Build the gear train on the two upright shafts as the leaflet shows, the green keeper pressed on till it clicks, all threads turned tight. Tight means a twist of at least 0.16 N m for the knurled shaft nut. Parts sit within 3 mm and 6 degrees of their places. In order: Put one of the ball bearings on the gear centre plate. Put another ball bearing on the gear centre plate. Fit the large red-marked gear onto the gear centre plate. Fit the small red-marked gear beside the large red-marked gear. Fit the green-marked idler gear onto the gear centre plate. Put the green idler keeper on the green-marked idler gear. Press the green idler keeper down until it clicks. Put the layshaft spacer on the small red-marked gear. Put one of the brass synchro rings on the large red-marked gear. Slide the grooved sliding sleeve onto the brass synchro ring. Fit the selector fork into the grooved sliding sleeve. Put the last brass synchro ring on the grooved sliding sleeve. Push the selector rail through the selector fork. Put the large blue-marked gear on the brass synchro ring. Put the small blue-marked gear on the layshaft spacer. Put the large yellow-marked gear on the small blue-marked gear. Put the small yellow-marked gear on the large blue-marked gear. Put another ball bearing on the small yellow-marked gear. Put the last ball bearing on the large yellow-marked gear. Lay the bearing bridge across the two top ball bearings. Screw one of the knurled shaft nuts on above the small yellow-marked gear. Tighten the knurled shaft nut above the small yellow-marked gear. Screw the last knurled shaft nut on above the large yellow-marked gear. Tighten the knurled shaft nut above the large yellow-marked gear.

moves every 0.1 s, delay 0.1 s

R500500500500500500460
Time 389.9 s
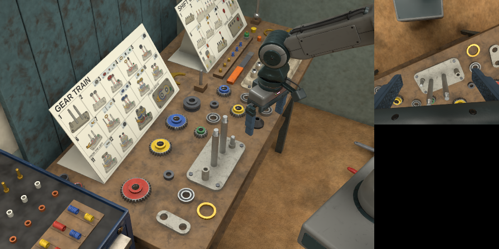C544 R550702458500600501427500432110e622605425

R500503505499502500460
R501507512498505499473
R501514524497511497500
R502521537495516496500
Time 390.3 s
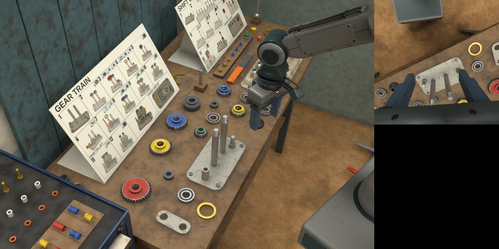C544 R550704462501600499424500436066e621605427

R503526545494520496500
R503528548494521496500
R503528547494521497500
R502528547493521498500
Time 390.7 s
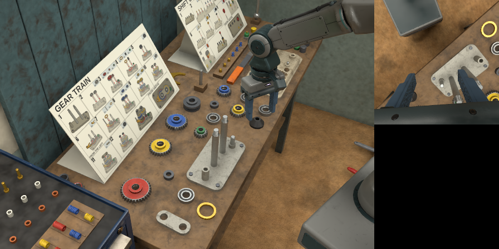C544 R551715480505599489408500460066e608609438

R502527548493521498500
R502527548493521498500
R502527547493521499500
R502528547493521500500
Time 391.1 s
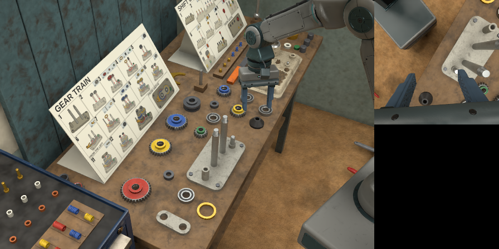C544 R552726500503597477401500490066e597618456

R502528548492521501500
R502528548492521501500
R502527548493522502500
R501527547493521502500
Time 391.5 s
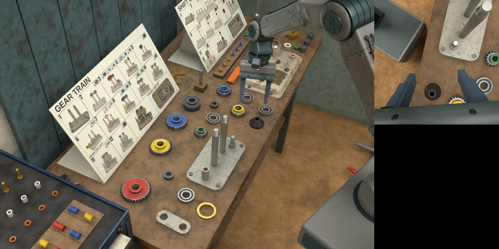C544 R553738521493594466402500521066e592631474

R501527548493521503500
R501528549493521504500
R502528549494522504500
R502527548494522504500
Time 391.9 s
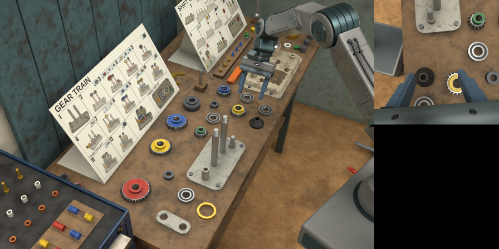C544 R554749541478589461413500550066e593649492

R501527548495522505500
R501527548495521506500
R501523541496518505500
R500516530497513504500
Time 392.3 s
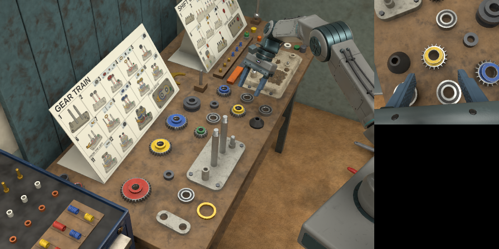C544 R555761561460584463432501574066e598670506

R499508516499507503500
R499503506500503501500
hold
R499500500
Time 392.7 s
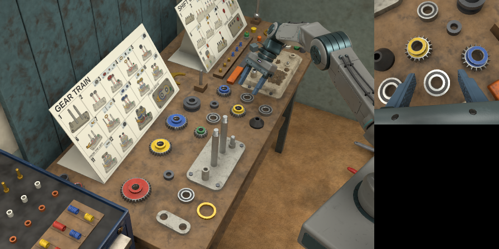C544 R555764567454582465440500580066e602681510

hold
hold
R500501500
R501507499
R502515499
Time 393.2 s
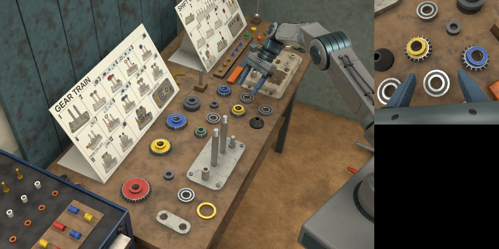C544 R555765567454582465440500580066e602681510

R502522499
R501524499
R501520499
R500512500
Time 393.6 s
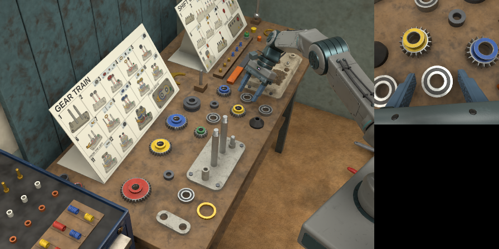C544 R555774567455582465439500580066e602686511

R500505500
hold
hold
R500499500500500500471
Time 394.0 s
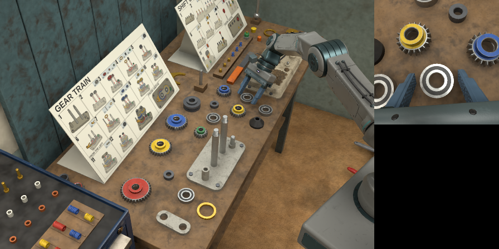C544 R555776567454582465440500580066e602688511

hold
hold
R500500500
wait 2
R500492500
R499482497
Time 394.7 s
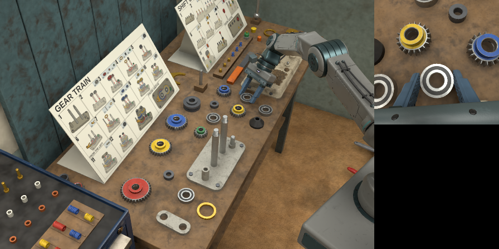C544 R555776567454582465440500580051e602688511

R496472485
R492467470
R489464462
R489465459
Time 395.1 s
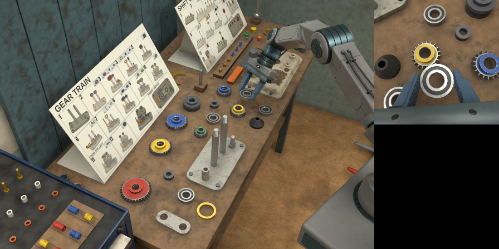C544 R553764559454582466440500580051e601674508

R489466459
R488465459
R488465459500500500500
R488465459
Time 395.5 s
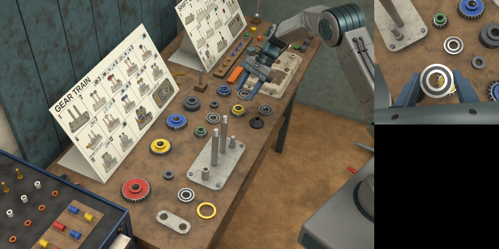C544 R548750541454582466440500580051e599651497

R489465459
R489465459
R488466459
R488466459
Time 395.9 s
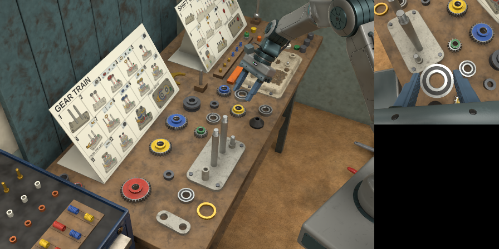C544 R543735524454582466440499580051e599635483

R486469458
R482475457
R476491460
R473507465
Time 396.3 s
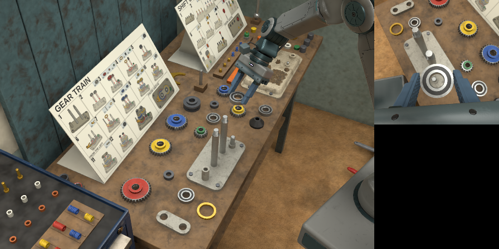C544 R536724506454582466440500580051e600623469

R477514475
R484512486
R493507494
R498502498
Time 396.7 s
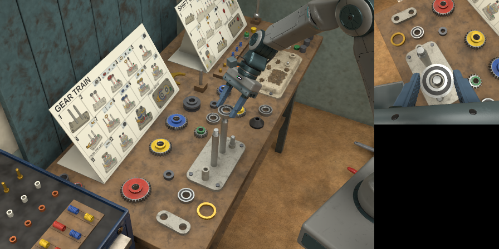C544 R527729497454582466440500580051e597623466

hold
hold
hold
R500506501
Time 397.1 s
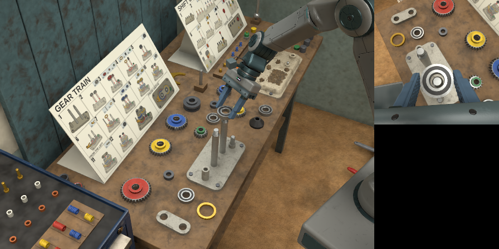C544 R527729497454582466440500580051e596623466

R500511500
R500515500
R501516500
R501518500
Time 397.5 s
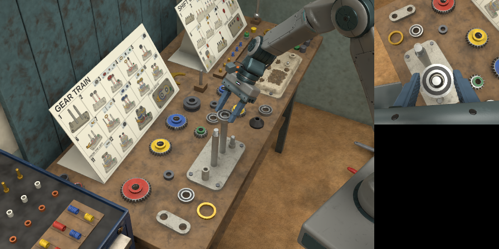C544 R527734497454582466440500580051e595625468

R500522500
R500529501
R500536500
R500539500
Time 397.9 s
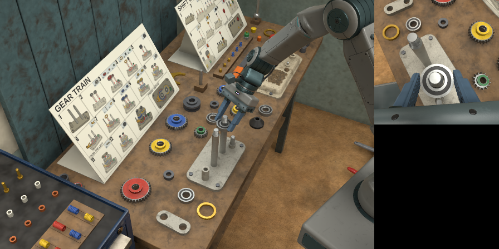C544 R527744497454582465440500580051e592629472

R501539500
R501538501
R500538500
R500533500
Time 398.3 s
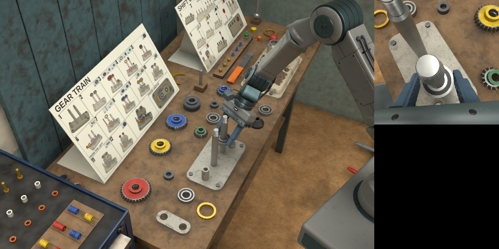C544 R527761497454582465440500580051e589639481

R501527500
R501519500
R500513500
R500506500
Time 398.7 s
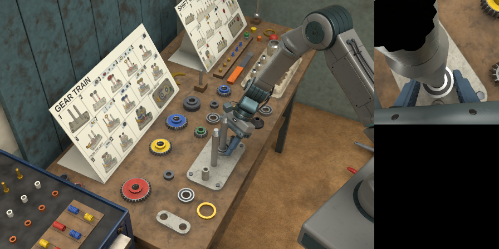C544 R527772497454582465440500580051e586647487

hold
hold
R501501500500500499510
R501500500
R500499500500500500500
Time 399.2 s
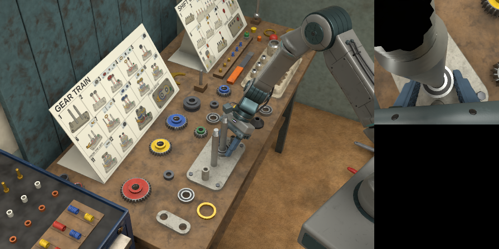C544 R527773497454582465440500580061e586648487

hold
R500498500
R500497500
R500490500
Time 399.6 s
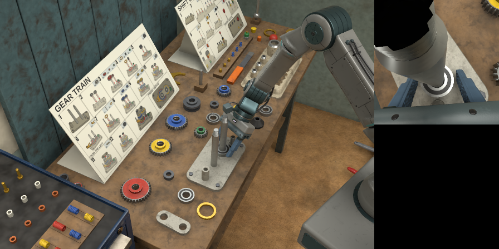C544 R527772497454582465440500580061e586648487

R502483502500499500500
R509475510500494500500
R518473521500488500505
R527482532500482500500
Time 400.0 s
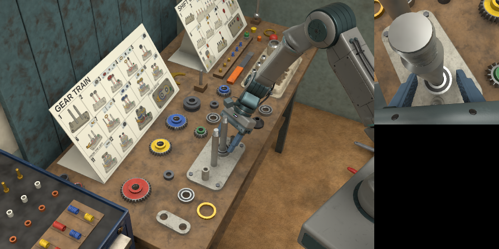C544 R529766498455582464437500578061e588644485

R532495538500478500500
R534503541499476500500
R535504541500476500500
R536503541500476500500
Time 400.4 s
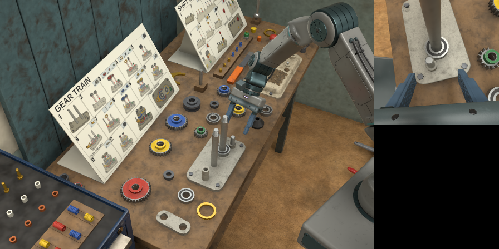C544 R541761513468582452417500556066e590648490

R536503541500476500500
R536503542500476500500
R535503542500476500500
R535503541500476500500
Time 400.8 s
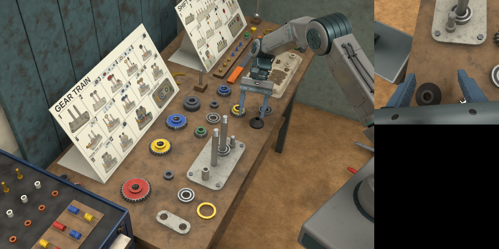C544 R557763531486582444403500524066e593661500

R533504539500477500500
R525502530500483500500
R516501519500489500500
R508500509500494500500
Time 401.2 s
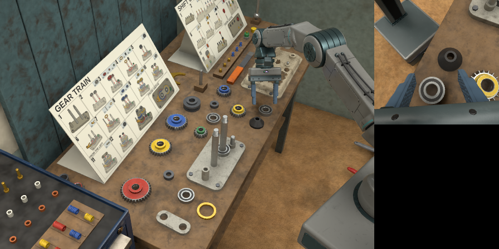C544 R570764547504582443400500493066e595677507

hold
hold
hold
hold
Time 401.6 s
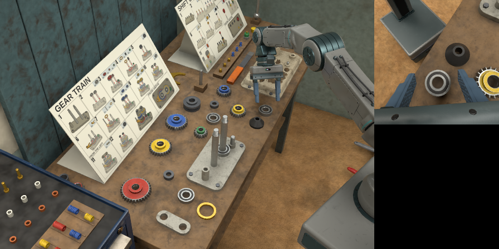C544 R572764549507582443401500487066e596680507

R500508501
R500517501
R500525500
R500526500
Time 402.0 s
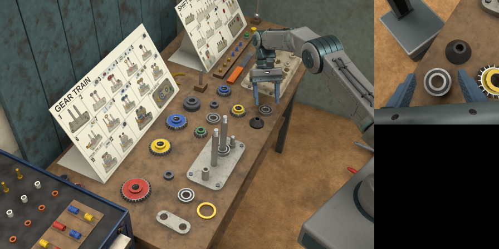C544 R572768549507582443401500487066e596682508

R500520500
R500512500
R500505500
hold
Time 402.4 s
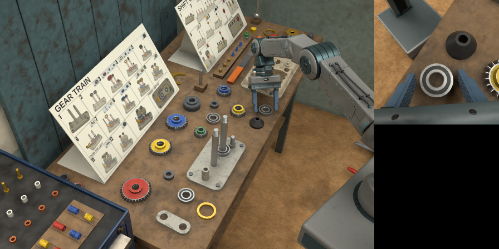C544 R572776549507582443401500487066e595689509

hold
R500500500500500500471
hold
hold
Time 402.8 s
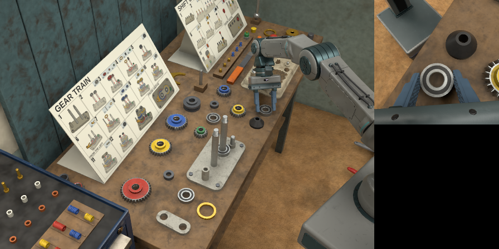C544 R572776549507582443401500487051e595689509

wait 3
R500491500
R499480499500499500500
R495464493501494500500
R490455486500488500500
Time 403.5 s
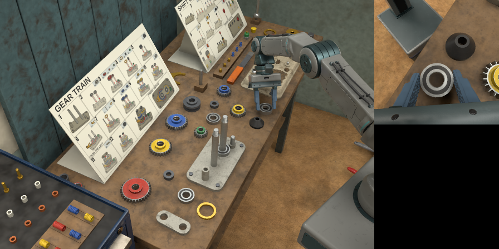C544 R572772549508582443401500487051e595686508

R484453478500480500500
R480458472500474500500
R477460468500471500500
R477460467499471500500
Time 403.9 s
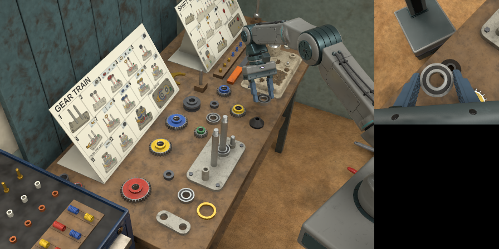C544 R566754541522582448408500461051e589668500

R477461468499471500500
R476463468500471500500
R475466466500470500500
R474469465500470499500
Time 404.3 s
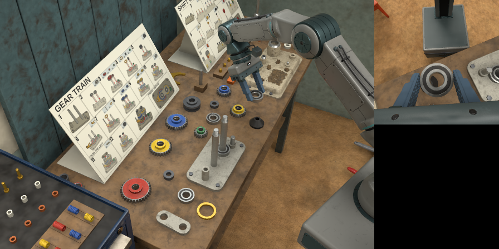C544 R556738527542582461432500427051e580653487

R472473464499470499500
R471477462500470500500
R470483460500470500500
R469489459500470500500
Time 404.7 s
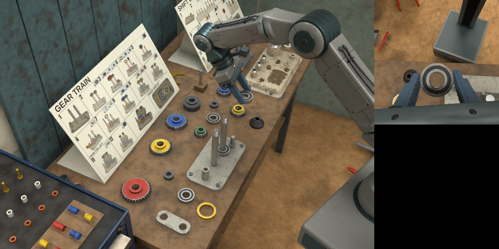C544 R544727512555582483470500405051e575642472

R467495458499471500500
R467498458499471500500
R469501459500472500500
R471504463500473500500
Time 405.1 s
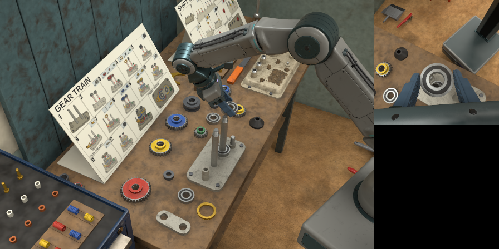C544 R531724494557582507513500401051e570637459

R481510476500478501500
R492515490500485501500
R499510499
R500504500499498500500
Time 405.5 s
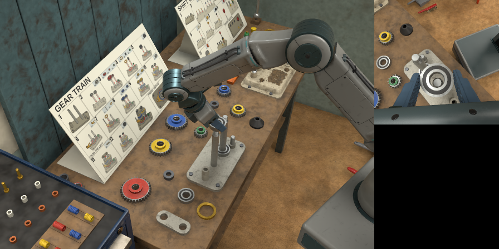C544 R522728483551582526544500410051e567636451

R500500500
hold
hold
R499505500
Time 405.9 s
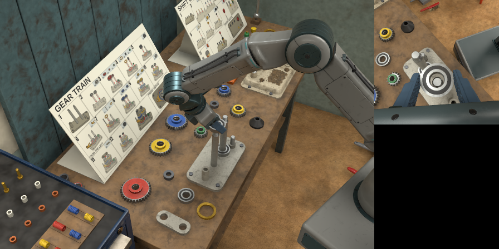C544 R522729484551582526546500411051e566636451

R499511500
R499515500
R500516500
R500519500
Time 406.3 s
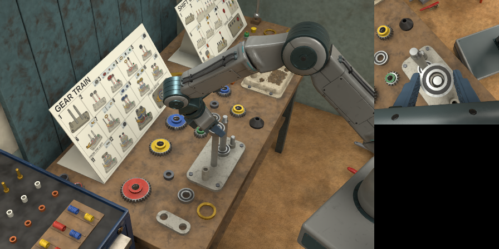C544 R522734484551582526546500411051e565638452

R500522500
R500529500501500500500
R500536500
R500539500
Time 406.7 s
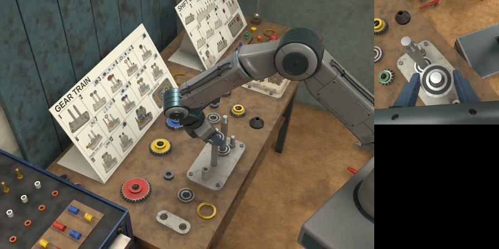C544 R522744483551582526546500411051e561643453

R500539500
R501538500
R501537500
R500533501
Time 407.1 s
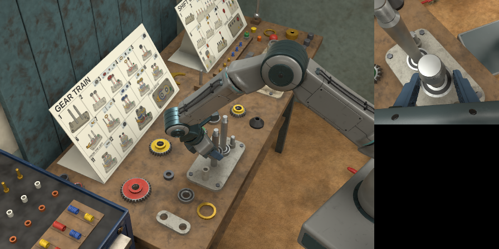C544 R522761483551582526545500411051e556652455

R500527501
R500519500
R501513500
R500506500
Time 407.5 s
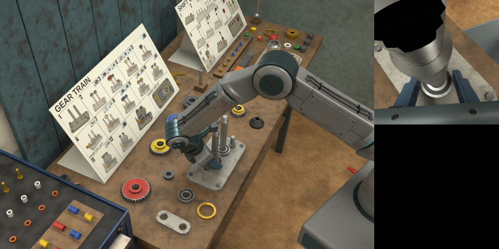C544 R522772483551582526546500411051e552660456

hold
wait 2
R501500500500500500510
R501499500
hold
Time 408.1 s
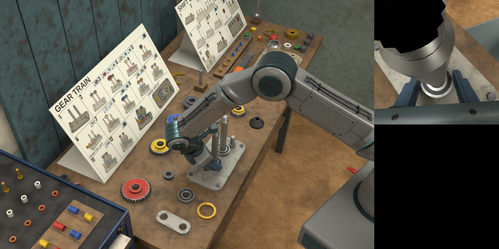C544 R522772484551582526546500411055e551661456

R500499500
R500498500
R499496500499499500500
R497491499499496500500
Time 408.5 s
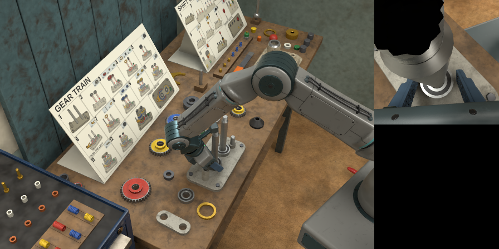C544 R522772484551582526546500411061e551660456

R494484498500491500500
R489473495500483500500
R483465493500477500500
R477465491500473500500
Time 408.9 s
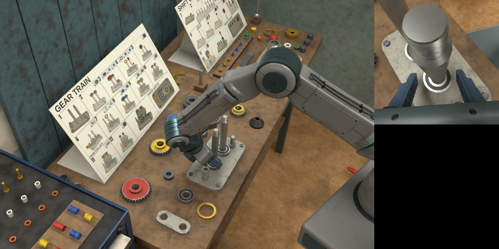C544 R519765483547582532557500418061e553655453

R472472489500472500540
R467483488500472500540
R462492486500472500529
R458501485500472500500
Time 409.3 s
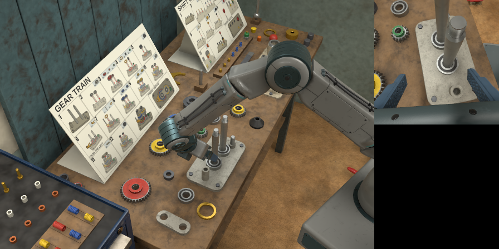C544 R508753478531582548585500447101e556647446

R454508484500472501500
R453512483500472501500
R451513482500472500500
R451513483500472500500
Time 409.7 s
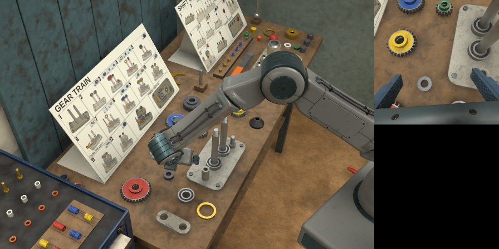C544 R489756471509582556599500485110e551651441

R452514483500472501500
R453513483500472501500
R455512483500474501500
R465509487499480501500
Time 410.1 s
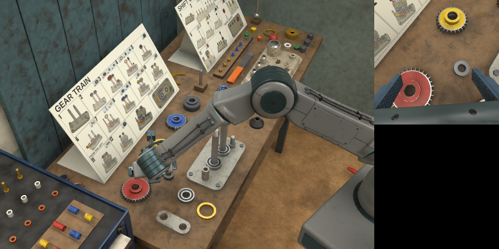C544 R469761464486582556597499525110e546660438

R477506492499487501500
R489503497500493501500
hold
hold
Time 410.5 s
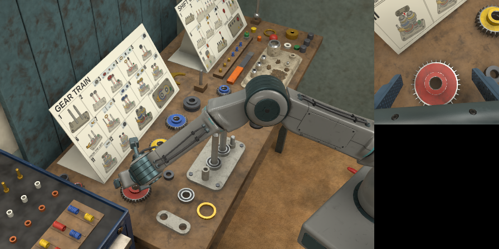C544 R458764460474582551589500545110e544665438

hold
hold
hold
R500507499
R499516497
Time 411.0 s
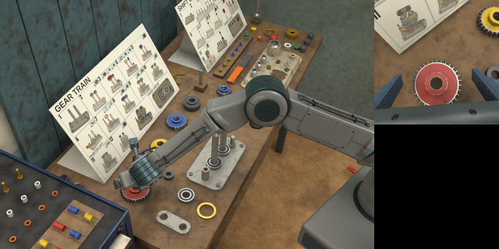C544 R458764460474582551589500546110e544664438

R499524497
R500525499
R501519500
R500512500
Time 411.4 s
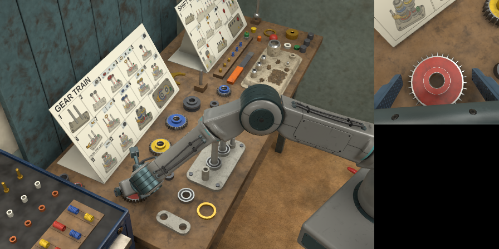C544 R458774459474582551589500546110e542670437

R500505500
R500502500
hold
R500500500500500500474
hold
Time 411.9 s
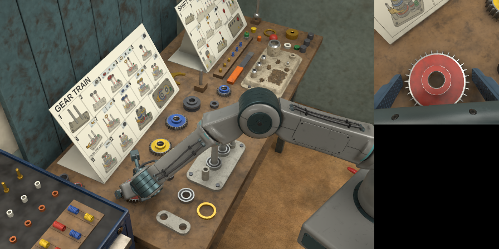C544 R457776459474582551589500546110e541673436

hold
hold
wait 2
R500492500
R502482501
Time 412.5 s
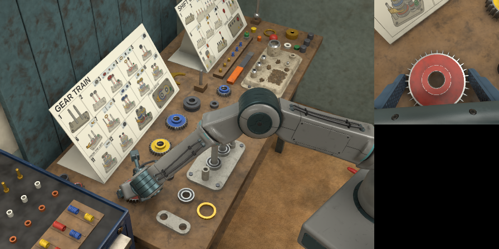C544 R458776459474582551589500546097e541673436

R510467505500501500500
R521455507500502500500
R527450510500503500500
R529451511500503500500e525455510
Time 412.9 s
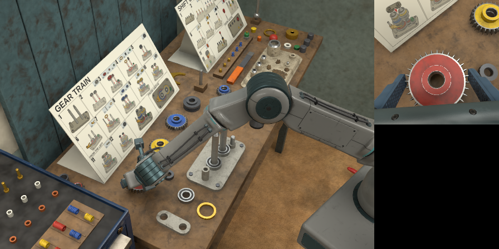C544 R463763461475582551590500544097e545662438

R529453512501503500500
R529453513501503500500
R531453512500503500500
R533455513500503500500
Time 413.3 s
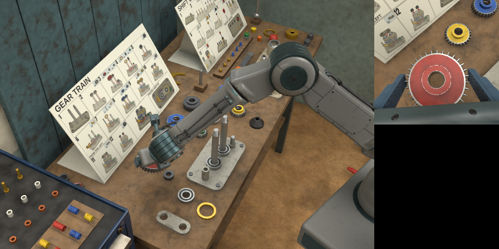C544 R475744466477582552591500541097e556644441

R535458515501503501500
R538461515501503501500
R542466516500504500500
R545473518500504500500
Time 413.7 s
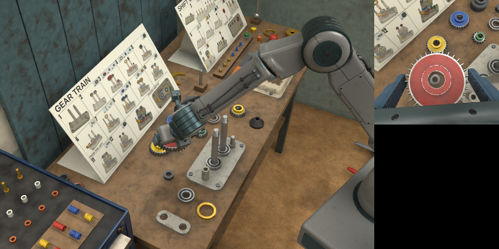C544 R490728472479582553593500537097e571629442

R548483519500503500500
R549490520501503500500
R549497520501503500500
R545502518500503500500
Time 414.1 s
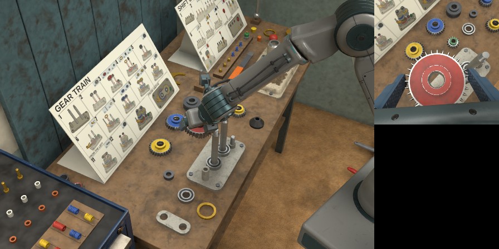C544 R510723480481582554595500533097e586618442

R530508511
R514512504500502499500
R503509500
hold
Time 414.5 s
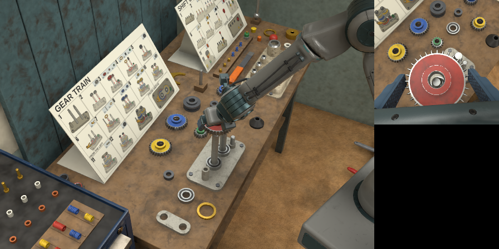C544 R520728484484582554596500530097e591616441

hold
R501497499501500501500
hold
hold
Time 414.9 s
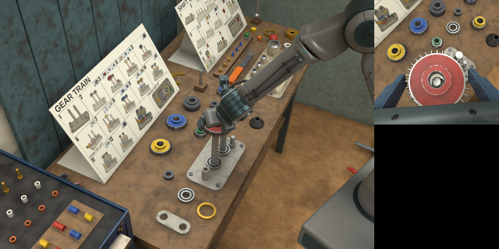C544 R520728484483582555596500530097e590616442

hold
hold
R500504500
R500510500
R500513500
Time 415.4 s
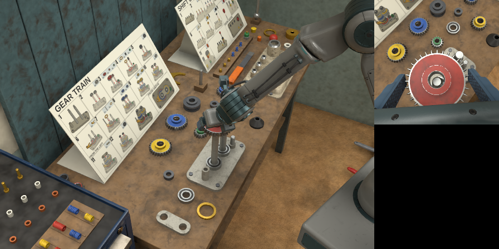C544 R520729484483582555596500529097e590616442

R501513499
R501512499
R501514499
R501520499
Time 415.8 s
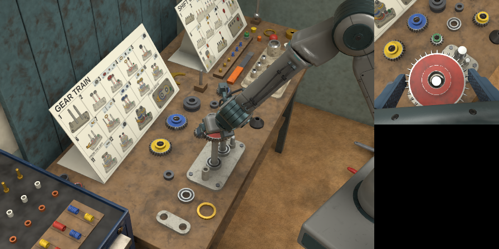C544 R520735484483582555596500530097e585619443

R501527499
R501532500
R501535500
R501534500
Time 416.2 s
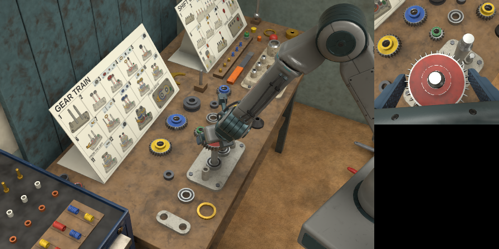C544 R520746484483582555596500530098e577624445

R501532500
R501529499
R501525499
R501517499
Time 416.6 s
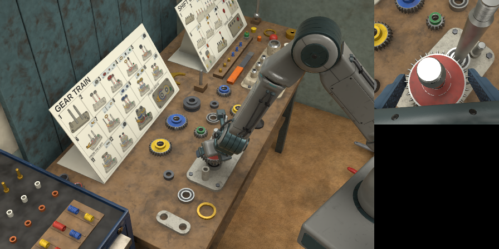C544 R520761484483582555596500530098e568634447

R501511499
R501508499
R501507499
R501504500
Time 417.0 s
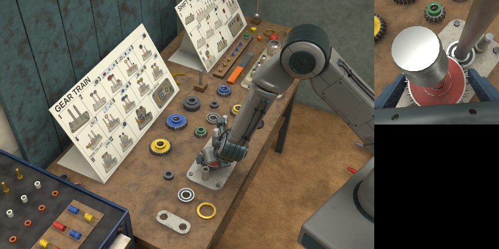C544 R520768484483582555596500530097e563638448

hold
hold
R501497499
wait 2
R502496499
hold
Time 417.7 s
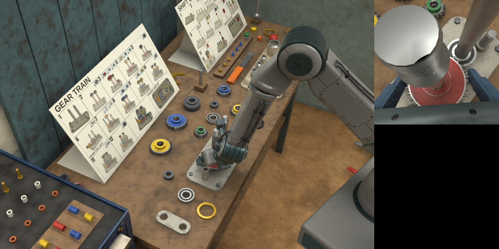C544 R520769484483582555596500530097e563640449

hold
hold
R502499499500500500511
R502498499e502499503
hold
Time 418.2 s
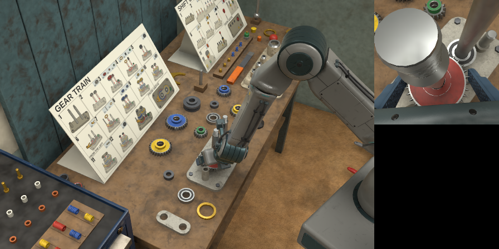C544 R520769484483582555595500530105e563639449

R500499500
R500499500
R500497499
R501491498
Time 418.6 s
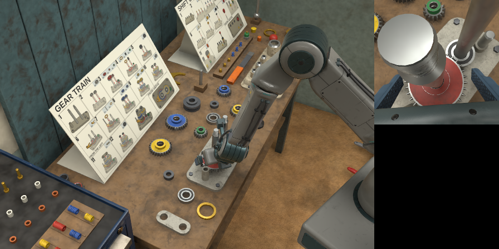C544 R520768484483582555595500530108e563639450

R502482495
R503468490
R503456486
R502452480500499500500
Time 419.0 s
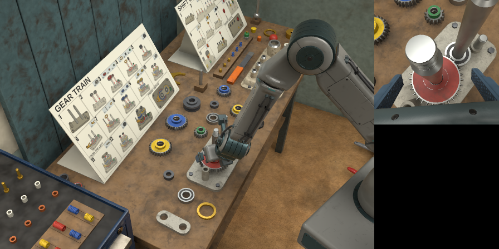C544 R521761482483582555595500530108e568633447

R499454474500497500460
R492461466501493500460
R487470459501491500460
R482480454501489500470
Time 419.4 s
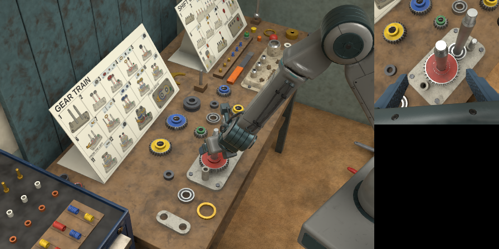C544 R520742471479582554594501535076e581621439

R479486451501487500500
R478490450502486500500
R478492449501486501500
R478493449501487501500
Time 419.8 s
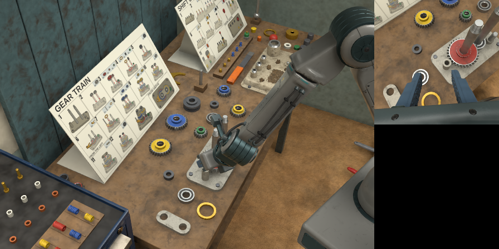C544 R512735451470580551586500551046e583618431

R477492449501487501500
R477492449501486501500
R478491449501486501500
R478491449501486501500
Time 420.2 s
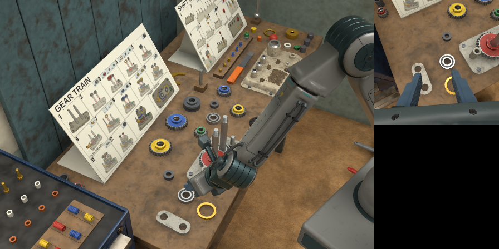C544 R502732429459579546574500567046e580619425

R478492449501486502500
R478492448500486502500
R478491448500486501500
R478491449501486501500
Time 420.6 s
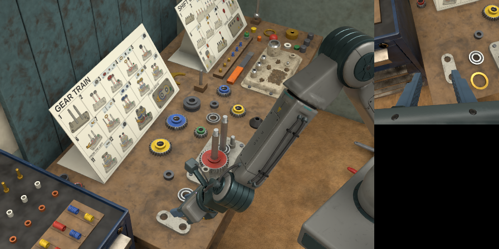C544 R493728407449578538559500580046e576622420

R477492449501486502500
R478492449500486502500
R480492452500487502500
R484494463500490501500
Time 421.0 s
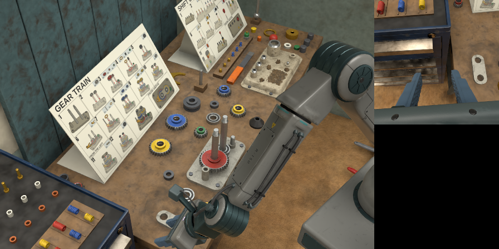C544 R484724385442576527542500591046e571626414

R490496475500493501500
R495497489
R499499497
hold
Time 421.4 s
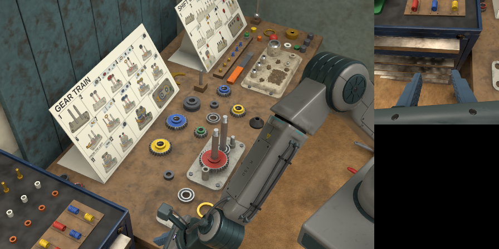C544 R479722374438576521532500595046e569628411

hold
hold
hold
R499500501
hold
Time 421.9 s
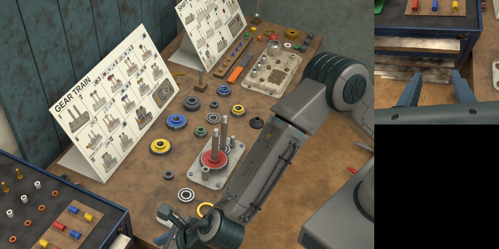C544 R479723374438575521532500595046e569628411

R500500501
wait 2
B500500499
B500500492
B500500479
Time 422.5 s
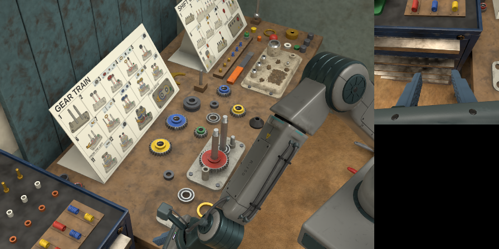C544 R479723374438575521532500595046e568629411

R500500501 B500500462
R500500503 B500500447
B500500436
R500500502 B500500429
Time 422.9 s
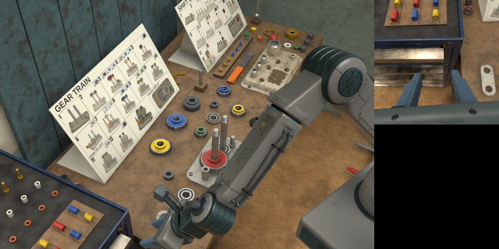C544 R476723390440575527541500591046e569628418

B500500425
B500500424
B500500427
B500500433
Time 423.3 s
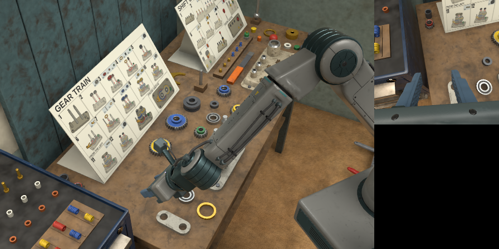C544 R476723426447575539559500580046e572628433

B500500443
B500500455
R500499499 B500500469
R500499498 B500500485
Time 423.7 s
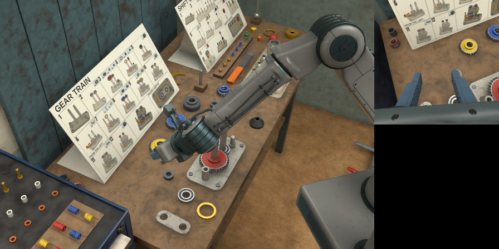C544 R481723454455576547572500569046e577628445

R499500497 B505500497
B516500502
B531500501
B544500500
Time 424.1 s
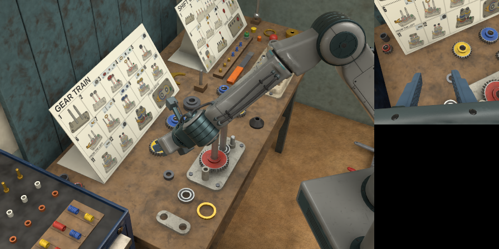C544 R481722459456575549574500567046e577629449

R500500503 B554500499
B560500500
B562500500
B560500500
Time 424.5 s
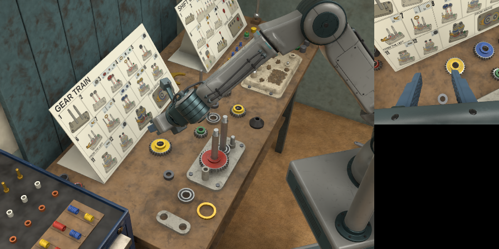C544 R476723480456575549574500567046e572629469

B554500499
B544500500
B531500500
B516500500
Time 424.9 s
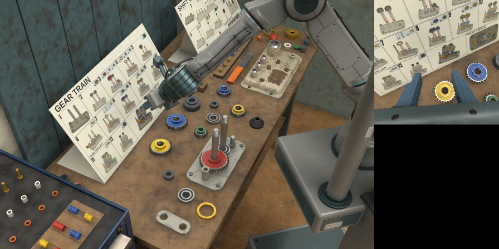C544 R471723504456576549574500567046e567629492

hold
hold
hold
hold
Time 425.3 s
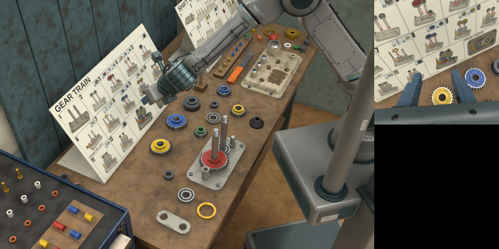C544 R470723507456575549574500567046e566629496

R499500500
R495502494500498500500
R489506487500496500500
R480511477501494501500
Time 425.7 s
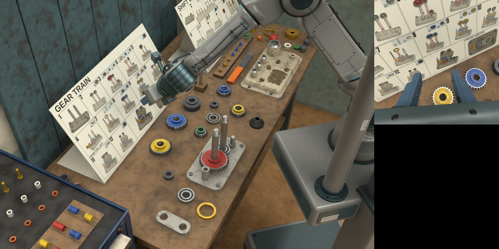C544 R469723506456575548574500568046e566629495

R471514469501492501500
R466517463501490501500
R465517462501489501500
R466517462500489501500
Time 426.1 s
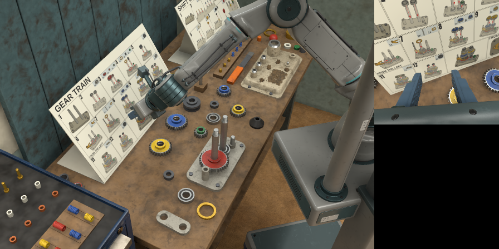C544 R458728494450575544566500575046e557636492

R466517462500489502500
R465518462501489502500
R465518462501488501500
R465517461500488501500
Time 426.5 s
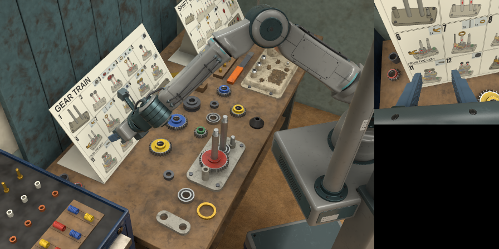C544 R443736478442573536553500585046e547648486

R465517463500489502500
R463520466500489502500
R461523471500488502500
R460526482500488502500
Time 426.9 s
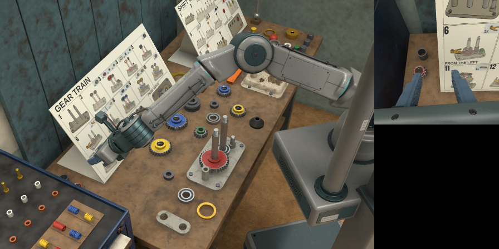C544 R428744463436572527539500592046e538663479

R462526491500489502500
R470522499500492502500
R480514502500494501500
R491506503
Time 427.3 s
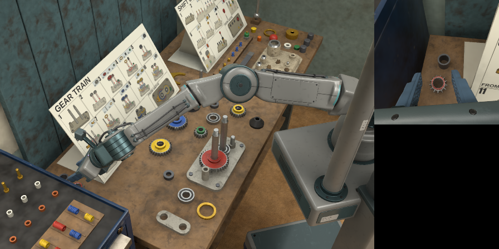C544 R413755458432571518525500597046e532684475

R497501502
hold
hold
hold
R501506500
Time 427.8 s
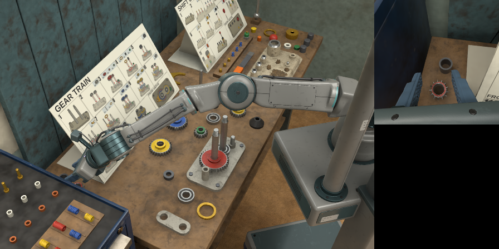C544 R411756458431571516522500598046e531688474

R502513500
R502523500
R501527500
R501527500
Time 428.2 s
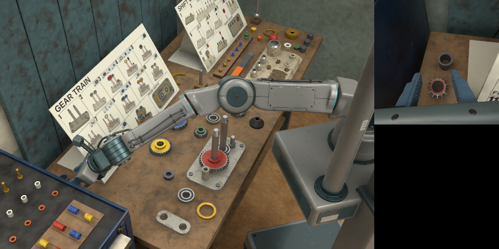C544 R411763458431571516522500597046e531691474

R500521500
R500514500
R500509499
R501504500
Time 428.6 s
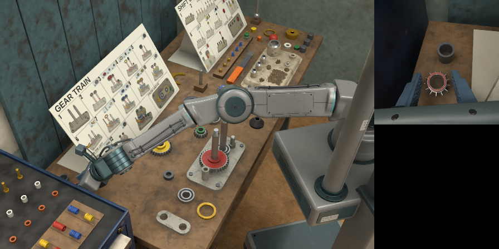C544 R411771458431571516522500598046e531698472

hold
hold
R500500500500500500469
hold
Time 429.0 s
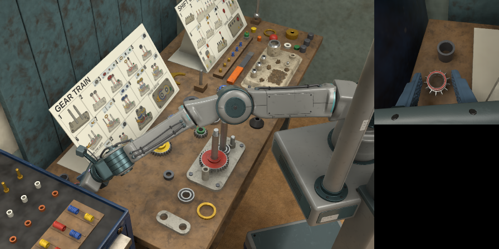C544 R411772458431571516522500598041e531698472

R500500500
hold
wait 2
R500491500e500495505
R502481500500501500500
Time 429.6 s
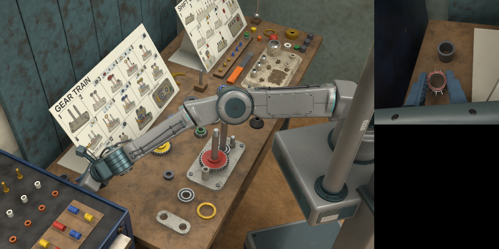C544 R411772458431571516522500598029e531699472

R509469501499509499500
R518466501499518497500
R525472500499524496500
R529482500498528495500
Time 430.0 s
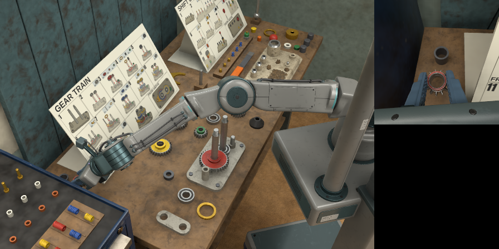C544 R415761459435572523534501594029e531689472

R532488501497531495500
R534488500497533495500
R535488500496534495500
R535488500495534495500
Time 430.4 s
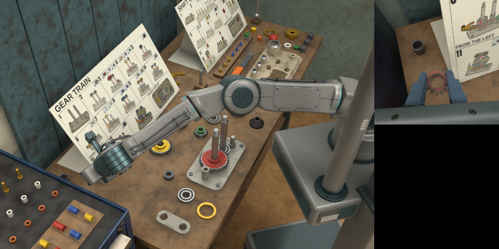C544 R427755459454578544570501572029e532684465

R535488500495534496500
R535488499495534497500
R535488499494534498500
R535488500494534499500
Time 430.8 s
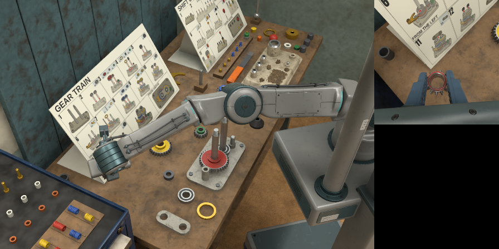C544 R441750459483583553595500531029e533686459

R535487501495534499500
R535488501495534499500e500492512
R534488502496534500500
R533487504497534501500
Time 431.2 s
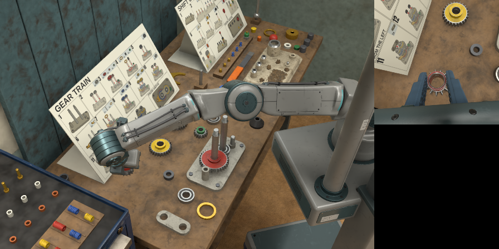C544 R456745459508587548599500483029e533683461

R533487505498534501500
R533487506498534500500
R532487507498535500500
R532487508499535500500
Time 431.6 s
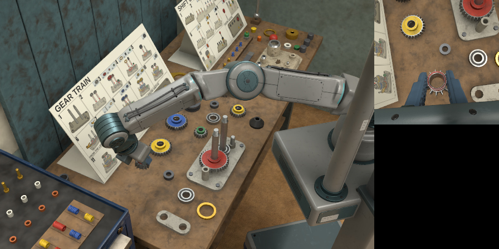C544 R469740461527589536579501439029e534674471

R531487508500534500500
R530487510500534499500e512477533
R530486511500535498500e514478534
R530486513500535497500e516477533
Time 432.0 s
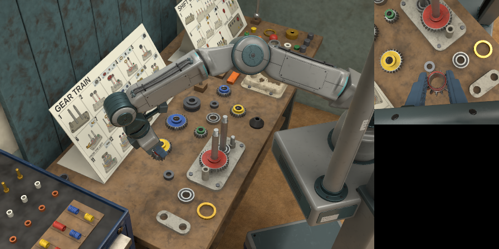C544 R482735464540590519541501409029e538663483

R529486513500534497500e518476532
R528487514500534496500
R527487515500534496500
R526487517499534495500
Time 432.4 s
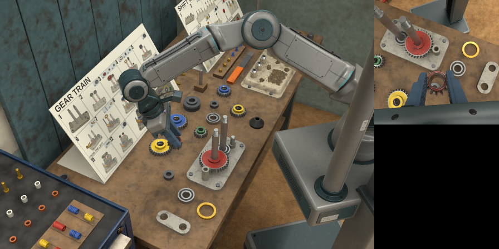C544 R494730470548588497493500400029e546653497

R526486518498534495500
R525486518497533495500
R525486518497533495500
R524487519496533495500
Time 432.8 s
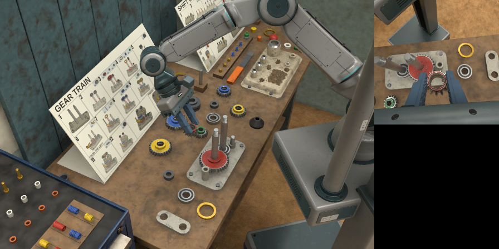C544 R504725477546584471447500415029e558642508

R524487520495533495500
R524486520495533496500
R523486519494533497500
R523487519494532497500
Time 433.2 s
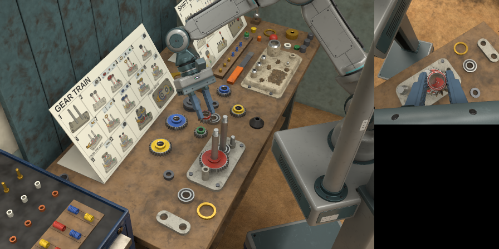C544 R515719485531579447414500450029e574632516

R521490519494532498500e544478506
R519494517495533499500
R516501514496532500500
R511507510497530500500
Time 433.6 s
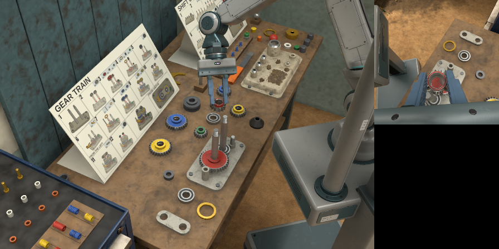C544 R524715493503573432400500496029e593622518

R506515507498529500500
R503520505499527500500
R502518503500521500500
R501513501500515500500
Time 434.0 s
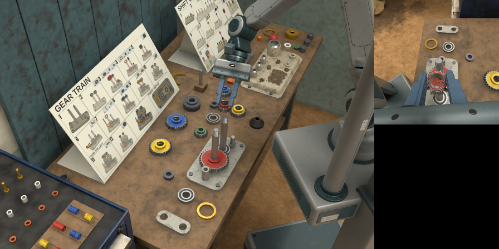C544 R527721496473571434407500538029e602618516

R500507500
R500503500500502500500
hold
hold
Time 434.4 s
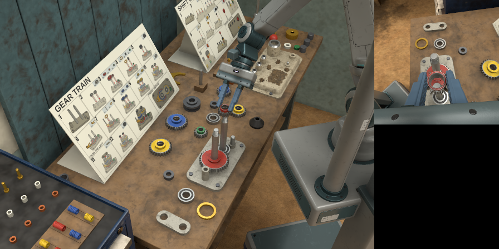C544 R527725496465571439413500550029e604617517

hold
hold
R500499500
R500499499
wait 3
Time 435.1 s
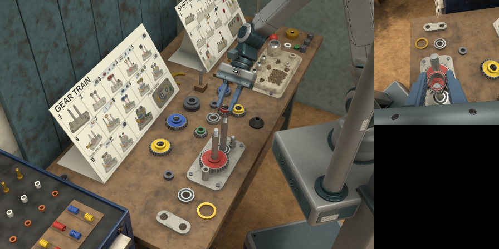C544 R527725496465571439413500550029e604617516

R501505500500501500500
R502511501
R502515501
R502515501
R501515500
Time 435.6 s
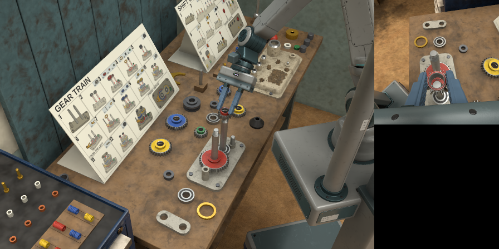C544 R527728496464571439414500550029e603619519

R501516500
R500522500
R500529501
R500533500
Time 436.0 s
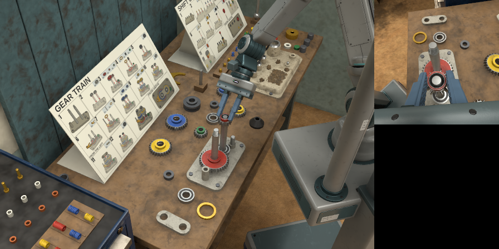C544 R528736496464571439414500550029e600624525

R500534500
R500535500
R500535500
R500531500
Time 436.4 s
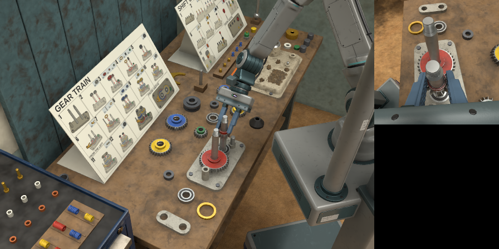C544 R528750496464570439414500550029e595634536

R500526500
R500519500
R500514500
R500511500
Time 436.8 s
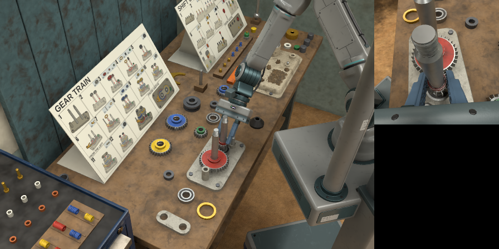C544 R527762496464571439414500550029e591644543

R500509500
R500505500
hold
hold
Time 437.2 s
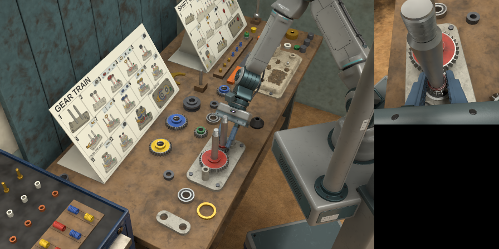C544 R527765496464570439414500550029e590648546

R500501500500500499511
R500500500
hold
hold
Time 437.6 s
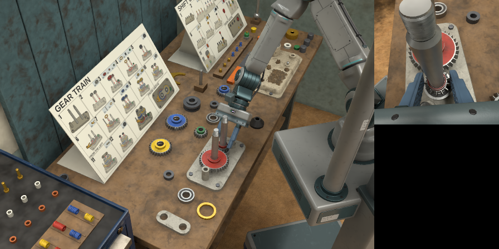C544 R527766496465571439414500550040e590648546

R501498500
R500496500
R500489500
R501482503500498500506
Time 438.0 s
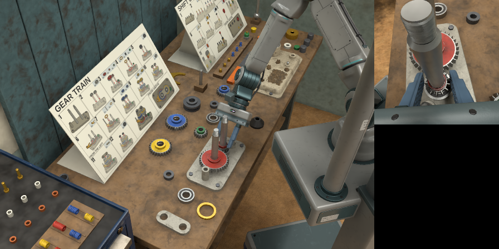C544 R527765496465571439414500550040e590647545

R505476514500491501500
R509476527500483501500
R512486537500476500500
R511499540500472500500
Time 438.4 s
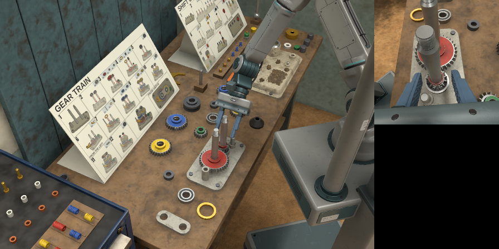C544 R529756502472571435408499539046e591639539

R503506536500471499500
R492507527500470499500
R480507517500470500500
R471508510500470500500
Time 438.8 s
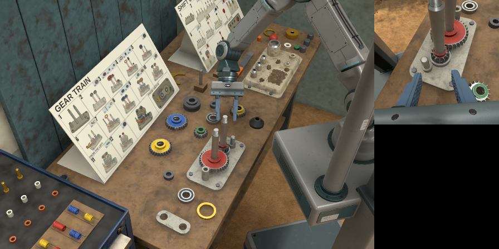C544 R531756516501571429400500499046e582646539

R465507505500471500500
R462506500500473500500
R468505498500479500500
R478504498500486501500
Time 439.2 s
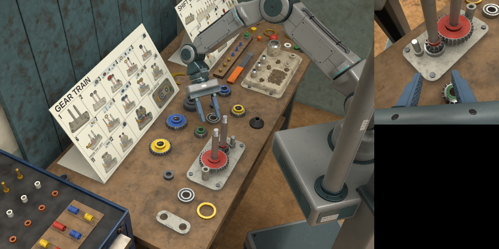C544 R517759519530571436409501458046e564662536

R489501499500493501500
hold
hold
hold
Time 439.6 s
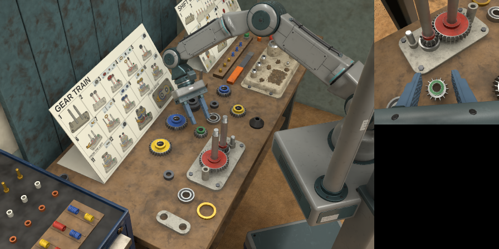C544 R511760519538571440416500446046e557668532

hold
R501508501
R502517502
R502525502
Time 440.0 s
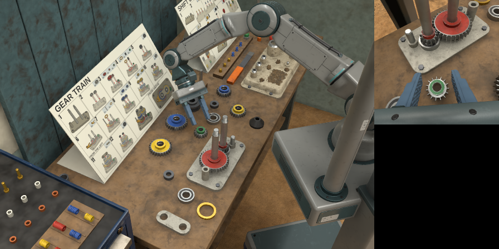C544 R511762519538571440415500447046e557669533

R501526501
R500521500
R500512500
R500505500
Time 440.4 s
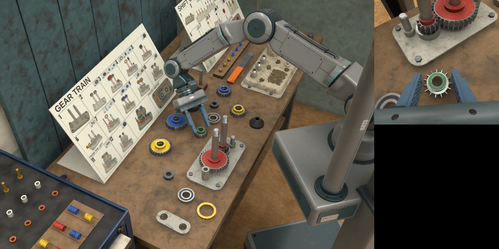C544 R511771520538571440415500447046e556675534

hold
hold
R500500500500500500469
hold
hold
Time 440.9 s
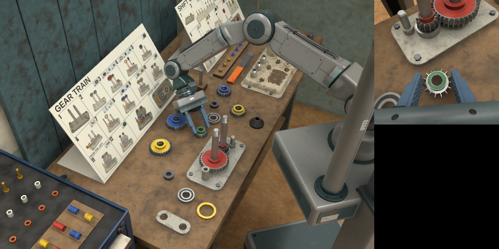C544 R511772520538571440415500447032e555676534

hold
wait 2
R500496500500504500500
R500492499500509500500
R500485499500517500500
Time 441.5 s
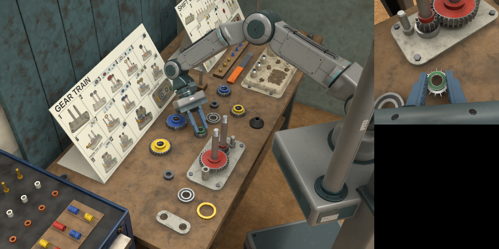C544 R511772520537571440414500448027e556676534

R500479499500523500500e524474514
R502477499500526500500
R505479497500527500500
R508482494500528500500
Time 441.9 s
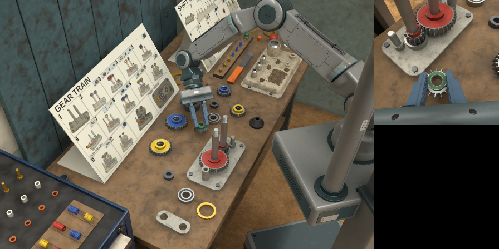C544 R512765519517571432403500476027e565665539

R511484491500528500500
R514486490499528500500
R516488489499527500500
R517490489500527500500
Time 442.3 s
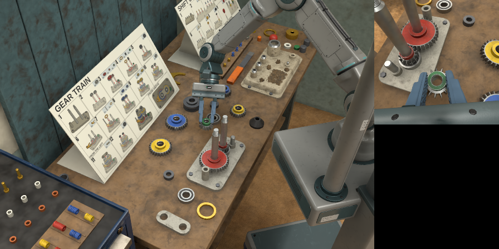C544 R516758516488571430401500517027e579650541

R517491489500525499500
R513492492500519499500
R508495495500512500500
R504498498500506500500
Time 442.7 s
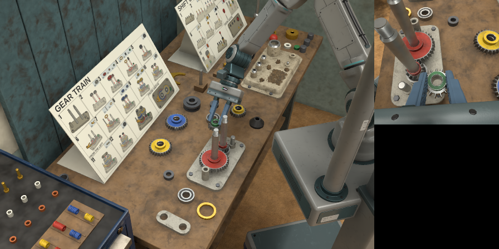C544 R522754511465571439413500550027e592640540

R502499499
hold
hold
R508500495
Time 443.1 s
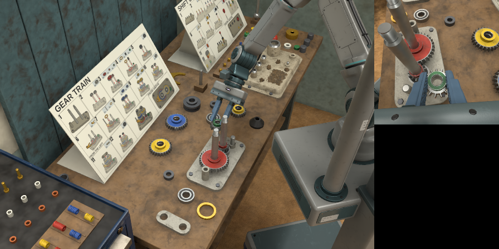C544 R523754511462571441416500554027e594639540

R516500490
R524501485500499501500
R528501482499498500500
R524503486
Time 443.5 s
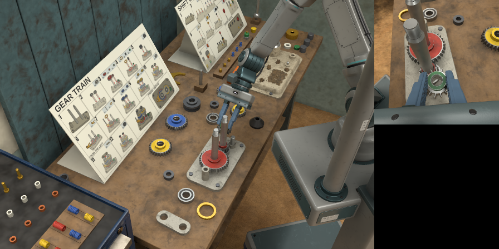C544 R530755506462571441416500554027e598638541

R515505491500499500500
R507507495
R502508498
R500509500
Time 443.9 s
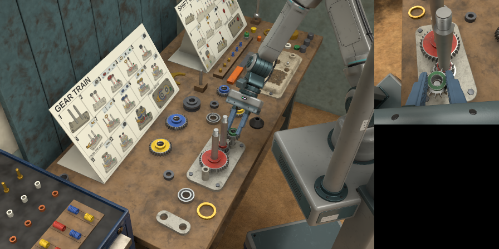C544 R536757502463571440415500553027e601638543

R500509500
R500510501
R500509501
R500509501
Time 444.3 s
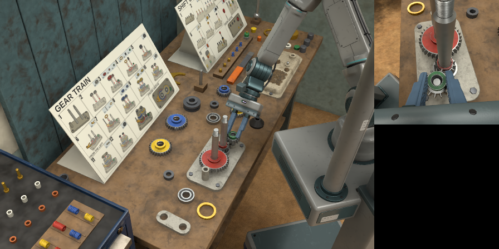C544 R536761502463571440415500553027e600642545

R500509501
R499508501
R499507501
R499504501
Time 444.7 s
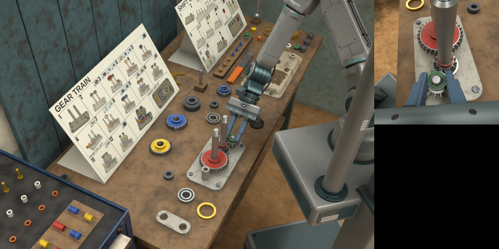C544 R536765502463571440415500553027e599646548

hold
hold
R499501501501500500512
R499500501
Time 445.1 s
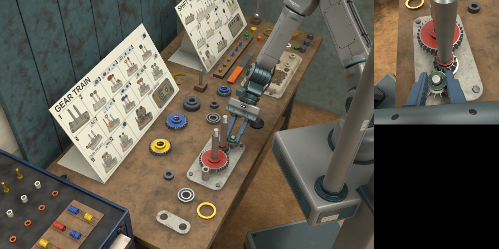C544 R536765502463570439415500552027e599647548

hold
hold
R501498499
R501497501
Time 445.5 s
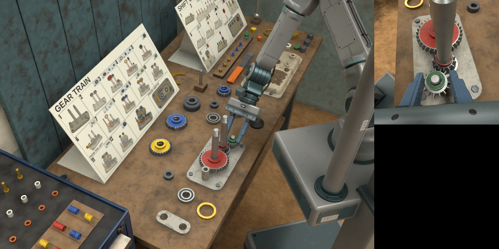C544 R536765503463571440415500552039e599647548

R505494507
R510490516500501500497
R517485530500505499500
R523483541501509499500
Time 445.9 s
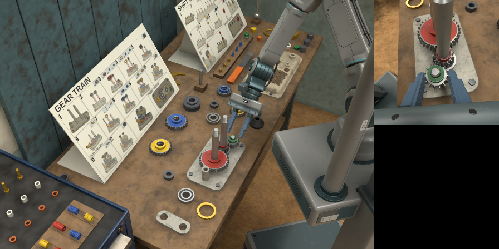C544 R539762507462571441416500553036e601644547

R526484549503512498500
R528488552503515497500
R527489552503517497500
R527489552503518497500
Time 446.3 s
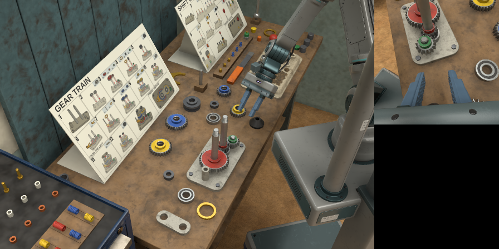C544 R550756528454574451427500569036e613635542

R527489553503518496500
R527489553503517496500
R527490553503517496500
R528491553503517496500
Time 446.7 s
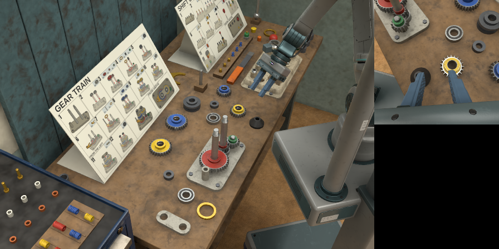C544 R561751550448579467447500585036e622629538

R528493554502518496500
R528495554502518495500
R529498554501518495500
R529500554501518495500
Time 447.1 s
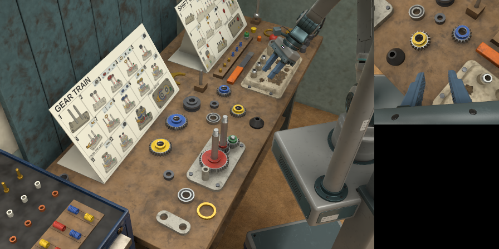C544 R574748573446583484471500596036e625627536

R529503555501518495500
R528505554501518495500
R528507554501518495500
R528509554501518495500
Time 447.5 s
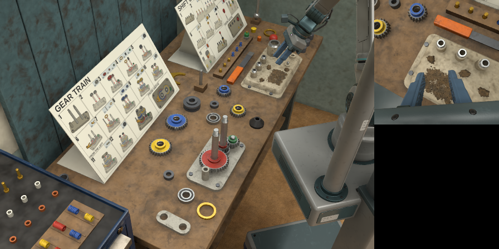C544 R586749595450586498497501600036e626631540

R528511553500518495500
R528513552500518496500
R528515552500517496500
R529515552499517495500
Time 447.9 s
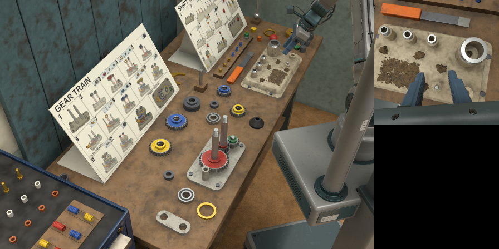C544 R598754618456589510523501597036e625639548

R528515552499518495500
R527515552499518495500
R528516551499517496500
R526515549498516496500
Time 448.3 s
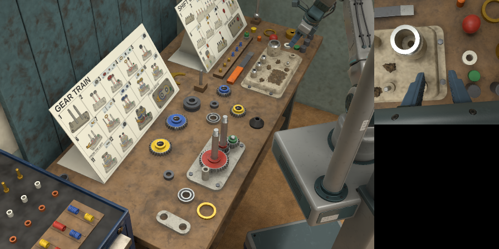C544 R610760640466592517547500588036e623653557

R520512538499513497500
R513508526500509498500
R507503513500505499500
hold
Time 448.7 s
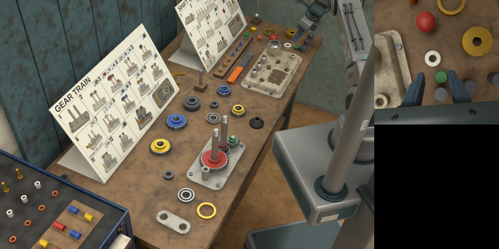C544 R618765654473594521561500579036e622669564

hold
R499500499
hold
hold
R502508500500502500500
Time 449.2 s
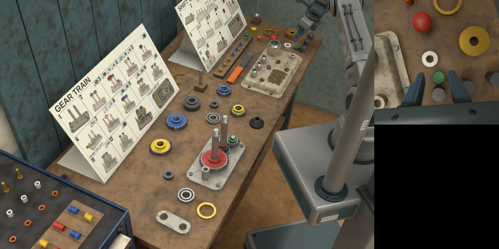C544 R618765654473594521561500579036e622670564

R504516500500503500500
R504524500500503500500
R502525500
R500520499
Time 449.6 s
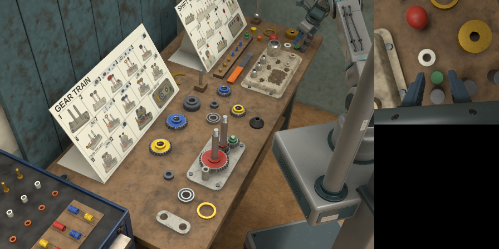C544 R619770654474594522564500577036e623673565

R500512500
R500505500
hold
hold
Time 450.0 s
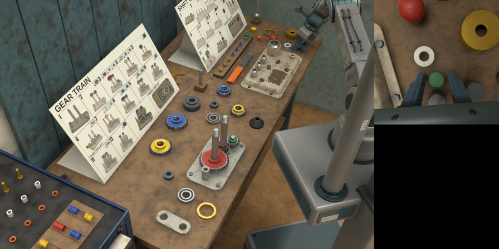C544 R619777654474594522564500577036e623677566

R500500500500500500477
hold
hold
hold
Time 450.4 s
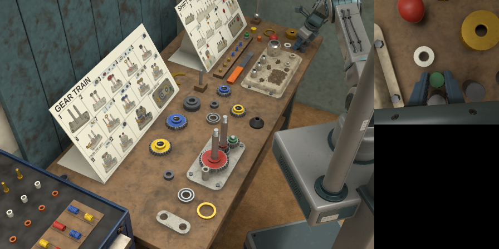C544 R619777654474594522564500577024e623677566

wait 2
R500491500
R500479499
R498463496500499500500
R495453490500496500500
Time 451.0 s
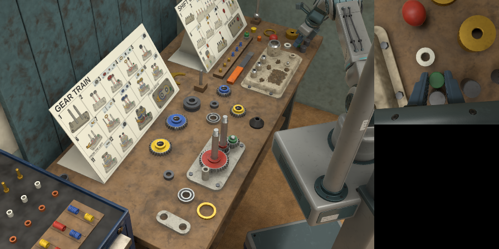C544 R619771654474594522564500577024e623674566

R487456477500492500500
R479468463499487500500
R473484453499484500500
R472495449500482500500
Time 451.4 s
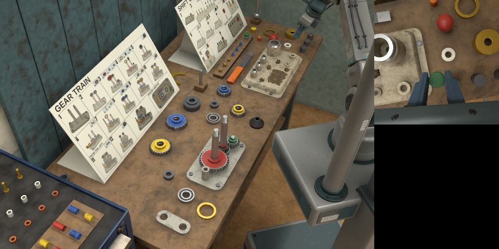C544 R613755643471594518553500585024e621656559

R471501447500481500500
R471502447499481500500
R470502447499481500500
R471501447499482500500
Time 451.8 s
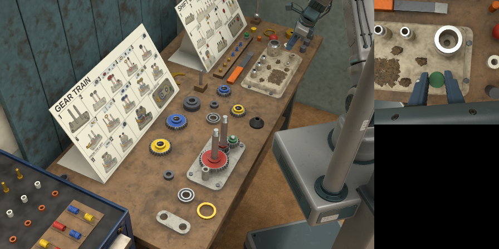C544 R601755621467594510528499596024e618643550

R472501447499482500500e499480483
R472501448500482500500
R472501449500482500500
R472501448499482500500
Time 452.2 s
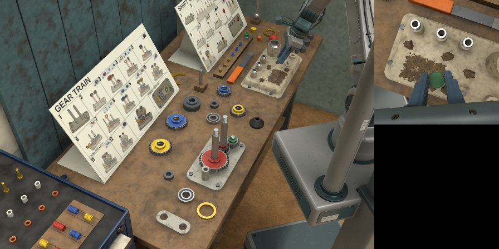C544 R588756599466594502502499600024e617634543

R472502447499481500500
R471502447499481501500
R472501448500482500500
R472501448500482500500
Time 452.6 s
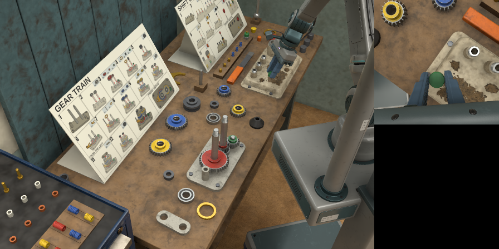C544 R576757577467594492475500597024e614629537

R472501449499482500500
R472501449499482500500
R472501448500482500500
R473502448500482500500
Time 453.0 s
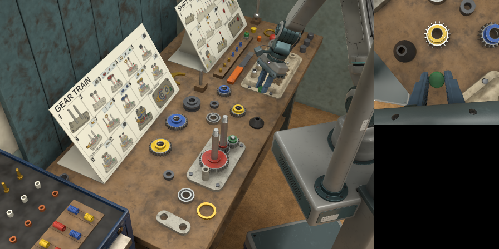C544 R564757555471594483451500587024e609625531

R473502448499482500500
R472501449499482500500
R472501449500482500500
R473501449500482500500
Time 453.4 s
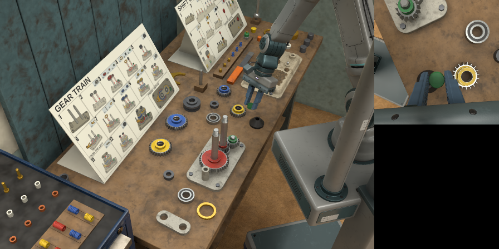C544 R553758533476594476430500571024e600624526

R473501450500483501500
R475501452500483501500
R480501462500487500500
R487501475499491500500
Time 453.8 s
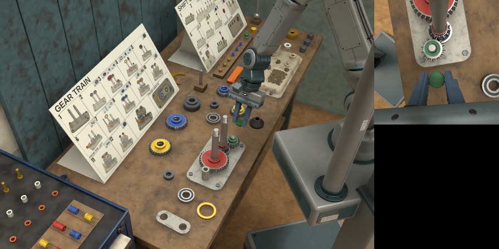C544 R542758512482594471414500551024e590624520

R494500489
R498500497
R500499500500500500500
R500500500
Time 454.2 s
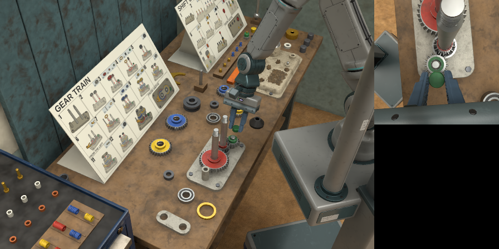C544 R539759508484594469412500547024e587625518

hold
hold
R497500495
R494502489
R494504487
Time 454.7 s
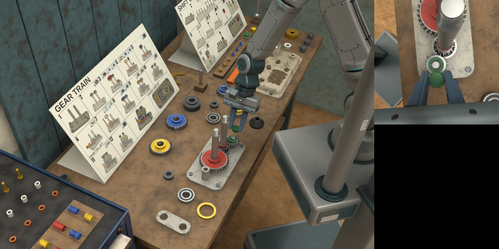C544 R539759507484594469412500547024e586625517

R495505489
R497506494
R499507498
R500508500
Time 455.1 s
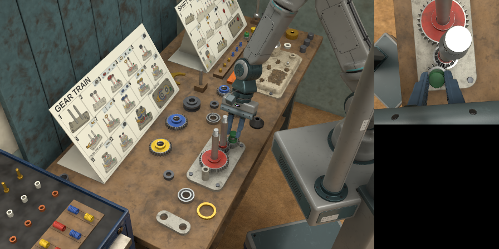C544 R536761503484594470412500547024e583626517

R501508500
R500508500
R500507501
R500507501
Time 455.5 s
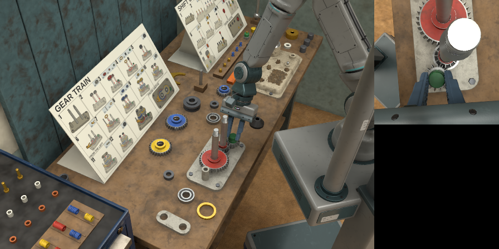C544 R536763502484594469411500546024e582628519

hold
hold
R500509500
R500510500
R500510500
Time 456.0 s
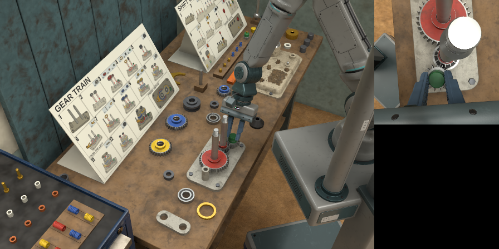C544 R536763503484594469411500546024e582628519

hold
hold
R500504500
R500501500501500499510
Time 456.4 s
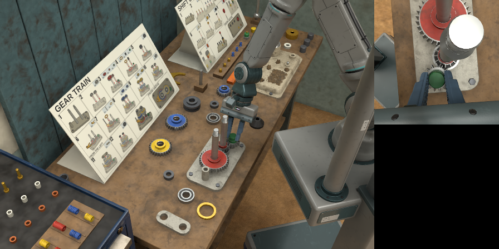C544 R536764503483594469411500546024e582629520

R500500500
hold
hold
R500499501
R500494500
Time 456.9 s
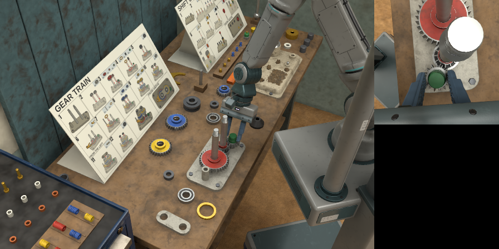C544 R536764503484594470411500546034e581628519

R500489500
R500487500
R500488500
R500493500
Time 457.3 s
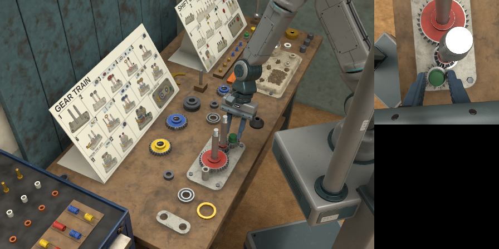C544 R536760503484594470411500546034e583626516

hold
hold
R500500500500500500474
hold
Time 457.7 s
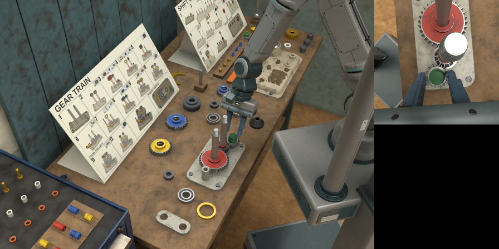C544 R536758503484594470411500546034e584624515

hold
hold
R500501499
R499504497
R498506496
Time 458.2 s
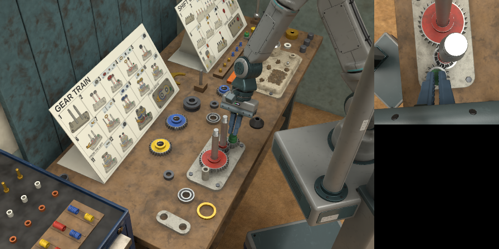C544 R536758503484594470411500546006e584624515

R498507497
R500507499
R501507500
R501508500
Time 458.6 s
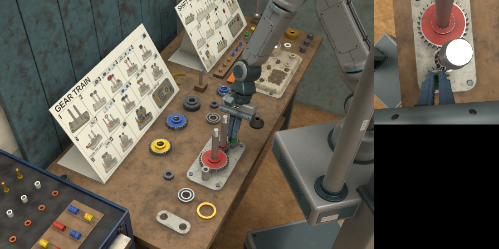C544 R536760501484594470411500546006e582626516

hold
hold
R500509500
hold
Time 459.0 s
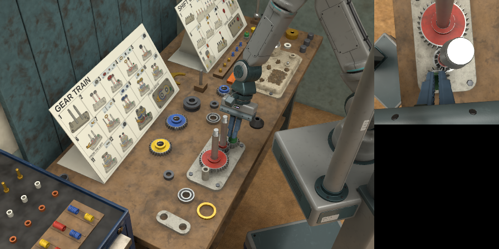C544 R536761501484594470411499546006e582626516

R500510500
R500510500
hold
R500511500
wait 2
R500506500
R501501501
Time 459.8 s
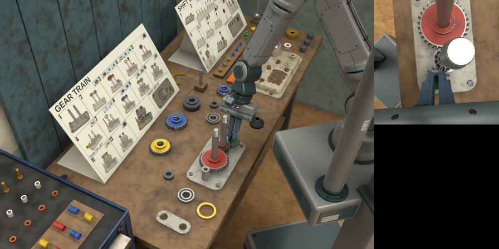C544 R536761501484594470411500546006e582626516

R502497503
R503494505500500500528
R502494503
hold
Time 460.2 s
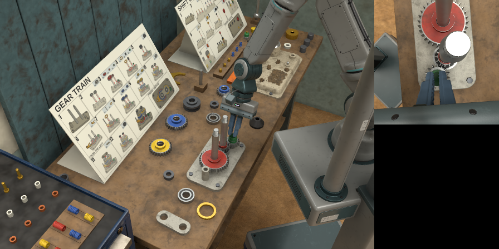C544 R536759503484594470411500546023e584625516

R500500500
hold
R500504500
R500508500
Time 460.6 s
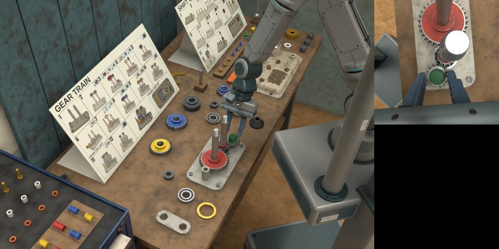C544 R536759503484594470411500546034e584625515

R500511500
R500510500
R500506500
hold
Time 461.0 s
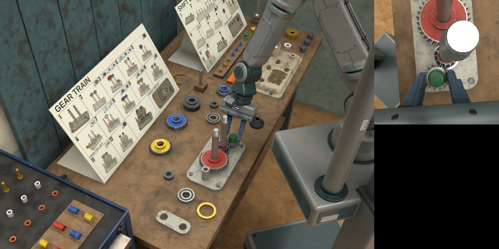C544 R536763503484594470411500546034e582627518

hold
R500500500500500500479
hold
hold
hold
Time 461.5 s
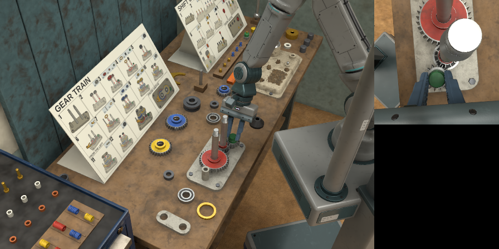C544 R536763503484594470411500546024e582628518

hold
hold
R500499501
R500498501
hold
hold
R500500500
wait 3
R500500500500500500510
R500499500
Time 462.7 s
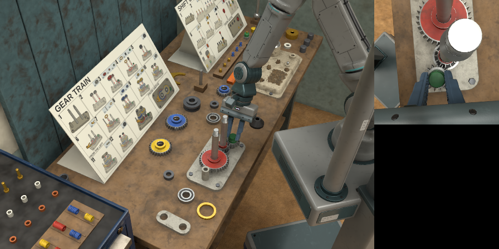C544 R536763503484594470411500546025e582628518

R500498500
R500499500
hold
R500500500
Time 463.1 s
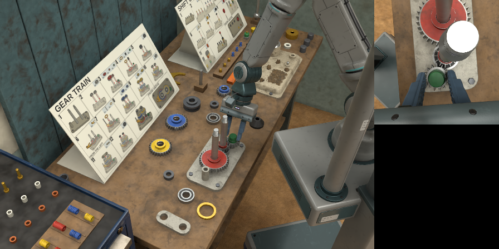C544 R536763503484594470411500546034e582627518

R500499500
R500498500
R502497502500499500534
R505496507499495500500
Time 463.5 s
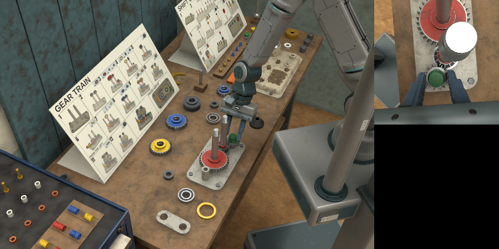C544 R536762503484594470411500546034e582627518

R509494515498489501500
R513490525498482501500
R514487530497476501500
R510486531497473501500
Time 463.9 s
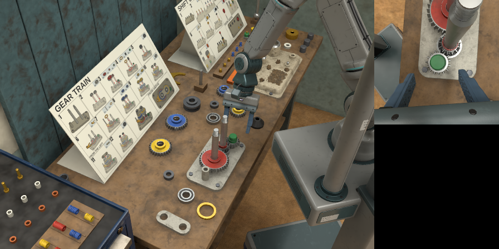C544 R540759510490593465404500528068e585627520

R505486531497473500500
R498485528497473500500
R490485524497472500500
R483486521497472499500
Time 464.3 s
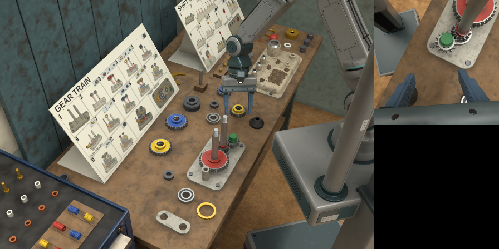C544 R542753523504591460401500488068e587628524

R477486518497473499500
R471486515497474499500
R470488512497476499500
R475491508498482499500
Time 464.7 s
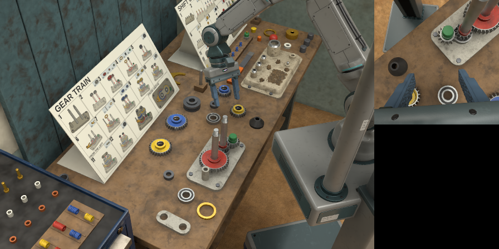C544 R531747530522589461413500451068e580635527

R483495504499489499500
R493497501
hold
hold
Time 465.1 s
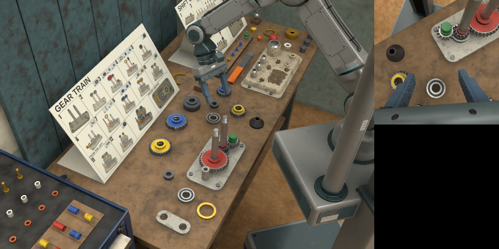C544 R525745532528589463420500439068e574640527

hold
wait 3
R500501501
hold
hold
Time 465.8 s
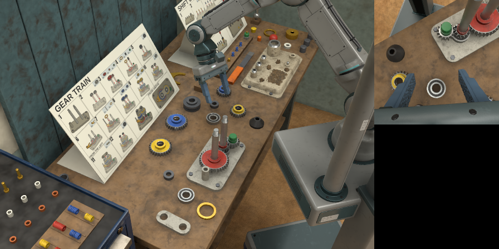C544 R525745532528589463420500440068e574640527

hold
B500500502
B502500508
B504500518
B507500530
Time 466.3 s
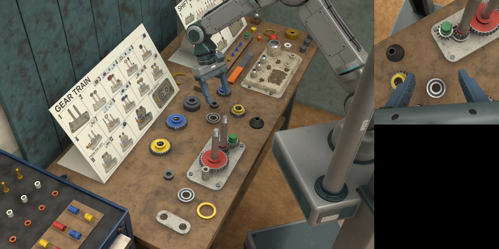C544 R525745531528589463421500439068e574640527

R500500499 B509500540
B511501549
B513501558
R499500499 B515501565
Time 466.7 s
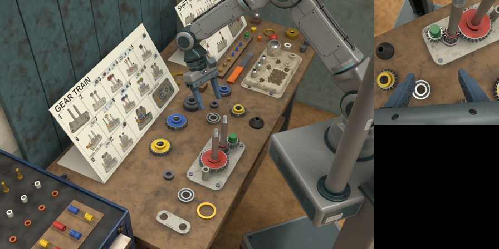C544 R517745523532589466427500431068e566640524

B516501571
B517501576
R500499500500499500500 B518501580
B519502583
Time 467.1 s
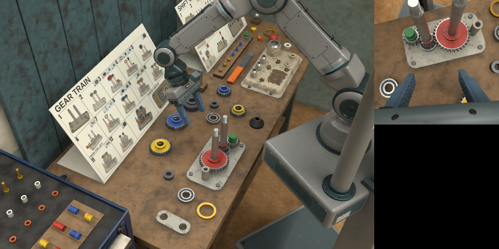C544 R504745505538589474443500418068e552640516

R500500500 B519502584
R501500499 B519502583
B519502580
B518502577
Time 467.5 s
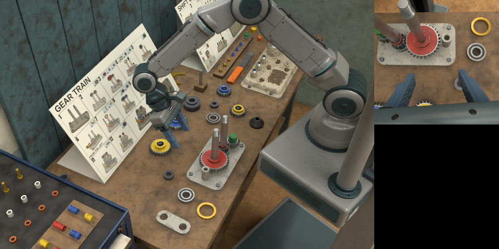C544 R494745481544589484465500406068e537640503

B517501573
B515501567
R500500501 B513501560
B512501552
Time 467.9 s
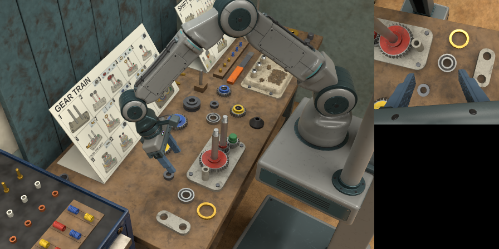C544 R490745458546589494486500401068e528640489

B510501543
R500500501 B508501533
B505501522
R500500501500501500500 B503501512
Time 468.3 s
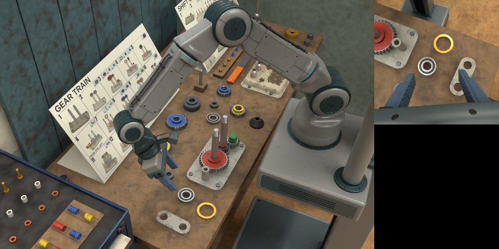C544 R490745444546589500499500400068e523640480

hold
R500499501
hold
hold
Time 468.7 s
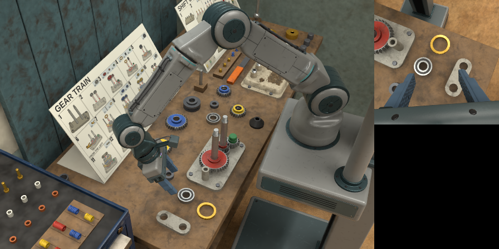C544 R490745442546589501501500400068e523640478

hold
R496499501500496500500 B500500500
R491499503500490499500
R484498504500482498500
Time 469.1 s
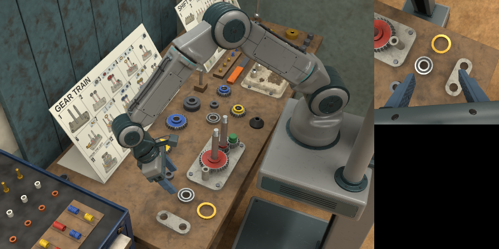C544 R489744442546589502505500400068e522640478

R477497506500476497500
R474497507501473497500
R473497508501472497500
R473497507501471497500
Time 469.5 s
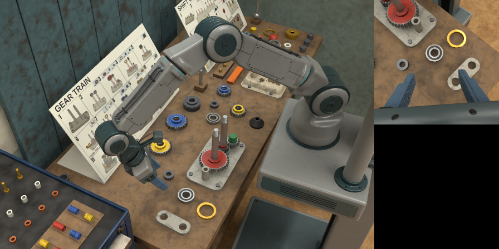C544 R479743445546586519538500408068e518648475

R473497507502471497500
R473497507502471498500
R473497508502472498500
R472496508503472498500
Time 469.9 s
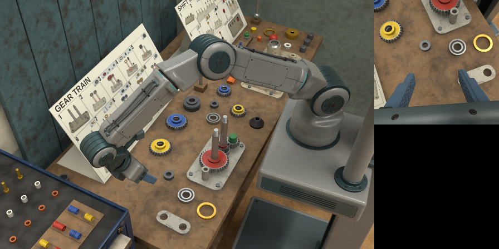C544 R468742448538584539573500431068e514656469

R472497507503471499500
R472497507503471499500
R472497507503471499500
R472497508503471499500
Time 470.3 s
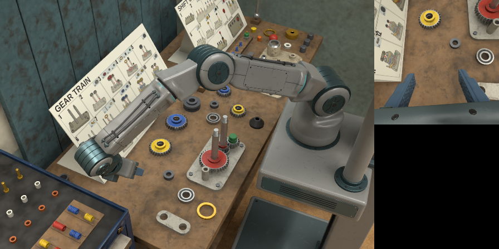C544 R456740451520581555594500466068e513660464

R472496507503471500500
R472496507503471501500
R472496506503472501500
R472497506503472501500
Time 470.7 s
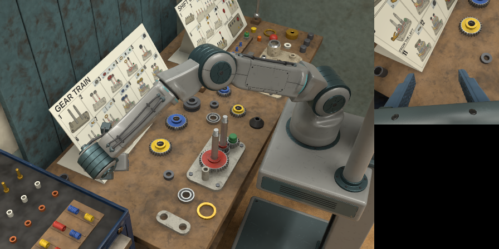C544 R444739454495578562600500508068e514659462

R472496506503471501500
R472496506503471501500
R472496506502472502500e503487516
R472497506502472502500
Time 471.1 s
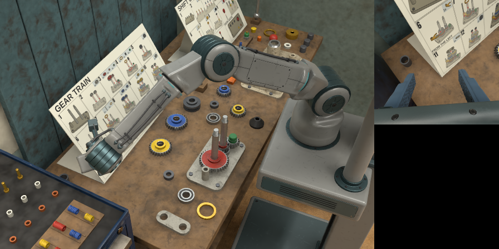C544 R432737456469575558588500548068e515655465

R472496506502471502500
R473496505502472502500
R474497505501474503500
R480498504501479502500
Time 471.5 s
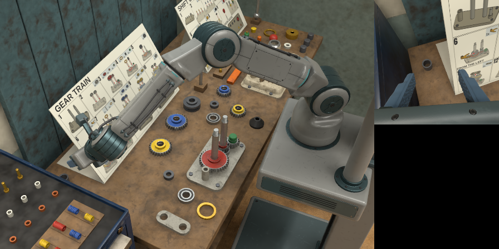C544 R420736458446572543562499579068e517650473

R487498503501486502500
R494498501500493501500
hold
R500500500
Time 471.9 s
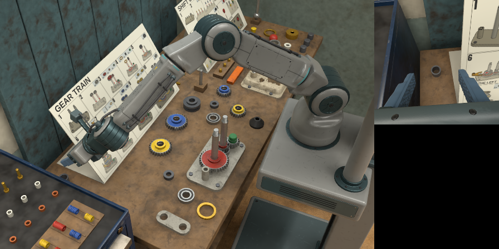C544 R415735459438571533546500589068e517648477

hold
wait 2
R496505501500500500503
R492510502
R489514503
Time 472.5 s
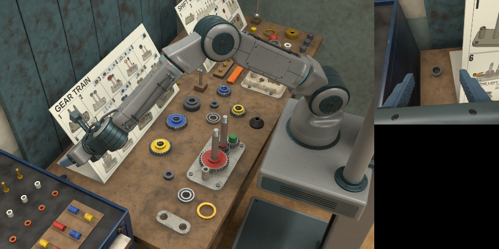C544 R414737459438571533547500589071e517649477

R488515503
R488515503
R487516503
R487515503
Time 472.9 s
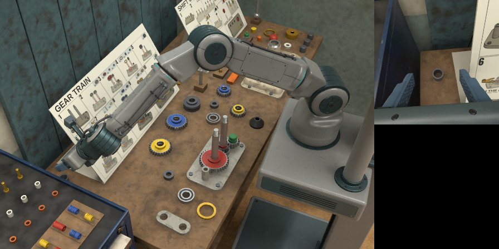C544 R409743461438571533547500588071e513655477

R488515503
R488515503
R488516503
R487515503
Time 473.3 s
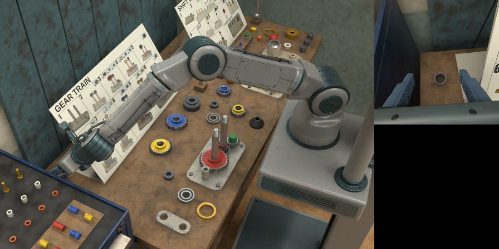C544 R404749462438571533547500588071e509663476

R488515503
R489516503
R491518502
R493518501
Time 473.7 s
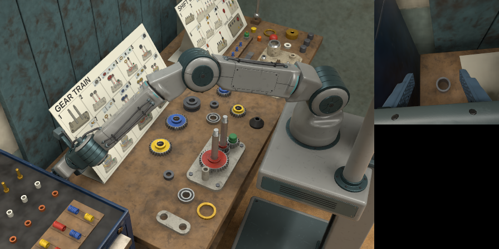C544 R399756463438571533547500588071e506671476

R496519501
R499520501
R500520501e497514501
R500519500
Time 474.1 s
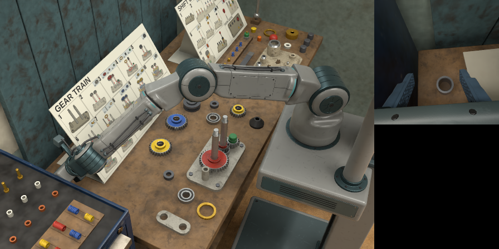C544 R397765463438571533547500588071e504679474

R500519501
R500515500
R500510500
R500504500
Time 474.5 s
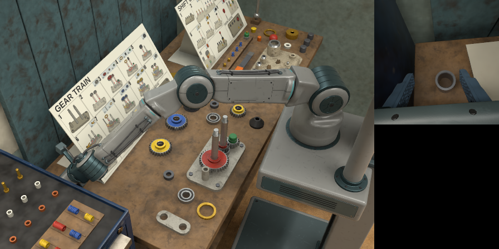C544 R397772464438571533547500588071e503684474

R501502500
hold
R500500500500500500460
R500499500500500500460
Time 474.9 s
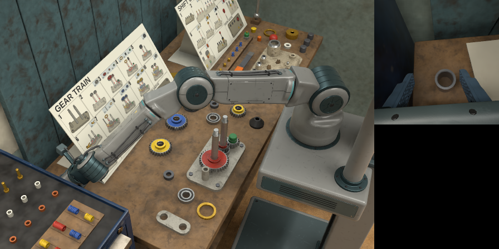C544 R397773464438571533547500589071e503685474

R500500500500500500460
R500500500500500500474
hold
hold
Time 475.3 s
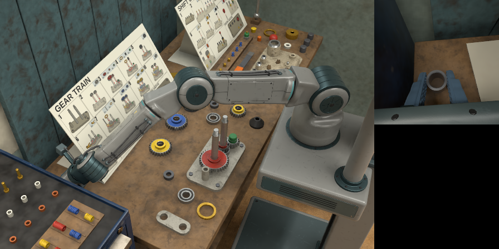C544 R397773464438571533547500588030e503685474

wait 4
R502491499
R506481497
R521475490
R538476483500502500500
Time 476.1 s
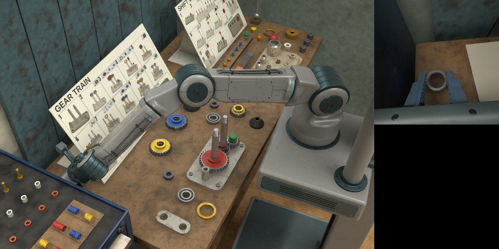C544 R398769463438571533547500589029e504682474

R549475484500507500500e517452490
R553474493500513500500e518457492
R554474504500521500500
R554473513500527499500
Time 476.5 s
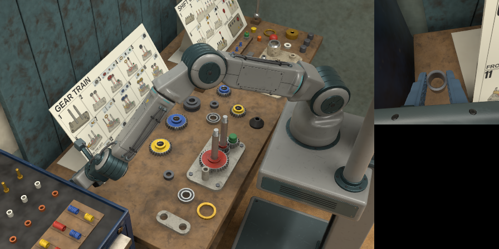C544 R417759457440571538554500584029e510662470

R552472518501530499500
R551473520501531499500
R551473520501532500500
R551473521500532500500
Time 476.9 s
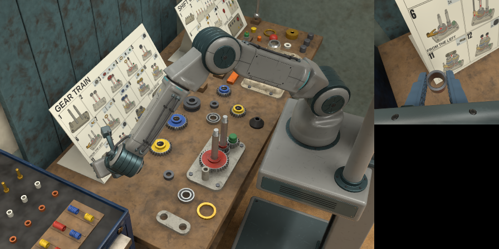C544 R438748464460571558583500556029e517650468

R551473521500532499500
R551473521500532499500
R551473520501532499500
R551473520501532499500
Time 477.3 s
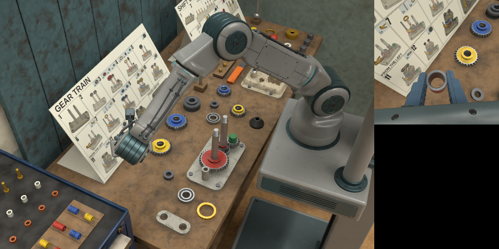C544 R459737472489571570599500515029e523641470

R550473519500532500500
R550473519500532500500
R551473519500532499500
R551473519500532499500
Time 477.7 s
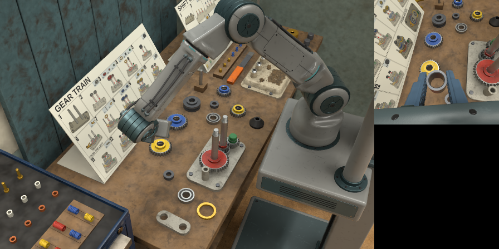C544 R480726480520571567595501470029e530632475

R550473519500532499500
R550473518500532499500
R550473518500532499500
R549474518500532500500
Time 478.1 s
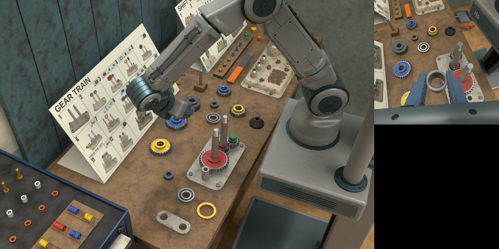C544 R501715488548571552573500432029e541623483

R545480516500532500500
R540489514500532499500
R532503511500531499500
R524516508500531499500
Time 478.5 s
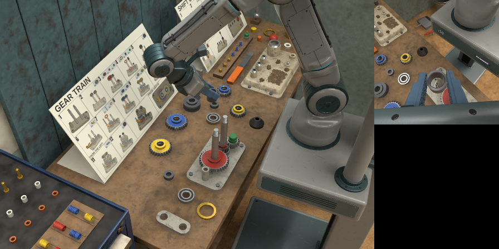C544 R521707495566571525536500407029e553615489

R515531504500531500500
R507540501500529500500
R502537500500523500500
R501527500500515500500
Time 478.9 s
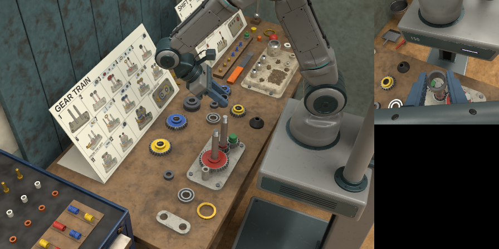C544 R528718497571571494492500400029e550617495

R500513500500508501500
R500504500
hold
hold
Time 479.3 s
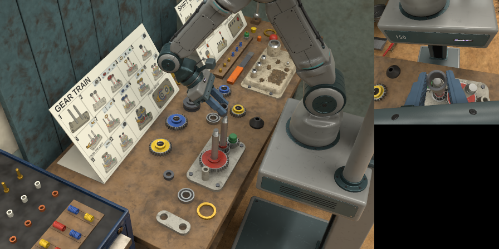C544 R528726497569571484478500403029e546619498

R504503499
R508507499
R507511499
R503513500
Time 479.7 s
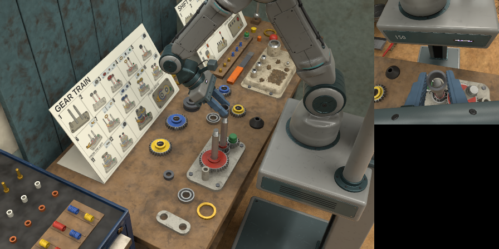C544 R530727497569571484478500402029e546619498

R501514500
R500515500
R500519500
R500523500
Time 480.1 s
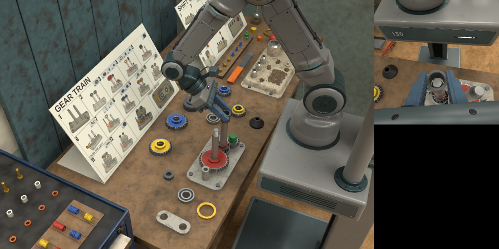C544 R530733497569571484478500402029e543622499

R500529500
R500533500
R500535500
R500534500
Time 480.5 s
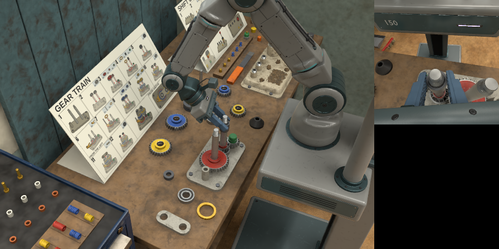C544 R530745497569571484478500402029e535628500

R500528500
R500522500
R500515500
R501510500
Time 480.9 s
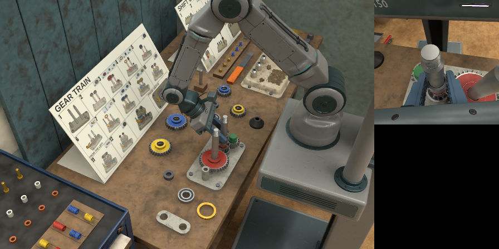C544 R530757497569571484478500402029e527636502

R500505500
hold
hold
R500500500500500500511
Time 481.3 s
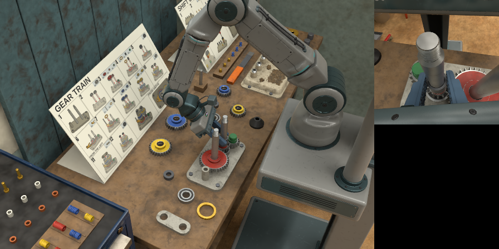C544 R530760497569571484478500402029e525638502

hold
R501499500
hold
R500498500
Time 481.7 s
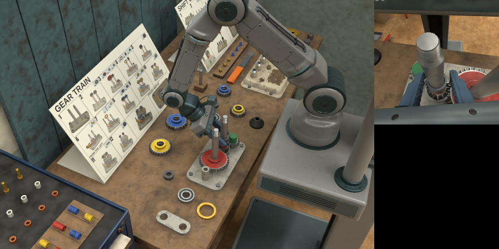C544 R530760497569571484478500402040e525638502

R499496501
R498490501
R495483501
R478478504
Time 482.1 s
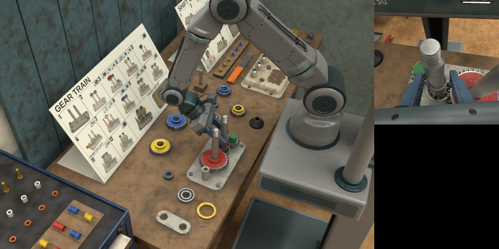C544 R530757497569571484478500402040e526637502

R461478506
R454484494
R459490476500499500532
R471497458500498500500
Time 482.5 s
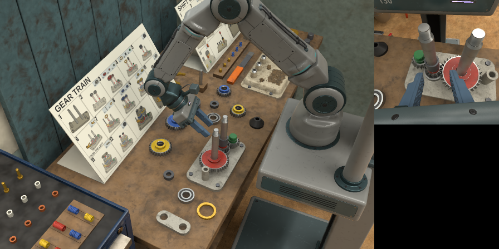C544 R514749496569571484478500402043e527636501

R482503449500498500500
R490506445500498500500
R492507444
R492507443500499500500
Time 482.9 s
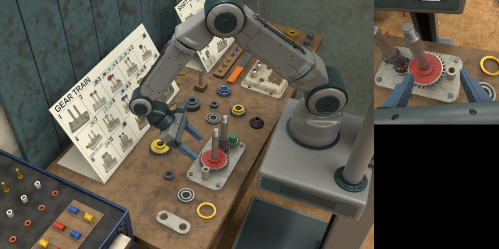C544 R507750475569571487481500402072e522640492

R493507444500498500500
R495508445500498500500
R500512447500498500500
R512520456
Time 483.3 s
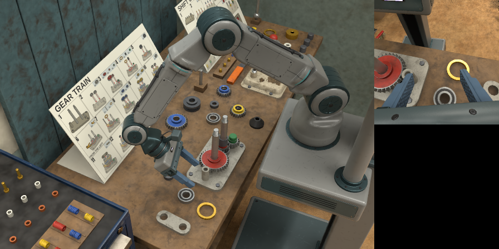C544 R504753451570571489484500401072e519645480

R524526467500498500500
R526523482
R520516492
R511509499
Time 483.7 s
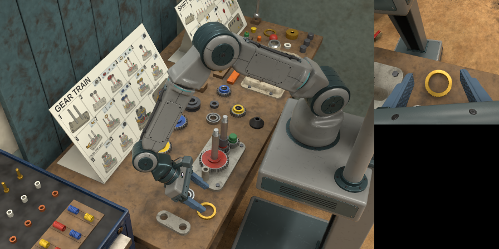C544 R513763439570570491486501401072e517650471

hold
hold
hold
hold
R500508500
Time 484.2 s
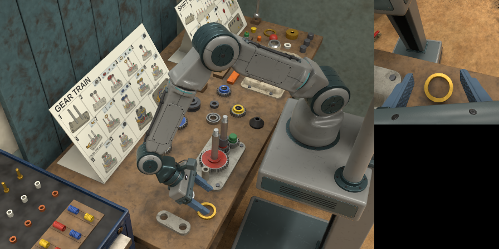C544 R515764439570571490486500401072e516651471

R500517500
R500525500
R500527500
R500521500
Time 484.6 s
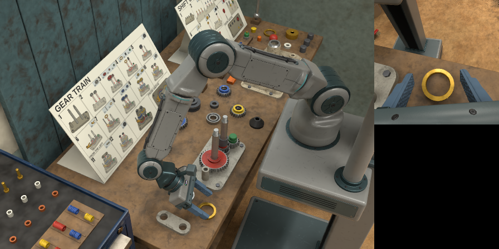C544 R515772439570570490486500401072e514655470

R500513500
hold
hold
R500501500
R500501500500500500471
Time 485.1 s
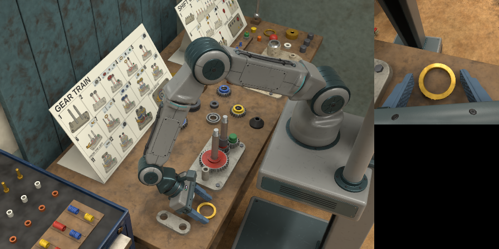C544 R515776439570570490486500401072e512660470

hold
hold
hold
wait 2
R501492501500499501500
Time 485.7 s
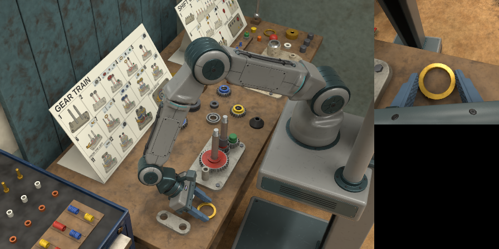C544 R515776439570570490486500401057e512660470

R501481503
R502466509500498500500
R503455517500497499500
R504449522500496499500
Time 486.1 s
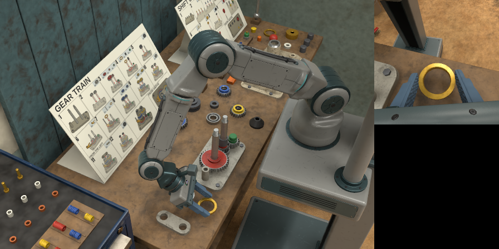C544 R515769440570571491488500401057e515654471

R504448524500496500500
R504449524500496500500
R504450525500496499500
R505451528501496499500
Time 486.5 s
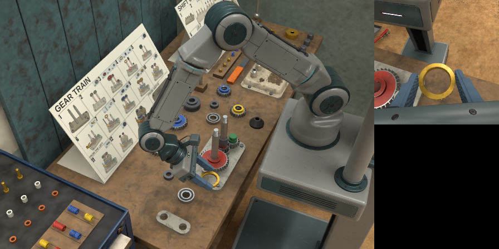C544 R517748450570571495493499400057e525637477

R506454532500496499500
R507460538500496499500
R507469544500496500500
R508484549500496500500
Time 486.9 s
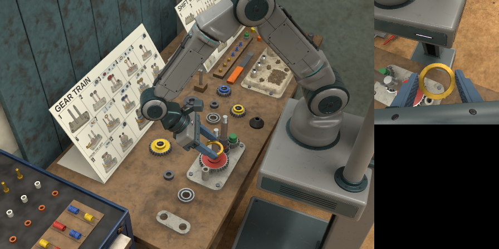C544 R519729463571571499499500400057e537625483

R509498549500496499500
R506509534
R502515515
R500512504
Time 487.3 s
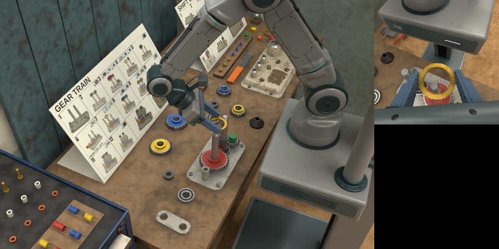C544 R522726482571570502503499400057e541622490

hold
hold
hold
hold
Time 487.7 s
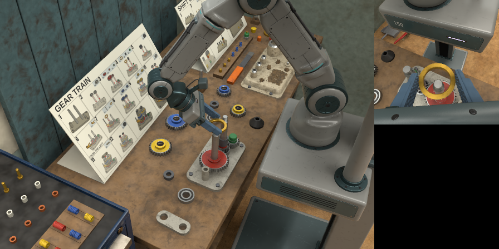C544 R522729483571570502504500400057e540623490

hold
R499505500
R498511499
R498514499
R500514500
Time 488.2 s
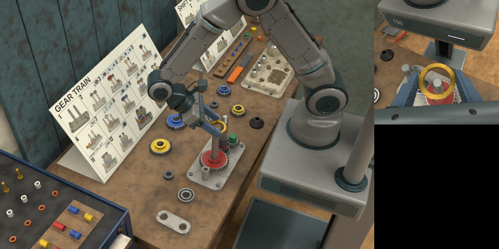C544 R522731483571570502503500400057e538624490

R501514501500500501500
R500516500
R500522500
R500528500
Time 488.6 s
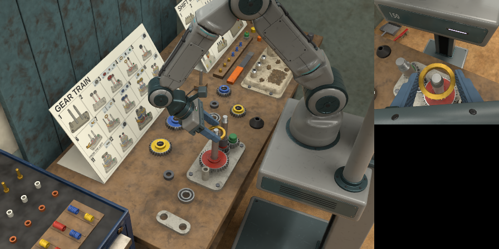C544 R522738483571571502504500400057e534627490

R500532500
R500534500
R500535500
R500534501
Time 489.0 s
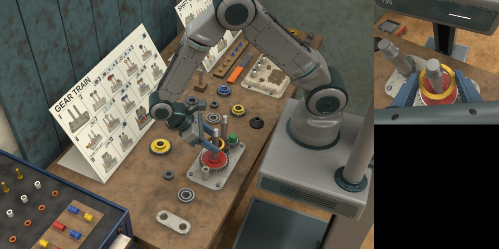C544 R522751482571571502504500400057e526635490

R500528501
R500521500
R500515500
R500511500
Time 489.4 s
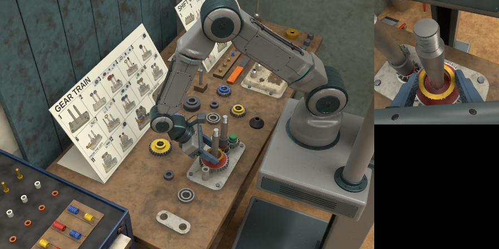C544 R522763483571571502504500400057e520643490

R500505500
hold
R501501500500500500500
hold
R501501500500500500510
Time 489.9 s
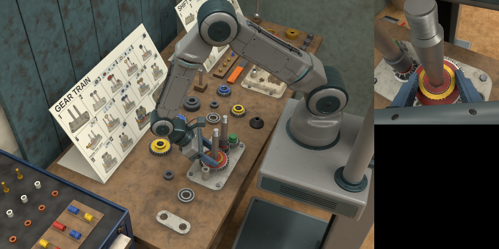C544 R522766483571571503504500400057e518645490

R501500500
hold
R500499501
hold
R500498500
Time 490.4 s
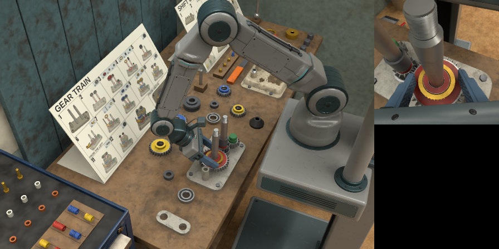C544 R522765483571571503504500400067e518645490

R500497500
R495492500
R489486500500499501500
R480475499500499502500
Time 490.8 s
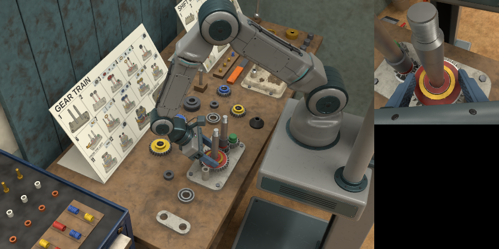C544 R521764483571571503504500400067e519644490

R473466501500499502500
R469463510500499503500
R470468522500498503515
R478482537499498503500
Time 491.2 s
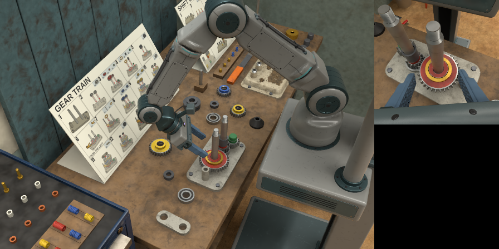C544 R511751484568573504505500400067e523638490

R487496548499498503500
R495506553500499503500
R499511553500499503500
R500514552500499503500
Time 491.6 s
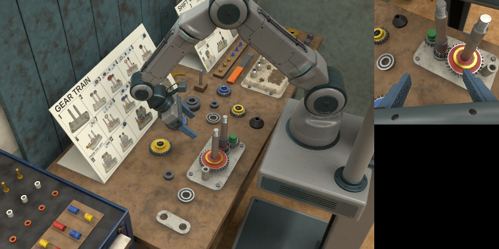C544 R504747502565576505508500400082e525637498

R500514552500498502500
R500514553500498502500
R500513552500498503500
R500513552500499503500
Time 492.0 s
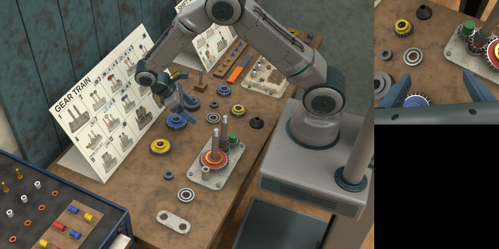C544 R504753524562578506510499400082e524641508

R499513552500499503500
R500513552500499503500
R500512548500499503500
R500509537
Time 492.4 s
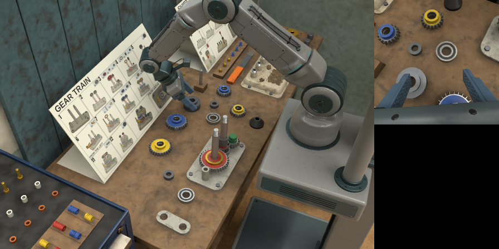C544 R504759546559581506511499401082e524646519

R500506524501499501500
R500503511501499501500
R500501503
hold
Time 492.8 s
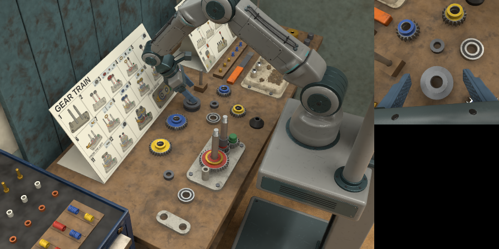C544 R504761558557582507512500401082e524650524

R500500500
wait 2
R500508501
R501516501
R501524501
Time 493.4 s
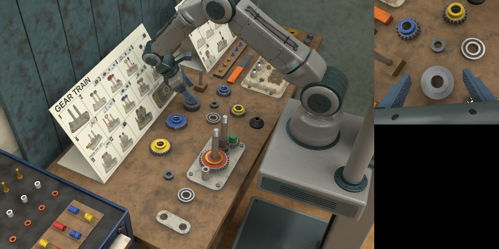C544 R504763558557582507512500401082e523651524

R500525501
R500520500
R500512500
R500505500
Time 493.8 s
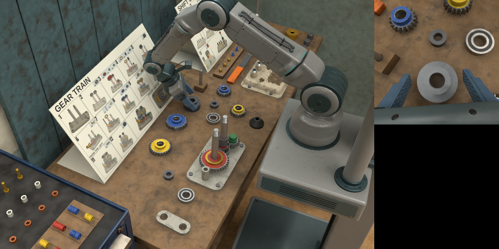C544 R504772558557582507512500401082e520657526

R500502500
hold
R500500500500500500469
hold
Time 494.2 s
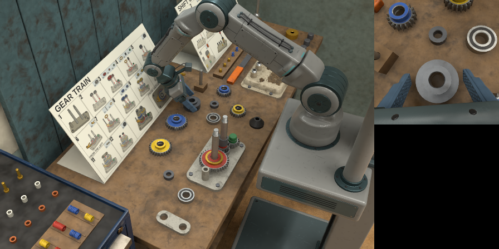C544 R504774558557582507512500401082e520658526

hold
hold
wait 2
R501491499
R501480497
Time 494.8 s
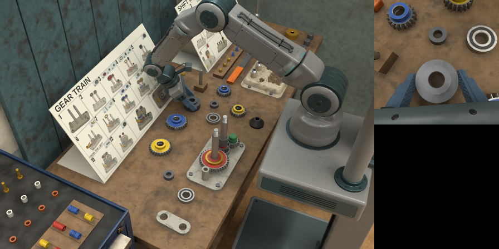C544 R504774558557582507512500401066e520658526

R503467486
R505457474
R507453466
R508453464
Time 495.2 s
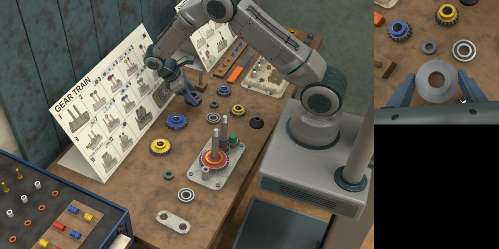C544 R506760551557582508513500401066e524648522

R508455464
R508455464
R509456462
R510458460
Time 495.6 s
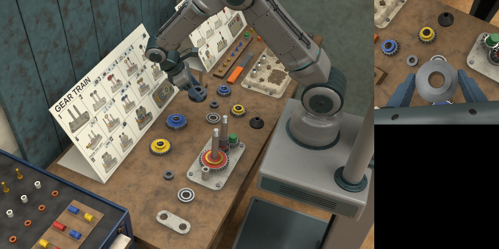C544 R509741536557582508513501401066e533632512

R510461457
R510465455
R511472452
R512478449
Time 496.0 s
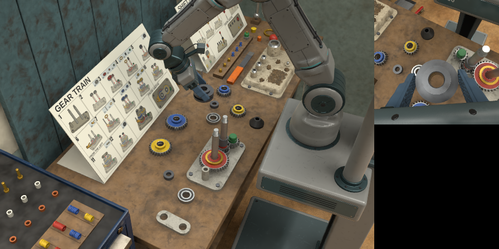C544 R514726518557582508512501401066e544621502

R512486446
R513493445
R513499445
R512502449
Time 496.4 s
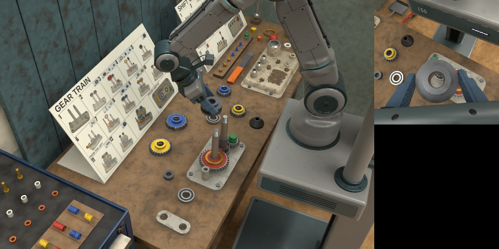C544 R519722495557582508513501401066e552616493

R508509466
R503514484
R500511496
hold
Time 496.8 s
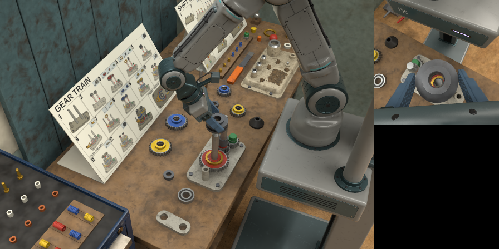C544 R522726483557582507512500401066e551616489

hold
hold
hold
R499505500
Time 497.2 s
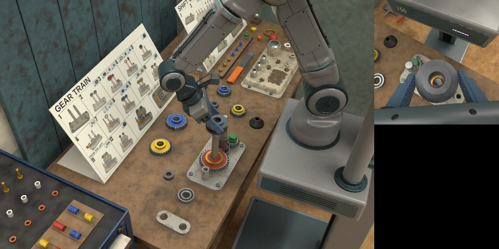C544 R522727483557582507512500401066e550616489

R499511500
R499514500
R500514500
R500516501
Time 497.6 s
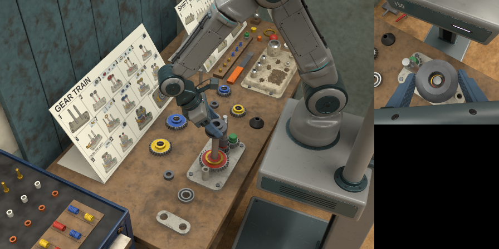C544 R522731483557582507512500401066e547618489

R500520501
R500526500
R500533500
R500537501
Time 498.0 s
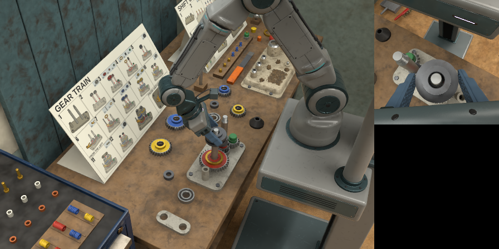C544 R522742483557582507512500401066e541622489

R500536501
R500531500
R500525500
R500518500
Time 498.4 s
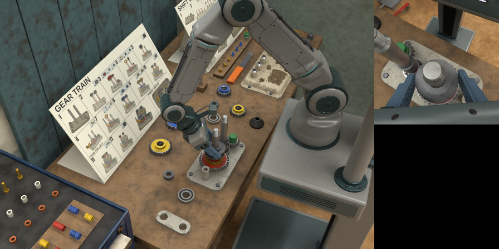C544 R522757483557582507512500401066e531631489

R500511500
R500504500
R500500500
hold
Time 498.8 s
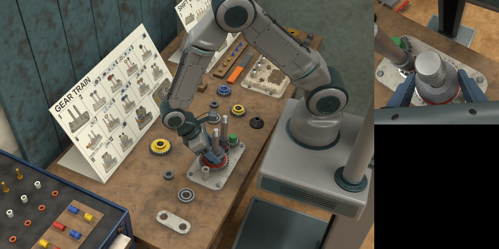C544 R522761483557582507512500401066e527634489

hold
R500500500500500500510
hold
R500499500
hold
R501498500
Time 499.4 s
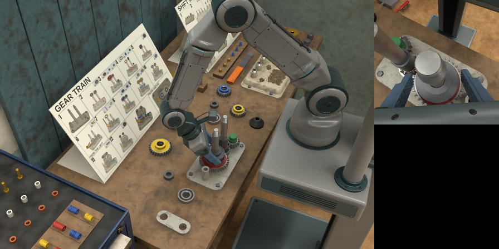C544 R522761483557582507512500401076e527634489

R500496500
R498489500
R495481500
R491466499
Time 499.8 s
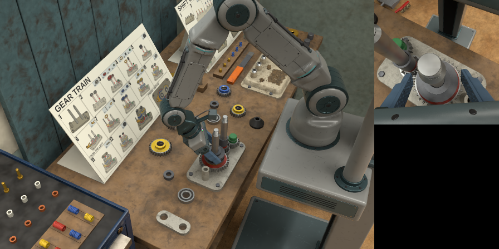C544 R521759483557582507512500401076e528633489

R488453499
R485447502500501500500
R484449509500504500460
R482458523500508502460
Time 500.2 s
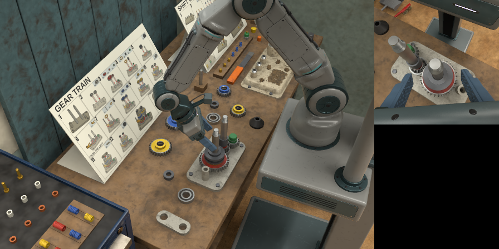C544 R517741483556582507512500401076e538624489

R482469536500512504460
R483484547500516504500
R484496552500518505500
R484503554500518505500
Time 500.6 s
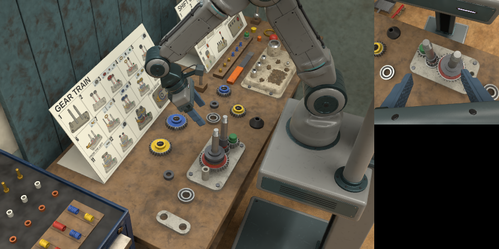C544 R510727496553585498496500400076e545620495

R485504554501518506476
R485505554502518506500
R486505554502518505500
R485505554502518505500
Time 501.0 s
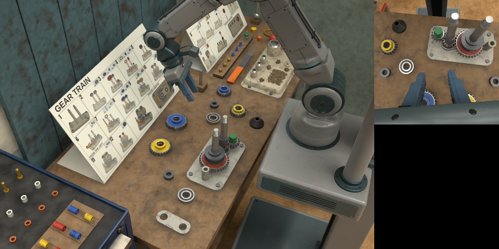C544 R503729519544589486469500405035e543623506

R485504555503518505500
R485504555504518505500
R485505554504518505500
R485505555504518505500
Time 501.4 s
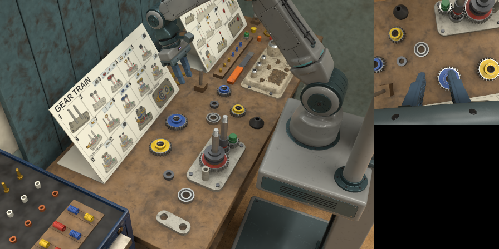C544 R497731542533592479446500416035e540628516

R485504555504518505500
R485504556504518504500
R485505555505518504500
R485505556505518504500
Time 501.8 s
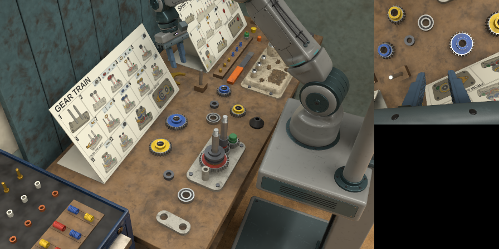C544 R491732565521595477425500433035e537636528

R485505556505518504500
R485505556505519503500
R485508554505518502500
R487519547505515502500
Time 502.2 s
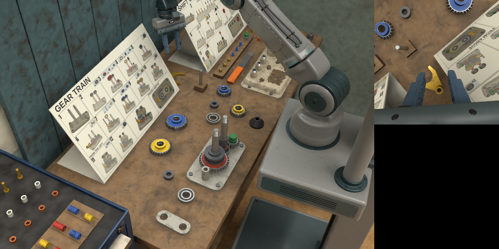C544 R484734589510597479410500456035e534649539

R490531537504512502500
R494532520503507501500
R497525507
R499513500
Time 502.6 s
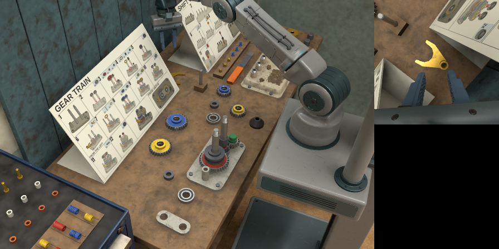C544 R480745605505598483404500472035e532665549

hold
hold
hold
hold
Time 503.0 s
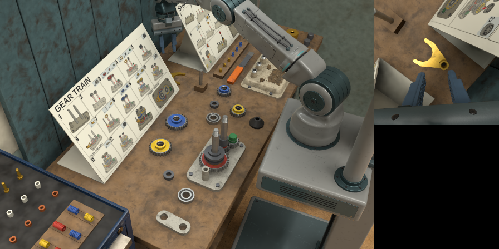C544 R480748605505599483404500472035e531667549

hold
R495506499500498500505
R491514497500496500500
R490526497500496500500
R492533498500497500500
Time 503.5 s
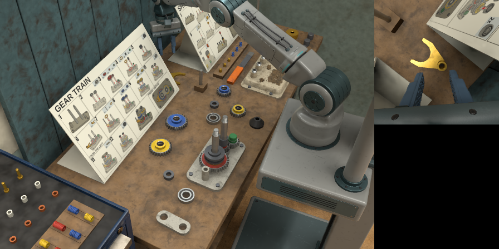C544 R478751604505599484405500470040e530669549

R496537499
R498537500
R500534500
R501530500
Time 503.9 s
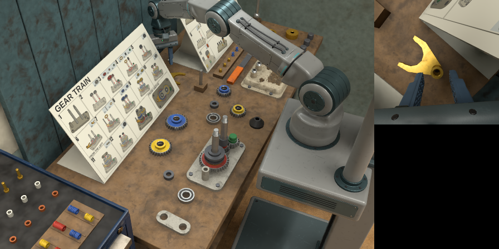C544 R476765604506598484406500467040e528679551

R500521500
R500512500
R500505500
hold
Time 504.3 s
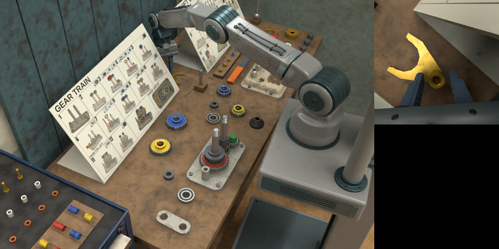C544 R476775604506598484405500467040e527685552

hold
R500500500500500500472
hold
hold
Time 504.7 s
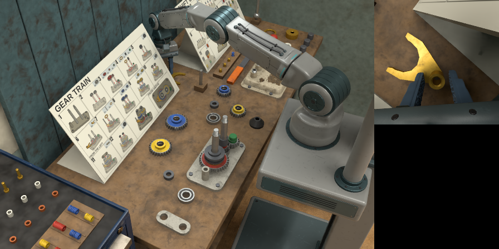C544 R476775604506598484405500467024e527686552

hold
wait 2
R500490500
R500479500
R500462500
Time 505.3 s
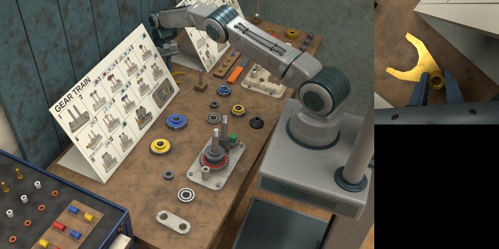C544 R476773604506598484405500467023e527685552

R500450500
R500442500
R500441500
R500442500
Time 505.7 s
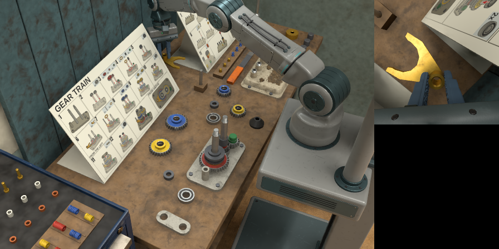C544 R476752604506599484405500467023e529673550

R500442499499499500500
R502444493499498500500
R504447484500495500500
R507459469500491500500
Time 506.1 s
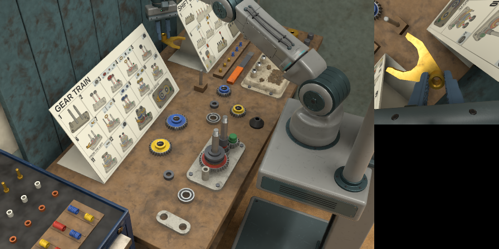C544 R477729602506598483406500465023e532663548

R510472456500488500500
R513487447500486499500
R513496444500484499500
R513501444500484499500
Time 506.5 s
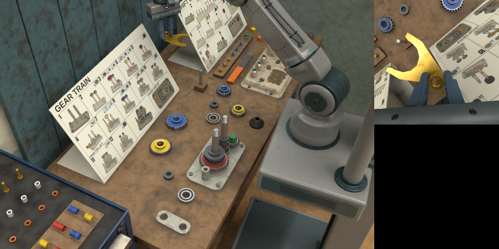C544 R481719583509599485414500449023e536642534

R513501444499484500500
R514501444499484500500
R514501444500484499500
R513502444500485499500
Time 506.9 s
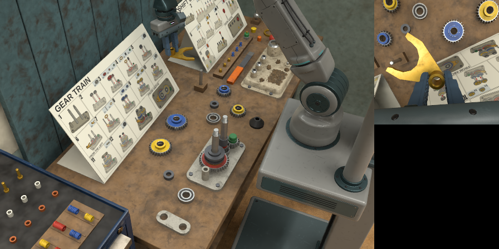C544 R486720560512599488429500430023e543628520

R513502445500485500500
R513501445499484500500
R513501445499484500500
R512501444500484499500
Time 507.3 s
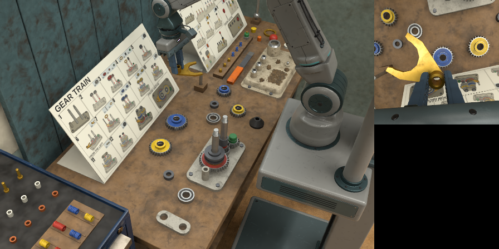C544 R492721536514599491447500415023e550619509

R513501444500485499500
R513501445500485500500
R513502445500485500500
R513502445500484499500
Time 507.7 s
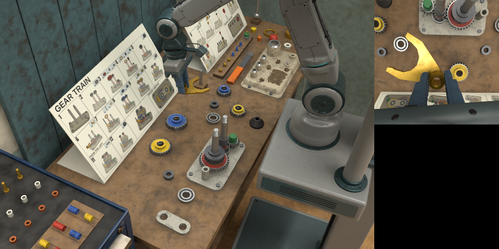C544 R497722513516599495467500406023e556614499

R513502445499484499500
R513501445499484500500
R513501445500484500500
R513502445500484500500
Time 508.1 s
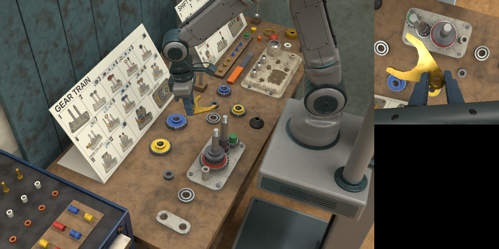C544 R502723489517599498490500401023e561611492

R512505446500485500500
R512514449500486500500
R511526455500488499500
R507540468499491499500
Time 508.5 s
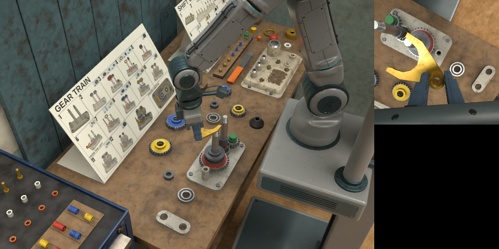C544 R508727467517599502511501401023e561611486

R504549482499495500500
R502554493
R501552499500499500500
R500541500
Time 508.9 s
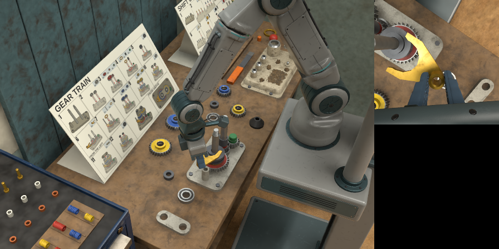C544 R509748460517598503518500402023e547618481

R500527501
R500512501
hold
R500499500
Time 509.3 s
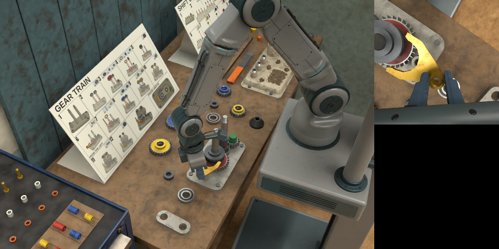C544 R509759460517598503519499402023e538625479

R501499500
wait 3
R500501501
R501503501
R501504502
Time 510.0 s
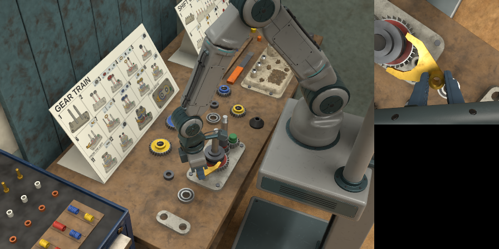C544 R509759460517598503519499402023e538625479

R501504502
R501503503
R502502504
R503501505
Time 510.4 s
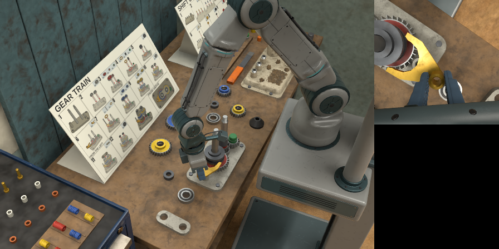C544 R509761461517598503519500402023e537626479

R503501506
R503501506500501500500
R503501506
R503501506
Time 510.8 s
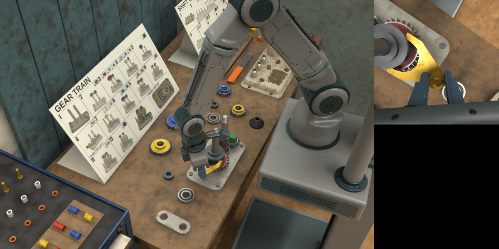C544 R510761463517598503518500402023e537625480

R503501506
R503501505
R503501505
R503500506
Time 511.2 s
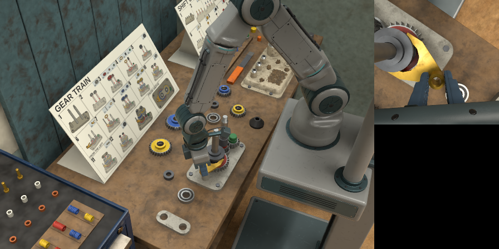C544 R512761465517598503518500402023e538625481

R503500506
R503500506
R503500505
R503500505
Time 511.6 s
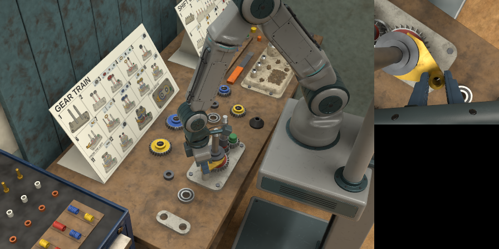C544 R513761467517598503518500402023e538624482

R502500504
hold
R501500501
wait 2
R500500500500500500510
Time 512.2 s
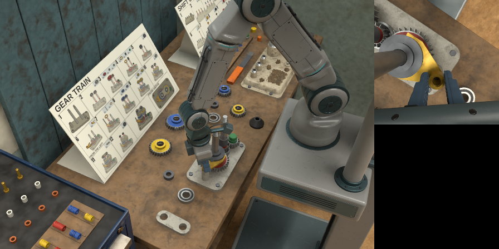C544 R514761468517598503518500402023e539624482

R500499500
hold
R500499500
R500499500
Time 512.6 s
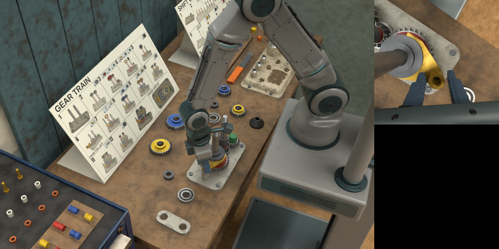C544 R514760468517598503518500402033e539624483

R500497500
R497491500
R493483500
R487470502500499500500
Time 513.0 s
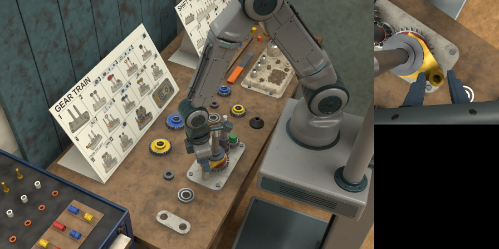C544 R513758468517598503518500402033e540623483

R483461509500497499536
R486464525501494498500
R492475540501492496500
R498489550501491495500
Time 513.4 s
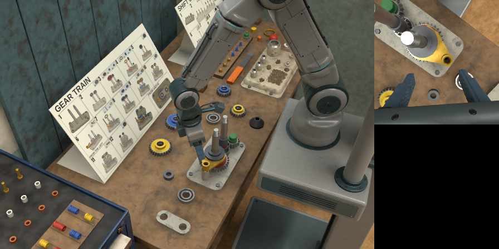C544 R507744475519598505524500403069e548618487

R503499554501490495500
R506504555502489496500
R506504555502489496500
R506504555502489496500
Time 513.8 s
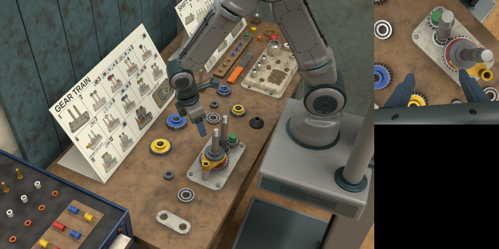C544 R508743498524597510538500408069e549617494

R505504555502489496500
R506504554502490496500
R506504551502491496500
R504503540502492497500
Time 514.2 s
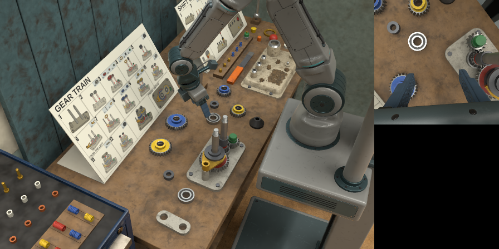C544 R511745521528595516552499414069e548619502

R502501526502495499500
R501500512
R501500504501499500500
hold
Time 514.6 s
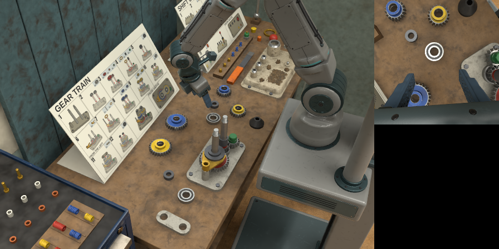C544 R512745531529594519557500418069e547620506

hold
hold
hold
B499500497
B497500487
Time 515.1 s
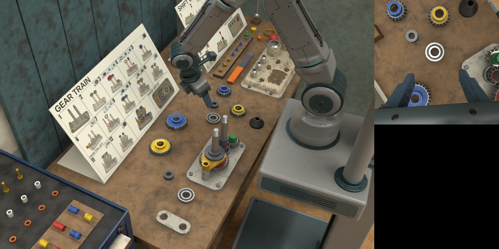C544 R512745530529594520557500418069e547620506

B493500472
R501500501 B488500456
B485501444
B482501435
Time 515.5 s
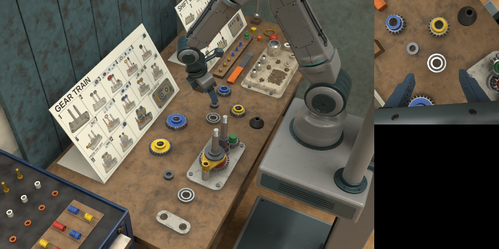C544 R519745538530594518550500413069e551620509

B481501428
B479501424
R501500500500501500500 B479502422
B479502423
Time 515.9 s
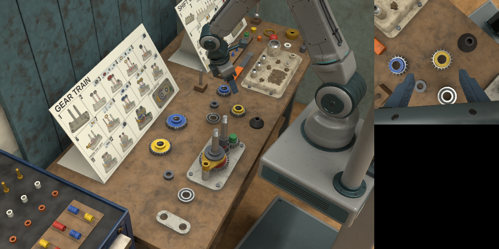C544 R540745551533594511531500405069e565620517

R500500501 B481502428
B483501437
B486501448
R499500499 B489501460
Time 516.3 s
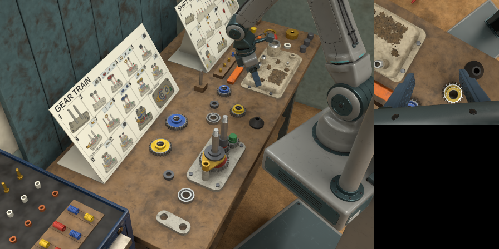C544 R563745560535594503510500400069e580621522

B493501472
R499500499500499500500 B496500488
B499500506
B500500526
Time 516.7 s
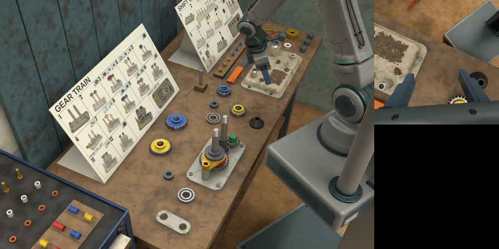C544 R571745562535594501504500400069e587621523

R499500500 B501500544
B500500557
R499499499 B500500560
B500500555
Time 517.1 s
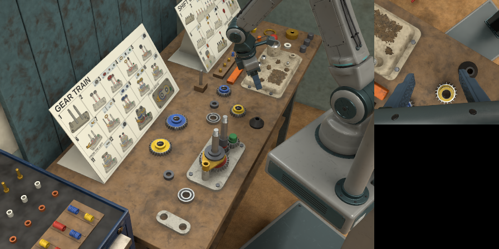C544 R559745554535594506517500401069e581621518

B500500541
B500500521
R501500501
hold
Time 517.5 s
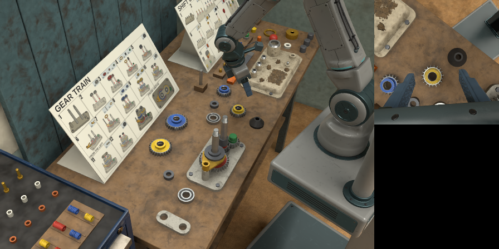C544 R550745546534594510527500404069e575620512

R501501501
hold
R500500500
hold
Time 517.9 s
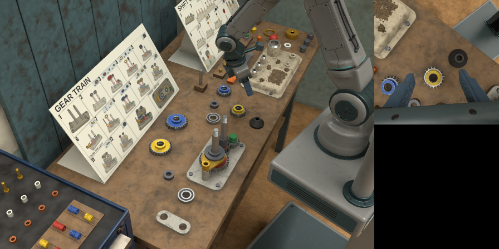C544 R551745547534594509526500404069e575621512

hold
R503500509500498499500
R507500521500496498500
R512500537501493497500
R515500549502490497500
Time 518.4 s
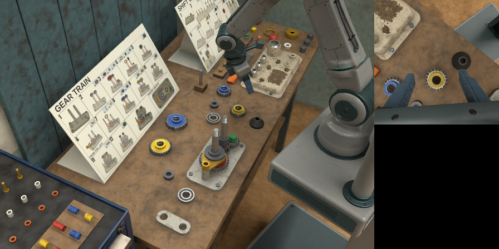C544 R552745551535593510529500404069e575621514

R518500556502489496500
R518500558502489495500
R518499558502488495500
R518499557503488496500
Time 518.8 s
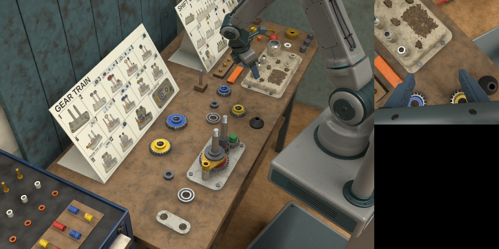C544 R559745573538591518543500410069e576625522

R518500557503488496500
R518500558503488496500
R518500558504488496500
R518499558504488497500
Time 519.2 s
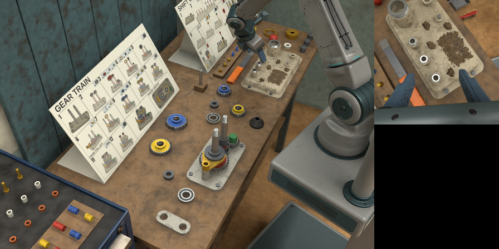C544 R566745597540587527558499418069e578630531

R517499558504488497500
R517499558504489497500
R517501557504488497500
R517502557504488497500
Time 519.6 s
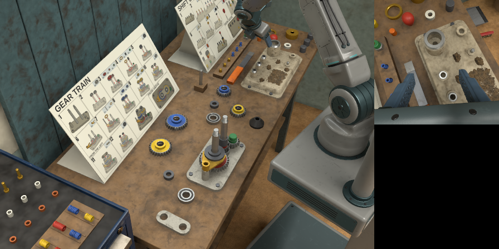C544 R574745622539584538570500429069e580637541

R517505557505488497500
R516509557505488497500
R516514556505488498500
R516518555505488498500
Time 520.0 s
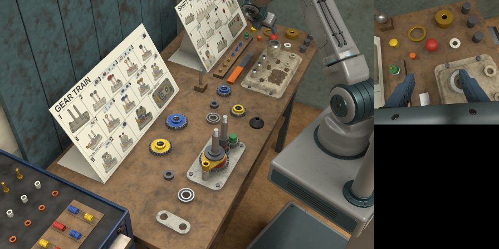C544 R581747646536579549582499442069e584647551

R516522553505488498500
R514525551505488498500
R514526550505488499500
R513525548505489499500
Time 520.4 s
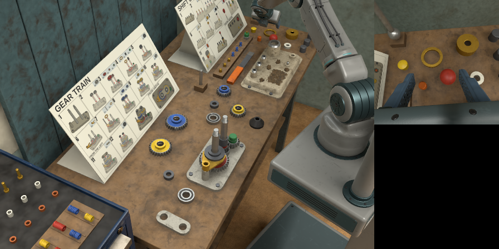C544 R589755668529575560590499457069e590663562

R510520538504491499500
R506513525503494500500
R502506512502497500500
R500502504
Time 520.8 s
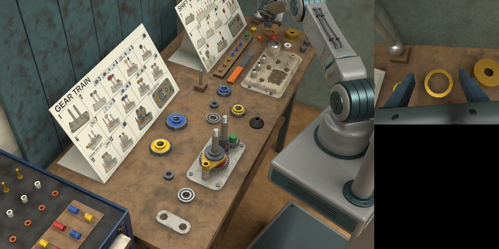C544 R594764684523571566595499468069e597680570

hold
hold
hold
R500508500500502500503
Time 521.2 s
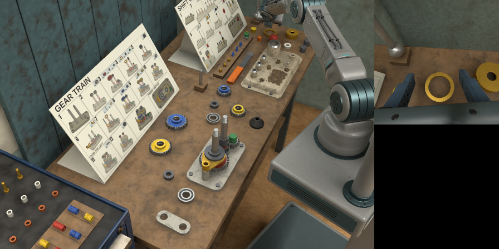C544 R594764685522571567595500469069e597681570

R501516500500504500500
R501524500500504500500
R501524500
R501520500500501500500
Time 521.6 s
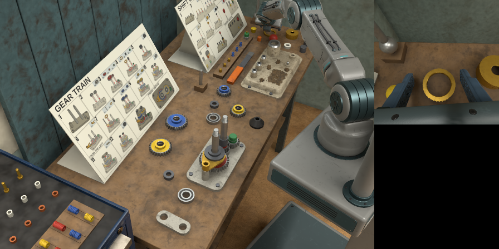C544 R594771685525571566594500465072e596687571

R500512500
hold
hold
R500501500500500500471
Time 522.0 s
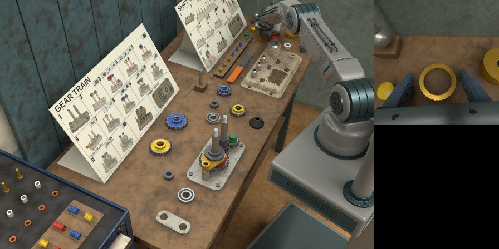C544 R594776685525571566593500464072e595692571

hold
hold
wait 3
R500492500
R500480499
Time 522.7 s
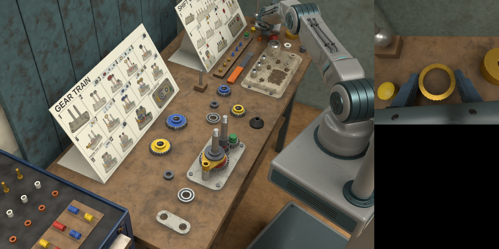C544 R594776685525571566594500465057e595692571

R499462497
R497453491
R492452479
R487461466
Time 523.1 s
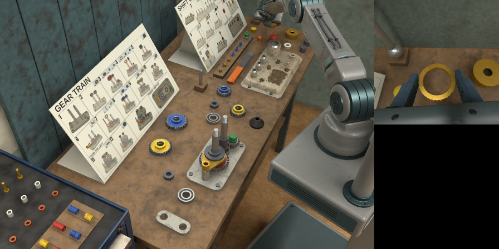C544 R593760683525571566594500465057e595679569

R484473455
R482484449500500500500
R482490447
R481492446e468468465
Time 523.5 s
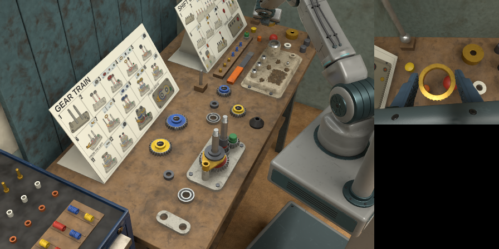C544 R586750664524571567594500465057e585657558

R481492446
R481492446
R481492446
R481492446
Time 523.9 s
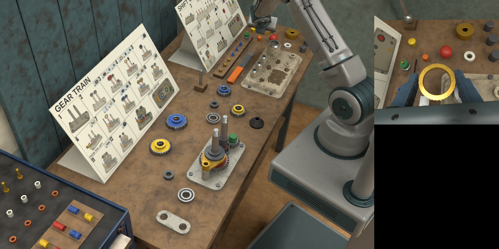C544 R578746641524571566594500465057e572644542

R481492447500500499500
R480492447
R480492446500499500500
R481492446
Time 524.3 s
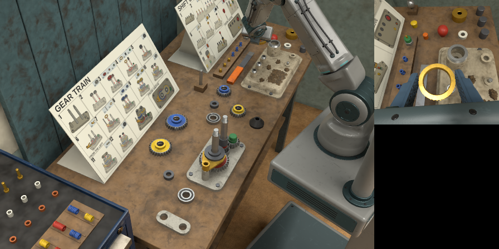C544 R570743619524571567594500466057e563636525

R481493447
R480493447
R480492447
R481492447
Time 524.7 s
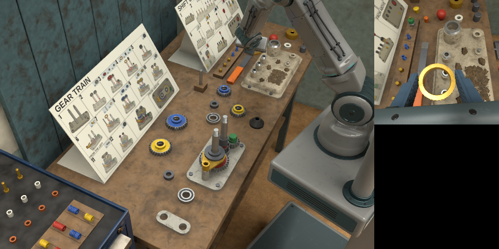C544 R562740596523571567594500467057e562628509

R481492447
R480492447500499499500
R480492447
R480492447
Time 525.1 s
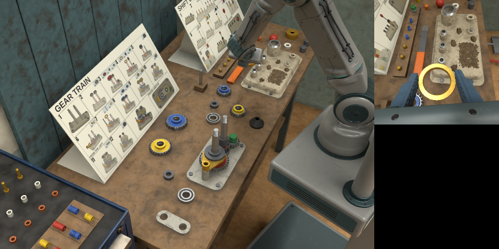C544 R553736574523570567595500468057e566621497

R480492447
R480492447
R480493447
R480492447
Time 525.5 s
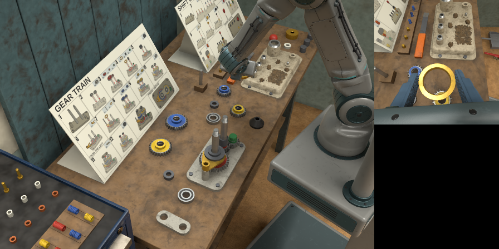C544 R545733551523570567595500467057e570617487

R480492447500499500500
R480492447
R480492447
R479492447
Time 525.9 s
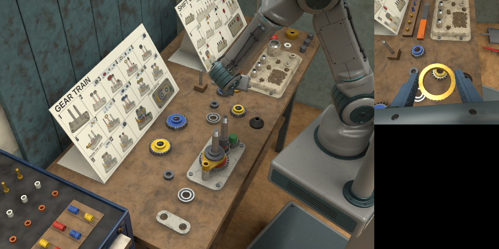C544 R537729529522570568595500468057e572615479

R479492447
R480493447
R481492448
R481493448500499500500
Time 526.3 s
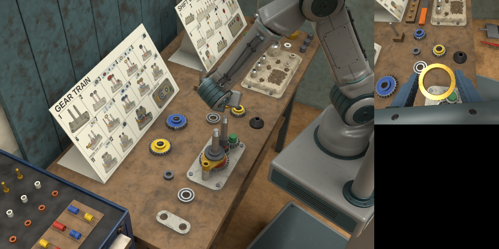C544 R529726506522570567595500468057e571616472

R481496449e491508479
R482500453
R488509469
R495516487
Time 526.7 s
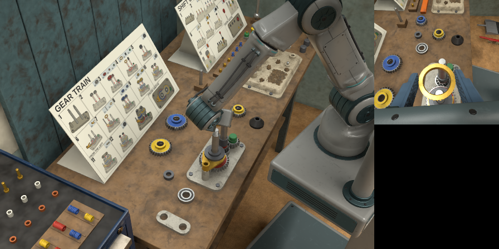C544 R521725486522570568595500469057e567619464

R500512499
R500504501
hold
hold
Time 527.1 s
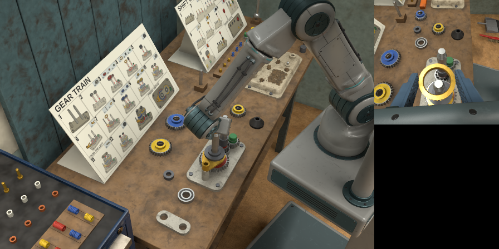C544 R521729484522571567595500469057e564622462

hold
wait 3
R501505500
R502510499
R501514499
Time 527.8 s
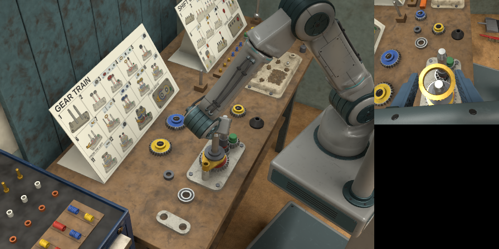C544 R521730484522571567595500469057e563622462

R500514499
R500514500
R501515500
R501521500
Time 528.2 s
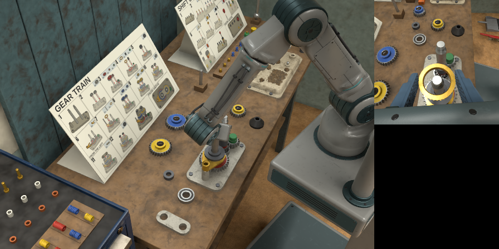C544 R521736484522570568595500469057e560625460

R500528500
R499532500
R500532500
R501527500
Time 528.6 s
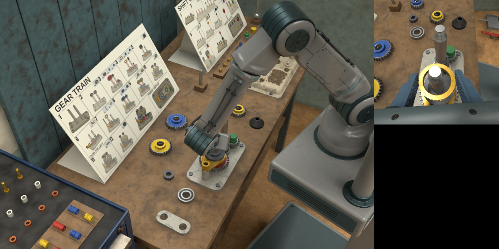C544 R521747484522570568595500469057e553631458

R500521500
R500514500
R500510500
R501505500
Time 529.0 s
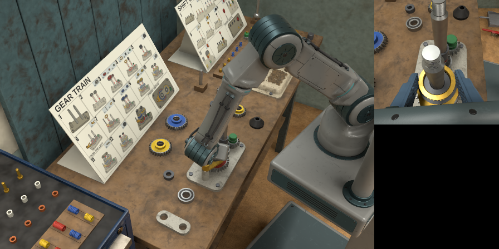C544 R521756484522570567595500469057e548637456

hold
hold
R500500500499500500510
hold
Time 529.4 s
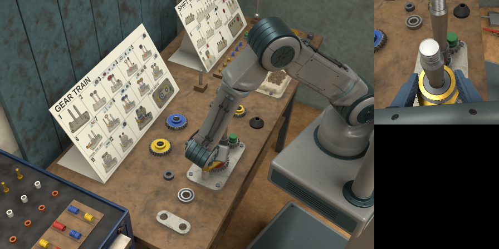C544 R521757484522570568595500469057e547638455

hold
R500499500
R500498500
R500496500
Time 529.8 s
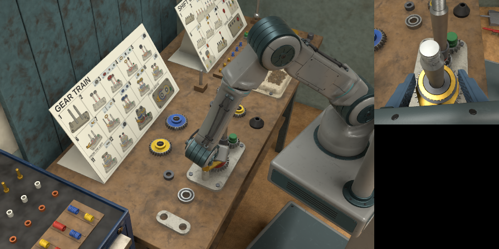C544 R521757484521571567595500469067e547638456

R501489500499501500500
R501480500497501501500
R500465501494502502500
R500452502492504503500
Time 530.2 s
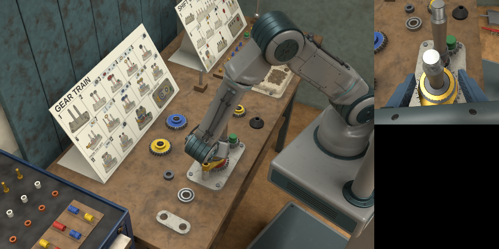C544 R521753484522572566595500469067e550634458

R499447509490505503500
R499451519489505504465
R497464534489506504500
R496477546490506504500
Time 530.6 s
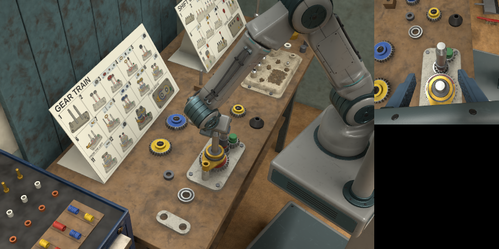C544 R521732488521582554593500463052e566619469

R494490553490505504500
R494497555491504505500
R495502556492504505500
R495505556492505504500
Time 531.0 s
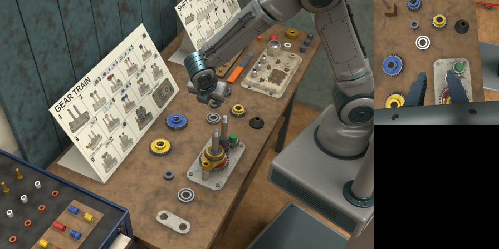C544 R519726509520590540590500456032e573615481

R494508555492504504500e493506525
R494510555492504505500e491508527
R495512554492504505500
R495514555492504505500
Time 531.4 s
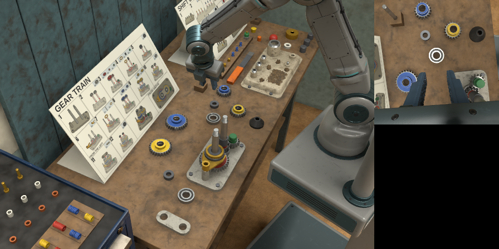C544 R516729532516595527587500451032e570617492

R494517554492504506500
R494518553492505506500
R494519553492504506500
R495520553492504506500
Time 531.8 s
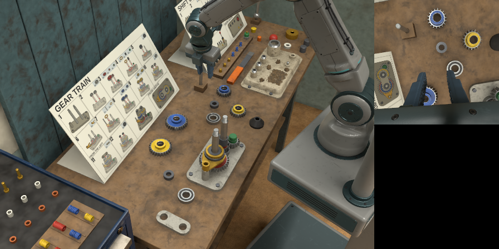C544 R514736555510598515584500445032e566624508

R495521551493504506500
R495520548493504506500
R496516538495503504500
R497511526497502503500
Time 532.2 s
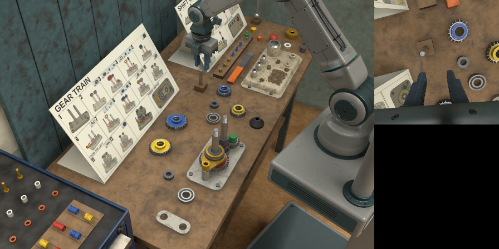C544 R512744576503600503580500440032e565636527

R498505512
hold
hold
hold
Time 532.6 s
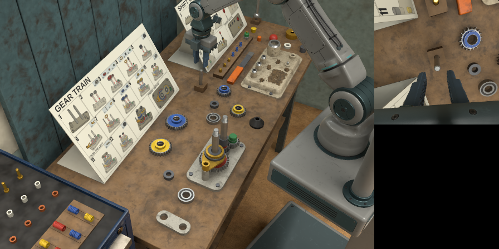C544 R511747584500600500579500439032e565641533

hold
R501508500
R502517501
R502525501
R501527501
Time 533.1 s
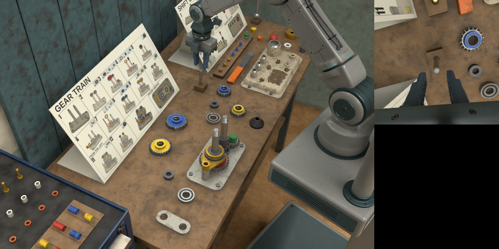C544 R512751584500600500579500439032e564642534

R500521499
R500513500
hold
hold
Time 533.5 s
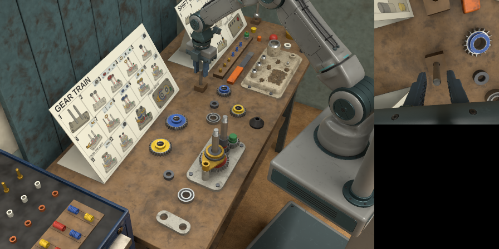C544 R512759584500600500579500439032e562647536

R500500500
R500500500499500500468
hold
hold
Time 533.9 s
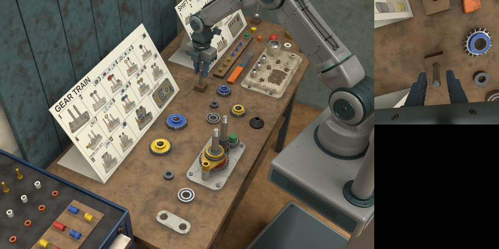C544 R512760584500600500579500439014e562647537

hold
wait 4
R500500499
hold
R500500499
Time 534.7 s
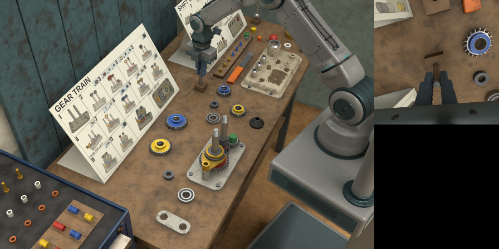C544 R512760584500600500579500439011e562647537

hold
hold
R500491500
R500480499
R499463498
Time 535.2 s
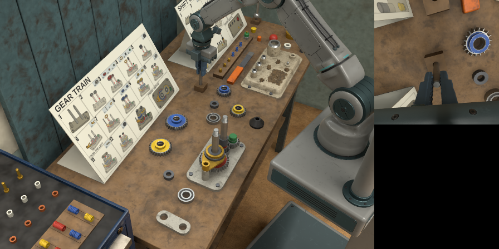C544 R512758584500600500579499439011e563646536

R498452493e509475482
R493453480
R487464464
R482480453
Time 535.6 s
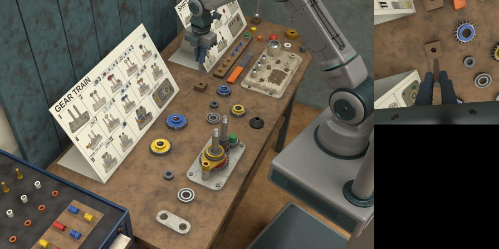C544 R510740578500600500579500439011e566637530

R480491449
R480497447
R481497446
R483496444
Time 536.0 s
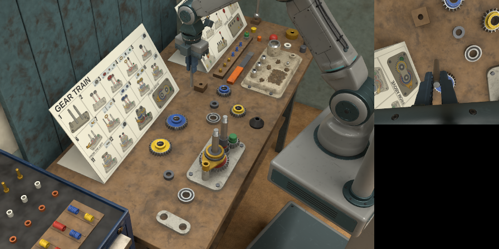C544 R501736556500600500579500439011e564630518

R486496444
R490496444
R495497443
R499496443
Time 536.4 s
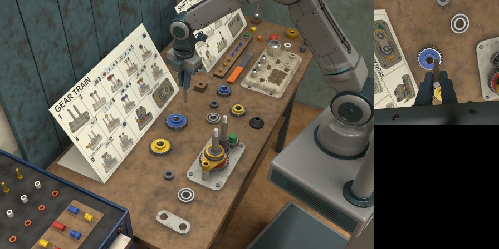C544 R496734532500600500579500439011e563626507

R503496443
R508496444500500500500
R513497444
R517497445
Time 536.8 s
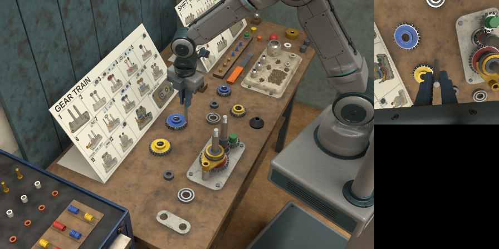C544 R498733508500600500579500439011e565621496

R520496446
R521496447
R522496447
R522498448e514492476
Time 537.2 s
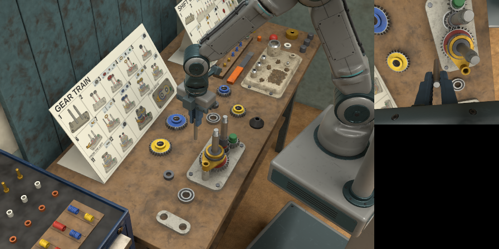C544 R506732485500600500579500439011e572616487

R520500452
R513508467
R506514485
R502512496
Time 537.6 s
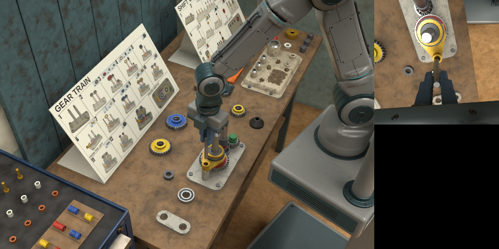C544 R513734468500600500579500439011e576613478

hold
hold
hold
hold
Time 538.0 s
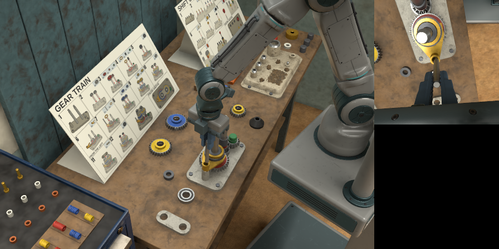C544 R513736468500600499579500439011e574614478

hold
R499504502
R498509503
R499510502
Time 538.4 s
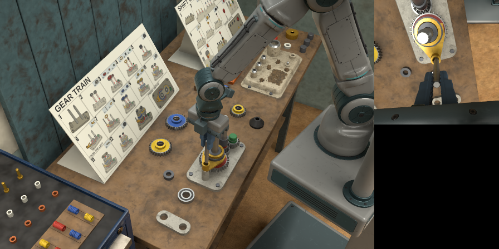C544 R513737468500600499579500439011e574614478

R500510501501500500500
R500512500
R500516501
R500514501
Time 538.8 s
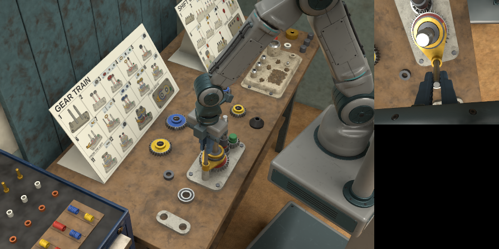C544 R513742468500600500579500439011e570616478

R501511500
R501512500
R501514501
R500516501
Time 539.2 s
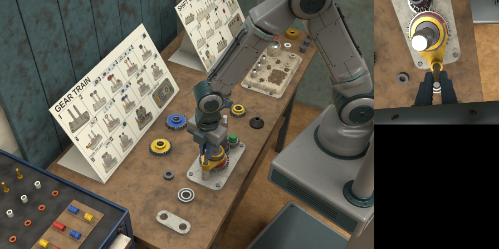C544 R513748468500600500579500439011e566619478

R500514501
R500512501
R500508501
R500504501
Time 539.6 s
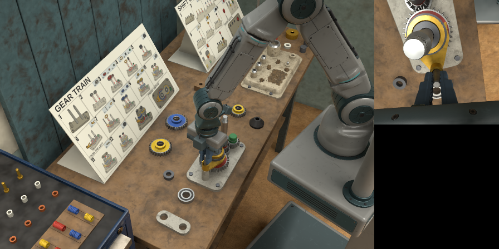C544 R513753468500600500579500439011e562622478

hold
hold
R500501501500501500510
hold
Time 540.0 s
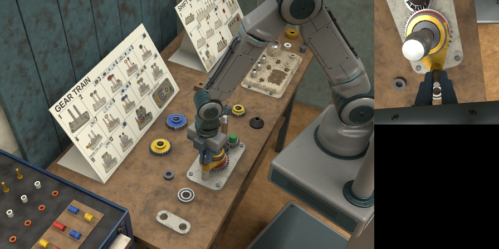C544 R513753468500600500579500439013e561622478

R500500500
R500498500
R500497500
R500496500
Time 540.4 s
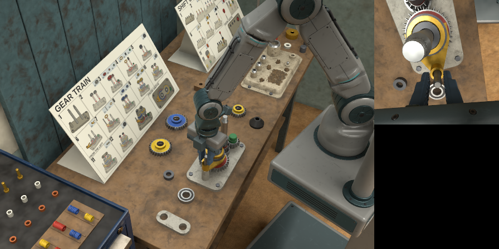C544 R513753469500600500579500438021e561622478

R500490500
R500481500
R500465502
R499454505501500499500
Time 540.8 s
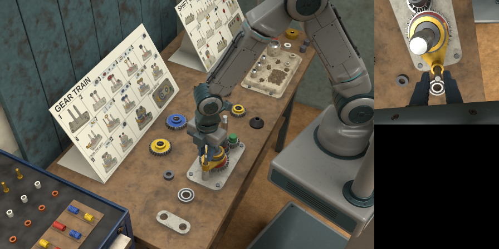C544 R513748469500600500579500438021e564620478

R494452516504501497500
R489458529506503494540
R485473542509505492540
R483488550511507491540
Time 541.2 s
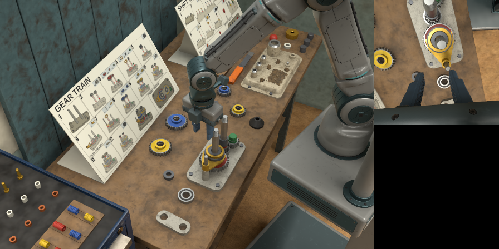C544 R510729477505600506577500436053e574614479

R481503553512507490539
R481513553512507489500
R483522550511507488500
R484528547511507488500
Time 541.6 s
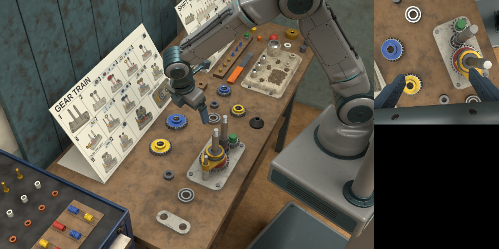C544 R502731499522595521570500428100e563621482

R485532544511507488500e454542503
R486534541511507489500
R487536538510506489500
R487538538509506489500
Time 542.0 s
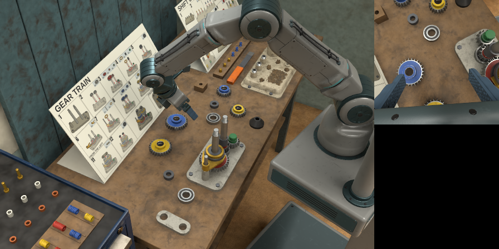C544 R496744517540586531562500421100e543638485

R487538537509506488500
R488536533508506489500
R492529525506504492500
R495519517504502495500
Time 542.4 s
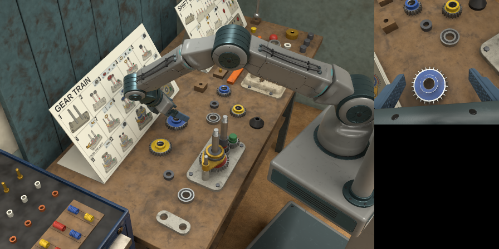C544 R491759532557574536554499416100e528664490

R497508508
R499503503501500499500
hold
hold
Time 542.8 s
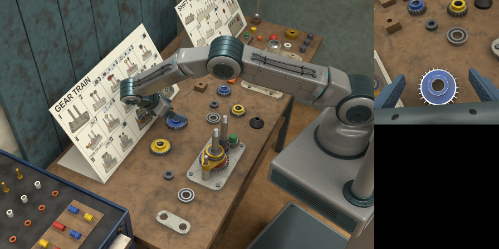C544 R490763535560570538553500415100e525674492

hold
R500508500
R500517500
R500525500
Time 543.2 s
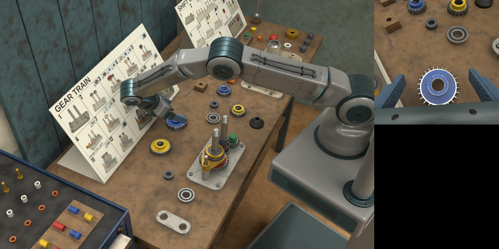C544 R490765535560571538553500415100e525675492

R500526500
R500521500
R500513500
R500505500
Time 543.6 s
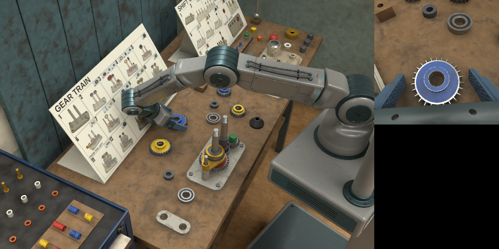C544 R490775535560570538553500415100e523682492

hold
hold
R500500500500500500469
hold
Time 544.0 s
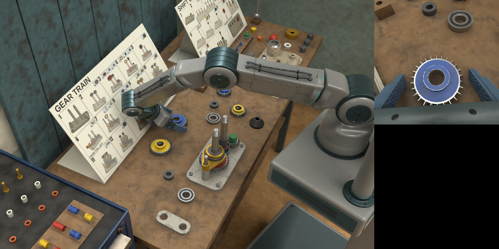C544 R490775535560571538553500415098e523683492

hold
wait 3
R501491500
R502481498
R506465490500501500500
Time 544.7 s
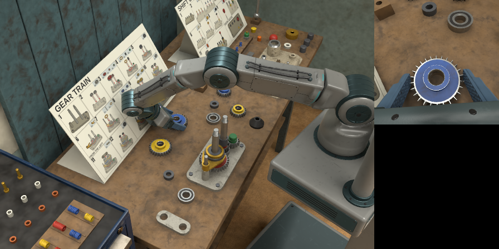C544 R490775535560571538553500415082e523682492

R510454481
R513449475501502500500
R515449473
R516450473500502500500
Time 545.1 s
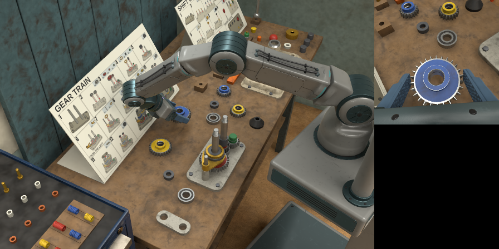C544 R494758529560571537552500415082e527666488

R516450473
R517451471500502499500
R518454468500502499500
R520458464500502499500
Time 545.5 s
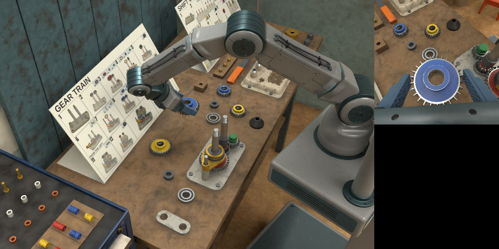C544 R500738517561571535550500414082e536648482

R522463461500502500500
R525473456500502500500e524474479
R527484453
R528493452501502499500
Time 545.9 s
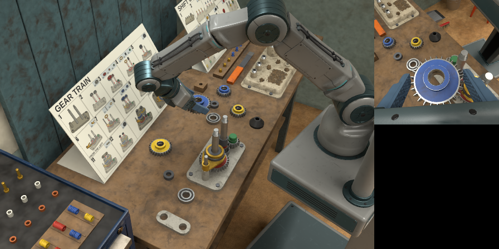C544 R510724501561571534548500412082e547634475

R526500455
R518508469500502499500
R508514485
R501511496
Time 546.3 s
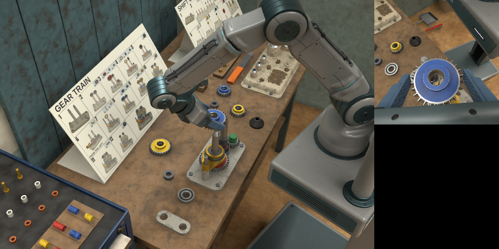C544 R520724484562571533546500411082e553629468

hold
hold
hold
hold
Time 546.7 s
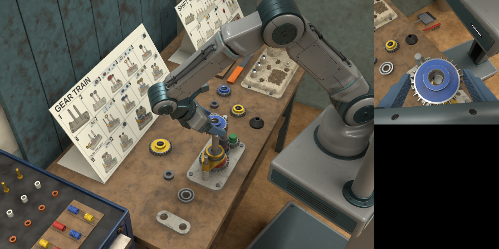C544 R520727483563571532546500411082e552631467

R503505501
R506511501
R505514501
R502514501
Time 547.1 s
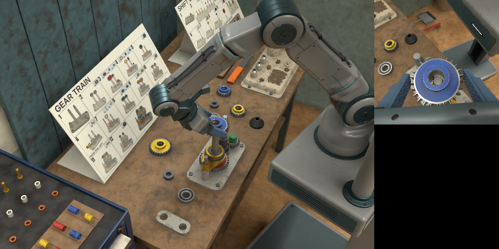C544 R521730483563571532546500411082e551631467

R500514500
R500515500
R500521500
R500528500
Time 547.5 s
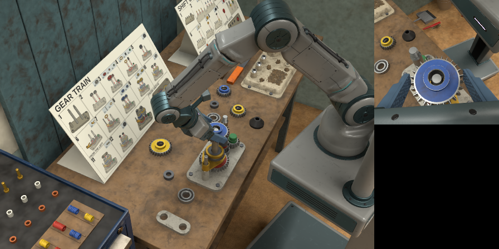C544 R522736483563571532546500411082e548634467

R500530500
R500527500
R500520500
R500513500
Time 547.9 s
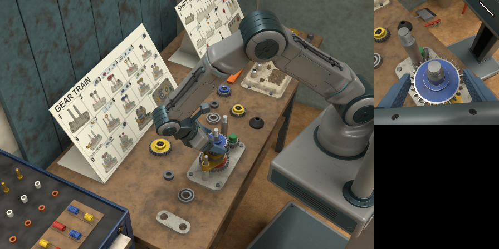C544 R522749483563571532546500411082e542641466

R500509500
R501508500
R500505500
hold
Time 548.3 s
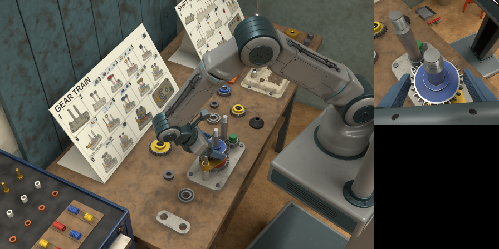C544 R522754483563571532546500411082e540644466

hold
R501500500500500500511
hold
R500499500
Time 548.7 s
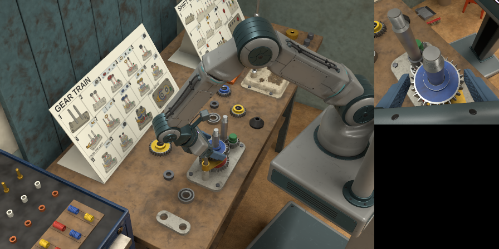C544 R522755483563571532546500411094e539645466

hold
R500498500
R500496500
R500489500500503500500
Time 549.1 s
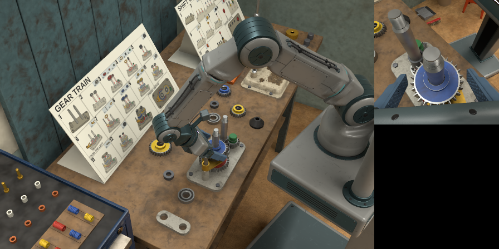C544 R522754483563571532546500411093e540644466

R501479500500508500500e508489503
R501464501500514500500
R501452503500519500500
R502449512500524500500
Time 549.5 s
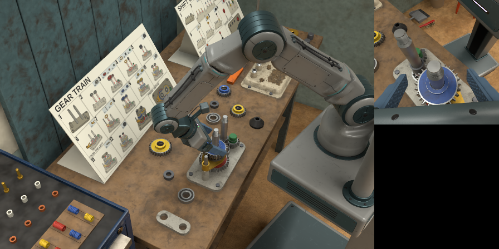C544 R522745483566570525536500407093e543640468

R504454524500527500461
R505468538500526500500
R507482547500525500500
R508493552500523499500
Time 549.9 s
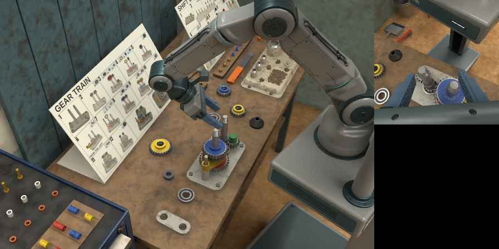C544 R523727492570571500500500400054e550631478

R508499553500521499500
R508506553500521500500
R507510553500521500500
R508514552500521500500e492518535
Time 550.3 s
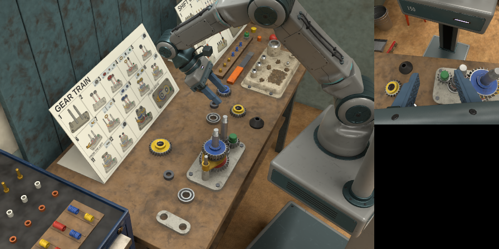C544 R527726514567571477468500405054e550633493

R507518551500521500500
R507522549500522500500
R507525549501522500500
R507528548501521500500
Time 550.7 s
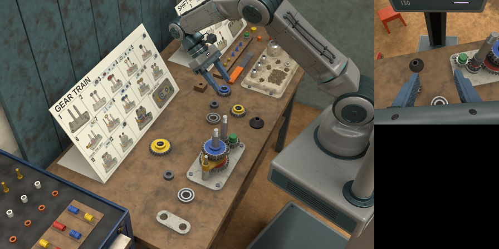C544 R530733536557570457440500420054e547642509

R506529546500521500500
R506531545500521500500
R506532545501521500500
R506533544501520501500
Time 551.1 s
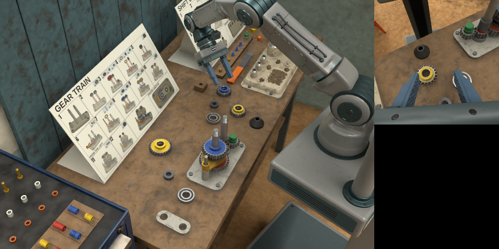C544 R532745556541570442418500442054e547656527

R505532542500519501500
R504525533500515500500
R503517522500511500500
R500508509
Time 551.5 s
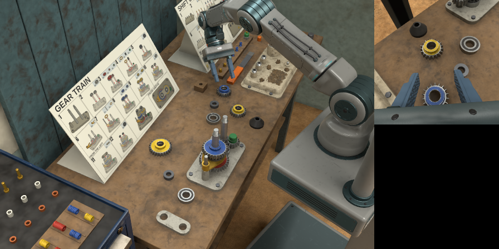C544 R535758573524570433406500466054e552672544

R500502503
hold
hold
hold
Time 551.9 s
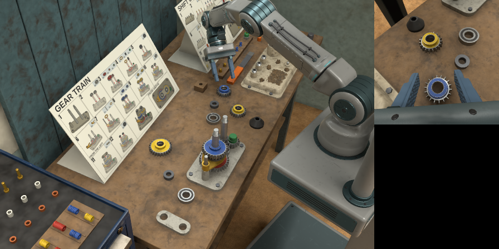C544 R535760576521570432405500470054e554675546

R500508500
R501517501
R501525501
R501526501
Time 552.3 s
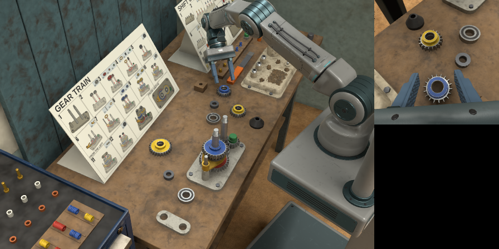C544 R535763576521571432405500470054e554677547

R500520500
R500512500
R500505500
hold
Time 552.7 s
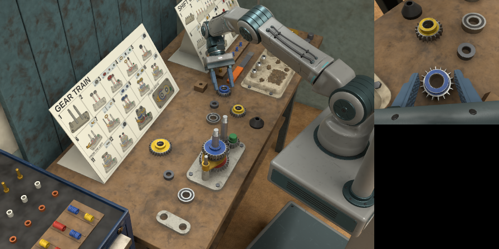C544 R535772576521570432405500470054e553683548

hold
R500500500500501500469
hold
R500500500500500500500
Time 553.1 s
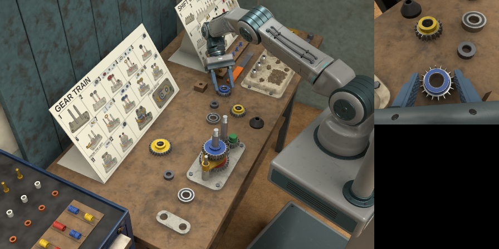C544 R535772576521571432404500471040e553684548

hold
hold
hold
R500491499
R500481496e496484492
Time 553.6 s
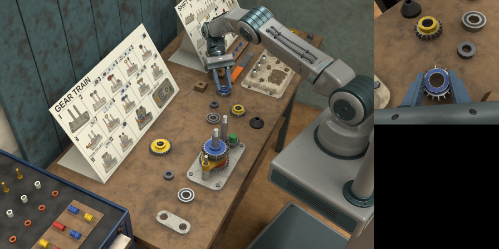C544 R535772576521570432404500471037e554684548

R496470484
R492464471
R490461463500500500500
R490461460
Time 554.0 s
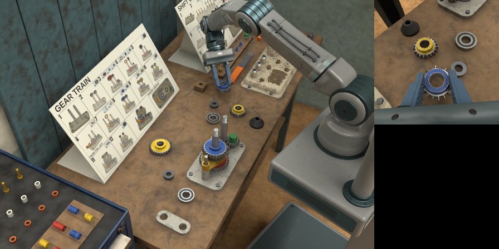C544 R533760568521571432404500471037e551672542

R490462459
R490462459
R490462459500501500500
R490462460
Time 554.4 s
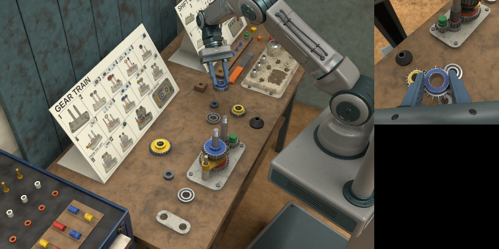C544 R529744550520571433404500471037e550653529

R490462460
R490462459
R491465457e510471467
R494470454
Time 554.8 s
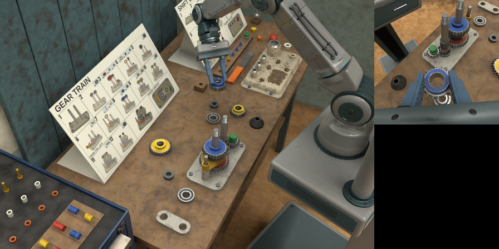C544 R525729533520571433404500472037e554638516

R499479450
R504489448499501500500
R509500448
R511507451
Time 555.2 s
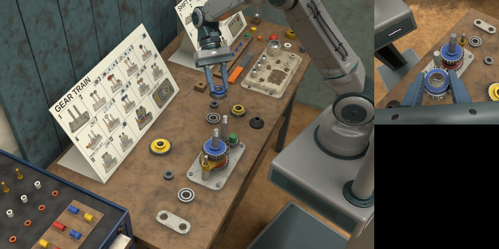C544 R525722512519571432404500472037e560627503

R510508463
R507506476
R503503489
hold
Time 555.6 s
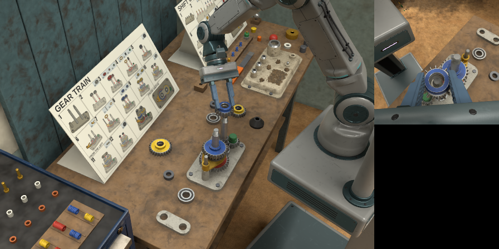C544 R528725497519571432404500472037e564622496

hold
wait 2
R502504498500501499500
R503510496500502499500
R502513496
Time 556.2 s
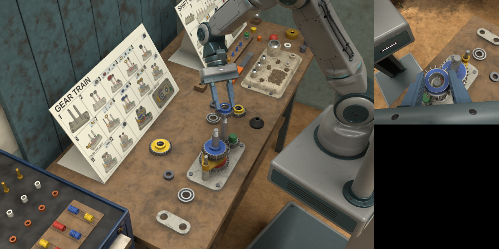C544 R529726497519571432404500473037e564622496

R500514499
R500514500
R500516500
R500523500e485512503
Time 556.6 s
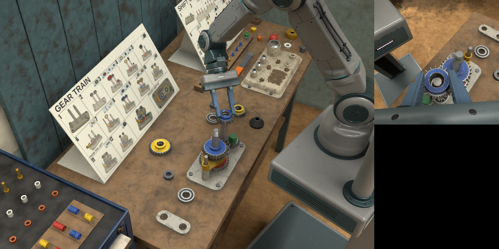C544 R529732496519571432403500474037e561625497

R501529501e481516504
R500530501
R501526500
R501520500
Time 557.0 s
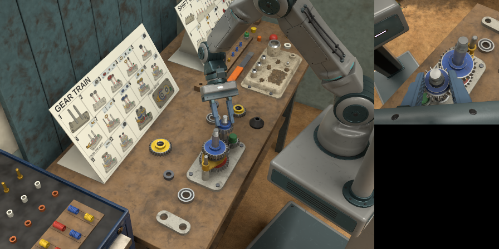C544 R529743496519570431403500474036e554631499

R500514500
R500510501
R500508501
R501505500
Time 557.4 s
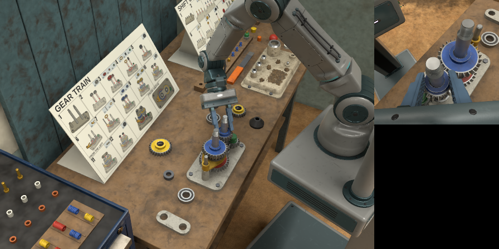C544 R529750496519571432403500474036e550635501

hold
hold
R500501500500500500511
R500500500
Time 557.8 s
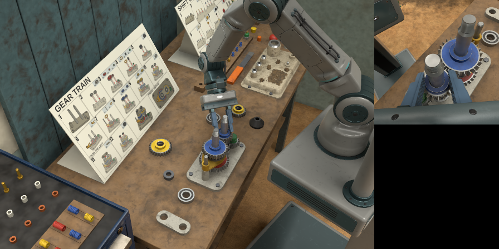C544 R529751496518570431403500474036e549636501

hold
R500499500
R500498500
R500497501
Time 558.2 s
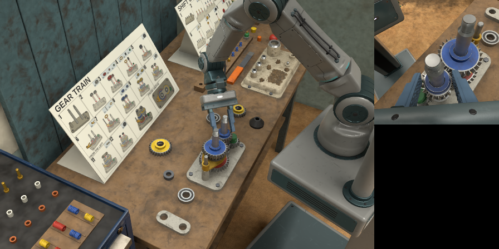C544 R529751496518570431403500474047e549636501

R498495506
R494492513500501500540
R482488519500501500540
R468488520500501500536
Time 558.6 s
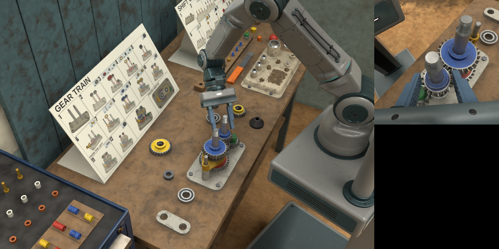C544 R528749499518571431403500475061e550635502

R456493512500501500500
R450501503500501500500
R448509497500501500500e477527498
R449515496e476532499
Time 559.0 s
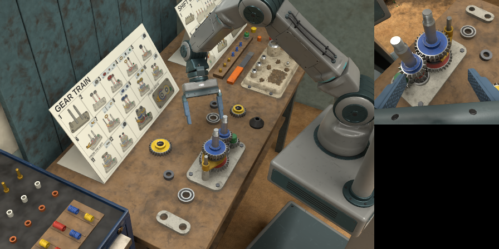C544 R511746504517571431403500476097e546641504

R451520497500502500500e476536501
R453523498
R455526498
R458526497500501501500
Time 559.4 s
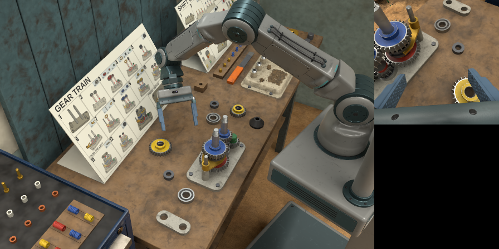C544 R491754503517571431403501477097e535656504

R468521498
R479514499
R490507500500501501500
hold
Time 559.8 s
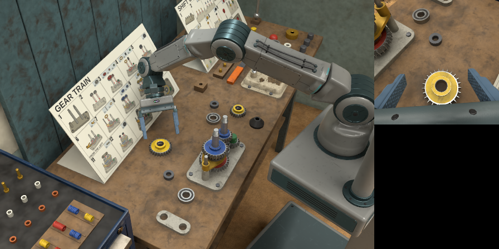C544 R477762502516571431402500478097e529671506

hold
hold
hold
R500509499
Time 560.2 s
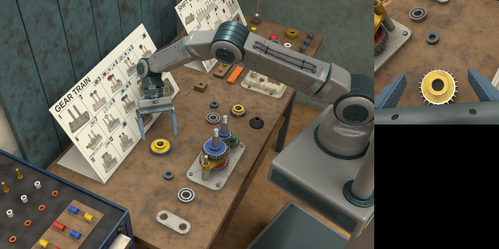C544 R476763502515571431402500479097e529671506

R500518499
R501526499
R501527500
R501522500
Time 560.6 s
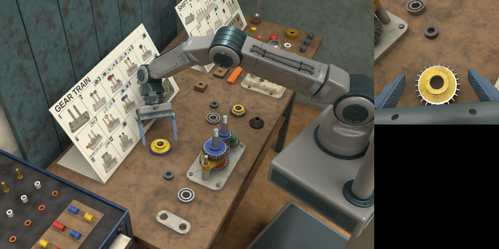C544 R476771502515571431402500479097e528676506

R500513500
R500505500
hold
hold
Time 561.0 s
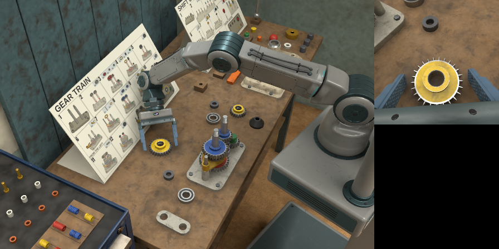C544 R476776502515571431402500479097e527680507

R500500500500500500469
hold
hold
hold
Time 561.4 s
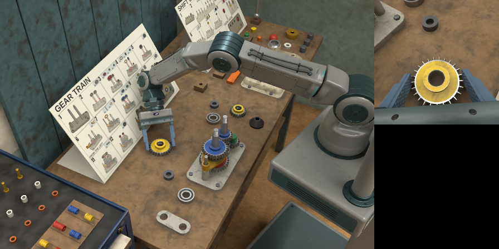C544 R476776502515571431402500479079e527681507

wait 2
R500492500
R502482500
R509467500e506470493
R518456500
R523450498
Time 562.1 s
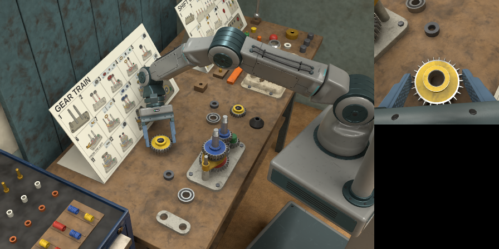C544 R478769502515571431402500479079e529674506

R525450498
R526451498
R527451498
R529452498
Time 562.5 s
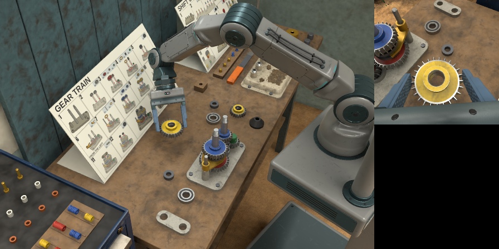C544 R488750501515571431402500479079e536654503

R531454498
R535457498e529462489
R539461497
R544471496
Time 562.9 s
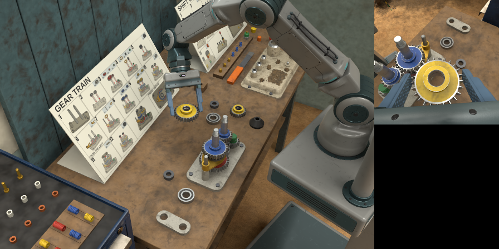C544 R501731500515571431402500479079e548636499

R549481496
R551492497
R548500497
R532509498
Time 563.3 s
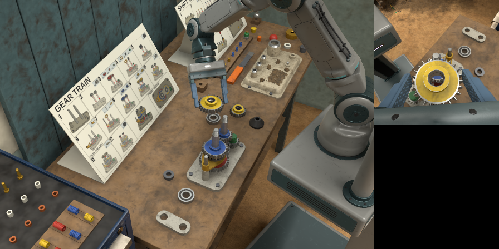C544 R520723498515571431402500479079e562623496

R514514499
R503511500
hold
hold
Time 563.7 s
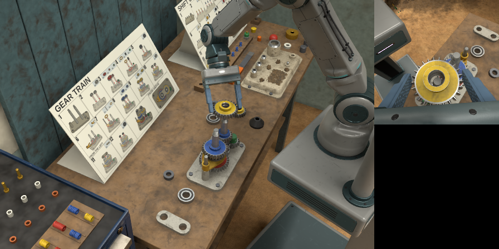C544 R529728497515571431402500479079e564622496

hold
hold
R500505498
R501511496
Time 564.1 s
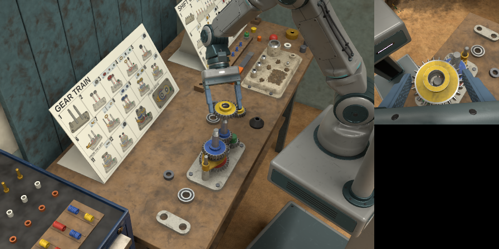C544 R529728497515571431402500479079e564622496

R501515496
R500514498
R500515500
R500516500
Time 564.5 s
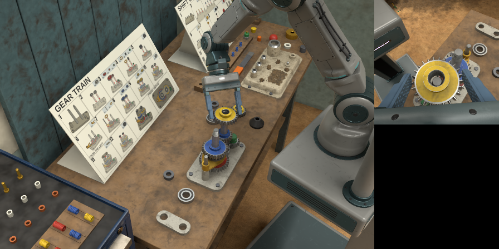C544 R529734496515571431402500479079e561625497

R501520500
R500523501e484514503
R500520501
R500515501
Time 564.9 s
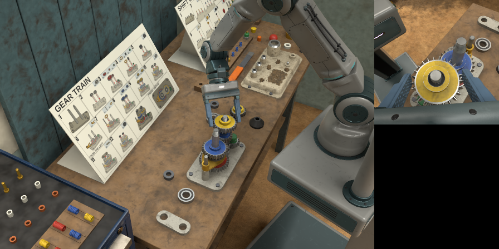C544 R529742496515571431402500478079e555629499

R500510501
R500509500
R500505500
hold
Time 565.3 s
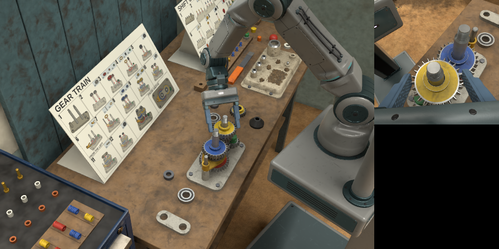C544 R529748496515571431402500479079e552633500

hold
R500500500500500500511
R500499500
hold
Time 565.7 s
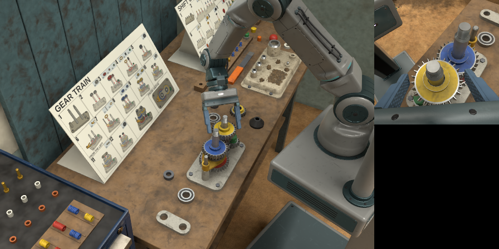C544 R529748496515570431402500479090e551633500

hold
R501498500
R501496501
R500491503
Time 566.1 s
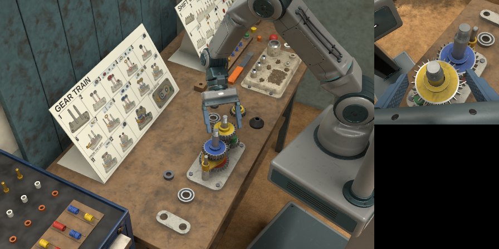C544 R529748496515571431402500479090e552633500

R498484506
R498472513
R499465521501501500464
R504470532502501500500
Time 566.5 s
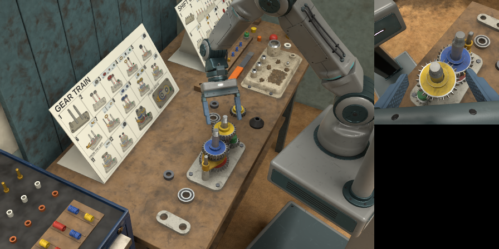C544 R528739500515571431402500479088e555630500

R509484541503502501500
R513505543503502501500
R516521542504502501500
R518530540505502500500
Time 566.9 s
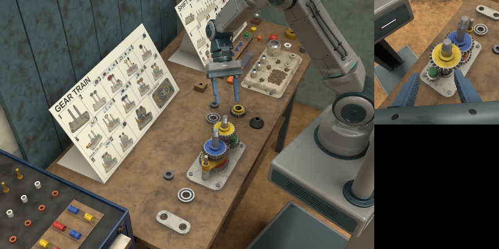C544 R533736516512574434402500481054e560627504

R517531540505502500500e489519522
R518532539505502501500e490521523
R517533538505502501500e492522525
R517532538505503501500e495522526
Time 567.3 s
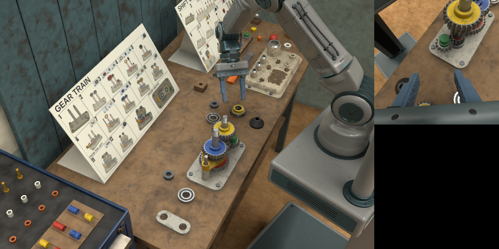C544 R540749533510578439401500484054e556635514

R516529536504503501500
R513522527503502500500
R508514517503501500500
R503507508
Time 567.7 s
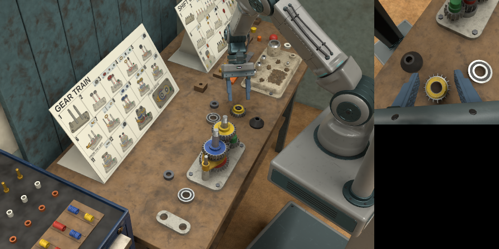C544 R546760546507581442401500488054e554644525

R501502502
hold
hold
R500508500
R500517500
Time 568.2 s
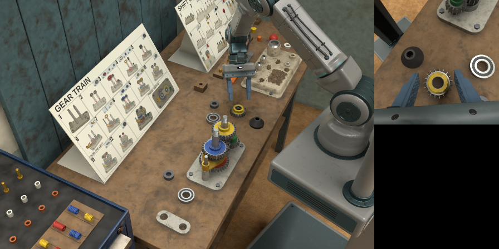C544 R546761547507582443401500488054e554645526

R500524501
R501525501
R500520500
R500513500
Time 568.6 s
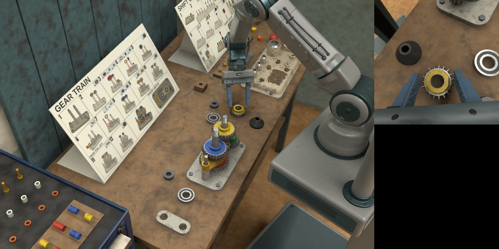C544 R546769547507582443401500488054e552651529

hold
hold
R500500500
R500500500500500500469
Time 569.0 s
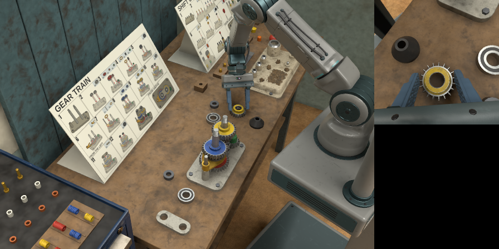C544 R546773547507582443401500488054e551653531

hold
hold
hold
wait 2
R500492499
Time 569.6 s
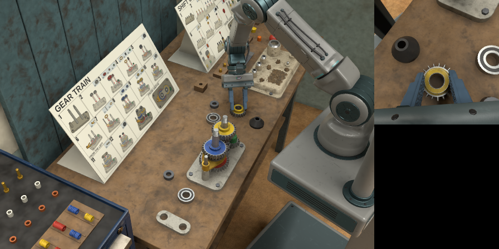C544 R546773548507582443401500488037e551653531

R498481496
R491468485500501500500
R484459474500502500500e504468469
R480456467500503500500
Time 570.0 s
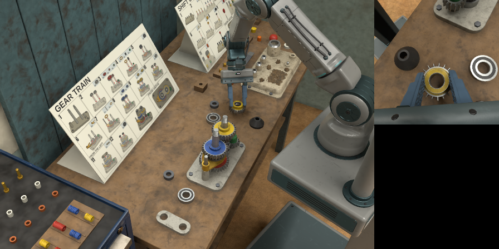C544 R544764544506582443401500489037e553647527

R479456465500503500500
R479457465499503500500
R479457465499502500500
R479457465499502500500
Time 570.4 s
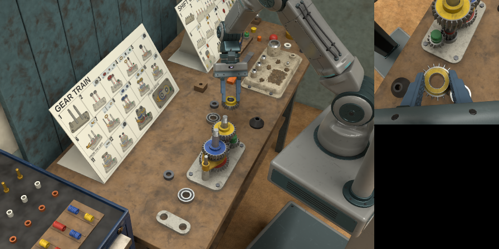C544 R535745529504582443400500493037e557633511

R479457464499502500500
R479459463500503500500
R480463460500503500500
R484472454499503500500
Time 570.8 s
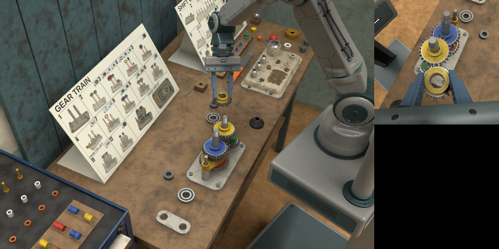C544 R526728513502582443400500497037e566622499

R487483449499503500500
R491496445500503500500
R495506447500502500500e507494479
R498509458500502500500
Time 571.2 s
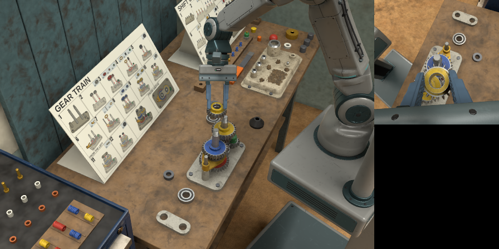C544 R521723491499582443400500501037e573615489

R499507473
R500502488
R501500497
hold
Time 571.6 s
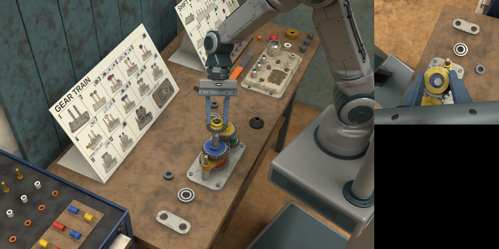C544 R521726481499582443400500502037e574614484

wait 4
R499499501
hold
hold
R501499500
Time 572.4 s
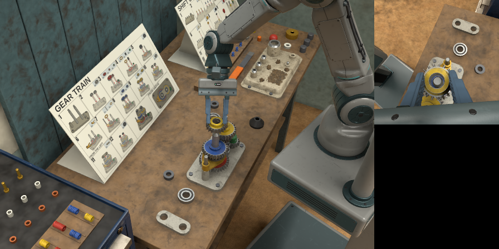C544 R521726482499582443400500502037e574614484

R501500500
R501504499499498500500
R501508498499495500500
R501511499
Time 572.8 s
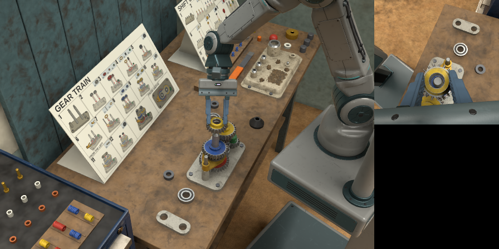C544 R521726481499582443400500501037e573615484

R501513499
R501515500
R500517500
R500521501
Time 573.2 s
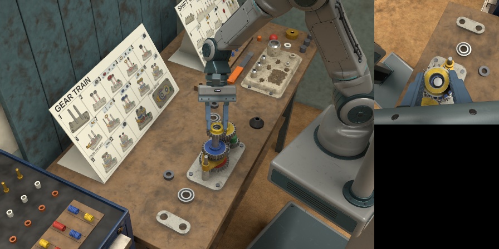C544 R521732481501582442400500498037e569617485

R501523501
R501520500
R501514500
R501510500
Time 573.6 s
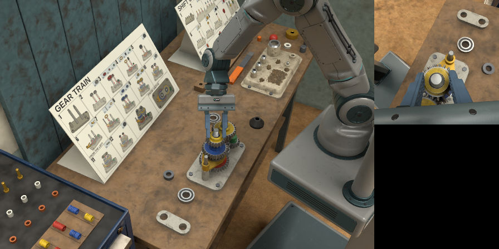C544 R521741481501582442400500498037e562621487

R501509500
R501506500
hold
hold
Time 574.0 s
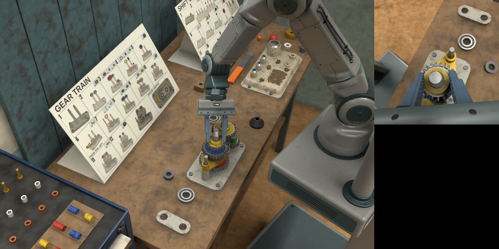C544 R521745481501582442400500498037e560623487

R501500500501500500510
hold
R500499500500500500500
R500498500
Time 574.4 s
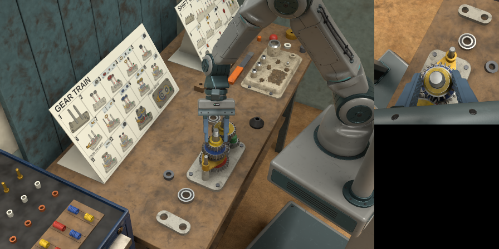C544 R521745481501582443400500498047e560623487

R500498500
R500496500
R499490499500499500500
R497482496500497500519
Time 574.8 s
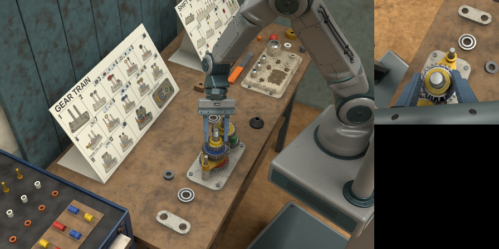C544 R521744481501582443400500498047e560623487

R490472486500496500500
R481467475500494500500
R474474466500493500500e503497481
R471488463500492500500e491505481
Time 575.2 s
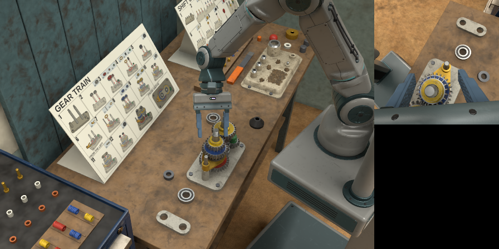C544 R517734475504582443400500492066e566619483

R473511465500492500500
R477531469499492500500
R480545475499493500500
R483549478500493500500
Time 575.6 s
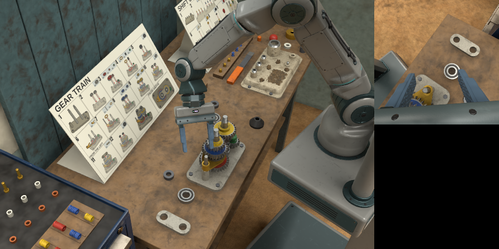C544 R506736461511582444402500480066e557625477

R486549480500494501500
R487547483500495501500
R492538490
R497526496e486519496
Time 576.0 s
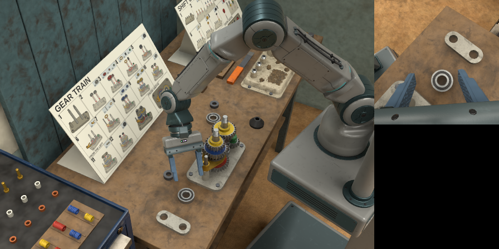C544 R499757452517582445404500471066e542640474

R499512500
hold
R500500500
hold
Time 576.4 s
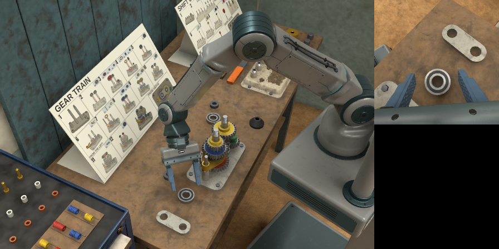C544 R498764451517582445404500471066e539645473

hold
hold
R501507500
R501516499
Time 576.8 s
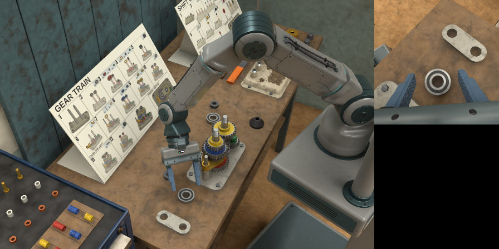C544 R498764451516582445404500471066e539645473

R501524499
R500525500
R500520501
R500512500
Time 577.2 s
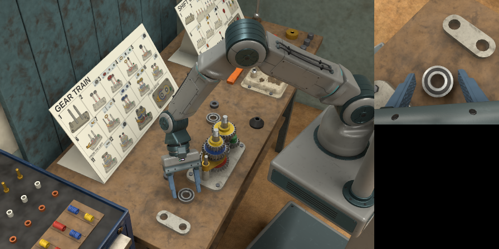C544 R498774451517582445404500471066e535650474

R500505500
hold
R500500500
R500500500500499500471
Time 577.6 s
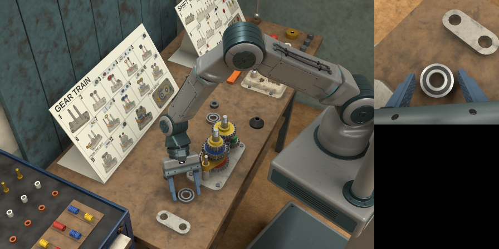C544 R498776451517582445404500471066e533653474

hold
R500500500500500500500
hold
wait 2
R501492500
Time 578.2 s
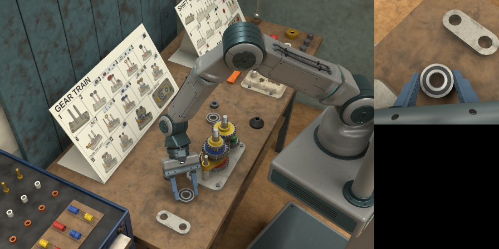C544 R498776451517582445404500471051e533653474

R500481500
R500466500
R500454500
R501446501
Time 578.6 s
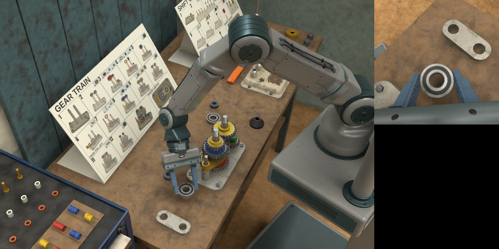C544 R498766451517582445404500471051e537647474

R503445505e527467496
R508448511
R514452517
R521460527
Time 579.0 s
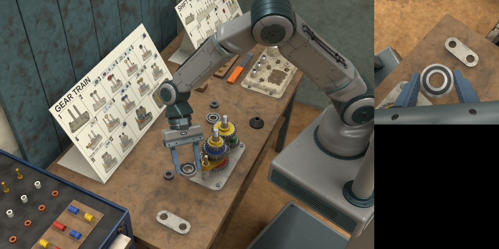C544 R501744454517582445404500471051e548633473

R525467534
R528473537
R530477539
R530481540
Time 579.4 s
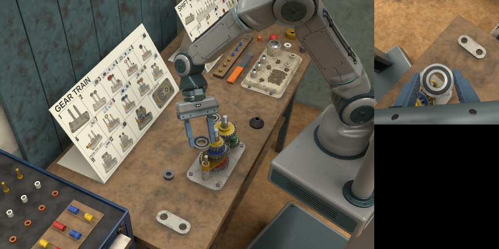C544 R511730468516582445404500471051e560622478

R528485537
R519497525
R509509512
R501511504
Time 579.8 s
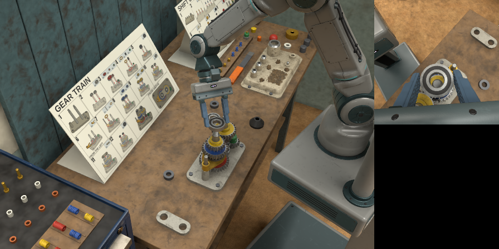C544 R522727481517582445404500471051e568618484

hold
R501500500
hold
hold
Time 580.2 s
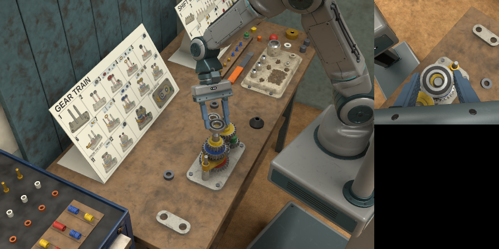C544 R522729481517582445404500471051e567619484

hold
R499504500
R498509500
R499513500e489507498
R500513501
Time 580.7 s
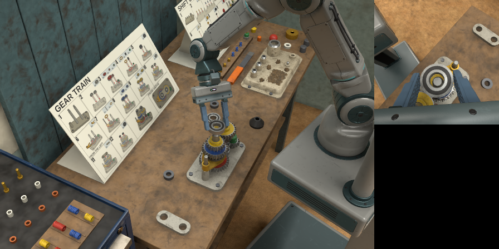C544 R521731481517582445404500471051e565619485

R501514500
R500513500
R500514500
R500514500
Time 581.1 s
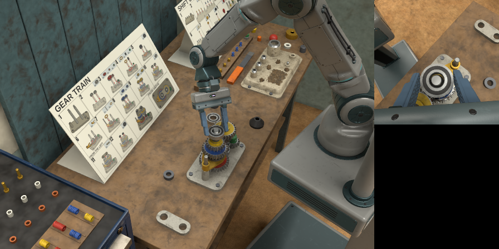C544 R521737481517582445404500471051e561622484

R500512500
R500509500
hold
R500501500
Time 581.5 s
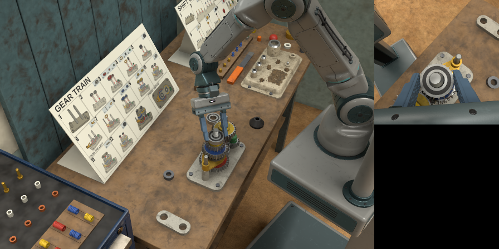C544 R521742481517582445404500471051e558625485

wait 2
R500500500500500500510
hold
R500499500
hold
R500498500
R500496501
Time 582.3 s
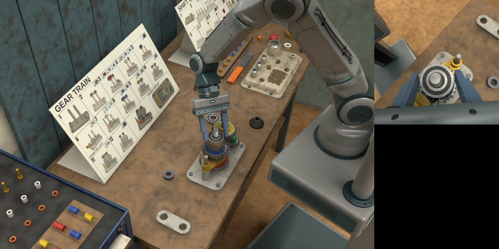C544 R521742481517582445404500471061e558625485

R499490503
R498482507
R497469516
R496463525500500500505
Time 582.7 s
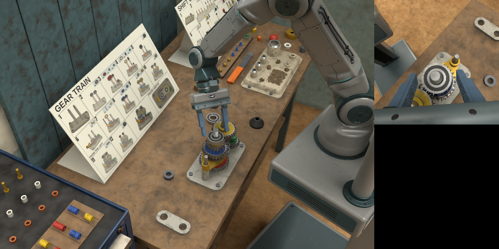C544 R521736483517582445404500471061e560623485

R497475537
R499497546
R501519548
R503532545
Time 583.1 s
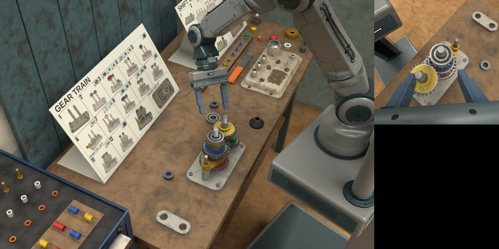C544 R519729500516582445404500471066e563622490

R504538541
R504539541e475530525
R504539541
R504539541
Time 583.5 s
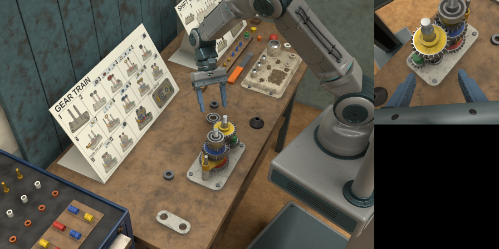C544 R521745517517582445404500470066e552633501

R504539541
R504537539
R503528530
R502518519
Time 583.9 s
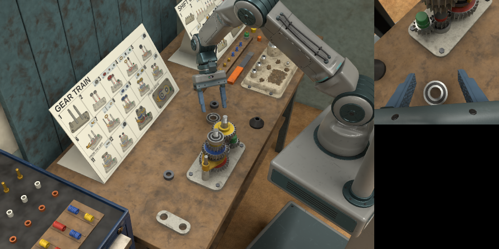C544 R523761534517582445404500471066e545647514

R501509509
hold
hold
hold
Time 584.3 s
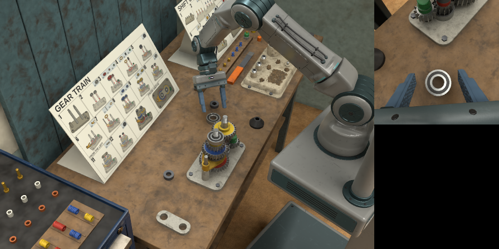C544 R523764538517582445404500471066e544652518

hold
R500508500
R500517500
R500524500
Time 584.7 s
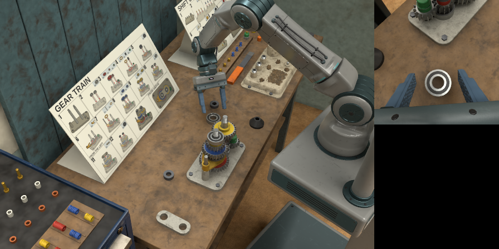C544 R523766537517582445404500471066e544652518

R500525500
R500520500
R500512501
R500505501
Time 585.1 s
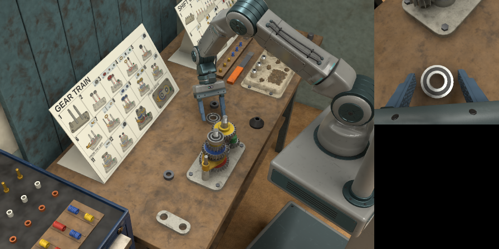C544 R523775537517582445404500470066e541659521

hold
hold
R500500500500500500471
hold
hold
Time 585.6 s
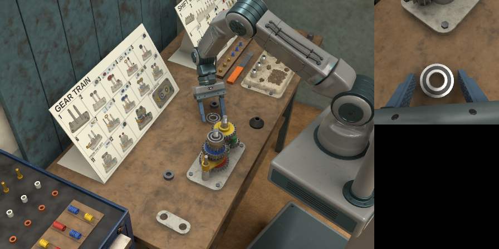C544 R523776538517582445404500471055e541660522

hold
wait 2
R501492500e500495495
R501482498
R501469490
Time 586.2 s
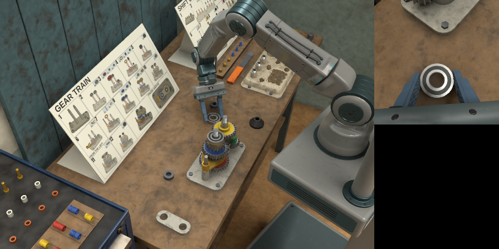C544 R523775538517582445404500471050e541659521

R501459481
R501453476
R501452474
R502453473
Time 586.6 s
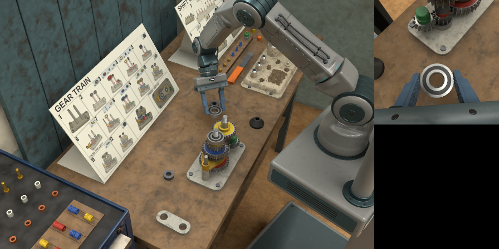C544 R523759531517582445404500471050e546646513

R502453473
R502453473e522468473
R502453473
R503456470
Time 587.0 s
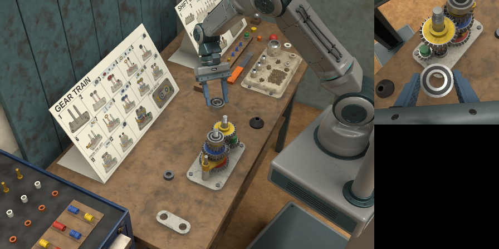C544 R524740520517582446404500471050e555631502

R504461468
R507480462
R509499459
R508510467
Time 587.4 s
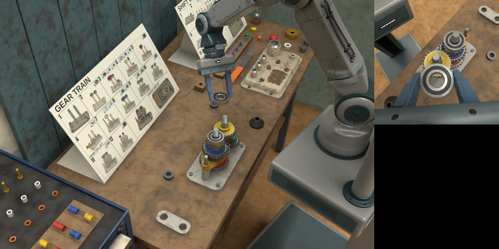C544 R526725506517582446404500471050e566620493

R506510480
R503507492
R501502497
R500500500
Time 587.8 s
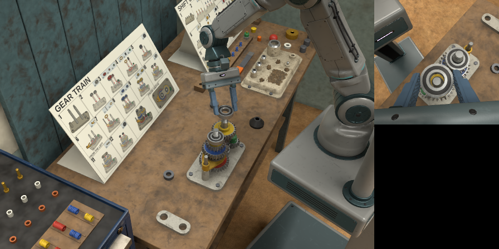C544 R529729496517582445404500470050e568619490

hold
hold
R501505501
R501510502
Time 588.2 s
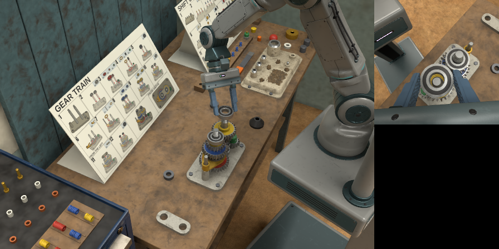C544 R529729496517582445404500471050e568619490

R501513501
R500513501
R500513500
R500513500
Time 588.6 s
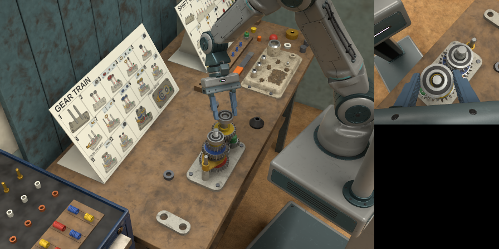C544 R529735496517582445404500471050e565621491

R500513500
R501514500
R500512501
R500509501
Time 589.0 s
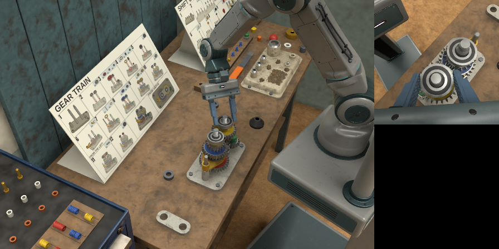C544 R529740496517582445404500471050e561623492

R500505501
hold
hold
R500500501500500500511
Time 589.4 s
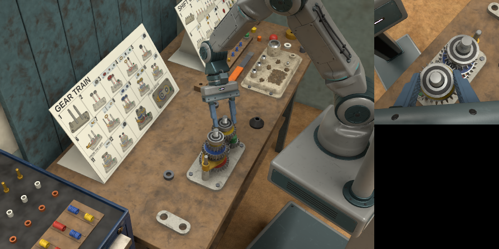C544 R529742496517582445404500470050e559625493

hold
R500499500
hold
R500498500
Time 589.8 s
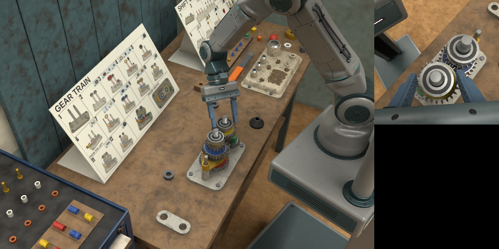C544 R529742496517582445404500470061e559625493

R500496500
R500489500502498501500e506494492
R500481498504496501500
R496470491506492502500
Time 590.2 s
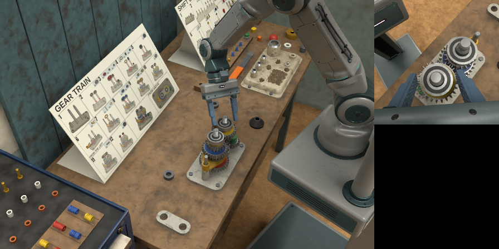C544 R529739496517583447405500469061e561623491

R490464482508489503500
R482472469509487504500
R476487458509488504500
R472499453509488504500
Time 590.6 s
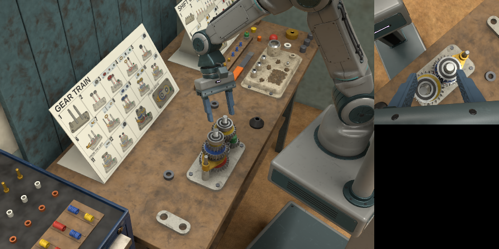C544 R524727487521589460411500454061e570616483

R472505453508489505500
R474512454507489506500
R474519456507488506500
R474525457508488506500
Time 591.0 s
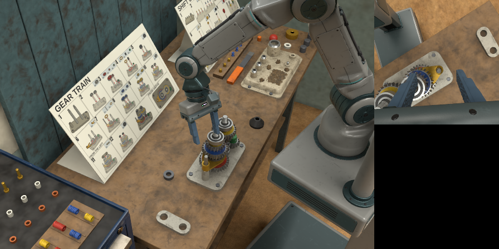C544 R512730467519595474420500440061e568618473

R476529459507489506500e481517469
R477532461507489507500
R477535463506489507500
R478537463506489508500
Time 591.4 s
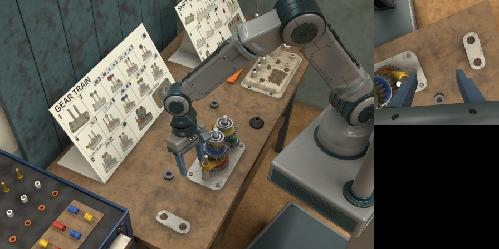C544 R501742450514598487431501427061e560625460

R479538465506489508500
R480538466505489508500
R480537468504490507500
R484529475504492506500
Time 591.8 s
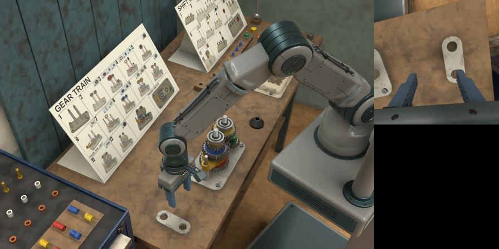C544 R493758435505600497444500417061e552636448

R490519483503495504500
R495508492501497503500
hold
hold
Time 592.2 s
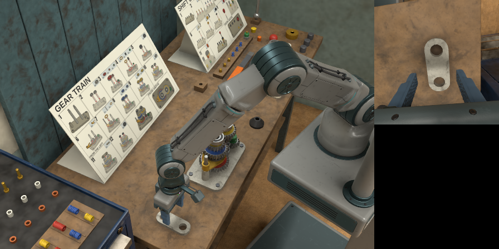C544 R489766428500600500450500414061e549644441

hold
hold
R500508500
R500517499500501500500
R500524499
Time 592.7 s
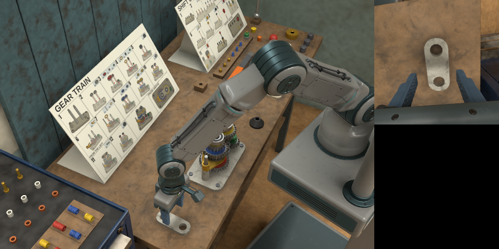C544 R489766428500600500450500414061e548644441

R500525499
R500519500
R500512500
hold
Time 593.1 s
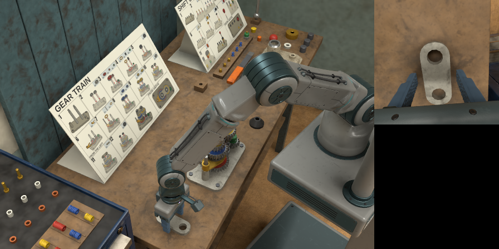C544 R489776428500600500449500414061e545650439

hold
R500500500
R500500500500500500468
hold
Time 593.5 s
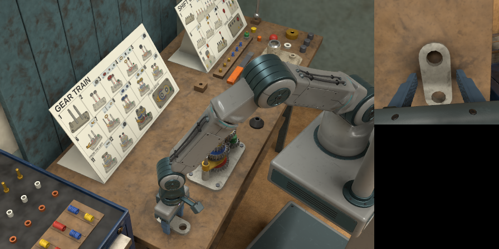C544 R488777428500600500449500414061e544651439

hold
hold
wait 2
R501492501
R501482503500498500500
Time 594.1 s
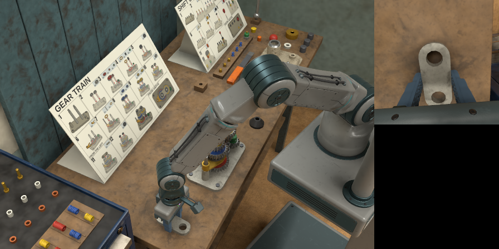C544 R488777428500600500449500414043e544651439

R503471514500490500500
R506465526500482500500
R508461534499476500500
R509460536500474499500
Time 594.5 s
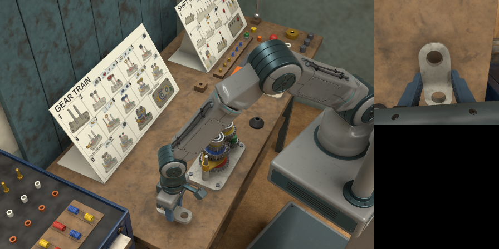C544 R490767433500600500461500408043e548643445

R509461537500474499500
R508461536500474500500
R509461537500474500500
R509461537500473500500
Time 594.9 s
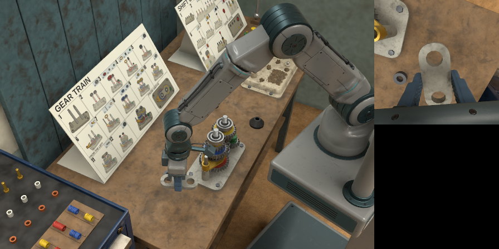C544 R493751449500600500498500400043e555629459

R509462537500473499500e523479526
R509463538500474499500
R510468539500473500500
R513474541500472500500
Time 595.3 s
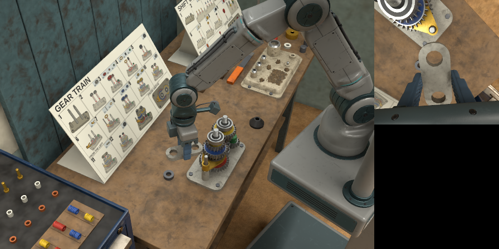C544 R497734464500600500536500407043e565620471

R516483543500472500500
R519492544500472500500
R521502544500473500500
R521508543500475500500
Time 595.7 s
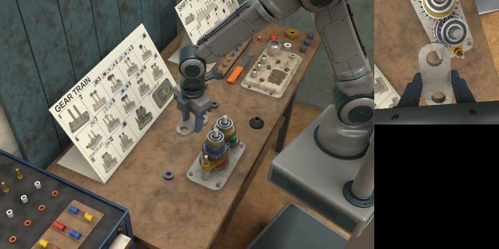C544 R504727482500600500570500429043e573615481

R517509533500480500500
R511506521500487500500
R505503510500494500500
hold
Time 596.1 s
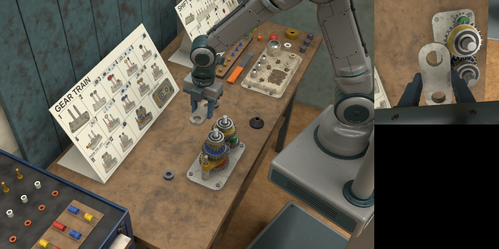C544 R511730497500600500588500452043e576614487

hold
hold
hold
R508500496
R516500491
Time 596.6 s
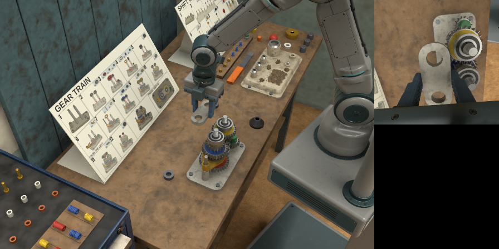C544 R511730497500600500588500453043e576614488

R525500486500499500500
R528501485
R524504487
R517507491
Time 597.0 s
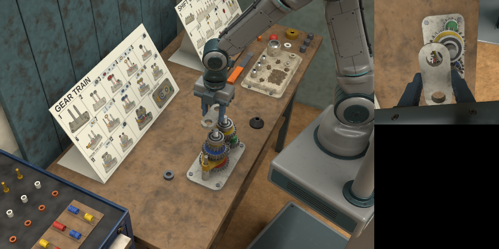C544 R520731492500600500589500454043e583611485

R509510495
R503511498
R500511500
R500512500
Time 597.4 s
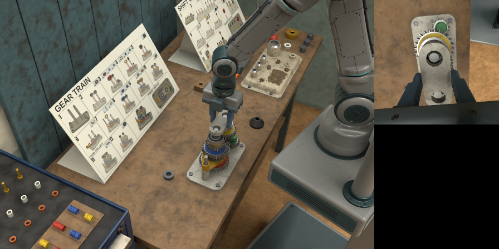C544 R524735490500600500589500454043e583611485

R500511500
R500510500
hold
hold
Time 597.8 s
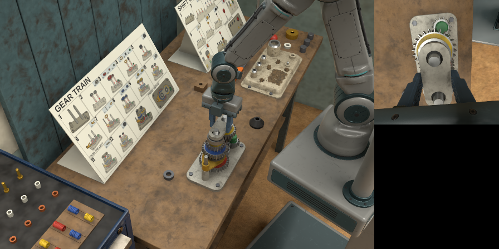C544 R524740490500600500589500454043e579612486

hold
R500500500500500500510
hold
R500499500
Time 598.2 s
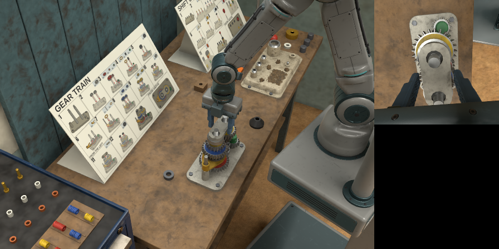C544 R524740490500600500589500454053e579612486

hold
R500498501
R500496501
R500489500500497500500
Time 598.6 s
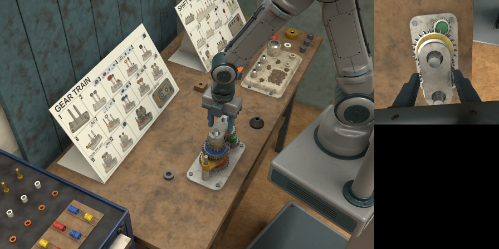C544 R524739490500600500589500454053e579612486

R497480498500492500497
R485472493500484500500
R471471488500478500500
R459488483500476500500e478508497
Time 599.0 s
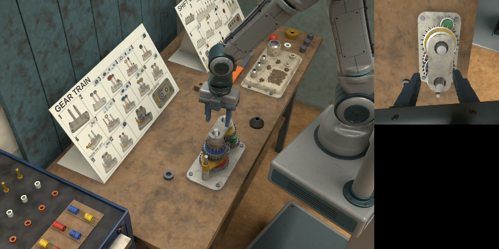C544 R520730488500600500595500469050e583611485

R453510481500476500500e460517499
R455529481500477500500
R461540484500478500500
R466546486500478500500
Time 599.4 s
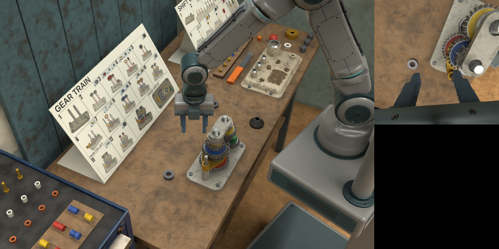C544 R502736480501600500600499503050e570617485

R468549487499478501500
R471550487499479501500
R474548489500480501500
R480538491500484501500
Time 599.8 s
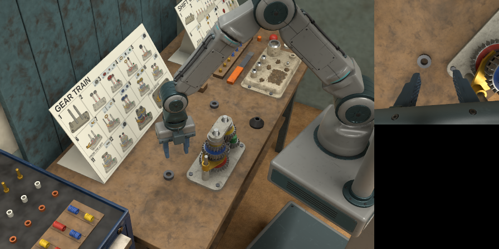C544 R489756475501600500594499533050e550631486

R486526494500490501500
R494512498500495501500
R498504500
hold
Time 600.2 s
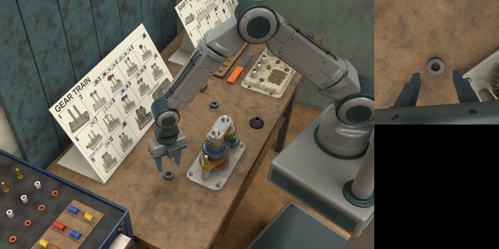C544 R484765473500600500589500546050e541641486

hold
R500507500
R499516500
R499524500
R500525500
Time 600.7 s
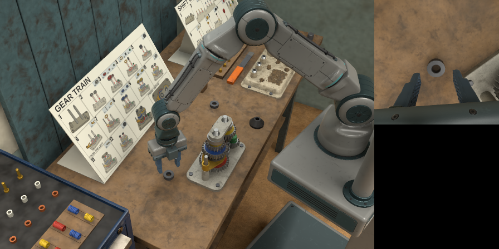C544 R484768473500600500589500546050e540643486

R501519500
R500512500
hold
hold
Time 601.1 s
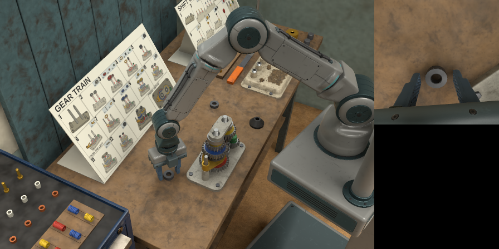C544 R483777473500600500589500546050e536649486

hold
R501500500500500500469
hold
R500500500
hold
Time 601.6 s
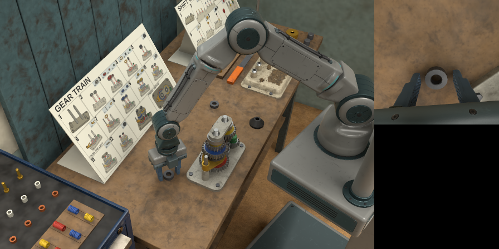C544 R484777473500600500589500546050e536649486

hold
hold
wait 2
R500491500e504494498
R500480500e509486498
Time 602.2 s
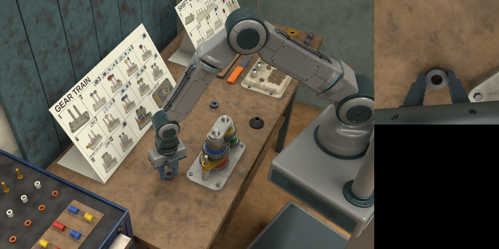C544 R483777473500600500589500546033e536649486

R502463500e517476501
R506452501e524469503
R514447501e531464503
R522448501e535463502
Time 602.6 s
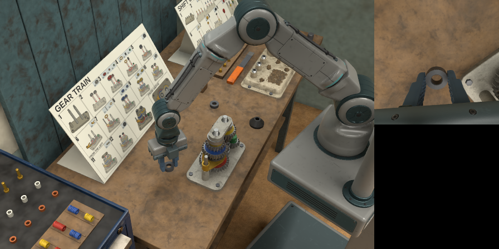C544 R484764473500600500589500546033e542640486

R531453502e539463501
R537458502
R542461502
R543463502
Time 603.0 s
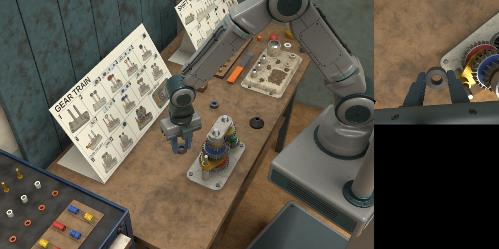C544 R496744474499600500589500546033e559624486

R543464502
R540468502
R529486501
R516504501
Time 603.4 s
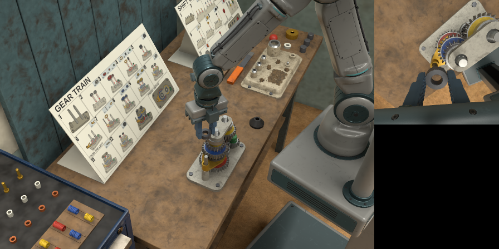C544 R514729474499600501589500546033e580612485

R505509501
hold
hold
hold
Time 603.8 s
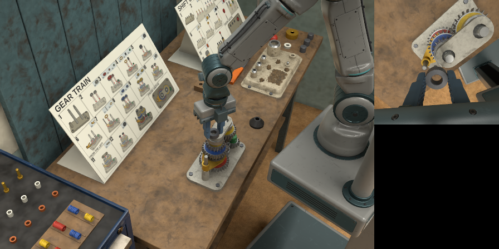C544 R518730475500600500589500546033e582611485

hold
hold
R502500506
R504501512
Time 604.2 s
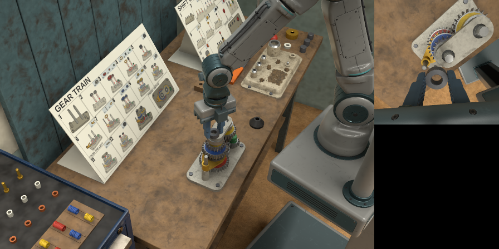C544 R518730475500600500589500546033e582611485

R505503518
R505505519
R503507513
R502509506
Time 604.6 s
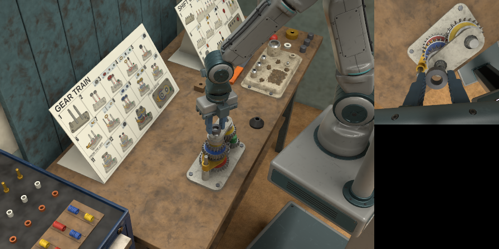C544 R520731481500600500589500546033e582611487

R501509502
R500508500
R500505500
hold
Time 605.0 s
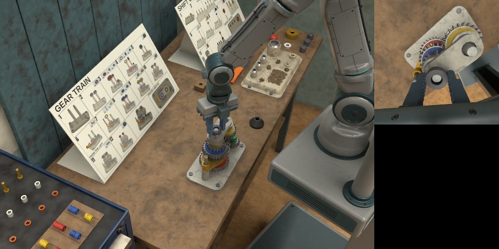C544 R520735483500600500589500546033e580612488

hold
R500502500500523500500
R500502500500547500500
R500502500500558500500
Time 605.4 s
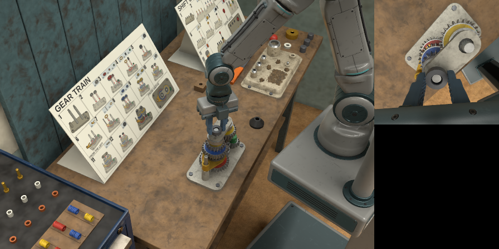C544 R520735483500600500597500526033e580612487

R500502499500558500500
R499502499501558500500
R499502500501558500500
R499502500500558500500
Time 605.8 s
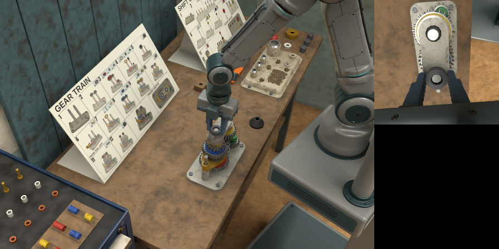C544 R521735483500600500584500446033e580612483

R499502500500559500500e498500487
R499502500500559500500
R499502500500558500500
R499502500501558500500
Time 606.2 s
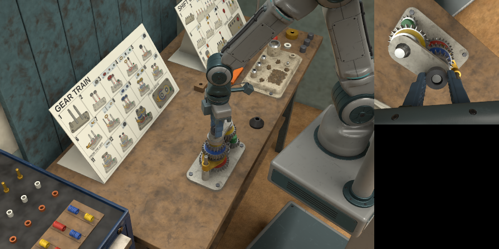C544 R521735483500600500517500401033e580612479

R499502500501559500500
R499502500501559500500
R499502500500558500500
R499502500500558500500
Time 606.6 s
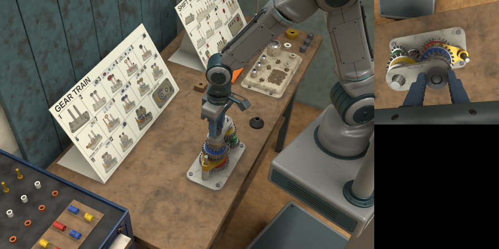C544 R521735482500600500438500422033e580612475

R499502500501558500500
R499502500501559500500
R499502500500556500500
R499501500500543500500
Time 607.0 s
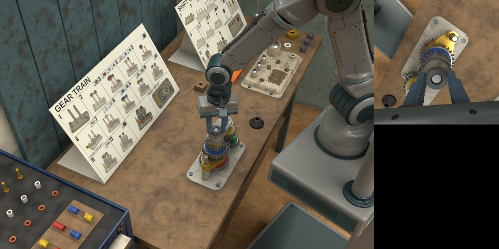C544 R521735482500600500400500493033e579612471

R499501500500529500500
R499501500500521500500
R499501500500520500500e497502491
R499501500500520500500
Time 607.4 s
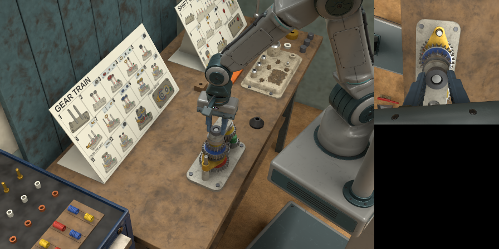C544 R521735482499600500406500534033e579612468

R499501500500522499500
R499501500500535500500
R499501500500549500500
R499501500500556500500
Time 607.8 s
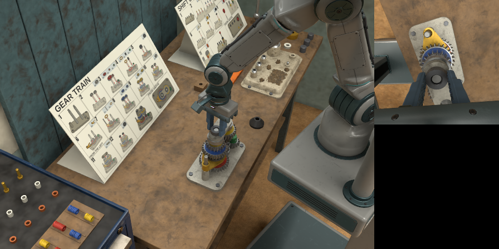C544 R521735482500600500429500570033e579613464

R499501500500558500500
R499501500500559500500
R499502500501558500500e496509474
R500502500501552500500e494514463
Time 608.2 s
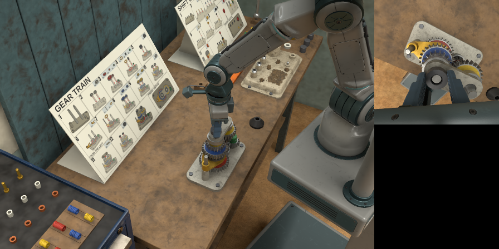C544 R521735482500600500503500600033e578615458

R500502500500545500500e492521454
R500502500500539499511e489530444
R499501500501528500500e489533448
R498501500501516500500e491527461
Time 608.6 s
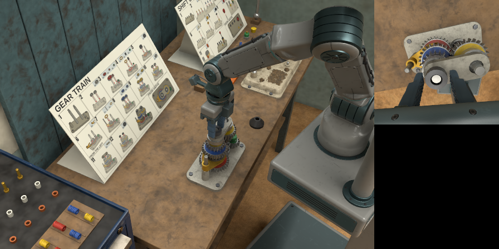C544 R521736483501600500561500579044e575622441

R499500500500507500500
R500500501
hold
hold
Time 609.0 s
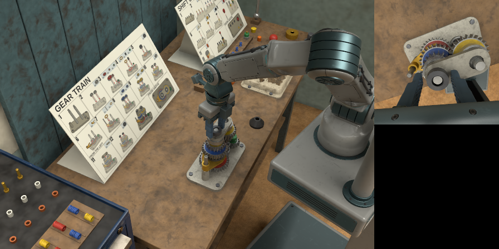C544 R520736483500600500568500573044e573629431

hold
hold
R500499500500477500500e500502496
R500500500500455500500
R500500500500445500500
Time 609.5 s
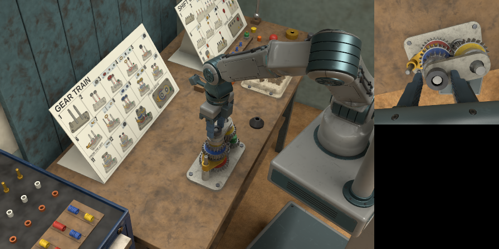C544 R520736483500600500551500586044e573630430

R501500501499445500500
R501499501499444500500
R500499500500444501500
R500500500500444501500
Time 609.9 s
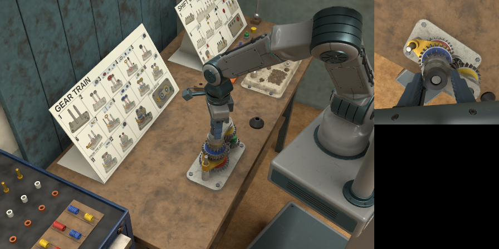C544 R520736483500600500473500596044e575623441

R501500500500445500500
R500500500500445500500
R500499500499444500500
R500499500499444500500
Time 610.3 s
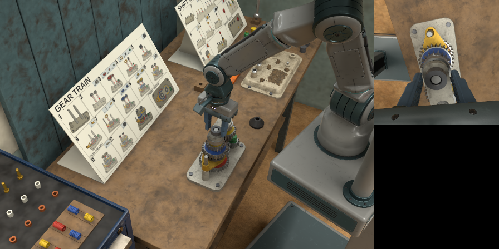C544 R520736482500600500412500547044e577617451

R500500500500445500500
R500500500500445500500
R500500500500444500500
R500500500500444500500e502497513
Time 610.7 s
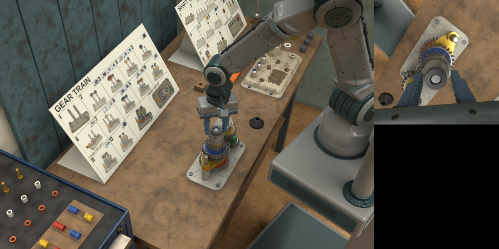C544 R520735482500600500405500468044e578614460

R500500500500445500500
R501500500499445500500
R500499501499444500500
R501499500500444500500
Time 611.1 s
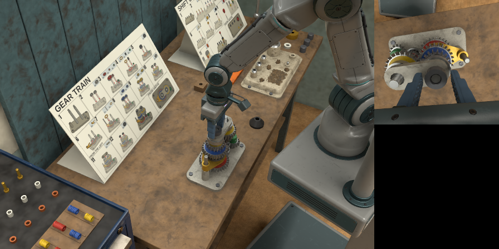C544 R520735483500600500458500409044e579613466

R500500499500445500500
R500500500500445500500e500499508
R500500501500444500500
R500500500500444500500
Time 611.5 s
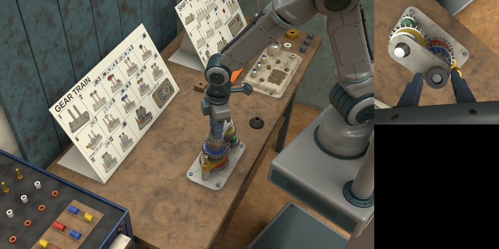C544 R520735483500600500536500407044e579612471

R500500500500444500500
R500499500499444500500
R501499500499445500500
R500500500500445500500
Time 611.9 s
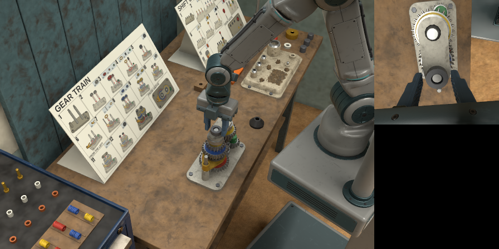C544 R520735482500600500593500463044e579612476

R500500500500444500500e500500506
R500500500500444500500
R500500500499444500500
R500500501499444500500
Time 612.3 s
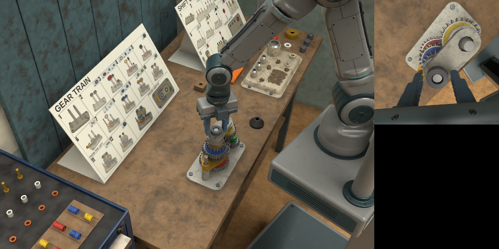C544 R520735482500600500591500541044e580612479

R500500501499445500500
R501500500500445500500
R501500500500448501483e501500505
R500500500499469500500
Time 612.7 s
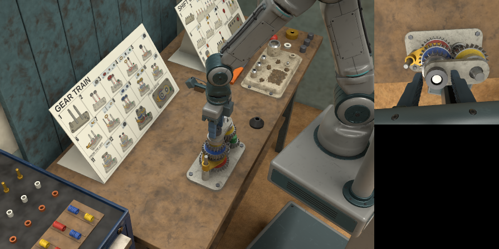C544 R520735483500600501534499594039e580612484

R500499500499492500500
R500499500500502500500
hold
R500499500500501500500
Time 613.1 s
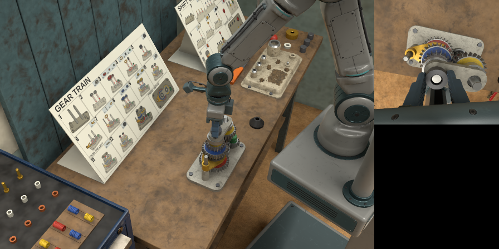C544 R520735483500600500518500598033e580612484

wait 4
R500499499
hold
hold
R500499499500523500500
R500499499500546500500
R500499499500556500500
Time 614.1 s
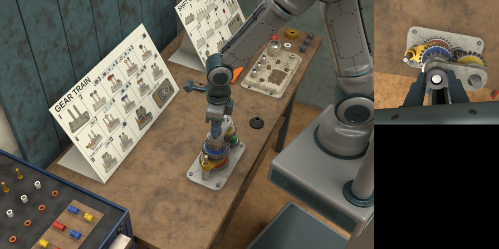C544 R520735483500600500530500595033e580612484

R500499499501556500500
R500499499501556500500
R499499499500556500500
R499499500500557500500
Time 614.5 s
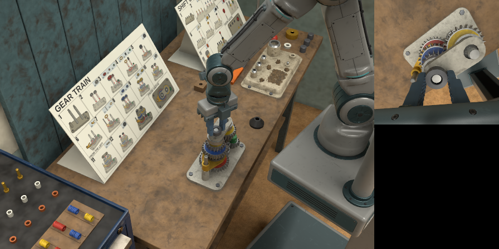C544 R521735483500600500590500544033e580612480

R499499500500557500500e500500488
R499499500501556500500
R499499499501556500500
R499499499500557500500
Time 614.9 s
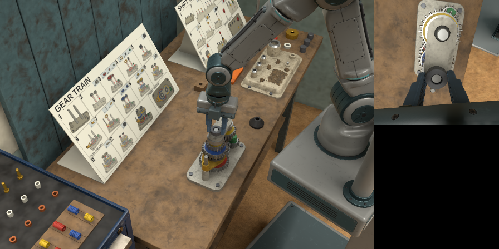C544 R521735483500600500593500464033e579612476

R499499499500557500500
R499499499500556500500
R499499500500556500500
R499499500500557500500e500501486
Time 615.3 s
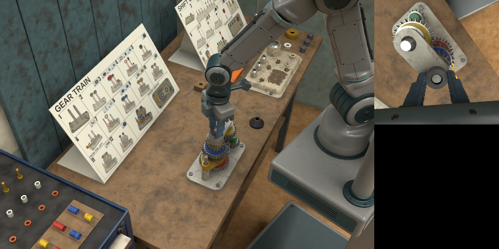C544 R521735483500600500538500407032e579612472

R499499500501557500500
R499499500501556500500
R499499500500556500500
R499499500501556500500
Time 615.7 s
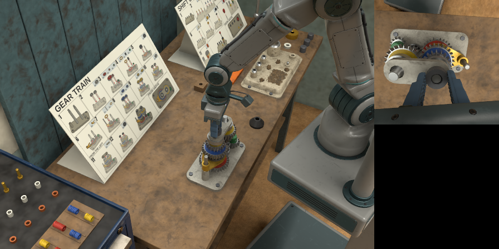C544 R521735483500600500458500409033e579613467

R499499500501557500500
R499499500501557500500e500504482
R499499500501557500500
R499499500501556500500
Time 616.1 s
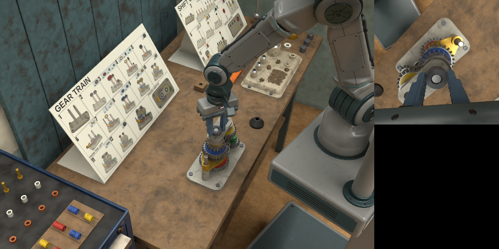C544 R521735482500600500405500469032e578614462

R499499500501556500500
R499499500500556500500e497506478
R499499500500557500500
R499499500501557500500
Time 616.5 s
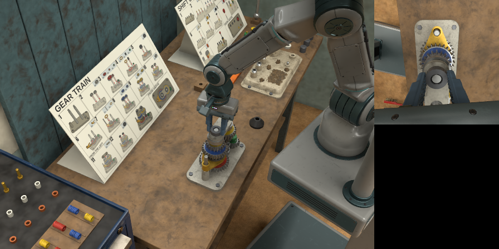C544 R521735482500600500412500548032e577616454

R499499500501556500500
R499498500500556500500
R499498500500557500500
R498498500501557500500e495518469
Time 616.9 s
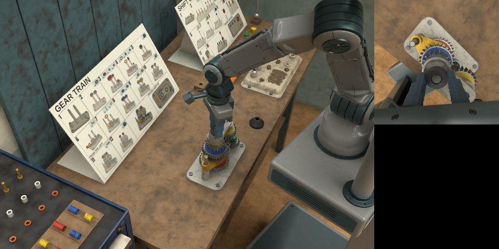C544 R521736482500600500475500597032e576620444

R498498500501553500511
R498498500501538501500
R500500500500522500500
R501501501500509500500
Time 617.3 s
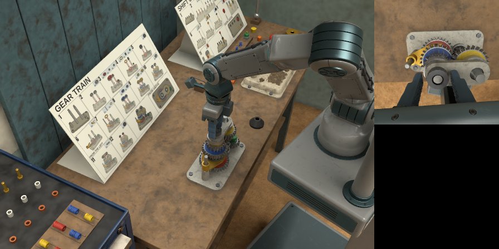C544 R520735482500600500545500590044e574627434

hold
R501500500
hold
hold
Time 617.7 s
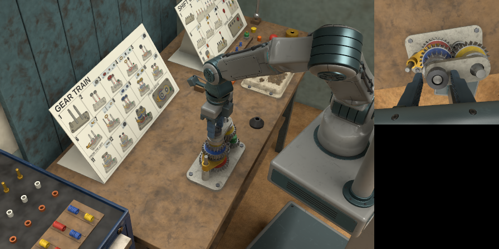C544 R520735482500600500552500586043e574628432

hold
hold
R500501500
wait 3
R501499500500478500500
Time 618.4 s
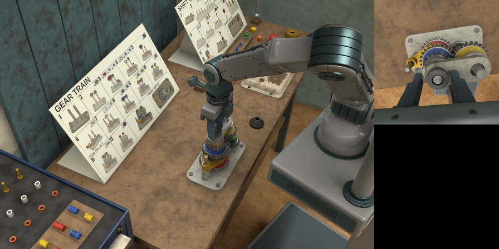C544 R520736482500600500551500586043e574628432

R500500500500456500500
R500500501500446500500
R500500501500445500500
R500499500500445500500
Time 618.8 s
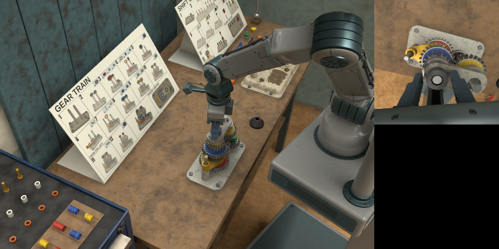C544 R520736482500600500504500600044e575623440

R500499500499445500500
R500500500499445500500e503490522
R500500500500445500500
R501500499500445500500
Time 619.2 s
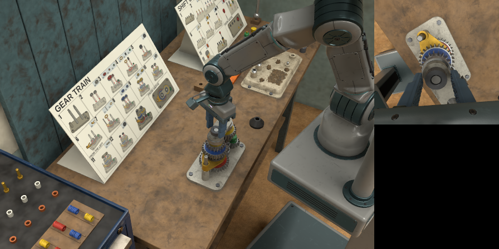C544 R520735483500600500431500572044e577618450

R501499500500445500500
R500500501499445500500
R500500500499445500500
R500500500500445500500
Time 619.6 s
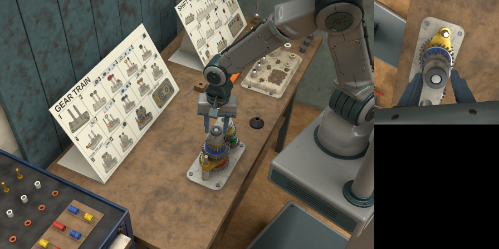C544 R520735482500600500400500500044e578615459

R501500500500445500500e502497512
R500500500500445500500
R500500500499445500500
R500500500499445500500
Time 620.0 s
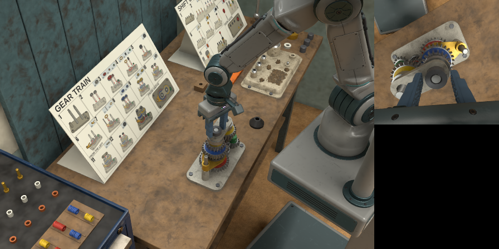C544 R520736482500600500430500428044e579613465

R501500500500445500500
R500500500500445500500
R500500500500445500500e500499508
R500499501500445500500
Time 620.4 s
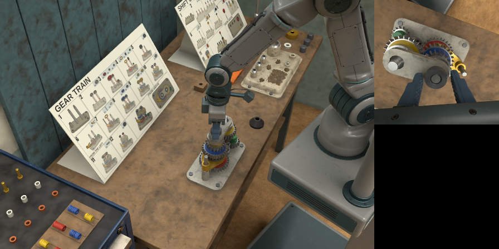C544 R520736482500600500503500400044e579612471

R500500500499445500500
R500500500499445500500
R500500501500445500500
R501500500500445500500
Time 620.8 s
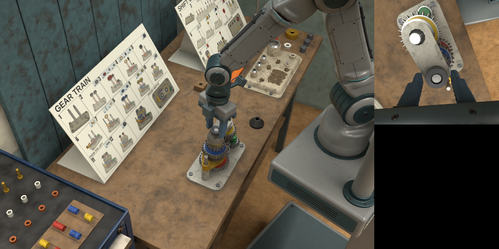C544 R520736482500600500574500433044e579612475

R500500500499445500500
R500500500499445500500e501500507
R500500500500445501500
R501500499500445501500
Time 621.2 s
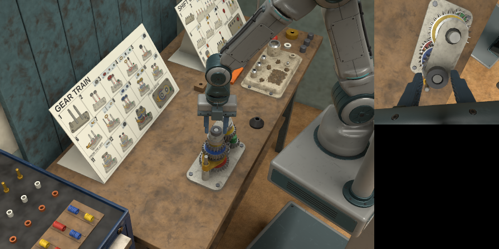C544 R520735483500600500600500506044e579612479

R500500501500445500500
R500500501499445500500
R500500500499446500500
R500500500500452500500
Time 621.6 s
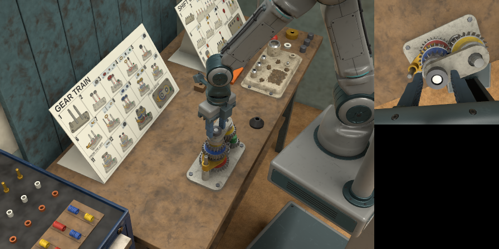C544 R520736483500600500565500576044e580612483

R500500500500459500500
R500500499500466500484
R500499500500481500500e500500510
R500499500500497500500
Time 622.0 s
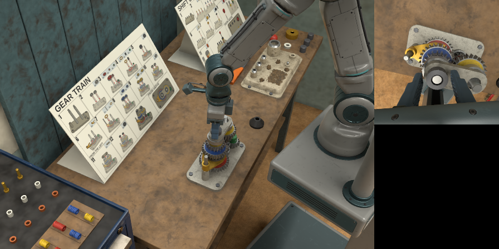C544 R520736482500600500509500600042e580612486

hold
hold
R500499499499501500493
R500499500499501500504
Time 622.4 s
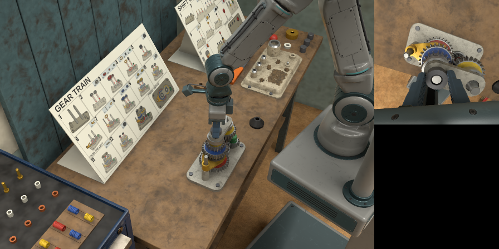C544 R520736483500600501506499600033e580612488

hold
R500500500500500500500
hold
hold
R500500499500522500500
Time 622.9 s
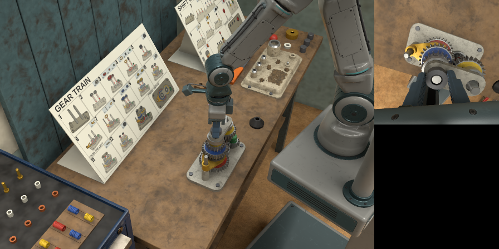C544 R520736483500600500506500600033e579612488

R500500499500544500500
R500500499500554500500
R500500499500554500500
R500500499501555500500
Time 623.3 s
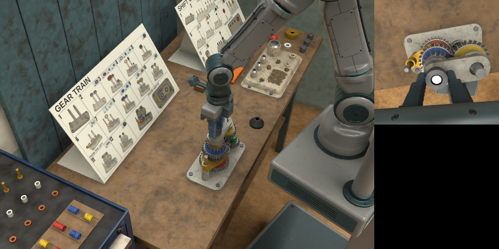C544 R520736483500600500561500579033e579612486

R500500499501555500500
R500500499500555500500
R500500499500555499500
R500500499500555499500
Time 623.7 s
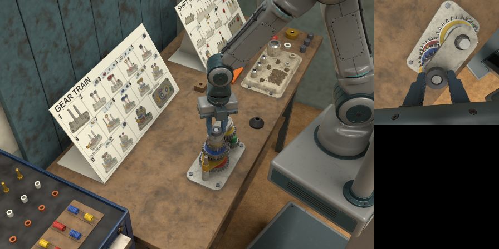C544 R520736483500600500599500512033e580612482

R500500499500554500500
R499500499500554500500
R499500499500555500500
R499500499500555500500
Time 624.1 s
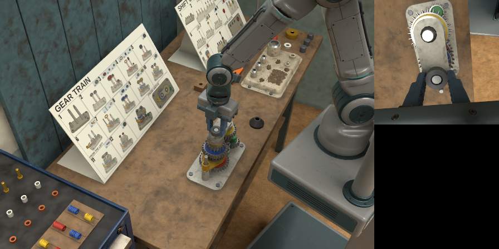C544 R521736483500600500579500438033e579612479

R499500499500555500500e499501487
R499500499500555500500
R499500499500555500500
R499500499500554500500
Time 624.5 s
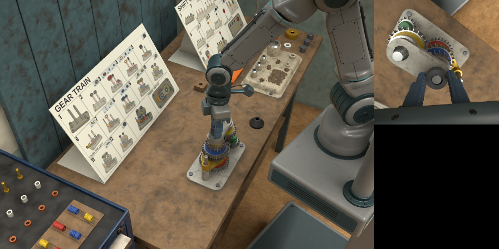C544 R521736483500600500511500401033e579612474

R499500500501554500500
R499500500501555500500
R499499500500555500500
R499499500500555500500
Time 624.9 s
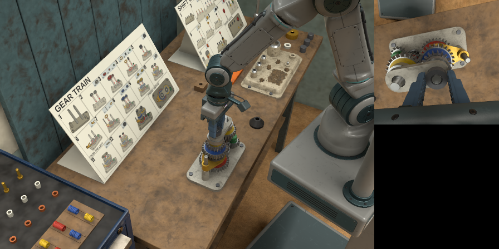C544 R521736482500600500437500422033e579612470

R499499500500555500500e499503485
R499499500501554500500
R499499501501554500500
R499499501500555500500
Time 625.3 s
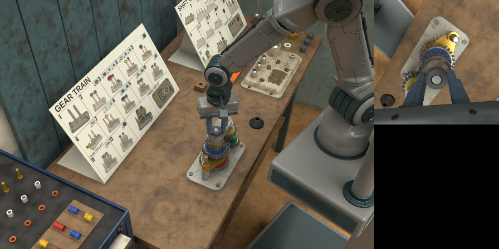C544 R521736482500600500401500490033e578613465

R499499501500555500500
R499499501501554500500
R499499501501554500500
R499499501500555500500e497507478
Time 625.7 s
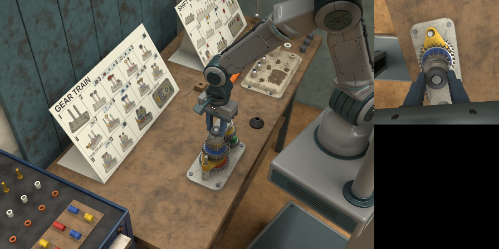C544 R521736482500600500423500564033e578615459

R499499501500555500500
R499499500501555500500
R499499500501555500500
R499499500501554500500
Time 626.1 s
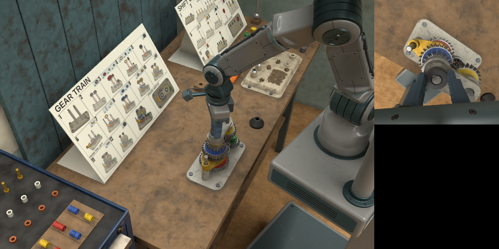C544 R521736482500600500492500600033e576618450

R499499500501551500511e495518466
R499499500501537500500e494521463
R499499500501521501500e495518471
R500501500500509500500
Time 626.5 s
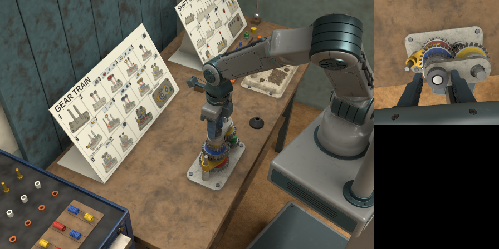C544 R520736482500600500551500586044e574624437

R501501501
R500500501500500500500
hold
hold
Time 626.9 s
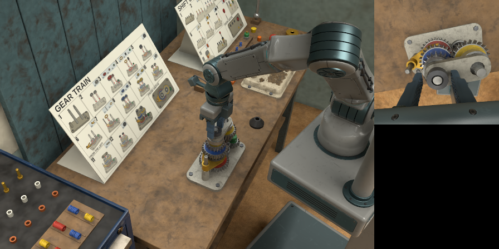C544 R520736482500600500556500583044e573627434

R501500500
hold
hold
hold
R500500500500478500500
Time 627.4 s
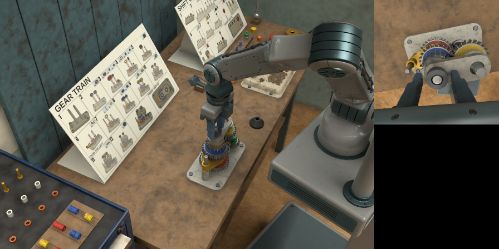C544 R520736482500600500555500583044e574627434

R500500500500457500500
R500499501500447500500
R500500501500447500500
R500500500500447500500e504489523
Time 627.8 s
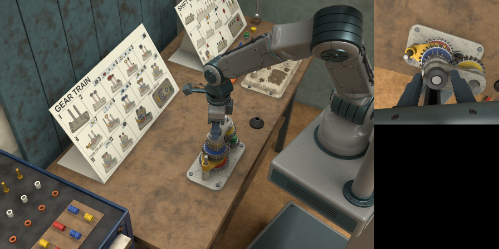C544 R520736483500600500499500600044e575622441

R501500500499447500500
R501500500499446500500
R500499500500446500500
R500499500500447500500
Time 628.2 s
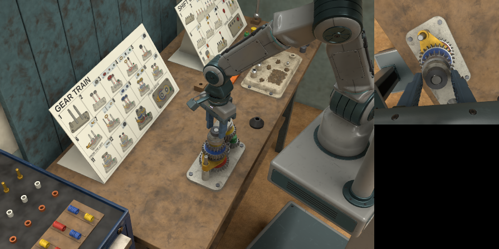C544 R520736483500600500429500571044e577617451

R500500500500447500500
R500500500499447500500e501495515
R500500500499447500500
R500500499500447500500
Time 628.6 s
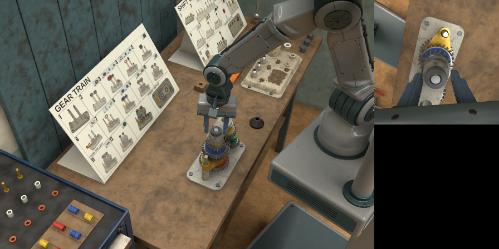C544 R520736482500600500400500501044e578615459

R501500500500447500500
R501500501500446500500
R500500501500446500500
R500500500499447500500
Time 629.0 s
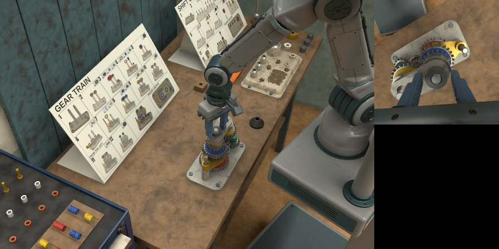C544 R520736482500600500428500430044e578613465

R500500500499451500483
R500500500500471500500
R500500499500493500500
hold
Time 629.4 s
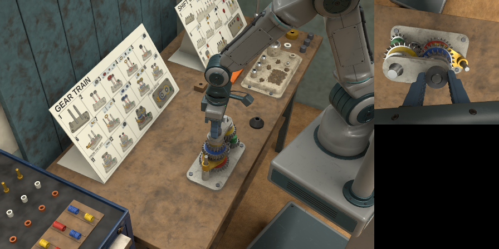C544 R520736483500600500475500403033e579612470

R500500500500502500494
hold
hold
R500500500500523500500e500501491
R500500500500545500500
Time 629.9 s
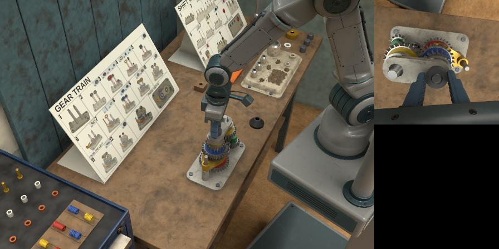C544 R520736483500600500473500404033e579612470

R500500499501554500500
R500500499500554500500
R500500499500555500500
R499500499500555500500
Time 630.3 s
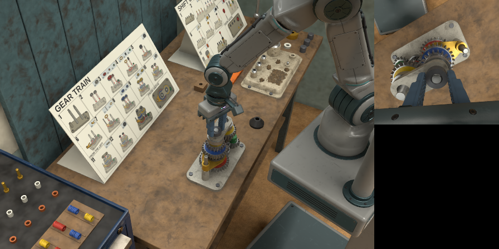C544 R520736483500600500417500444033e578613465

R499500499500555500500e498505482
R499500499500555500500
R499500499500555500500
R499500499500554500500
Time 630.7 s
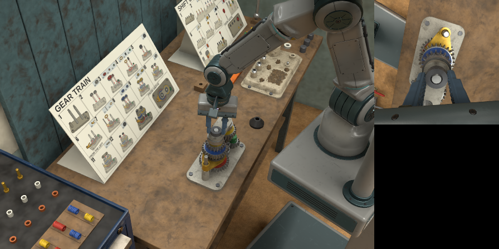C544 R521736483500600500402500521033e578615458

R499500499500554500500
R499500499500555500500e496510475
R498500500500555500500
R498500500501555500500
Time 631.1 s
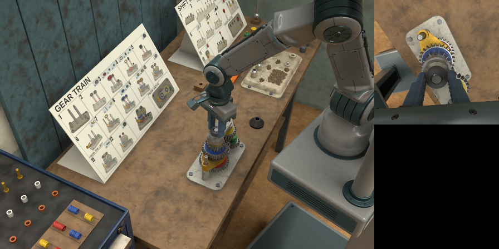C544 R521736483500600500446500584033e577618450

R498500500501555500500
R498500500501555500500
R499500500501555500500e494519470
R499500500501552500511e491532457
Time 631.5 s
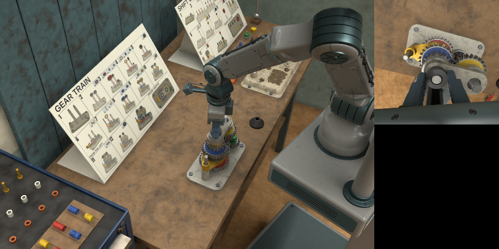C544 R521736482501600500523500597033e574624439

R499499500500537501500e490535458
R498499500501521501500e493528469
R500500501500509500500
hold
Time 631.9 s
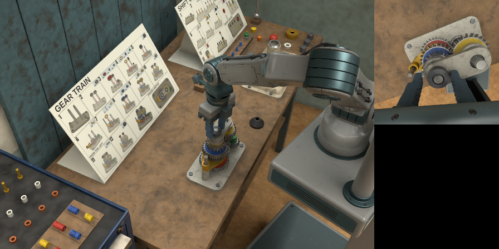C544 R520736482500600500571500571044e571635424

hold
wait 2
R500500501
hold
R500500500
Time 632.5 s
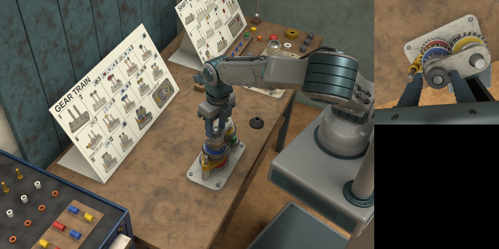C544 R520736482500600500572500569044e571636423

hold
R500500500500488500500
R500500500500466500500e504489511
R501500500500450500500
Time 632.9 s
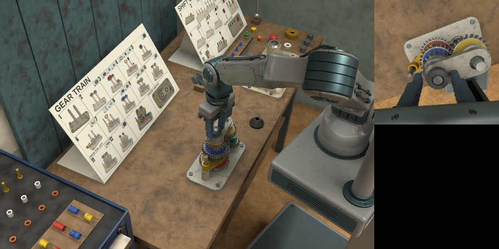C544 R520736482500600500563500578044e571636424

R501500500500445500500
R500500500500445500500
R500500500500445500500
R500500501500445500500
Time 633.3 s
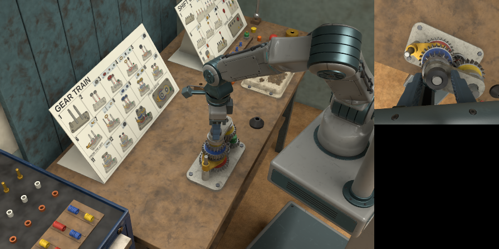C544 R520736482500600500489500599044e573628433

R501500500499445500500
R500499500499445500500e504486525
R500499500500444500500
R500500500500444500500
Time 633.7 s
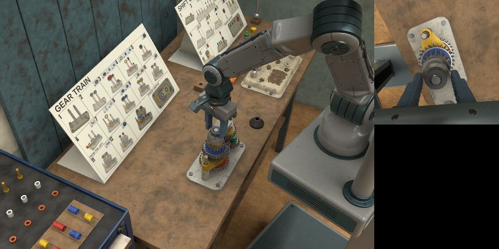C544 R520736482500600500421500561044e576620445

R501500500499445500500
R501500501499445500500
R500500500500445500500e502493518
R500500500500445500500
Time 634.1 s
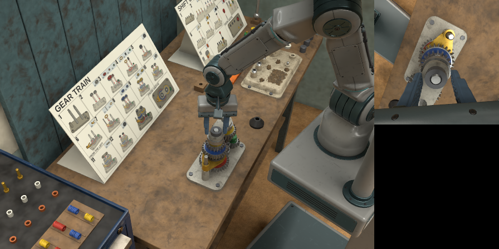C544 R520736483500600500401500485044e577616455

R500500500500445500500
R501500501499445500500
R501500500499444500500e502497513
R500500499500458500483
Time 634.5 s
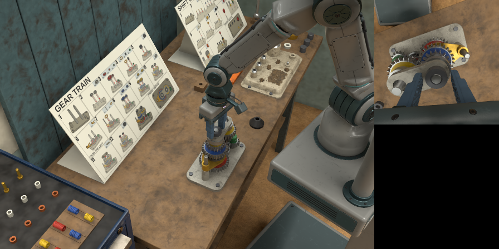C544 R520736483500600500442500418044e578614462

R500500499500482500500
R500500500500499500500
hold
hold
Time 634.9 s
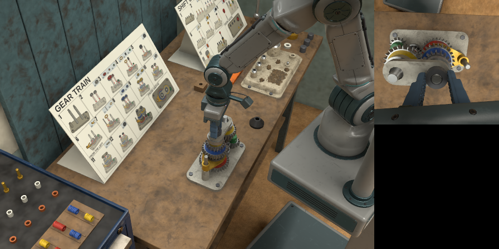C544 R521736483500600500465500406033e578614464

R499500500500501500494
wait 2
R499500500500523500500
R499500500500546500500
R499500500500557500500
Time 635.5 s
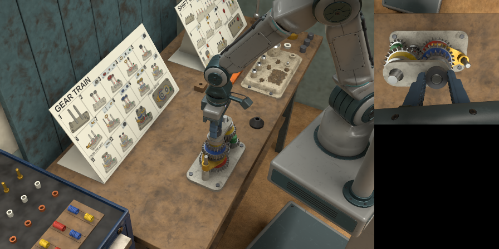C544 R521736483500600500454500411033e578614463

R499500500500558500500
R499500500501559500500e498506479
R499500500501559500500
R499499500501558500500
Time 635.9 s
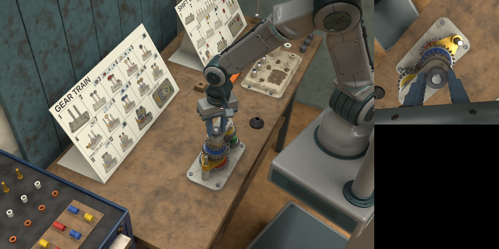C544 R521736483500600500404500473033e577616457

R499499500500555500500e497509476
R499499500500542500500
R499499500500529501500
R499499500500521501500
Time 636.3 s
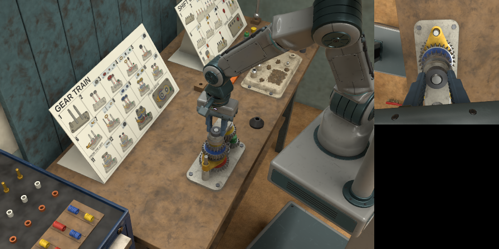C544 R521736483500600500411500545033e576619448

R499499500500519500500
R498499500501519500500
R498499500501519500500
R498499500500519501500
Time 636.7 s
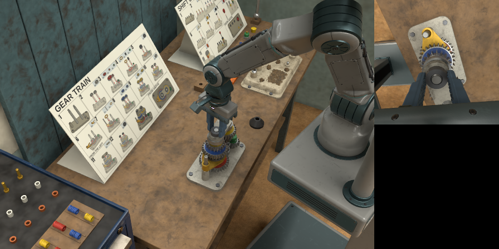C544 R521736483501600500427500569033e575621444

R498499500500518501500
R498499500500518501500
R498499500500519501500
R498499500500519501500
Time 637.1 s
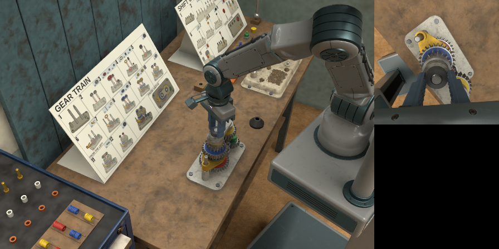C544 R521736482501600500448500585033e575622441

R498499500500519501500
R498499500500519501500e498507488
R498499500500519500500
R498499500501518500500
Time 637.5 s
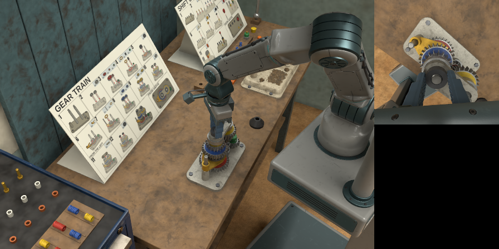C544 R521736482500600500473500596033e574625437

R498499500501518501500
R498499500500519501500
R498499500500519501500
R498499500500519501500
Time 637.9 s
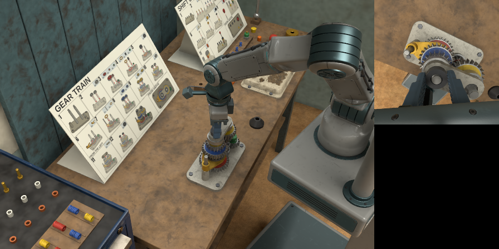C544 R521736482500600500499500600033e573628433

R498499500500519501500
R498499500500519500500
R498499500500518500500
R500500500500499500500
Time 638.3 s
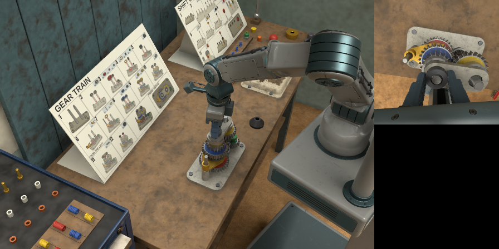C544 R521736482501600500526500597033e572630430

hold
hold
hold
hold
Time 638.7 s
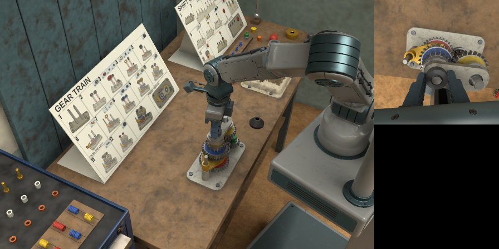C544 R521736482501600500525500597033e572630430

R500500500500504500490
R500500500500507501500
R500500500500506501500
hold
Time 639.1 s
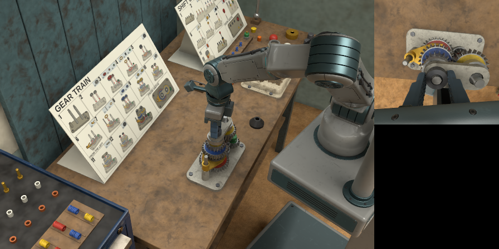C544 R521736482500600500530500595033e572630430

hold
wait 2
R500500500500505500500
R500500500500508500500
hold
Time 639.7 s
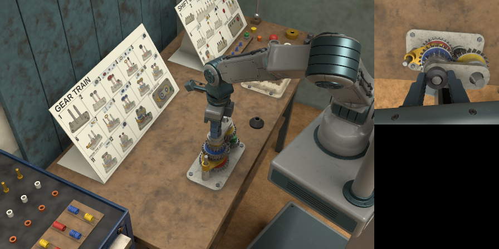C544 R521736482500600500533500594033e572631429

R500500500500503500500
hold
hold
R500499500499501500510
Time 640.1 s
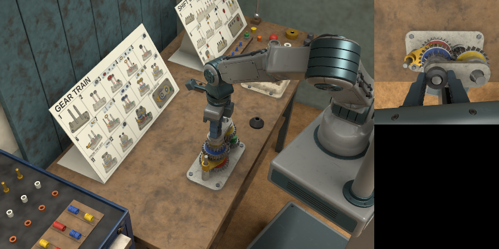C544 R521736482500600500538500593033e572631428

hold
R500498500500501500500
hold
R500498500
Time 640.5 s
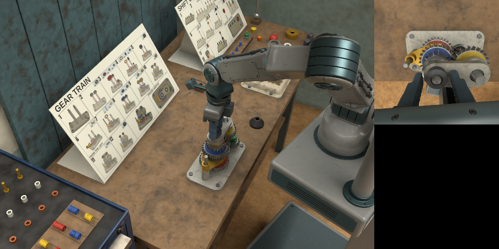C544 R521736482500600500538500592043e572631429

R500497500500499500500
R500491500500495500500
R501483500500490500500
R501470500500482500500
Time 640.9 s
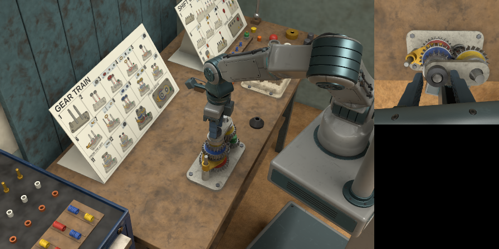C544 R521734482500600500536500593043e574630429

R500459500500475500500
R500457502500471500500
R501461505500470500500
R501471510500470500500
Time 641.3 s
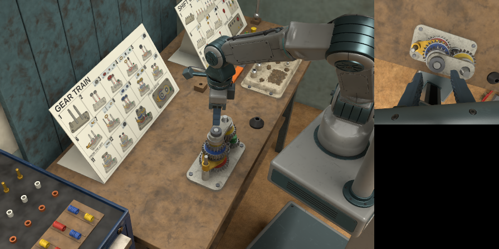C544 R521719483500600500504500600043e583621435

R501481514499470499507
R500494520500470499500
R501504525500470500500
R502516531500471500500
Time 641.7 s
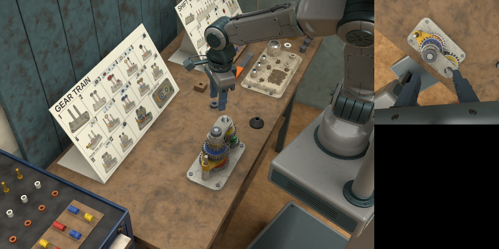C544 R521711488500600500460500592050e588614446

R502524535500471500500
R502529537500470500500
R502530537500470500500
R502530538500470501500e470509522
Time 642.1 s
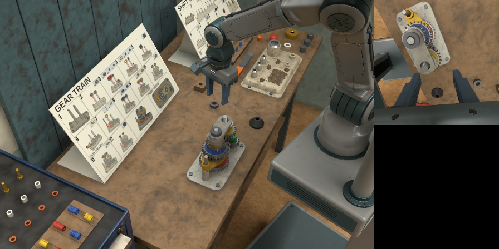C544 R522720502501600500426500567050e580614457

R502530538500470501500
R502531538500470500500
R503531539500470500500
R502530539500470500500
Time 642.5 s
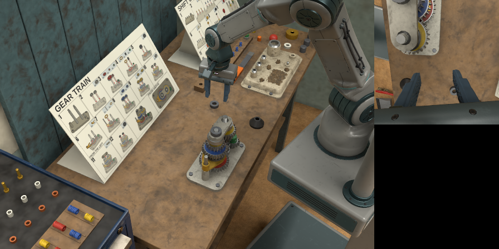C544 R522732518500600500404500529050e568618468

R502530538500470501500
R502530537500469501500
R502530538500469500500
R502530538500470500500
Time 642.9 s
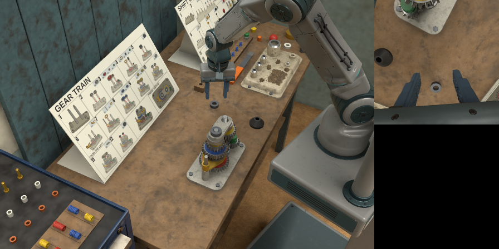C544 R523746534500600500401500485050e558624483

R502530538500470500500
R503530537500470501500
R502528535500472501500e492521537
R502522528500478500500
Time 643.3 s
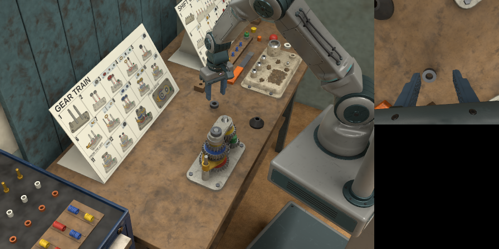C544 R524758550501600500417500445050e552633501

R501515518501485500500
R500507508
R500502503500498501500
R500499500
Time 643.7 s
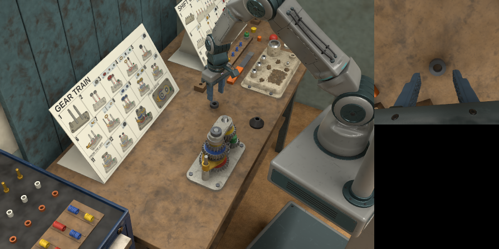C544 R525765559500600500432501427050e550638510

R501499500500500500500
hold
hold
R499508500
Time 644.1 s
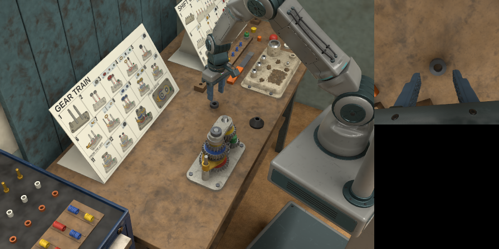C544 R525765559500600500432500427050e551638510

R498517500
R498524500
R499525499
R500520499
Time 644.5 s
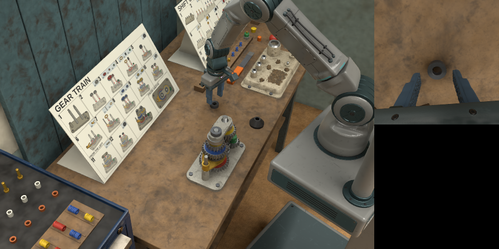C544 R524771559500600500432500427050e548642512

R500512500
R500505500
hold
hold
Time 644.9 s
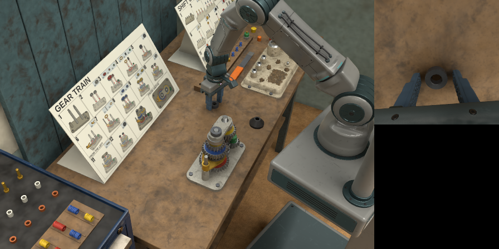C544 R524777559500600500432500427050e547646515

R500500500500500500469
hold
hold
hold
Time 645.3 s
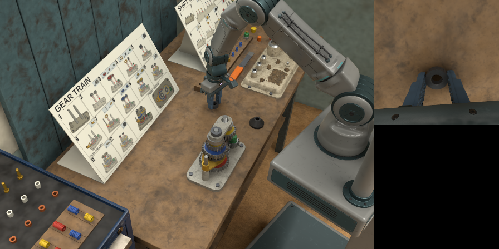C544 R524777559500600500432500427033e547646515

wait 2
R500492500500495500500
R500483499500489500500
R501471492500481500500
R501463484500475500500
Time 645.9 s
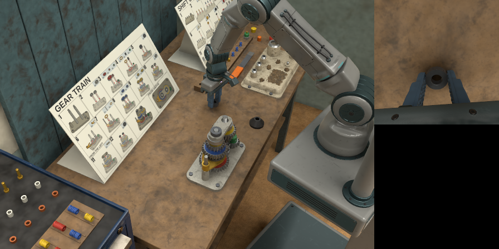C544 R524774558500600500438500422033e548643514

R501458478500471500500
R502457475500470500500
R502458476500470500500
R502458476499470500500
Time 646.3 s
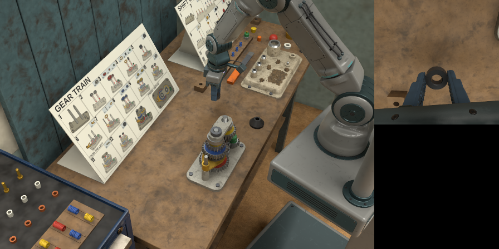C544 R524758550500600501473501404033e558630507

R501459476499470499500e527474479
R501460475500471499500e528477478
R501463474500471500500e529479481
R502467473499470500500
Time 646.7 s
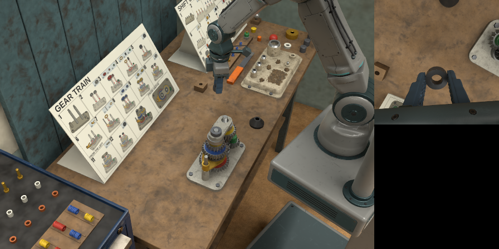C544 R525740540500600501516501401033e570619498

R502472472499470500500
R502477470500470500500
R502482468500470500500
R502486467500470500500
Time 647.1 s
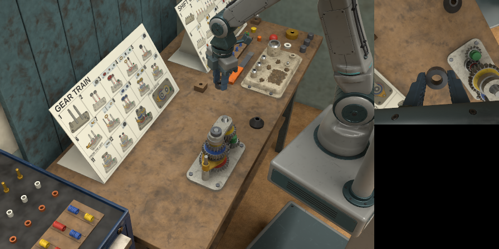C544 R526728528500600500557501418033e582612492

R502491466499470500500
R502495464499471500500
R503501463500471500500
R503505462500470500500
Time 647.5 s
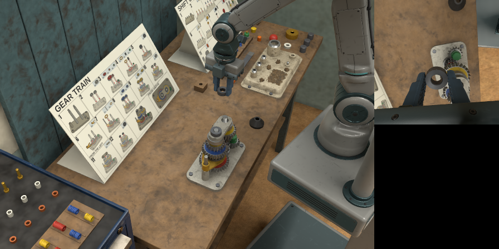C544 R527724513500600500586500450033e589609487

R502510460500470500500
R502513461499472500500
R502513469499479500500
R502509480500486500500
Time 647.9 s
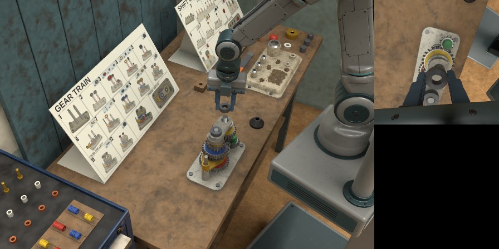C544 R528728497500600500600500491033e590608484

R501504490500493500500
R500501497
R500500500
hold
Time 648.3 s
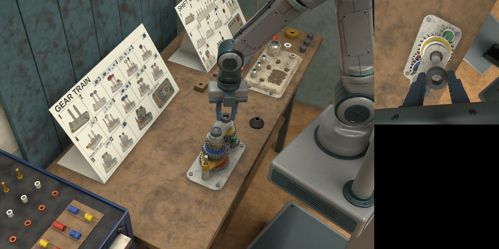C544 R528730491500600500600500504033e589608483

hold
R500501508
R500503516
R500507516
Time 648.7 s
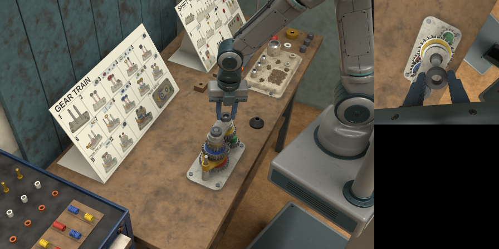C544 R528730493500600500600500504033e589608484

R500509510
R500511504
R500510502
R501506500
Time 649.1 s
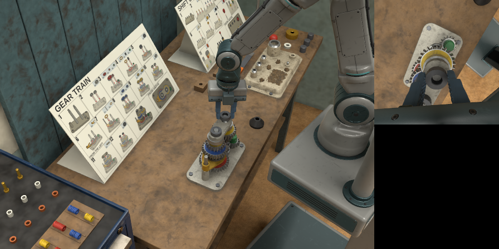C544 R528734497500600500600500504033e586610486

R500502500
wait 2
R500502500500522500500
R500502500500545500500
R500502500501555500500
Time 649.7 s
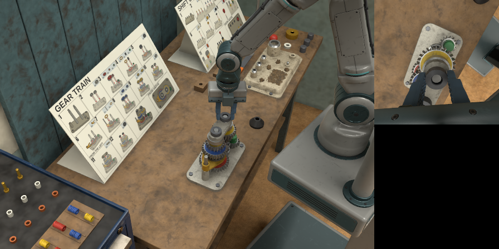C544 R528735497500600500600500493033e585610486

R500502500501556500500e497501489
R500502500500557500500
R500502500500557500500
R500502500501557500500
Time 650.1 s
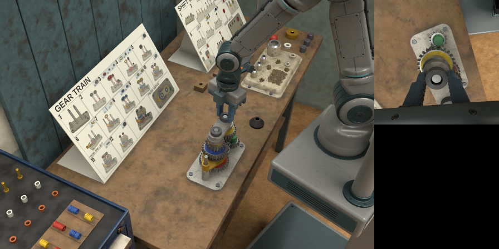C544 R528735497500600500564500423033e584610482

R500502500501557500500
R500502500501557500500
R500502500500556500500
R500502500500556500500e495502488
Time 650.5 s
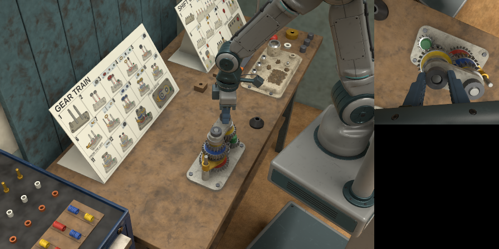C544 R528735497500600500489500401033e583610479

R500501500501554499500
R500501500501542499500
R500501500500528500500
R500501500500521500500
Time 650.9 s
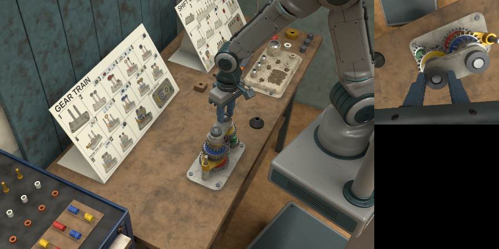C544 R528735497500600500426500433033e582611475

R500501500500519500500
R500501500500519500500
R500501500500521500500
R500501500500534500500
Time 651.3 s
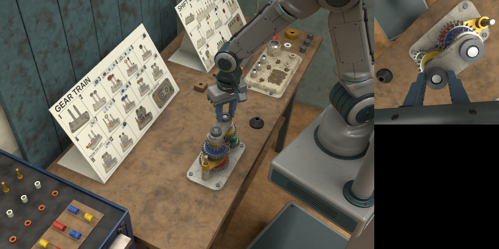C544 R528735497500600500410500457033e582611474

R500501500500548500500
R500501500500555500500
R500501500501556499500
R500501500500556499500e493505483
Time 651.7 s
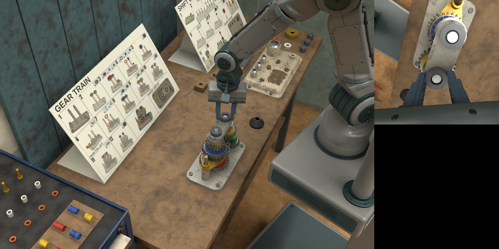C544 R528735497500600500401500516033e581611471

R500501500500554500500
R500501500500542500500
R500501500500528500500
R500501500500520500500
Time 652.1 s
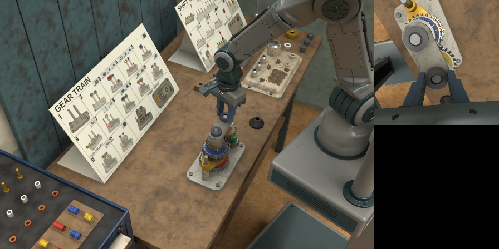C544 R528735497500600500437500578033e579613465

R500501500500519500500
R500501500500519500500
R500501500500521500500
R500501500500534500500
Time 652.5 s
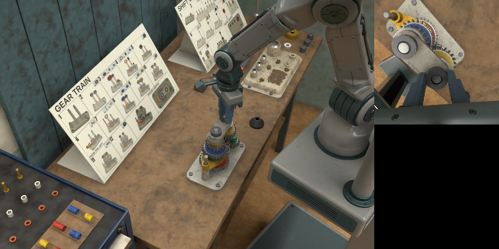C544 R528735497500600500462500592033e578614462

R500501500500547500500
R500501500500554500500
R500501500500556499500e488514470
R500501501500557499500e481526452
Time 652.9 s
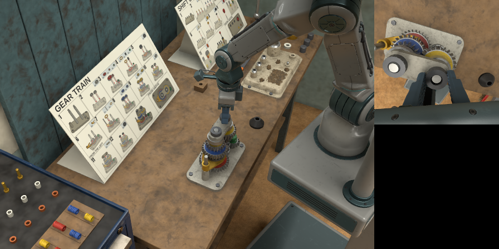C544 R528736497500600500521500598033e577616456

R500501501501554499511e475540439
R499501500501538500500e479539448
R499501500501521500500e485529466
R499501500500509500500
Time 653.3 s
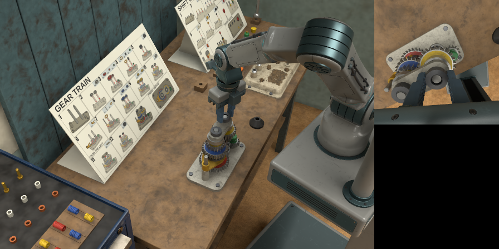C544 R528736497500600499580500560033e569628436

hold
hold
hold
hold
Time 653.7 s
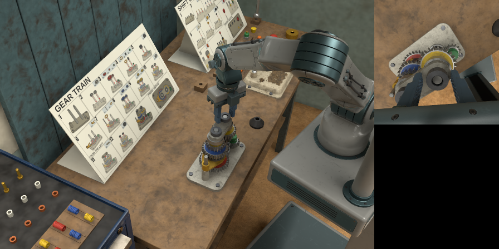C544 R528736497500600499585500553044e567632433

hold
hold
R500500500500478500500e499505496
R500500500500455500500
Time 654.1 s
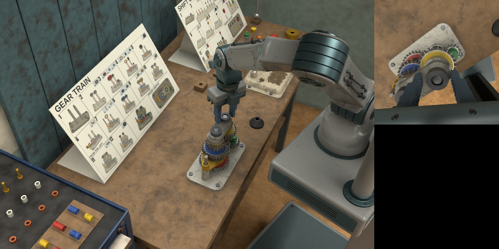C544 R528736497500600499583500556044e567632433

R500500500500444500500
R501499501500444501500
R501499501500444501500
R500500500500444500500
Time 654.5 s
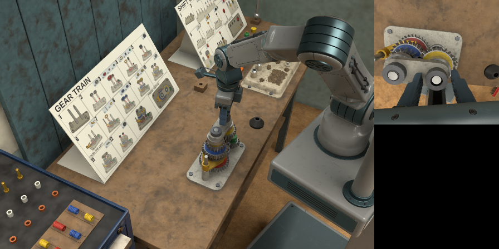C544 R528736497500600500518500598044e570627439

R500500500500444500500
R500500500500444500500
R501499500500444500500
R500499501500444500500
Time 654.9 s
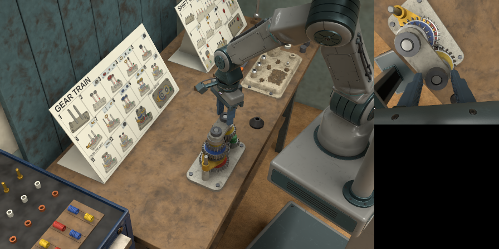C544 R528736497500600500441500581044e574619450

R500500500500444500500
R500500500499444500500
R500500500499444500500
R500500501500444500500
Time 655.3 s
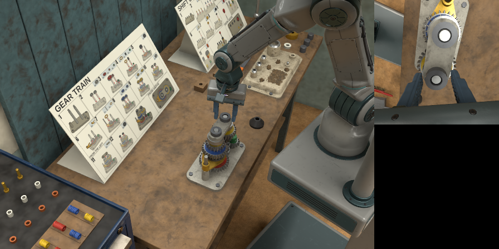C544 R528736497500600500401500512044e578614461

R500500500500444500500
R501499499500444500500e503496512
R500499500500444500500
R500500500500444500500
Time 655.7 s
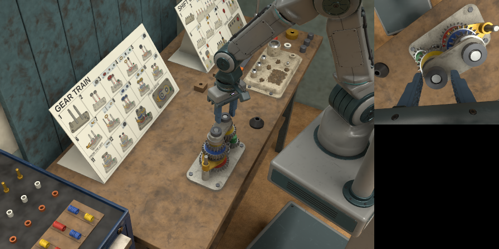C544 R528735497500600500423500436044e580612468

R500500501499444500500
R501500500499444500500
R501500500500444500500
R500500500500444500500
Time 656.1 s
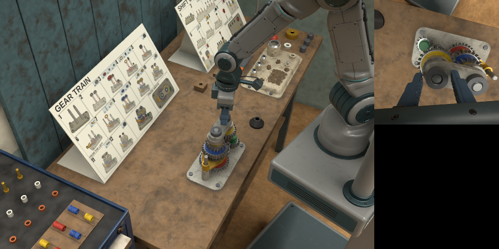C544 R528736497500600500494500400044e581611474

R500500500500444500500e502500507
R500500500500444500500
R500500499500444500500
R500499500499444500500
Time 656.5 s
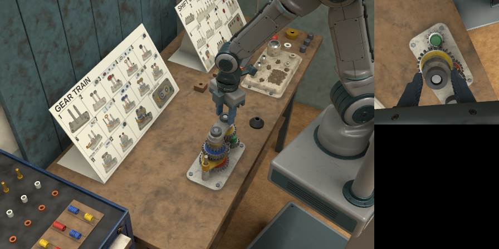C544 R528736497500600501569501428044e582610477

R500499501499444500500
R500500501500444500500
R500500500500443501500
R500500500499444500500e502500505
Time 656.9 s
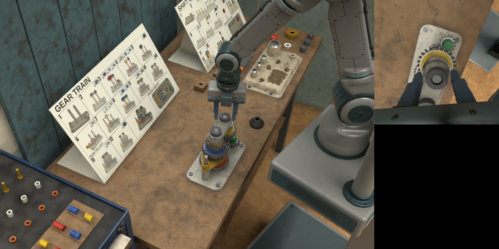C544 R528735497500600500600500501044e583610482

R501500500499444500500
R500500499500444500500
R500499500500444501500
R500499500499448500483
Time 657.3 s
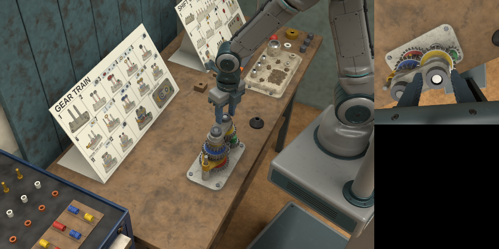C544 R528735497500600500568500573044e584610484

R500500500499469500500
R500500500500492500500
hold
R500500500500502500500
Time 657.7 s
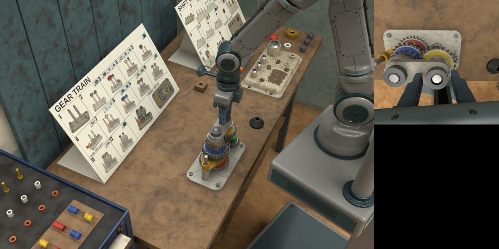C544 R528735497500600500538500593042e585610486

hold
hold
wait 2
R500500500500522500500
R500500500500544500500
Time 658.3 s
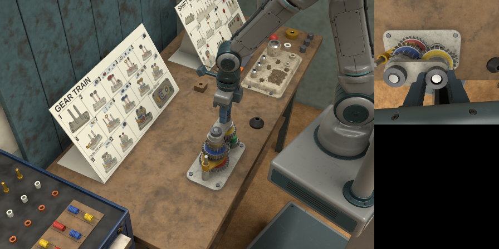C544 R528735497500600500539500592033e585610486

R500500500501554500500
R500500500501555500500e497500490
R500500500500555500500
R500500500500555500500
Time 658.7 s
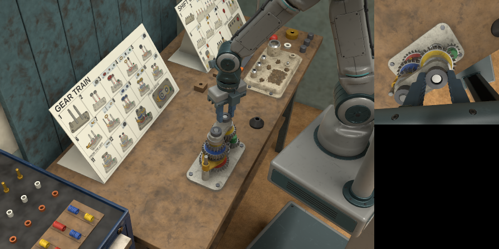C544 R528735497500600500589500545033e584610484

R500500500500555499500
R500500500500555499500
R500500500501555499500
R500500500501555499500e497501489
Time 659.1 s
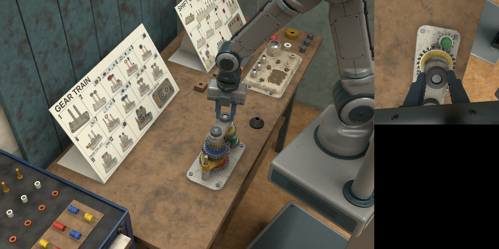C544 R528735497500600500595500468033e584610481

R500500500500555500500
R500500500500555500500
R500500500500555500500
R500500500500554500500e496502488
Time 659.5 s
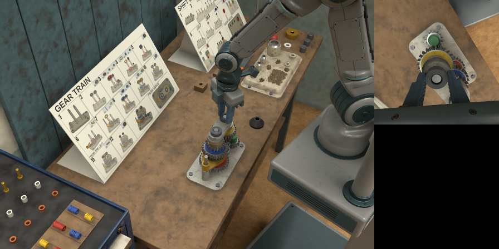C544 R528735497500600500543500410033e583611477

R500500500501554500500
R500500500501555500500
R500500500500555500500
R500500500500555500500
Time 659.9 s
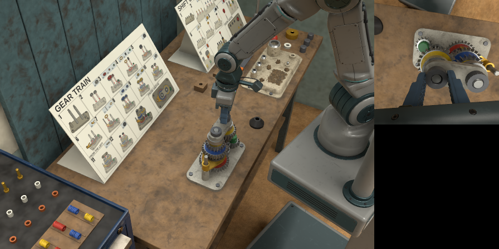C544 R528735497500600500466500406033e581611472

R500500500500555500500
R500500500500555500500e495504484
R500500500500555499500
R500500500500555499500
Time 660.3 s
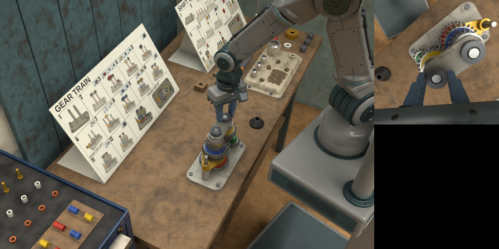C544 R528736497500600500409500459033e580612467

R500500500500554500500
R500500500501554500500
R500500500501555500500e493509477
R499500500500555500500
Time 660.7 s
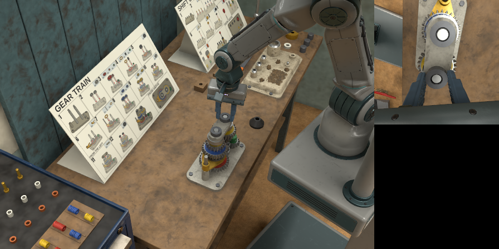C544 R528736497500600500407500536033e578614460

R499500500500555500500
R499500500500555500500
R499500500500555500500
R499500500501554500500e489518471
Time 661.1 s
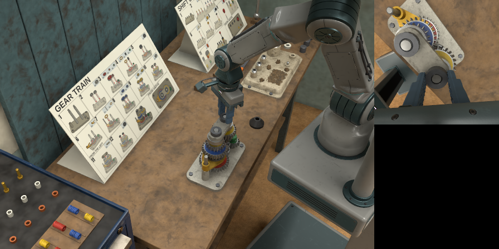C544 R528736497500600499461501592033e574619450

R499500500501554500500
R499500500500552500511
R499500501500538500500
R499500501500521500500
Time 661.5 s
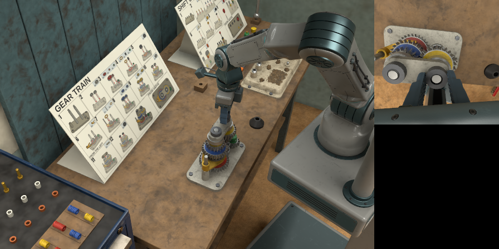C544 R528736497500600499537501593034e570626439

R500500500500508500500
hold
hold
hold
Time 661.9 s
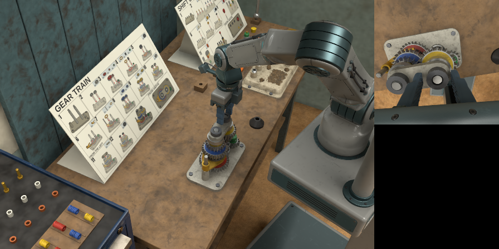C544 R528736497500600499554501584044e569628437

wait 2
R501500500500478500500
R501500500500455500500
R501500501500444500500
R500500501500444500500
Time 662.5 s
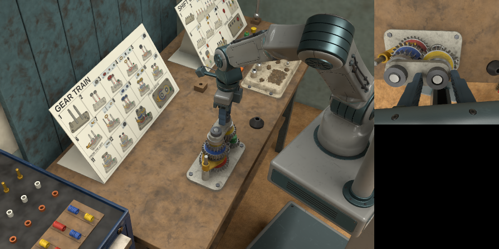C544 R528736497500600499526501597044e571625441

R500500500500444500500
R500500500500444500500e509487524
R501500500500444500500
R500500500500444500500
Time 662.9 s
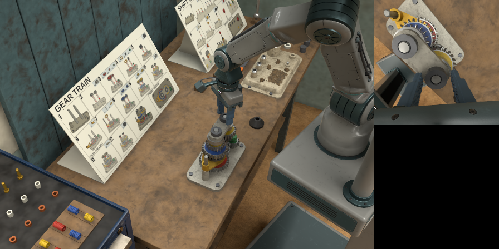C544 R528736497500600500447500585044e575618452

R500499500499444500500
R500499500499444500500
R500500500500443500500e505495517
R500500500500444500500
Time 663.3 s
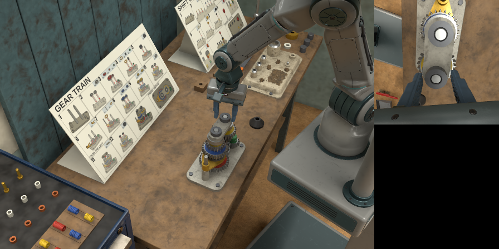C544 R528736497500600500402500519044e578614462

R500500500500444500500
R501500500499444500500
R501500500499444500500
R500500500500444500500
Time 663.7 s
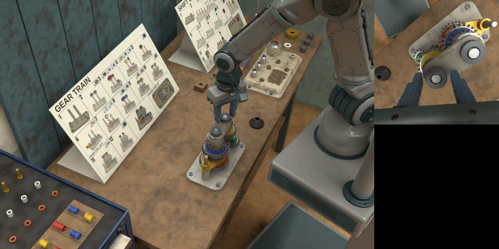C544 R528736497500600500419500441044e580612469

R500500500500444500500e502498509
R500500500500444500500
R500500500500444500500
R500500500499443500500
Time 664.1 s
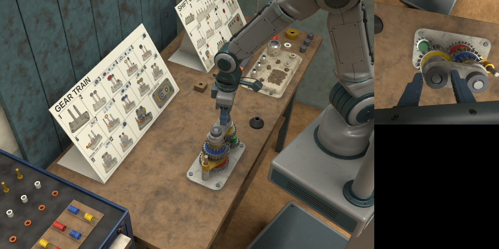C544 R528736497500600501487501401044e581611474

R501500500499443500500
R500500500500448500484
R500500500500470500500
R500500500500492500500
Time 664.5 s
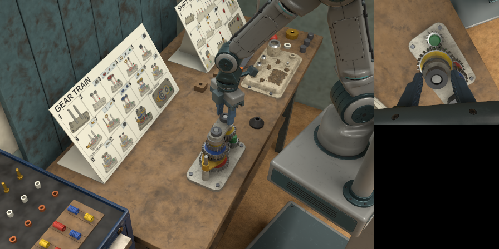C544 R528736497500600500563500422036e582610478

R500500500500502500500
hold
R500500500500501500494
hold
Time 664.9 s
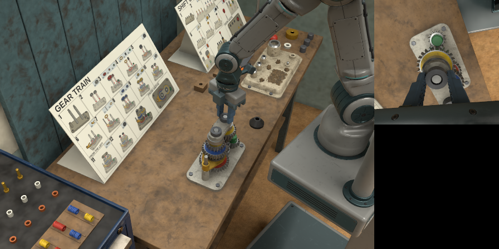C544 R528736497500600500567500426033e582610479

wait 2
R500500500500522500500e499501493
R500500500500545500500
R500500500500555500500
R500500500500555500500
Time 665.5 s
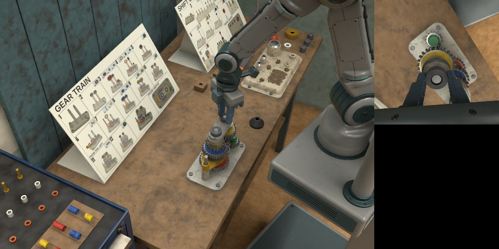C544 R528736497500600500542500409033e582611477

R500500500501555500500
R500500500501555500500
R500500500500555500500e496502486
R500500500500555500500
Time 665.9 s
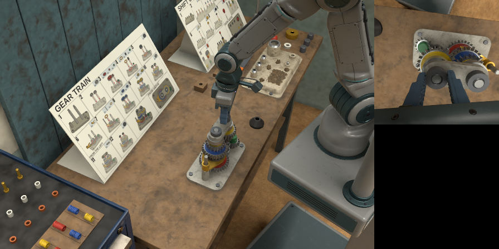C544 R528736497500600500464500407033e581611473

R500500500501555499500
R500500500500555500500
R500500500500555500500
R500500500500555500500e494506482
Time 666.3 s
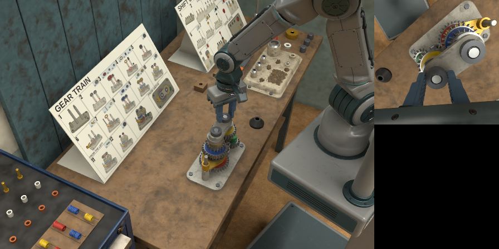C544 R528736497500600500408500461033e580612467

R500500500500555500500
R500500500501555499500
R500500500500555499500
R499500500500555500500
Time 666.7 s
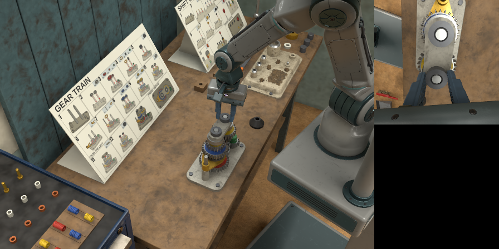C544 R528736497500600500408500539033e577615459

R499500500500555500500e492511475
R499500500501555500500
R499500500501555500500
R499500500500555500500
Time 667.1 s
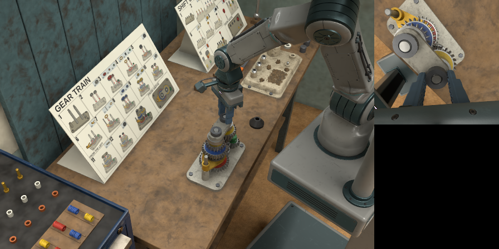C544 R528736497500600500464501593033e574619450

R499500500500555500500
R499500501501555500500
R499500501501555500500e488523472
R499499501500552500511
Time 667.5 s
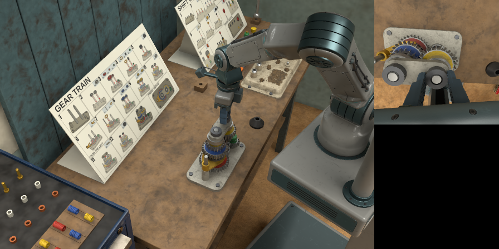C544 R528736497500600499542500591032e570626439

R499499501501537500500e489525475
R499499501501521500500e490524477
R500501500500509500500
hold
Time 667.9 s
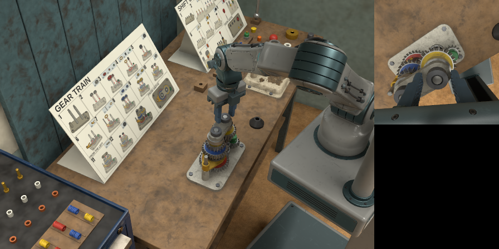C544 R528736497500600500583500555043e565636429

R501500501500500500500
hold
hold
hold
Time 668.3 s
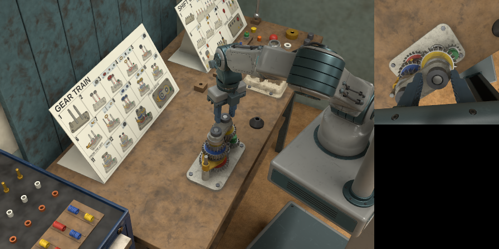C544 R528736497500600500585500553043e565637428

R500500500500478500500
R500500500500455500500
R501500501500445500500
R501500501500445500500
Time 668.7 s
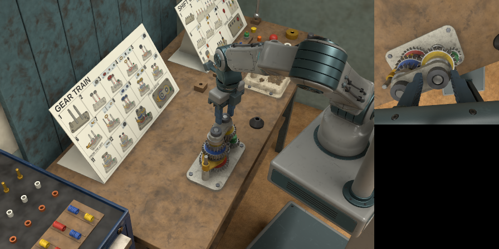C544 R528736497500600500564500577043e567633432

R500500499500445500500e510481523
R500500500500445500500
R500500500500445500500
R500499500500445500500
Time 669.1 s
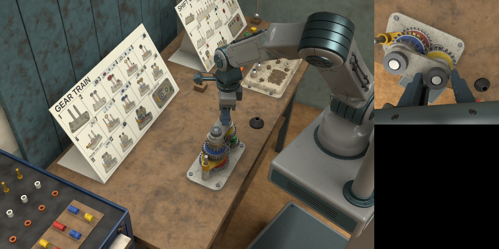C544 R528736497500600500490500599043e571624442

R500499500500445500500
R500500500500445500500
R501500501500445500500
R501500500499445500500e506491521
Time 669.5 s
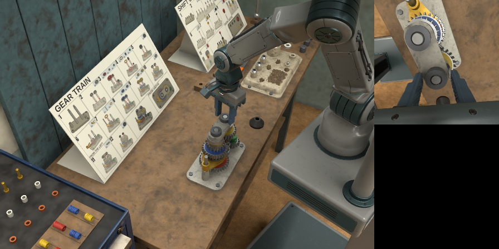C544 R528736497500600500421500562043e575617453

R501500500499445500500
R500500500500445500500
R500500500500445500500
R500500500500446500500
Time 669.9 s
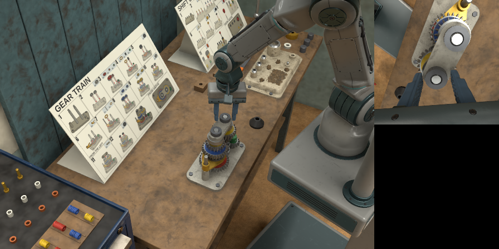C544 R528736497500600500401500486043e578614462

R500500500500446500500
R500500500500445500500
R500500500499445500500e503498511
R501500500499445500500
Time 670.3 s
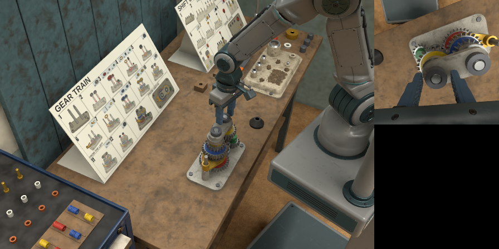C544 R528736497500600501441500420043e580612469

R500500500500445500500
R500499501500445500500
R500500500500445500500
R500500500500449500484
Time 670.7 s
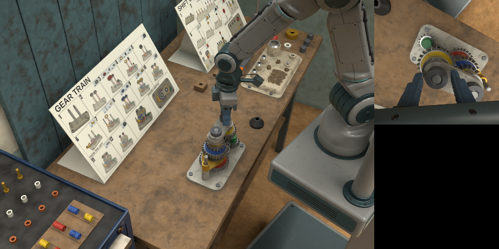C544 R528736497500600500517500401043e581611474

R500500500500470500500
R500500500500493500500
hold
R500500500500502500493
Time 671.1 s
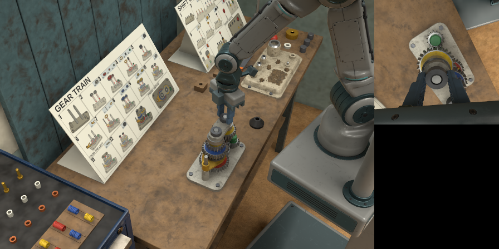C544 R528736497500600500558500419033e582611477

R500500500500501500504
hold
hold
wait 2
R500500500500521500500
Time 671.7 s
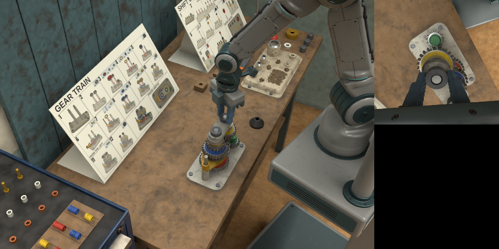C544 R528736497500600500557500418033e582611477

R500500501500543500500e497501490
R500500500500552500500
R500500500500553500500
R500500500500553500500
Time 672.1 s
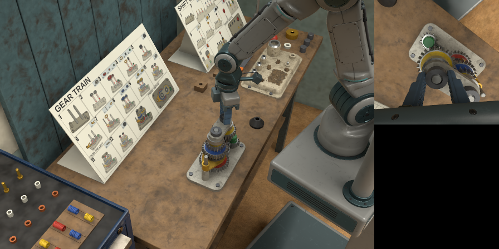C544 R528736497500600500512500401033e581611474

R500500500500553500500
R500500500500553500500e496503485
R500500500500553499500
R500500500500553499500
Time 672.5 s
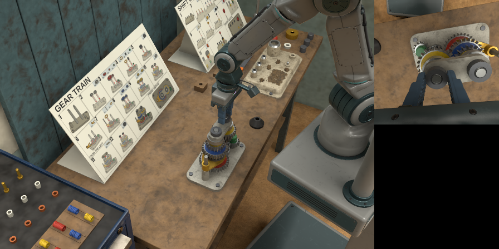C544 R528736497500600500439500421033e580612469

R500500500501553500500
R500500500501553500500
R500500500500553500500e494507480
R500500500500553500500
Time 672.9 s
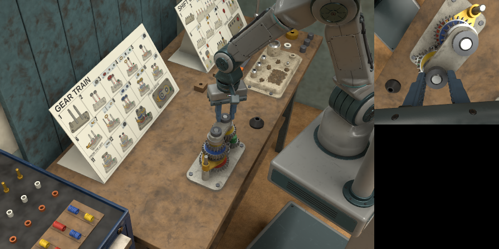C544 R528736497500600500401500485033e578614463

R500499500501553499500
R499499500500553499500
R499499500500553500500
R499499500500553500500e491513474
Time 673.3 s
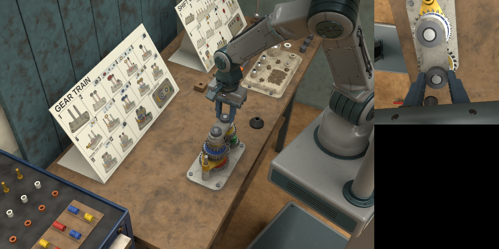C544 R528736497501600500419501559033e575617454

R499499500501553500500
R499499500501553500500
R499499500501553500500
R499500500500553500500
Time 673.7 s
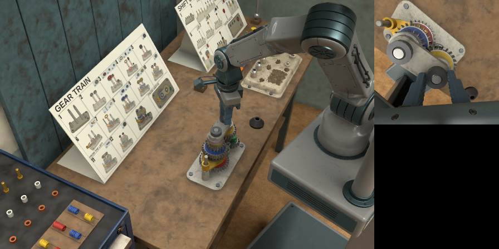C544 R529736497501600500483501598033e571623443

R499500501500553501500
R499500501501553500500
R499499501501550500511e489524476
R499499501501536500500
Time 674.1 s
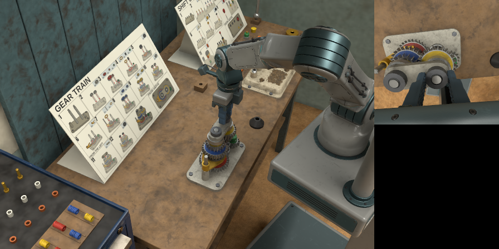C544 R529736497500600499556501583033e567632433

R500500500500520500500
R501501500500509500500
hold
hold
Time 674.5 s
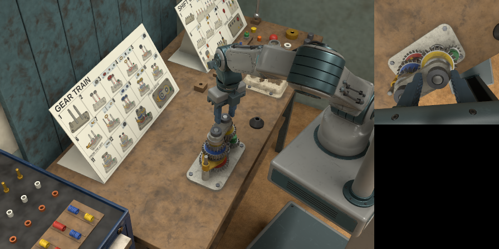C544 R528736497499600500582501557044e565637428

R500500501
R500500501
hold
hold
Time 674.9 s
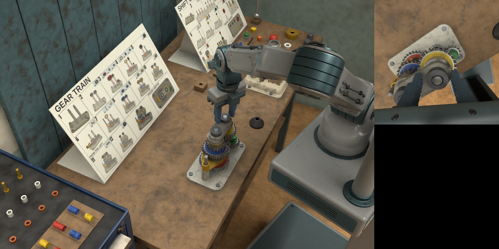C544 R528736497500600500582500557044e565637428

R501500500500477500500
R501500500500455500500
R501500501500445500500
R500500500500445500500
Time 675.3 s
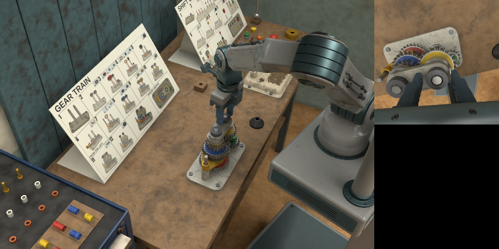C544 R528736497500600500553500585044e567632432

R500500499500444500500
R500499500500444500500
R500499501500445500500e510484525
R500500500500445500500
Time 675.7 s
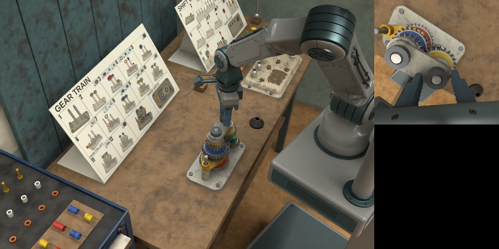C544 R528736497500600500475500597044e571623443

R501500500500444500500
R501500500500444500500
R500500500500445500500
R500500500499445500500
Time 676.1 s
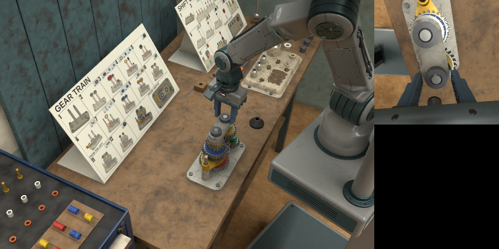C544 R528736497500600500412500548044e575617454

R500499500499445500500e505493519
R501500501500445500500
R500500499500444500500
R500500500500444500500
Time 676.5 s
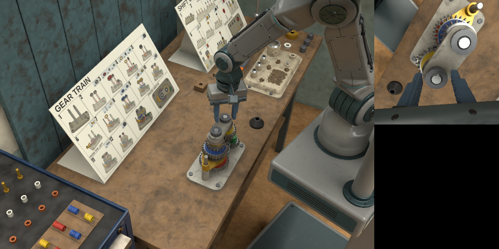C544 R528736497500600500405500470044e578614463

R500500501500445500500
R500500500500445500500
R500500499500445500500
R500500500500444500500e503498510
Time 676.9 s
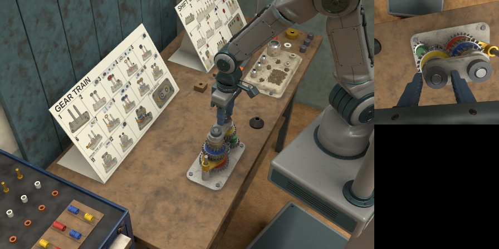C544 R528736497500600500456500410044e580612470

R501500500499444500500
R500500500499445500500
R500500501500445500500
R500500500500449500483
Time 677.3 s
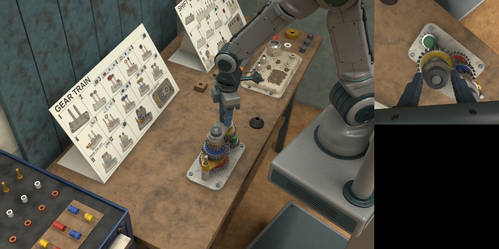C544 R528736497500600500534500406044e581611475

R500500499500470500500
R500499500500492500500
R500499500500502500500
R500499500500502500494
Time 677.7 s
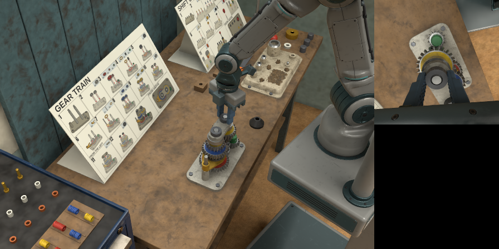C544 R528736497500600500565500424032e582611477

hold
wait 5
R500499500500523500500
R500499500500546500500e498501489
R500499500500556500500
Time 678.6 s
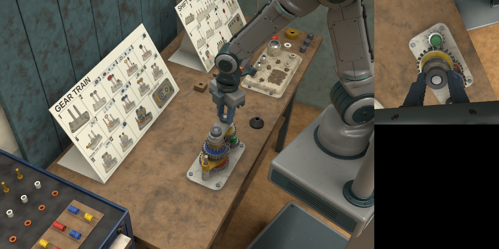C544 R528736497500600500555500416032e582611477

R500499500501556500500
R500499500500557500500
R500499500500557500500
R500499500501556500500e496503484
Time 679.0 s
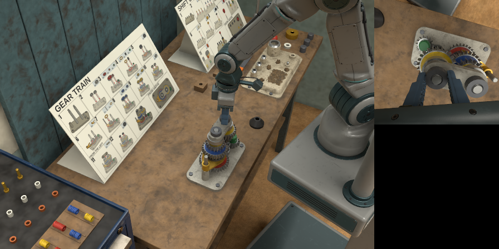C544 R528736497500600500476500403032e580611472

R500499500500556500500
R500499500500557499500
R500499500500557499500
R500499500501557500500e495506480
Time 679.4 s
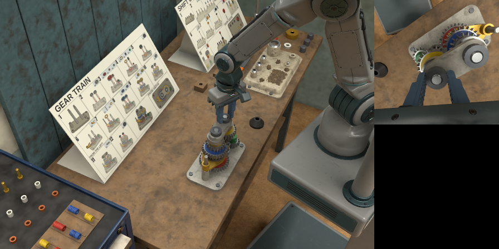C544 R528736497500600500413500451032e579613466

R500499500501556500500
R499498500500556499500
R499498500500554500500
R499498500500542500500e495509480
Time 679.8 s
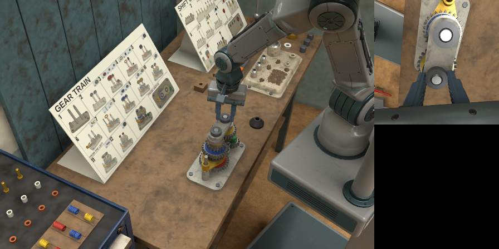C544 R528737497500600500405500531032e576615458

R499498500500528500500
R499498500501520500500
R499498500500518500500
R499498500500518500500
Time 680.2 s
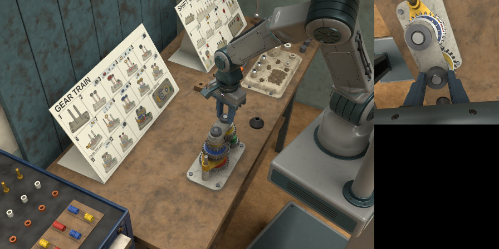C544 R528737497500600500430500571032e574619451

R499498500500518500500
R499498500500519500500
R499498500500519500500
R499498500500518500500
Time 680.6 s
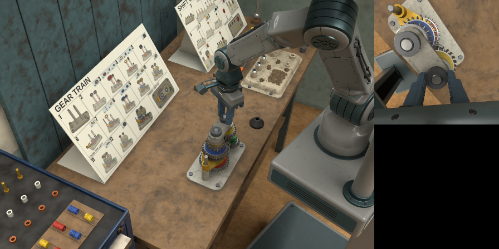C544 R528737497500600500452500588032e573620448

R499498500500518500500
R499498500500518500500
R499498500500518500500
R499498500500519500500
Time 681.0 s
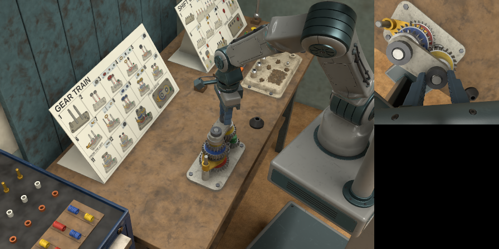C544 R528737497500600499477501597032e572623445

R499498500500519500500
R499498500500518500500
R499498500500518500500
R500500500500500500500
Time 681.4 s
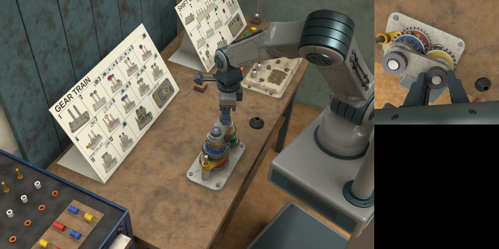C544 R528737497500600499504501600032e570625441

hold
hold
hold
hold
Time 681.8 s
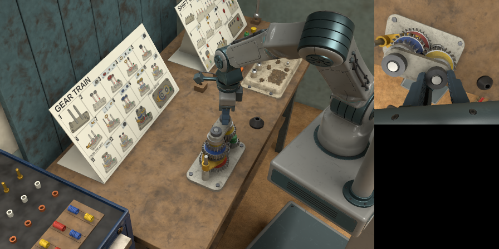C544 R528737497500600499505500600032e570625441

R500500500500499500490
R500500500500503500500
R500500500501506500500
R500500500501505500500
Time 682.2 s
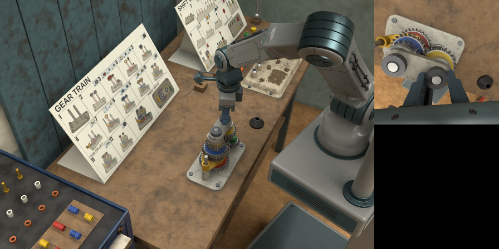C544 R528737497500600500507500600032e570625441

hold
hold
R500500500500505500500
R500500500500508500500
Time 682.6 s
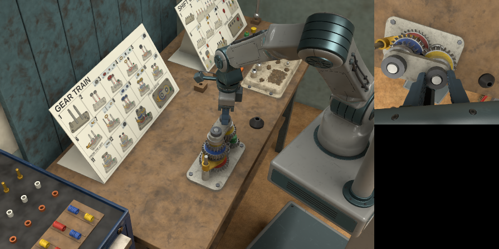C544 R528737497500600500511500599032e570626440

hold
R500500500500503500500
hold
hold
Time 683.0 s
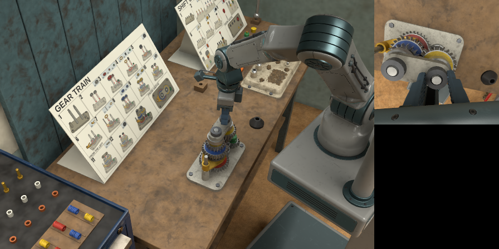C544 R528737497500600500517500599032e570626439

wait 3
R500501500
hold
hold
R500500500500501500511
hold
R500499500
hold
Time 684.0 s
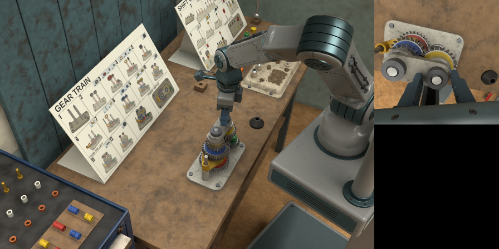C544 R528737497500600500518500598043e570626439

R500498500
R500497500
R500491500
R500483500
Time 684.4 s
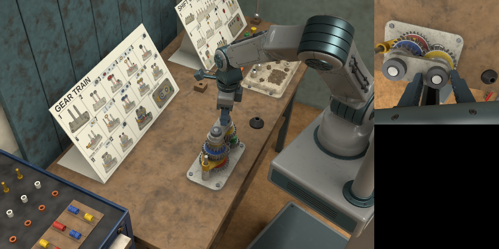C544 R528736497500600500518500598043e570626439

R500470500
R500459500500500500537
R500453500e526490495
R501455500e522493494
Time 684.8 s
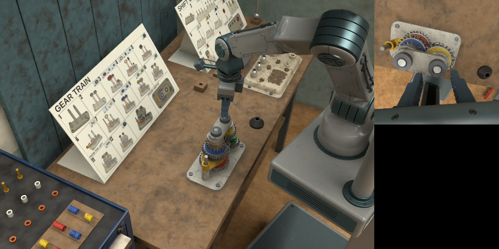C544 R528724497500600500518500598054e578622438

R500465500e516495496
R500477500
R500489501
hold
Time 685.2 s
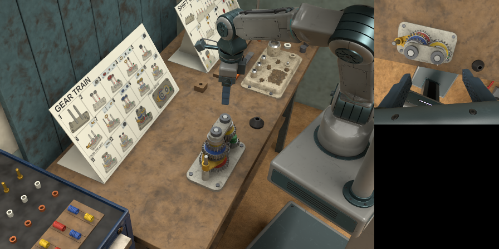C544 R529709497500600500518500598080e585620437

hold
hold
hold
hold
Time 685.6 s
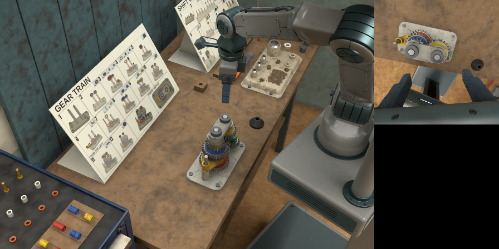C544 R529708497500600500518500598080e585620437

hold
hold
hold
hold
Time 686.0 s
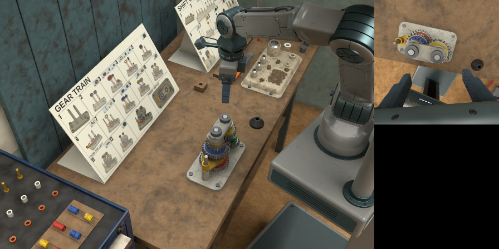C544 R529708497500600500518500598080e585620437

done
